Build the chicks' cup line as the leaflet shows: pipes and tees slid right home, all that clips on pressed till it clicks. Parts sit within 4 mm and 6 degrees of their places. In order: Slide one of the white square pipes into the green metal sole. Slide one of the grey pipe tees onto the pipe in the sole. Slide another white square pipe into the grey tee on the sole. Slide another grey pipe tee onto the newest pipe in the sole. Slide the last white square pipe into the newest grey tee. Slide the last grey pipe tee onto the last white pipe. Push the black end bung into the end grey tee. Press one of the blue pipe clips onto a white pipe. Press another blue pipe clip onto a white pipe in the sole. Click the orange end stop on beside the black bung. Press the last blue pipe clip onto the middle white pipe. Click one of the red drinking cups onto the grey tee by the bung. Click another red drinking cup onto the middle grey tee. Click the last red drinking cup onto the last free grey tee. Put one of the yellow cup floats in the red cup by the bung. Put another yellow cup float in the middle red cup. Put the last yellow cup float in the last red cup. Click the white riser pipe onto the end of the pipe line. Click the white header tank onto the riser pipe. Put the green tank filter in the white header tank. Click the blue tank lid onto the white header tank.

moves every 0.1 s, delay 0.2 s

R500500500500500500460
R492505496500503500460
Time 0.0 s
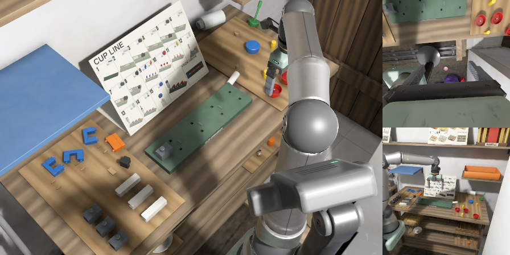C553 R561721457500600500569500573110e552656368

R480512490500509500460
R468519484500514500467
R461524481500517500500
R458525479500518500500
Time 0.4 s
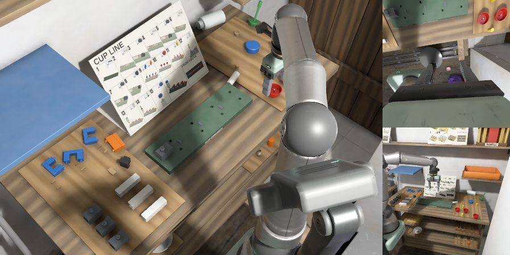C553 R555725454500600500575500566054e550656365

R457525479500519500500
R457526479500519500500
R457526479500519501500
R457526479500519501500
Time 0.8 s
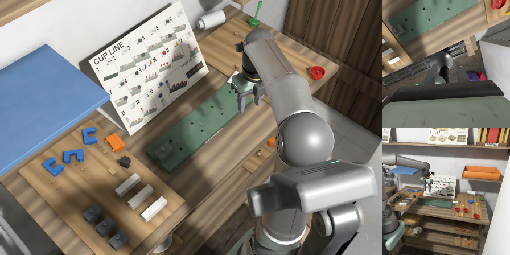C553 R536736445501600500591499542044e547655359

R457526479500519500500
R457526479500519500500
R457526478500519501500
R458526478500519501500
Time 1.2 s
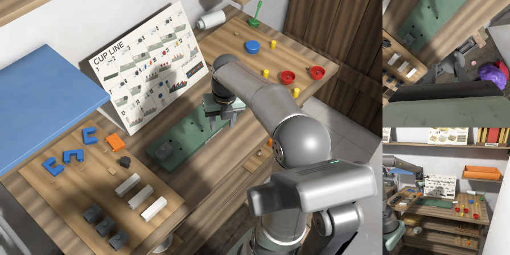C553 R517748435501600500599499514044e546655357

R458526479500519500500
R457526479500519500500
R457526479500519501500
R457525479500519501500
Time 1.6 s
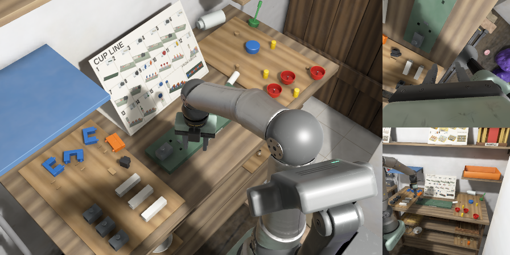C553 R496762424501600500598499481044e542656363

R457526479500519501500
R457526480500519501500e482509530
R457526479500519501500
R460524480500518500500
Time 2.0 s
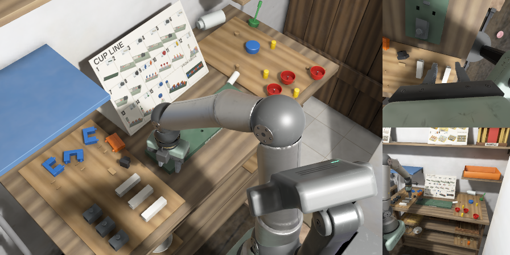C553 R479772416500600500590500457044e538657372

R463522482500517500500
R472517487500513501500
R483510491500508501500
R492504495
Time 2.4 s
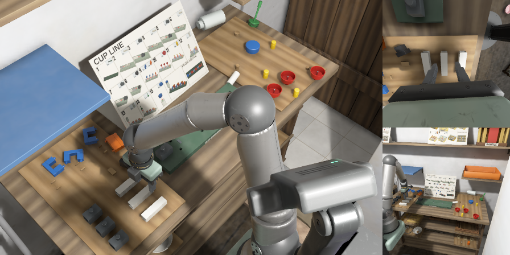C553 R462782407501600500576499435044e526663383

R497502499500501500500
hold
hold
hold
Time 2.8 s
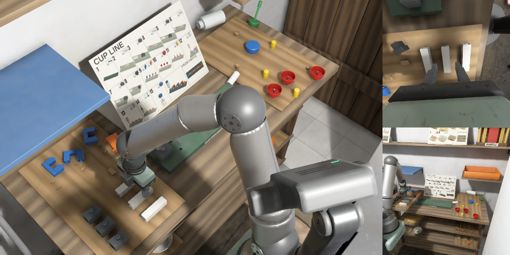C553 R459784406500600500573500431044e522665384

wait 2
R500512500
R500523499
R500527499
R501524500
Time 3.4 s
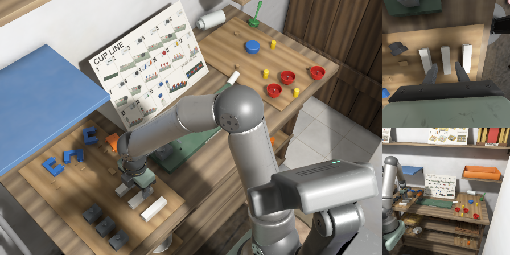C553 R459788406500600500573500431044e521665385

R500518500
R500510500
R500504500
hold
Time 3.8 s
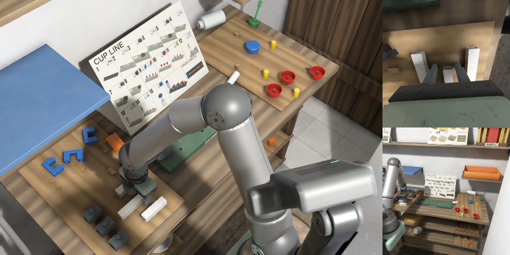C553 R459797406500600500573499431044e515669389

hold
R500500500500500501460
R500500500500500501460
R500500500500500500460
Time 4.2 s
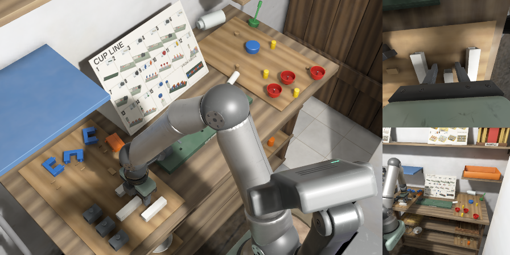C553 R459798406500600500573500431044e514670390

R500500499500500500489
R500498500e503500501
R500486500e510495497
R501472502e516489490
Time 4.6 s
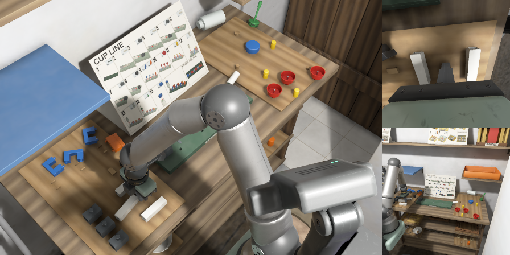C553 R459798405499600500573500431000e515669390

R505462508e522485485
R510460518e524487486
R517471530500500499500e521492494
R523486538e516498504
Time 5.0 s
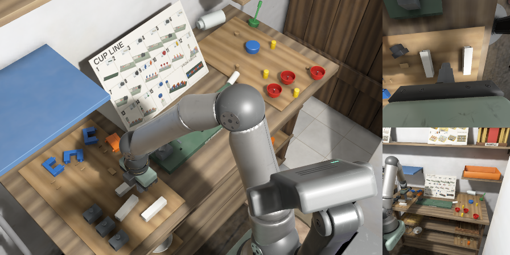C553 R460784408499600500573501431000e522665386

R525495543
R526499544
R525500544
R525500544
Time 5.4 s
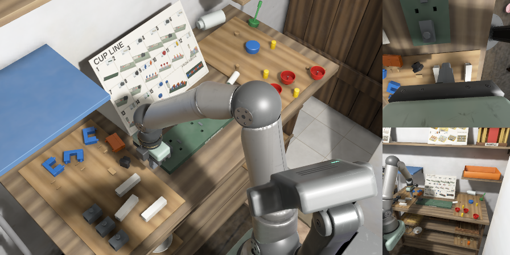C553 R470778425500600500573500431000e529663386

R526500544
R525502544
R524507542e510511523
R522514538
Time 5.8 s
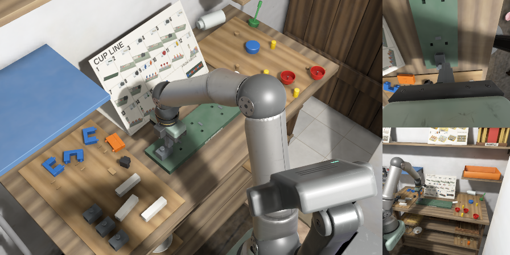C553 R481778445500600500573500431000e533666393

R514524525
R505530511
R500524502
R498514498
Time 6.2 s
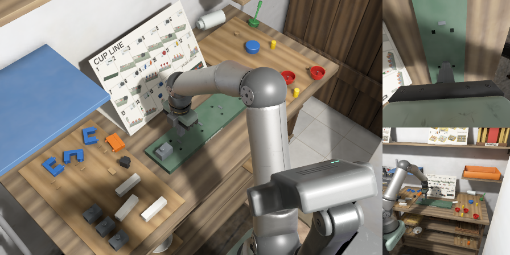C553 R489786459500600500573500431000e536671404

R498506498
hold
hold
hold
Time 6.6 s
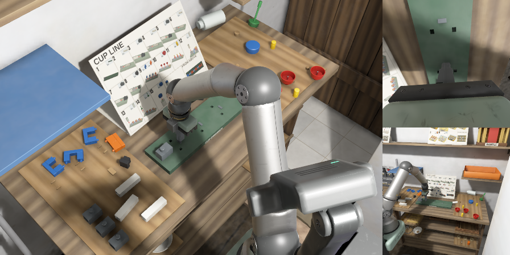C553 R488792459500600500573500431000e534674407

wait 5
R493489493500500500540
R485479484500500500540
R477475476500500500538
R472477471
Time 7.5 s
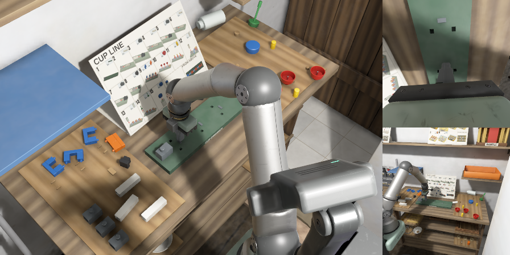C553 R487790458500600500573500431006e534673406

R468484467e491492484
R466494465e489496490
R465505465
R465511464
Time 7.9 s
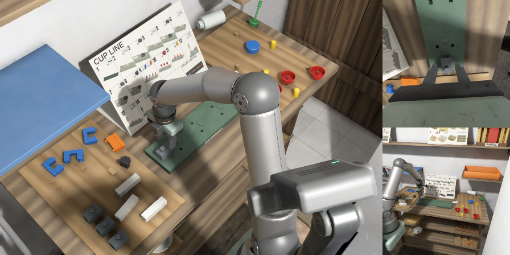C553 R475781445500600500572500431044e531668397

R465510464
R466507465
R469502468
R474499473
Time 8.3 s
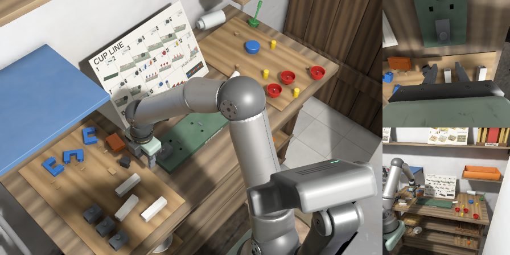C553 R458784427500600500573500431044e520669394

R483499482
R490499490
R495499496
hold
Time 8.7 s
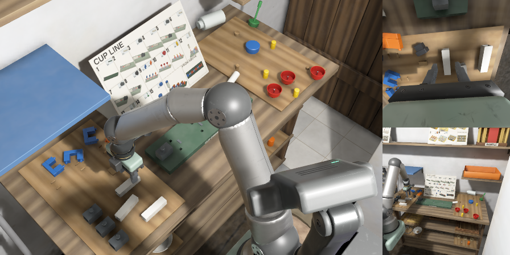C553 R449784417500600500573500431044e515670391

R500500500
hold
hold
hold
hold
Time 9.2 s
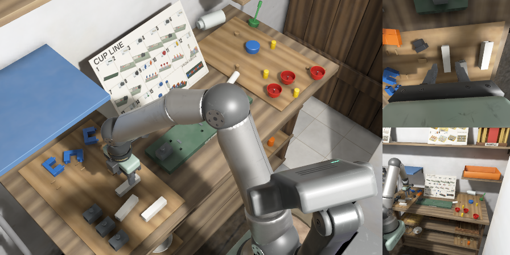C553 R448784416500600500573500431044e515670391

R501512500e498505508
R501524500
R500528500
R500525499
R500518500
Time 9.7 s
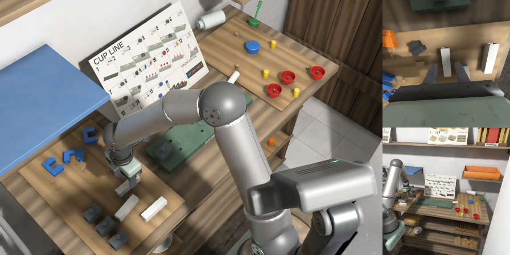C553 R448791416500600500572500431044e513672394

R500511500
hold
R500501500
hold
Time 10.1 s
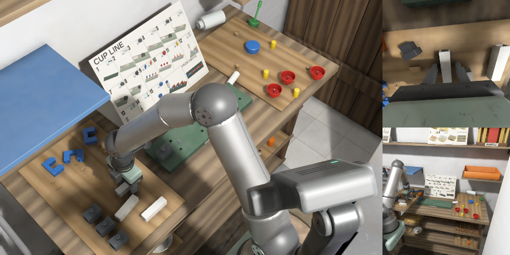C553 R448798416500600500573500431044e509675396

R500500500500499500460
R500500500500499500460
R500500500500500500470
hold
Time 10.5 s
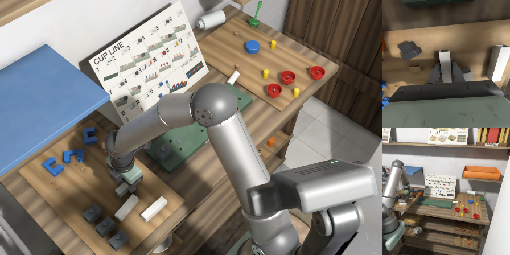C553 R448798416500600500573500432021e509676396

R500492500
R500479500
R503467504
R509459510
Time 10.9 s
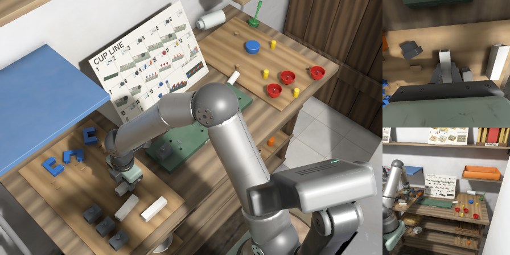C553 R448795416500600500573500432021e510675396

R518464519
R527478528e524491500
R532491534e522496506
R534497535e519498507
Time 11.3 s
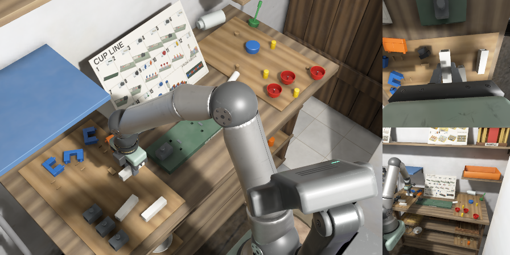C553 R453780422500600500573500432021e519668391

R535500535
R535501537
R535500537
R534500536
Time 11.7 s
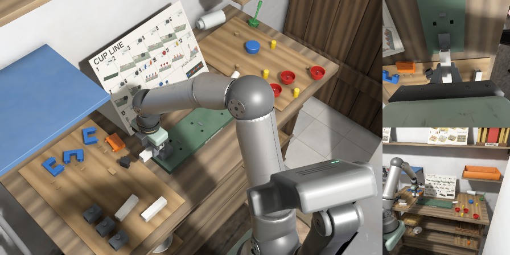C553 R469778438500600500573500432021e527667394

R534504535
R532511533e513508518
R524519526
R513528514
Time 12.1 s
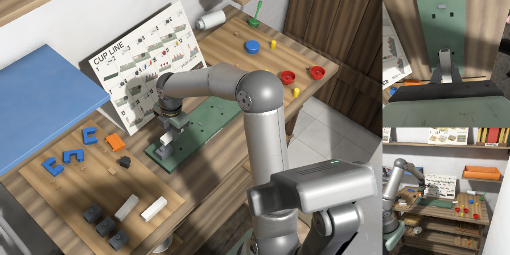C553 R484780454500600500573500432021e533669399

R503527503
R499518498
R498509498
hold
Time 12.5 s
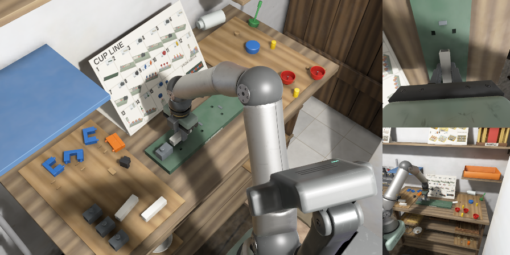C553 R489790459500600500573500432021e535673407

hold
hold
hold
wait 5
R500502500499500501500
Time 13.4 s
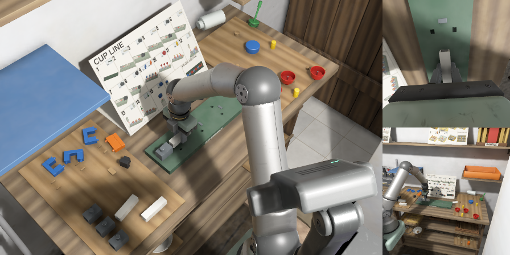C553 R488792459500600500573500432021e534674408

R499503499498501502500
R499503499497501503500
R499503499497500503500
R500503499498500502500
R499503499498500502500
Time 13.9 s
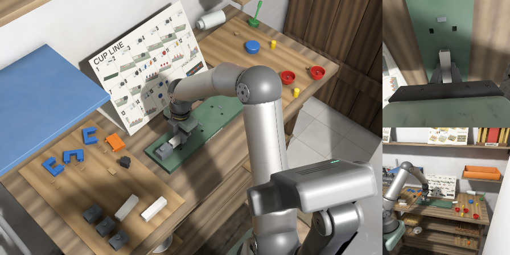C553 R488793459497600497572500431021e535675409

R497502497
R495502495
R493502493
R493502492
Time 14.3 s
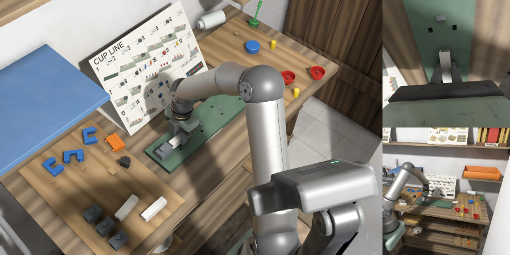C553 R488794458495600494572500431021e536676410

R491502491
R489502488
hold
hold
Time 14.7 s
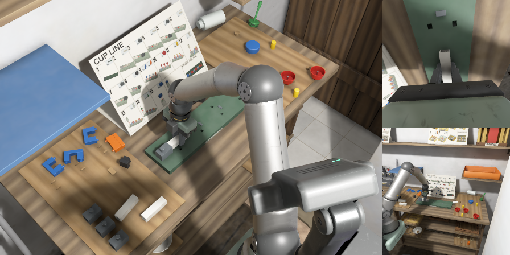C553 R486794457495600495572500431021e535675409

hold
R495502494
hold
hold
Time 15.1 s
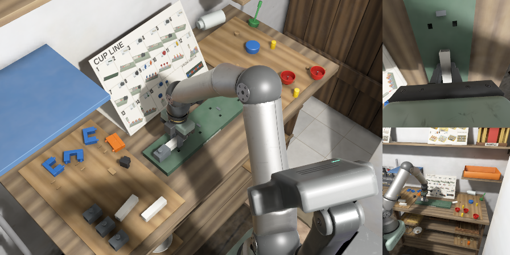C553 R485794455495600495572500431021e534675409

R495502495
R499502499
R504502503
R508502507
R510501510
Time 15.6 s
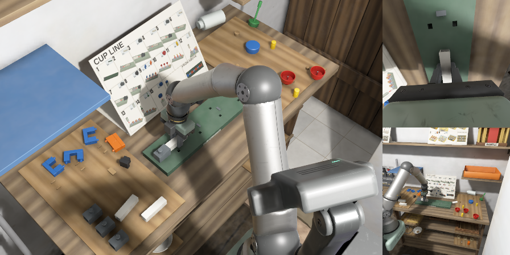C553 R485794455495600495572500431021e534675409

R507498507
R503495502
R500496500
hold
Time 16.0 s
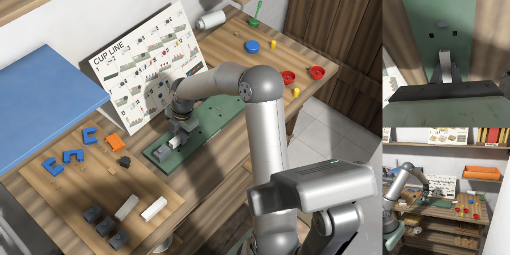C553 R488793459494600494572500431021e536676410

R500500500
hold
hold
hold
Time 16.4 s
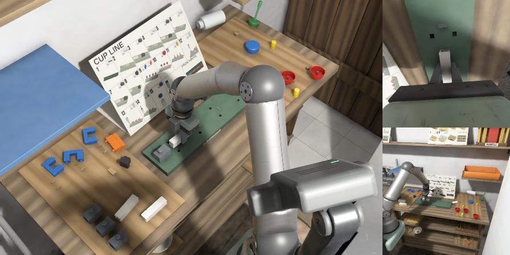C553 R488792459495600494572500431021e536675410

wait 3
R498498499502500498500e498498497
R496496497504500496500e494496493
R495498496504500496500
R497500498503500497500
R498501499
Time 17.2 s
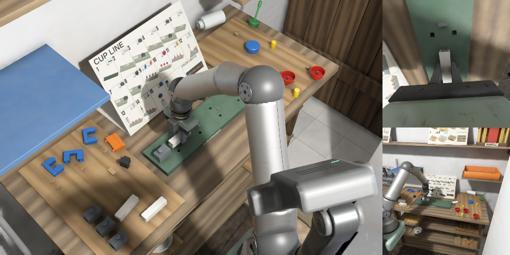C553 R487791458498600498572500431021e534674408

hold
hold
hold
hold
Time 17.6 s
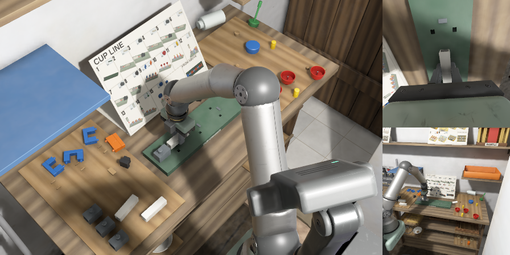C553 R486792457500600500572500431021e533674407

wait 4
R500503498
R499505496500499500500
R497504495
R495501495
R493500494
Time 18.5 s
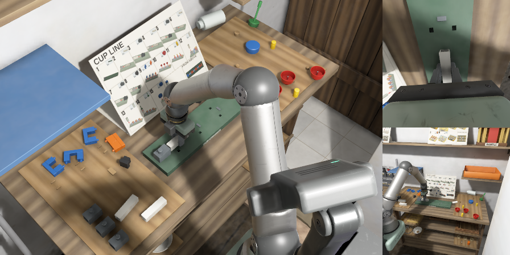C553 R486793456500600500573500432021e533674407

R493500494
R492499492
R494499494499500501500
R496499496
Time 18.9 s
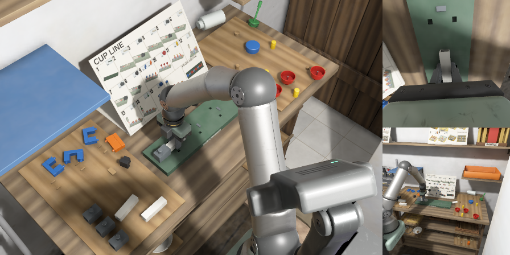C553 R483793453500600500573500432021e531674406

hold
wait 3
R499499499
R500500499500500500500
hold
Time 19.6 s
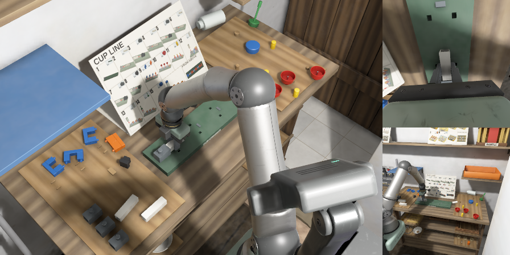C553 R483793453500600500573500431021e530674406

R500500499500500500515
hold
hold
hold
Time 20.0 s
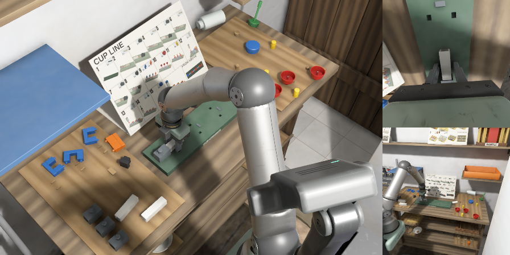C553 R482793452500600500573500431036e530674406

R500497500
R499484499
R496470496
R485468484
R471474471499500500516
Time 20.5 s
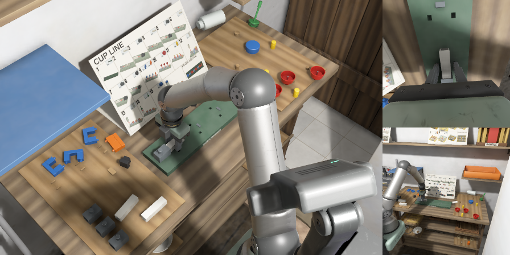C553 R482791452500600500573500431036e531672404

R464482463e491492483
R463489461500500500500e489495486
R463497461
R462503460
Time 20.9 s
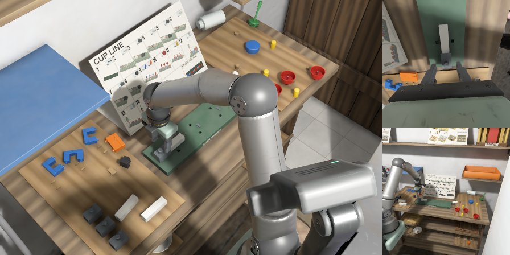C553 R472779441500600500573500431052e529667395

R462507461
R462509461
R462509461
R462508460e476509497
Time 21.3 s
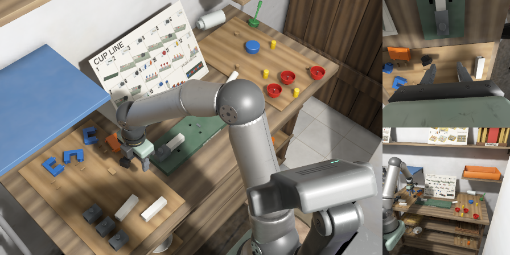C553 R455779423500600500573500431052e521668391

R462506460e476509497
R462504462
R465502464
R470502469
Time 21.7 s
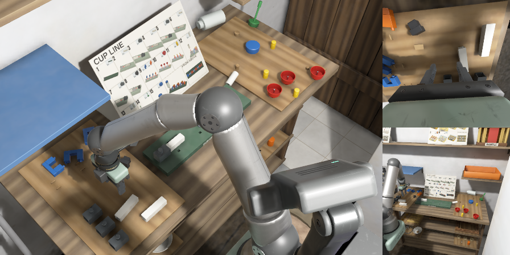C553 R438783405500600500573500431052e510671389

R479501478
R488500487
R495500495
hold
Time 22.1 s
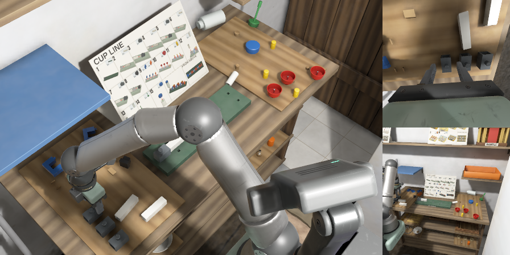C553 R425784392500600500573500431052e500675385

hold
hold
hold
hold
hold
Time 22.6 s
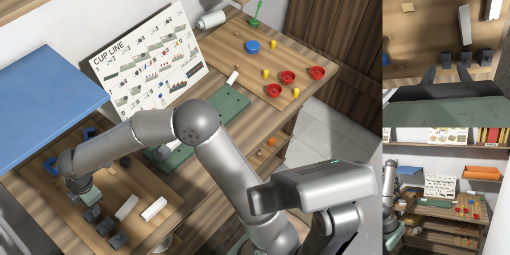C553 R424784391500600500573500431052e499675385

R499511500
R499523500
R499527500
R500524500e491511507
R500518499
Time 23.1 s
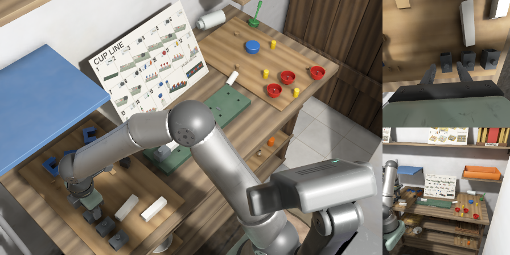C553 R424790391500600500573500431052e497677385

R501511500
R500504500
R500501500
hold
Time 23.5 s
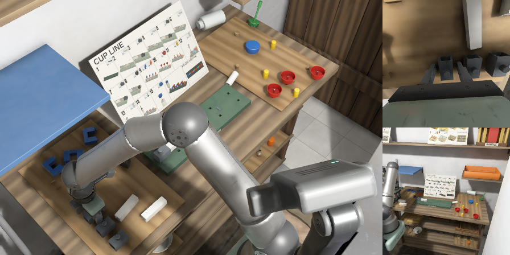C553 R424797390500600500573500431052e494681387

R500500500500500500460
R500500500500500500460
R500500500500500500460
hold
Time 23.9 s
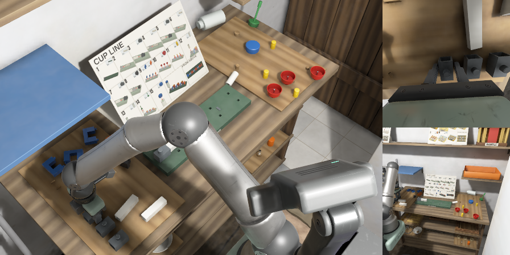C553 R424797390500600500573500431029e494681387

R500497500
R501484501
R505473505
R519477519
R531487533
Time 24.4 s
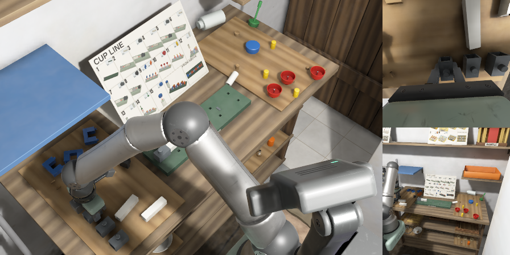C553 R424794391500600500573500431029e495680387

R537490539e530487511
R537489538e530488510
R537488538e529489507
R537488538
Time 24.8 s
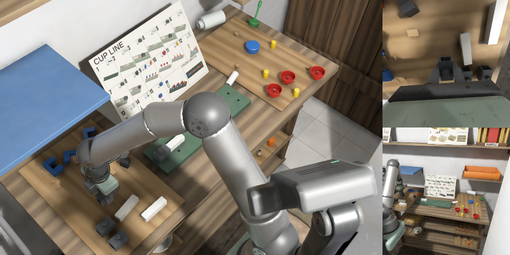C553 R435786403500600500573500431029e507673389

R537489538
R537489539
R537488539
R537488538
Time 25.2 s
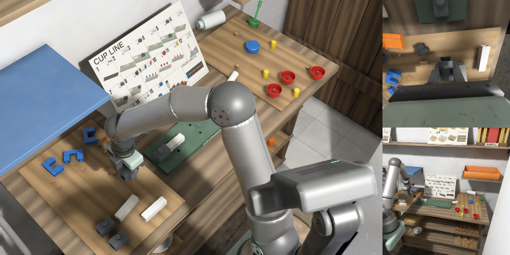C553 R452781420500600500573500432029e519669391

R537488538e522497505
R537489538e521499507
R537488539
R536488539
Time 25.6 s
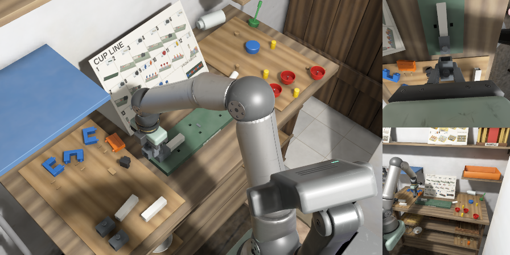C553 R468776437500600500573500431029e529666393

R537492538
R536499537
R531517533
R524534526
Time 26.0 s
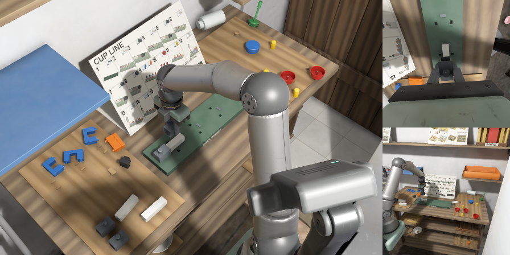C553 R485771455500600500573500432029e536667396

R515541516e503517526
R507538507
R501528501
R498517498
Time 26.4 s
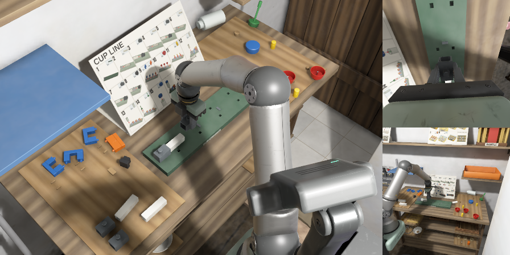C553 R495784466500600499573500431029e539673406

R499507498
hold
hold
hold
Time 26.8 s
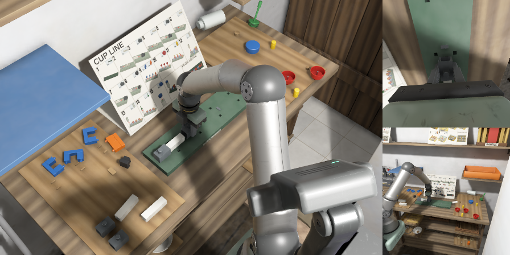C553 R496792466500600500573500431029e537676410

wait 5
R499504499
R498507498500501500500
R497505496
R495501495
R493500494
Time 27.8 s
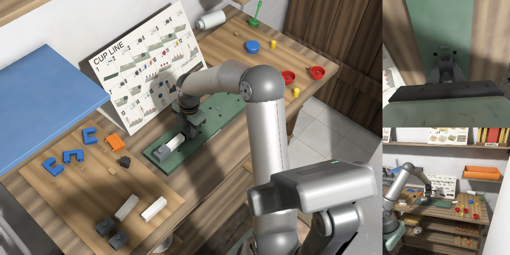C553 R495794466500600500572500431029e537676411

R493500494499500501500
R493500493
R494500494
R496501496500499500500
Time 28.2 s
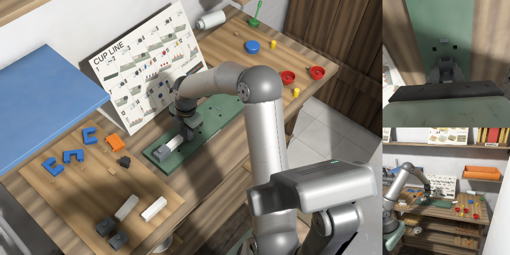C553 R492794463499600500572500431029e535676410

hold
hold
hold
hold
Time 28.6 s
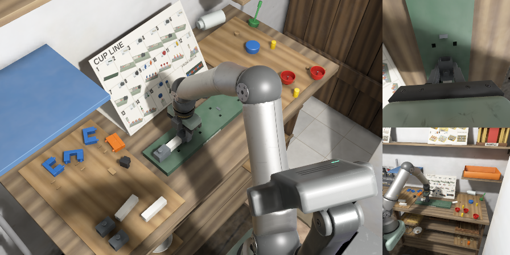C553 R492794462500600500573500431029e535676409

R499500499
hold
hold
R499500499500501500515
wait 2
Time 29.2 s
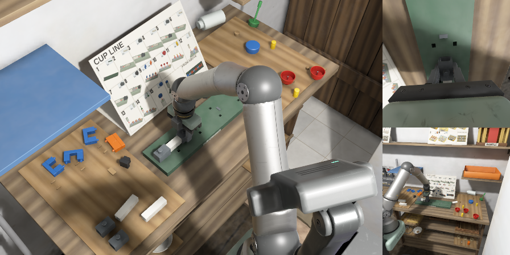C553 R492794462500600500572500431029e535676409

hold
R501498501
R500486500
R499473498
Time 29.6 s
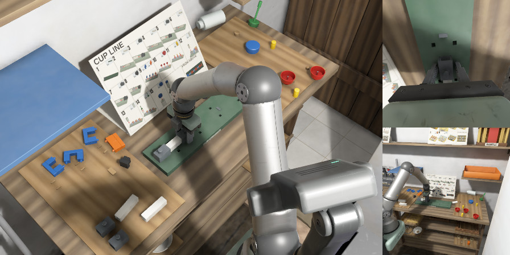C553 R491794462500600500572500431044e535675409

R496466488
R492466476e506481473
R488473465
R487484459
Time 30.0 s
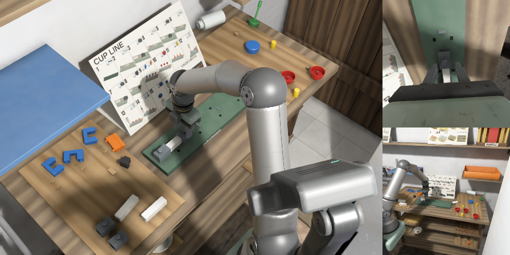C553 R490782458499600500572500431044e536671403

R485495455
R485502454
R484508454500499500500
R484511454
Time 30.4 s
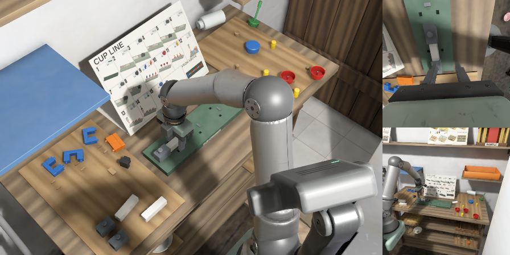C553 R483776437500600500572500431044e536663388

R485511455
R485510455
R485509454
R485507455
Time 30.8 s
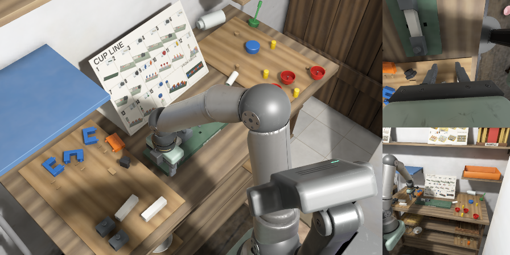C553 R477781419500600500573501431044e533661382

R486504460
R489503466e497499494
R493502477
R496501488
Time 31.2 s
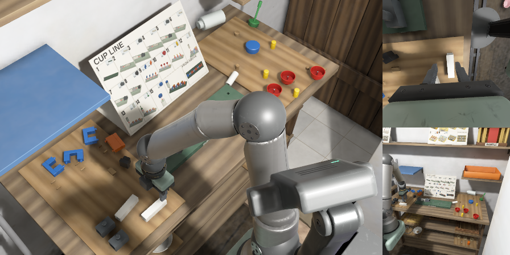C553 R471783400500600500573501431044e530660376

R498500494
hold
hold
hold
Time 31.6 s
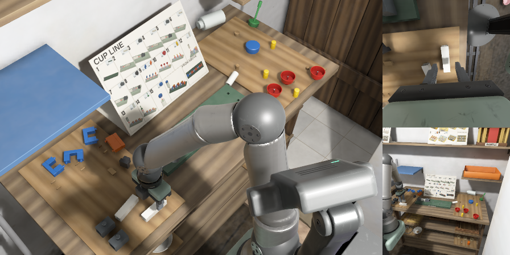C553 R470784395500600500573500431044e529660375

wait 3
R499512500
R498524500500500499500
R498527501
R500524500
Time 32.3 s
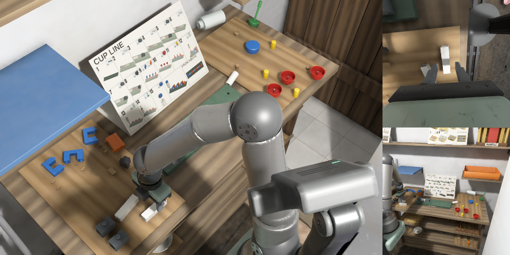C553 R470787395500600500573500431044e528660376

R501517500
R500510500
R500505500
hold
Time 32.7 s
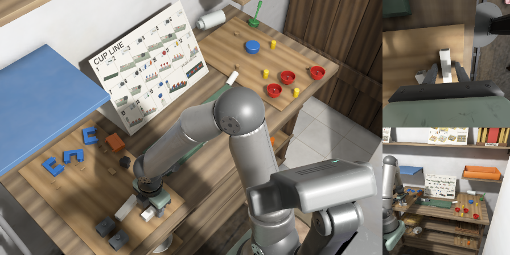C553 R469797395501600500573500431044e521664383

hold
R500499500500500500460
R500500500500500500460
R500500500500500500460
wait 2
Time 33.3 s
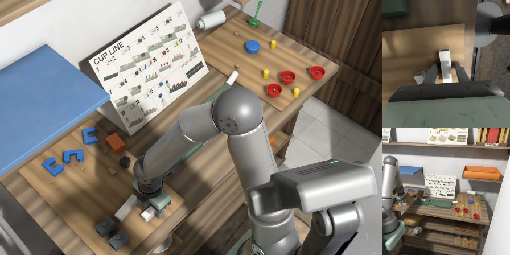C553 R469797395500600500573500431044e520665383

R500500500500500500464
hold
hold
R500497501
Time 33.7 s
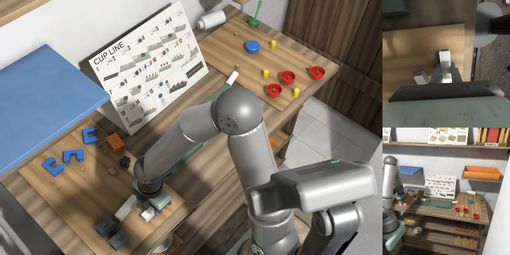C553 R469797395501600500573500431021e520665383

R500484502
R503473506
R511477523
R518488541
R522493549
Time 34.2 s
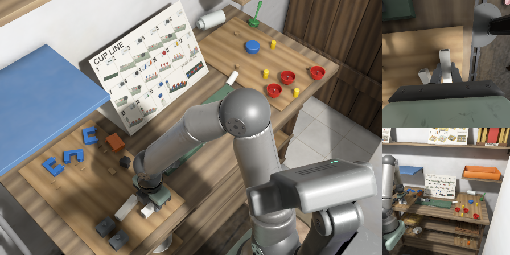C553 R471789398500600500573500431021e527661380

R523493549e516502514
R523493549
R523493550
R522492549
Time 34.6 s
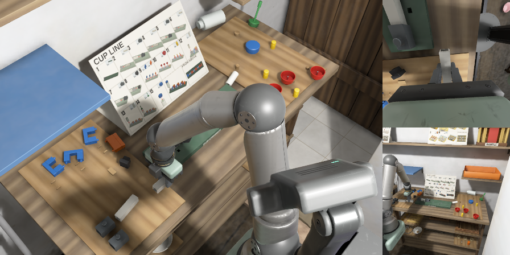C553 R479786416500600500573500431021e532662384

R522492549
R523493549
R523493549e512509521
R522493549
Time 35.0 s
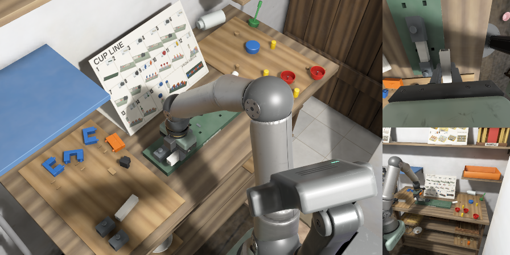C553 R489783439500600500573499431021e537664391

R522494549
R522498549
R521505546500500501500
R514519534
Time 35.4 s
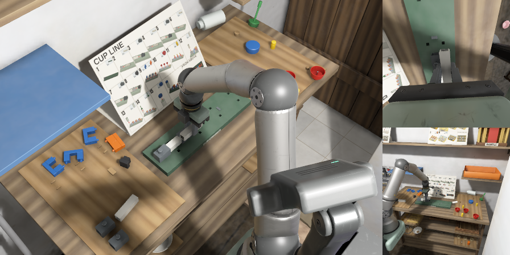C553 R499780461500600499573499431021e541669401

R507530520
R501526507
R498516500e500506507
R498507498e501502503
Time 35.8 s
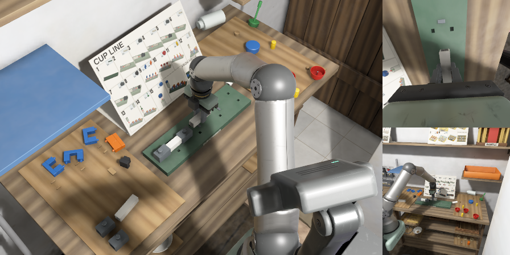C553 R505787476500600499573500431021e543677412

Re500500501
hold
hold
hold
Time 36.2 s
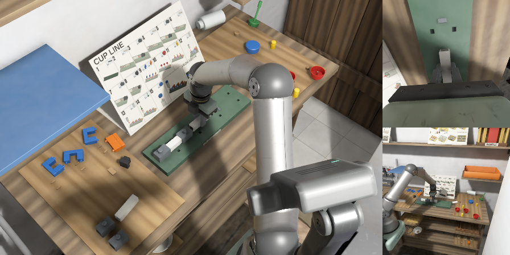C553 R505792476500600499573500431021e542678414

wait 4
R499503498
R497506497
R496505496
R495502495
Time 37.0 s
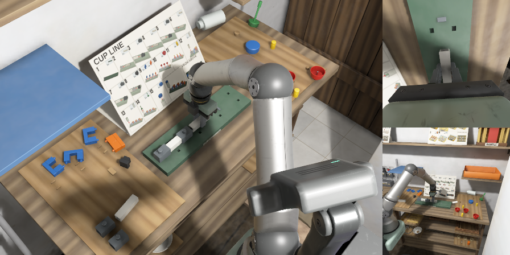C553 R504792475500600500573500431021e542678414

R494501493
R493501493
R492501493
R493501494
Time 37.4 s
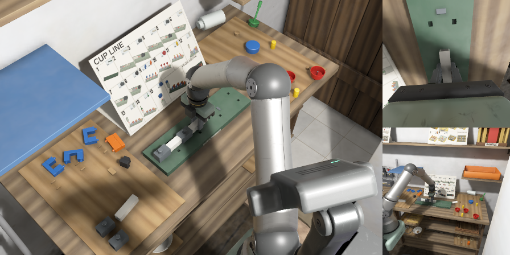C553 R502793473500600500573500431021e541678414

R496501496
hold
hold
hold
hold
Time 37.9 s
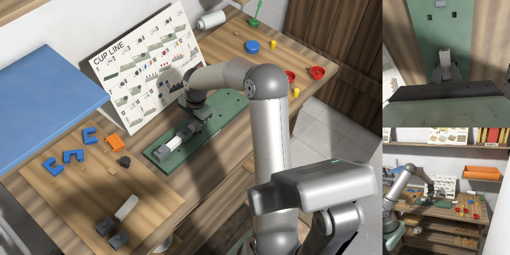C553 R500793472500600500572500431021e539677413

R498500499
R499500499500500500500
hold
R499500499500500500515
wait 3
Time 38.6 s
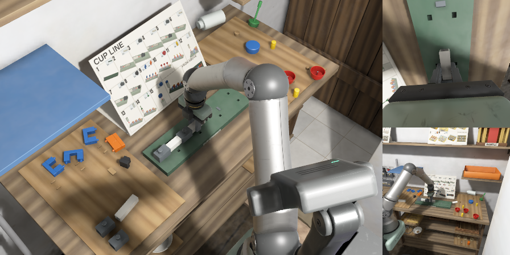C553 R500793472500600500573500431029e539677413

R501498500
R500486500
R498473497
R488471484e502486481
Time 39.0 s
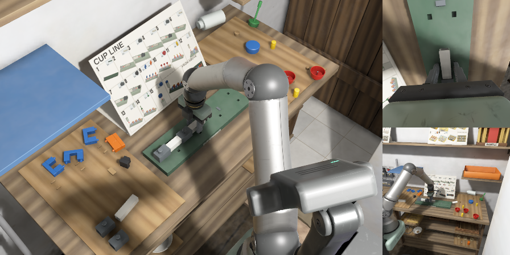C553 R500792471500600500573500431036e539677413

R478477470499500500508
R473483462
R470487460500500500500
R470492459
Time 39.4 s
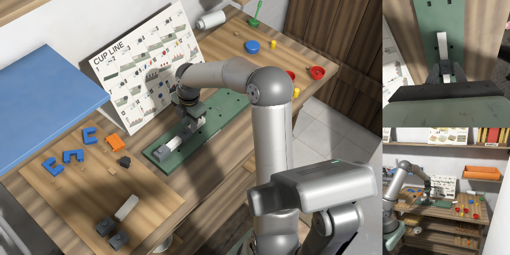C553 R494781462500600500573500431044e539671405

R470496459
R470499459
R469502459
R470505459e489498492
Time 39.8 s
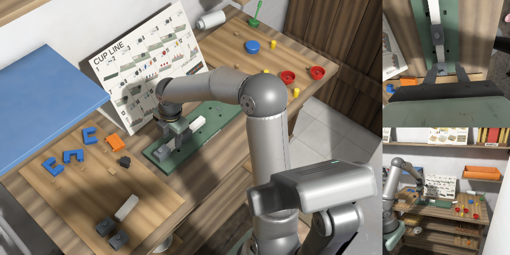C553 R480778444500600500573500431044e534666394

R470507459
R470507459
R469507458
R470506459
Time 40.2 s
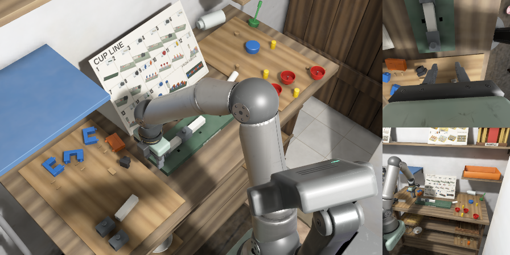C553 R467780425500600500572500431044e529665390

R470505459
R470504459
R470504459e482505495
R470503459e481506496
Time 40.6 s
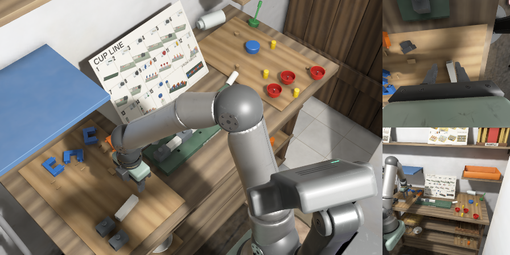C553 R454782407500600500573500431044e521665386

R470502460
R473501463
R477500469
R485500479
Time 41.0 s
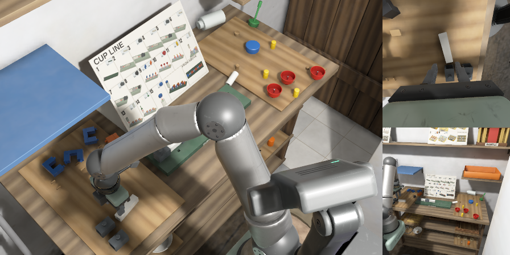C553 R441784388500600500573500431044e512668383

R491500488
R496500495
hold
hold
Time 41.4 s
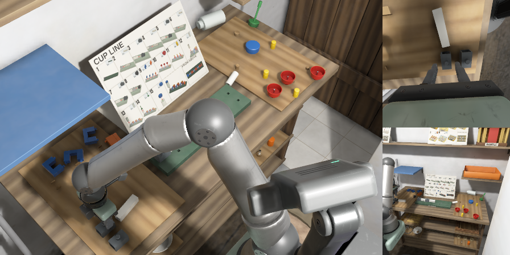C553 R435784380500600500573500431044e506669380

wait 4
R500512500500500500508
R500523500
R500527500
R500524499e488510507
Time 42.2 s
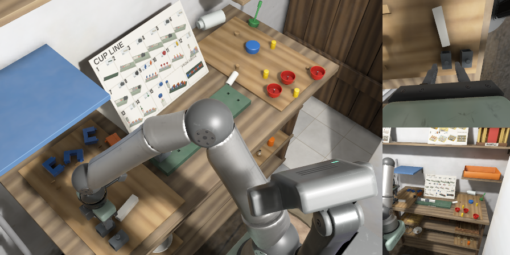C553 R435786380500600500573500431044e505670380

R500518500e491508506
R500511501e495504503
Re498501501
hold
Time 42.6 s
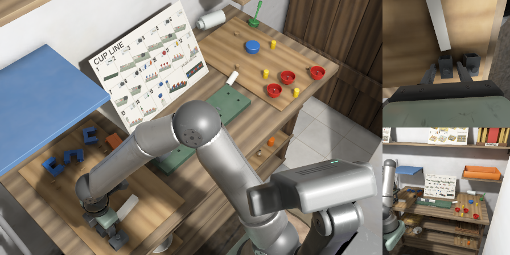C553 R434796380500600500573500431052e500675383

R500500499
R500500499500500500460
R500500500500500500460
R500500500500500500460
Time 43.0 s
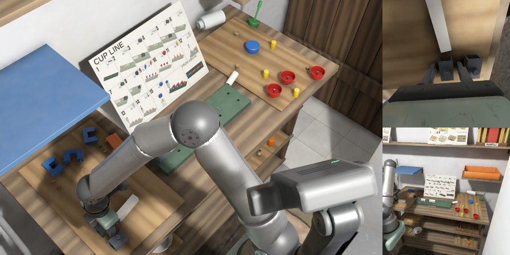C553 R435797380500600500573500431052e499675383

R500500500500500500490
R500497500500500500490
R501484502500500500490
R504473506
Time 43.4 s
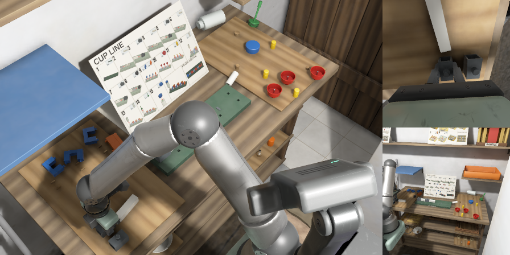C553 R435797380500600500573500431029e499675383

R516478521
R528489536
R533492543e529491511
R534491543e528492511
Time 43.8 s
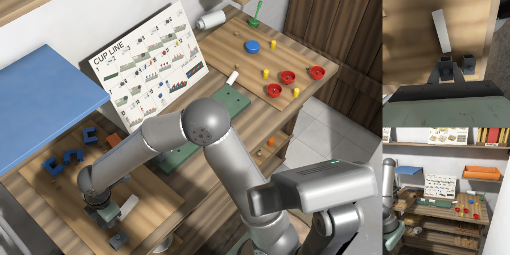C553 R438789384500600500573500431029e506670382

R534491544e526493507
R533491543e524494505
R533491542e523495505
R532490543e521496505
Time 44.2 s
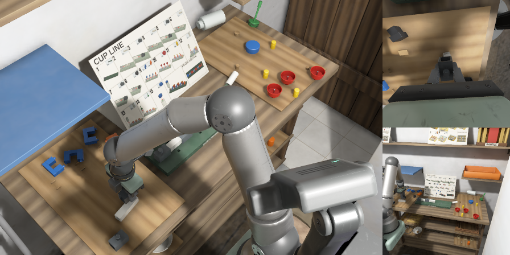C553 R452785404500600500573500431029e518667386

R532490543e519497506
R533491543e518498506
R533491543e517499507
R533490543e516501508
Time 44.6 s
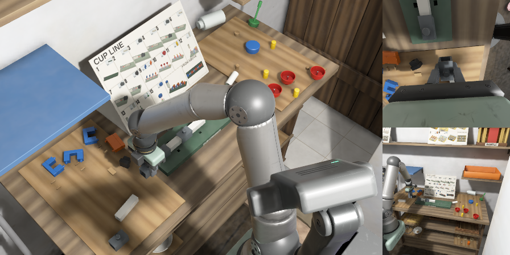C553 R467781423500600500573500431029e528665389

R533490543e515502509
R533491543e514503511
R533491543e513504512
R533491543e513506513
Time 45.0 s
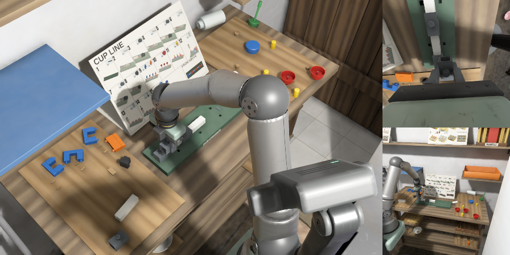C553 R481776442500600500573500431029e535665392

R533491543e513507515
R533491542
R532495542
R531503542
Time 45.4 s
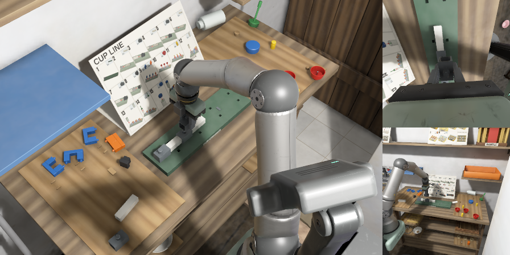C553 R496772462500600500573500431029e541667399

R528519537
R524533530
R515540520e506521526
R507539511e504519522
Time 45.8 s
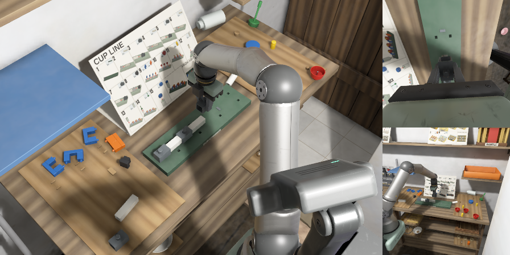C553 R510775480500600499573499431029e545674409

R501528503
R499516499
R499507498
R499502499
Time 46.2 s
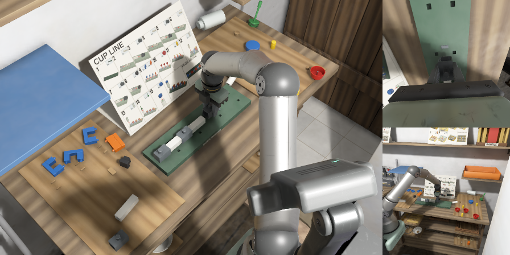C553 R514791486500600500573500431029e547682418

hold
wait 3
R500500500
hold
hold
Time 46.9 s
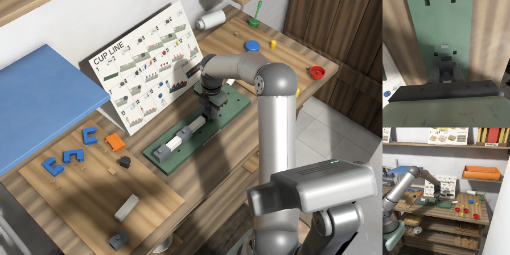C553 R513792485500600500573500431029e546682418

R499504499
R498507498
R496505497
R495501495500500501500
R494500494
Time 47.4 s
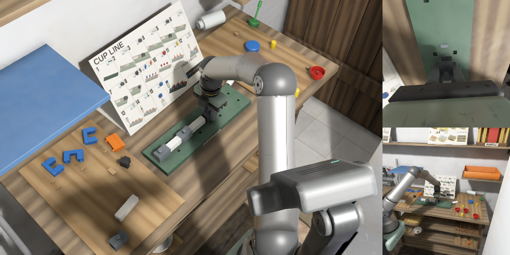C553 R513794485500600500573500431029e546682419

R493501493499500500500
R492501493
R494501493
R497501496
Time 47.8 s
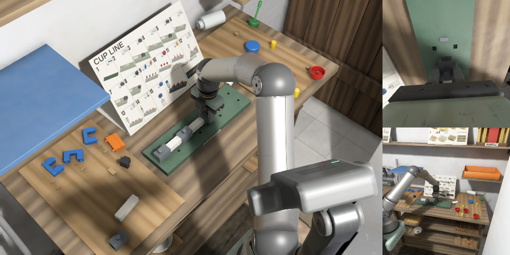C553 R510794482500600500573500431029e545682418

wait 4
R499500499
hold
R500500500
R500500500500500500515
hold
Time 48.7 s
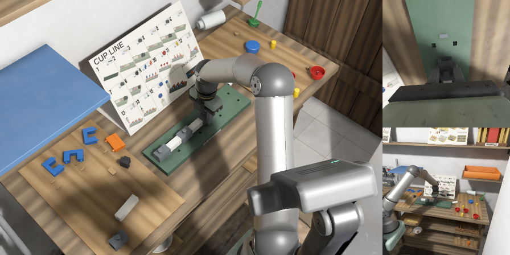C553 R509794481500600500572500431029e544681418

hold
R500500500
R500497500
R499484499
R498471497
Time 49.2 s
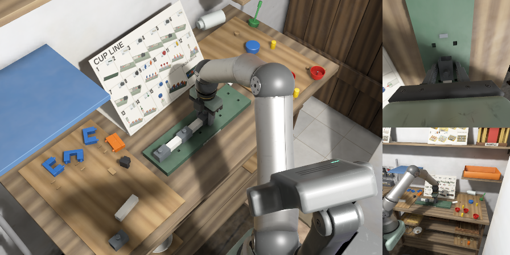C553 R509794481500600500572500431044e544681417

R490466486500499500500
R480469473
R473477464500498500500e494481473
R471485460500497500500e494484475
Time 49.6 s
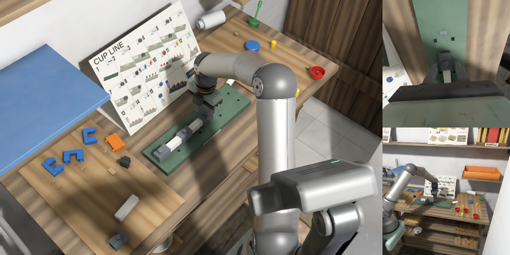C553 R507783478500600500573500431044e544676411

R470492457
R468497456499498500500
R468502457499497500500
R468506458500497500500
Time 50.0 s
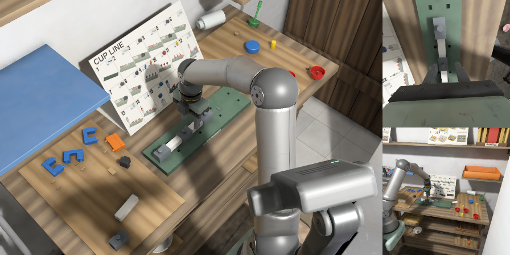C553 R495776461500600500575500434044e540668400

R468508457500498500500
R469509457500498500500e488497491
R469509457500497500500e488499493
R469508457
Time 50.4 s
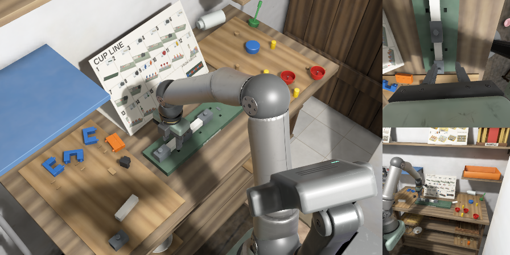C553 R481778441500600500577500437044e534665392

R468507457500498500500
R469506457500497500500
R469505457499497500500
R469504457499498501500
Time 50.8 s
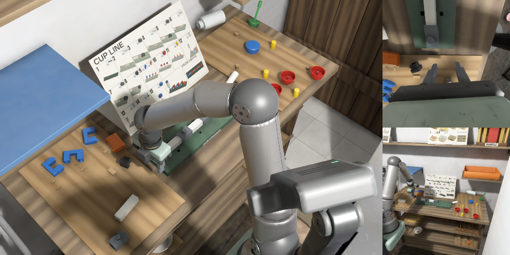C553 R467782422500600500580500439044e528665389

R471502461500498501500
R475501467500498500500e486503497
R483501477
R490501487
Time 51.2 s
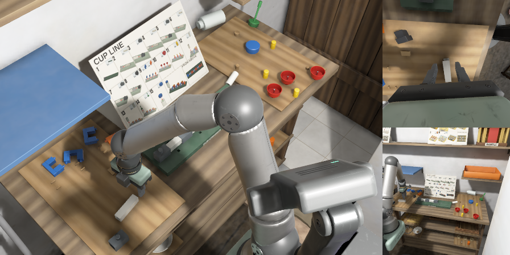C553 R454783403500600500582500442044e520665385

R496500494
hold
hold
R500500500
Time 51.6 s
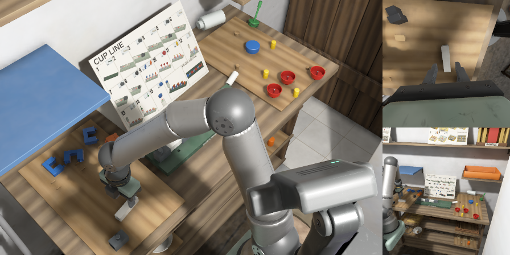C553 R448784396500600500582500443044e516666384

hold
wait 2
R500512500500499500500
R500524500
R500527500
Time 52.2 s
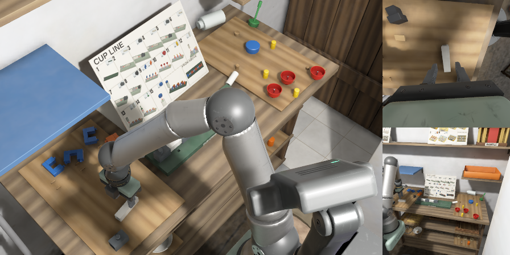C553 R448784396500600500582500443044e516666384

R500524500
R500517500
R500511500
hold
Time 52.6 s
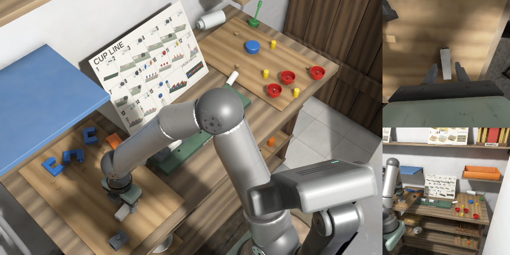C553 R449794396500600500583500444044e511671388

hold
R500500500500500500460
R500500500500500500460
R500500500500500500470
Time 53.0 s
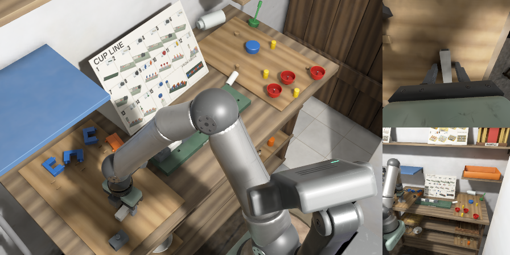C553 R448797396500600500583500444043e509672389

hold
R500498500
R500485500
R501471502
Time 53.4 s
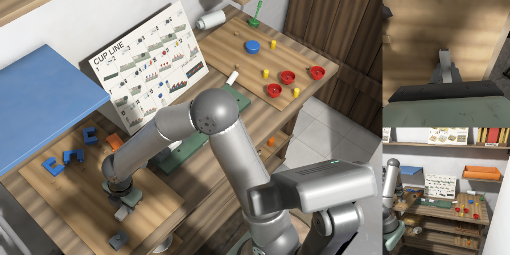C553 R448797396500600500583500444021e509672389

R507464509500501500500e525486491
R513466518e527487493
R522479529500502500500e524490498
R529492537500502500500
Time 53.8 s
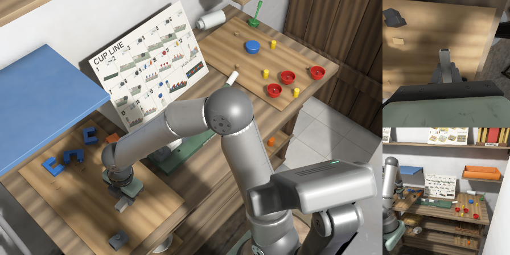C553 R451785399500600500582500443021e516667386

R532497542500502500500
R532497542500502500500
R532497542500502500500
R532496543
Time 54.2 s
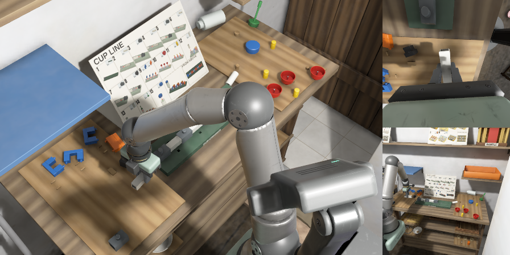C553 R463780416500600500581500441021e526664386

R532496542500502499500e516502511
R532496542
R533496542500502500500
R532496541500502500500
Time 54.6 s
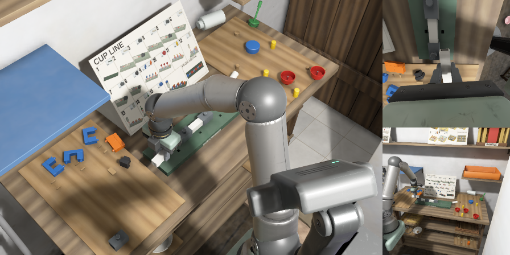C553 R477779435500600500579500439021e533664390

R532496542501502500500
R532496542501502500500
R532496542500502500500e514508518
R532497542500502500500e515510520
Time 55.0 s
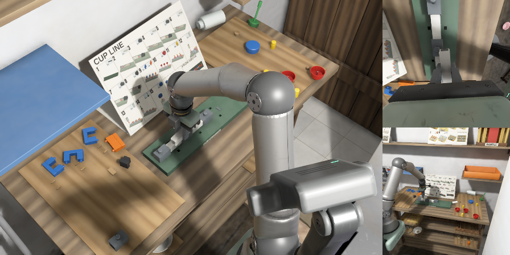C553 R492777453500600500577500436021e538666395

R532497542500502500500
R532496542
R532497542500502499500
R531500541
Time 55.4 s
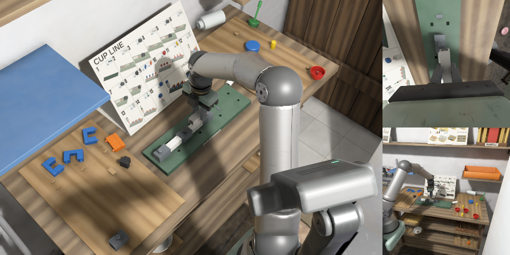C553 R506775472500600499575500434021e544670404

R529511539501502500500
R526524534501502500500e512523526
R517533523
R509534513501501500500
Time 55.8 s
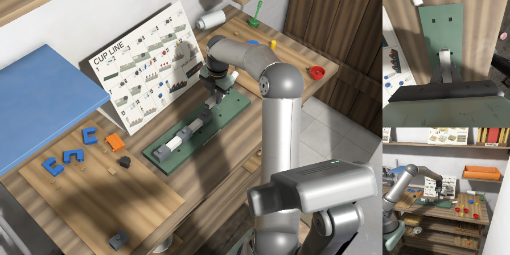C553 R519778490500600499573499432021e548678414

R502525504
R499515499
R498507498500500500500
hold
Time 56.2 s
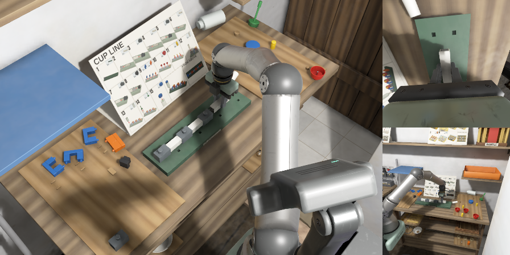C553 R523790495500600500573500431021e550686422

hold
hold
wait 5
R499503499
R498506498
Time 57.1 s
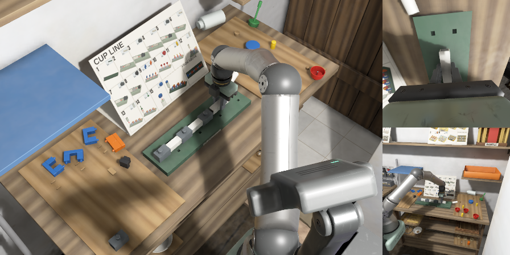C553 R522792495500600500573500431021e550686423

R497505496
R496501495
R494501493
R493501493499500501500
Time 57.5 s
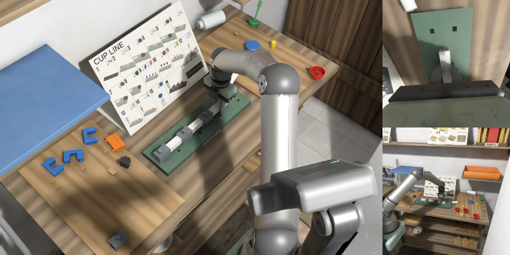C553 R521793494500600500573500431021e549686423

R493501493
R493501494
R495501496
R498501498
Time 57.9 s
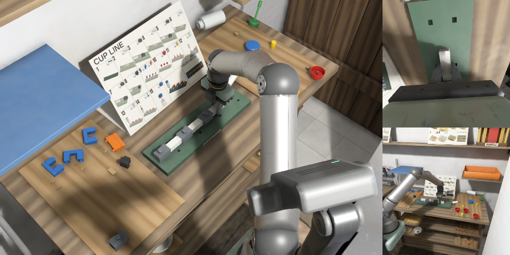C553 R518793491499600499573500431021e548685421

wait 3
R499500499
R500500500500500500500
hold
R499500500500500500515
hold
hold
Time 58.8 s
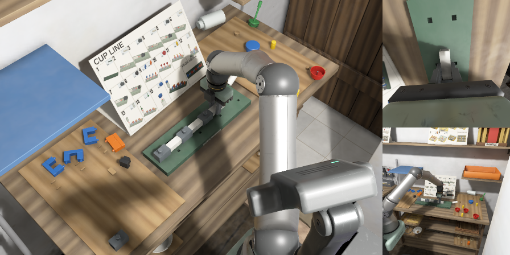C553 R518793491500600500572500431021e548685421

hold
R501497500
R500484499
R498472496
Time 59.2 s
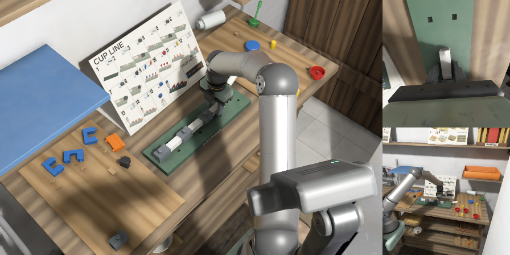C553 R518793490500600500572500431036e548685421

R489473481
R479480466500500500516e495478475
R474484458e494478473
R474488456
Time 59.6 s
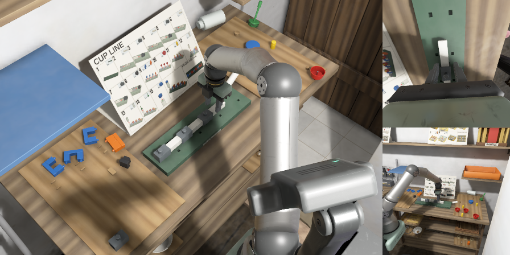C553 R515783485500600500572500431036e547679415

R472491455
R472494455
R473497455
R472499455
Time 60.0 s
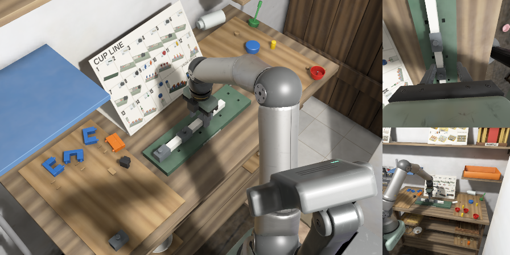C553 R501777462500600500572500431052e542668400

R472502455
R472504455e492493484
R473505455
R473505456
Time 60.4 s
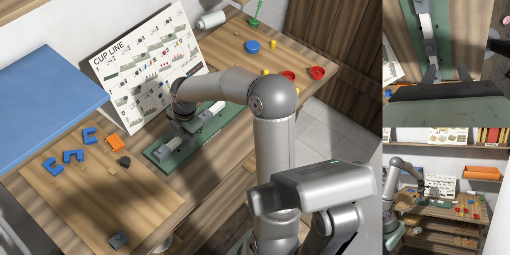C553 R491778445500600500572500431052e538664392

R472505455
R472506455
R472506455
R472505455
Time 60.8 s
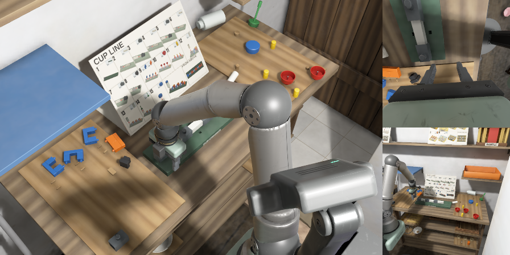C553 R478780424500600500572500431052e534662385

R473504455
R473503455e488501494
R472503455
R473503455
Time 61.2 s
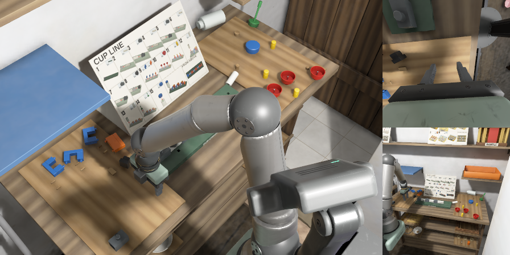C553 R466782404500600500572500431052e528661380

R472501455
R472500456
R475500460
R480501466
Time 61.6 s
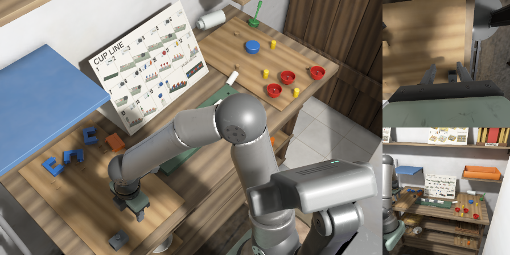C553 R454783384500600500572500431052e521662377

R486500476e489504499
R491500486500499500500
R496500495
R499500498
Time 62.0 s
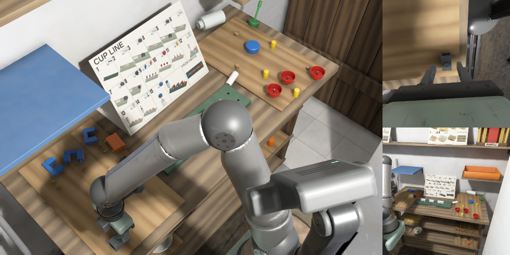C553 R446783371500600500572500431052e514664374

hold
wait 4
R500512501
R499524501500501500500
R499528500
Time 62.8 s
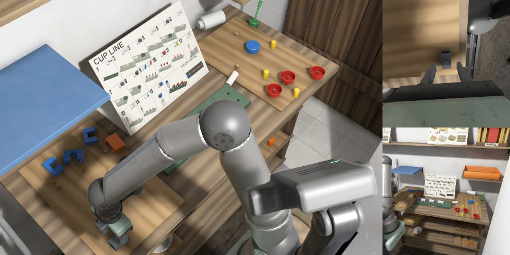C553 R446783370500600500573500432052e513664375

R500524500
R500517500
R500511500
R500505500
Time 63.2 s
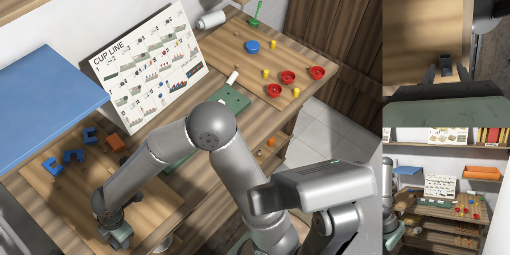C553 R446795370500600500572500431052e505669377

hold
hold
R500500500500500500460
R500500500500500500460
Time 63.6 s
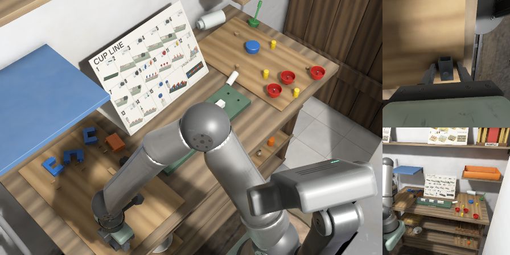C553 R445797370500600500572500431052e504670378

R500500500500500500466
hold
R500497500
R501485501
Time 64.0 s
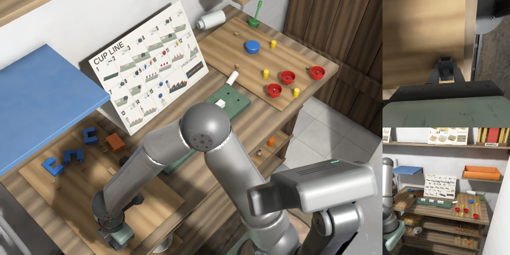C553 R445797370500600500572500431029e504670378

R504474505
R514478520
R523489535e526492509
R527494543
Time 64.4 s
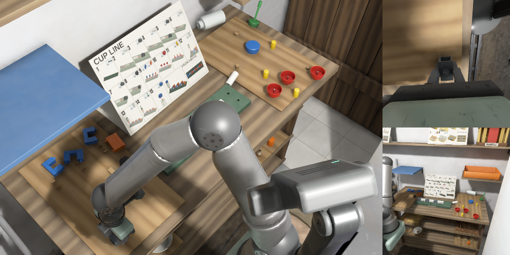C553 R447790372500600500572501431029e509667376

R529494544
R529493543
R528493543
R528493543
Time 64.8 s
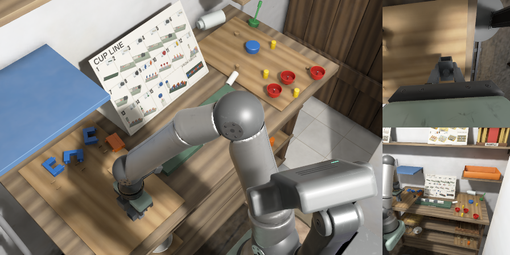C553 R461786393500600500572500431029e523663380

R528493544
R529493544
R529493543e517500509
R528492543
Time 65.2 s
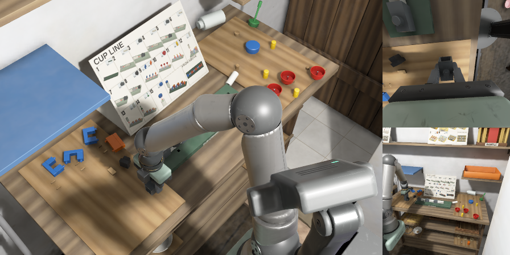C553 R471783410500600500572500431029e529662381

R528492543
R528493543
R528493543
R529493543
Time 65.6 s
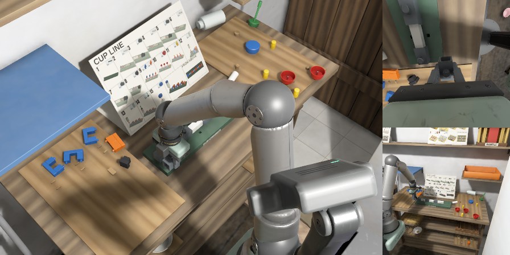C553 R484780430500600500572500431029e536662385

R529492543
R528493544500500500500e513507518
R528493543e514508520
R529493543
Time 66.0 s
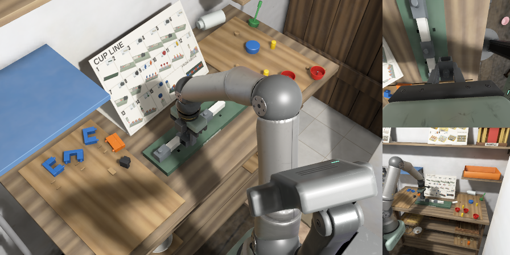C553 R498776452500600500572500431029e542664393

R528492543
R528493544
R528493543
R528493543
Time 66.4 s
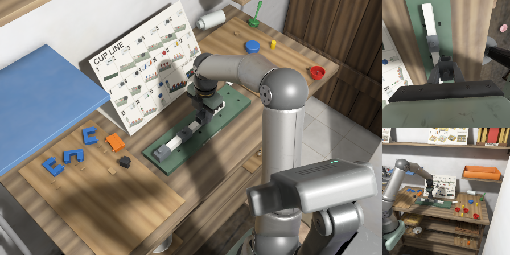C553 R509773469500600499572500431029e546667399

R529494543e512517523
R528501543e513521526
R527510541
R523524536
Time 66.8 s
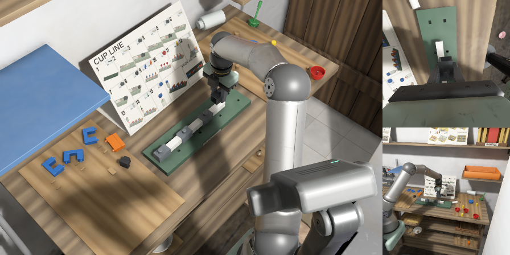C553 R522771488500600499572500431029e550674409

R519534530
R512538520
R506536510
R501526503
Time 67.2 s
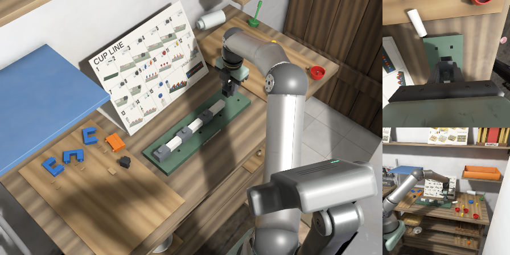C553 R531782503500600499572500431029e554686422

R498515499
R498506499
hold
hold
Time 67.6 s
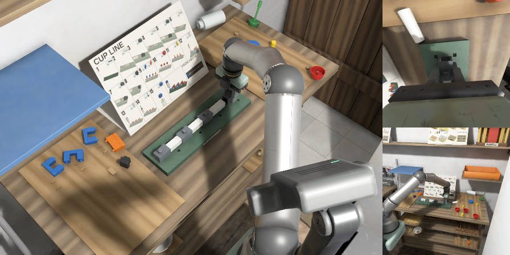C553 R532792504500600500572500431029e554692427

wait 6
R499503499
R497506497
R495504496
R495501495
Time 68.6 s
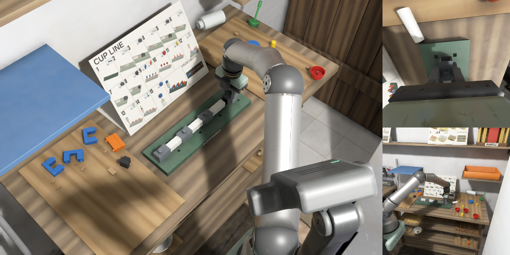C553 R531793504500600500572500431029e553692427

R494500494e501498498
R493500493
R493501493
R494501494499499500500
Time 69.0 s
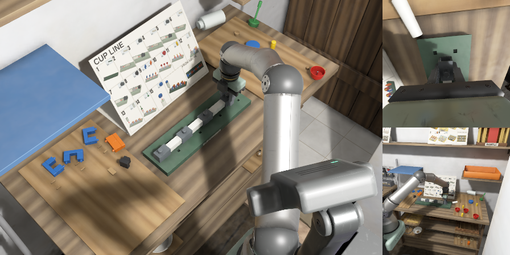C553 R529794502500600500572500431029e553691427

R497501496
hold
hold
R498501498499500501500
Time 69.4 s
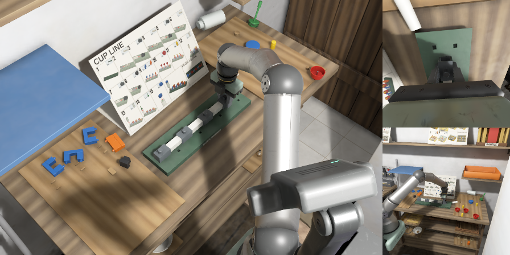C553 R527794500500600500573500431029e552690426

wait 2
R498500499
R499500499500500500500
R500500499
R500500499499500500515
hold
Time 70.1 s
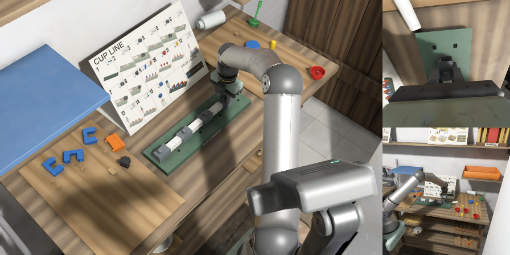C553 R527794500500600500573500431029e552690426

hold
hold
R500498500
R500485500
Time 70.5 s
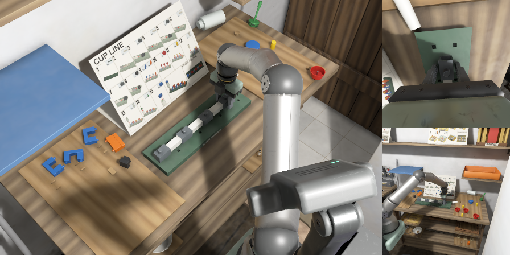C553 R527794500500600499573499431044e552690426

R498471497
R492466485501499500500
R484470471501497500508
R478477462501496500500
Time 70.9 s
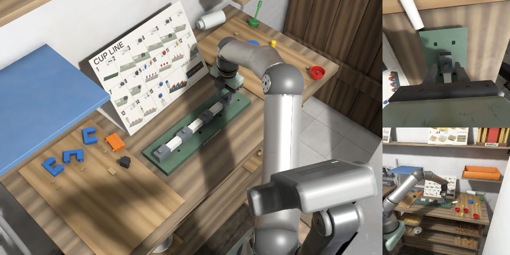C553 R527785499500600500573500431044e552687423

R475485458500496499500e494475471
R472489457500496499500
R470491457501496500500
R468494458501496500500
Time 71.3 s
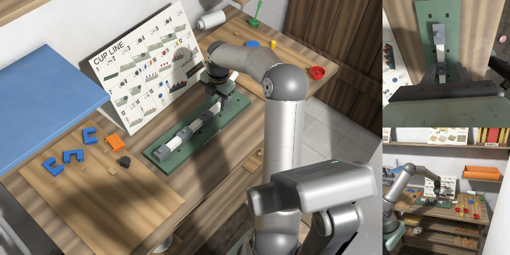C553 R517776481501600501577500436052e549675410

R467496460500496499500
R465498462500496499500
R464500462501497500500
R464500462501497500500e490494486
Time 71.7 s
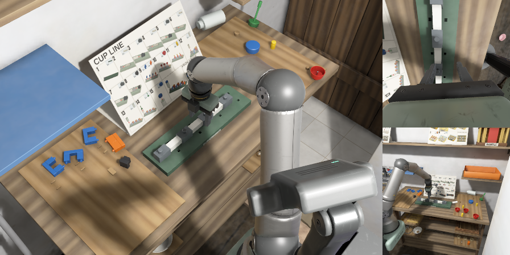C553 R500774461502600503581500441052e542666396

R463500463500496499500
R462502464500496499500
R461504465500496500500
R459506468501496500500
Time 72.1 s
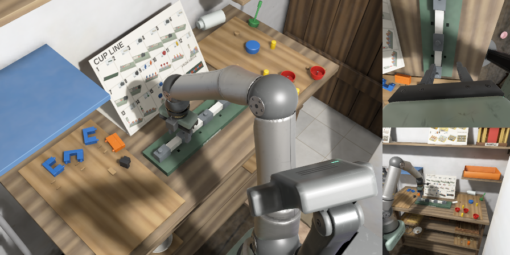C553 R486774446502600504584500445052e538664391

R457509472501496500500
R455513476500495499500
R455516481501496499500e473515515
R454519485501496500500e470518517
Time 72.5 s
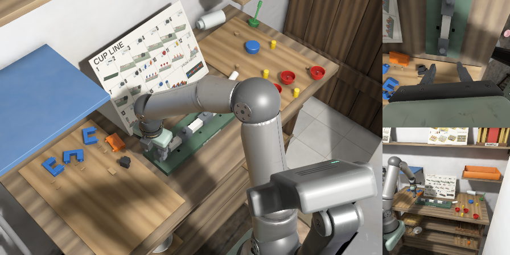C553 R468777432503600506587501451052e530665390

R454521488501496500500
R458520490501496500500
R464517492501497500500
R476511495
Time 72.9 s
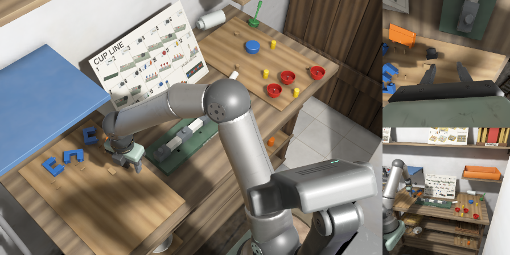C553 R447786426504600507590500456052e516673397

R486507497500499500500
R494503499
hold
hold
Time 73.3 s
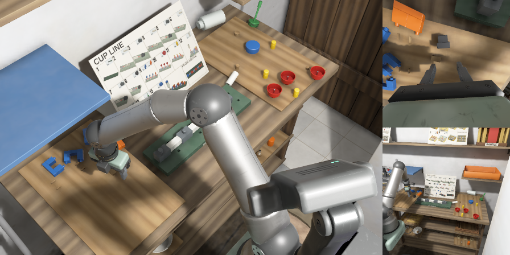C553 R438791423504600508591500459052e506679399

hold
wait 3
R504505510
R509511519
R510513522
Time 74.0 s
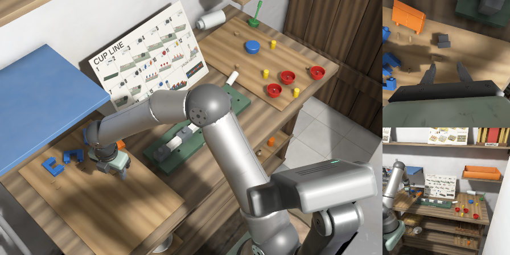C553 R438791423504600508591500458052e506679399

R509511519
R507509514e504505510
R504506509
R501502504
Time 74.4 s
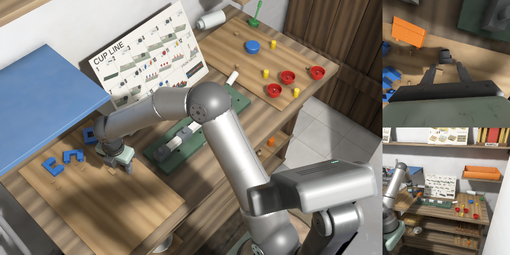C553 R442796432504600508591500458052e507682403

hold
R500500500500499500460
R500500500500499500460
R500500500500500500460
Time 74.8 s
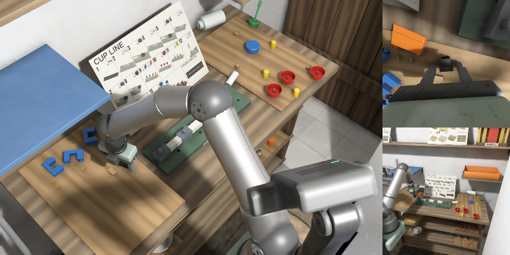C553 R443797434504600508591500458052e507683405

R500500499500500500490
R501498499500500500490
R506490496500497500490
R513483492500493500500
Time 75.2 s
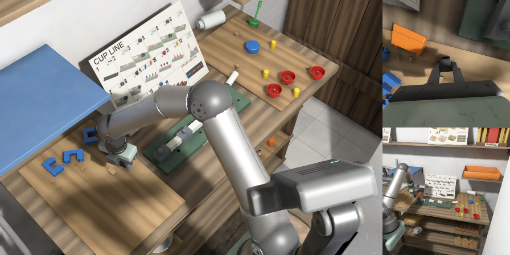C553 R443797434504600508591500459029e508683405

R523487486499488500500
R532496481498484499500
R536499479498482499500
R536499478498481499500e527484490
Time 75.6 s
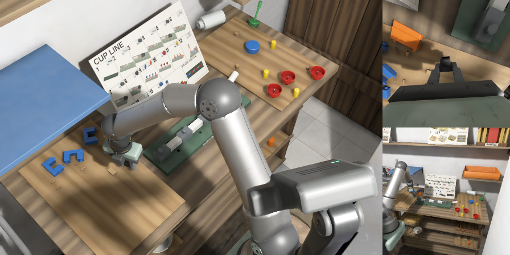C553 R449792431503600508595500469029e513677402

R536500478498481499500e526485490
R536499480499481499500e525486487
R535497485499481500500
R535496491498481499500
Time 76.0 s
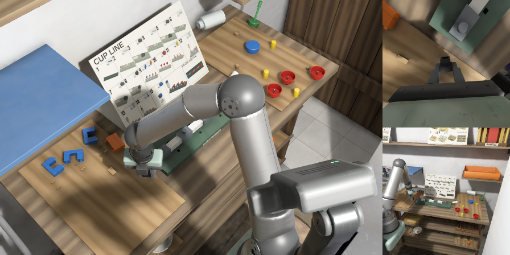C553 R465792421502600506600498498029e525670397

R534494499498481499500
R533493506499481500500
R533490513499481500500
R532488520499482500500
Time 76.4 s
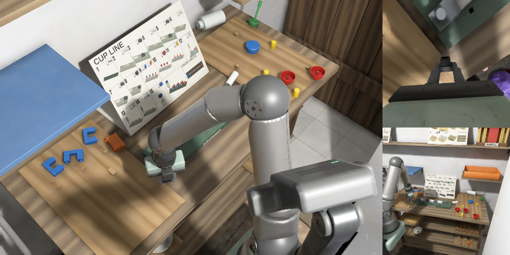C553 R480790417501600505596498527029e536664391

R531487526499481500500
R530486530500481500500e526499500
R530485532500481500500
R531485533500481500500
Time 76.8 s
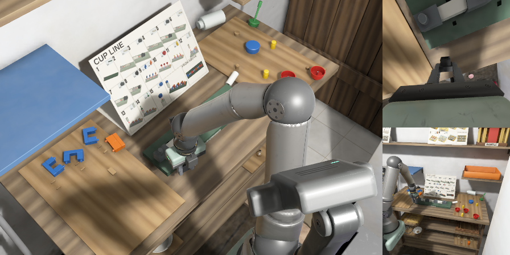C553 R495785426499600503584499554029e547662387

R531485532499481500500
R531485532499481500500
R531485532500481500500
R530485532500481500500e526508507
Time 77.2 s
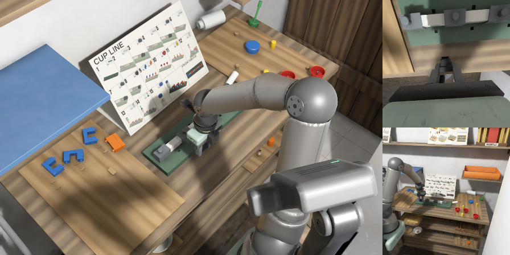C553 R508778440497600502565500576029e558662388

R530485532500480500500
R531486532500481501500
R531485532500481500500
R531485532500481500500
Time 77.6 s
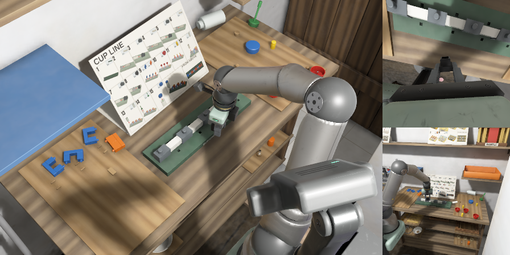C553 R522771454496600501540501592029e569666391

R530486532499481500500e524516514
R530486531499481500500e523518516
R529489532500481500500e520519516
R525492532500481501500
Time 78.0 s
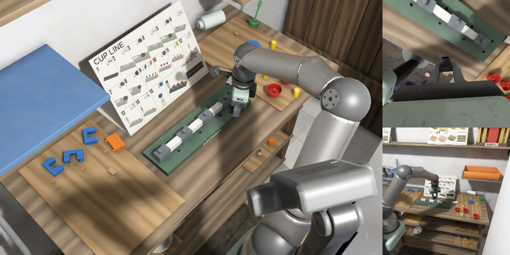C553 R535764469496600498511502599029e580672397

R518498532500481501500
R512505531500481500500
R506512531501481500500
R501518531501482501500
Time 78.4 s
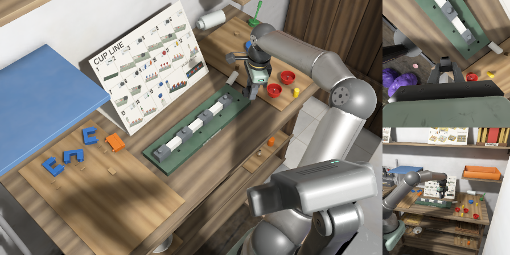C553 R546761483495600496482503598029e587682406

R494525531500482502500
R488531531500481502500
R486534530501481501500
R485535529501482501500e487537530
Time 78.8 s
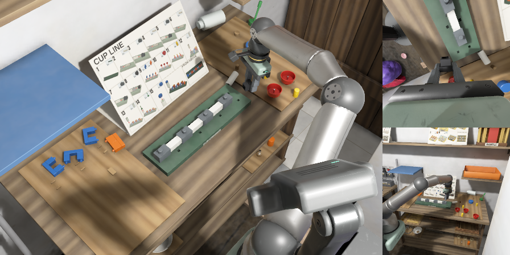C553 R547769497494600495454502589029e587694419

R485535524501485501500e488535525
R486535516501488501500
R491525507501493501500
R495515501
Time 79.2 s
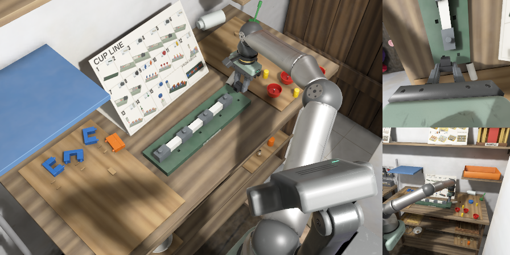C553 R540786510494600493430501572029e580713434

R498507498
hold
hold
hold
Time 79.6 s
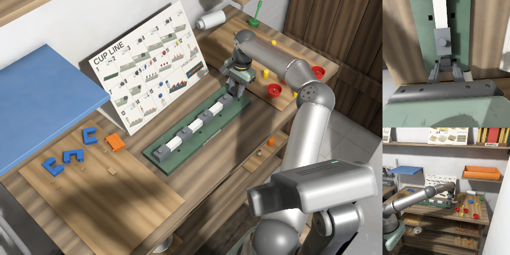C553 R537792511494600493428500569029e580715435

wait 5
R499503499
R498506497
R496505496
R495502495
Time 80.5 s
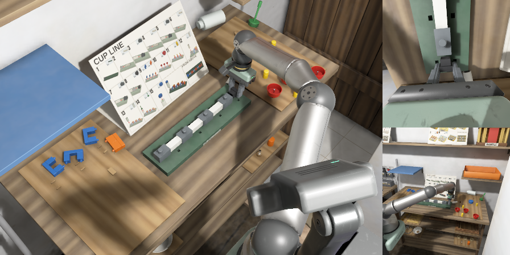C553 R537793510494600493428500569029e580715435

R494500494
R493501494
R493501495
R494501495499499500500
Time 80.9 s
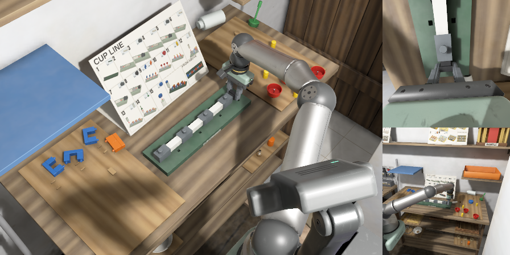C553 R535794508494600494428500569029e580714434

R496501496
hold
hold
hold
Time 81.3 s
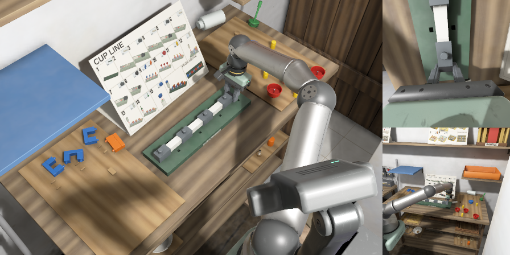C553 R533794507494600493427500569029e580713434

hold
R499500499500500500500
R499500500
hold
R500500500500500500515
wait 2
R500500500
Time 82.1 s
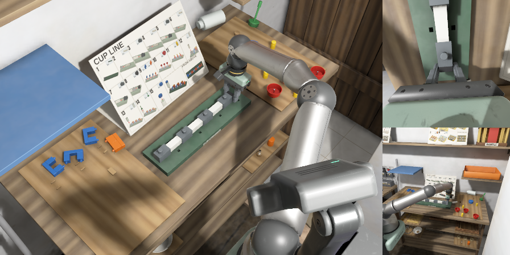C553 R533794507494600494427500569044e580713434

R500498500
R500486500
R501474501
R501468501e499489495
R500468501e499490495
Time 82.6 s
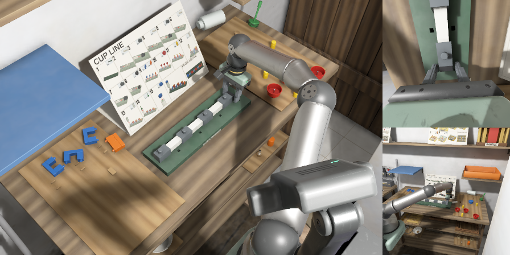C553 R533791507494600493427500569044e580712433

R500476500
R500486500
R500494500
hold
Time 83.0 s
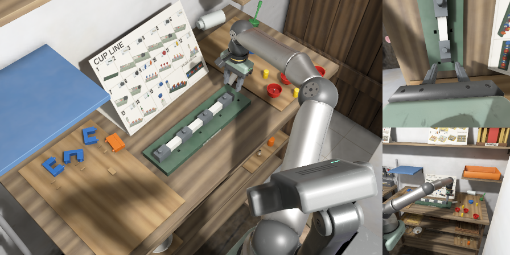C553 R533778507494600494427500569044e579707431

hold
hold
B500503500
B500513500
B500528500
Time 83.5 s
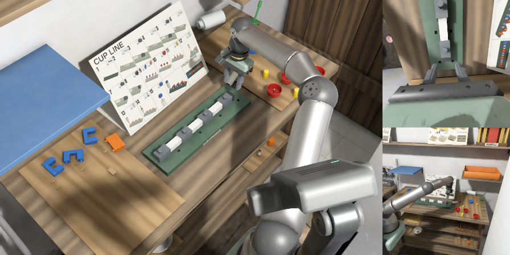C553 R533777507494600494427500569044e579706431

B500542500
B500551500
R500500500 B500556500
B500558499
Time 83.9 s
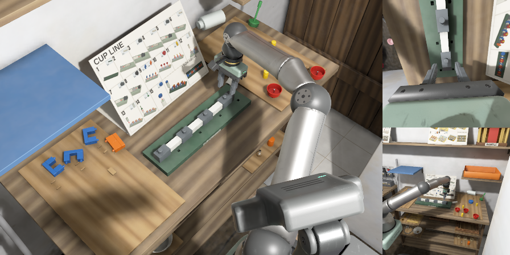C553 R526777499494600493427500569044e571707423

B500557499
B500551500
B500542500
B500529500
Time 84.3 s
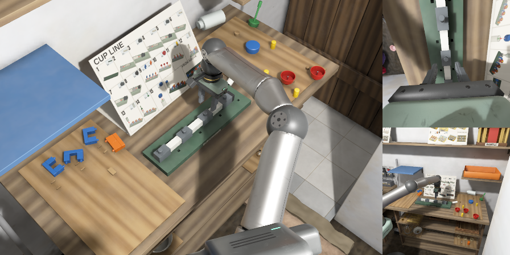C553 R508777480494600494427500569044e554707405

B500515500
hold
hold
hold
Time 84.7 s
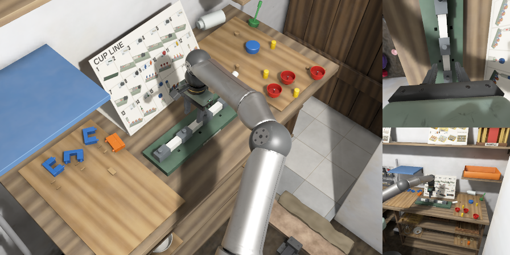C553 R499777470494600494427500569044e544706394

hold
hold
R496498493504500496540
R492495485508500493500
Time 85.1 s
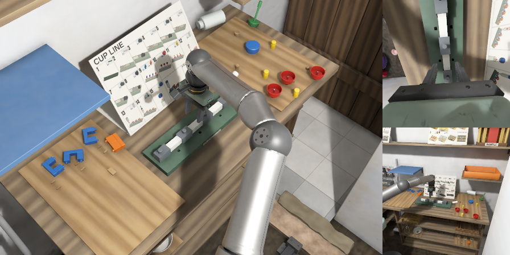C553 R499777471494600494427500569044e544707395

R489492479511499490500
R489492476512499489500
R487491474513499488500
R486491474513499488500e482466477
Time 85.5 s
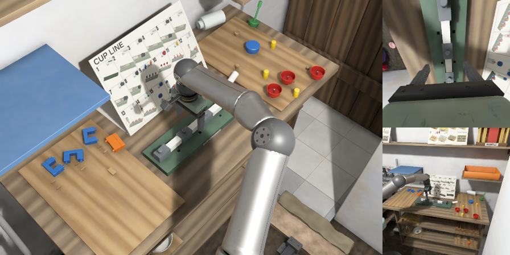C553 R496775463506600507427500568084e543697389

R482493471513500488500e477470478
R479496468513500488500e471473479
R474499465512499488500e467478483
R470502464511499489500e466484488
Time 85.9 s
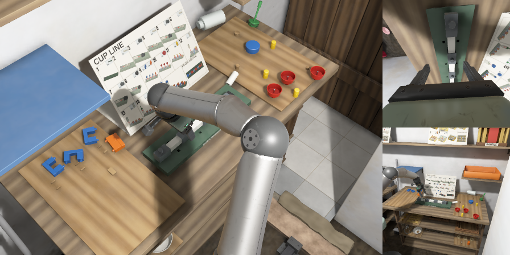C553 R489771451524593527426499568084e535681378

R469506464509500491500e466490494
R468509464508500493500e467497500
R467511465507500493500e467502505
R466512465506500494500e465507508
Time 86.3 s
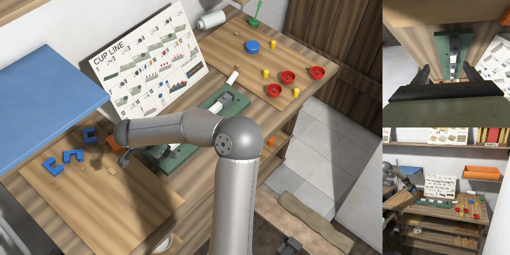C553 R474774433538582543425499567084e517674372

R465513466506500494500e463510509
R465512468506500494500e460514510
R460511473505500494500e457518511
R456510479504500495500e455522511
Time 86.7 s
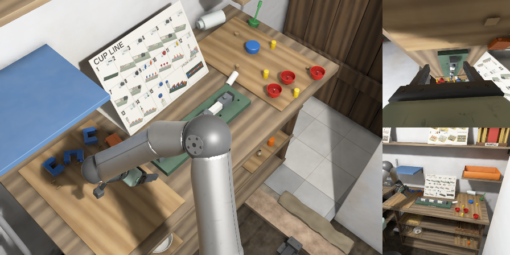C553 R458779417545573551425499566084e500678376

R452509488504500496500e456525510
R451507496503500497500e458527508
R450505504502499498500e461527506
R450504511e464527504
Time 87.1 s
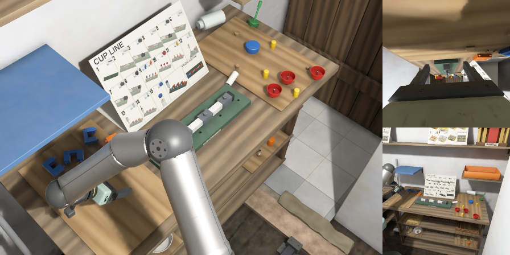C553 R440782411549567555425500567084e485686379

R451503515501500500500e466528502
R452502517e466530500
R451502518501499500500e466531497
R451502518501499500500e464533494
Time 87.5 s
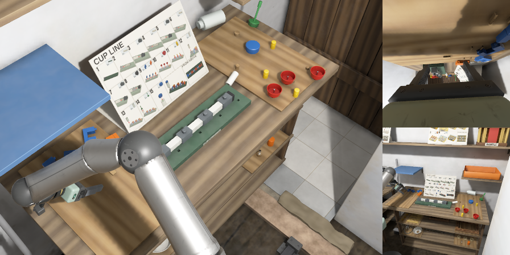C553 R416784417550566556426500567084e465702381

R451502518e463536491
R452501519501499500500
R456502517
R462501514501499500500
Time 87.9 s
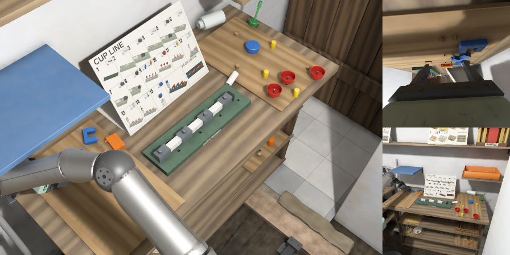C553 R394785424551565557425500567084e448718376

R475500510
R486500507
R494500505
hold
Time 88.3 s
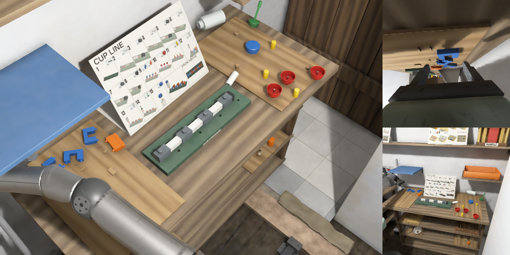C553 R382786428551565557425500566084e438730369

hold
hold
hold
hold
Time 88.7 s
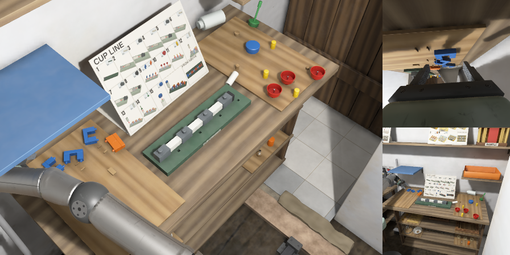C553 R381786429550564557425500566084e437732368

hold
R503509503
R506518506
R506520507
R505516506
R504512504
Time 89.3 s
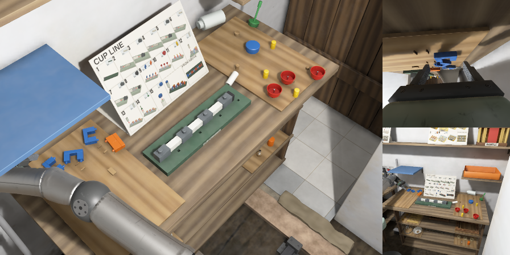C553 R383790430550564558425500566084e437733369

R503508503
R501504501
hold
hold
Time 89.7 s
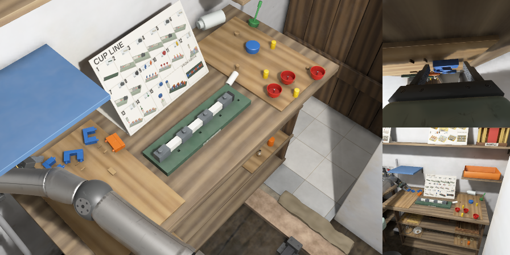C553 R384795432550564558425500566084e438735371

R500500500500500500460
R500500500500500500460
R500500500500500500460
R500500500500500500490
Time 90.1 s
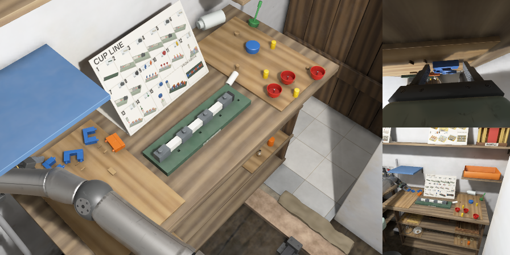C553 R384795432550564558425500566070e438735371

R501497500500500500490
R502484499500500500490
R505473498e508480505
R519478493e524467516
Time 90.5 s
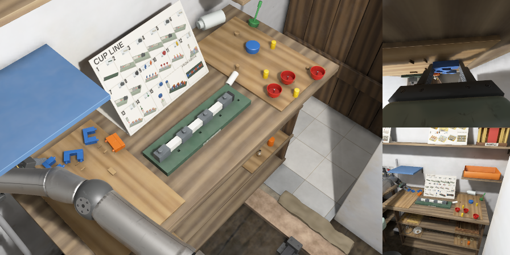C553 R385794432550564558425500566061e438735371

R535490489499500500500e535457522
R545494485499500501500e540454520
R549496483498501501500
R552497482
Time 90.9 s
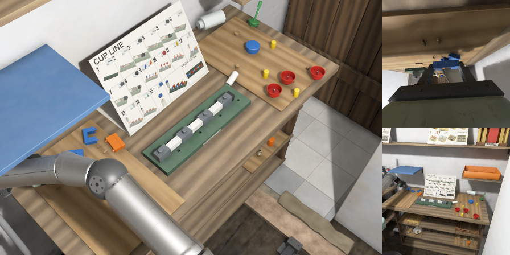C553 R395786429550565558424499565061e448721377

R552498483498501501500
R552497486497501502500e543467506
R552494491496501503500e546469505
R552492499493501505500e551468502
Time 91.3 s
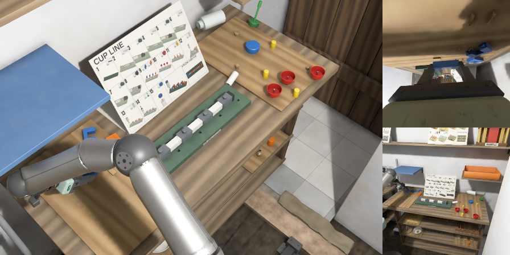C553 R418785422548567557424499565061e465702382

R550490507491501507500e555469499
R546488516490500509500e558474498
R541486524488500511500
R537485529487501512500
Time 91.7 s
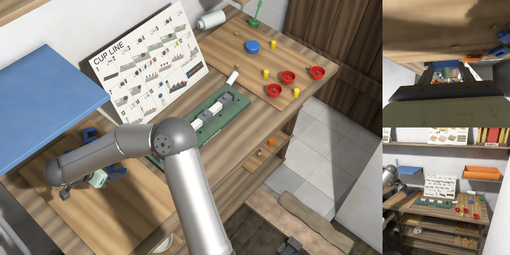C553 R440781423542576549425499566061e487688383

R534484531487501512500
R530486530487500513500e548502502
R528488528486500513500e545509506
R526492524486500513500e539513508
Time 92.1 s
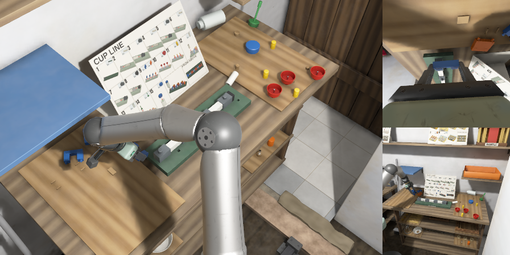C553 R458773437525592530425499567061e517682382

R522494519487500513500e535516509
R519498515487501512500e531519511
R516501511486501512500
R514503508486500513500
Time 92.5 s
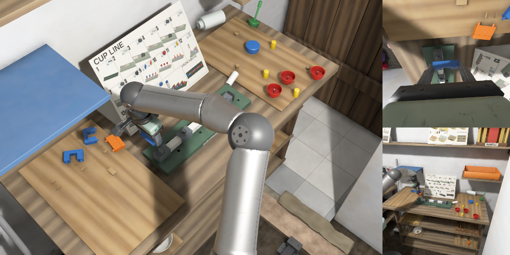C553 R467770445508599512426498567061e529687385

R513504506486500513500
R512505505486501512500
R511505505486501512500
R511504504487500513500
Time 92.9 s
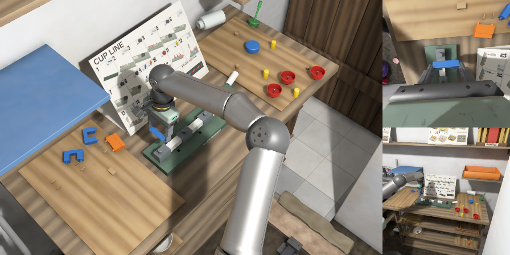C553 R473772449489599490427499568061e541697390

R512504504487500513500
R512503505486500512500
R511503505486500512500e508534511
R510507504487501512500
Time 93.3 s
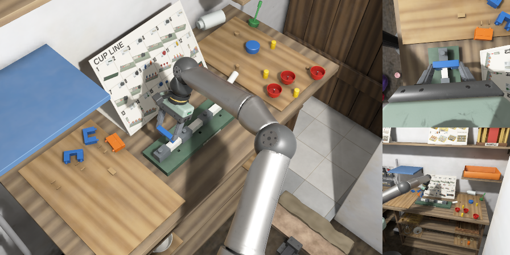C553 R478773451471591470427499568061e547709395

R510513504489501510500
R506515503493500506500
R502514501497500503500
R501509500
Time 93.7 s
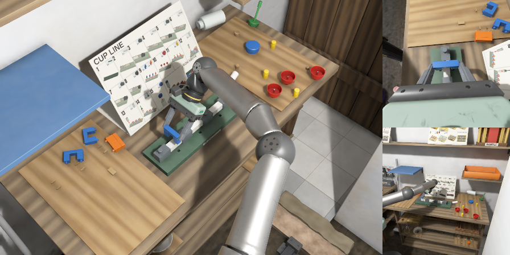C553 R483777453456578455428500569061e550723399

hold
hold
hold
hold
hold
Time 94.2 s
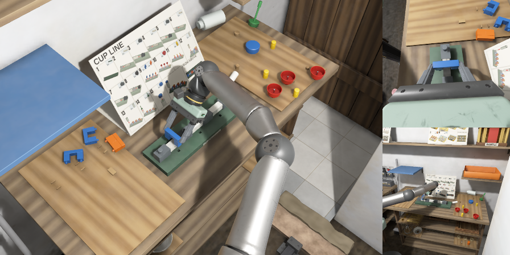C553 R483781453455576454428500569061e551727400

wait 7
R502505498505499505500
R504508497510499510500
R503505499507500508500
R498502502501500502500
R496503503496500495500
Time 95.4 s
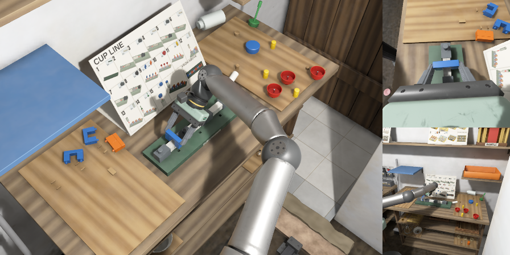C553 R484782452450576459427489568061e556728398

R498504502492500491500
R499507501493500493500
R500510500497500496500
R501508499
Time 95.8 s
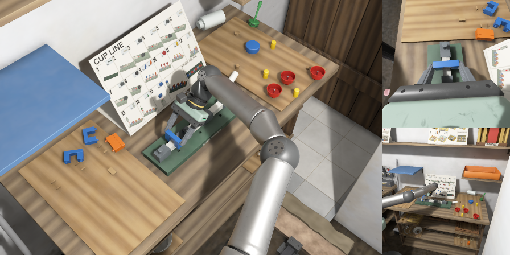C553 R483784453453577456427496569061e552728400

R500505499
R500504500
R500504501
hold
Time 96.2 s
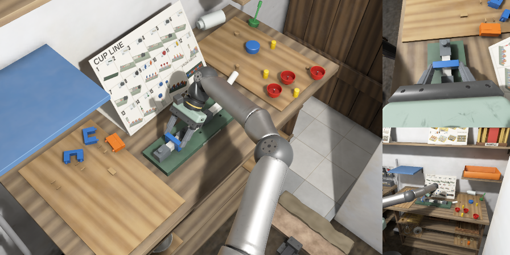C553 R483787453456577453427500569061e550729401

hold
R500500500500500500500
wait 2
R500505500
R500509499500500499500
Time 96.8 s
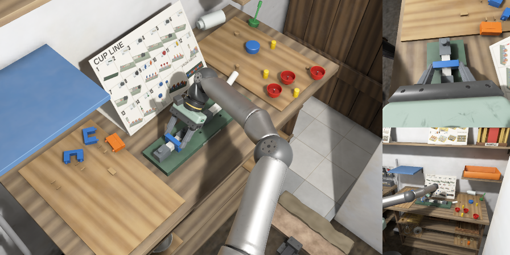C553 R483788453456577453427500569061e550730401

R501512498
R501515498501500498500
R500515498
hold
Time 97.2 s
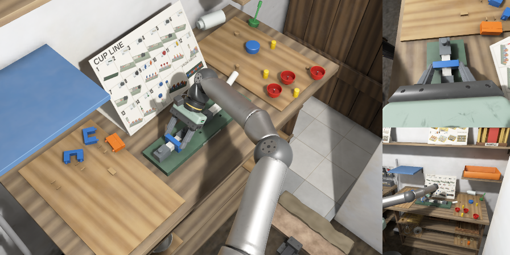C553 R483789453456576453427500569061e550730401

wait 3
R500510499
R500505500500500499500
R500501500
R500498501500500500500
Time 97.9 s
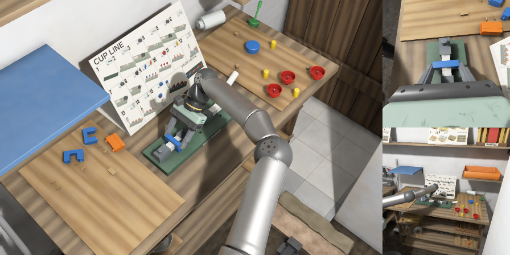C553 R483789453456576453427500569061e550730401

R500497501
hold
hold
hold
hold
R500497501500500500515
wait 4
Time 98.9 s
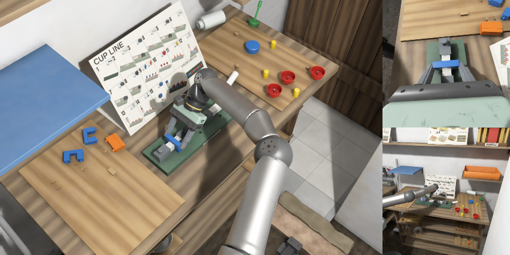C553 R483789453456576453427500569061e550730401

hold
hold
hold
R502493502
R504480505e498496500
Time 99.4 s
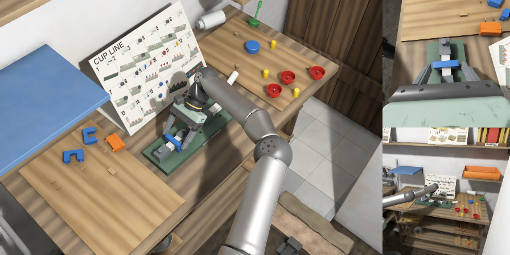C553 R483788453456576453427500569076e550730401

R495472504500503500500
R476472500500507499500
R460478496501509498485
R453486494501511499500
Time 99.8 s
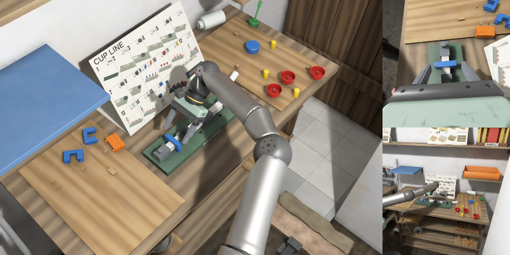C553 R483781455455576454429500570076e549727401

R451494493501512500500
R450502493501512500500
R450509493500512500500
R451512494500513500500e486499504
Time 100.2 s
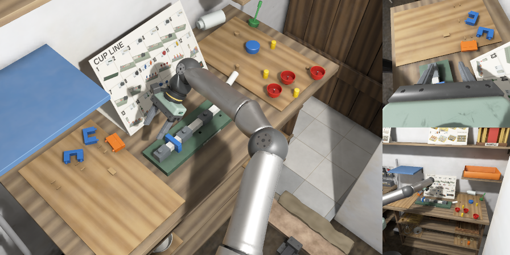C553 R463774452450578463441500581061e545720400

R451513494500513500500
R451512493500512501500
R450510493500512501500
R450508493500513501500
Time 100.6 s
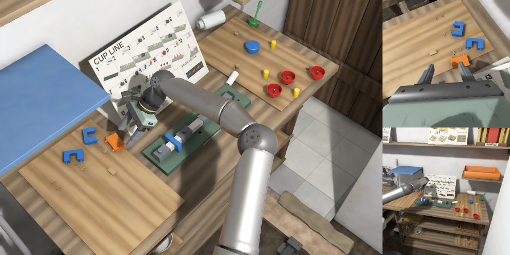C553 R441778449444578473457501590061e537718402

R453506494501512501500
R459505495500510501500
R469503496500508501500
R481501497500505501500
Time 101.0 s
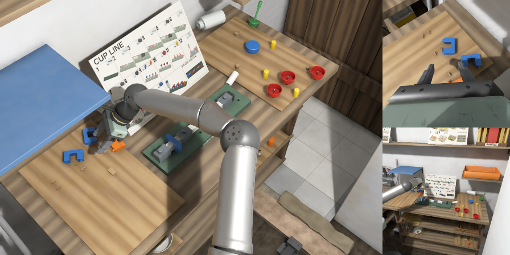C553 R419782446439577484474500597061e526716403

R491500498
R496501500
hold
hold
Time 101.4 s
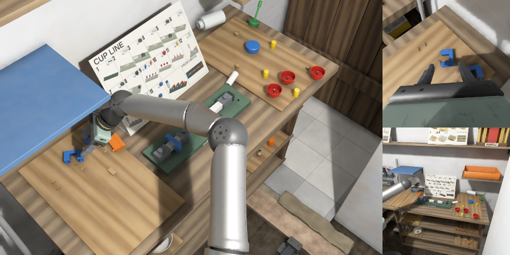C553 R409783444437577488482501598061e520714404

hold
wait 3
R496511499501501500500
R491522498
R490526497
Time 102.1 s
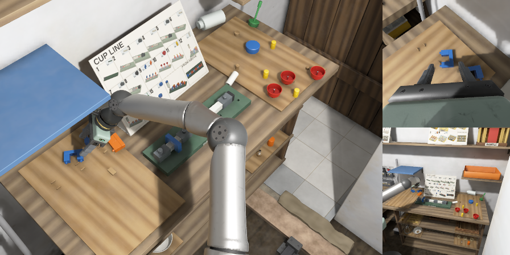C553 R409783445437577489482500598061e520715404

R492523499e494516506
R494516499
R496510500
hold
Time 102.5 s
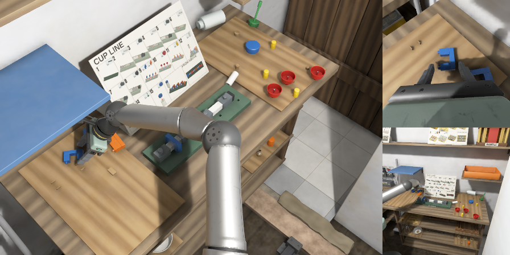C553 R405794443437577489483500598061e516720406

hold
R500500499500500500460
R500500499500500500460
R500500500500500500460
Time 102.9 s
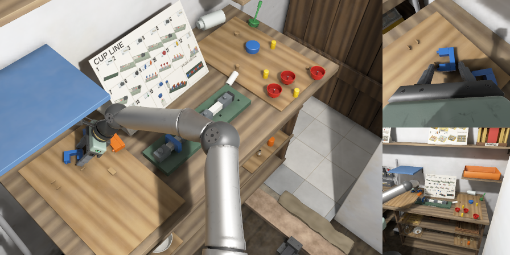C553 R405796443437577489483500599061e516722406

R500500500500500500490
R500498500500500500490
R501485500500500500490
R505474498
R521479490500504500500
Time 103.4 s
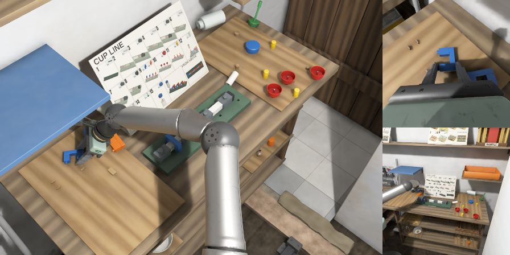C553 R404795443437577489483500599046e516721406

R537490482499507499500
R545496478499508499500
R545499477500509500500
R545499477500509500500
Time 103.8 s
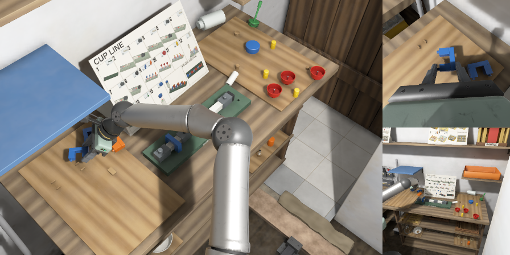C553 R414787439437577493489500599046e525711401

R545499477500508500500
R545500478499508500500
R546499478499509500500
R546499477500509500500
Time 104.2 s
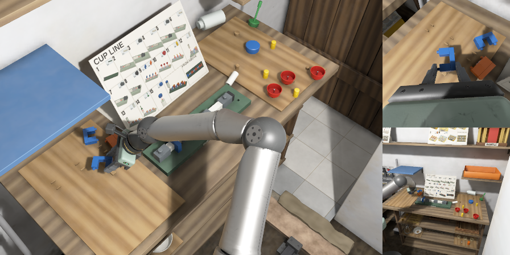C553 R436787428436577503504499600046e545695387

R544501477500508500500
R538507481500507500500
R530513485500506501500
R518518491
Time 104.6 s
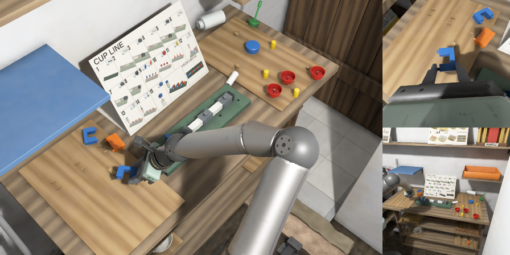C553 R454787419437577511516500599046e555689376

R506519497
R500515500
R500508500
R500503500
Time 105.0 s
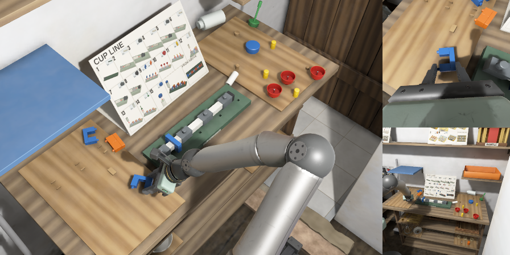C553 R463794415437576514522500598046e560690373

hold
hold
hold
hold
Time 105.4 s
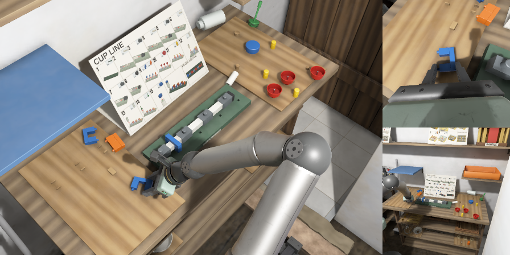C553 R463796415437576514522500598046e559690375

R500501500500500500515
hold
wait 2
R502493500
R506483499
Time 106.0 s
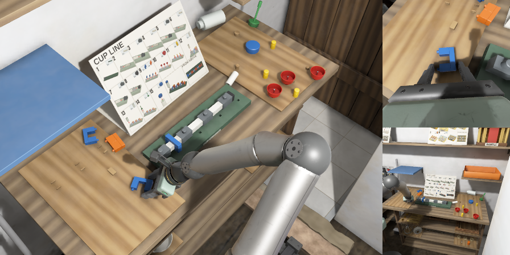C553 R463796415437576514522500598061e559691375

R508472498
R506462499
R504461499
R502467500
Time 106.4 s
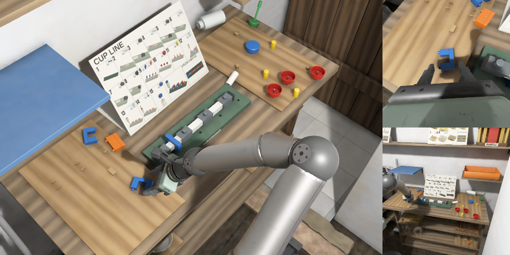C553 R465789415437576514522500598061e562688369

R500475500
R499484500
R499492500
hold
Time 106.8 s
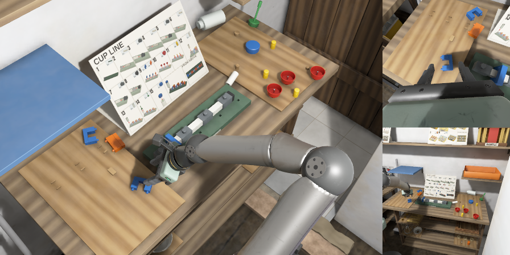C553 R466774414437577514522499598061e565683360

hold
hold
B500499500
R499500500
R499500499 B500498500
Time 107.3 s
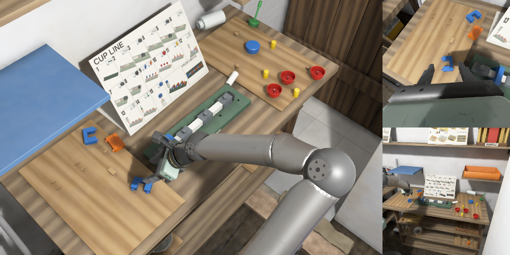C553 R466772414437576514522500598061e565682359

R498500498 B500497500
R498500497 B500496500
R497500496 B500495500
R496500496 B500495500
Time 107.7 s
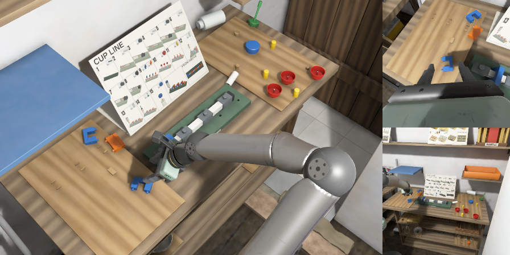C553 R466772414437576514522500598061e566682359

R495500496 B500494500
R495500495 B500493500
R495500494 B500492500
R494500493 B500491500
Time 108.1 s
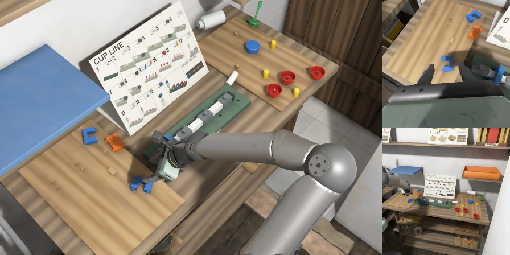C553 R466772414437576514522500598061e566681361

R493500493 B500490500
R493500493 B500489500
R492500492 B500489500
R491500491 B500489500
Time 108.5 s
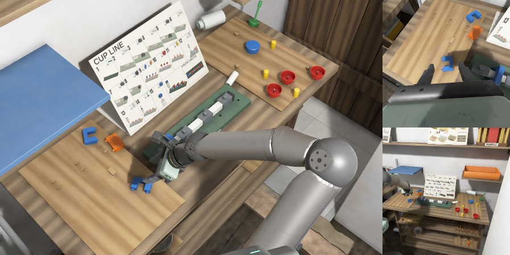C553 R466772414437576514522500598061e567679363

R491500491 B500488500
R491500490 B500487500
R491500490 B500486500
R490500490 B500485500
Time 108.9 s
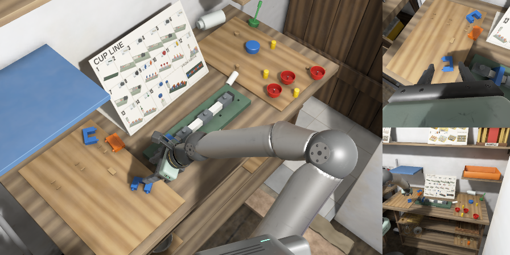C553 R466772414437576514522500598061e567677367

R490500490 B500485500
R489500489 B500485500
R489500488 B500485499
R489500489 B500484499
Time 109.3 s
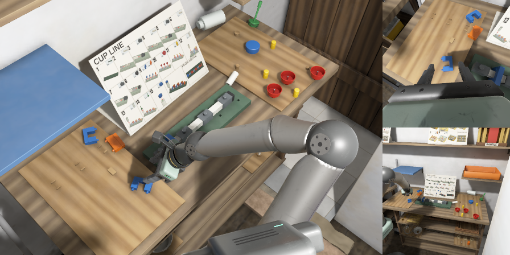C553 R466772414437576514522500598061e567674371

R489500489 B500484500
R489500488 B500484500
R489500488 B500484500
R489500488 B500483500
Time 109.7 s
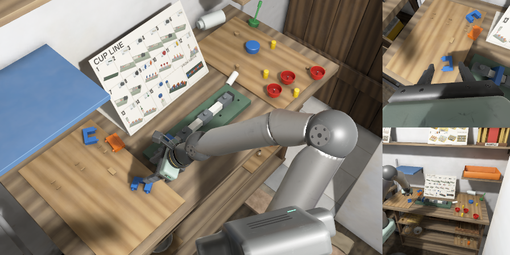C553 R466772414437576514522500598061e567671375

R488500488 B500483500
R488500488 B500483500
R488500488 B500483500
R488500488 B500483500
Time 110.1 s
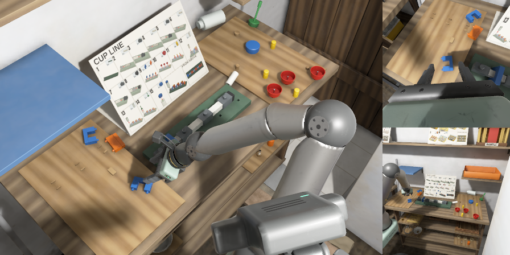C553 R466772414437576514522500598061e566668379

R488500487 B500483500
R489500487 B500483500
R489499489 B500484500
R489500489 B500484500
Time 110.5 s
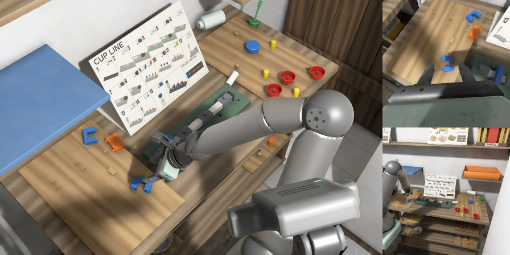C553 R466772414437576514522500598061e565665383

R489500488 B500484500
R489500489 B500485500
R489500489 B500485500
R490500489 B500485500
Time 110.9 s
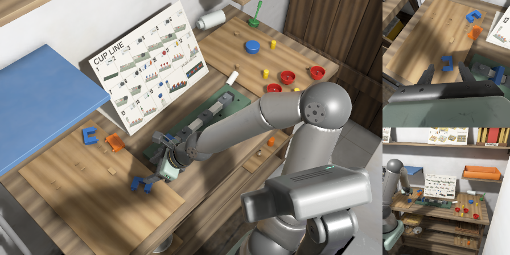C553 R466772414437576514522500598061e564663386

R491500490 B500486500
R491500490 B500487500
R491500491 B500487500
R492500492 B501487500
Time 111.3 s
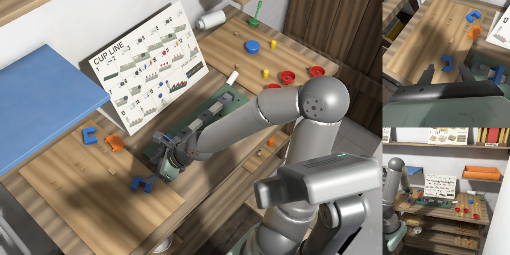C553 R466772414437576514522500598061e563661388

R492500492 B501488500
R492500492 B499489500
R493500492 B499490500
R493500493 B501491499
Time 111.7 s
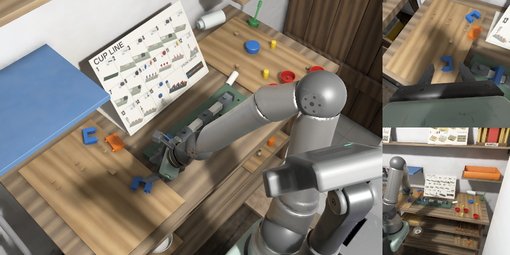C553 R466772415437576514522500598061e562660391

R493500494 B501491499
R495500495 B500492500
R496500495 B500493501
R495500495 B500494500
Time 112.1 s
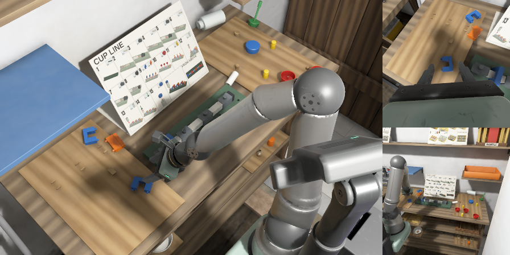C553 R466772415437576514522500598061e561659392

R497500496 B500495500
R497500497 B500496500
R497500498 B500496500
R498500498
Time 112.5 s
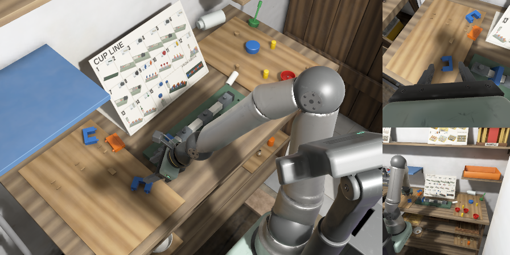C553 R466772415437576514522500598061e561659392

B500498500
hold
hold
hold
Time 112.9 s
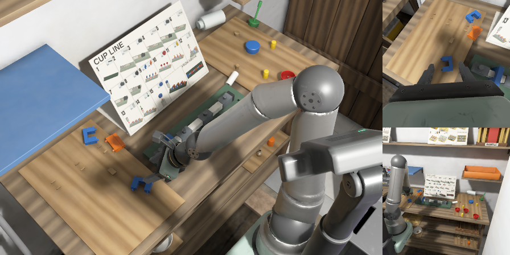C553 R466772415437576514522500598061e560659393

R499502501500495498523
R498503502501490496500
R497504503501487495500
R497504501501484494500
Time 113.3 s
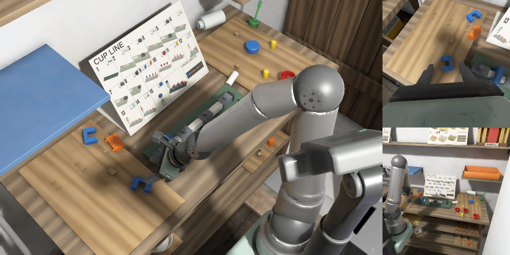C553 R466772415438577513519499598078e561659394

R498505503501483494500
R498505503501483495500
R497505502500483496500
R497505503500483496500
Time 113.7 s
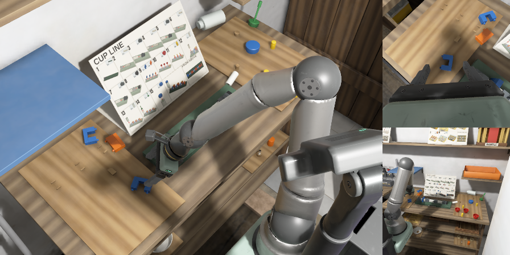C553 R465774416443582500495497600084e563663405

R498505503500483497500
R497504502499482498500
R497504503499482499500
R497504503499483499500
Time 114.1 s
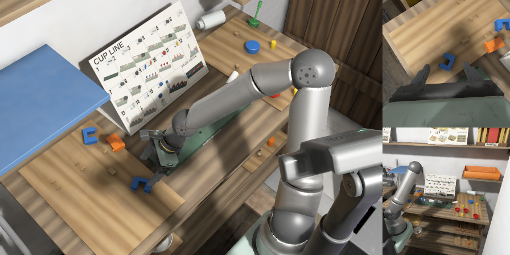C553 R464777417450585486469497595084e564671419

R498504502499483499500
R498504502498482499500
R498504502498482499500
R498504503498482500500
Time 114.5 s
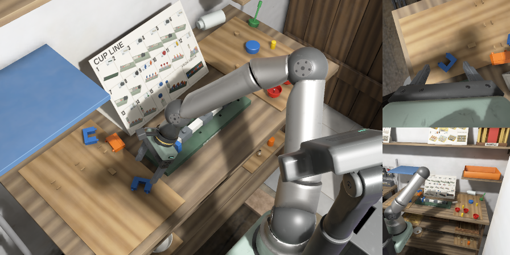C553 R462778418457586472444500583084e566682432

R497504503498482500500
R497504503497483501500
R498504503497483502500
R499504503497483502500
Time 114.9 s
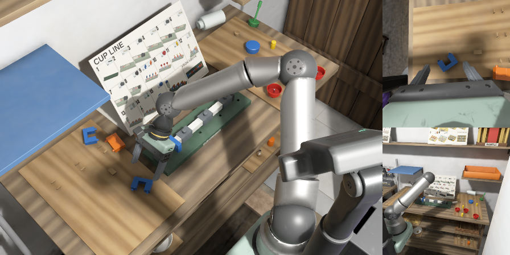C553 R461780420468585458423502564084e563694442

R498504503496483502500
R497503502495484503500
R498503503496486504500
R498502502496488503500
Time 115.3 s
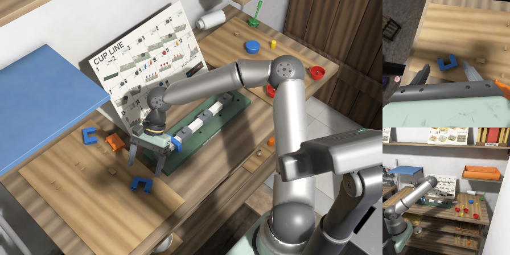C553 R460782421479581445408503538084e558709451

R499501501497491502500
R499501501499495501500
hold
R500500500500499500500
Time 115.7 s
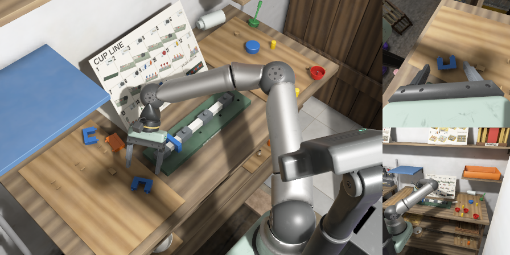C553 R460783422485577438403500524084e556714453

R500500500
hold
hold
hold
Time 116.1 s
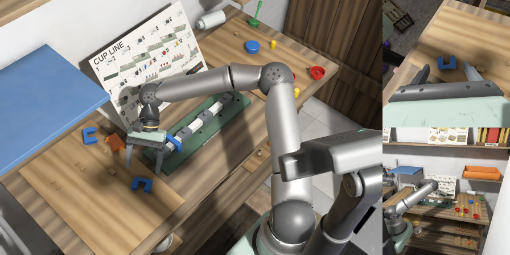C553 R460783422486577437402500521084e555715454

hold
R499511495500501500500
R498522491
R498526490499501500500
R498524492
R499517494
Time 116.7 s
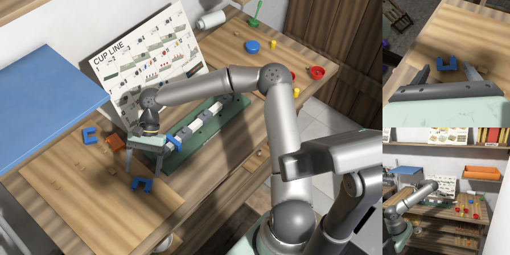C553 R459788420486577437402500522084e554717454

R499510496
R500504498
hold
hold
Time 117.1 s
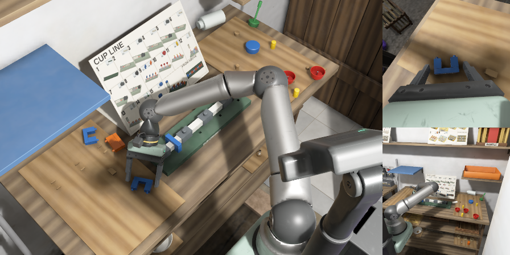C553 R459795417485576437403500523084e552721455

R500500501500500500460
R500500501500500500460
R500500500500500500460
R500500500500500500490
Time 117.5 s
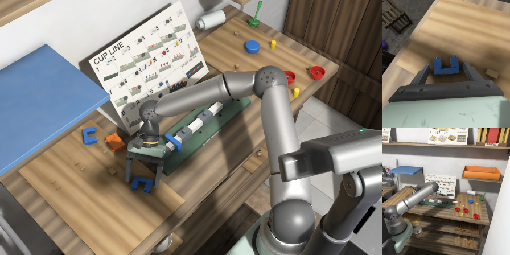C553 R459796417485576437403500523082e552721455

R500498500500500500490
R500485501501500500490e503494498
R502472502502500499500
R509470510506501495500
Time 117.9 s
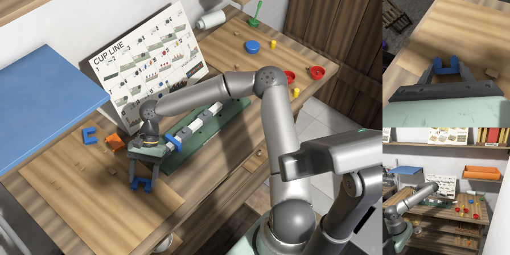C553 R459795417486576437403500523061e553719455

R515473519511503491500
R519476523514504489500
R520478523514503489500
R520480524514503489500
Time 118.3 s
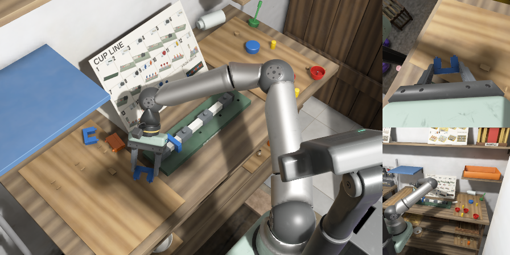C553 R462783422490583445403505525061e555708451

R521483526515504489500
R522486526515504490500
R523489527515503490500e501478483
R523492528515504490500
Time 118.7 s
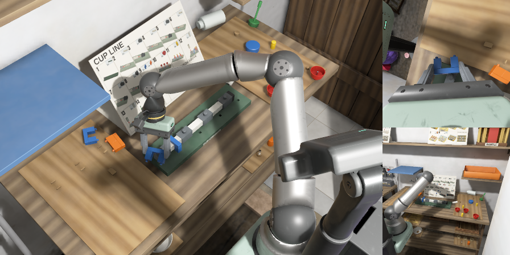C553 R471774433502594465407514533061e556692441

R524495530515504491500
R525497530515504491500
R525499530516504491500
R525499531516504491500
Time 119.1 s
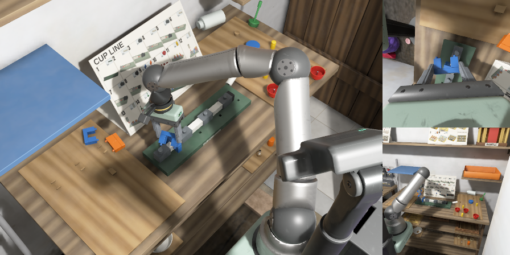C553 R482771445514598487411518542061e557683433

R526499531516504491500e498491489
R526499531516504492500e498493491
R525500530516504492500e497494492
R524501529516504492500e495496494
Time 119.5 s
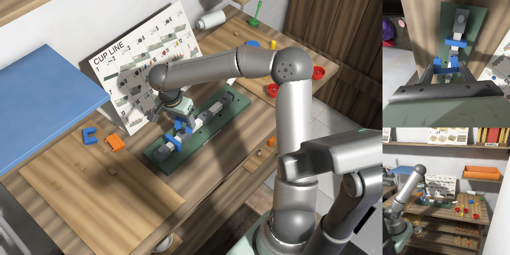C553 R493770459527596509417518552061e556678427

R524503529516503492500e494497496
R524504529517503492500e494499498
R523506528517503493500e493501501
R523508528517503494500e493504504
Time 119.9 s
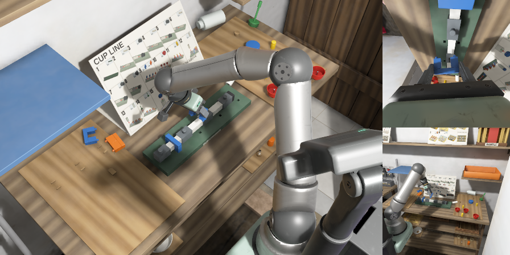C553 R504771473539587530422514561061e554676424

R522509527517503494500e493506507
R519515522514502494500
R514519517511501496500
R508517510507501498500
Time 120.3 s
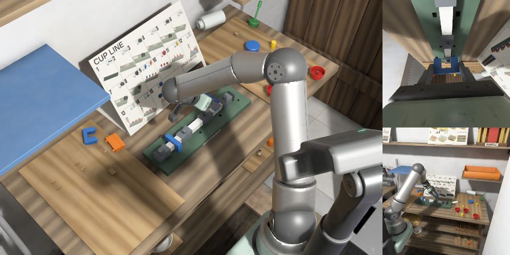C553 R515774485549572549426505568061e551677426

R502512503
R500507500
hold
hold
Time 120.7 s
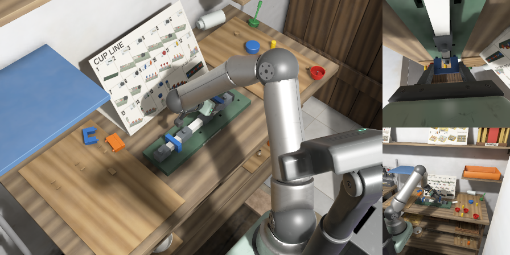C553 R518781490553564556428500569061e548681430

hold
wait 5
R502504499506500505500
R503508498510500510500
R501505499507500507500
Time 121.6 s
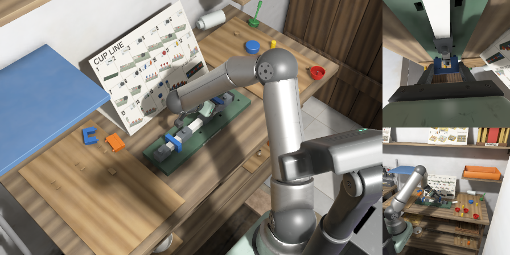C553 R518781490553565555428500569061e548682431

R498502502
R497503503495500496500
R498505502491500492500e495512511
R499508500493500493500e496512511
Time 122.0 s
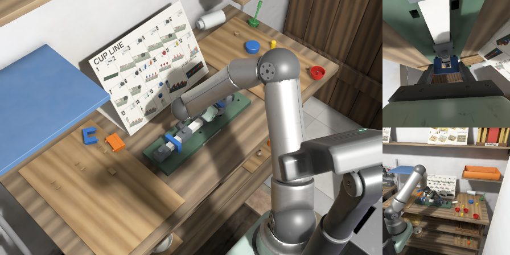C553 R519784490547564561428488568061e548682430

R501509499497500496500
R501507499
R500505500
R500504500
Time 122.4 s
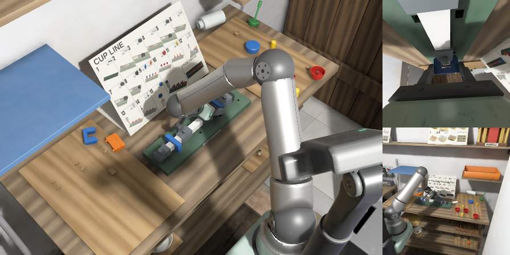C553 R519786491553564556428500569061e547685433

R500503500
R500502500
R500501500
hold
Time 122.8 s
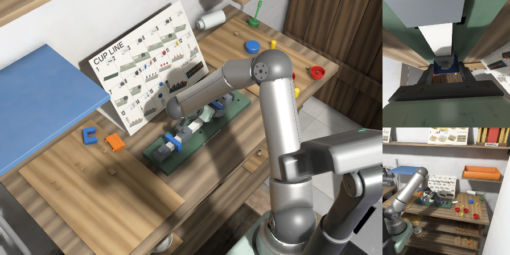C553 R518788491553564556428500569061e546686434

hold
hold
R500505500499500500500
R501509500498500501500
R501510500498500502500
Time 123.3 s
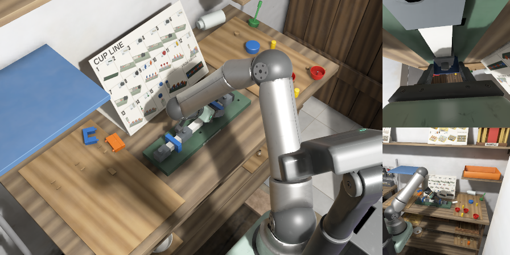C553 R518789491553564555428500569061e546687435

R501514499497499502500
hold
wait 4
R501508500498500501500
R500504500499500500500
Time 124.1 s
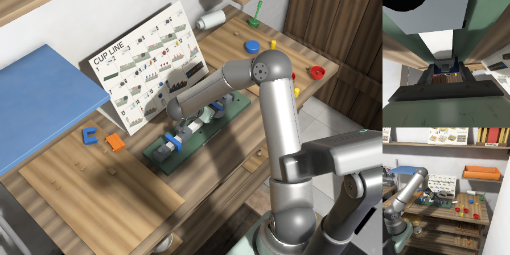C553 R518790491552565556428499569061e546687435

R500500500500500499500
R500498500
R500497500501500499500
hold
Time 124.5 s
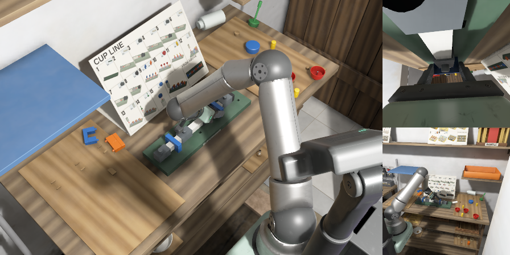C553 R518790491553565555428499569061e546687435

hold
hold
hold
R500497500501500499515
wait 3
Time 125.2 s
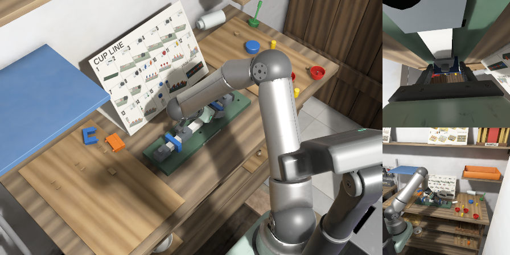C553 R519789491553564556428499569076e546686434

R498495498
R494483494e502492492
R493479492
R495484494
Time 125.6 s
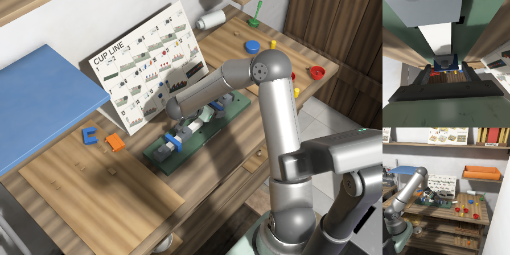C553 R518787490553564556428499569076e546685434

R497490497
hold
hold
hold
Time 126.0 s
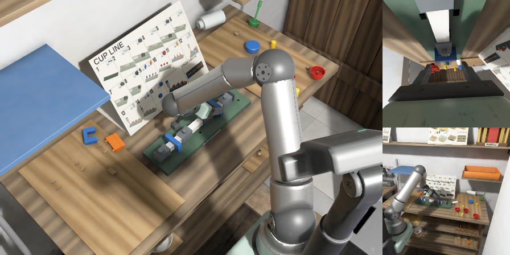C553 R516780488553564556428499569076e546682430

R499500500
R498500499 B500499500
R498500498 B500498500
R498500498 B500497500
R497500497 B500496500
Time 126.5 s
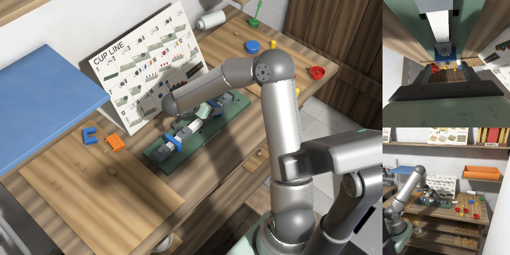C553 R515780488553564556428499569076e546682430

R496500496 B500494500
R496500496 B500493500
R495500495 B500493500
R494500494 B500492500
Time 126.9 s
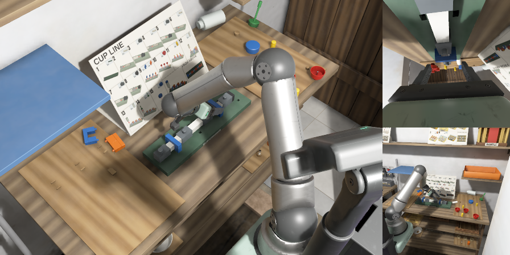C553 R515780488553564556428499569076e547681431

R494500493 B500491500
R494500493 B500490500
R492500492 B500489500
R491500492 B500488500
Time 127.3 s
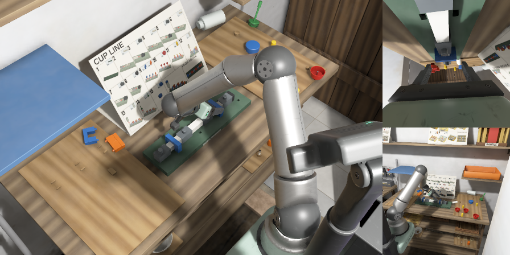C553 R516780488553564556428499569076e547681433

R492500492e496502502 B500488500
R491500491 B500487500
R491501490 B500486500
R490501489 B500486500
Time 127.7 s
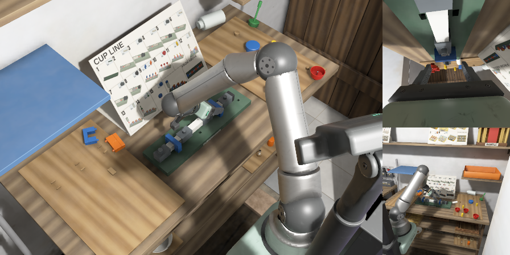C553 R515780488553564556428499569076e549682437

R490500489 B500486500
R489500489 B500485500
R489500489 B500484500
R489500489 B500484500
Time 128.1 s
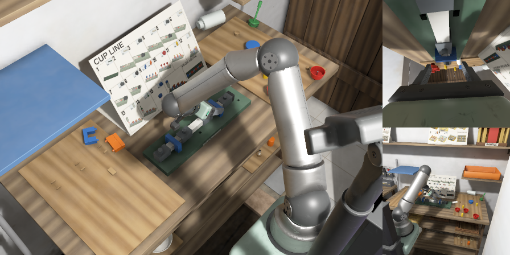C553 R515780487553564556428499569076e550682441

R489500488 B500483500
R489500488e494504501 B500483500
R489500489 B500483500
R489500489 B500484500
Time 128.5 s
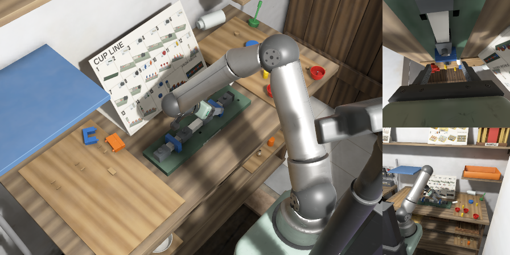C553 R516780487553564556428499569076e552683446

R488500488 B500484500
R488500488 B500483500
R489500488 B500483500
R489500488 B500484500
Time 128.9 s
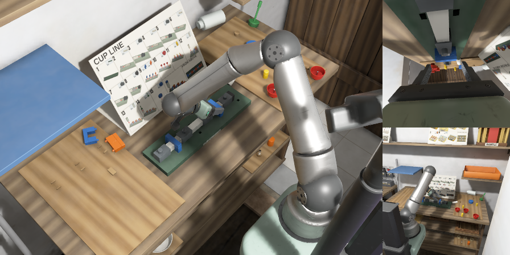C553 R516780488553564556428499569076e553684450

R489500488 B500484500
R489500489 B500484500
R490500490 B500485500
R489500489 B500485500
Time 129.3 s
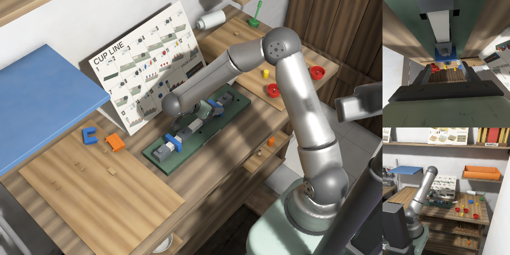C553 R516780487553564556428499569076e554685454

R490500489e493505501 B500486500
R491500491 B500486499
R491501491 B500487499
R491500491 B500488500
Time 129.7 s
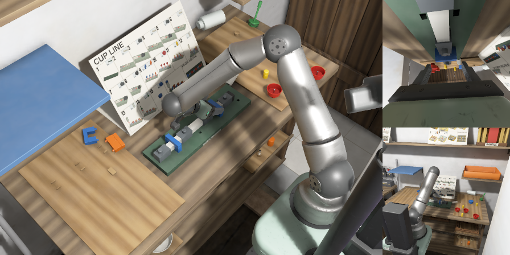C553 R516780488553564556428499569076e555686458

R492500492 B501488500
R493500492 B501489500
R494500494 B499490500
R494500493 B499491500
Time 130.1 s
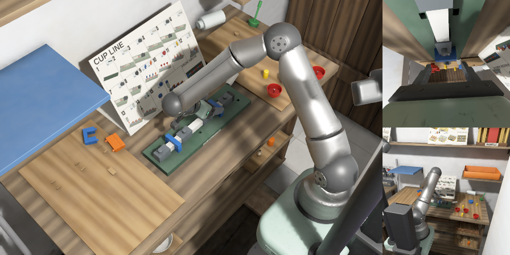C553 R516780488553564556428499569076e556687462

R494500494 B501492500
R494500496 B501493500
R496500495 B500494500
R497500496 B500494500
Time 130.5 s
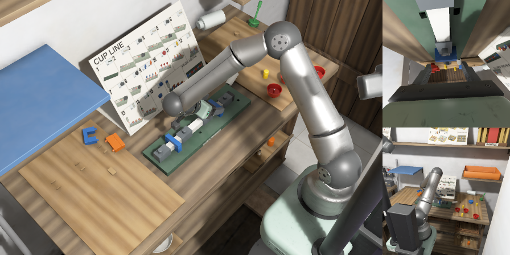C553 R516780488553564556428499569076e556688464

R497501497 B500495500
R498500498
R499500498 B500498500
R499500499
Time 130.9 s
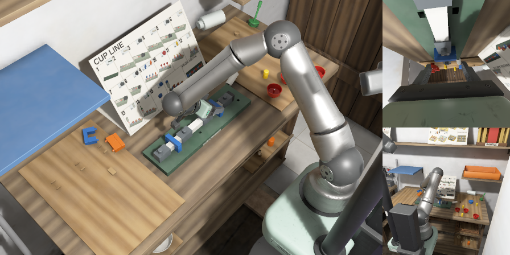C553 R516780488553564556428499569076e556688465

hold
hold
hold
R499498500499500501508
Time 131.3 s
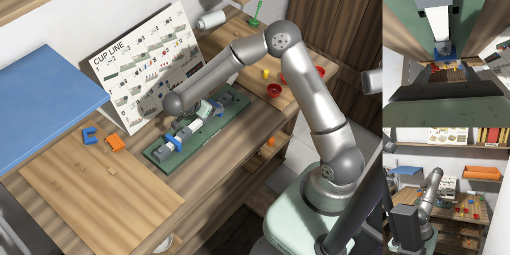C553 R516780488553564556428499569076e557689465

R494489497497500504500
R488478495494501507500
R479474491492502510500
R472477487490502512500
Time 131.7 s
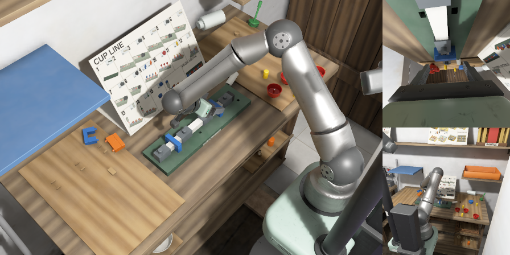C553 R514777487551568554428499569084e560685464

R465486482489502513500e503499501
R460495479489502513500e496507505
R457506477489502513500e488513506
R456512475489502512500e484516506
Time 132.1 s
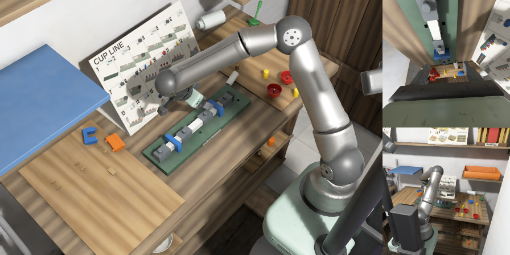C553 R503769482540581542430497572084e561683463

R455515475489502512500e481519506
R454516475490501512500e480520505
R455516475490502512500e480521504
R455516475490502512500e480521503
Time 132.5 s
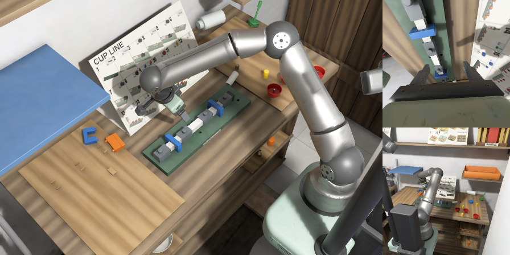C553 R483773471525593526433497574084e555690465

R454515477490502512500e480523502
R452514480490502512500e480525501
R450512487489502512500e479528501
R450509494489502512500e480529501
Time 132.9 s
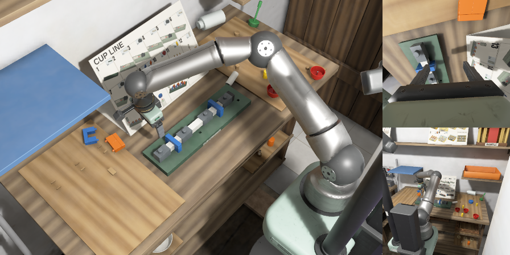C553 R463779460509599511436497577084e545700466

R455506502491501511500e482528500
R462504507493501509500
R474502507495501506500
R486501505497501503500
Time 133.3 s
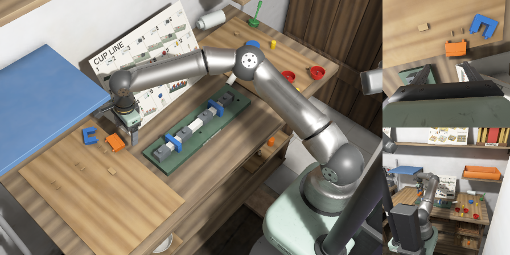C553 R442783456492600495439499579084e536713466

R494500502
hold
hold
hold
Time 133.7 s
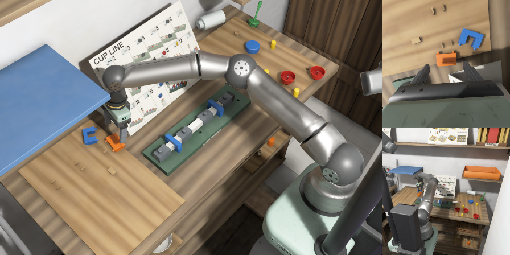C553 R434783458487599489440501580084e532718465

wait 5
R499500499
hold
hold
hold
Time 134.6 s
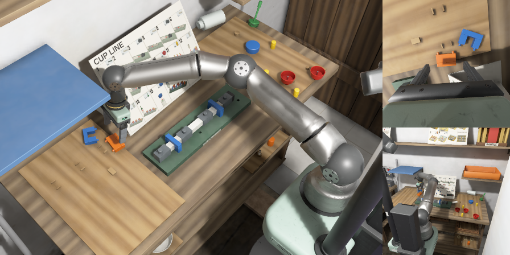C553 R434783458487599490440500580084e532718465

R499511499500500501500
R498523498
R498527498
R498524498
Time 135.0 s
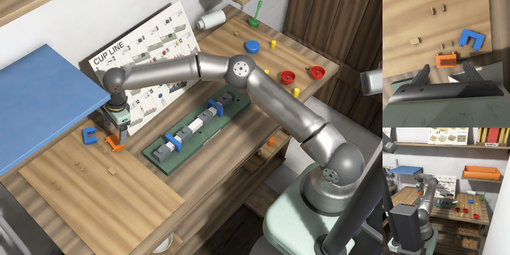C553 R434787458486598490440500580084e532719465

R499518499
R499511499
hold
hold
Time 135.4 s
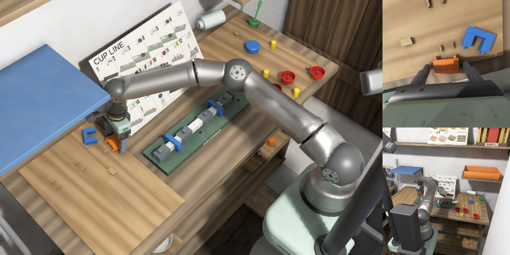C553 R433796457486598490440500580084e531723466

R500500500500499500460
R500500500500499500460
R500500500500500500460
R500500500500500500490
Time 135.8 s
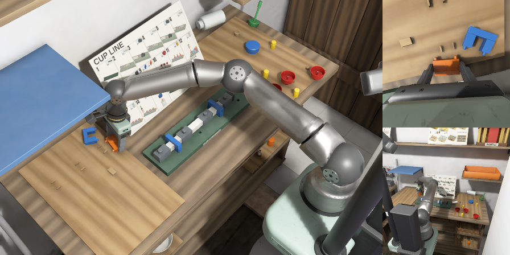C553 R433797457486598489439500579061e530724465

R500498500500500500490
R500487500500500500490
R503476497e503490501
R514479485
R525489472
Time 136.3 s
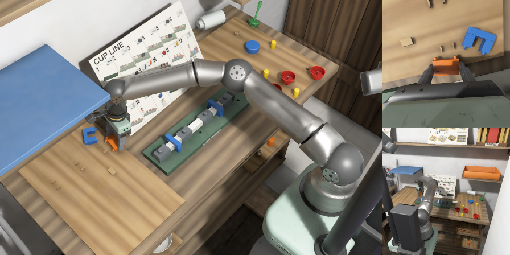C553 R433795457486598489439500579061e531723465

R529495464
R529498461
R526499459e512480498
R523498457e507484495
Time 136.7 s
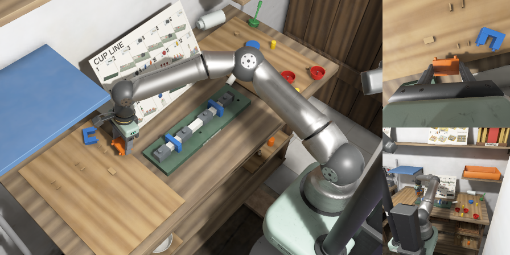C553 R442788446485598490439499579061e538712468

R522498457e504483492
R521499458e502484490
R518508466
R513516476
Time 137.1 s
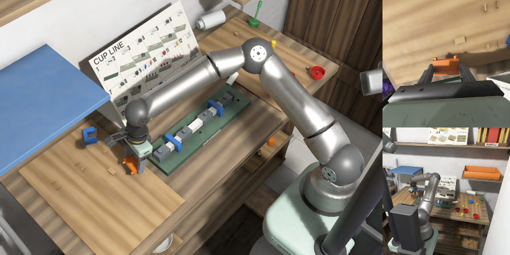C553 R453788428485598490439499579061e542703465

R507518488
R502517497
R501513500
R500507500
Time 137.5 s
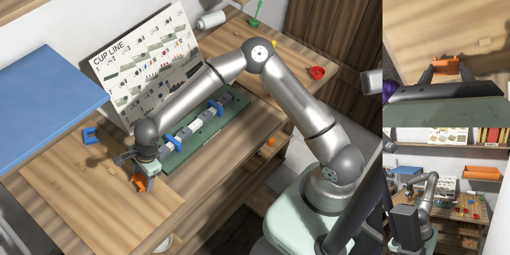C553 R459793417486598490439499579061e541701462

hold
hold
hold
hold
R500501500
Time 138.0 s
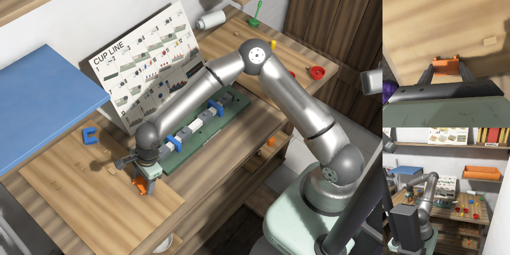C553 R459797417486598489439500579061e540702463

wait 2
R500501500500500500515
hold
R500501500
hold
R501491501
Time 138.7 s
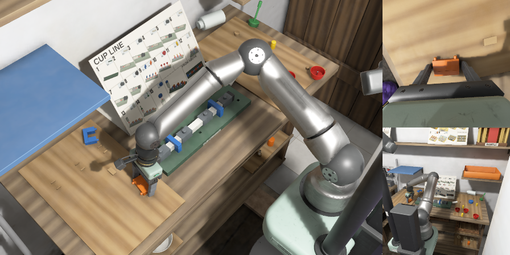C553 R459797417486598489439500579076e540702463

R502476501e510491502
R503471502497500504500
R504480504492501510500
R505490504489500514508
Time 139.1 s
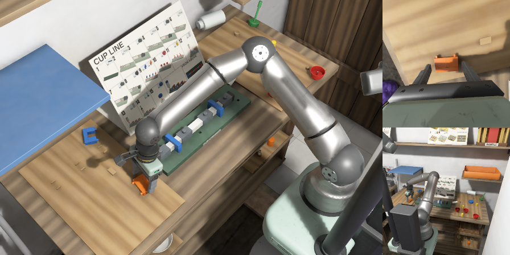C553 R460791417485598489439500579076e542700463

R504494503488500516500
R504494503488500516500
R505494503488500515500
R504495503489500514500
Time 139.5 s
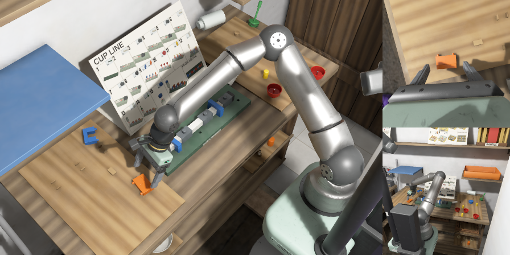C553 R462786419464590474440499580084e555697472

R504496503490500513500
R504496503492500511500
R503497502494500507500
hold
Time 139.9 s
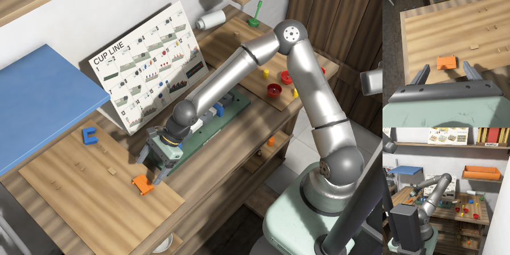C553 R464783420447575460440500580084e566701481

R500500500499500501500
hold
hold
hold
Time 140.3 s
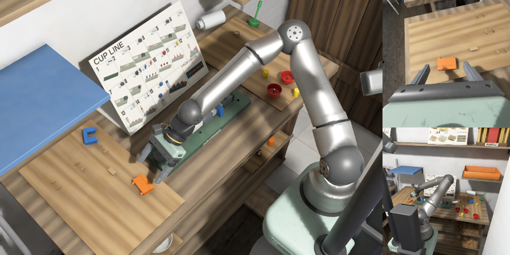C553 R464783420444571457440500580084e570703484

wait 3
R497511498500499500500e493508502
R493522495e485511501
R491525494e481507496
R493522494500500501500e482502493
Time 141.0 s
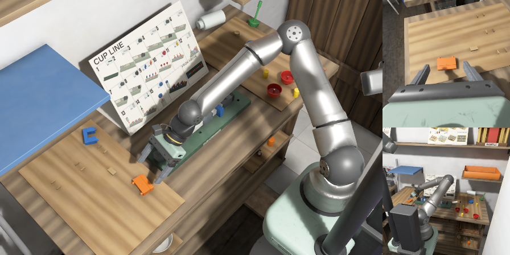C553 R464785420444571457439500579084e568704485

R495516496e487500494
R497509498e492500496
R499504499e497499497
Re499499499
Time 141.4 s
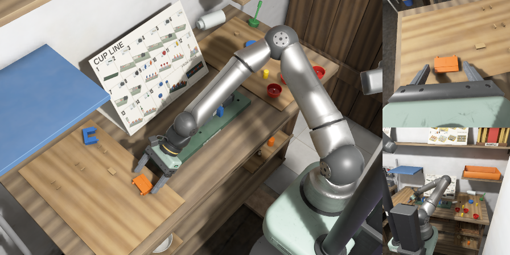C553 R460794418444570457439500579084e561707482

Re500500500
Re500500500
Re500500500
R500500500500500500460e500499500
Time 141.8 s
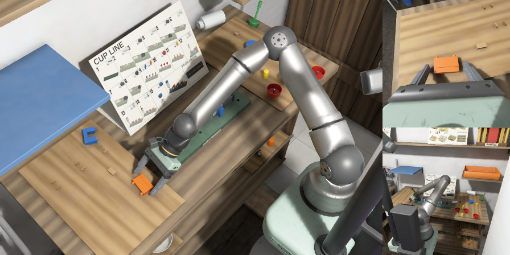C553 R460795417443570457439500579084e560707482

R500500500500500500460e500500500
R500500500500500500460e500500500
R500500501500500500490e500500500
R500497501500500500490e502499500
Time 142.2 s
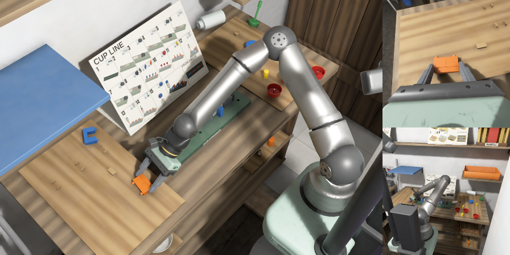C553 R460795417444570457439500579061e560707482

R501484501500500499490e508497502
R504470503501500498500e516494505
R512467514506499494500
R521471526511499489500
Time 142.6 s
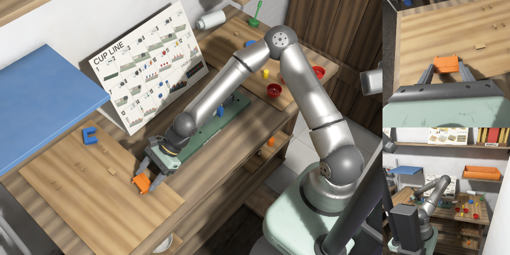C553 R460792418444571457439500579061e562706482

R526473531513499487500
R527475531513499486500
R528478533513499485500e517481492
R529482535513499485500
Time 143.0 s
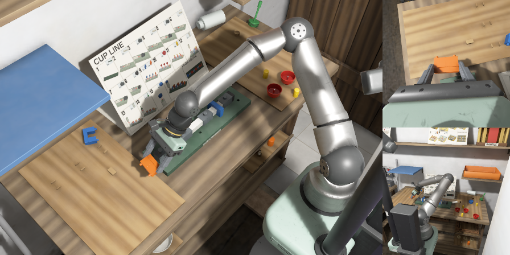C553 R470777429457585469438497578061e574696481

R531486537513499486500
R531489538514498486500
R533494540514498485500e509485490
R534497541513499485500e508489492
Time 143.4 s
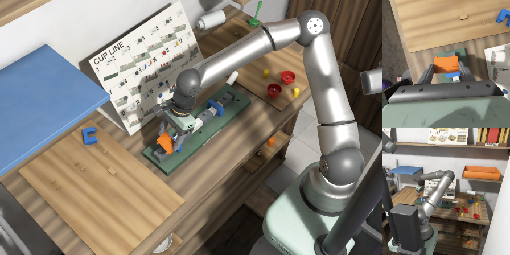C553 R483770445476596487436495576061e581688477

R535499543513499485500e508489491
R536500543513499485500e506489491
R536500543513499485500e505490491
R535500543513499485500e503492492
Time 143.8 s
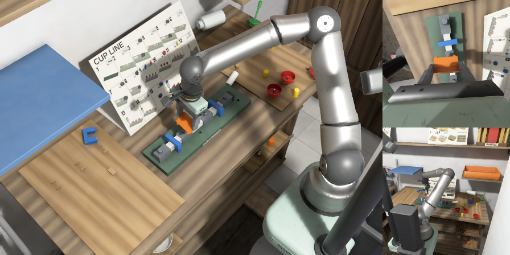C553 R496768461495600504433494574061e584684474

R534501542514499485500e501494493
R535503542513499485500e499495495
R534505541513499485500e497497497
R533506540513499485500e495500499
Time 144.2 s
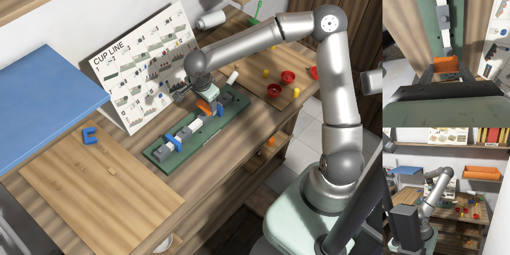C553 R511768479517596523430495572061e586681471

R533508539513498484500e494503501
R532510538513498485500e493506504
R527514533511499487500
R521518526509499490500
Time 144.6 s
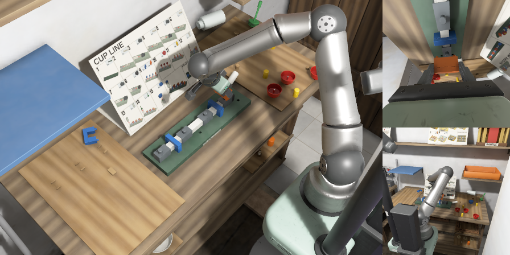C553 R526771497537583541428498570061e585680471

R512518515505500494500
R504514506502500497500
R500508501
hold
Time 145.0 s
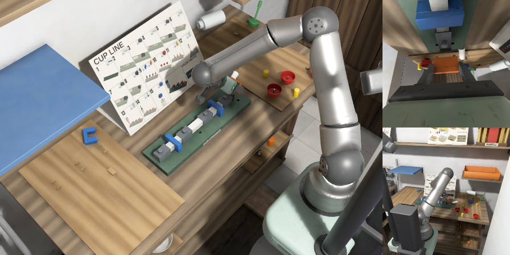C553 R535779508549571551428500569061e580685475

hold
hold
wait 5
R501508501
R501515501
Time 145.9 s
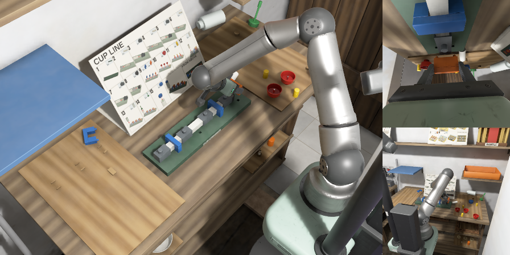C553 R535780508549571551427500569061e580686475

R500514500e499509508
R500510499500500501500
R501508500
R500505500
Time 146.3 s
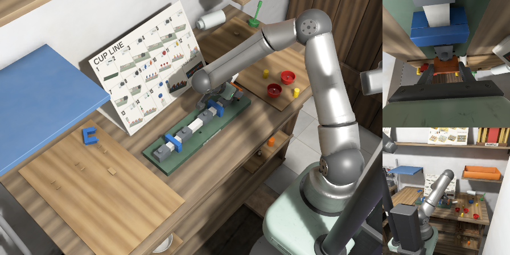C553 R535785508549571551427500569061e579689477

R499504500
R500504500
hold
hold
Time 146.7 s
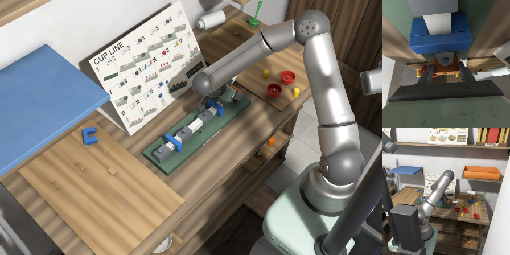C553 R535788508548571551427500569061e579690478

hold
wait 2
R500505501499500500500
R501509501498500501500
R501510500498500501500
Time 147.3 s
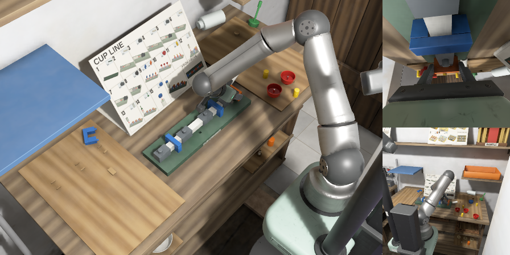C553 R535788508548571551427500569061e578690478

R502512501497500502500
R502513501
hold
hold
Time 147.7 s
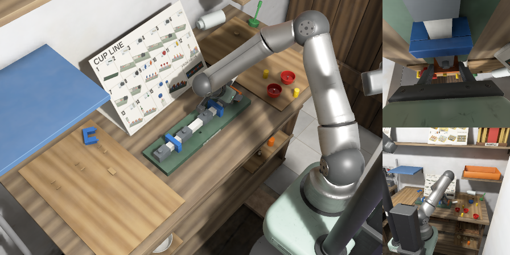C553 R535789508548572551427500569061e578691479

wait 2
R501508501499500501500
R501503501500500500500
R500500501
R500497501501500499500
hold
R500496501
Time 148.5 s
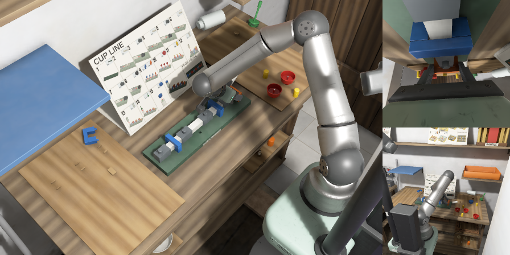C553 R535789508548571551427500569061e578691478

hold
hold
hold
R500496501501500499515
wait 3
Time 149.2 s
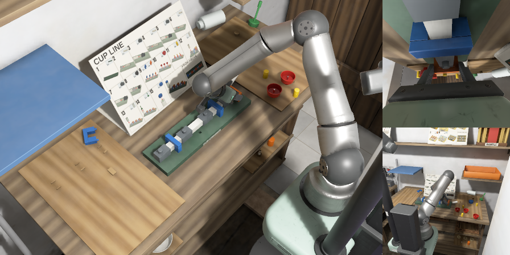C553 R535788509548571551427500569075e578690478

R497493497
R493480493e502491493
R482474488499497501500e499490491
R468477483498493501500e490494491
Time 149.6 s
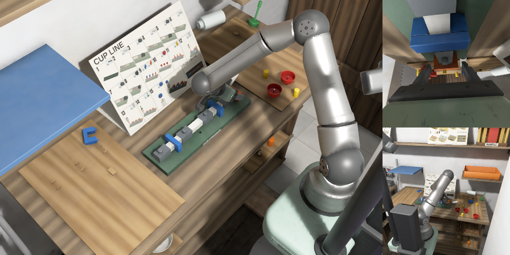C553 R534785508549571551427500569076e578689477

R456483480497490501493e482499492
R452487479496489501500e478503494
R452492478496488501500e477506495
R452496476497488502500e475508495
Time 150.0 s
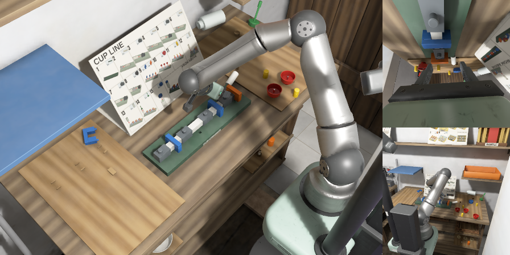C553 R519776500541573554420501560069e574687473

R452499474497488502500e473510495
R453503473498488501500e471513494
R454508472498488501500e469515492
R455510471498488501500e469515491
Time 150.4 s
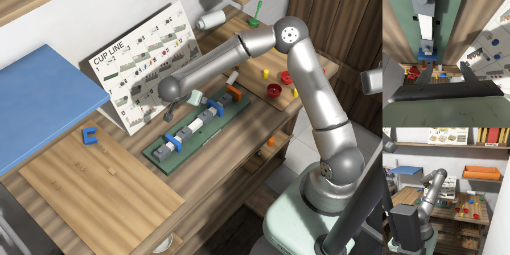C553 R498774489530577556410502544069e563690471

R456511471499488501500e469516490
R456513471499488501500e469518488
R456512471499488501500e470518486
R455511472499488502500e471518485
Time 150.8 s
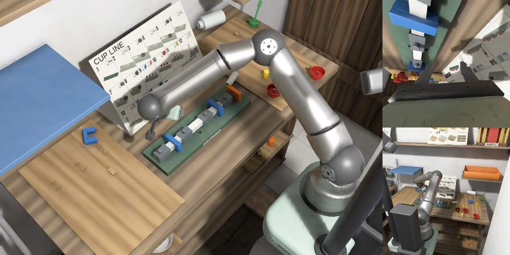C553 R478779476519578559404503527069e548697467

R453510474500487502500e471519483
R451509477500487501500e471521481
R449508480500487501500e472522479
R448506484501487501500e473522477
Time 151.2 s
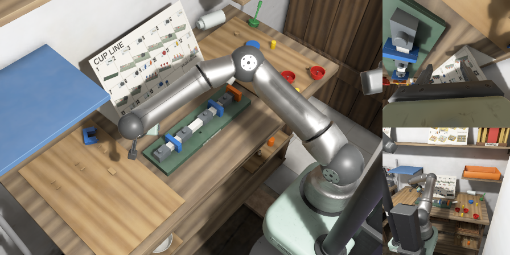C553 R457784463506579561400501508069e535706460

R447505487502487501500e474524475
R446504490502487501500e475526473
R449503493502488501500e477526472
R454501495502489502500e480524473
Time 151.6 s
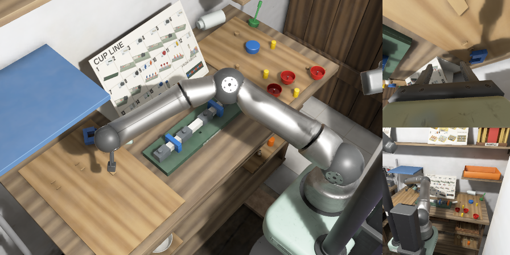C553 R434786456494579562401501489069e522716449

R464501497502491502500
R477501498501494501500
R488500500
hold
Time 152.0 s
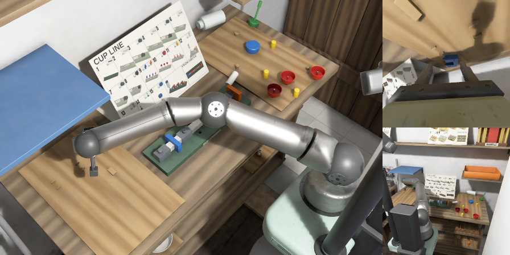C553 R415787453484577562403500474069e513729435

R499499501
hold
hold
hold
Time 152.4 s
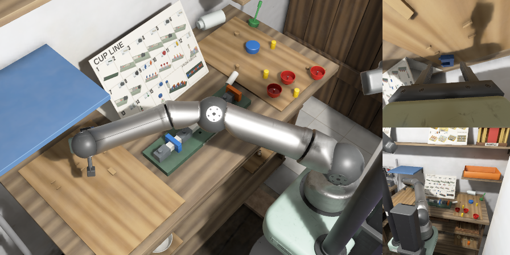C553 R414787454483577562404500473069e512729434

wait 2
R498508506501499500500
R496516513
R496518514
R497514511
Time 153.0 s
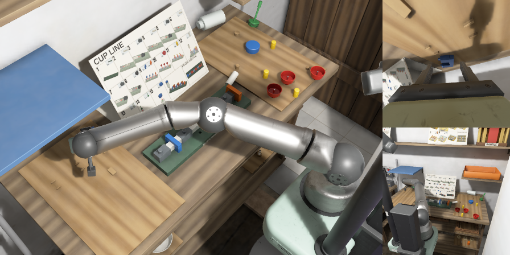C553 R414789456482576562404500473069e512730434

R498510508
R499507506
hold
R500501501
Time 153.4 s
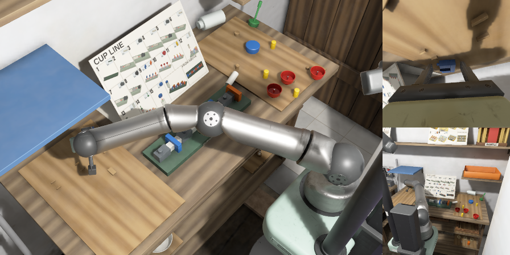C553 R412795460482576562404500473069e511735435

R499500500500500500460
R500500500500500500460
R500500500500500500460
R500500500500500500490
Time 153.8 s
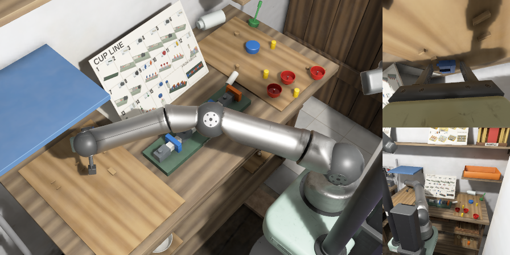C553 R412796461482576562404500473052e511736435

R500498499500500500490
R501485499500500500490
R504473497
R517475485e511472515
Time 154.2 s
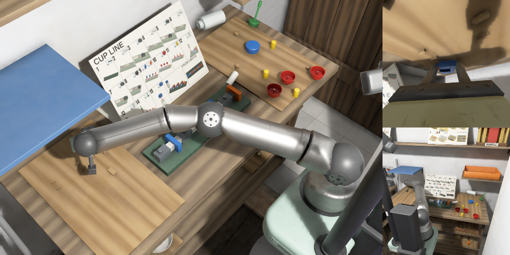C553 R412795460482576562404500473046e511735435

R531485472e517465522
R538491467e519465519
R540493465e517468512
R540494465499501499500e515472507
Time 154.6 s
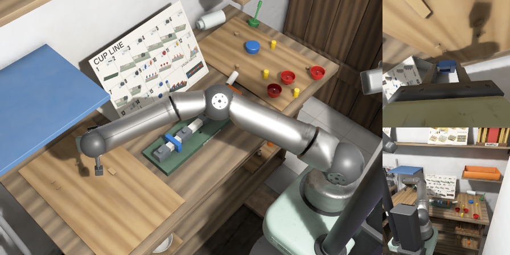C553 R422785452482576563404500472046e516723440

R540494465e513475504
R540494465e512477501
R540495466e512479499
R542497469e512481500
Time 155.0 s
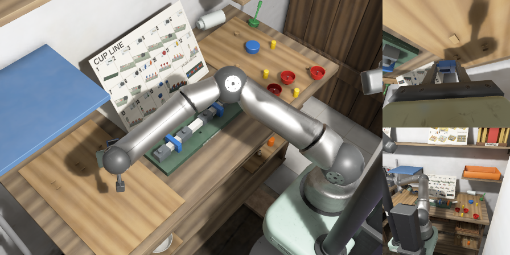C553 R440783437482576562404500472046e523710445

R545499473e512481501
R548502479e513482503
R550506485e514484505
R550509491e515486507
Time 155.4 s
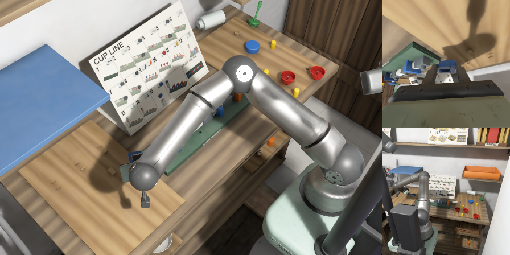C553 R459781424482576562404499472046e529701445

R551512496e515488507
R551513498e514489507
R550513497e511491505
R544515492e504496501
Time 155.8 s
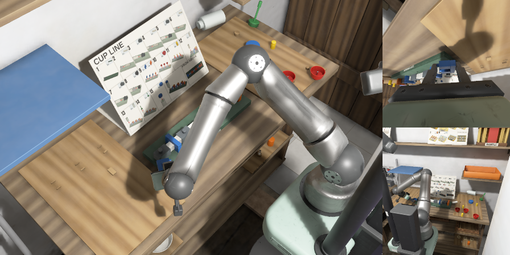C553 R481786421482576562404500473046e535694448

R535517489e496502497
R519520491e490509496
R506520497e488513498
R501516499
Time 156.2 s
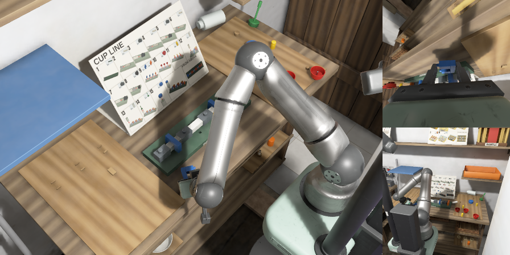C553 R499792418482576562404500473046e537692448

R500509500
hold
hold
hold
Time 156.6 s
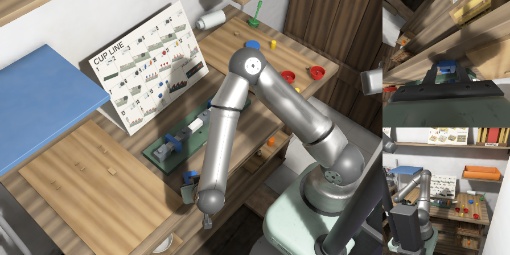C553 R499798418483576563404500473046e533696448

hold
hold
R500502500499500500515
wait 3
R500491497
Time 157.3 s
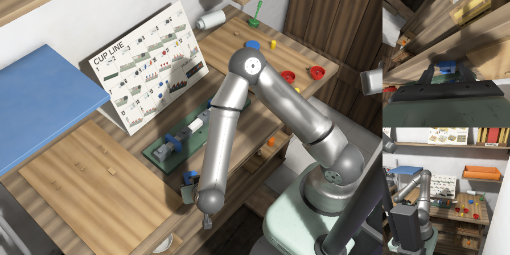C553 R499798418483576562404500473061e533697448

R501477492
R502474491499505500500
R500484496496512500500e506495503
R497494501494517500515e502503509
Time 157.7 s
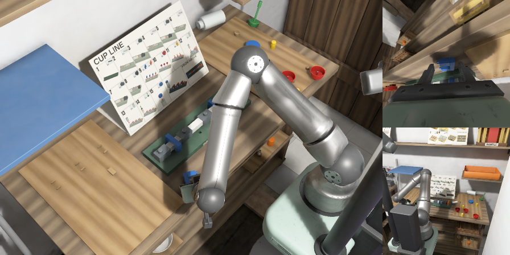C553 R500792416483577562403500474061e537691446

R496498503494518501500e501505508
R496499502495518501500
R497500502495518500500
R497499503496518499500
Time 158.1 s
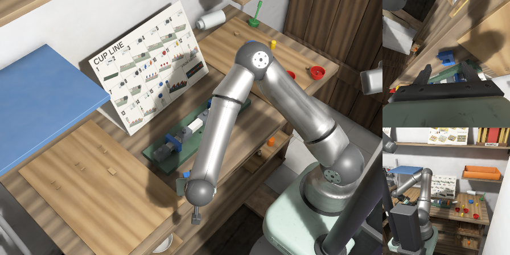C553 R499789416496581558400498496076e537693449

R497499503498519498500
R496499503499519498500e493509501
R496499502500518498500e493509502
R497498502500518498500
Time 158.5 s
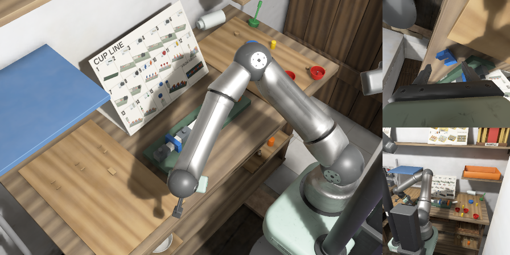C553 R498789417513584552403500524076e536695450

R497498502500519498500
R497499502500519498500
R497499502500518498500
R496498502501518497500e494509501
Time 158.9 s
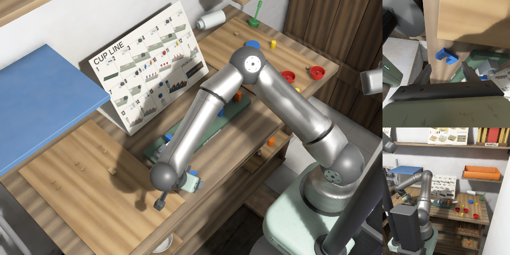C553 R496788418530584546414503551076e534698450

R496498502502519497500e493511501
R496498502502518497500
R497498502503518496500
R496498502504518495500
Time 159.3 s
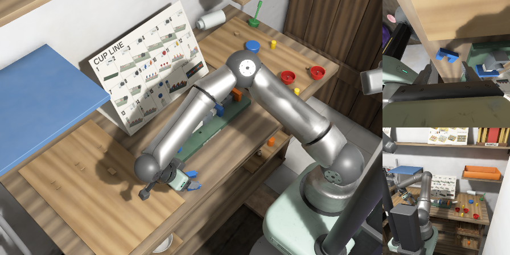C553 R494787419545582536433505574076e531702450

R496498502505517495500
R497497502505516495500e493502490
R497498501505514495500
R497498501504511496500
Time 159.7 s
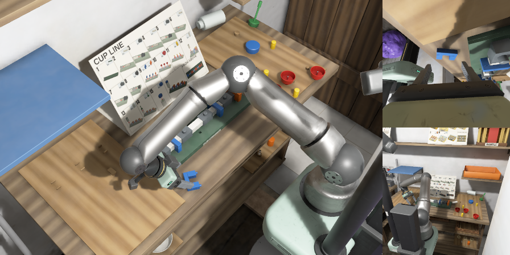C553 R493786419559576526455504589076e528705449

R498499501503507497500
R499499501502504499500
hold
hold
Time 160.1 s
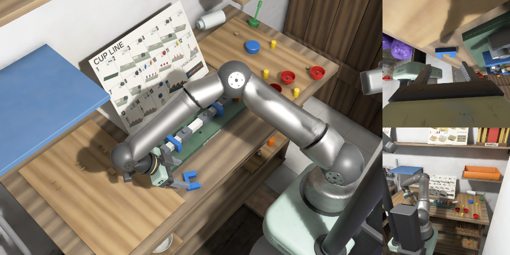C553 R491785420568571520472500596076e525707446

hold
hold
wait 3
R505511501
R510522503499501500500
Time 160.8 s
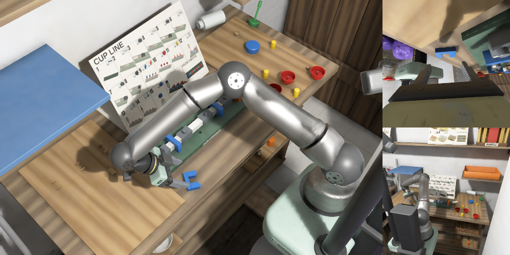C553 R491785420568571519473500596076e525707446

R511525504
R510522503500501500500
R507516501
R504510501
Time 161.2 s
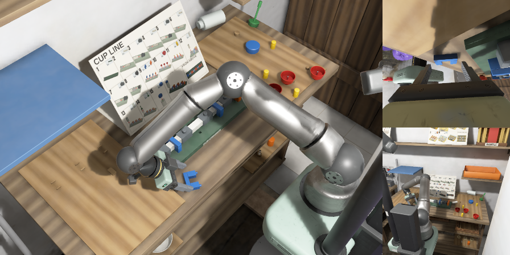C553 R495794421568571518474500597076e525709448

R501505501
hold
R500500500
R500500500500500500460
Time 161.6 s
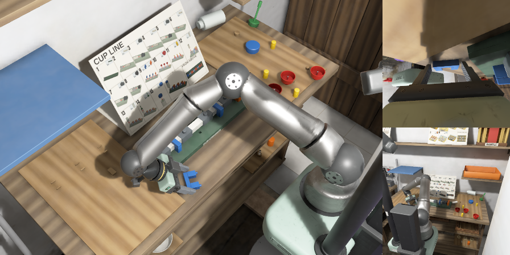C553 R497798422568571518474500597076e525710449

R500500500500500500460
R500500500500500500460
R500500500500500500490
R500497500500500500490
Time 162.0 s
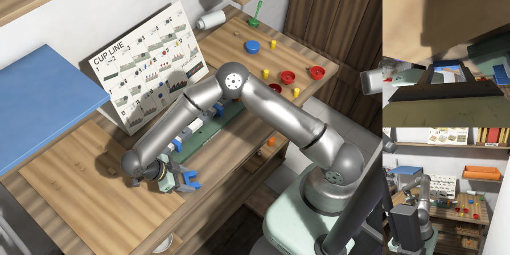C553 R497798422568571518474500597061e525710449

R500485500500500500490
R502474502499499501500
R506477508495498506500
R510487515490498511500
R512493518488497514500e538477529
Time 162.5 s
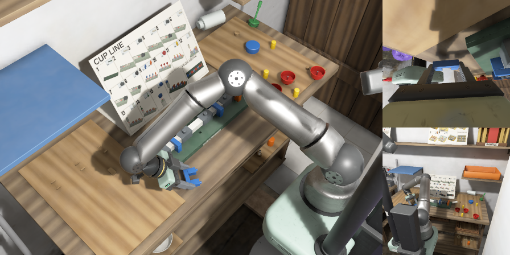C553 R497792422568571518474501596061e527706449

R512495517488497514500
R512495517489497514500
R513494517490497514500
R514494517490496514500
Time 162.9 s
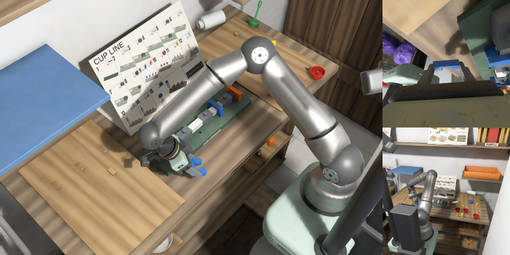C553 R502788429552585508468511594061e543695460

R515494517490496514500e549487521
R515493518490496515500
R514493518490496515500
R511493518490496515500
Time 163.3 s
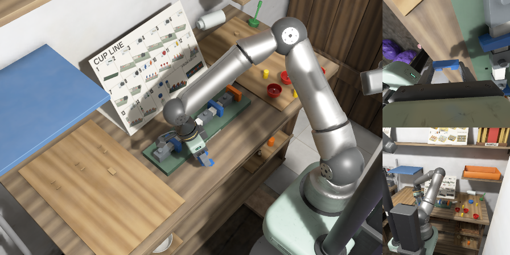C553 R508785437532595496459517590061e564688469

R508494518490496515500
R505494519491496515500
R501494520492496515500e542517520
R497495520492496515500
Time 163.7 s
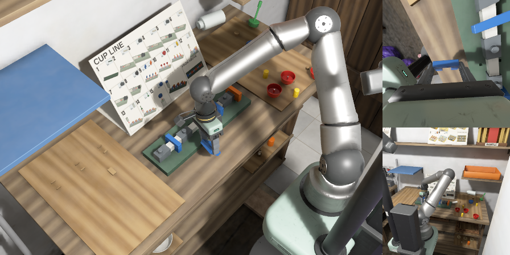C553 R513782445510598482449520584061e586686477

R493496521492497516500
R490496521492497516500
R489495522493496516500
R487495522493496517500
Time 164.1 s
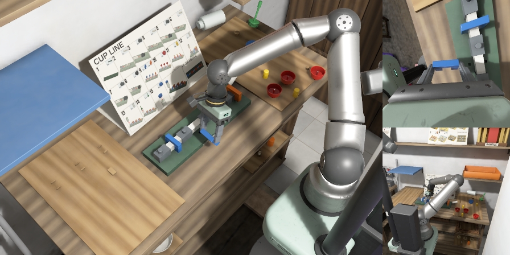C553 R512779454488595470440517578061e603695485

R487495521493497517500
R487495522493497516500
R488496521493496516500
R489503519494497514500
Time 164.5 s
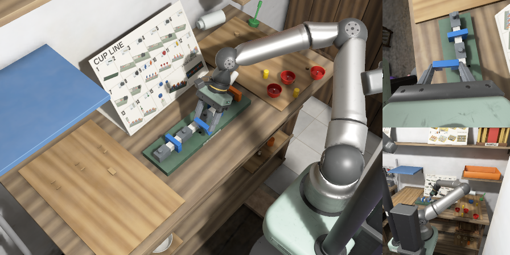C553 R506777463467585459432509573061e614710493

R492509515495498511500
R495511508497499507500e504527506
R498511502e502515503
Re500505501
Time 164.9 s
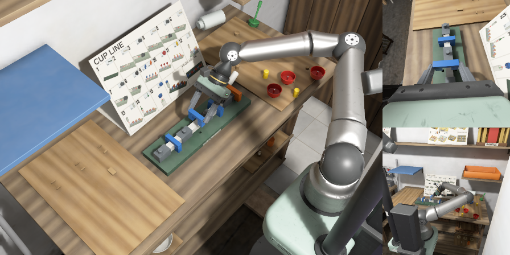C553 R502778472453572449428501569061e619728499

R500502500
hold
hold
hold
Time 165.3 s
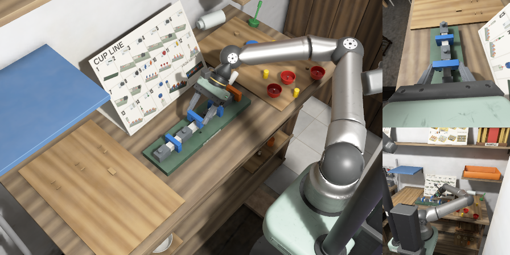C553 R501781472451571448428500569061e620732499

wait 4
R502504497506500506500
R503507495511500510500
R501504498508500507500
R497502503502500502500
R497503503495500496500
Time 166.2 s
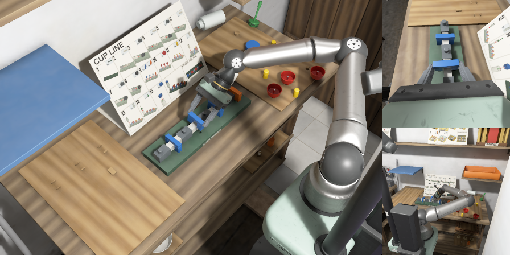C553 R502783471446571454428489568061e623731498

R498504502492500492500
R499507501494500493500
R501509499497500496500
R501508499
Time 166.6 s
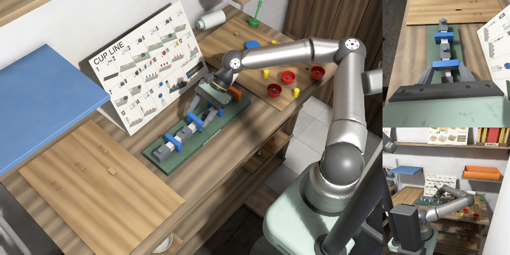C553 R501784472449571451428495569061e621732499

R500506500
R500504500
R500503500
hold
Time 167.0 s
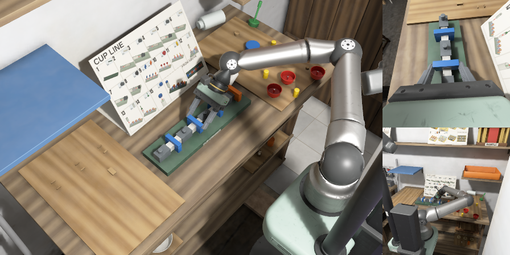C553 R501787472451571449427499569061e619733500

hold
hold
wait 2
R500505500500500499500
R501509499500500498500
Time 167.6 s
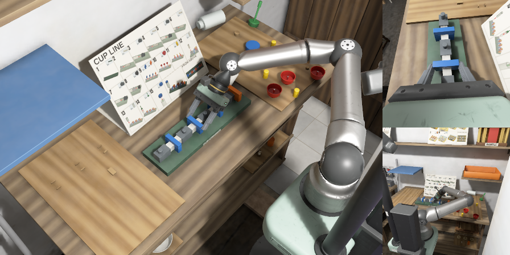C553 R501788472451571449427499569061e619733500

R501512499
R502514499501499497500
R502514498
hold
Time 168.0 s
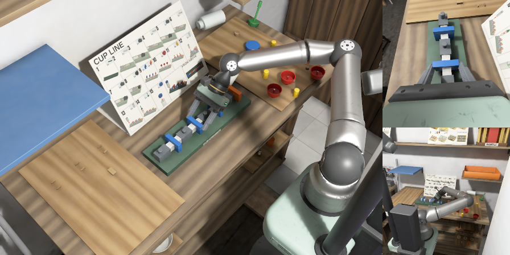C553 R501789472451571449427500569061e619734500

hold
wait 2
R501509499501500497500e497502501
R501504499501500499500e499501500
R500501500
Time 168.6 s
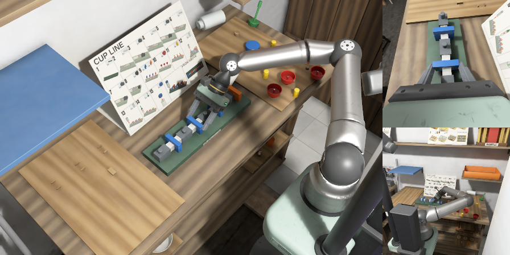C553 R501789472451571449428500569061e619734500

R500498500500500500500
R500497500
hold
hold
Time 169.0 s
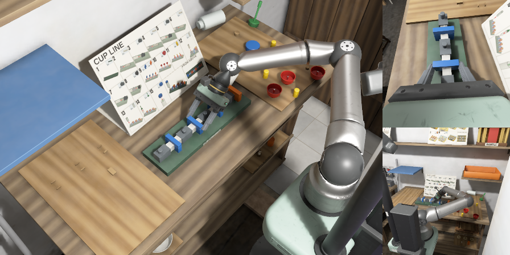C553 R501789472451571449428500569061e619735500

hold
hold
R500497500500500501515
hold
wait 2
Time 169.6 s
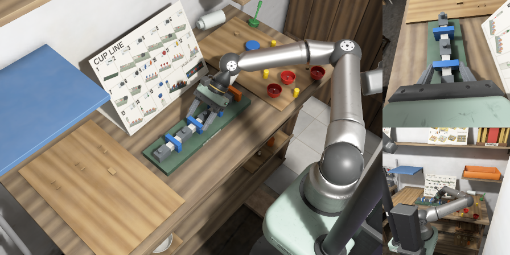C553 R501788472451571449428499569076e619735500

R503494503
R507480507500500499500
R518476513501502496500
R532483519503505491500e521475489
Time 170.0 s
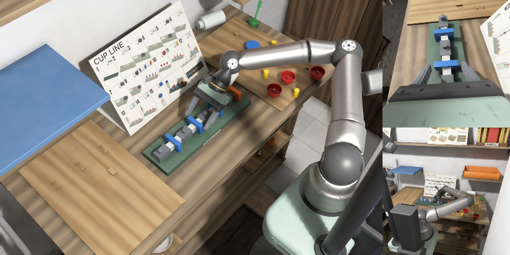C553 R502786473451571449428499569076e620734500

R542491523505507487503e524470485
R545497525506509485500
R545499525506509485500
R545501525506509486500
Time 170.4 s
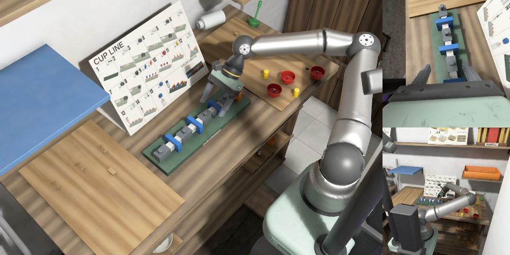C553 R516779482458580457434505575079e629723495

R545502525507510486500e518472479
R546502525508511486500e516473478
R546502525508510487500
R545501525508510487500
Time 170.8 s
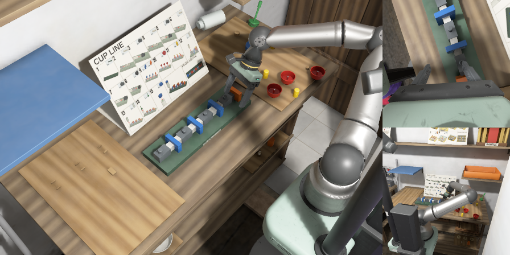C553 R537779493471592472448510585079e638709486

R546501525508511487500
R546501524508511487500e507479479
R543501523508510488500
R538500522508509490500
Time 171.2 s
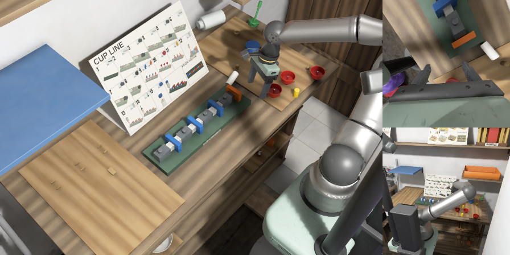C553 R560780506488599489467506594079e644695473

R530500517506507492500
R519500510504504495500
R509500505503502497500
R503500502501501499500
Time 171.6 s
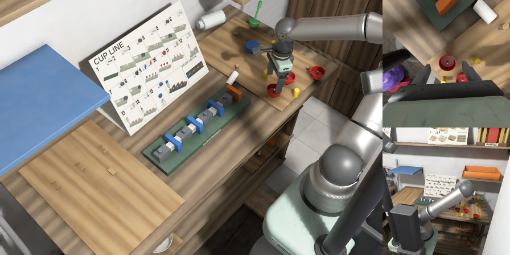C553 R572780513499600498478501597079e644690468

hold
R500500500
hold
hold
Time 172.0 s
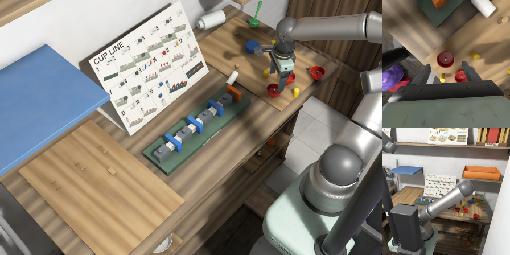C553 R574780514500600500479500598079e644689467

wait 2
R499512499e502506506
R499524499e501510510
R500527500e499511511
R500524499e499509509
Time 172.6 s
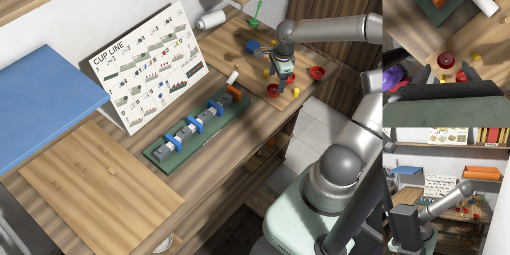C553 R573783514500600500479500598079e644690468

R500518499e499507507
R500511500
hold
R500501500
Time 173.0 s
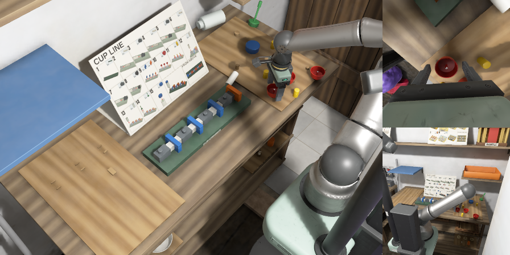C553 R573793513500600500479500598079e644694472

R500500500500500500460
R500500500500500500460
R500500500500500500460
R500500500500500500490
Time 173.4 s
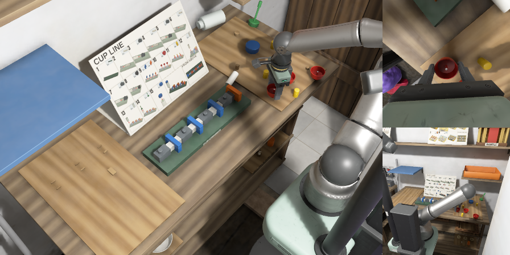C553 R573793514500600500479500598055e644695473

R500498500500500500490
R500486500500500500490
R498474499500501500500
R486471496500506500500
R473475493500512500500e482486498
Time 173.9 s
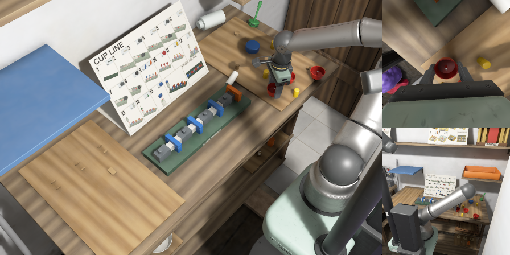C553 R573791514500600500479500598055e644693472

R466483490500515500500e476488503
R463489489500516500500e472489505
R461491489500517500500e470490505
R461491489500517500500
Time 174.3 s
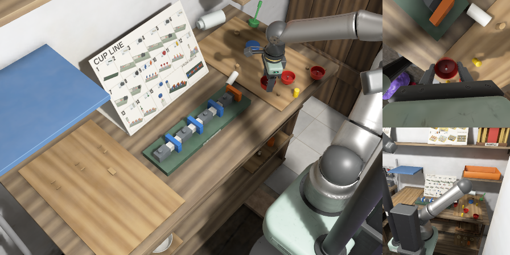C553 R564780510500600500494500600055e637687470

R462491489500516500500
R462491490500516501500
R462491489500517501500
R463492489500516500500e471496502
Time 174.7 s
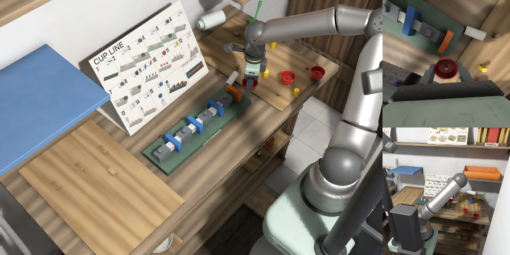C553 R546776505501600500520500598055e622682472

R469500491500513500500e475500505
R477507494500510500500e480503506
R487510496500506500500
R495510498
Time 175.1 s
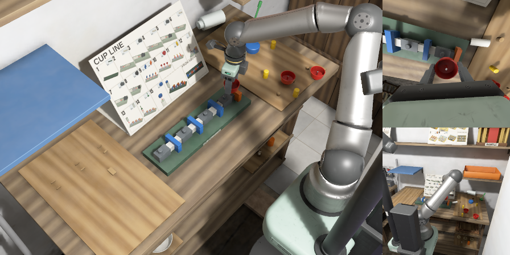C553 R531774501500600500543500590055e609680473

R500506500
hold
hold
hold
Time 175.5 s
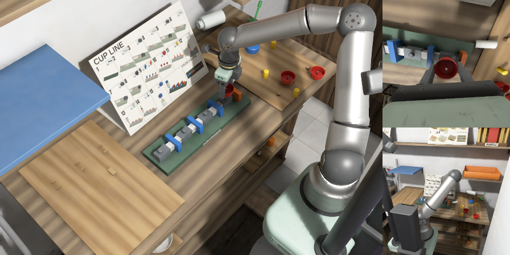C553 R527777500500600500547500588055e606682474

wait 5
R500502501
R500504502500500501500
R500505501
R501505500
R500505500
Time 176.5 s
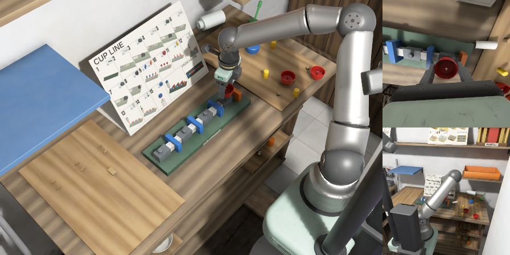C553 R527778500500600500547500588055e606682475

R500504500
R500502500
hold
hold
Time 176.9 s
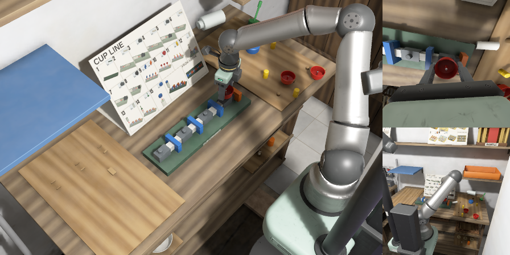C553 R527781500499600500547500588055e605683475

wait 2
R500505500
R500510500
R501511500
R502511500
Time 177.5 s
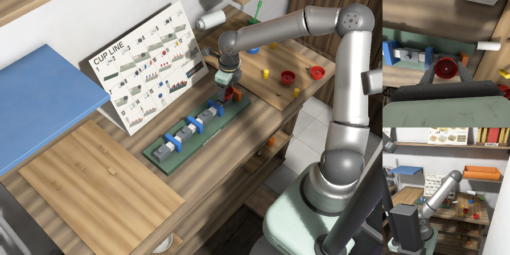C553 R527782500499600500547500588055e605684476

R502512500499501499500
hold
hold
hold
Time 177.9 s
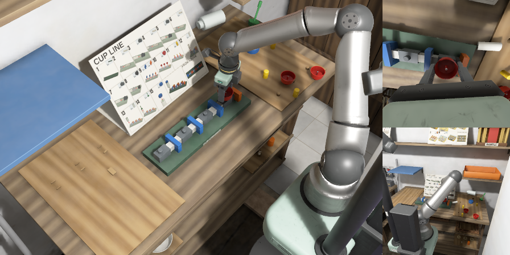C553 R527783500499600500548500588055e605684476

hold
R501506500
R501501500500500500500
R500498500
R500496500e501500501
Re501500501
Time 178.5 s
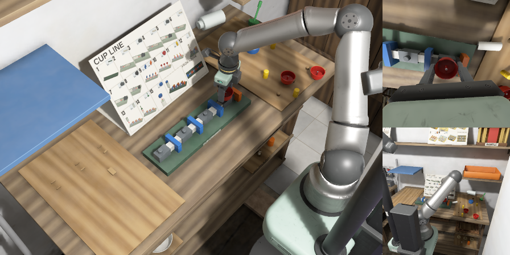C553 R527783500499600500548500588055e605684476

hold
hold
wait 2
R500500499
R501503498
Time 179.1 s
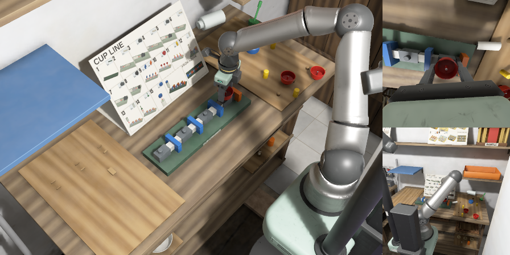C553 R527782500499600500548500588055e605683476

hold
R500501500500500500515
hold
hold
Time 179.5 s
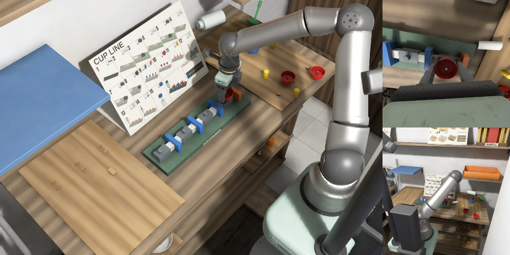C553 R527783500499600500548500588055e605683476

hold
R500498500
R501486500
R505474502
R520477509500504500500e518492489
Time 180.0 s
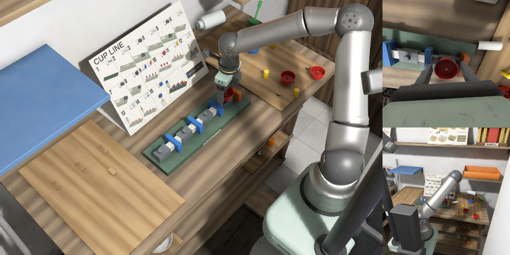C553 R527783500499600500548500588070e605683476

R536488518500507500509e527495490
R545496522499508500500e529496489
R546499522499509500500e527497490
R546500522500509500500e526498490
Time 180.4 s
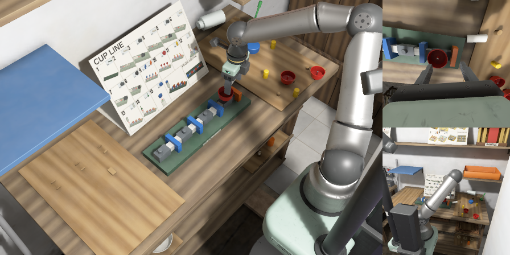C553 R536774504499600501553500585070e613680471

R547500523500509499500e524499491
R547501523500509499500e522501492
R546503523500509500500e522503493
R546506522500509500500e521505495
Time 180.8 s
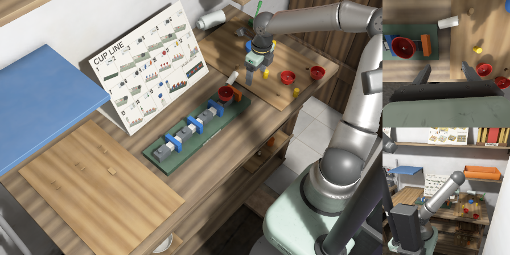C553 R557773514500600500564500577079e625679467

R545509522500509499500e519506498
R540510520500508499500e516507500
R534511516500506500500e514507501
R523508511500504500500e509505500
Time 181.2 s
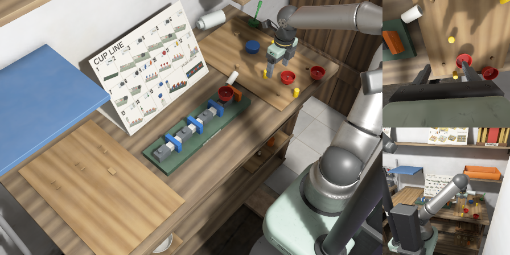C553 R579777526500600500575500566079e636682465

R513505506500503500500e505503500
R505502503e502501500
hold
R500500500
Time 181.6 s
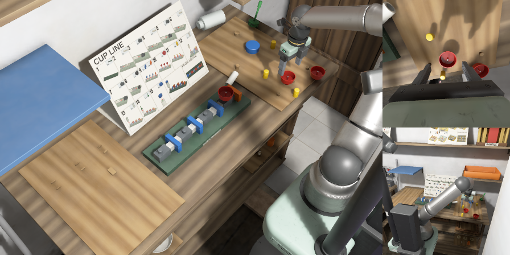C553 R588780530499600500579501562079e639683465

hold
hold
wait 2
R500512500
R500524500501500499500
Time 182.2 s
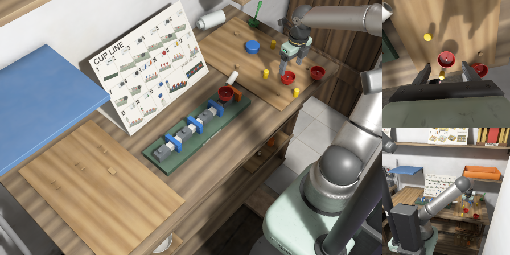C553 R588780530500600500579500562079e639683465

R500527501
R500524500e503512511
R500518500e504510508
R500511500e501505504
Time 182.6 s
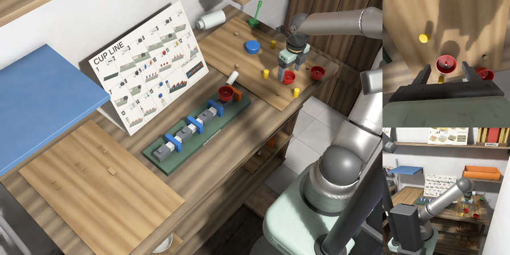C553 R588789530501600500579499562079e638686468

hold
R500501500
R500500500500500500460
R500500500500500500460
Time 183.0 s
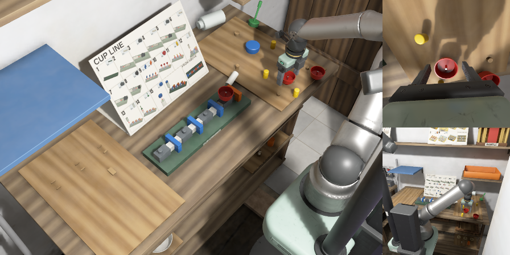C553 R588793530500600501579499562079e639689471

R500500500500500500460
R500500500500500500490
R500498500500500500490
R500485499500500500490
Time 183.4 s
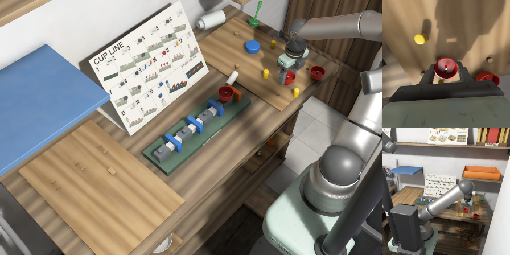C553 R588793530500600501579499562054e639689471

R497473498
R483472490499499500500
R470478482499498500500e488486492
R461485476500498500500e484488495
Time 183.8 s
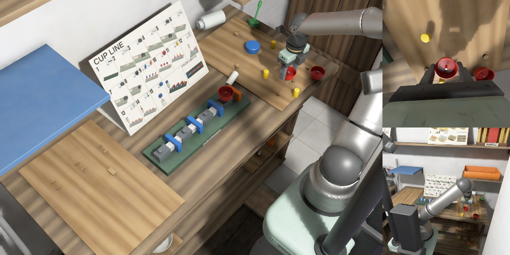C553 R587786529500600501579499562054e638686468

R458490474500498500500e481489497
R457490474500497500500
R458488474
R458486474499498501500
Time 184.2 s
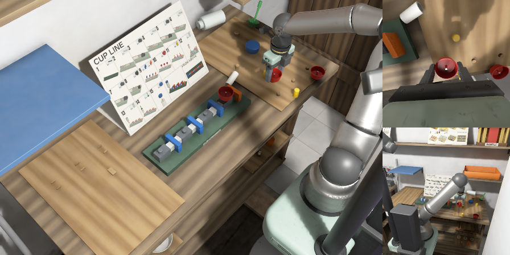C553 R570779519501600501577499564054e631680465

R458485475499498501500e481493498
R459485475500498500500e480494499
R459484475500497500500e478494498
R458485474e477495499
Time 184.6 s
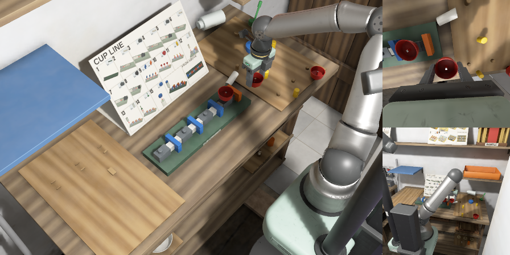C553 R551773507500600500574500567054e621675463

R458487475500498500500e476496501
R457492475500497500500e474499503
R457499474e472502506
R458507474500498500500e470506509
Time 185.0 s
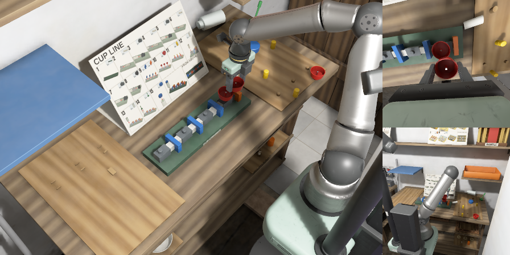C553 R532767495500600500572499570054e610673463

R459513475500498501500e469508511
R466518479500498501500e472510511
R476521486
R488518493
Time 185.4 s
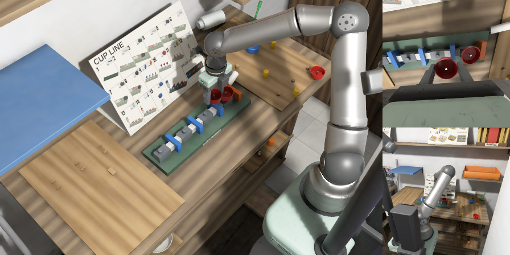C553 R514771484500600500570500572054e597675466

R496512497500499500500
R500506499
hold
hold
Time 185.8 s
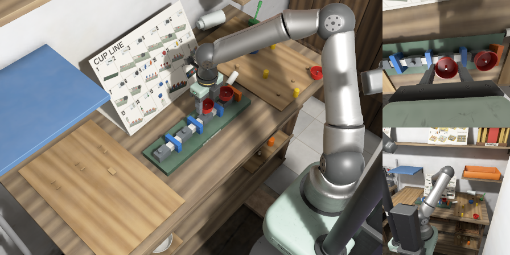C553 R509777481500600500569500573054e590678470

R500500500
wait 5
R500502501
R501503501501500501500
R501504501
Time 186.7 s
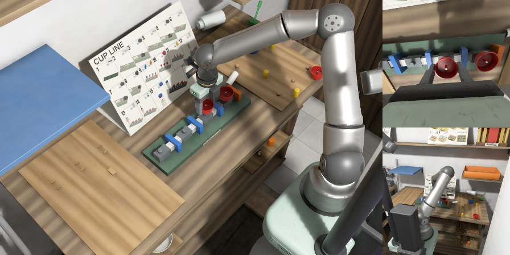C553 R509778481500600500569500573054e589679470

R500504500
R499505500
R500504500
hold
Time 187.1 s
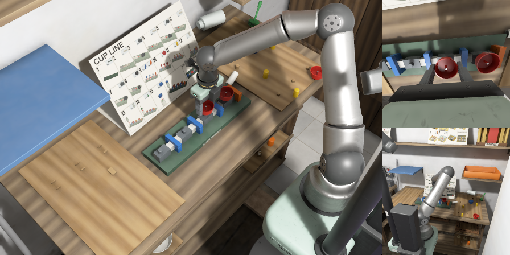C553 R509780481499600501569500573054e589679470

hold
R500500500
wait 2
R500505500
R501510500
R501511500499500499500
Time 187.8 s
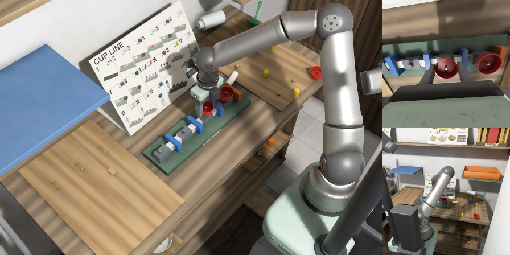C553 R510781481499600501569500573054e589679470

R502511500
R502512500
hold
hold
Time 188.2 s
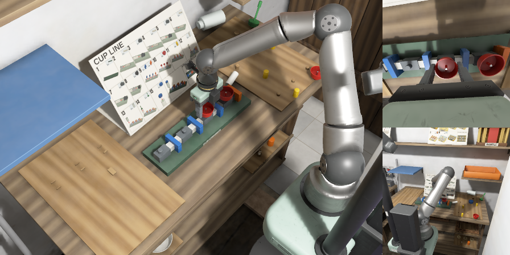C553 R509783481500600501569500573054e588680471

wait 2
R501505501500500500500
R500501500
R500498500e501501501
R500496500
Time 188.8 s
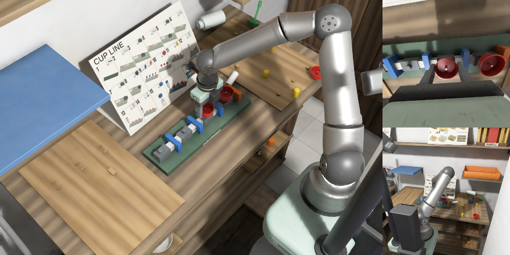C553 R510783481499600501569500572054e588680471

hold
hold
hold
hold
hold
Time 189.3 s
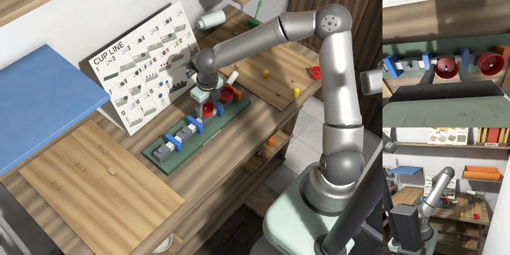C553 R510782481500600501569500572054e589680471

R500500500
R500502500
R500503500
R500502500500500500516
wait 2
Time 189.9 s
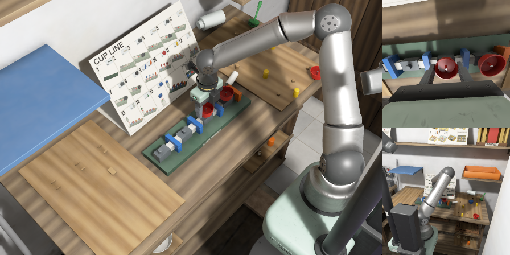C553 R509783481499600501569500572070e588680471

hold
R501498500
R502485500
R505472502
R522476511500503500500e523488489
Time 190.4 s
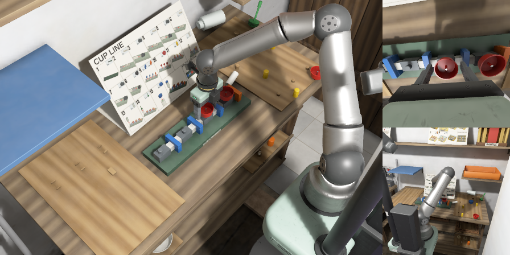C553 R510783481499600501569500573070e589680471

R539489520500505500508e533490491
R548497524500506500500e535492491
R548499524500506500500
R549500524499505500500
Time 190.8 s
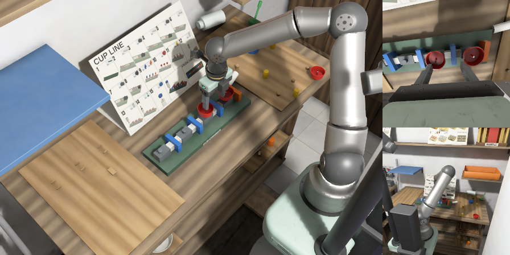C553 R519774486499600501572500570072e598675467

R549500525499505499500
R549500525500506499500e528498491
R548500524500506500500e529500491
R549500524500506500500e527500491
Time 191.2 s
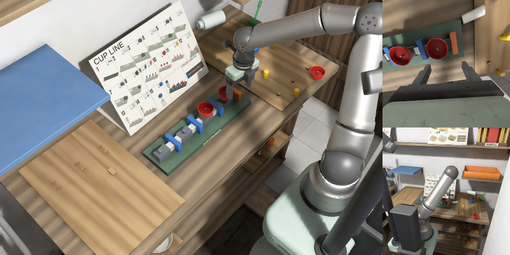C553 R541774497499600500577500564078e612672462

R549500524500506499500e524501492
R548501524500506499500e523503493
R548501525500506500500e522504494
R549501525500505500500e521505496
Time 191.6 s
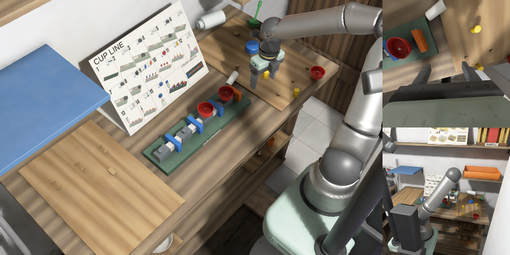C553 R562773508500600500583500556078e625672458

R549502524500505499500e521507498
R548504524500506499500e520509500
R548506525500506500500e519511501
R548507524500506500500e519512503
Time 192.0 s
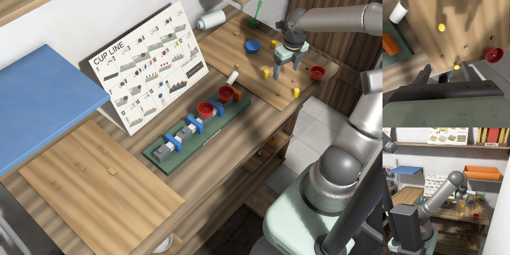C553 R584774519500600500587500549078e635675456

R547507523500506500500e519513504
R543508522500505499500e516513505
R537508519500504499500e513513505
R526506513501503500500
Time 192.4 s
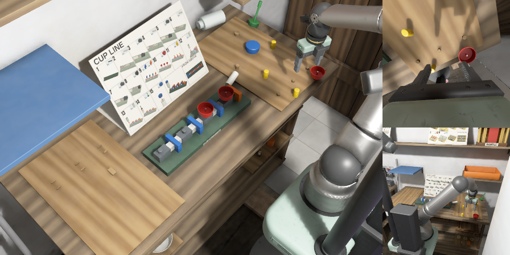C553 R605777530499600500591501540078e644680457

R516503508501502500500
R507501503
hold
hold
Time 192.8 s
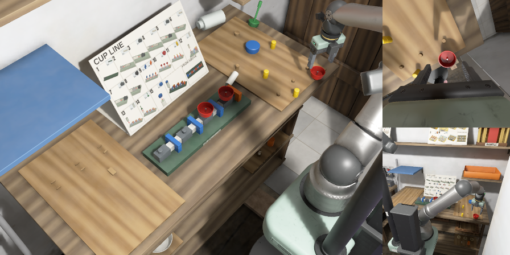C553 R618779537500600500593500536078e648685459

hold
hold
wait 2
R499512501
R498524502
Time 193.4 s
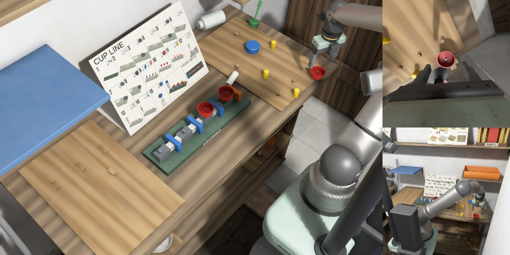C553 R618780537500600500593500536078e648685459

R499528501
R499524500e504511510
R500518499
R500511500
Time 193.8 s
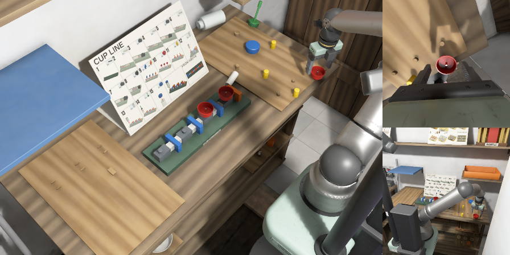C553 R617789537500600500593500536078e648688463

R500505500
hold
hold
R500499500500500500460
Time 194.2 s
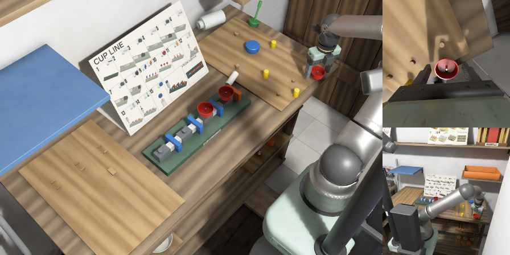C553 R617793537500600500593500536078e649690465

R500499500500500500460
R500500500500500500460
R500500500500500500490
R500498500500500500490
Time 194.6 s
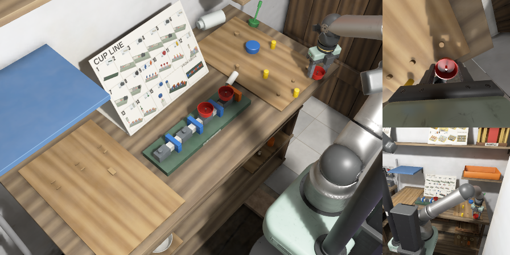C553 R617793537500600500593500536053e649690465

R500485499500500500490
R496472498
R482472489e491484488
R467480481e487482489
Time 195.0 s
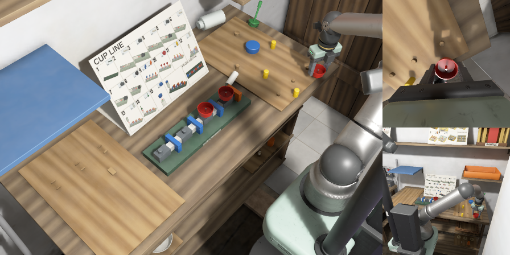C553 R617789537500600500593500536053e649689463

R458488475e482482492
R454494474499499500500e480484495
R455496474e480486496
R454494474500499500500e480486495
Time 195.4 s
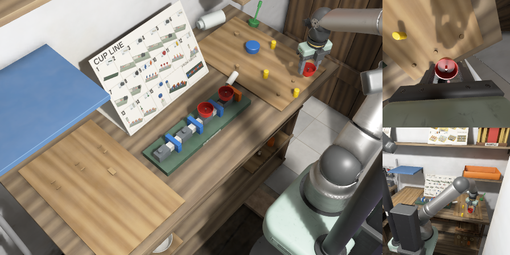C553 R602781528500600500593500536053e643681459

R455493473e479487495
R455492474e478488495
R455491474e478489496
R454490474
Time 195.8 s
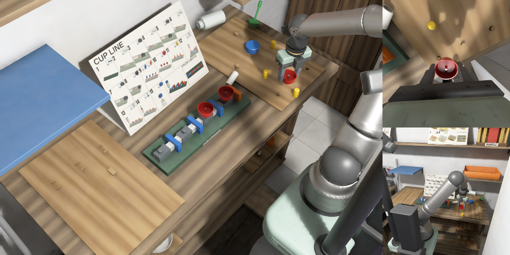C553 R582778516501600501593499537053e634674456

R455489474499499501500
R455489474
R456489474500499500500e478494498
R455489474e479496500
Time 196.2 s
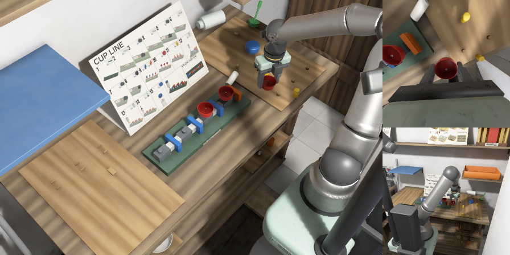C553 R562774504500600500593500538053e623670454

R455489474e478496500
R455489474e476497501
R455491474e476499503
R455493474500499500500e475501505
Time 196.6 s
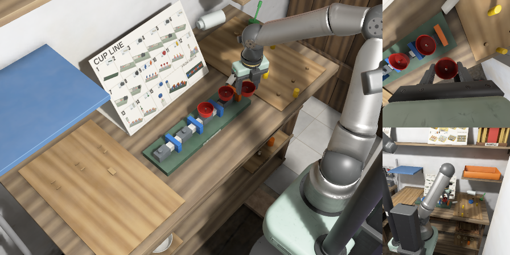C553 R542769492500600500592499538053e613667453

R454496474e473503507
R454499474e471506509
R455503474e469508511
R454506474500499501500e466510511
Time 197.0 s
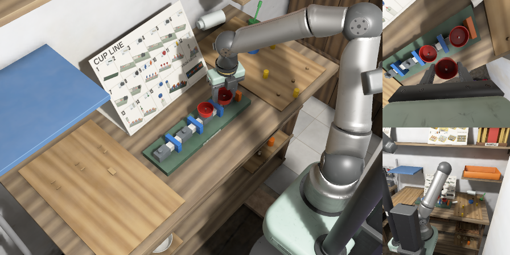C553 R522766480501600500592499539053e601667455

R454509474e464512510
R457511475e463514509
R464515479e466514508
R472519484e472514507
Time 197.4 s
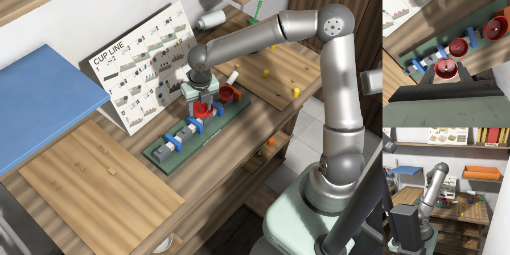C553 R502769468501600500592499540053e585672460

R484517490
R494512497
R500506500
R501502500500499500500
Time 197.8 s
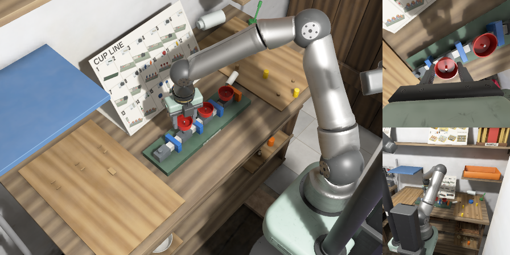C553 R491777462500600500592500540053e573678463

R500500500
hold
hold
hold
hold
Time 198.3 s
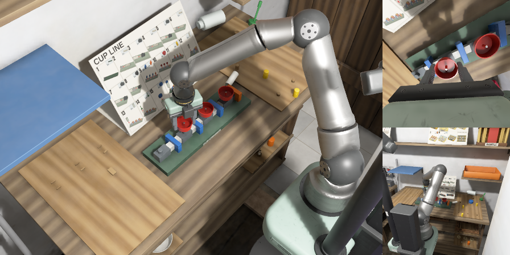C553 R491778462500600500591500541053e572679464

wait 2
R500502500
R500503501
R500504501
R500504500
R500505500
R500504500
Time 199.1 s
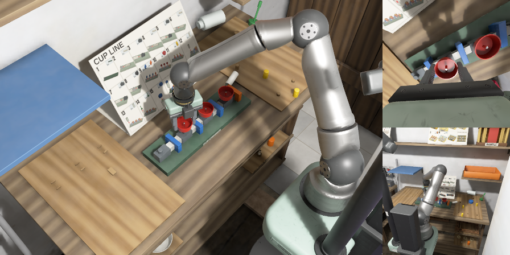C553 R491779463500600500591500541053e572679464

hold
R500501499
hold
R500500500
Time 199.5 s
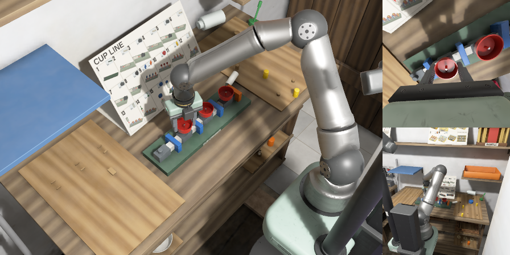C553 R491780463500600500591500541053e571679464

hold
hold
R500505500
R501510500
R501512500
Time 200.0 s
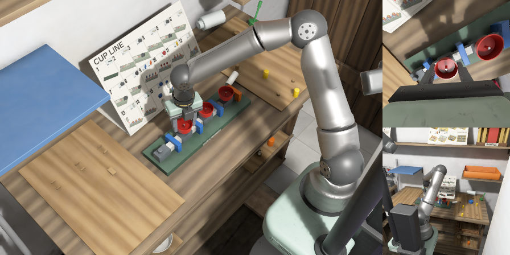C553 R491781463500600500591500541053e571679464

R501511501
R501512501
hold
hold
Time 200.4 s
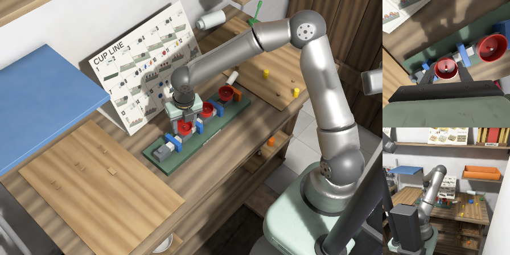C553 R491783463500600500591500540054e570680465

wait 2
R501506500
R500501500500500500500
R500498500
R500496500
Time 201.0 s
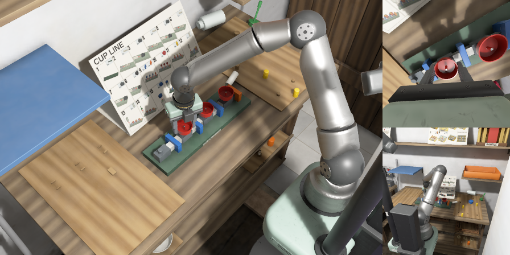C553 R491783463500600501591500540053e570680465

R500496500e502500502
hold
hold
hold
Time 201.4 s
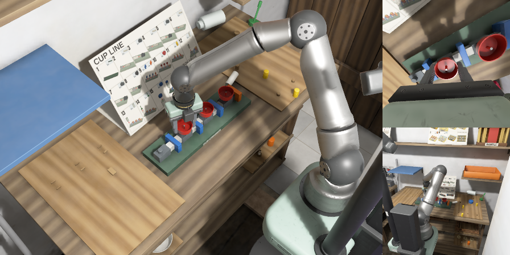C553 R491782463500600501591500540053e571680465

hold
R500500499
R500503499
hold
R500501500500500500517
hold
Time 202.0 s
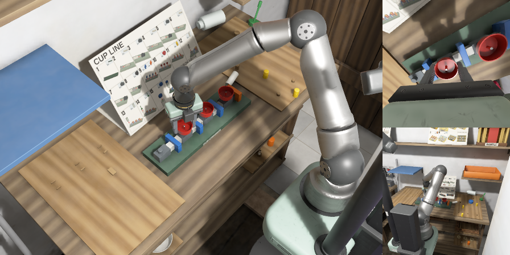C553 R491783462500600501591500541053e571680465

hold
hold
R501498500
R501485501
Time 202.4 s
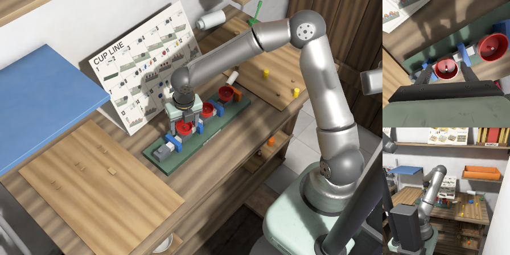C553 R491783462500600501591500541070e571680465

R504473504
R517477516e523490498
R531489530500500500472
R539497536
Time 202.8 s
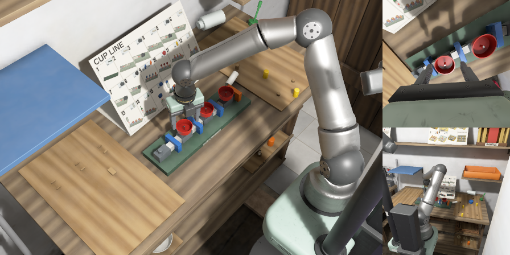C553 R493775464499600501591500541070e573677463

R539499536
R539500537e531498505
R539500537e530500506
R539500537e528501504
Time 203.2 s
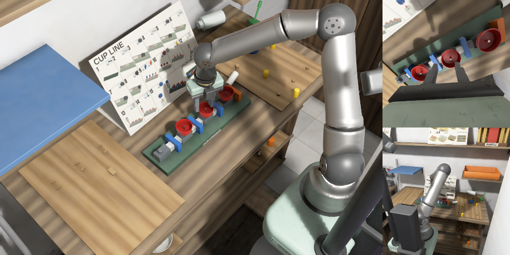C553 R510774480499600501591500541042e587674463

R538500537500499499500
R539500537
R539500537
R539501536e525506505
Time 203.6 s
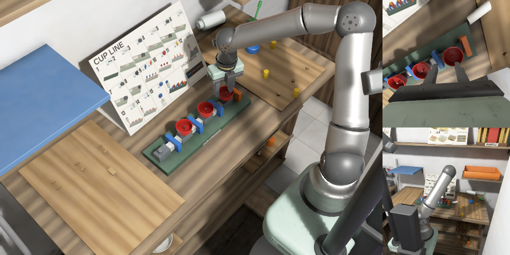C553 R527774497500600500591500541042e600674465

R539502537e525508508
R539503537e522509508
R539505536
R539507537
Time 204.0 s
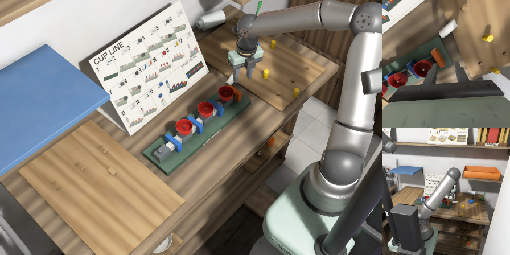C553 R544774513500600500591500541042e611676467

R538507536500500500500
R534508533e517515511
R529508528e515515511
R521506519
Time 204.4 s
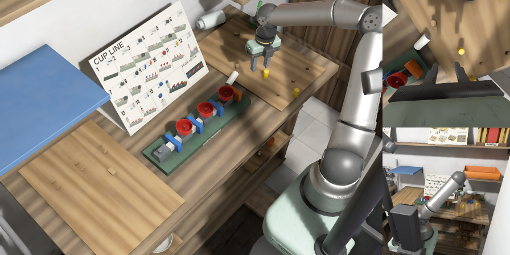C553 R561777529500600500591500541042e620681471

R512503511
R505501505
hold
hold
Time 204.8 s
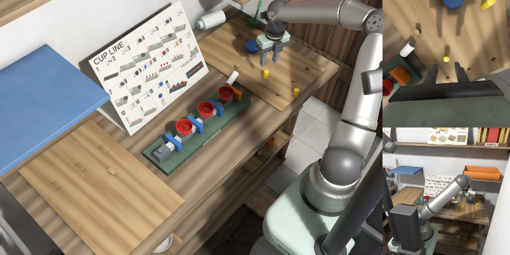C553 R569779537500600500591500541042e624686474

hold
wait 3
R499512500
R499524500
R499528501
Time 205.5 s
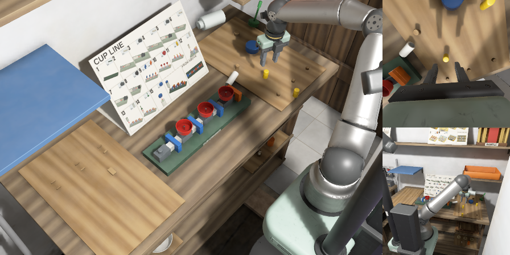C553 R569779537500600500591500541042e624686474

R500525500
R500518500e501510508
R500510500
R500504500
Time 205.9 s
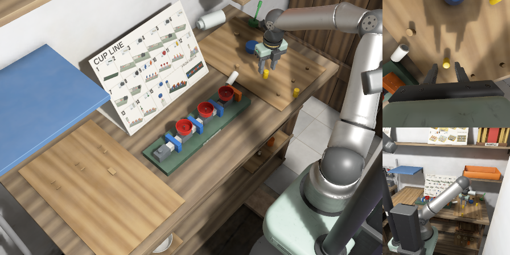C553 R569790537500600500591500541042e623690478

R500501500
hold
R500500500499500500460
R500500500499500500460
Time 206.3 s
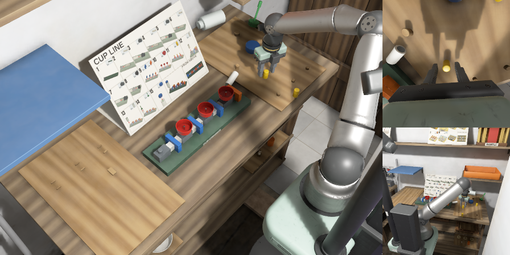C553 R569793537500600500591500541042e624691480

R500500500500500500466
hold
R499491500
R498476499
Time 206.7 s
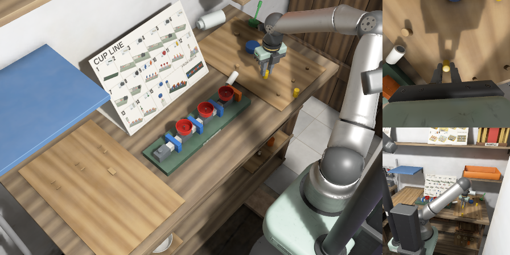C553 R569793537500600500591500541018e624692480

R490470490
R475474477e490482487
R464479469e484483488
R462482466e481483488
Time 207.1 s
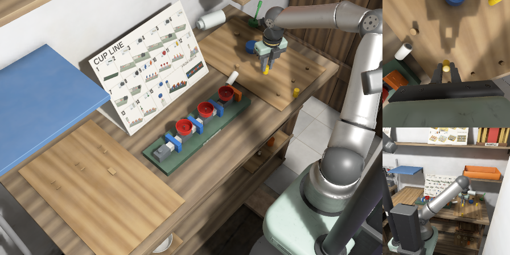C553 R567785535500600500591500541018e623687476

R461482465e481484488
R461482466e481486488
R461482466500501500500e480488489
R461482466e480489489
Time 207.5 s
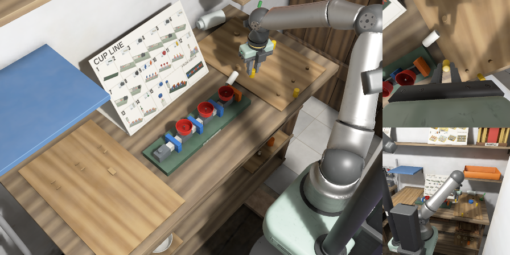C553 R550776521500600500591500541018e615679470

R464487468e480491492
R468495472e482495496
R478502480
R489508490
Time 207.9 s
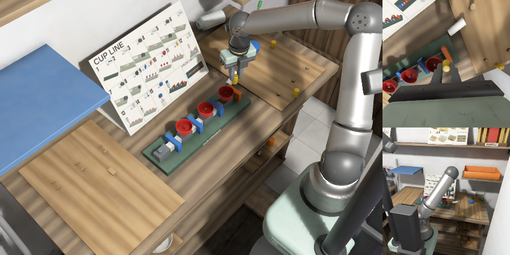C553 R533768506500600501591499541018e606674465

R497509498
R500505500
hold
hold
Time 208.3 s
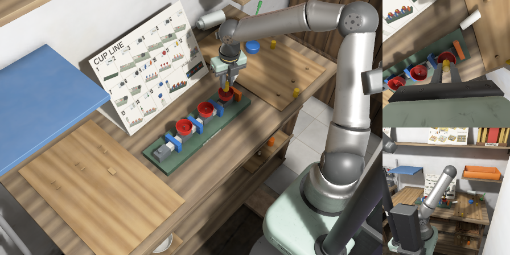C553 R527771500500600500591500541018e602674466

hold
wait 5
R500501501
R501503501
R501505501
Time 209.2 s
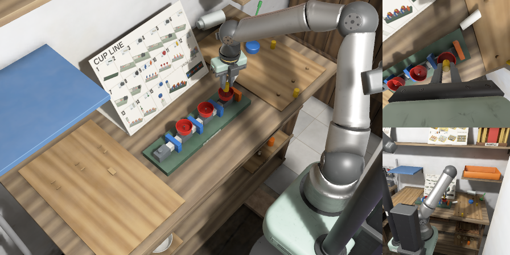C553 R527771500500600500591500541018e602674466

R500507500
R500510500
R500511500
R500510500
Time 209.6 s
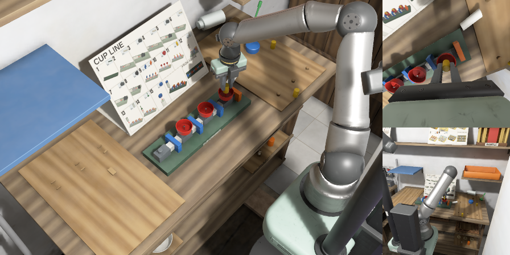C553 R528774500500600500591500541018e602675467

R500509500
hold
hold
R500501500
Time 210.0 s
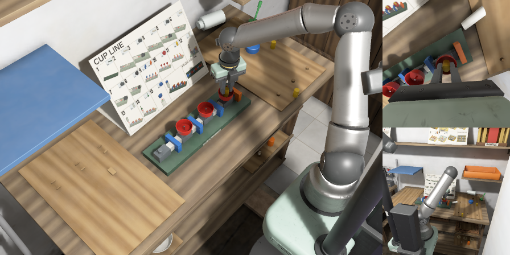C553 R528778500500600500591500541018e601676468

hold
hold
R500501500499500500510
R500501500499500500507
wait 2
R500492500
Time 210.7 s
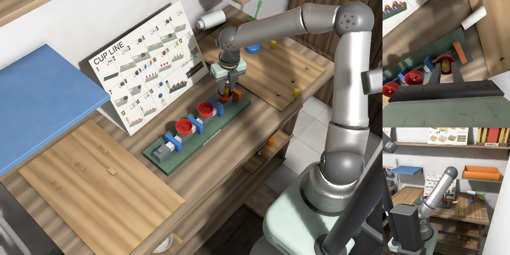C553 R528778500500600499591500541025e601677469

R501478500e506494492
R513476502500502500500e513490487
R532488506500505500500e521489483
R545499508500507500517e526490483
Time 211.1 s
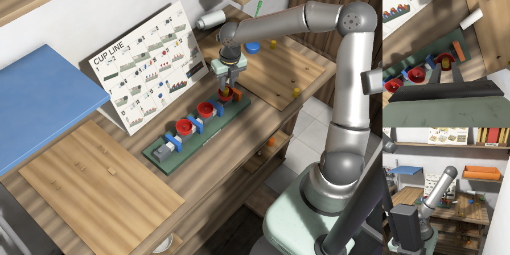C553 R528772500500600500592500540025e602675467

R549504510500507500500e526492484
R550507510500507500500e524493485
R550508509500507500500e523495485
R551508509500508500500e521496486
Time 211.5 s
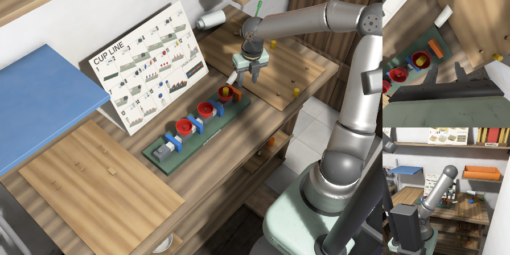C553 R551772505500600500596500529042e615670458

R550508509500508499500e520497487
R550508510500507499500e519499489
R550508510500507500500e519500489
R548507509500507500500e518501491
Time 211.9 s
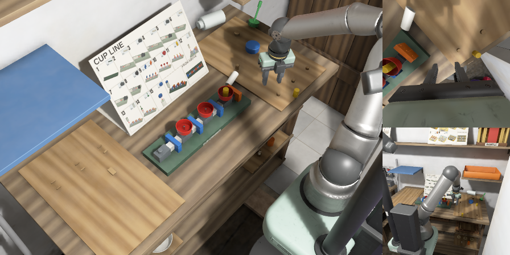C553 R571775509500600500598500519042e623669454

R542506507500506499500e516501493
R532505505500505499500
R520504504500503500500
R510502502
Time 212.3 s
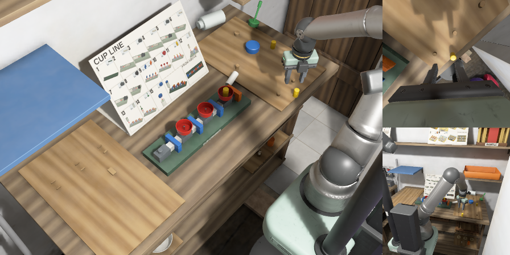C553 R590778512500600500600500510042e631669450

hold
R500500500
hold
R500500500500501500500
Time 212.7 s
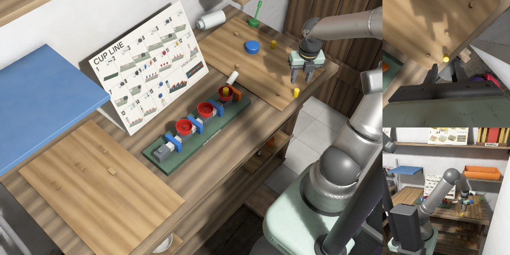C553 R594779513500600500600500508042e633670449

hold
hold
hold
R500512500
R499524500
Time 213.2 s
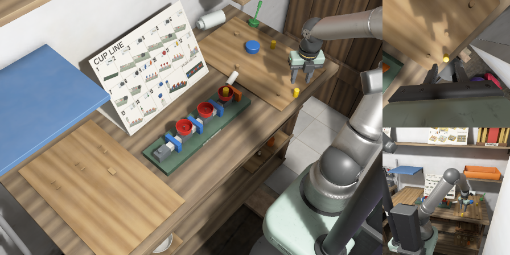C553 R594779513500600500600500507042e633670449

R499527501500499500500
R500524500e503510515
R501518500e503508510
R500511500e501505506
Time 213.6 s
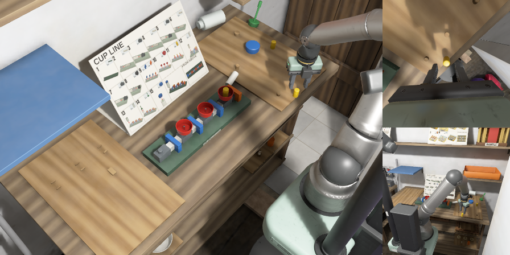C553 R594787513500600500600500508042e633673454

Re500501503
R500501500
hold
hold
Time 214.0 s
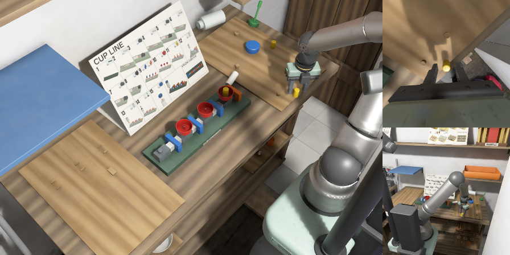C553 R594793513500600500600500508042e634675457

R500500500501500500460
R500500500501500500460
R500500500500500500472
hold
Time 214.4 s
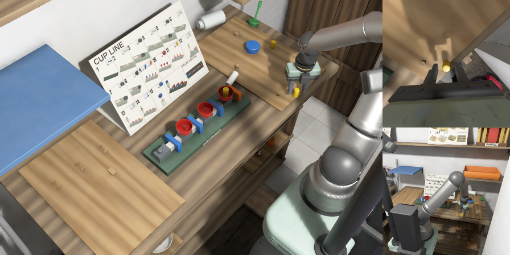C553 R594793513500600500600500508028e634675457

R500497500
R498484499
R494472498
R478474491500501499500e488488486
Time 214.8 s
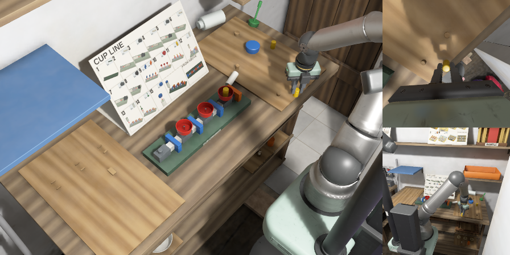C553 R594792513500600500600500508018e634675457

R460482484
R452487480499501500500
R452489479
R452489479500501501500e478494499
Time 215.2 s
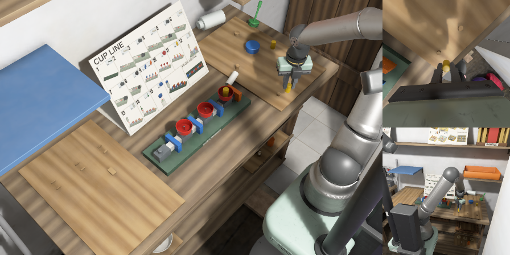C553 R582781508501600501600499507018e628669451

R451489479e479495500
R451489479500501500500e478496501
R451489480
R452488480
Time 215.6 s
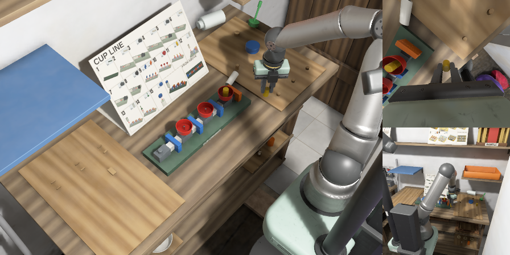C553 R560776499500600500600500506018e617666450

R452488479500501501500
R451489479e478502507
R451489480e478505510
R451489482499501500500e475506511
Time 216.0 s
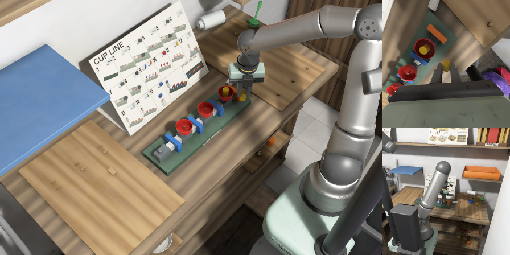C553 R539771489500600501600500504018e606665450

R451490484e473508512
R456498491e474511516
R464506497e476514517
R480511500e485510513
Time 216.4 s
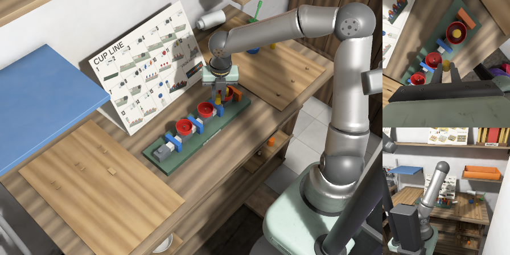C553 R517767481501600500600499503018e595667455

R493511501e494505507
R499506501e499502503
hold
R501500499
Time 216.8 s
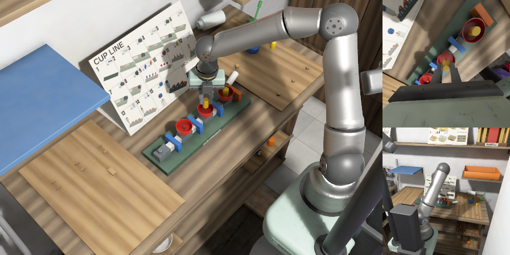C553 R509771481500600500600500503018e588672461

hold
hold
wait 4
R500502501
R500503501
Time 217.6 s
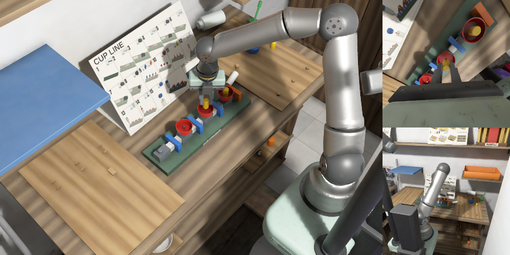C553 R509771481500600500600500503018e588672461

R500505500
R500507500
R499509500
R500511500
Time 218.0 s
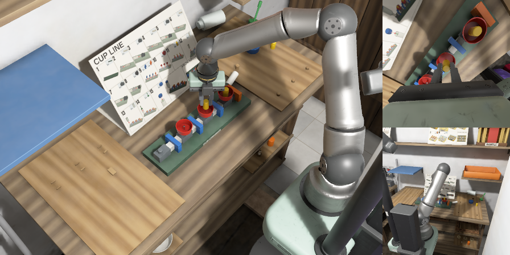C553 R510773481500600500600500503018e587673462

R500511500
R500509500
R500505500
hold
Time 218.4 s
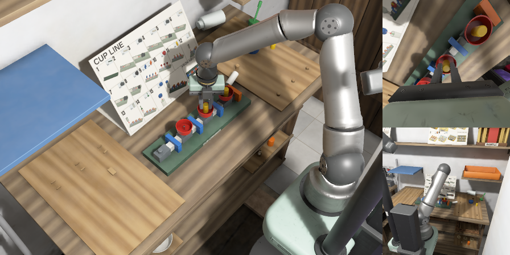C553 R509778481500600500600500503018e586674463

hold
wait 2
R500501500500500500510
R500501500500500500507
hold
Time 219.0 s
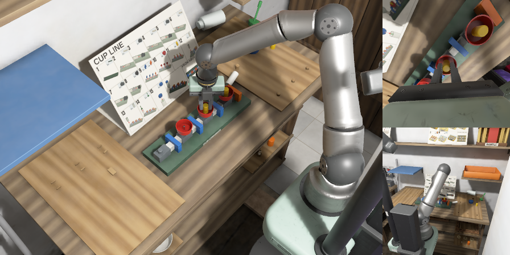C553 R509778481500600500600500503023e586674463

hold
R501492500
R501478501
R508475511501500500500e514492493
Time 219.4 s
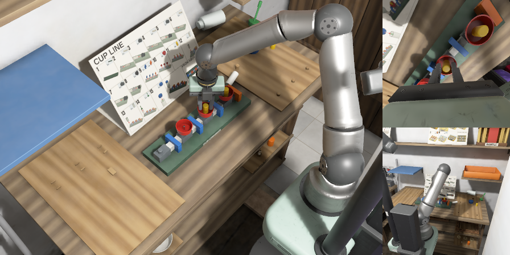C553 R509778481500600500600500503025e586674463

R521486528502499501500e520496499
R530497540503498501517e522499502
R532502542503497500500e521502505
R532504542503497500500e520503507
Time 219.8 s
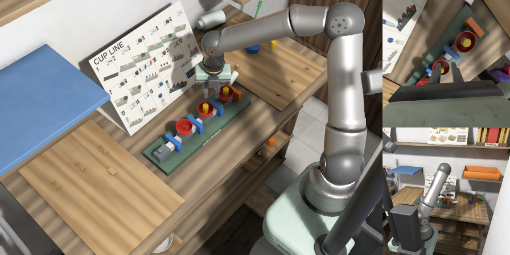C553 R516770490499600502600501504025e591671461

R533505543504497501500e519504507
R533504543504497500500e519505507
R532504543504498500500e518507509
R532505543504498500500
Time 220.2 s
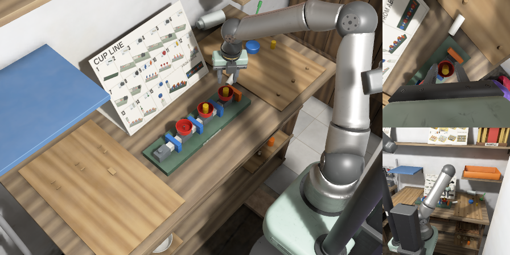C553 R530772509498600507600501509042e601673464

R533505543503497500500
R533505542503497501500
R533504542504498501500e518512511
R533504542504498500500e518514512
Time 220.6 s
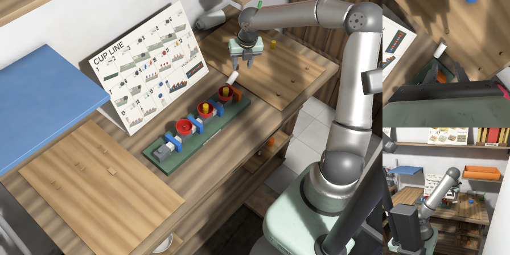C553 R544774528497599512599501513042e608677468

R532504543504497500500e516516513
R532504543504497500500e515516513
R532504543504498500500e514517513
R533505543504498500500e514519513
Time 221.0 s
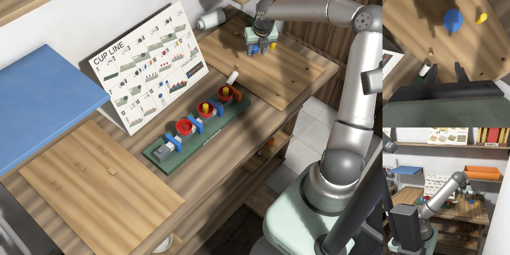C553 R561776550496598518598501518042e618685475

R533505542504497500500
R531504540504497500500
R527503536503498501500
R521503527502499500500
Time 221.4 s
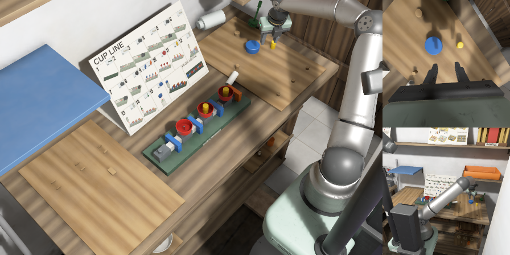C553 R573778566495597522598500521042e622691480

R514502518502499500500
R506500509
R502500503
R500500501
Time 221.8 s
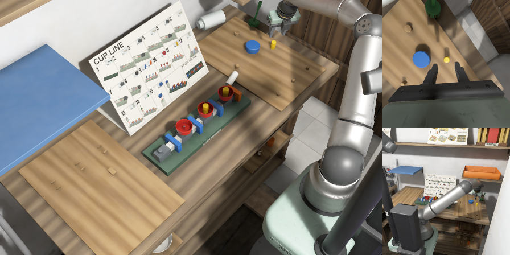C553 R581779577494597525597500523042e624698484

hold
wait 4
R498512501e502507504
R497524503e501513508
R498528504e499513508
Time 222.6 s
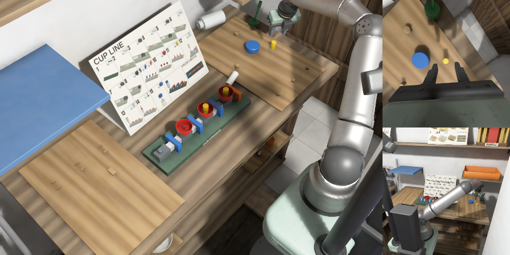C553 R581779577494597525597500523042e625700485

R499524503e498511507
R500517502e499508505
R500511502e500505503
R499505501e500503501
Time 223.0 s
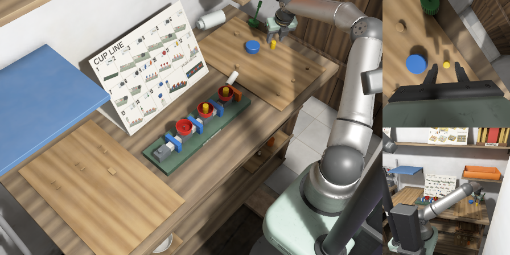C553 R580789579494597525597500523042e624704488

Re500501500
hold
R500499500500500500460
R500500500500500500460
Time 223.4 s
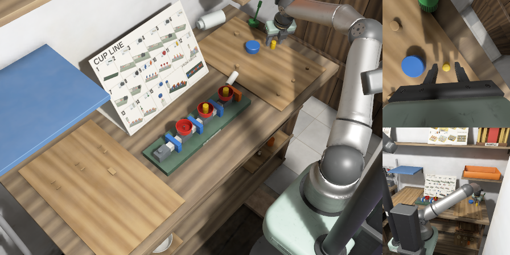C553 R580792579494597525597500523042e624706489

R500500500500500500460
hold
R500492499
R499478498
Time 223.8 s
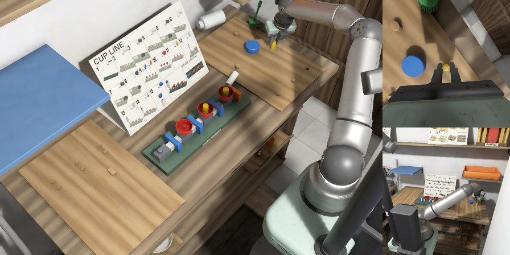C553 R580792579494597525597500523018e624706489

R491473489500498500500
R479480473500496500500e499477486
R471488462500495499500e498475483
R468491458500494499500
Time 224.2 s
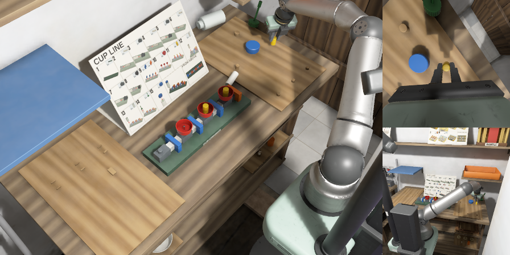C553 R579785577493597525597500525018e624701486

R467493458499494500500
R467492459499494501500
R468490459499494500500e493481485
R468489459499494500500
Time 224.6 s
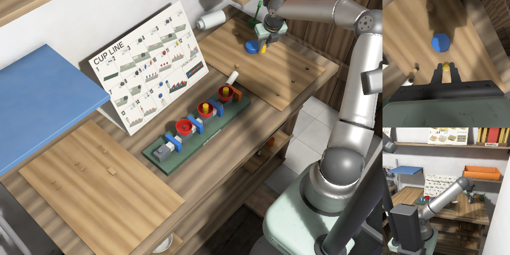C553 R565780559492597525595499533018e621689479

R469488459499494500500
R468486459499494500500
R468485460499495500500e489484484
R468485460500495500500e490486485
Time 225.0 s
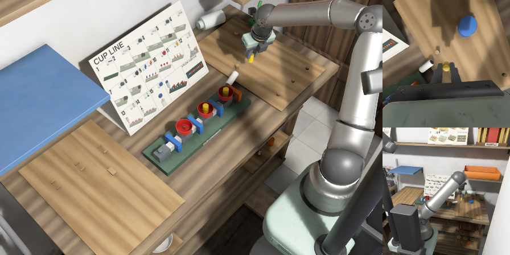C553 R551775541490597523591499541018e617680471

R469485460500494500500
R469485460499494500500
R468485460499494500500
R468485460500494500500e488490485
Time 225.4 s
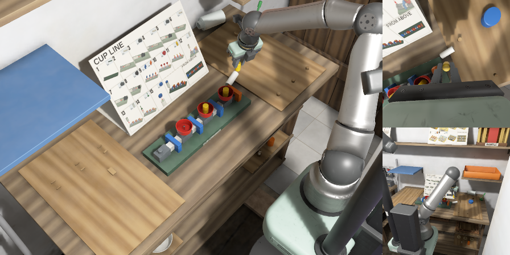C553 R537769523488597523587499549018e612673463

R469486460500494500500e488491487
R469488460499494500500e487492488
R467491459499494501500e485494490
R467495458500494501500e483496493
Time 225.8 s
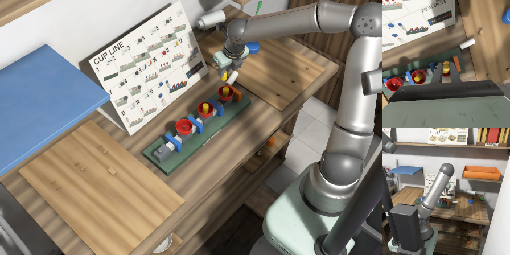C553 R522761502486597521582499557018e604667455

R467499458500494500500e481497495
R468504459500494500500e478500498
R468508459500494500500e477502500
R468509459500494500500e475503501
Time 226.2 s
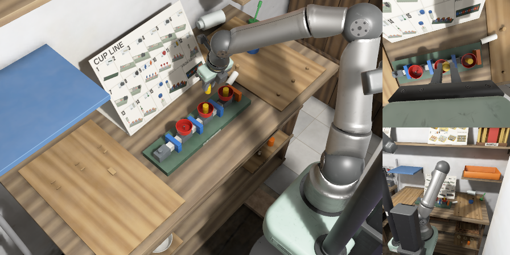C553 R509760486484597520577500564018e598666453

R471513463500495501500e474505503
R476518470500496501500e476507505
R484518480500497500500
R493515491500498500500
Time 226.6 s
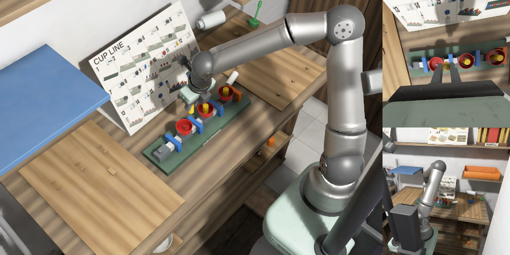C553 R495764468483597519571499570018e587667453

R499509498
R500504500
hold
hold
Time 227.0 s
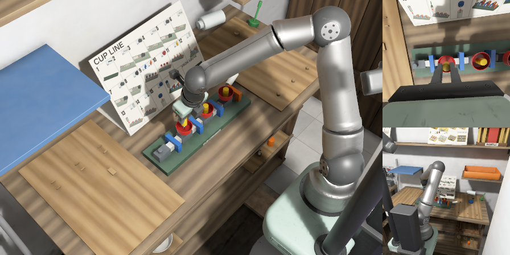C553 R491771462482597518569500572018e581670454

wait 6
R501501500
R501502500
R500504500
R500507500
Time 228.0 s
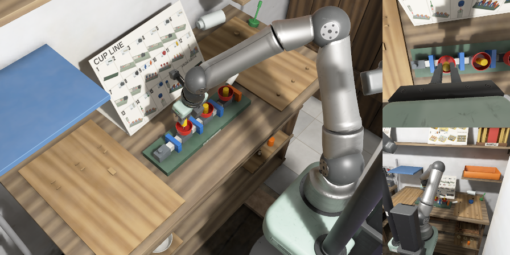C553 R491771462482597518569500572018e581670455

R500509500
R500510499
R500511500
R500509500
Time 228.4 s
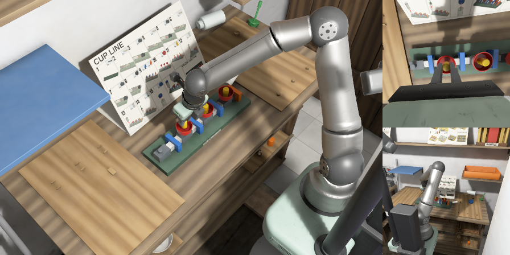C553 R491774462482597518569500572018e580670455

R500505500
hold
hold
hold
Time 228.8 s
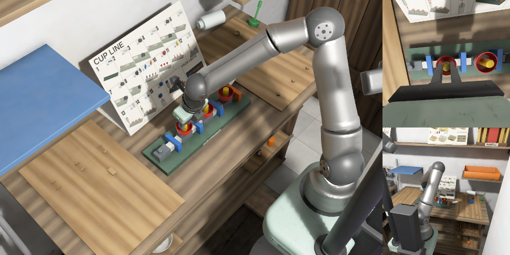C553 R491777462481597518569500572018e578671456

hold
R500501500500500500510
R500501500500500500508
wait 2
R501492499
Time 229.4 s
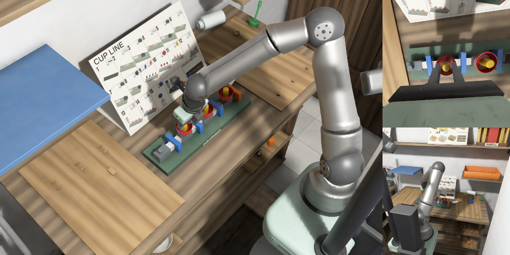C553 R491777463481597518569500572026e578671456

R502478498e512493495
R508474504497503501500
R517483514492509502500
R523492521489513502507
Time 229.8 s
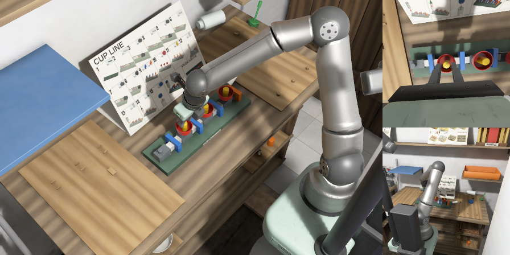C553 R493770463481597517570501571026e583669454

R524497523488513502500
R524500523488513502500
R525501524489514502500e527508515
R526500524489514501500
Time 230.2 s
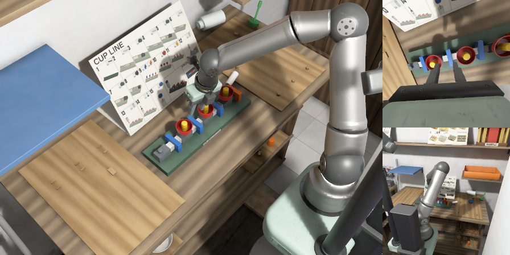C553 R502768471480598505581513557033e592669457

R526500525488513500500
R526500525488513499500
R527500526488513499500
R527500526488513499500e521513514
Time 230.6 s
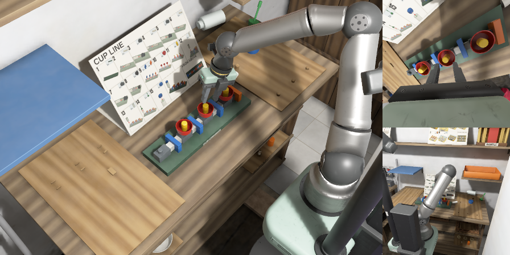C553 R513768482479597492591523535033e604672463

R527500526488513498500e520514514
R526501525488513498500e518514513
R526502525488513498500
R526504525488513498500
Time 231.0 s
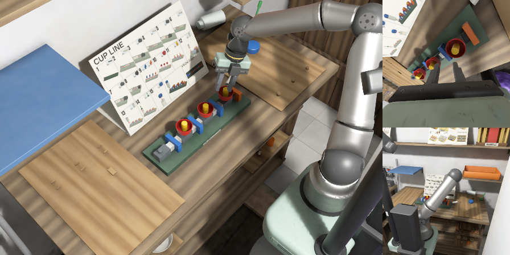C553 R525768494478595478596525512033e613678469

R525507524488513498500
R524511523488513497500
R522514522488512496500e508521517
R521518521488512495500e507524519
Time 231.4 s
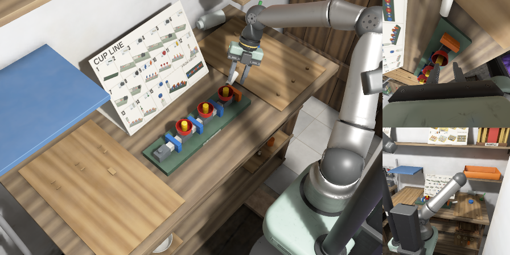C553 R537770505475591466597522487033e619684474

R521521520487512495500
R519522520487512495500
R517523521488511495500
R506519524491509496500
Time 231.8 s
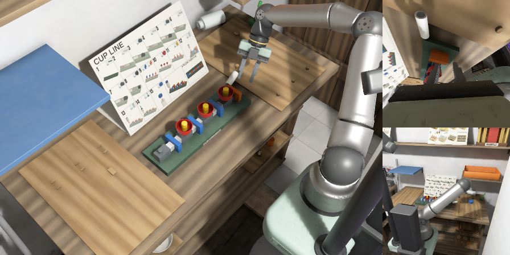C553 R546778514474584453594510466033e622694482

R489511529494506497500
R477504530
R474501527e472524516
R478499521
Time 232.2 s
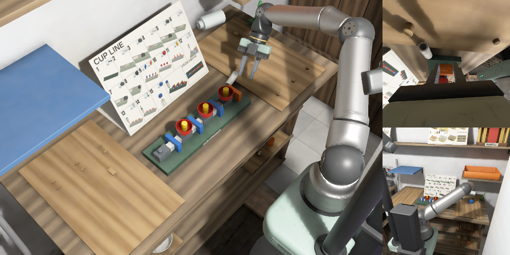C553 R545785526472579446589500455033e617706491

R485499514
R491499507500501500500
hold
hold
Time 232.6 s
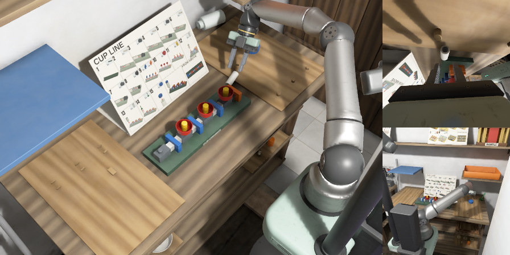C553 R537785534473579446589500455033e606714496

hold
hold
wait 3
R502500501499504503505
R503501502498507506500
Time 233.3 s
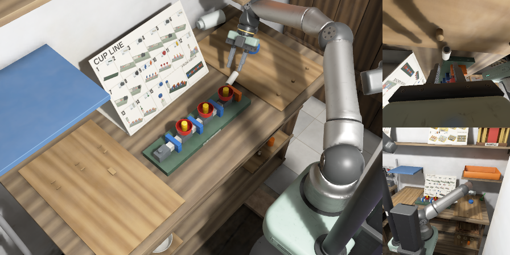C553 R537785534472579446589500454033e606715496

R502509499498507505500
R498519496498505504500
R496524494
R495524493
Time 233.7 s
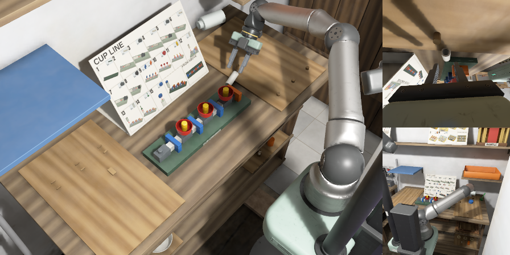C553 R537787534462576447584504446038e611716496

R495518494
R498511496
R499505499
hold
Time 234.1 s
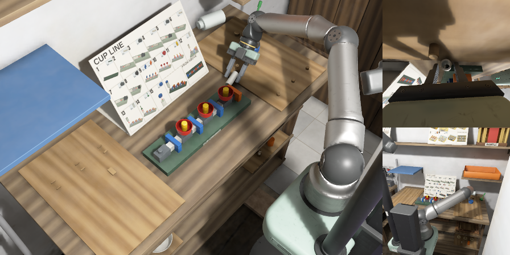C553 R535796531461575446584505445038e611719497

hold
hold
R501502500500500500462
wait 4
R500501501501500500500
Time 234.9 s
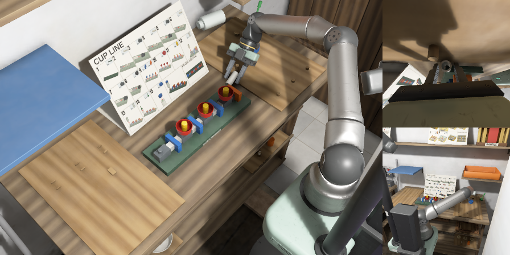C553 R535797531461575446584504445038e611720498

R500500500
hold
R501492500e504499499
R501478499
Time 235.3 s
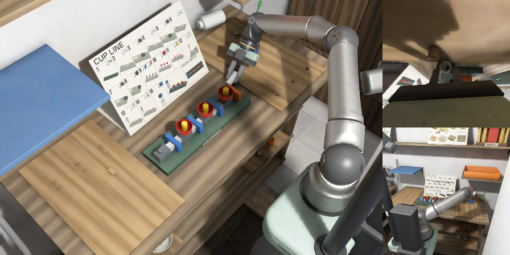C553 R535797531461575447584505445023e611719498

R507470490504499500500
R517472476509497500500
R526477466512496501500
R528480463513495501500e534452462
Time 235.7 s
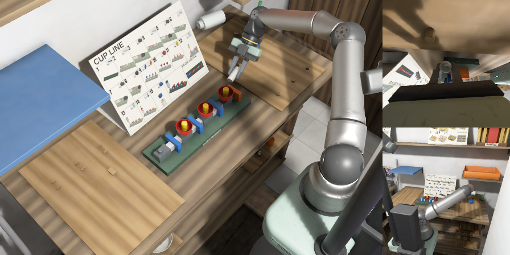C553 R538788528461577450584507447023e614713495

R527480461514494500500e529454457
R525480460514494500500e524455452
R519482458515494500500e516456448
R511484456516493499500e506457446
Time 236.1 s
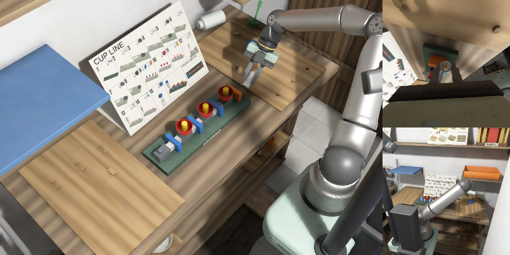C553 R550779511464586465588519456023e628692478

R499487455516493498500e494460448
R487491456515493498500e483465452
R477495458514494498500e474471458
R469498461513494497500e467476465
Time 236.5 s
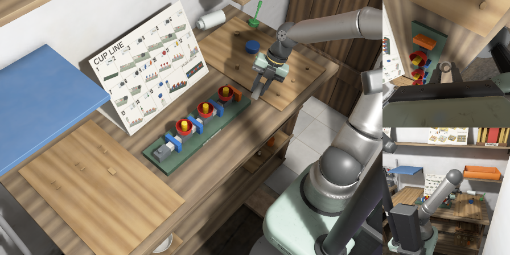C553 R552772492468593484592527471023e631672454

R466500464512494497500
R464500464512494497500
R464500464512494497500
R464500464512494498500
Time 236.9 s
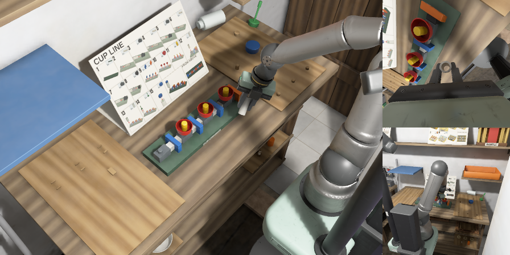C553 R539772475473596500595527485023e617661437

R464499465512495498500
R464500465512495497500e454497445
R463500465512494497500e454503436
R463499464512494498500
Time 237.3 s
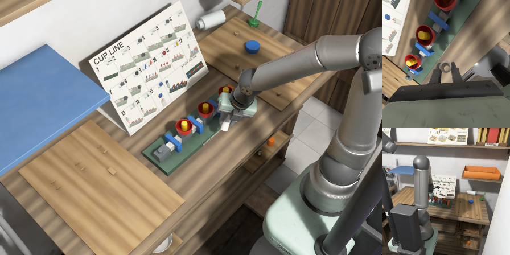C553 R523772458477596517597524498023e598655418

R463499465512494498500
R463499467512494497500
R459499472513494496500
R454498482514494496500
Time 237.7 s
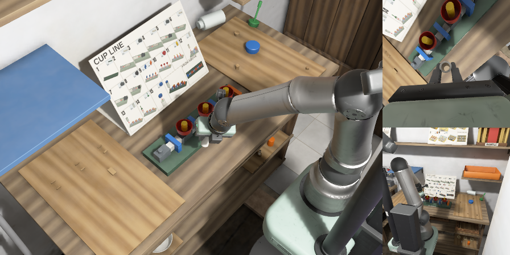C553 R507771443478592533598519511023e580659390

R451499496513494495500
R451499510512494495500
R455502518511495496500
R464508517509496496500
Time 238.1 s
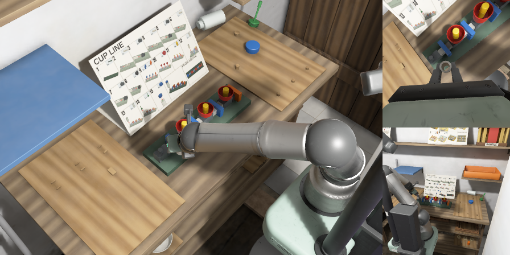C553 R486771437481585549597508523023e565671369

R476512512506497497500
R489512506
R498508502501500501500
hold
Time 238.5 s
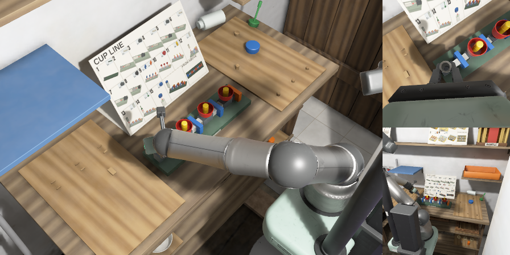C553 R472775443483580558596499528023e548684365

hold
R500500501
hold
R500500500
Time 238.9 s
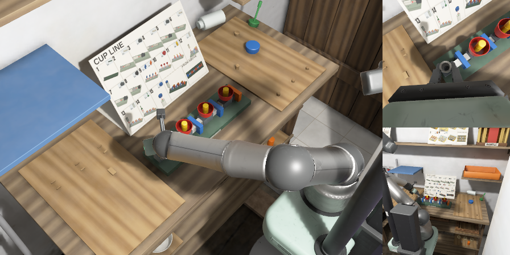C553 R472776443483579559596500528023e547685364

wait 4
R500501500
R500503499
R500504499
R500504500
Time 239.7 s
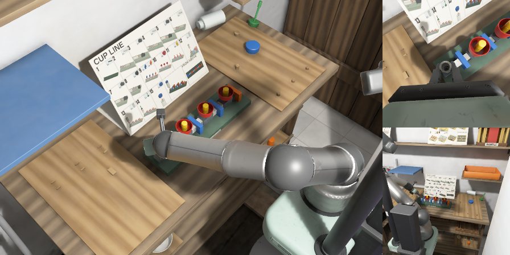C553 R472777443483579558596500528023e546686364

R500504501
R500504500
hold
R500504501
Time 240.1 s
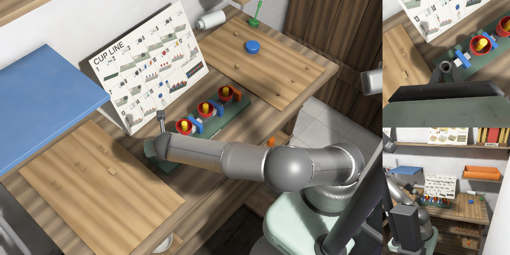C553 R472778443483579558596500528023e546686364

hold
hold
hold
R500505501
R500511501500500499500
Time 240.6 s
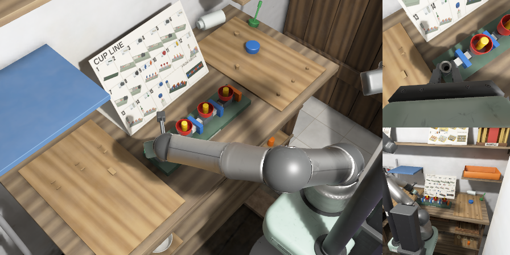C553 R472779443483580558596500528023e546686364

R500513501
R501512500499499499500
R501512500
R501512500
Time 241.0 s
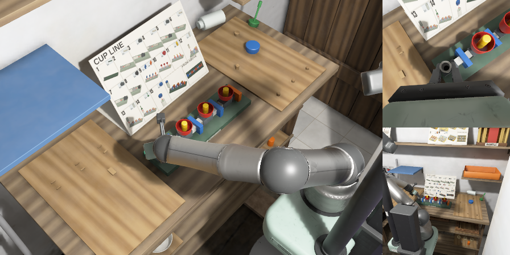C553 R472781443483580558596500528023e544688364

hold
hold
hold
R501507500500500499500
R500503500
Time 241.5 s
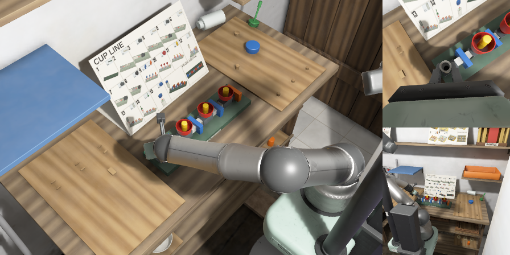C553 R472781443483580558596500529023e544687364

R500500500501500500500
R500498500
R500497500
hold
hold
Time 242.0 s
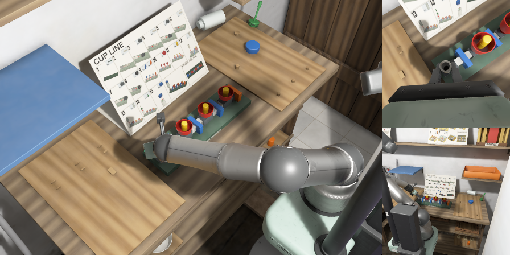C553 R472781443483580558596500529023e544687364

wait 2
R500498500
R500499500
R500500500
R500500500502500501515
hold
R500500500501500500500
hold
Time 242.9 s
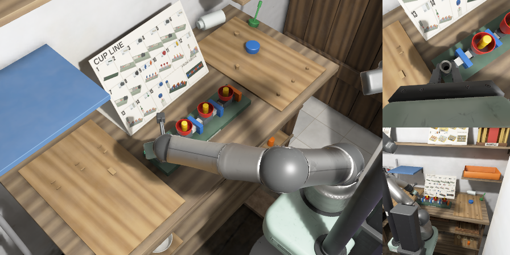C553 R472781443483580558596500528034e544687364

R500498499
R502486495
R503472491
R503464491e521482501
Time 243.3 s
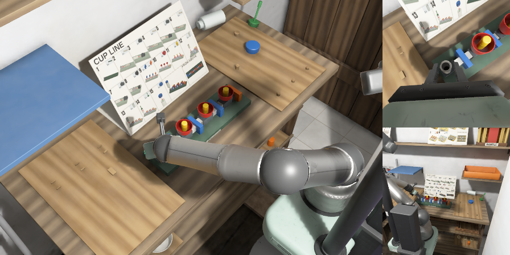C553 R472781443483579558596500528038e545688363

R502463494
R501472498
R500484499
R499493500
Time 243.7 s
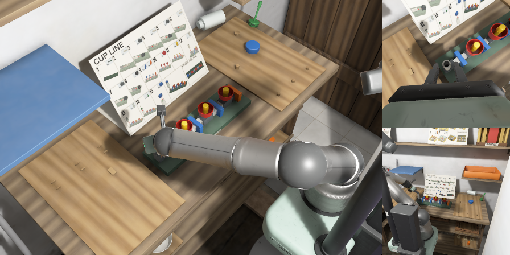C553 R473766440482579558596500529038e553681363

hold
hold
hold
hold
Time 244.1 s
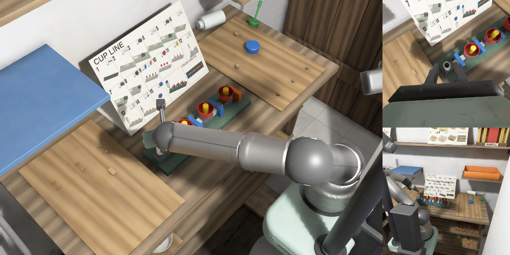C553 R473762440483579559596500528038e555679364

R500500500
Re502502502
hold
R500499500e504505501
Re505507502
Re505508502
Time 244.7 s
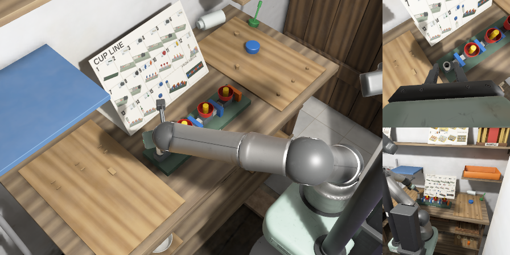C553 R473762440483579558596500528038e555680364

Re505508502
Re505509503
Re506511503
Re506512503
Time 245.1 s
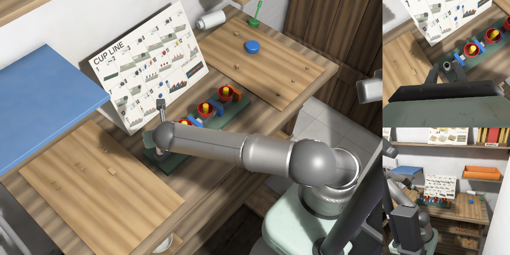C553 R473762439483579558596500529038e558684365

Re507513504
Re507514504
Re507515504
Re506515504
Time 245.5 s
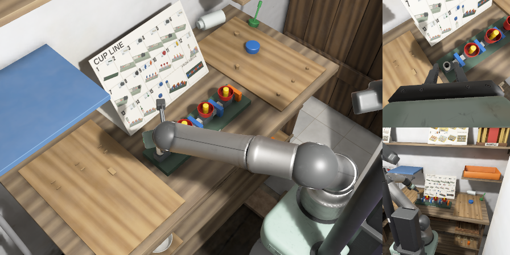C553 R473762439483579558596500529038e560688366

Re506515504
Re506515504
Re505516504
Re505516504
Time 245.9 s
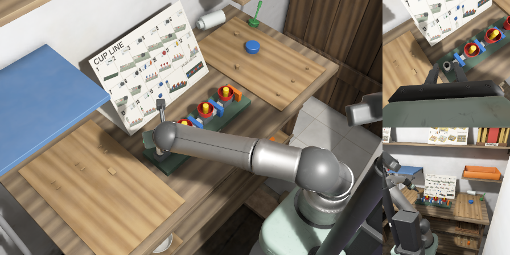C553 R473762440483579558596500529038e564697369

Re504516504
Re504516504
Re504516504
Re503517504
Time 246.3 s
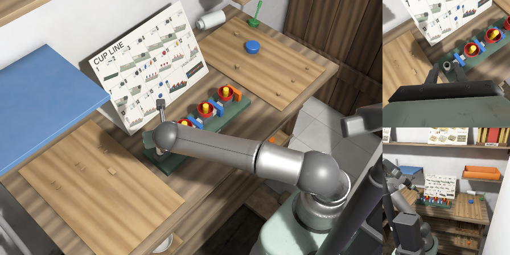C553 R473762440483579558596500529038e566702370

Re503517504
Re503517504
Re502517504
Re502517504
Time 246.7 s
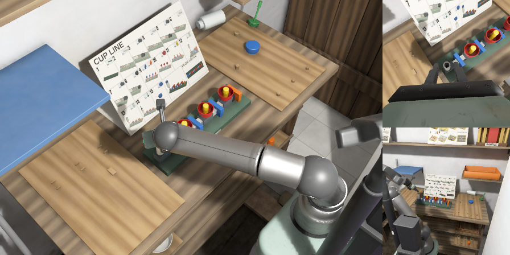C553 R473762440483579559596500529038e567709372

Re501517504
Re501517504
R500501500e501514503
Re500511502
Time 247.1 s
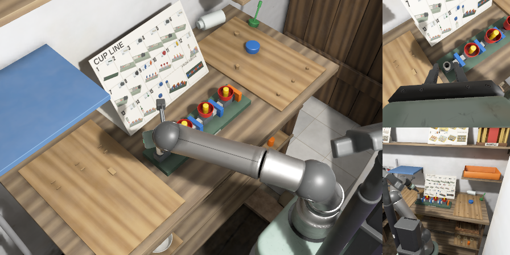C553 R473762440483579558596500528038e568717374

Re500509502
hold
Re500506501
hold
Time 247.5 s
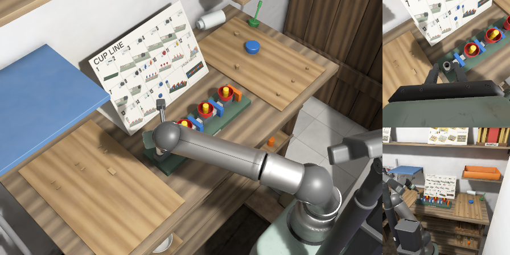C553 R473762439483579558596500528038e568722375

hold
hold
hold
R504502514502498501540
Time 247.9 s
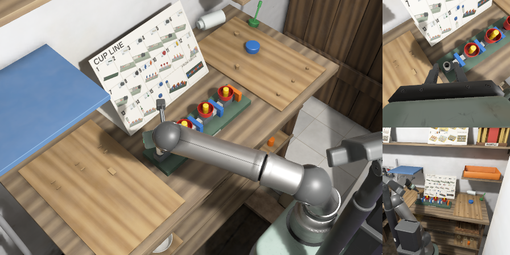C553 R473762440483579559596500528038e568724376

R509503530504497502540
R513504542505496503540
R514504547507494504532
R516504550507494504500e517490518
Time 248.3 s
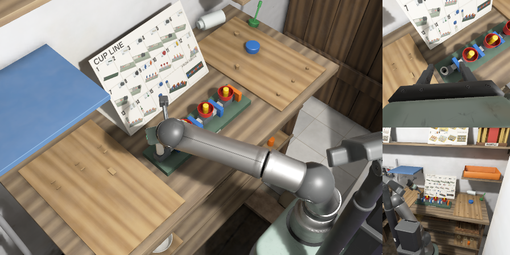C553 R475763446480577560595500531078e570722377

R517505550507494503500e515491520
R518505550507495503500e513492519
R520504548506495503500e512493518
R523505546505496503500e512494518
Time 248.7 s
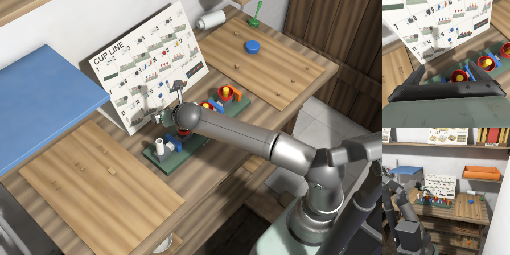C553 R482765468471569566592502539110e577718385

R525505545505497502500
R527505545504497501500
R529505544503498502500
R530506542503498502500
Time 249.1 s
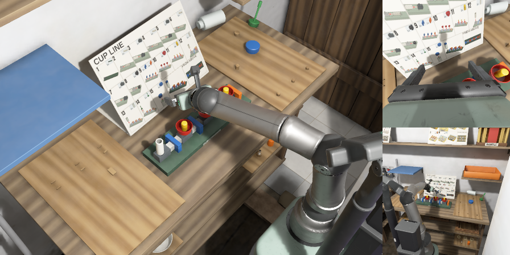C553 R491767489464563569589502545110e583715393

R530505541503498501500
R531505542503499501500
R531506542503499501500
R531506542503498501500
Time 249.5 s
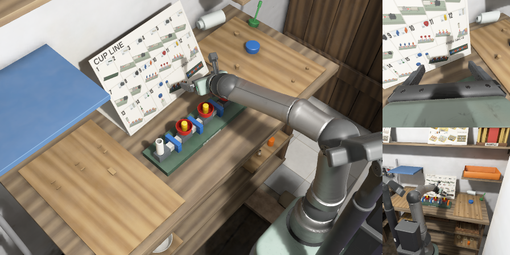C553 R506769511459558570587502549110e590713407

R531505542503498501500
R529505543503499501500
R527505544502499501500
R523505546502499501500
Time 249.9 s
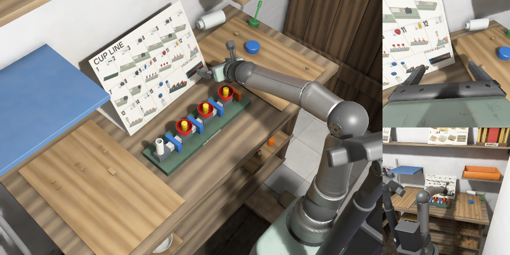C553 R518772527457555572586501551110e598713418

R519505549502499501500
R512505550502499501500
R509505551e514521549
R502504551
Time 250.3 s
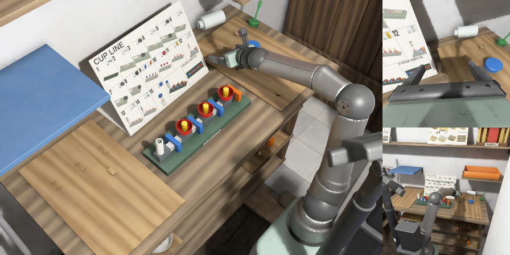C553 R528774548455552572585500553110e607717437

R499503552501500500500
R495503551
R495503552
R495503553501500501500
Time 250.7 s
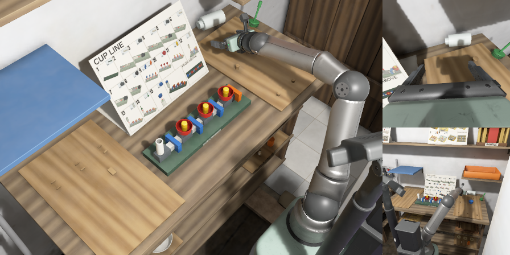C553 R529776571454551573585500553110e612728460

R494502551
R494502546
R495501539
R497500527
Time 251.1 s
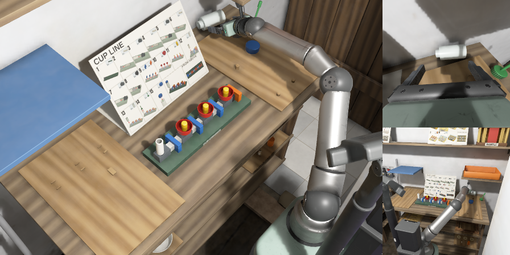C553 R527778595454551573585500553110e609746480

R498499515
R499498506
R500500502
R500499500
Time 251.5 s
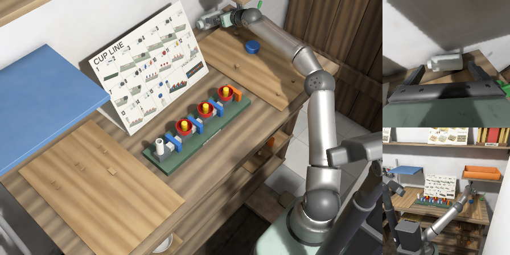C553 R525779607454551573585500553110e602758489

hold
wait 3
R496510505
R492520510501500500500e493516509
R492524511
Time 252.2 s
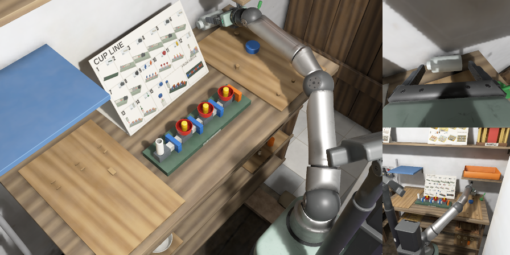C553 R525779608454550573585500553110e602758489

R494520510
R495514507
R497509504
R499503502
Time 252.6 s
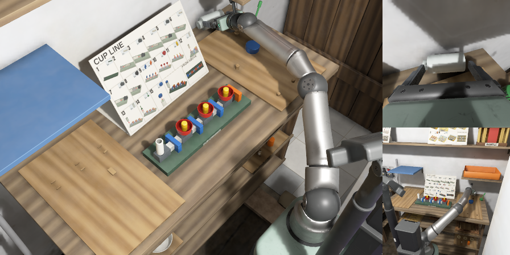C553 R522788612454550574585500553110e598765493

hold
hold
R500500500500500500460
R500500500500500500460
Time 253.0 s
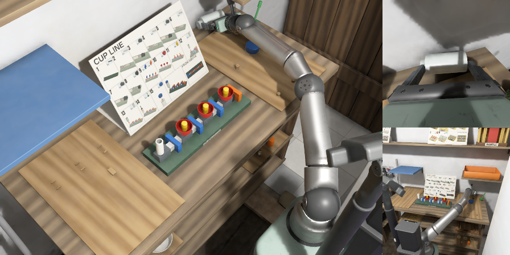C553 R521790613454550574585500553110e597767494

R500500500500500500460
R500500500500500500490
R500498500500500500490
R501485499500500500490
R503473495
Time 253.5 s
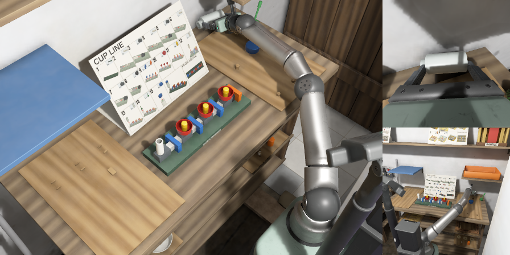C553 R521790613454550574585500553103e597767494

R514476480
R526489465
R532494458e546456468
R530496456
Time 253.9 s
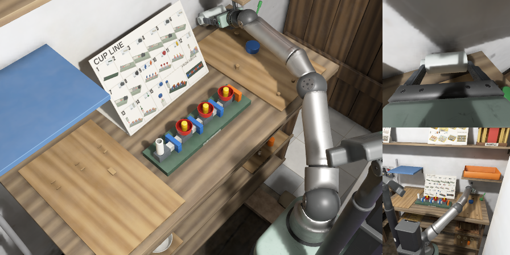C553 R524782609454550574585500553103e600760490

R531494456
R530492456
R530491458
R530490458
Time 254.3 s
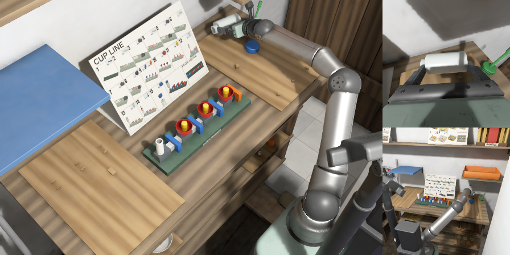C553 R538779590454549574585500553103e618741474

R530490458499499500500e530482459
R530491457e531486459
R531494457e528488457
R530498457e527492456
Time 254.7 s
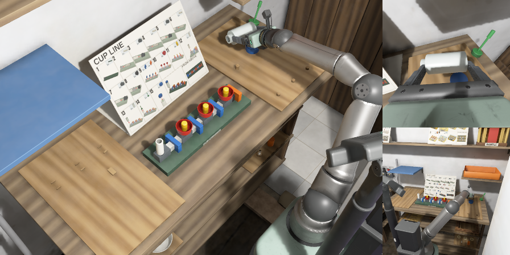C553 R551775572454550574585500553103e629730455

R530505458e526496458
R529512459
R526519464
R521523471
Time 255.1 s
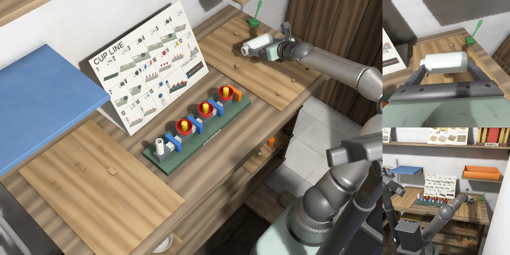C553 R567775551454550573585500553103e642725431

R512524483
R504522494
R500516500
R500509500
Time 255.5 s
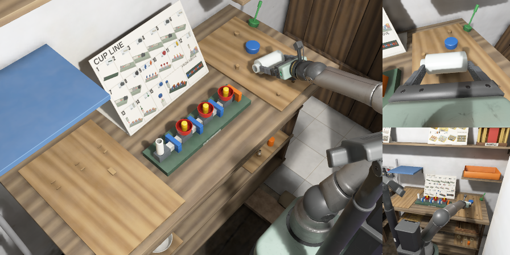C553 R574784541454550573584500554103e645724424

hold
R501502500
hold
hold
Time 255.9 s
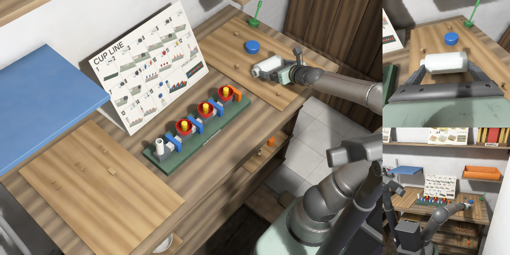C553 R574788541453549574584500554103e642723425

hold
R501502500499500499510
hold
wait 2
R501494497
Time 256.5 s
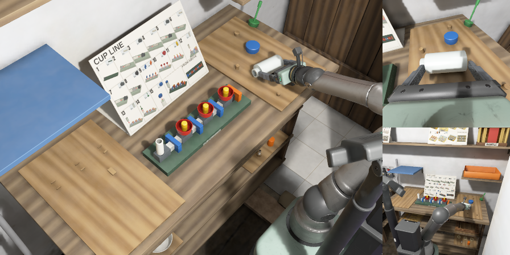C553 R574789541454550573584499554110e642723425

R505483492
R507479490
R505484492
R502491496
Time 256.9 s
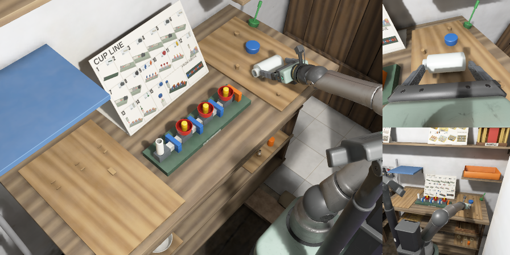C553 R576784538454550573584499554110e645724423

hold
hold
R500500500
hold
hold
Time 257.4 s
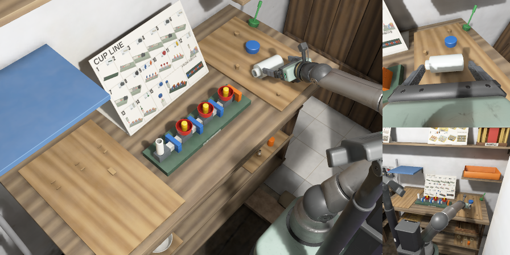C553 R577780537454550573584499554110e649726420

R500501500e500497501
Re498492502
Re495488502
Re493484502
Re491481503
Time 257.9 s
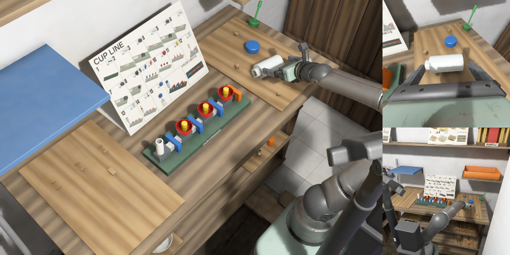C553 R577780537454550573584500554110e649725420

Re489478504
Re487476505
R500501500e486474506
Re484473507
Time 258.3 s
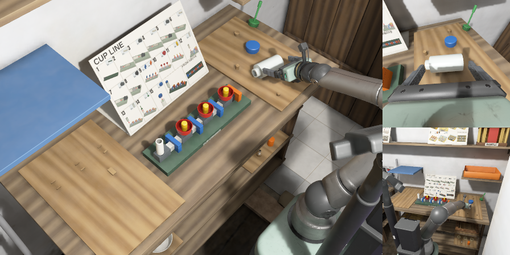C553 R577780537454550573584499554110e646716421

Re484474508
Re485475509
Re484476510
Re486477511
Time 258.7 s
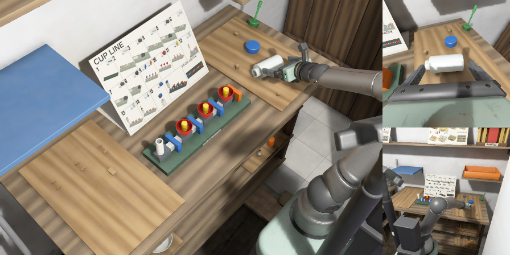C553 R577781537454550573584500554110e639705424

Re489480511
R500499500e492484509
Re494488508
Re496491506
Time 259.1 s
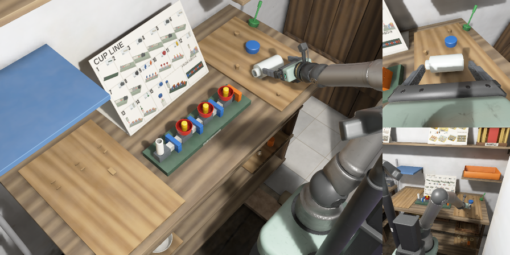C553 R577781537454550573584500554110e633695429

Re498493505
hold
hold
hold
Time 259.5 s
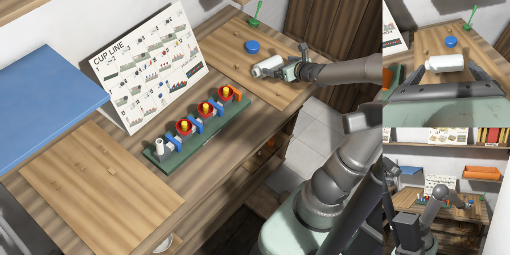C553 R577780537454550573584499554110e631691432

hold
R500500502496501503470
R499500503491503506500
R499499504487505507500
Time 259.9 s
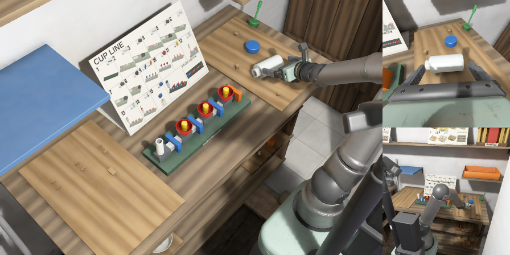C553 R576780537454550573584500554110e631691432

R498498504485506506500
R499498504484507506500
R498498504484508506500
R498497504484508506500
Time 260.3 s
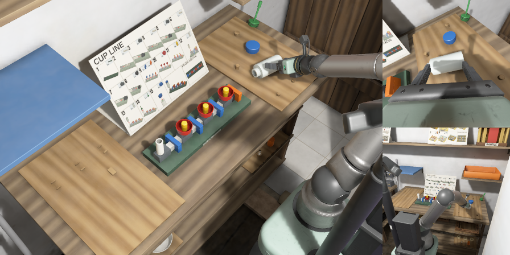C553 R576780539454562564588521543080e643697435

R498497504484507506500
R499497504484507506500
R498498504484507506500
R498498504484508506500
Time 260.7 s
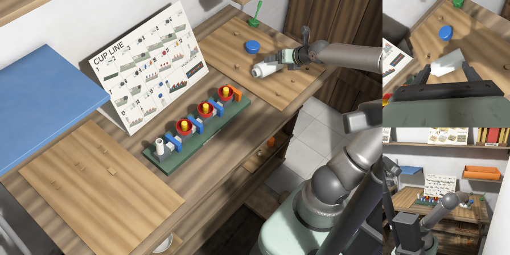C553 R575779540455571554589536527080e647700439

R498497504484508506500e504509515
R497496503484507506500e504510515
R499497503484507506500
R497497503484507506500
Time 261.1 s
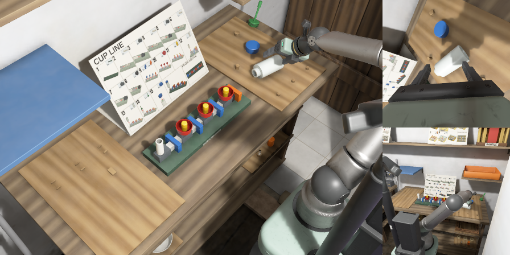C553 R574778542454579541587549505080e649703445

R498497503484507506500
R498496503484508506500
R498496504484508505500
R497497503484507505500
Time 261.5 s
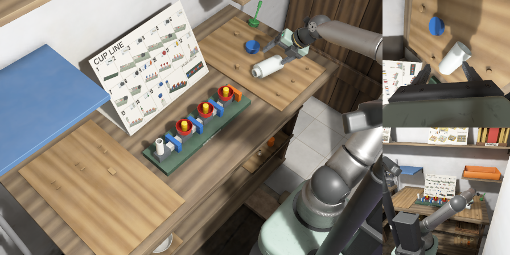C553 R573776543450583526582555483080e648707451

R497499503484507505500
R498500502484508504500
R498501501484508503500e496509515
R499503500484508502500
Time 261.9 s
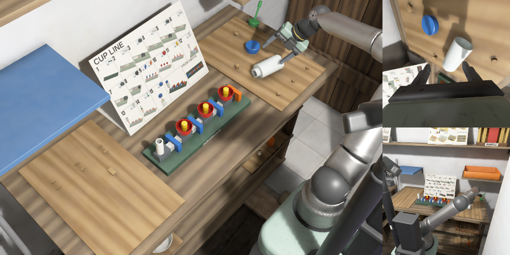C553 R572775544446583511574553460080e646710458

R500505501484508501500
R499505500483508500500
R499507499483508500500
R499508499484508500500
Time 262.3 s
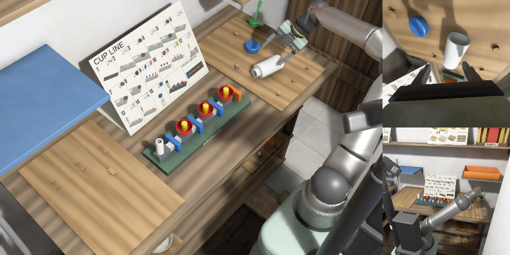C553 R572777545445583497567542439080e643714465

R500507498484508500500
R500506498485507500500
R499505499487506499500
R499503500491504499500
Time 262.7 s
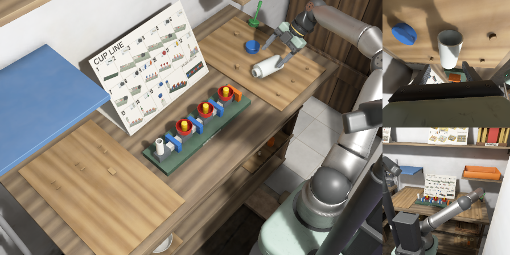C553 R572780544443581483558524422080e640718471

R500502500495503500500
hold
R500500500499500500500
R499500500
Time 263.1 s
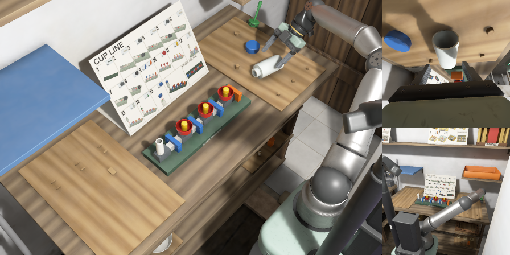C553 R572781544443579477553514416080e638720475

hold
hold
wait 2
R496511498e504505502
R493523497
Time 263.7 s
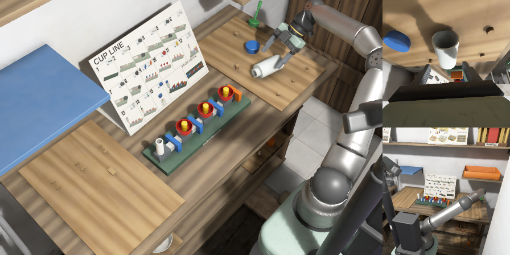C553 R571781544443578476553513417080e638721475

R492527497
R492523497
R495517498
R497511499
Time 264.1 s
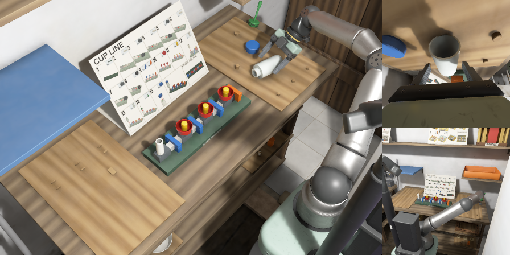C553 R569789543443578476553513417080e639723476

R499505499
hold
hold
R500500500500500500460
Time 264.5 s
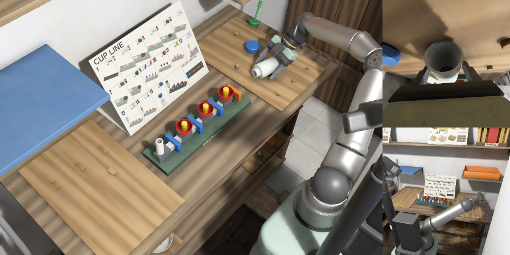C553 R567794542443578476553513417080e639725477

R500500500500500500460
R500500500500500500460
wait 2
R500500500500500500460
R500500500500500500490
R500500500500500500490
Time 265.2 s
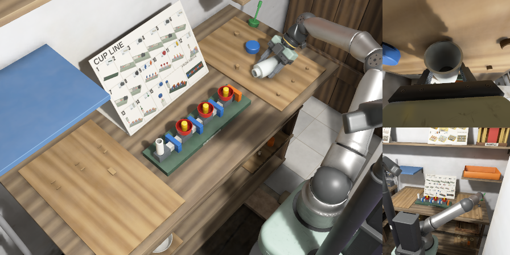C553 R567794542443578476553513417057e639725477

R500497500500500500490
R500484500
R499469499
R493461493503499499500e496482487
R484462484505497499500
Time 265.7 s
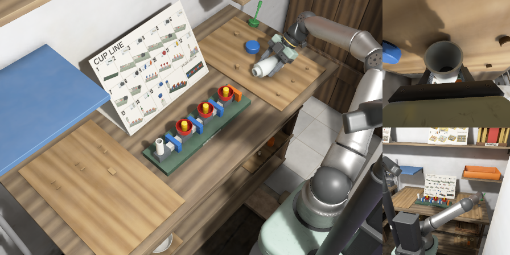C553 R567790542443578476553513416057e638722476

R475472474508496498500
R468483468512495496500
R466486465514494495500
R466485465514493494500e481468468
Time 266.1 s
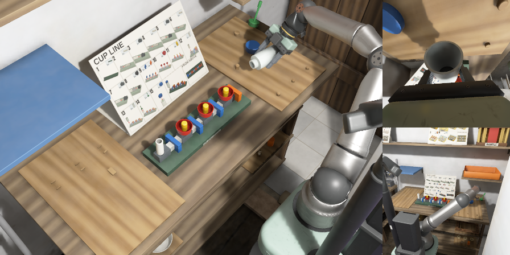C553 R561776535445581480557519420057e636713469

R467484465514492493500e478471467
R467483466514492493500e474472464
R466483465514492493500e471473462
R466483466514493493500e470476460
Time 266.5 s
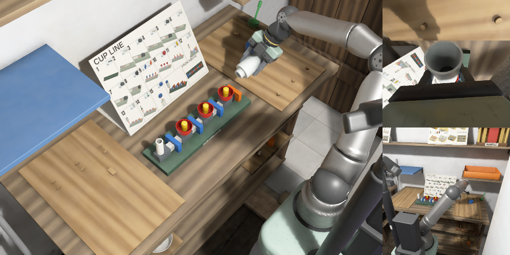C553 R546770520454589494567530432057e627698454

R466483466515493493500e468479457
R466482466515492493500e466482454
R466482466514493493500e467486454
R466484466514493493500e479493467
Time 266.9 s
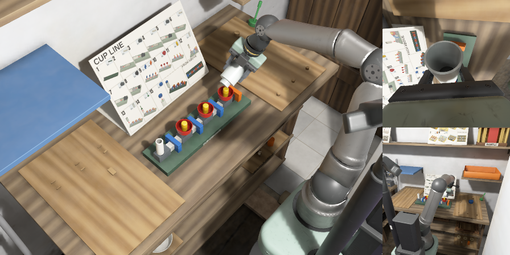C553 R531762504464593510577536447057e613687435

R466484466514492493500e491497482
R467482467514492493500e493498488
R465481466514493493500e489498488
R465481465515493494500e484499487
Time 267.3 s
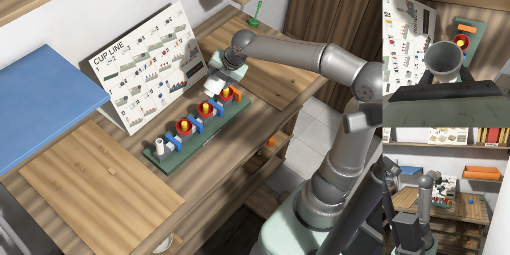C553 R516755489472592527586536465057e604683420

R465482465515492494500
R465482466514492493500
R465482466514493493500
R465482466515493493500
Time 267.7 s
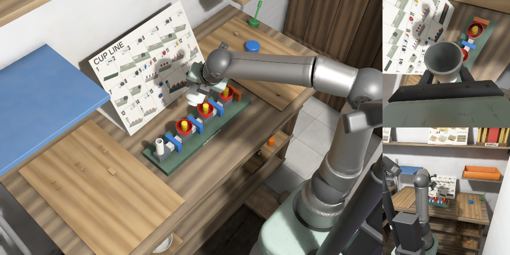C553 R501746473477586545593533484057e597683414

R465487467514492492500
R466495468513492491500
R469513473511492489500e461514459
R474531479507492487500e459519460
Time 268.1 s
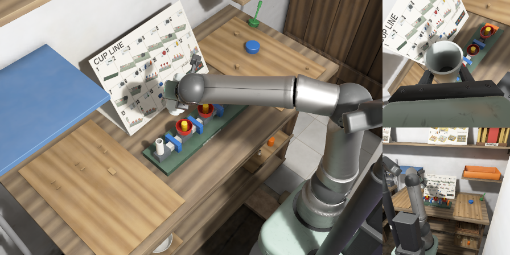C553 R485739458481577560597524501057e584684402

R480538486504494489500e465518472
R488536493503496492500e474514483
R494527497501498496500e485508491
R498516499e493504496
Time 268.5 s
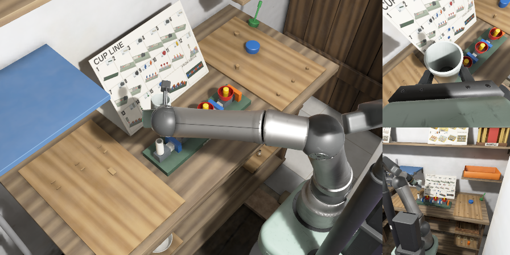C553 R473750448487572568599505514057e567691386

R501507500e498501499
hold
R500500499
hold
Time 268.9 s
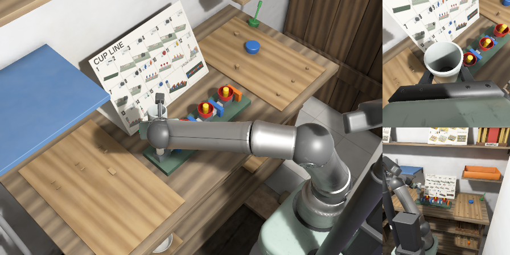C553 R472758448488572569599501515057e563694383

hold
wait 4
R499502501500500499500
R499504501
R499505500
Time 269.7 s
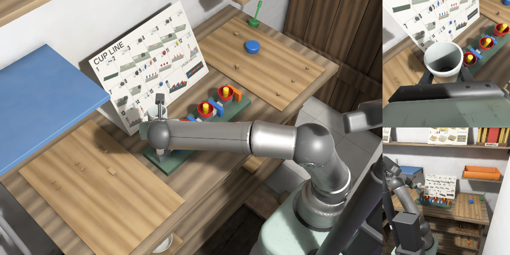C553 R472759448488572568599501515057e563694383

R500504500
R500502499
R501501498
R501500498
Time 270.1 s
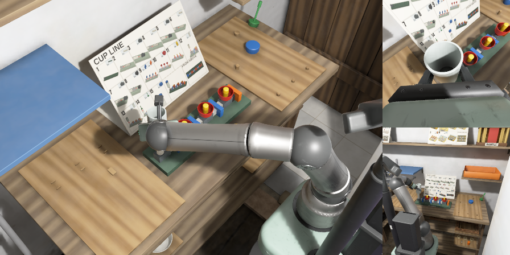C553 R471760448489572569599501515057e562695383

R500500498
R500501498502500500500
R500502497504500500500
R500502497508500501500
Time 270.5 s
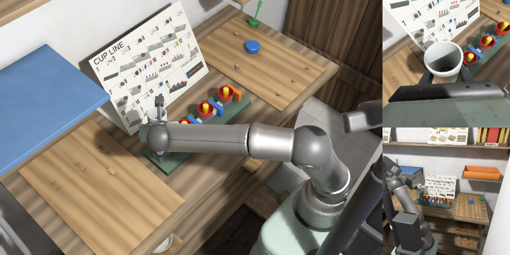C553 R472761447489572569599501515057e562695382

R501502496511500501500e499507483
R500501497509500501500e499505488
hold
R500500500
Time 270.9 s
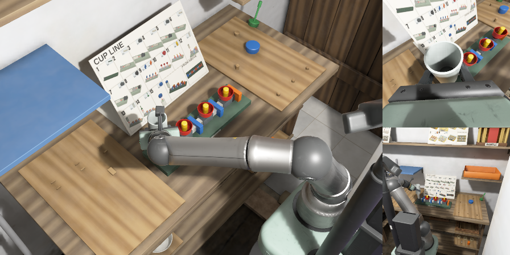C553 R472762445488562578599500516057e562697377

hold
hold
R500504500500500498500
R500509500500500497500
R500511500500500497500
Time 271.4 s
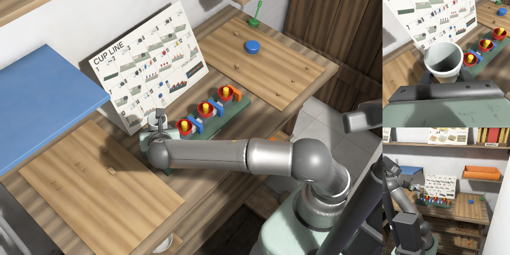C553 R472762445488561578599500515057e561697376

R501509500
R501509500499500498500
hold
hold
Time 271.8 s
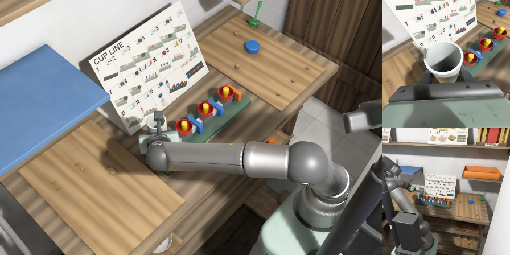C553 R472764445489561579599498515057e559698375

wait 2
R501504500500500499500
R501500500500500500500
R501498500500500501500
R501498500500500501500
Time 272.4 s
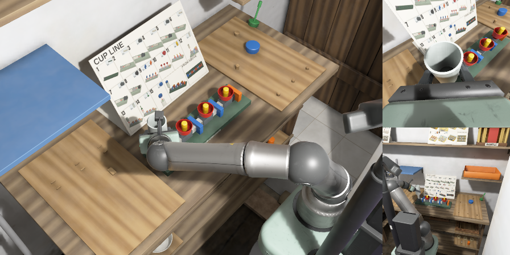C553 R472764445488561579599499516057e560698374

hold
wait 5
R500499500
hold
R500500500501500500515
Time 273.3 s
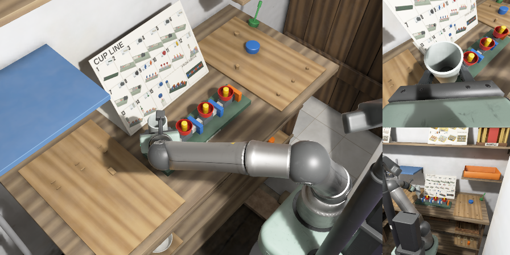C553 R472764446488561578599500516057e561698375

hold
R500501499500500500500
hold
R501498499
R501486493
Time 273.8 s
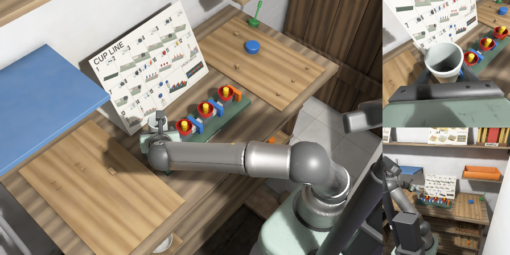C553 R472764446488561579599500515072e561698374

R502473487e513491506
R504461483e518489509
R505455484e519489509
R509452494e520488513
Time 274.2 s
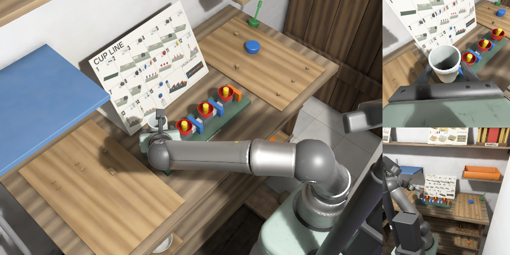C553 R472758442487561578599500516072e564696376

R512452508500500501463e521486519
R516458521500499501500
R519466531500499501500
R523479539500499502500
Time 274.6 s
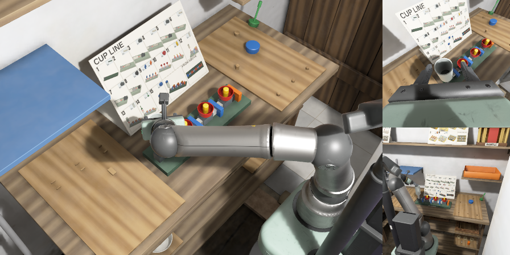C553 R476737440487561578599501516064e573690382

R527491543500499502500e530488540
R528501543500499502500e531490547
R528508543500499502500
R528511542500499501500e532498555
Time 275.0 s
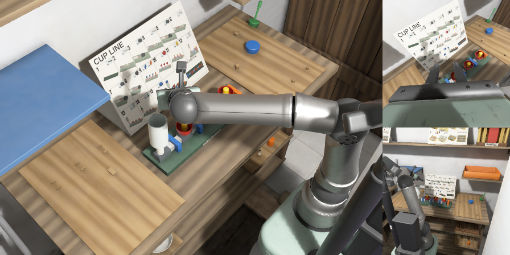C553 R486727456484561578598504518035e585684397

R529512543500499501500e532502552
R528511542500499502500
R528511542500499502500
R528511542500499502500
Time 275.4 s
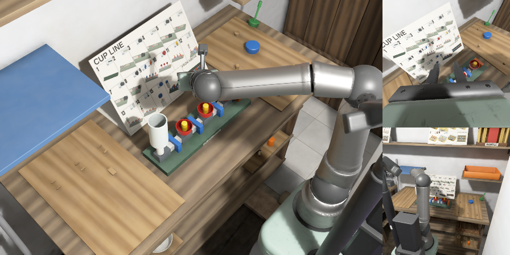C553 R499731475481561577598506520035e599683421

R529511542499499502500
R529511543e528510520
R529511543500499501500
R528511542500499502500
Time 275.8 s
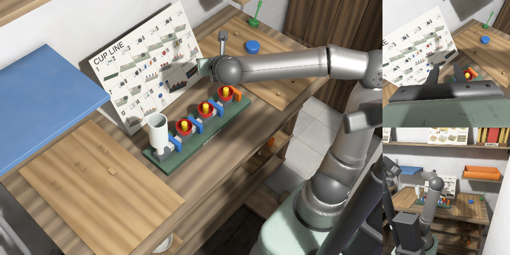C553 R511736494477561576597509521035e613688437

R529511543500499502500
R528511542500499502500
R529511542500499502500
R529511542500499502500
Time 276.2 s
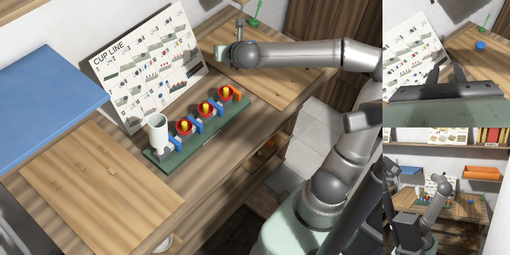C553 R524741514475560576597512523035e624693444

R529511542
R528511543500499501500e520518518
R528511543499499502500e521521519
R529512542499499502500e520521518
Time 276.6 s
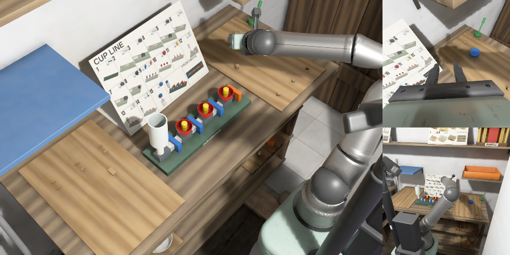C553 R536746533472560575596514524035e634699451

R529511542500499502500e518522517
R529510543500499502500e516523517
R529510542500499502500e515524517
R528511542e514525518
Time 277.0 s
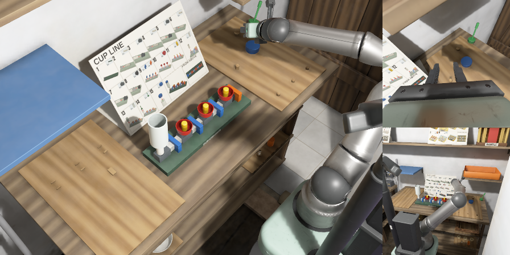C553 R549751552469560574595517526035e642709459

R528511543500499501500
R526511544500499502500
R525510544500499502500e506530521
R521509546500499502500e500533525
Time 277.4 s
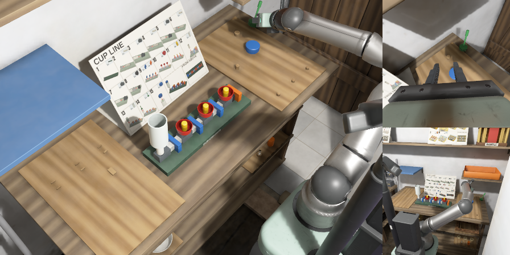C553 R561756571466559573594519528035e648720468

R516509549500499502500e492532528
R510507550501499502500e483531530
R505505551501499502500e474530531
R500504547e468526529
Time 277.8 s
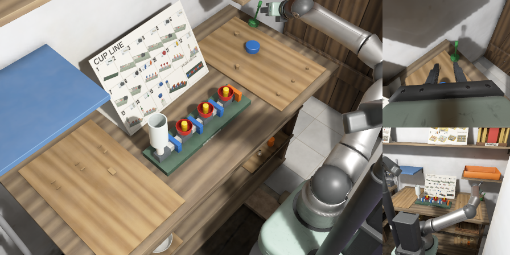C553 R571760592463559572593522529035e648734479

R497503540500500501500
R497501527
R497500516
hold
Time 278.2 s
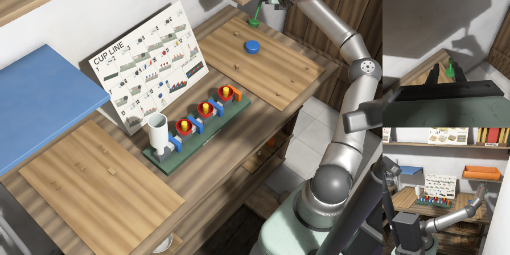C553 R571762613461558571592525531035e634746492

R499499502
hold
hold
hold
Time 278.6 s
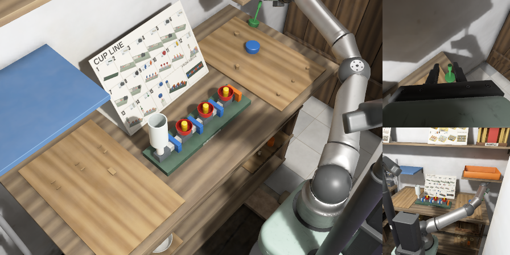C553 R571763617461558572592525530035e629748494

hold
hold
R498511505499501501500
R496522511497501501500
R494526513498501501500
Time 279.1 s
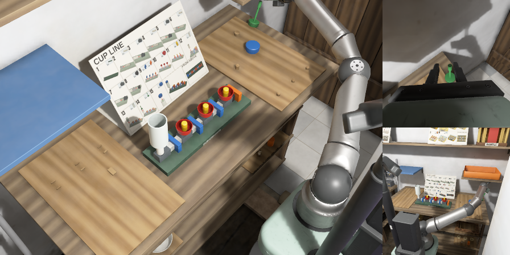C553 R571763617461558572592525530035e629748494

R494523510
R496517508
R497511505
R499504502
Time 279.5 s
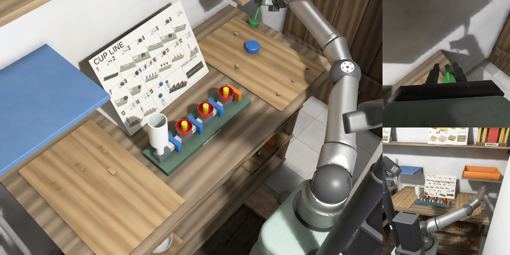C553 R568774622461559571592527528035e624753497

hold
R500500500
R500500500500500500465
hold
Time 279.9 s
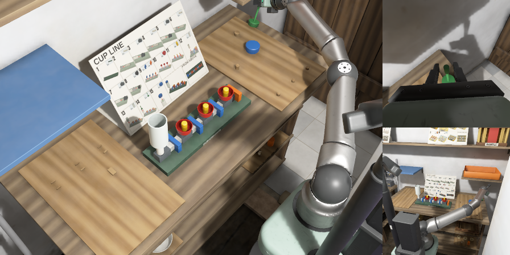C553 R568775623461559571592527528035e622755498

hold
hold
R500492499
R499477498e494493500
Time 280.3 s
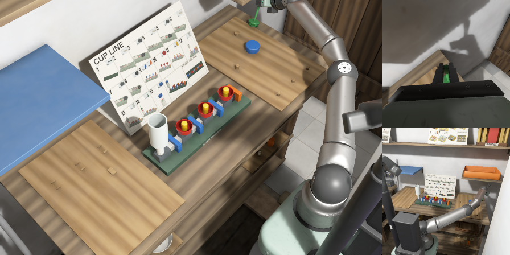C553 R568775623461559571592527528012e622755498

R496470487500499499500
R492476469501498499500
R490483455501496499500
R487487450500495499500e537476477
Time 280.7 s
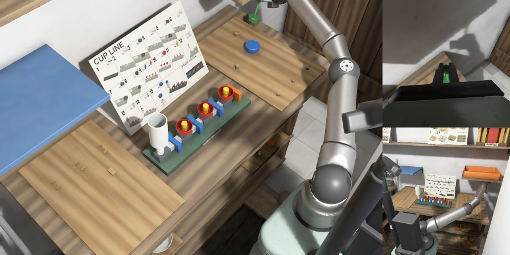C553 R566765616461559571592525530012e627748495

R485489449500495499500e532477476
R486488449501495499500e527477475
R486488449501495499500e522477475
R484488450500495499500e517477476
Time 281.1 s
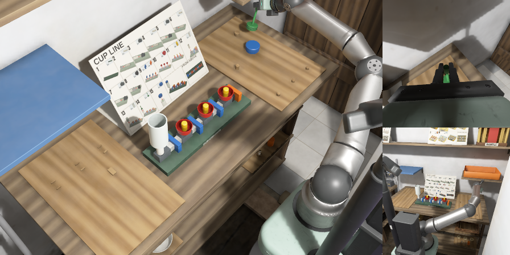C553 R561760597458558569590524536012e639740487

R482487450500495499500e512477478
R480487451501495499500e508478479
R478487453501495499500e505480480
R475487454501495499500e501480482
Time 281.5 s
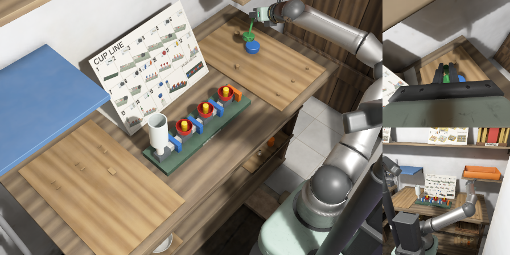C553 R554755574454558567588521542012e647729476

R473486455502495499500e498480484
R471486457502495499500e494481486
R469486458501495499500e492482487
R468486458501495499500e490483489
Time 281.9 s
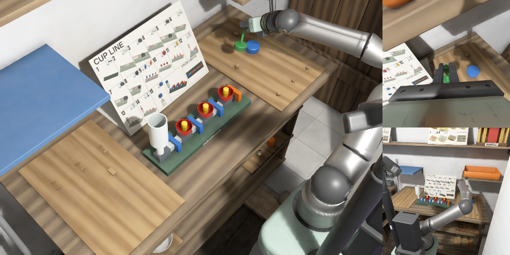C553 R543749554450557565585518549012e648719467

R469486458502495499500e489483489
R469486458502495499500
R469486458502495499500
R469486458502495499500
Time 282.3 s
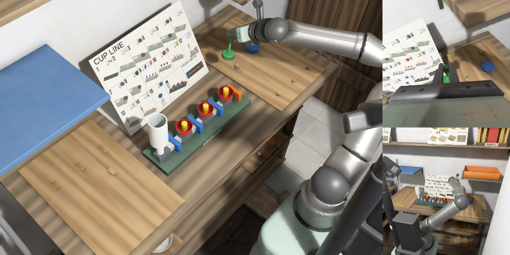C553 R527742533446556563581515556012e642709460

R469487459502495499500e485488493
R469486459502495499500
R469486459502495499500
R469486457502494499500
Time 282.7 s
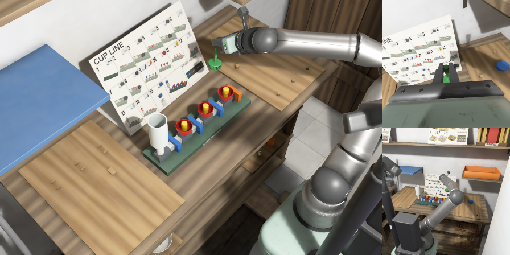C553 R515736516443555561578512562012e637704456

R470486458501495499500
R470486458502495499500
R471486457502495500500
R472486456502495500500
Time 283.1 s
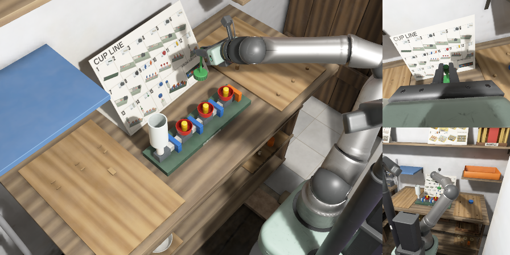C553 R502730497439554558573509568012e628698452

R473486456502495499500
R473486456503495499500
R474486456503496500500
R474487454503496500500
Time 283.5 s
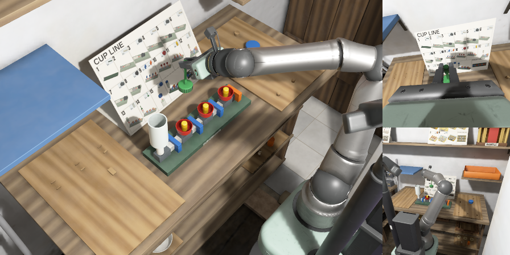C553 R490724478435553555567506574012e619692446

R475487454502495500500
R475486455502495500500
R477490458503496500500
R480499463502496500500
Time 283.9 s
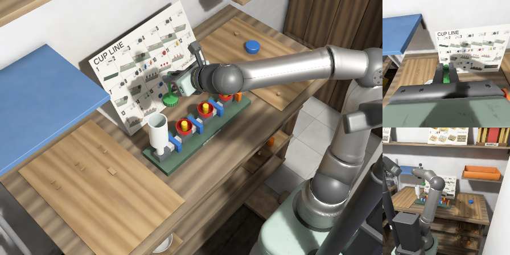C553 R478718457432551552562503578012e609688438

R486506475501497500500
R494509490
R499508497
R500504501
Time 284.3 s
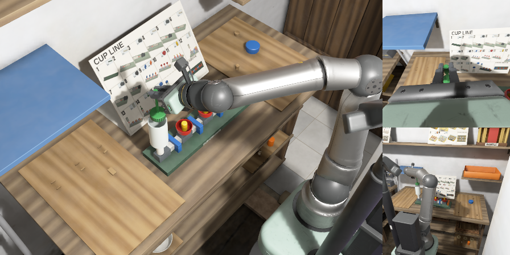C553 R471719443430550551559501581012e601685428

hold
R500500500
hold
hold
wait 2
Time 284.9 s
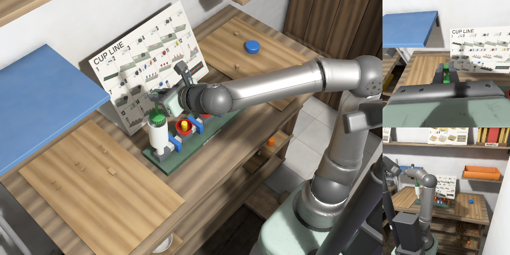C553 R471720443429550550559501581012e601685428

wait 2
R500502500501500500500
R499504500502500501500
R499506500
R500508500
R500515500
R500521500
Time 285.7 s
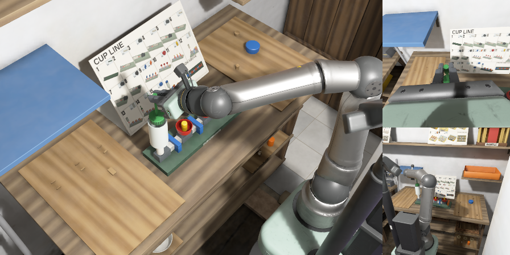C553 R470721443429548551559500581012e601684427

R500525500
R500527500
R500528500
R500528500e493497483
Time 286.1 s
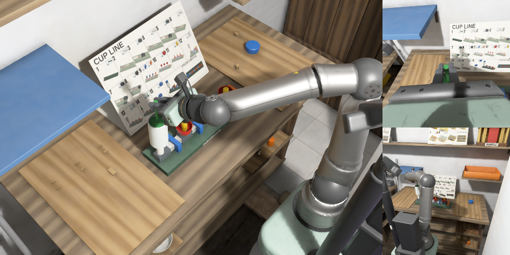C553 R470730444429548551559500581012e600684424

R500525500e493498482
R501520500e494499486
R501514500
R500509500
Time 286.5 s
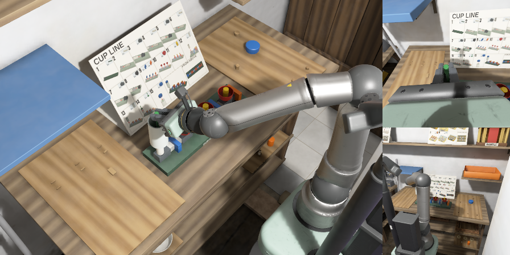C553 R470743443429548551559500581012e596683416

R500505500
R500502500
hold
hold
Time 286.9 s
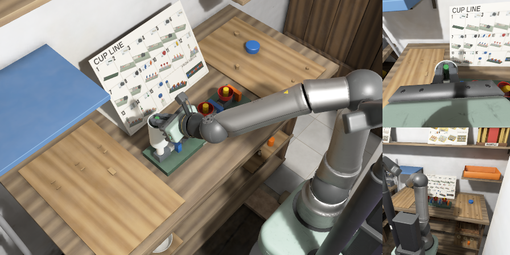C553 R470746444429548551559500581012e595683414

hold
R500501500500500500510
R500501500500500500507
hold
hold
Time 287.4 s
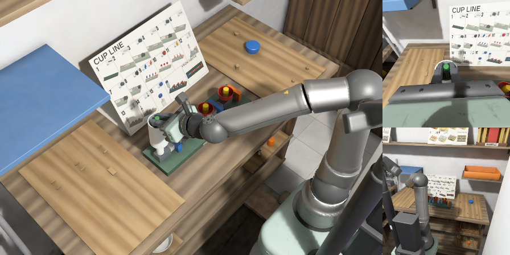C553 R470747443429548551559500581022e595683414

R503492498
R510479494
R517472502498501499500
R523471520496501497500
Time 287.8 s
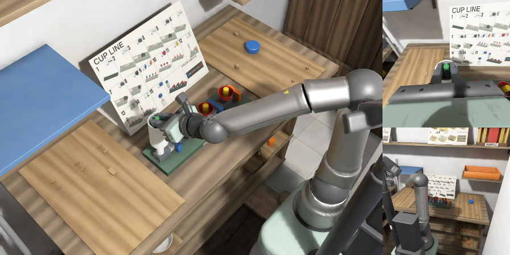C553 R471745443429548551559500581019e596683416

R526479534496501496540e529513545
R528493542495502495540e527513535
R528506542496502495540
R528514544496502495520
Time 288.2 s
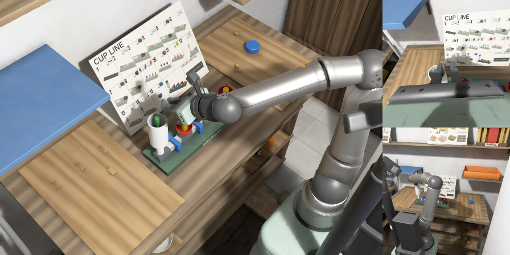C553 R481734450431553550559501580031e608687437

R528517544496503495500
R528518543496503496500
R528518543496502496500
R528518543496502495500
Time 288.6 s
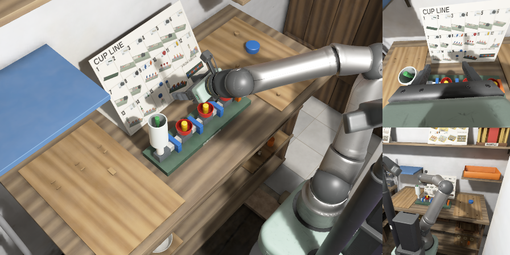C553 R493739470437561548562502578080e619694450

R528518542496502495500
R528517542496502496500
R528517543496502496500
R528518543496502495500e516520517
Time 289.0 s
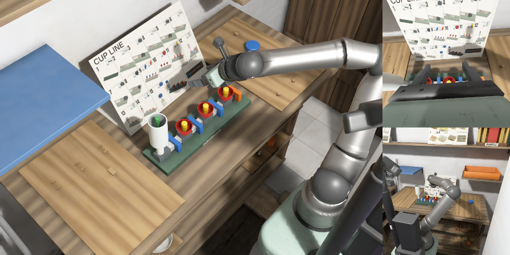C553 R505747489443568546565502576080e629702458

R529518543496502495500e515521516
R528518543496502496500e513519514
R528517542496503496500e511518513
R528517542496503495500e509518514
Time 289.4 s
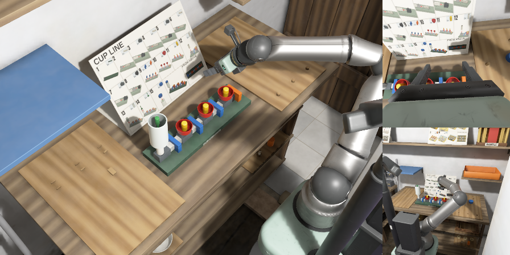C553 R518755508449575543567503575080e636711466

R528517542496502495500e507519514
R528518542497502496500e505518513
R528518543497502496500e504518513
R528517543496502495500e501517513
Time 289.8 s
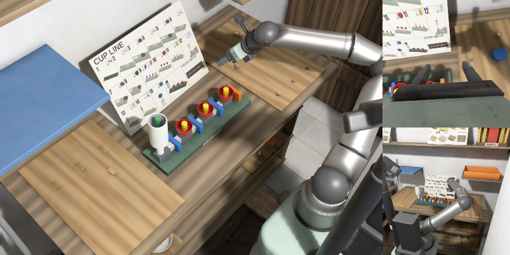C553 R530762527456581539569503572080e641719472

R528517542496502495500e498517513
R528517542496502496500e497517514
R528517543497503496500e495517515
R528517542497503495500e492517515
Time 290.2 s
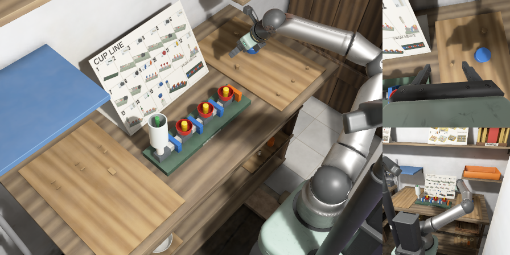C553 R542770546463586535571502570080e641727478

R527515540496502495500e488515515
R525513536496502495500e486513514
R519509528498502496500e487510511
R512506518499502497500e491506507
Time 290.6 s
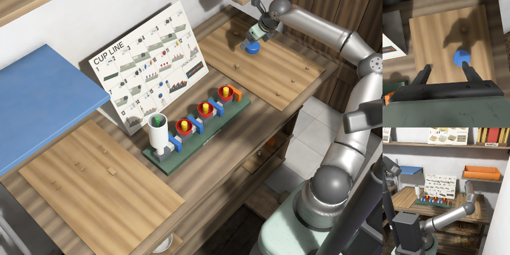C553 R555778565470590531574502568080e638735485

R506502509
hold
hold
hold
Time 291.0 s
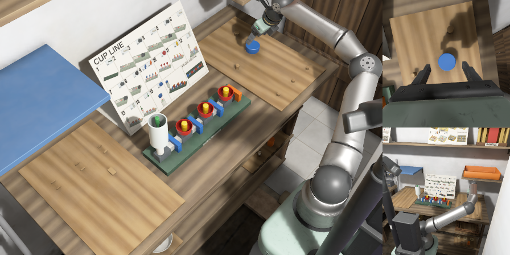C553 R561781574474592529575500566080e634738488

R500500500
hold
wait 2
R498512502
R497524504
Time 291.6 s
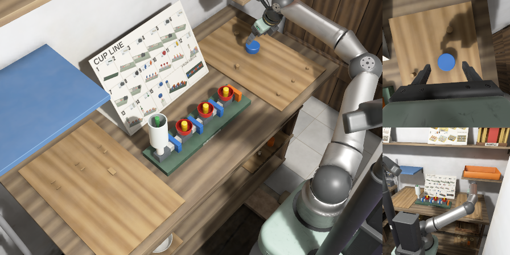C553 R561781574474592529575500566080e634738488

R497528504499500500500
R497524503
R497518503e499511505
R498511502
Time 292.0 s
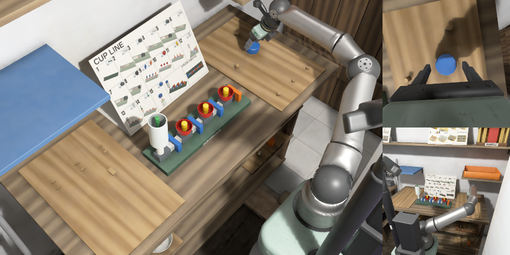C553 R560790575475592529575500566080e634742490

R500505500
hold
hold
R500500501500500499460
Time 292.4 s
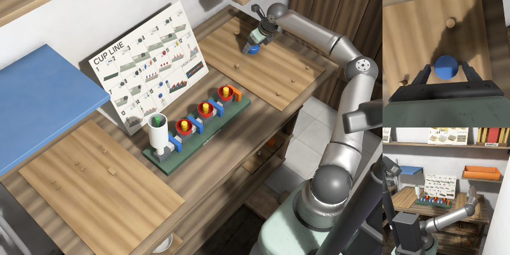C553 R559795576474592529575500566080e634745491

R500500501500500499460
R500500500500500500460
R500500499500500500490
R500497499500500500490
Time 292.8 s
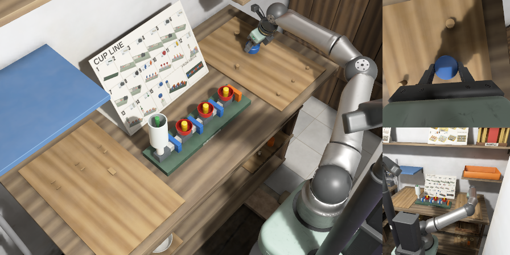C553 R559795576475593529575500566057e633744491

R499484499500500500490
R497471496
R486470480e500483492
R477477465e503481489
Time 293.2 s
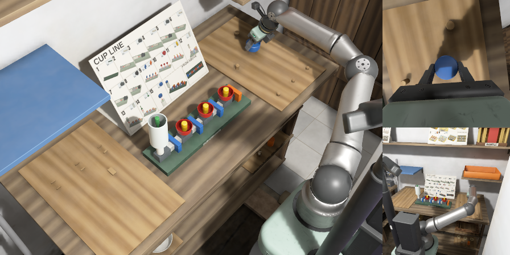C553 R559790576475593529575500566057e633743491

R473481458e502478487
R471482457e499478488
R471482457e497478488
R471482457500501500500e495479489
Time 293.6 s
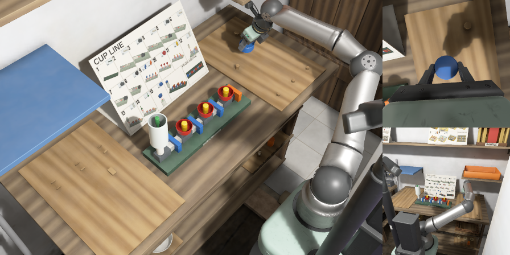C553 R549780560475592529575499566057e633734486

R472483457
R472483457
R471482456e489481489
R471482457e487483490
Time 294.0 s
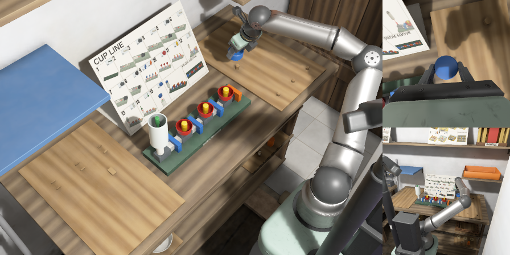C553 R536772541476592530576499565057e631724481

R471483457e485482490
R471483457e484482489
R471483457499500501500e482483489
R472483457e481483488
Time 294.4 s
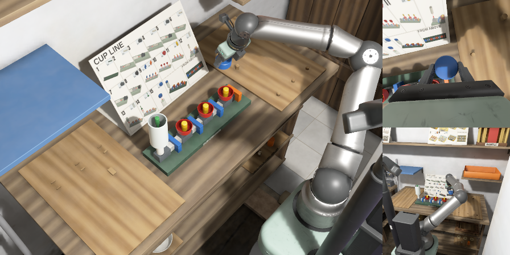C553 R523764521476592530576499565057e625715476

R472482457500501500500e478483488
R472482457e477484488
R471483457e476485487
R471483457e475486486
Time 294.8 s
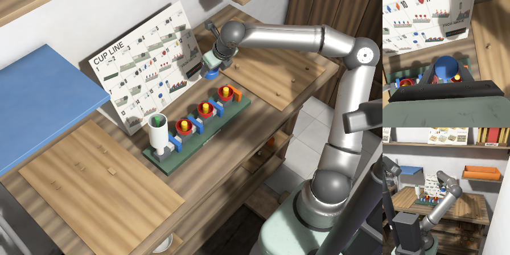C553 R509755500476592530577500564057e613706469

R472483458e474487486
R472482457e473488485
R471482457e471489484
R471483457e470491483
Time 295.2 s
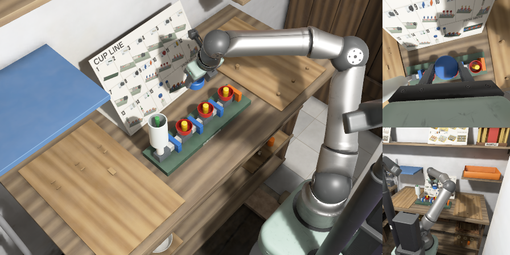C553 R498748483476592530577500564057e605701464

R472483457499501500500e469492483
R472482457e468493483
R471482457e467495483
R472484458e467498483
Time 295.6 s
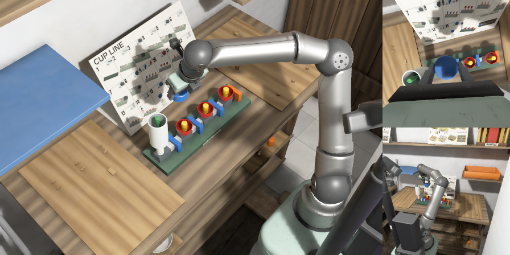C553 R486740463476593529578500563057e591697457

R475491462e470501485
R479499469e475502489
R487506482e486502496
R496510494500500501500e496502501
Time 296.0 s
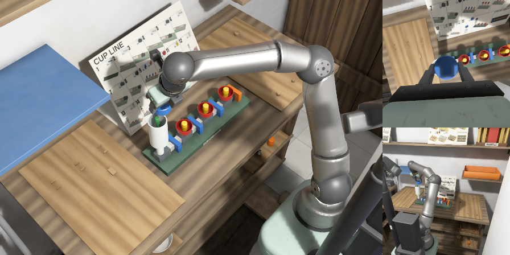C553 R474735445476593529577500563057e577695449

R500507500
R500502500
hold
hold
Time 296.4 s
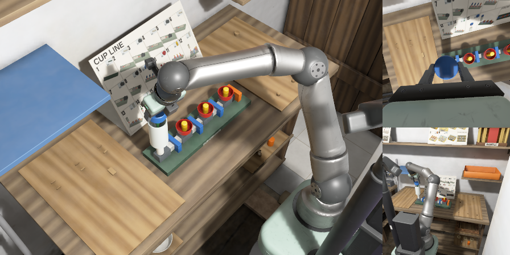C553 R472738442475592529578501563057e573696448

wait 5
R500507500
R499513500
R499511501
R500506500
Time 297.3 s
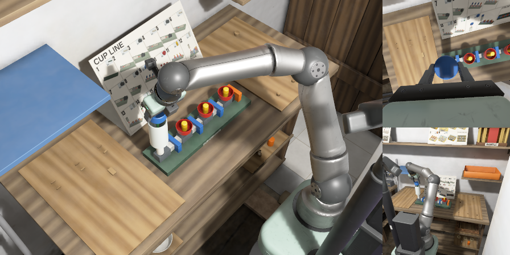C553 R472740442476592529578500563057e573696449

R501505500
R500504500
hold
hold
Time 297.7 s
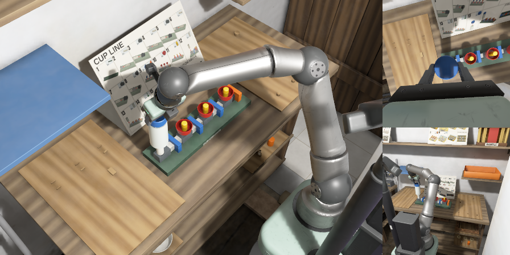C553 R472743442475592529578500563057e574696449

R500503500500500500500
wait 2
R499501500
R499499501
hold
R499500501
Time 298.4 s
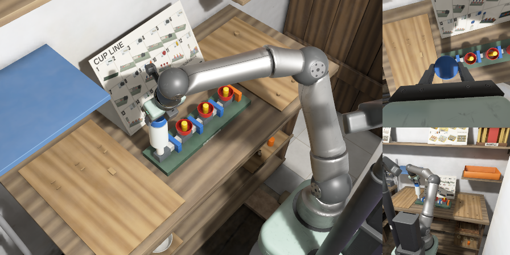C553 R472743442476592530578500563057e573697449

R499502501
R500504501
R500504500
hold
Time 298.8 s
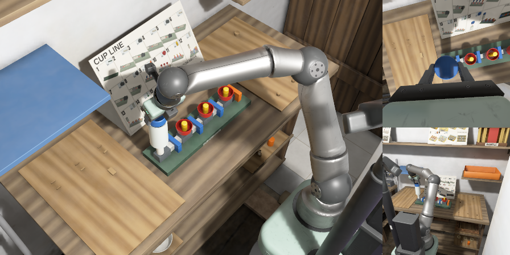C553 R472743443475592530578500563057e573697449

hold
R500501500
R500499500
R501499499
R502500497
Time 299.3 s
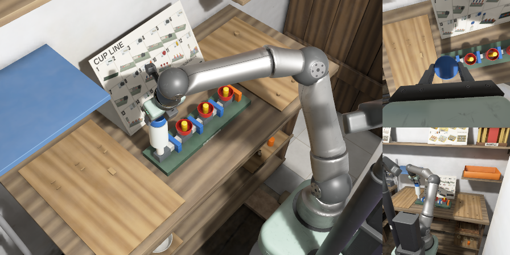C553 R472743443476592530578500563057e573696448

R501502497
R500504499e499501503
R500504500e499502504
hold
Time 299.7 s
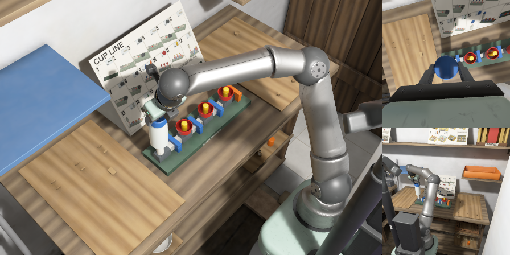C553 R472743442476592530578500563057e574696448

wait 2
R500501500
R500499500
R500499501
R500500502
R500502502
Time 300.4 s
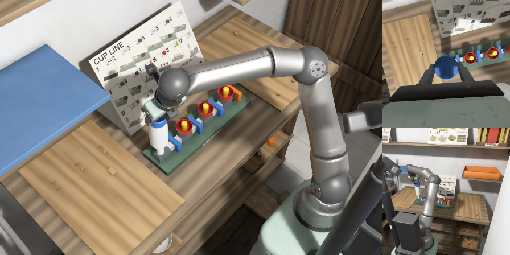C553 R472743442476592530577500563057e574696449

R500504501
hold
hold
hold
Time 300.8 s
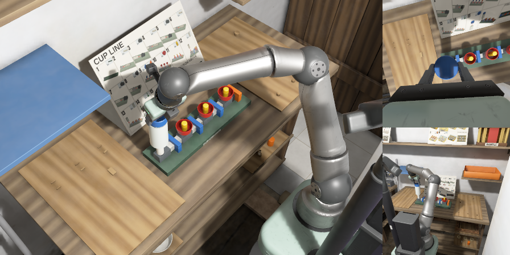C553 R473743442476592530578500563057e574696449

R500501501
R499499500
R498499499
R498500498
R499502499
R499504500
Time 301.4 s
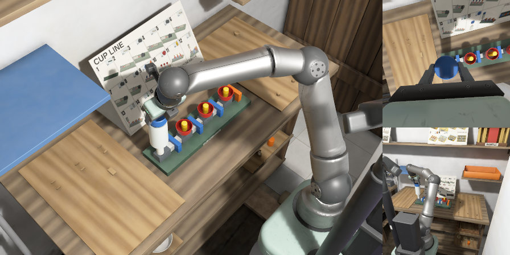C553 R472743442476592529578500563057e573697449

hold
hold
hold
R500501500
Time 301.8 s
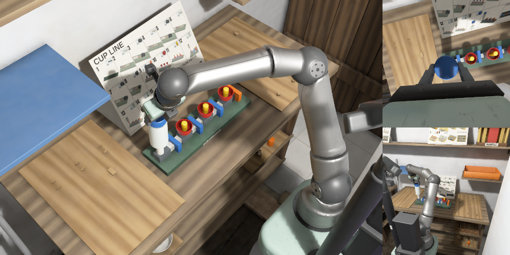C553 R472743442475592529578501563057e573697449

R500499500
R499499502
R499499504
R499502503
R500504501
R500504500
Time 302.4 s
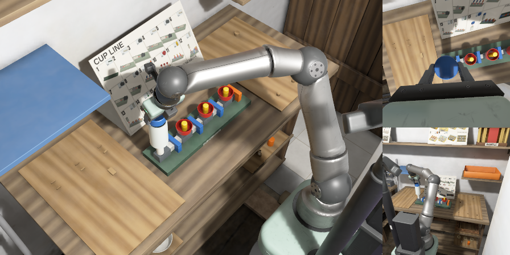C553 R471743443476592529578500563057e573697449

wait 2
R500501500
R500499499
R502499497
R504500494e502499500
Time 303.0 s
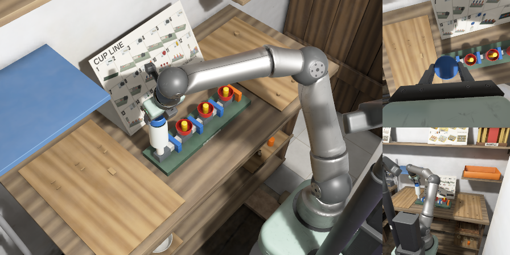C553 R471743443476592530578500563057e573697449

R503502496e501500501
R501504499e500500501
Re500500501
hold
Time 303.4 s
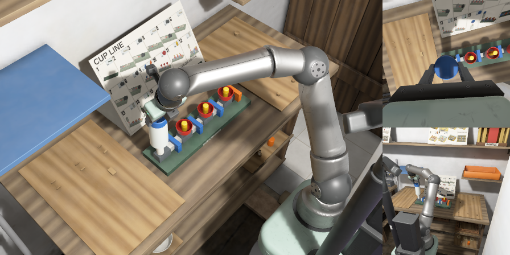C553 R473743442475592530577500563057e574696449

hold
R500497501
R499490502
R498486502
R499489502
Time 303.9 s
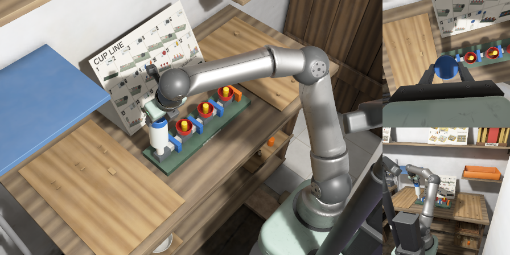C553 R473742442476592529578500563057e574696448

R499494501
R500498500
hold
hold
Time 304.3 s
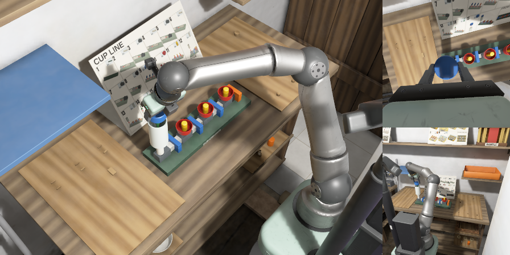C553 R472738442476592529578500563057e573696448

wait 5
R500505500
R500510500
R500510500
R500506500
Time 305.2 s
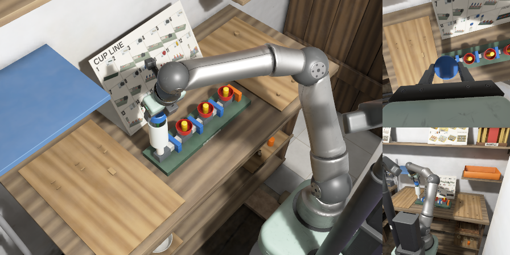C553 R472739442476592530578500563057e573696448

R500505500e499502504
R500505500
R500504501
R500504500
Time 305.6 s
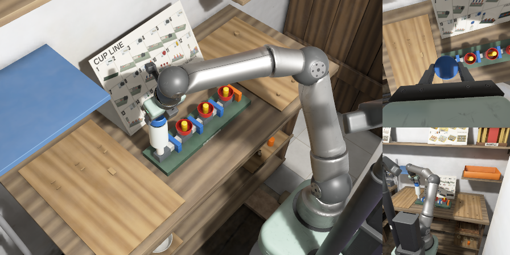C553 R472742442476592529578500563057e573696449

hold
hold
R499503500500500500500
hold
hold
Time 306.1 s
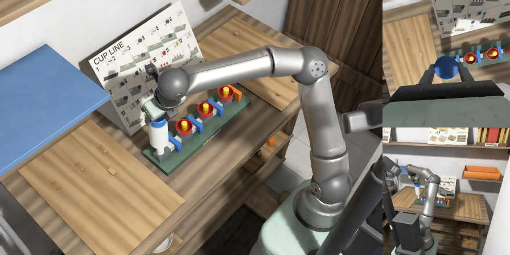C553 R472743442476592530578500563057e573696449

R500501501
R500499501
R499499501
hold
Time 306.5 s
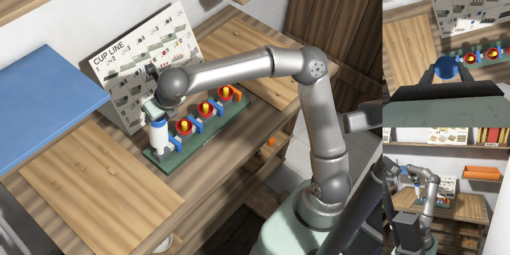C553 R472743442476592530578500563057e573696449

R499502501
R500504501
R500504500
hold
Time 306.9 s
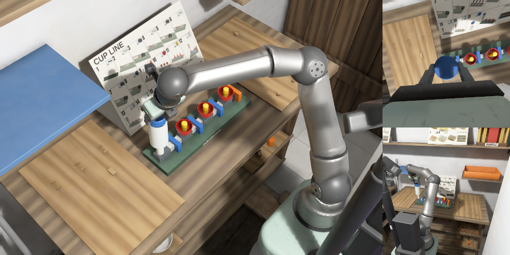C553 R472743443475592530578500563057e573697449

hold
R500501500
R500499500
R501499499
R502500497
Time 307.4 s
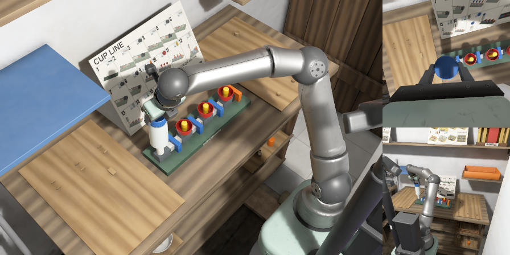C553 R472743443475592530578500563057e573696449

R501502497
R500504499
R500504500
hold
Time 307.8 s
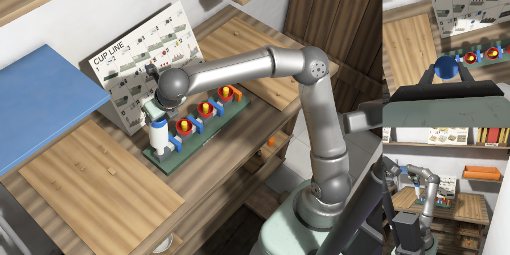C553 R472743442476592530578500563057e574696448

hold
R500501500
R500499500
R500499501
R500500502
R500502502
R500504501
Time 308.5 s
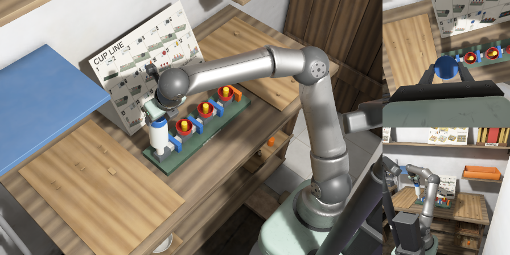C553 R472743442476592530578500563057e574696448

hold
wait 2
R500501501
R499499500e498502503
R498499499
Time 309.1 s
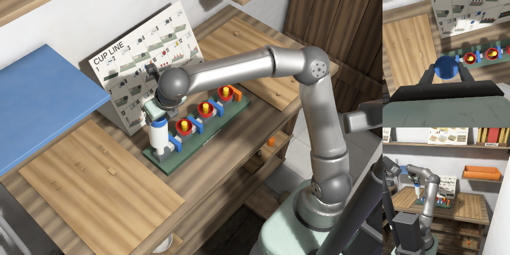C553 R473743442476592530578500563057e574696448

R497500498
R499502499
R500504500
R500504500
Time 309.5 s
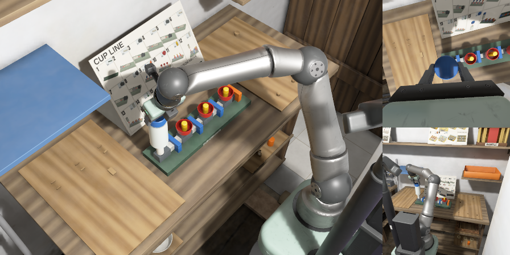C553 R472743442476592530578500563057e573697449

hold
hold
R500501500
R500499501
R500499502
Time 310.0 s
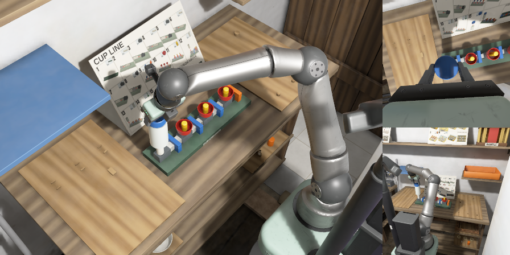C553 R472743442475592530577501563057e573696449

R500500503
R500502503
R500504501
R500504500
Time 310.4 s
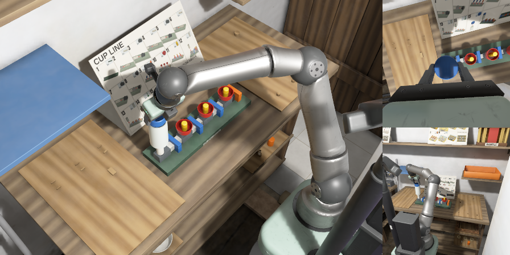C553 R472743443476592530578500563057e573697449

hold
hold
R500501500
R500499500
R502499497
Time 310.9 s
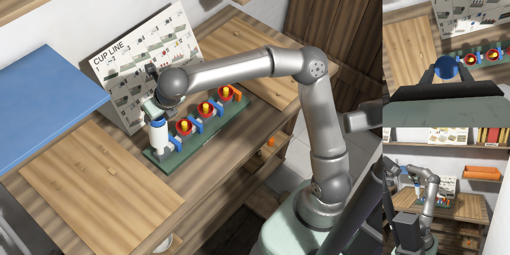C553 R472743443475592530578500563057e573696449

R504500494
R503502496
R501504499
hold
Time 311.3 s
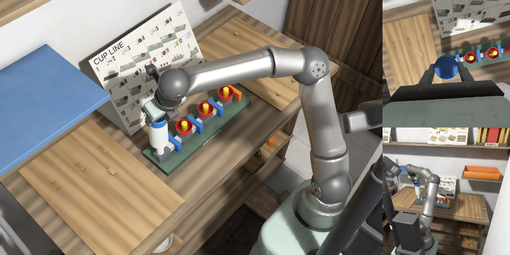C553 R473743441476592530577500563057e574696448

hold
hold
R499497502
R498490502e497502502
R499487502e497502501
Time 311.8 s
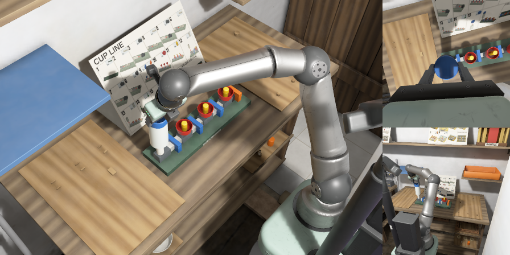C553 R473743441475592530578500563057e574696448

R499489502
R499494501
hold
hold
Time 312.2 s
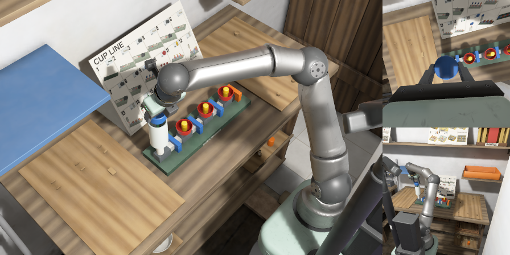C553 R472738442476592530577500563057e573696448

hold
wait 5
R500504500
R500509500
R500509500
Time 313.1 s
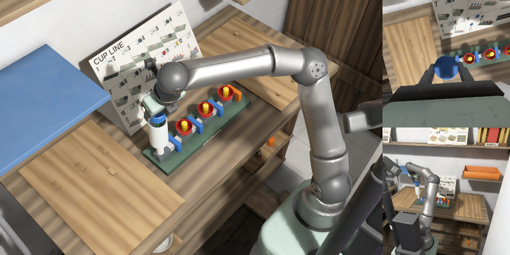C553 R472738442476592530578500563057e573696448

R500506500
R500505500
R500505500
R500505500
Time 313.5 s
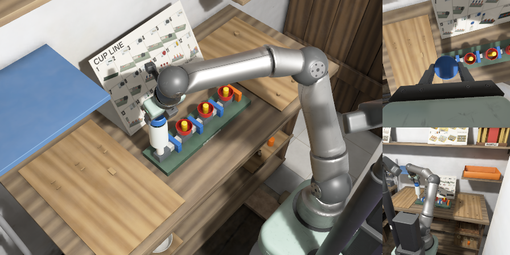C553 R472742442476592530578500563057e573696448

R500504500
hold
hold
hold
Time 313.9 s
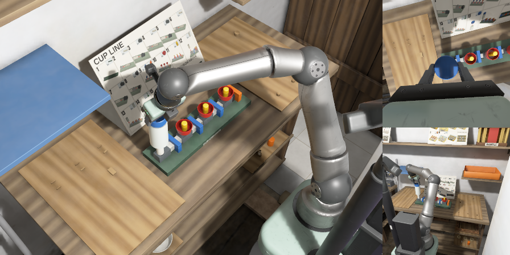C553 R472743442476592530578500563057e573696449

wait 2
R500500500
R500499500
R500498501
R499499501
R499502501
R500505500
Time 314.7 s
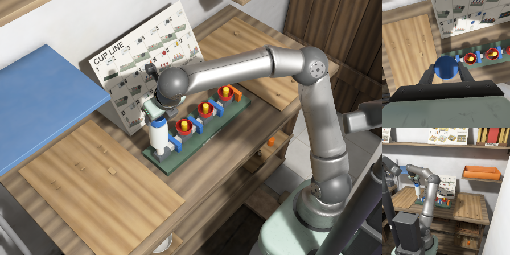C553 R472743443476592530578500563057e573696449

hold
hold
hold
R499502500500500499500
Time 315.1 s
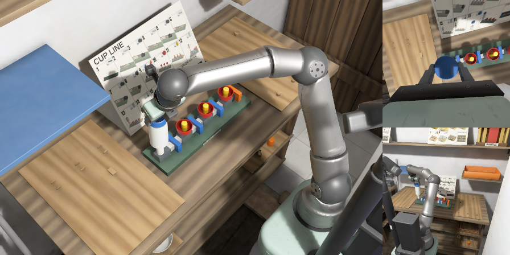C553 R472744443476592530578500563057e573696449

R499505500
R500507501
R501510503499500499500e499504506
R500511503499501498500e496505506
R500512504500501496500e493505504
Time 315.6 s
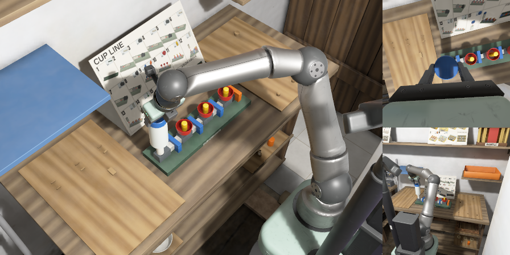C553 R472745443476592530577500563057e573697449

R500513504501501495500
R500514505502500495500
R500514505501500495500
hold
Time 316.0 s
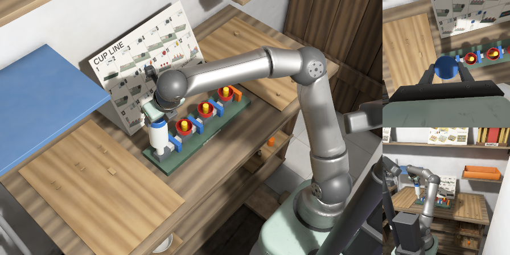C553 R472745443477592531578499563057e572697449

hold
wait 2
R499507502500500499500
R499502500499500501500
R499499499499500502500
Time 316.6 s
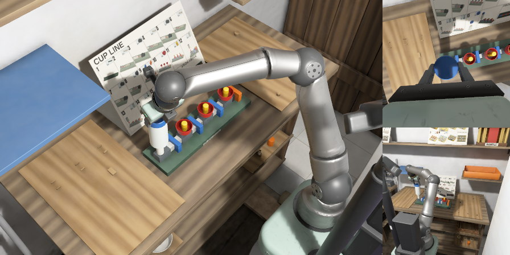C553 R472745443478592532578497563057e571697449

R500497499498500503500
hold
hold
hold
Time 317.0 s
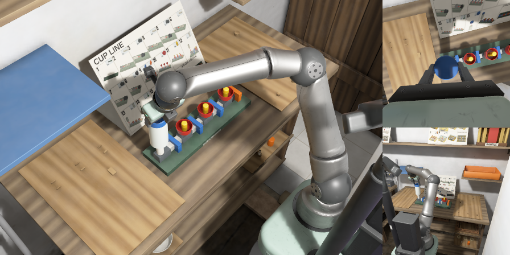C553 R472745443478592531578497563057e572697448

hold
hold
R499498499
R499499499
hold
R499500500498500503516
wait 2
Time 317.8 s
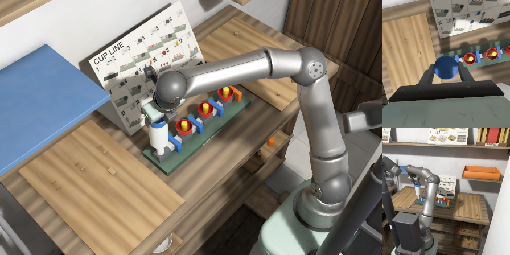C553 R472745443478592531578497563057e572697448

hold
R501498499
R503485497500500500500
R507471493e504495493
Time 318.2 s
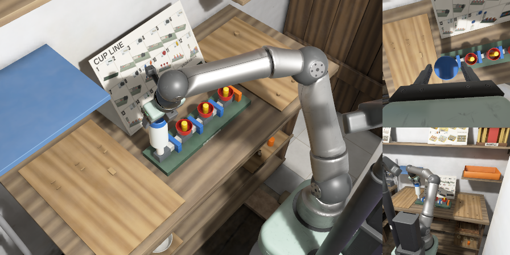C553 R472745443475592530578500563073e573697449

R515464484e510491489
R522464478e517487483
R525468475e519487482
R523475478e517490484
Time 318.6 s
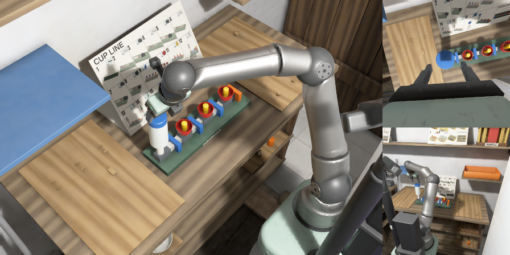C553 R477732438475592530578500563073e576694446

R516483485
R509490491
R504496497
hold
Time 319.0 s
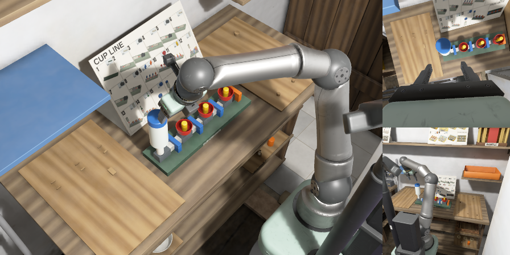C553 R485722429475592530578500563073e583689439

hold
hold
hold
hold
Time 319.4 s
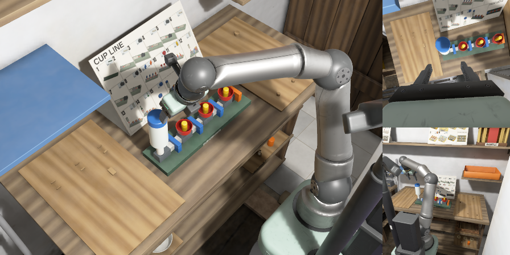C553 R486721429475592530578500563073e584689438

hold
hold
hold
hold
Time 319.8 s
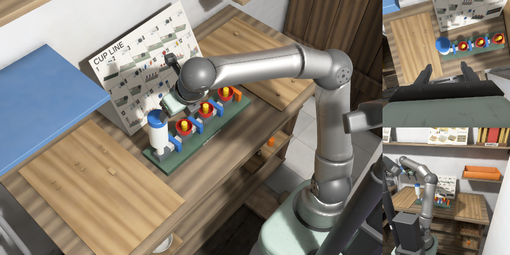C553 R486721429476592530578500563073e584689438

done
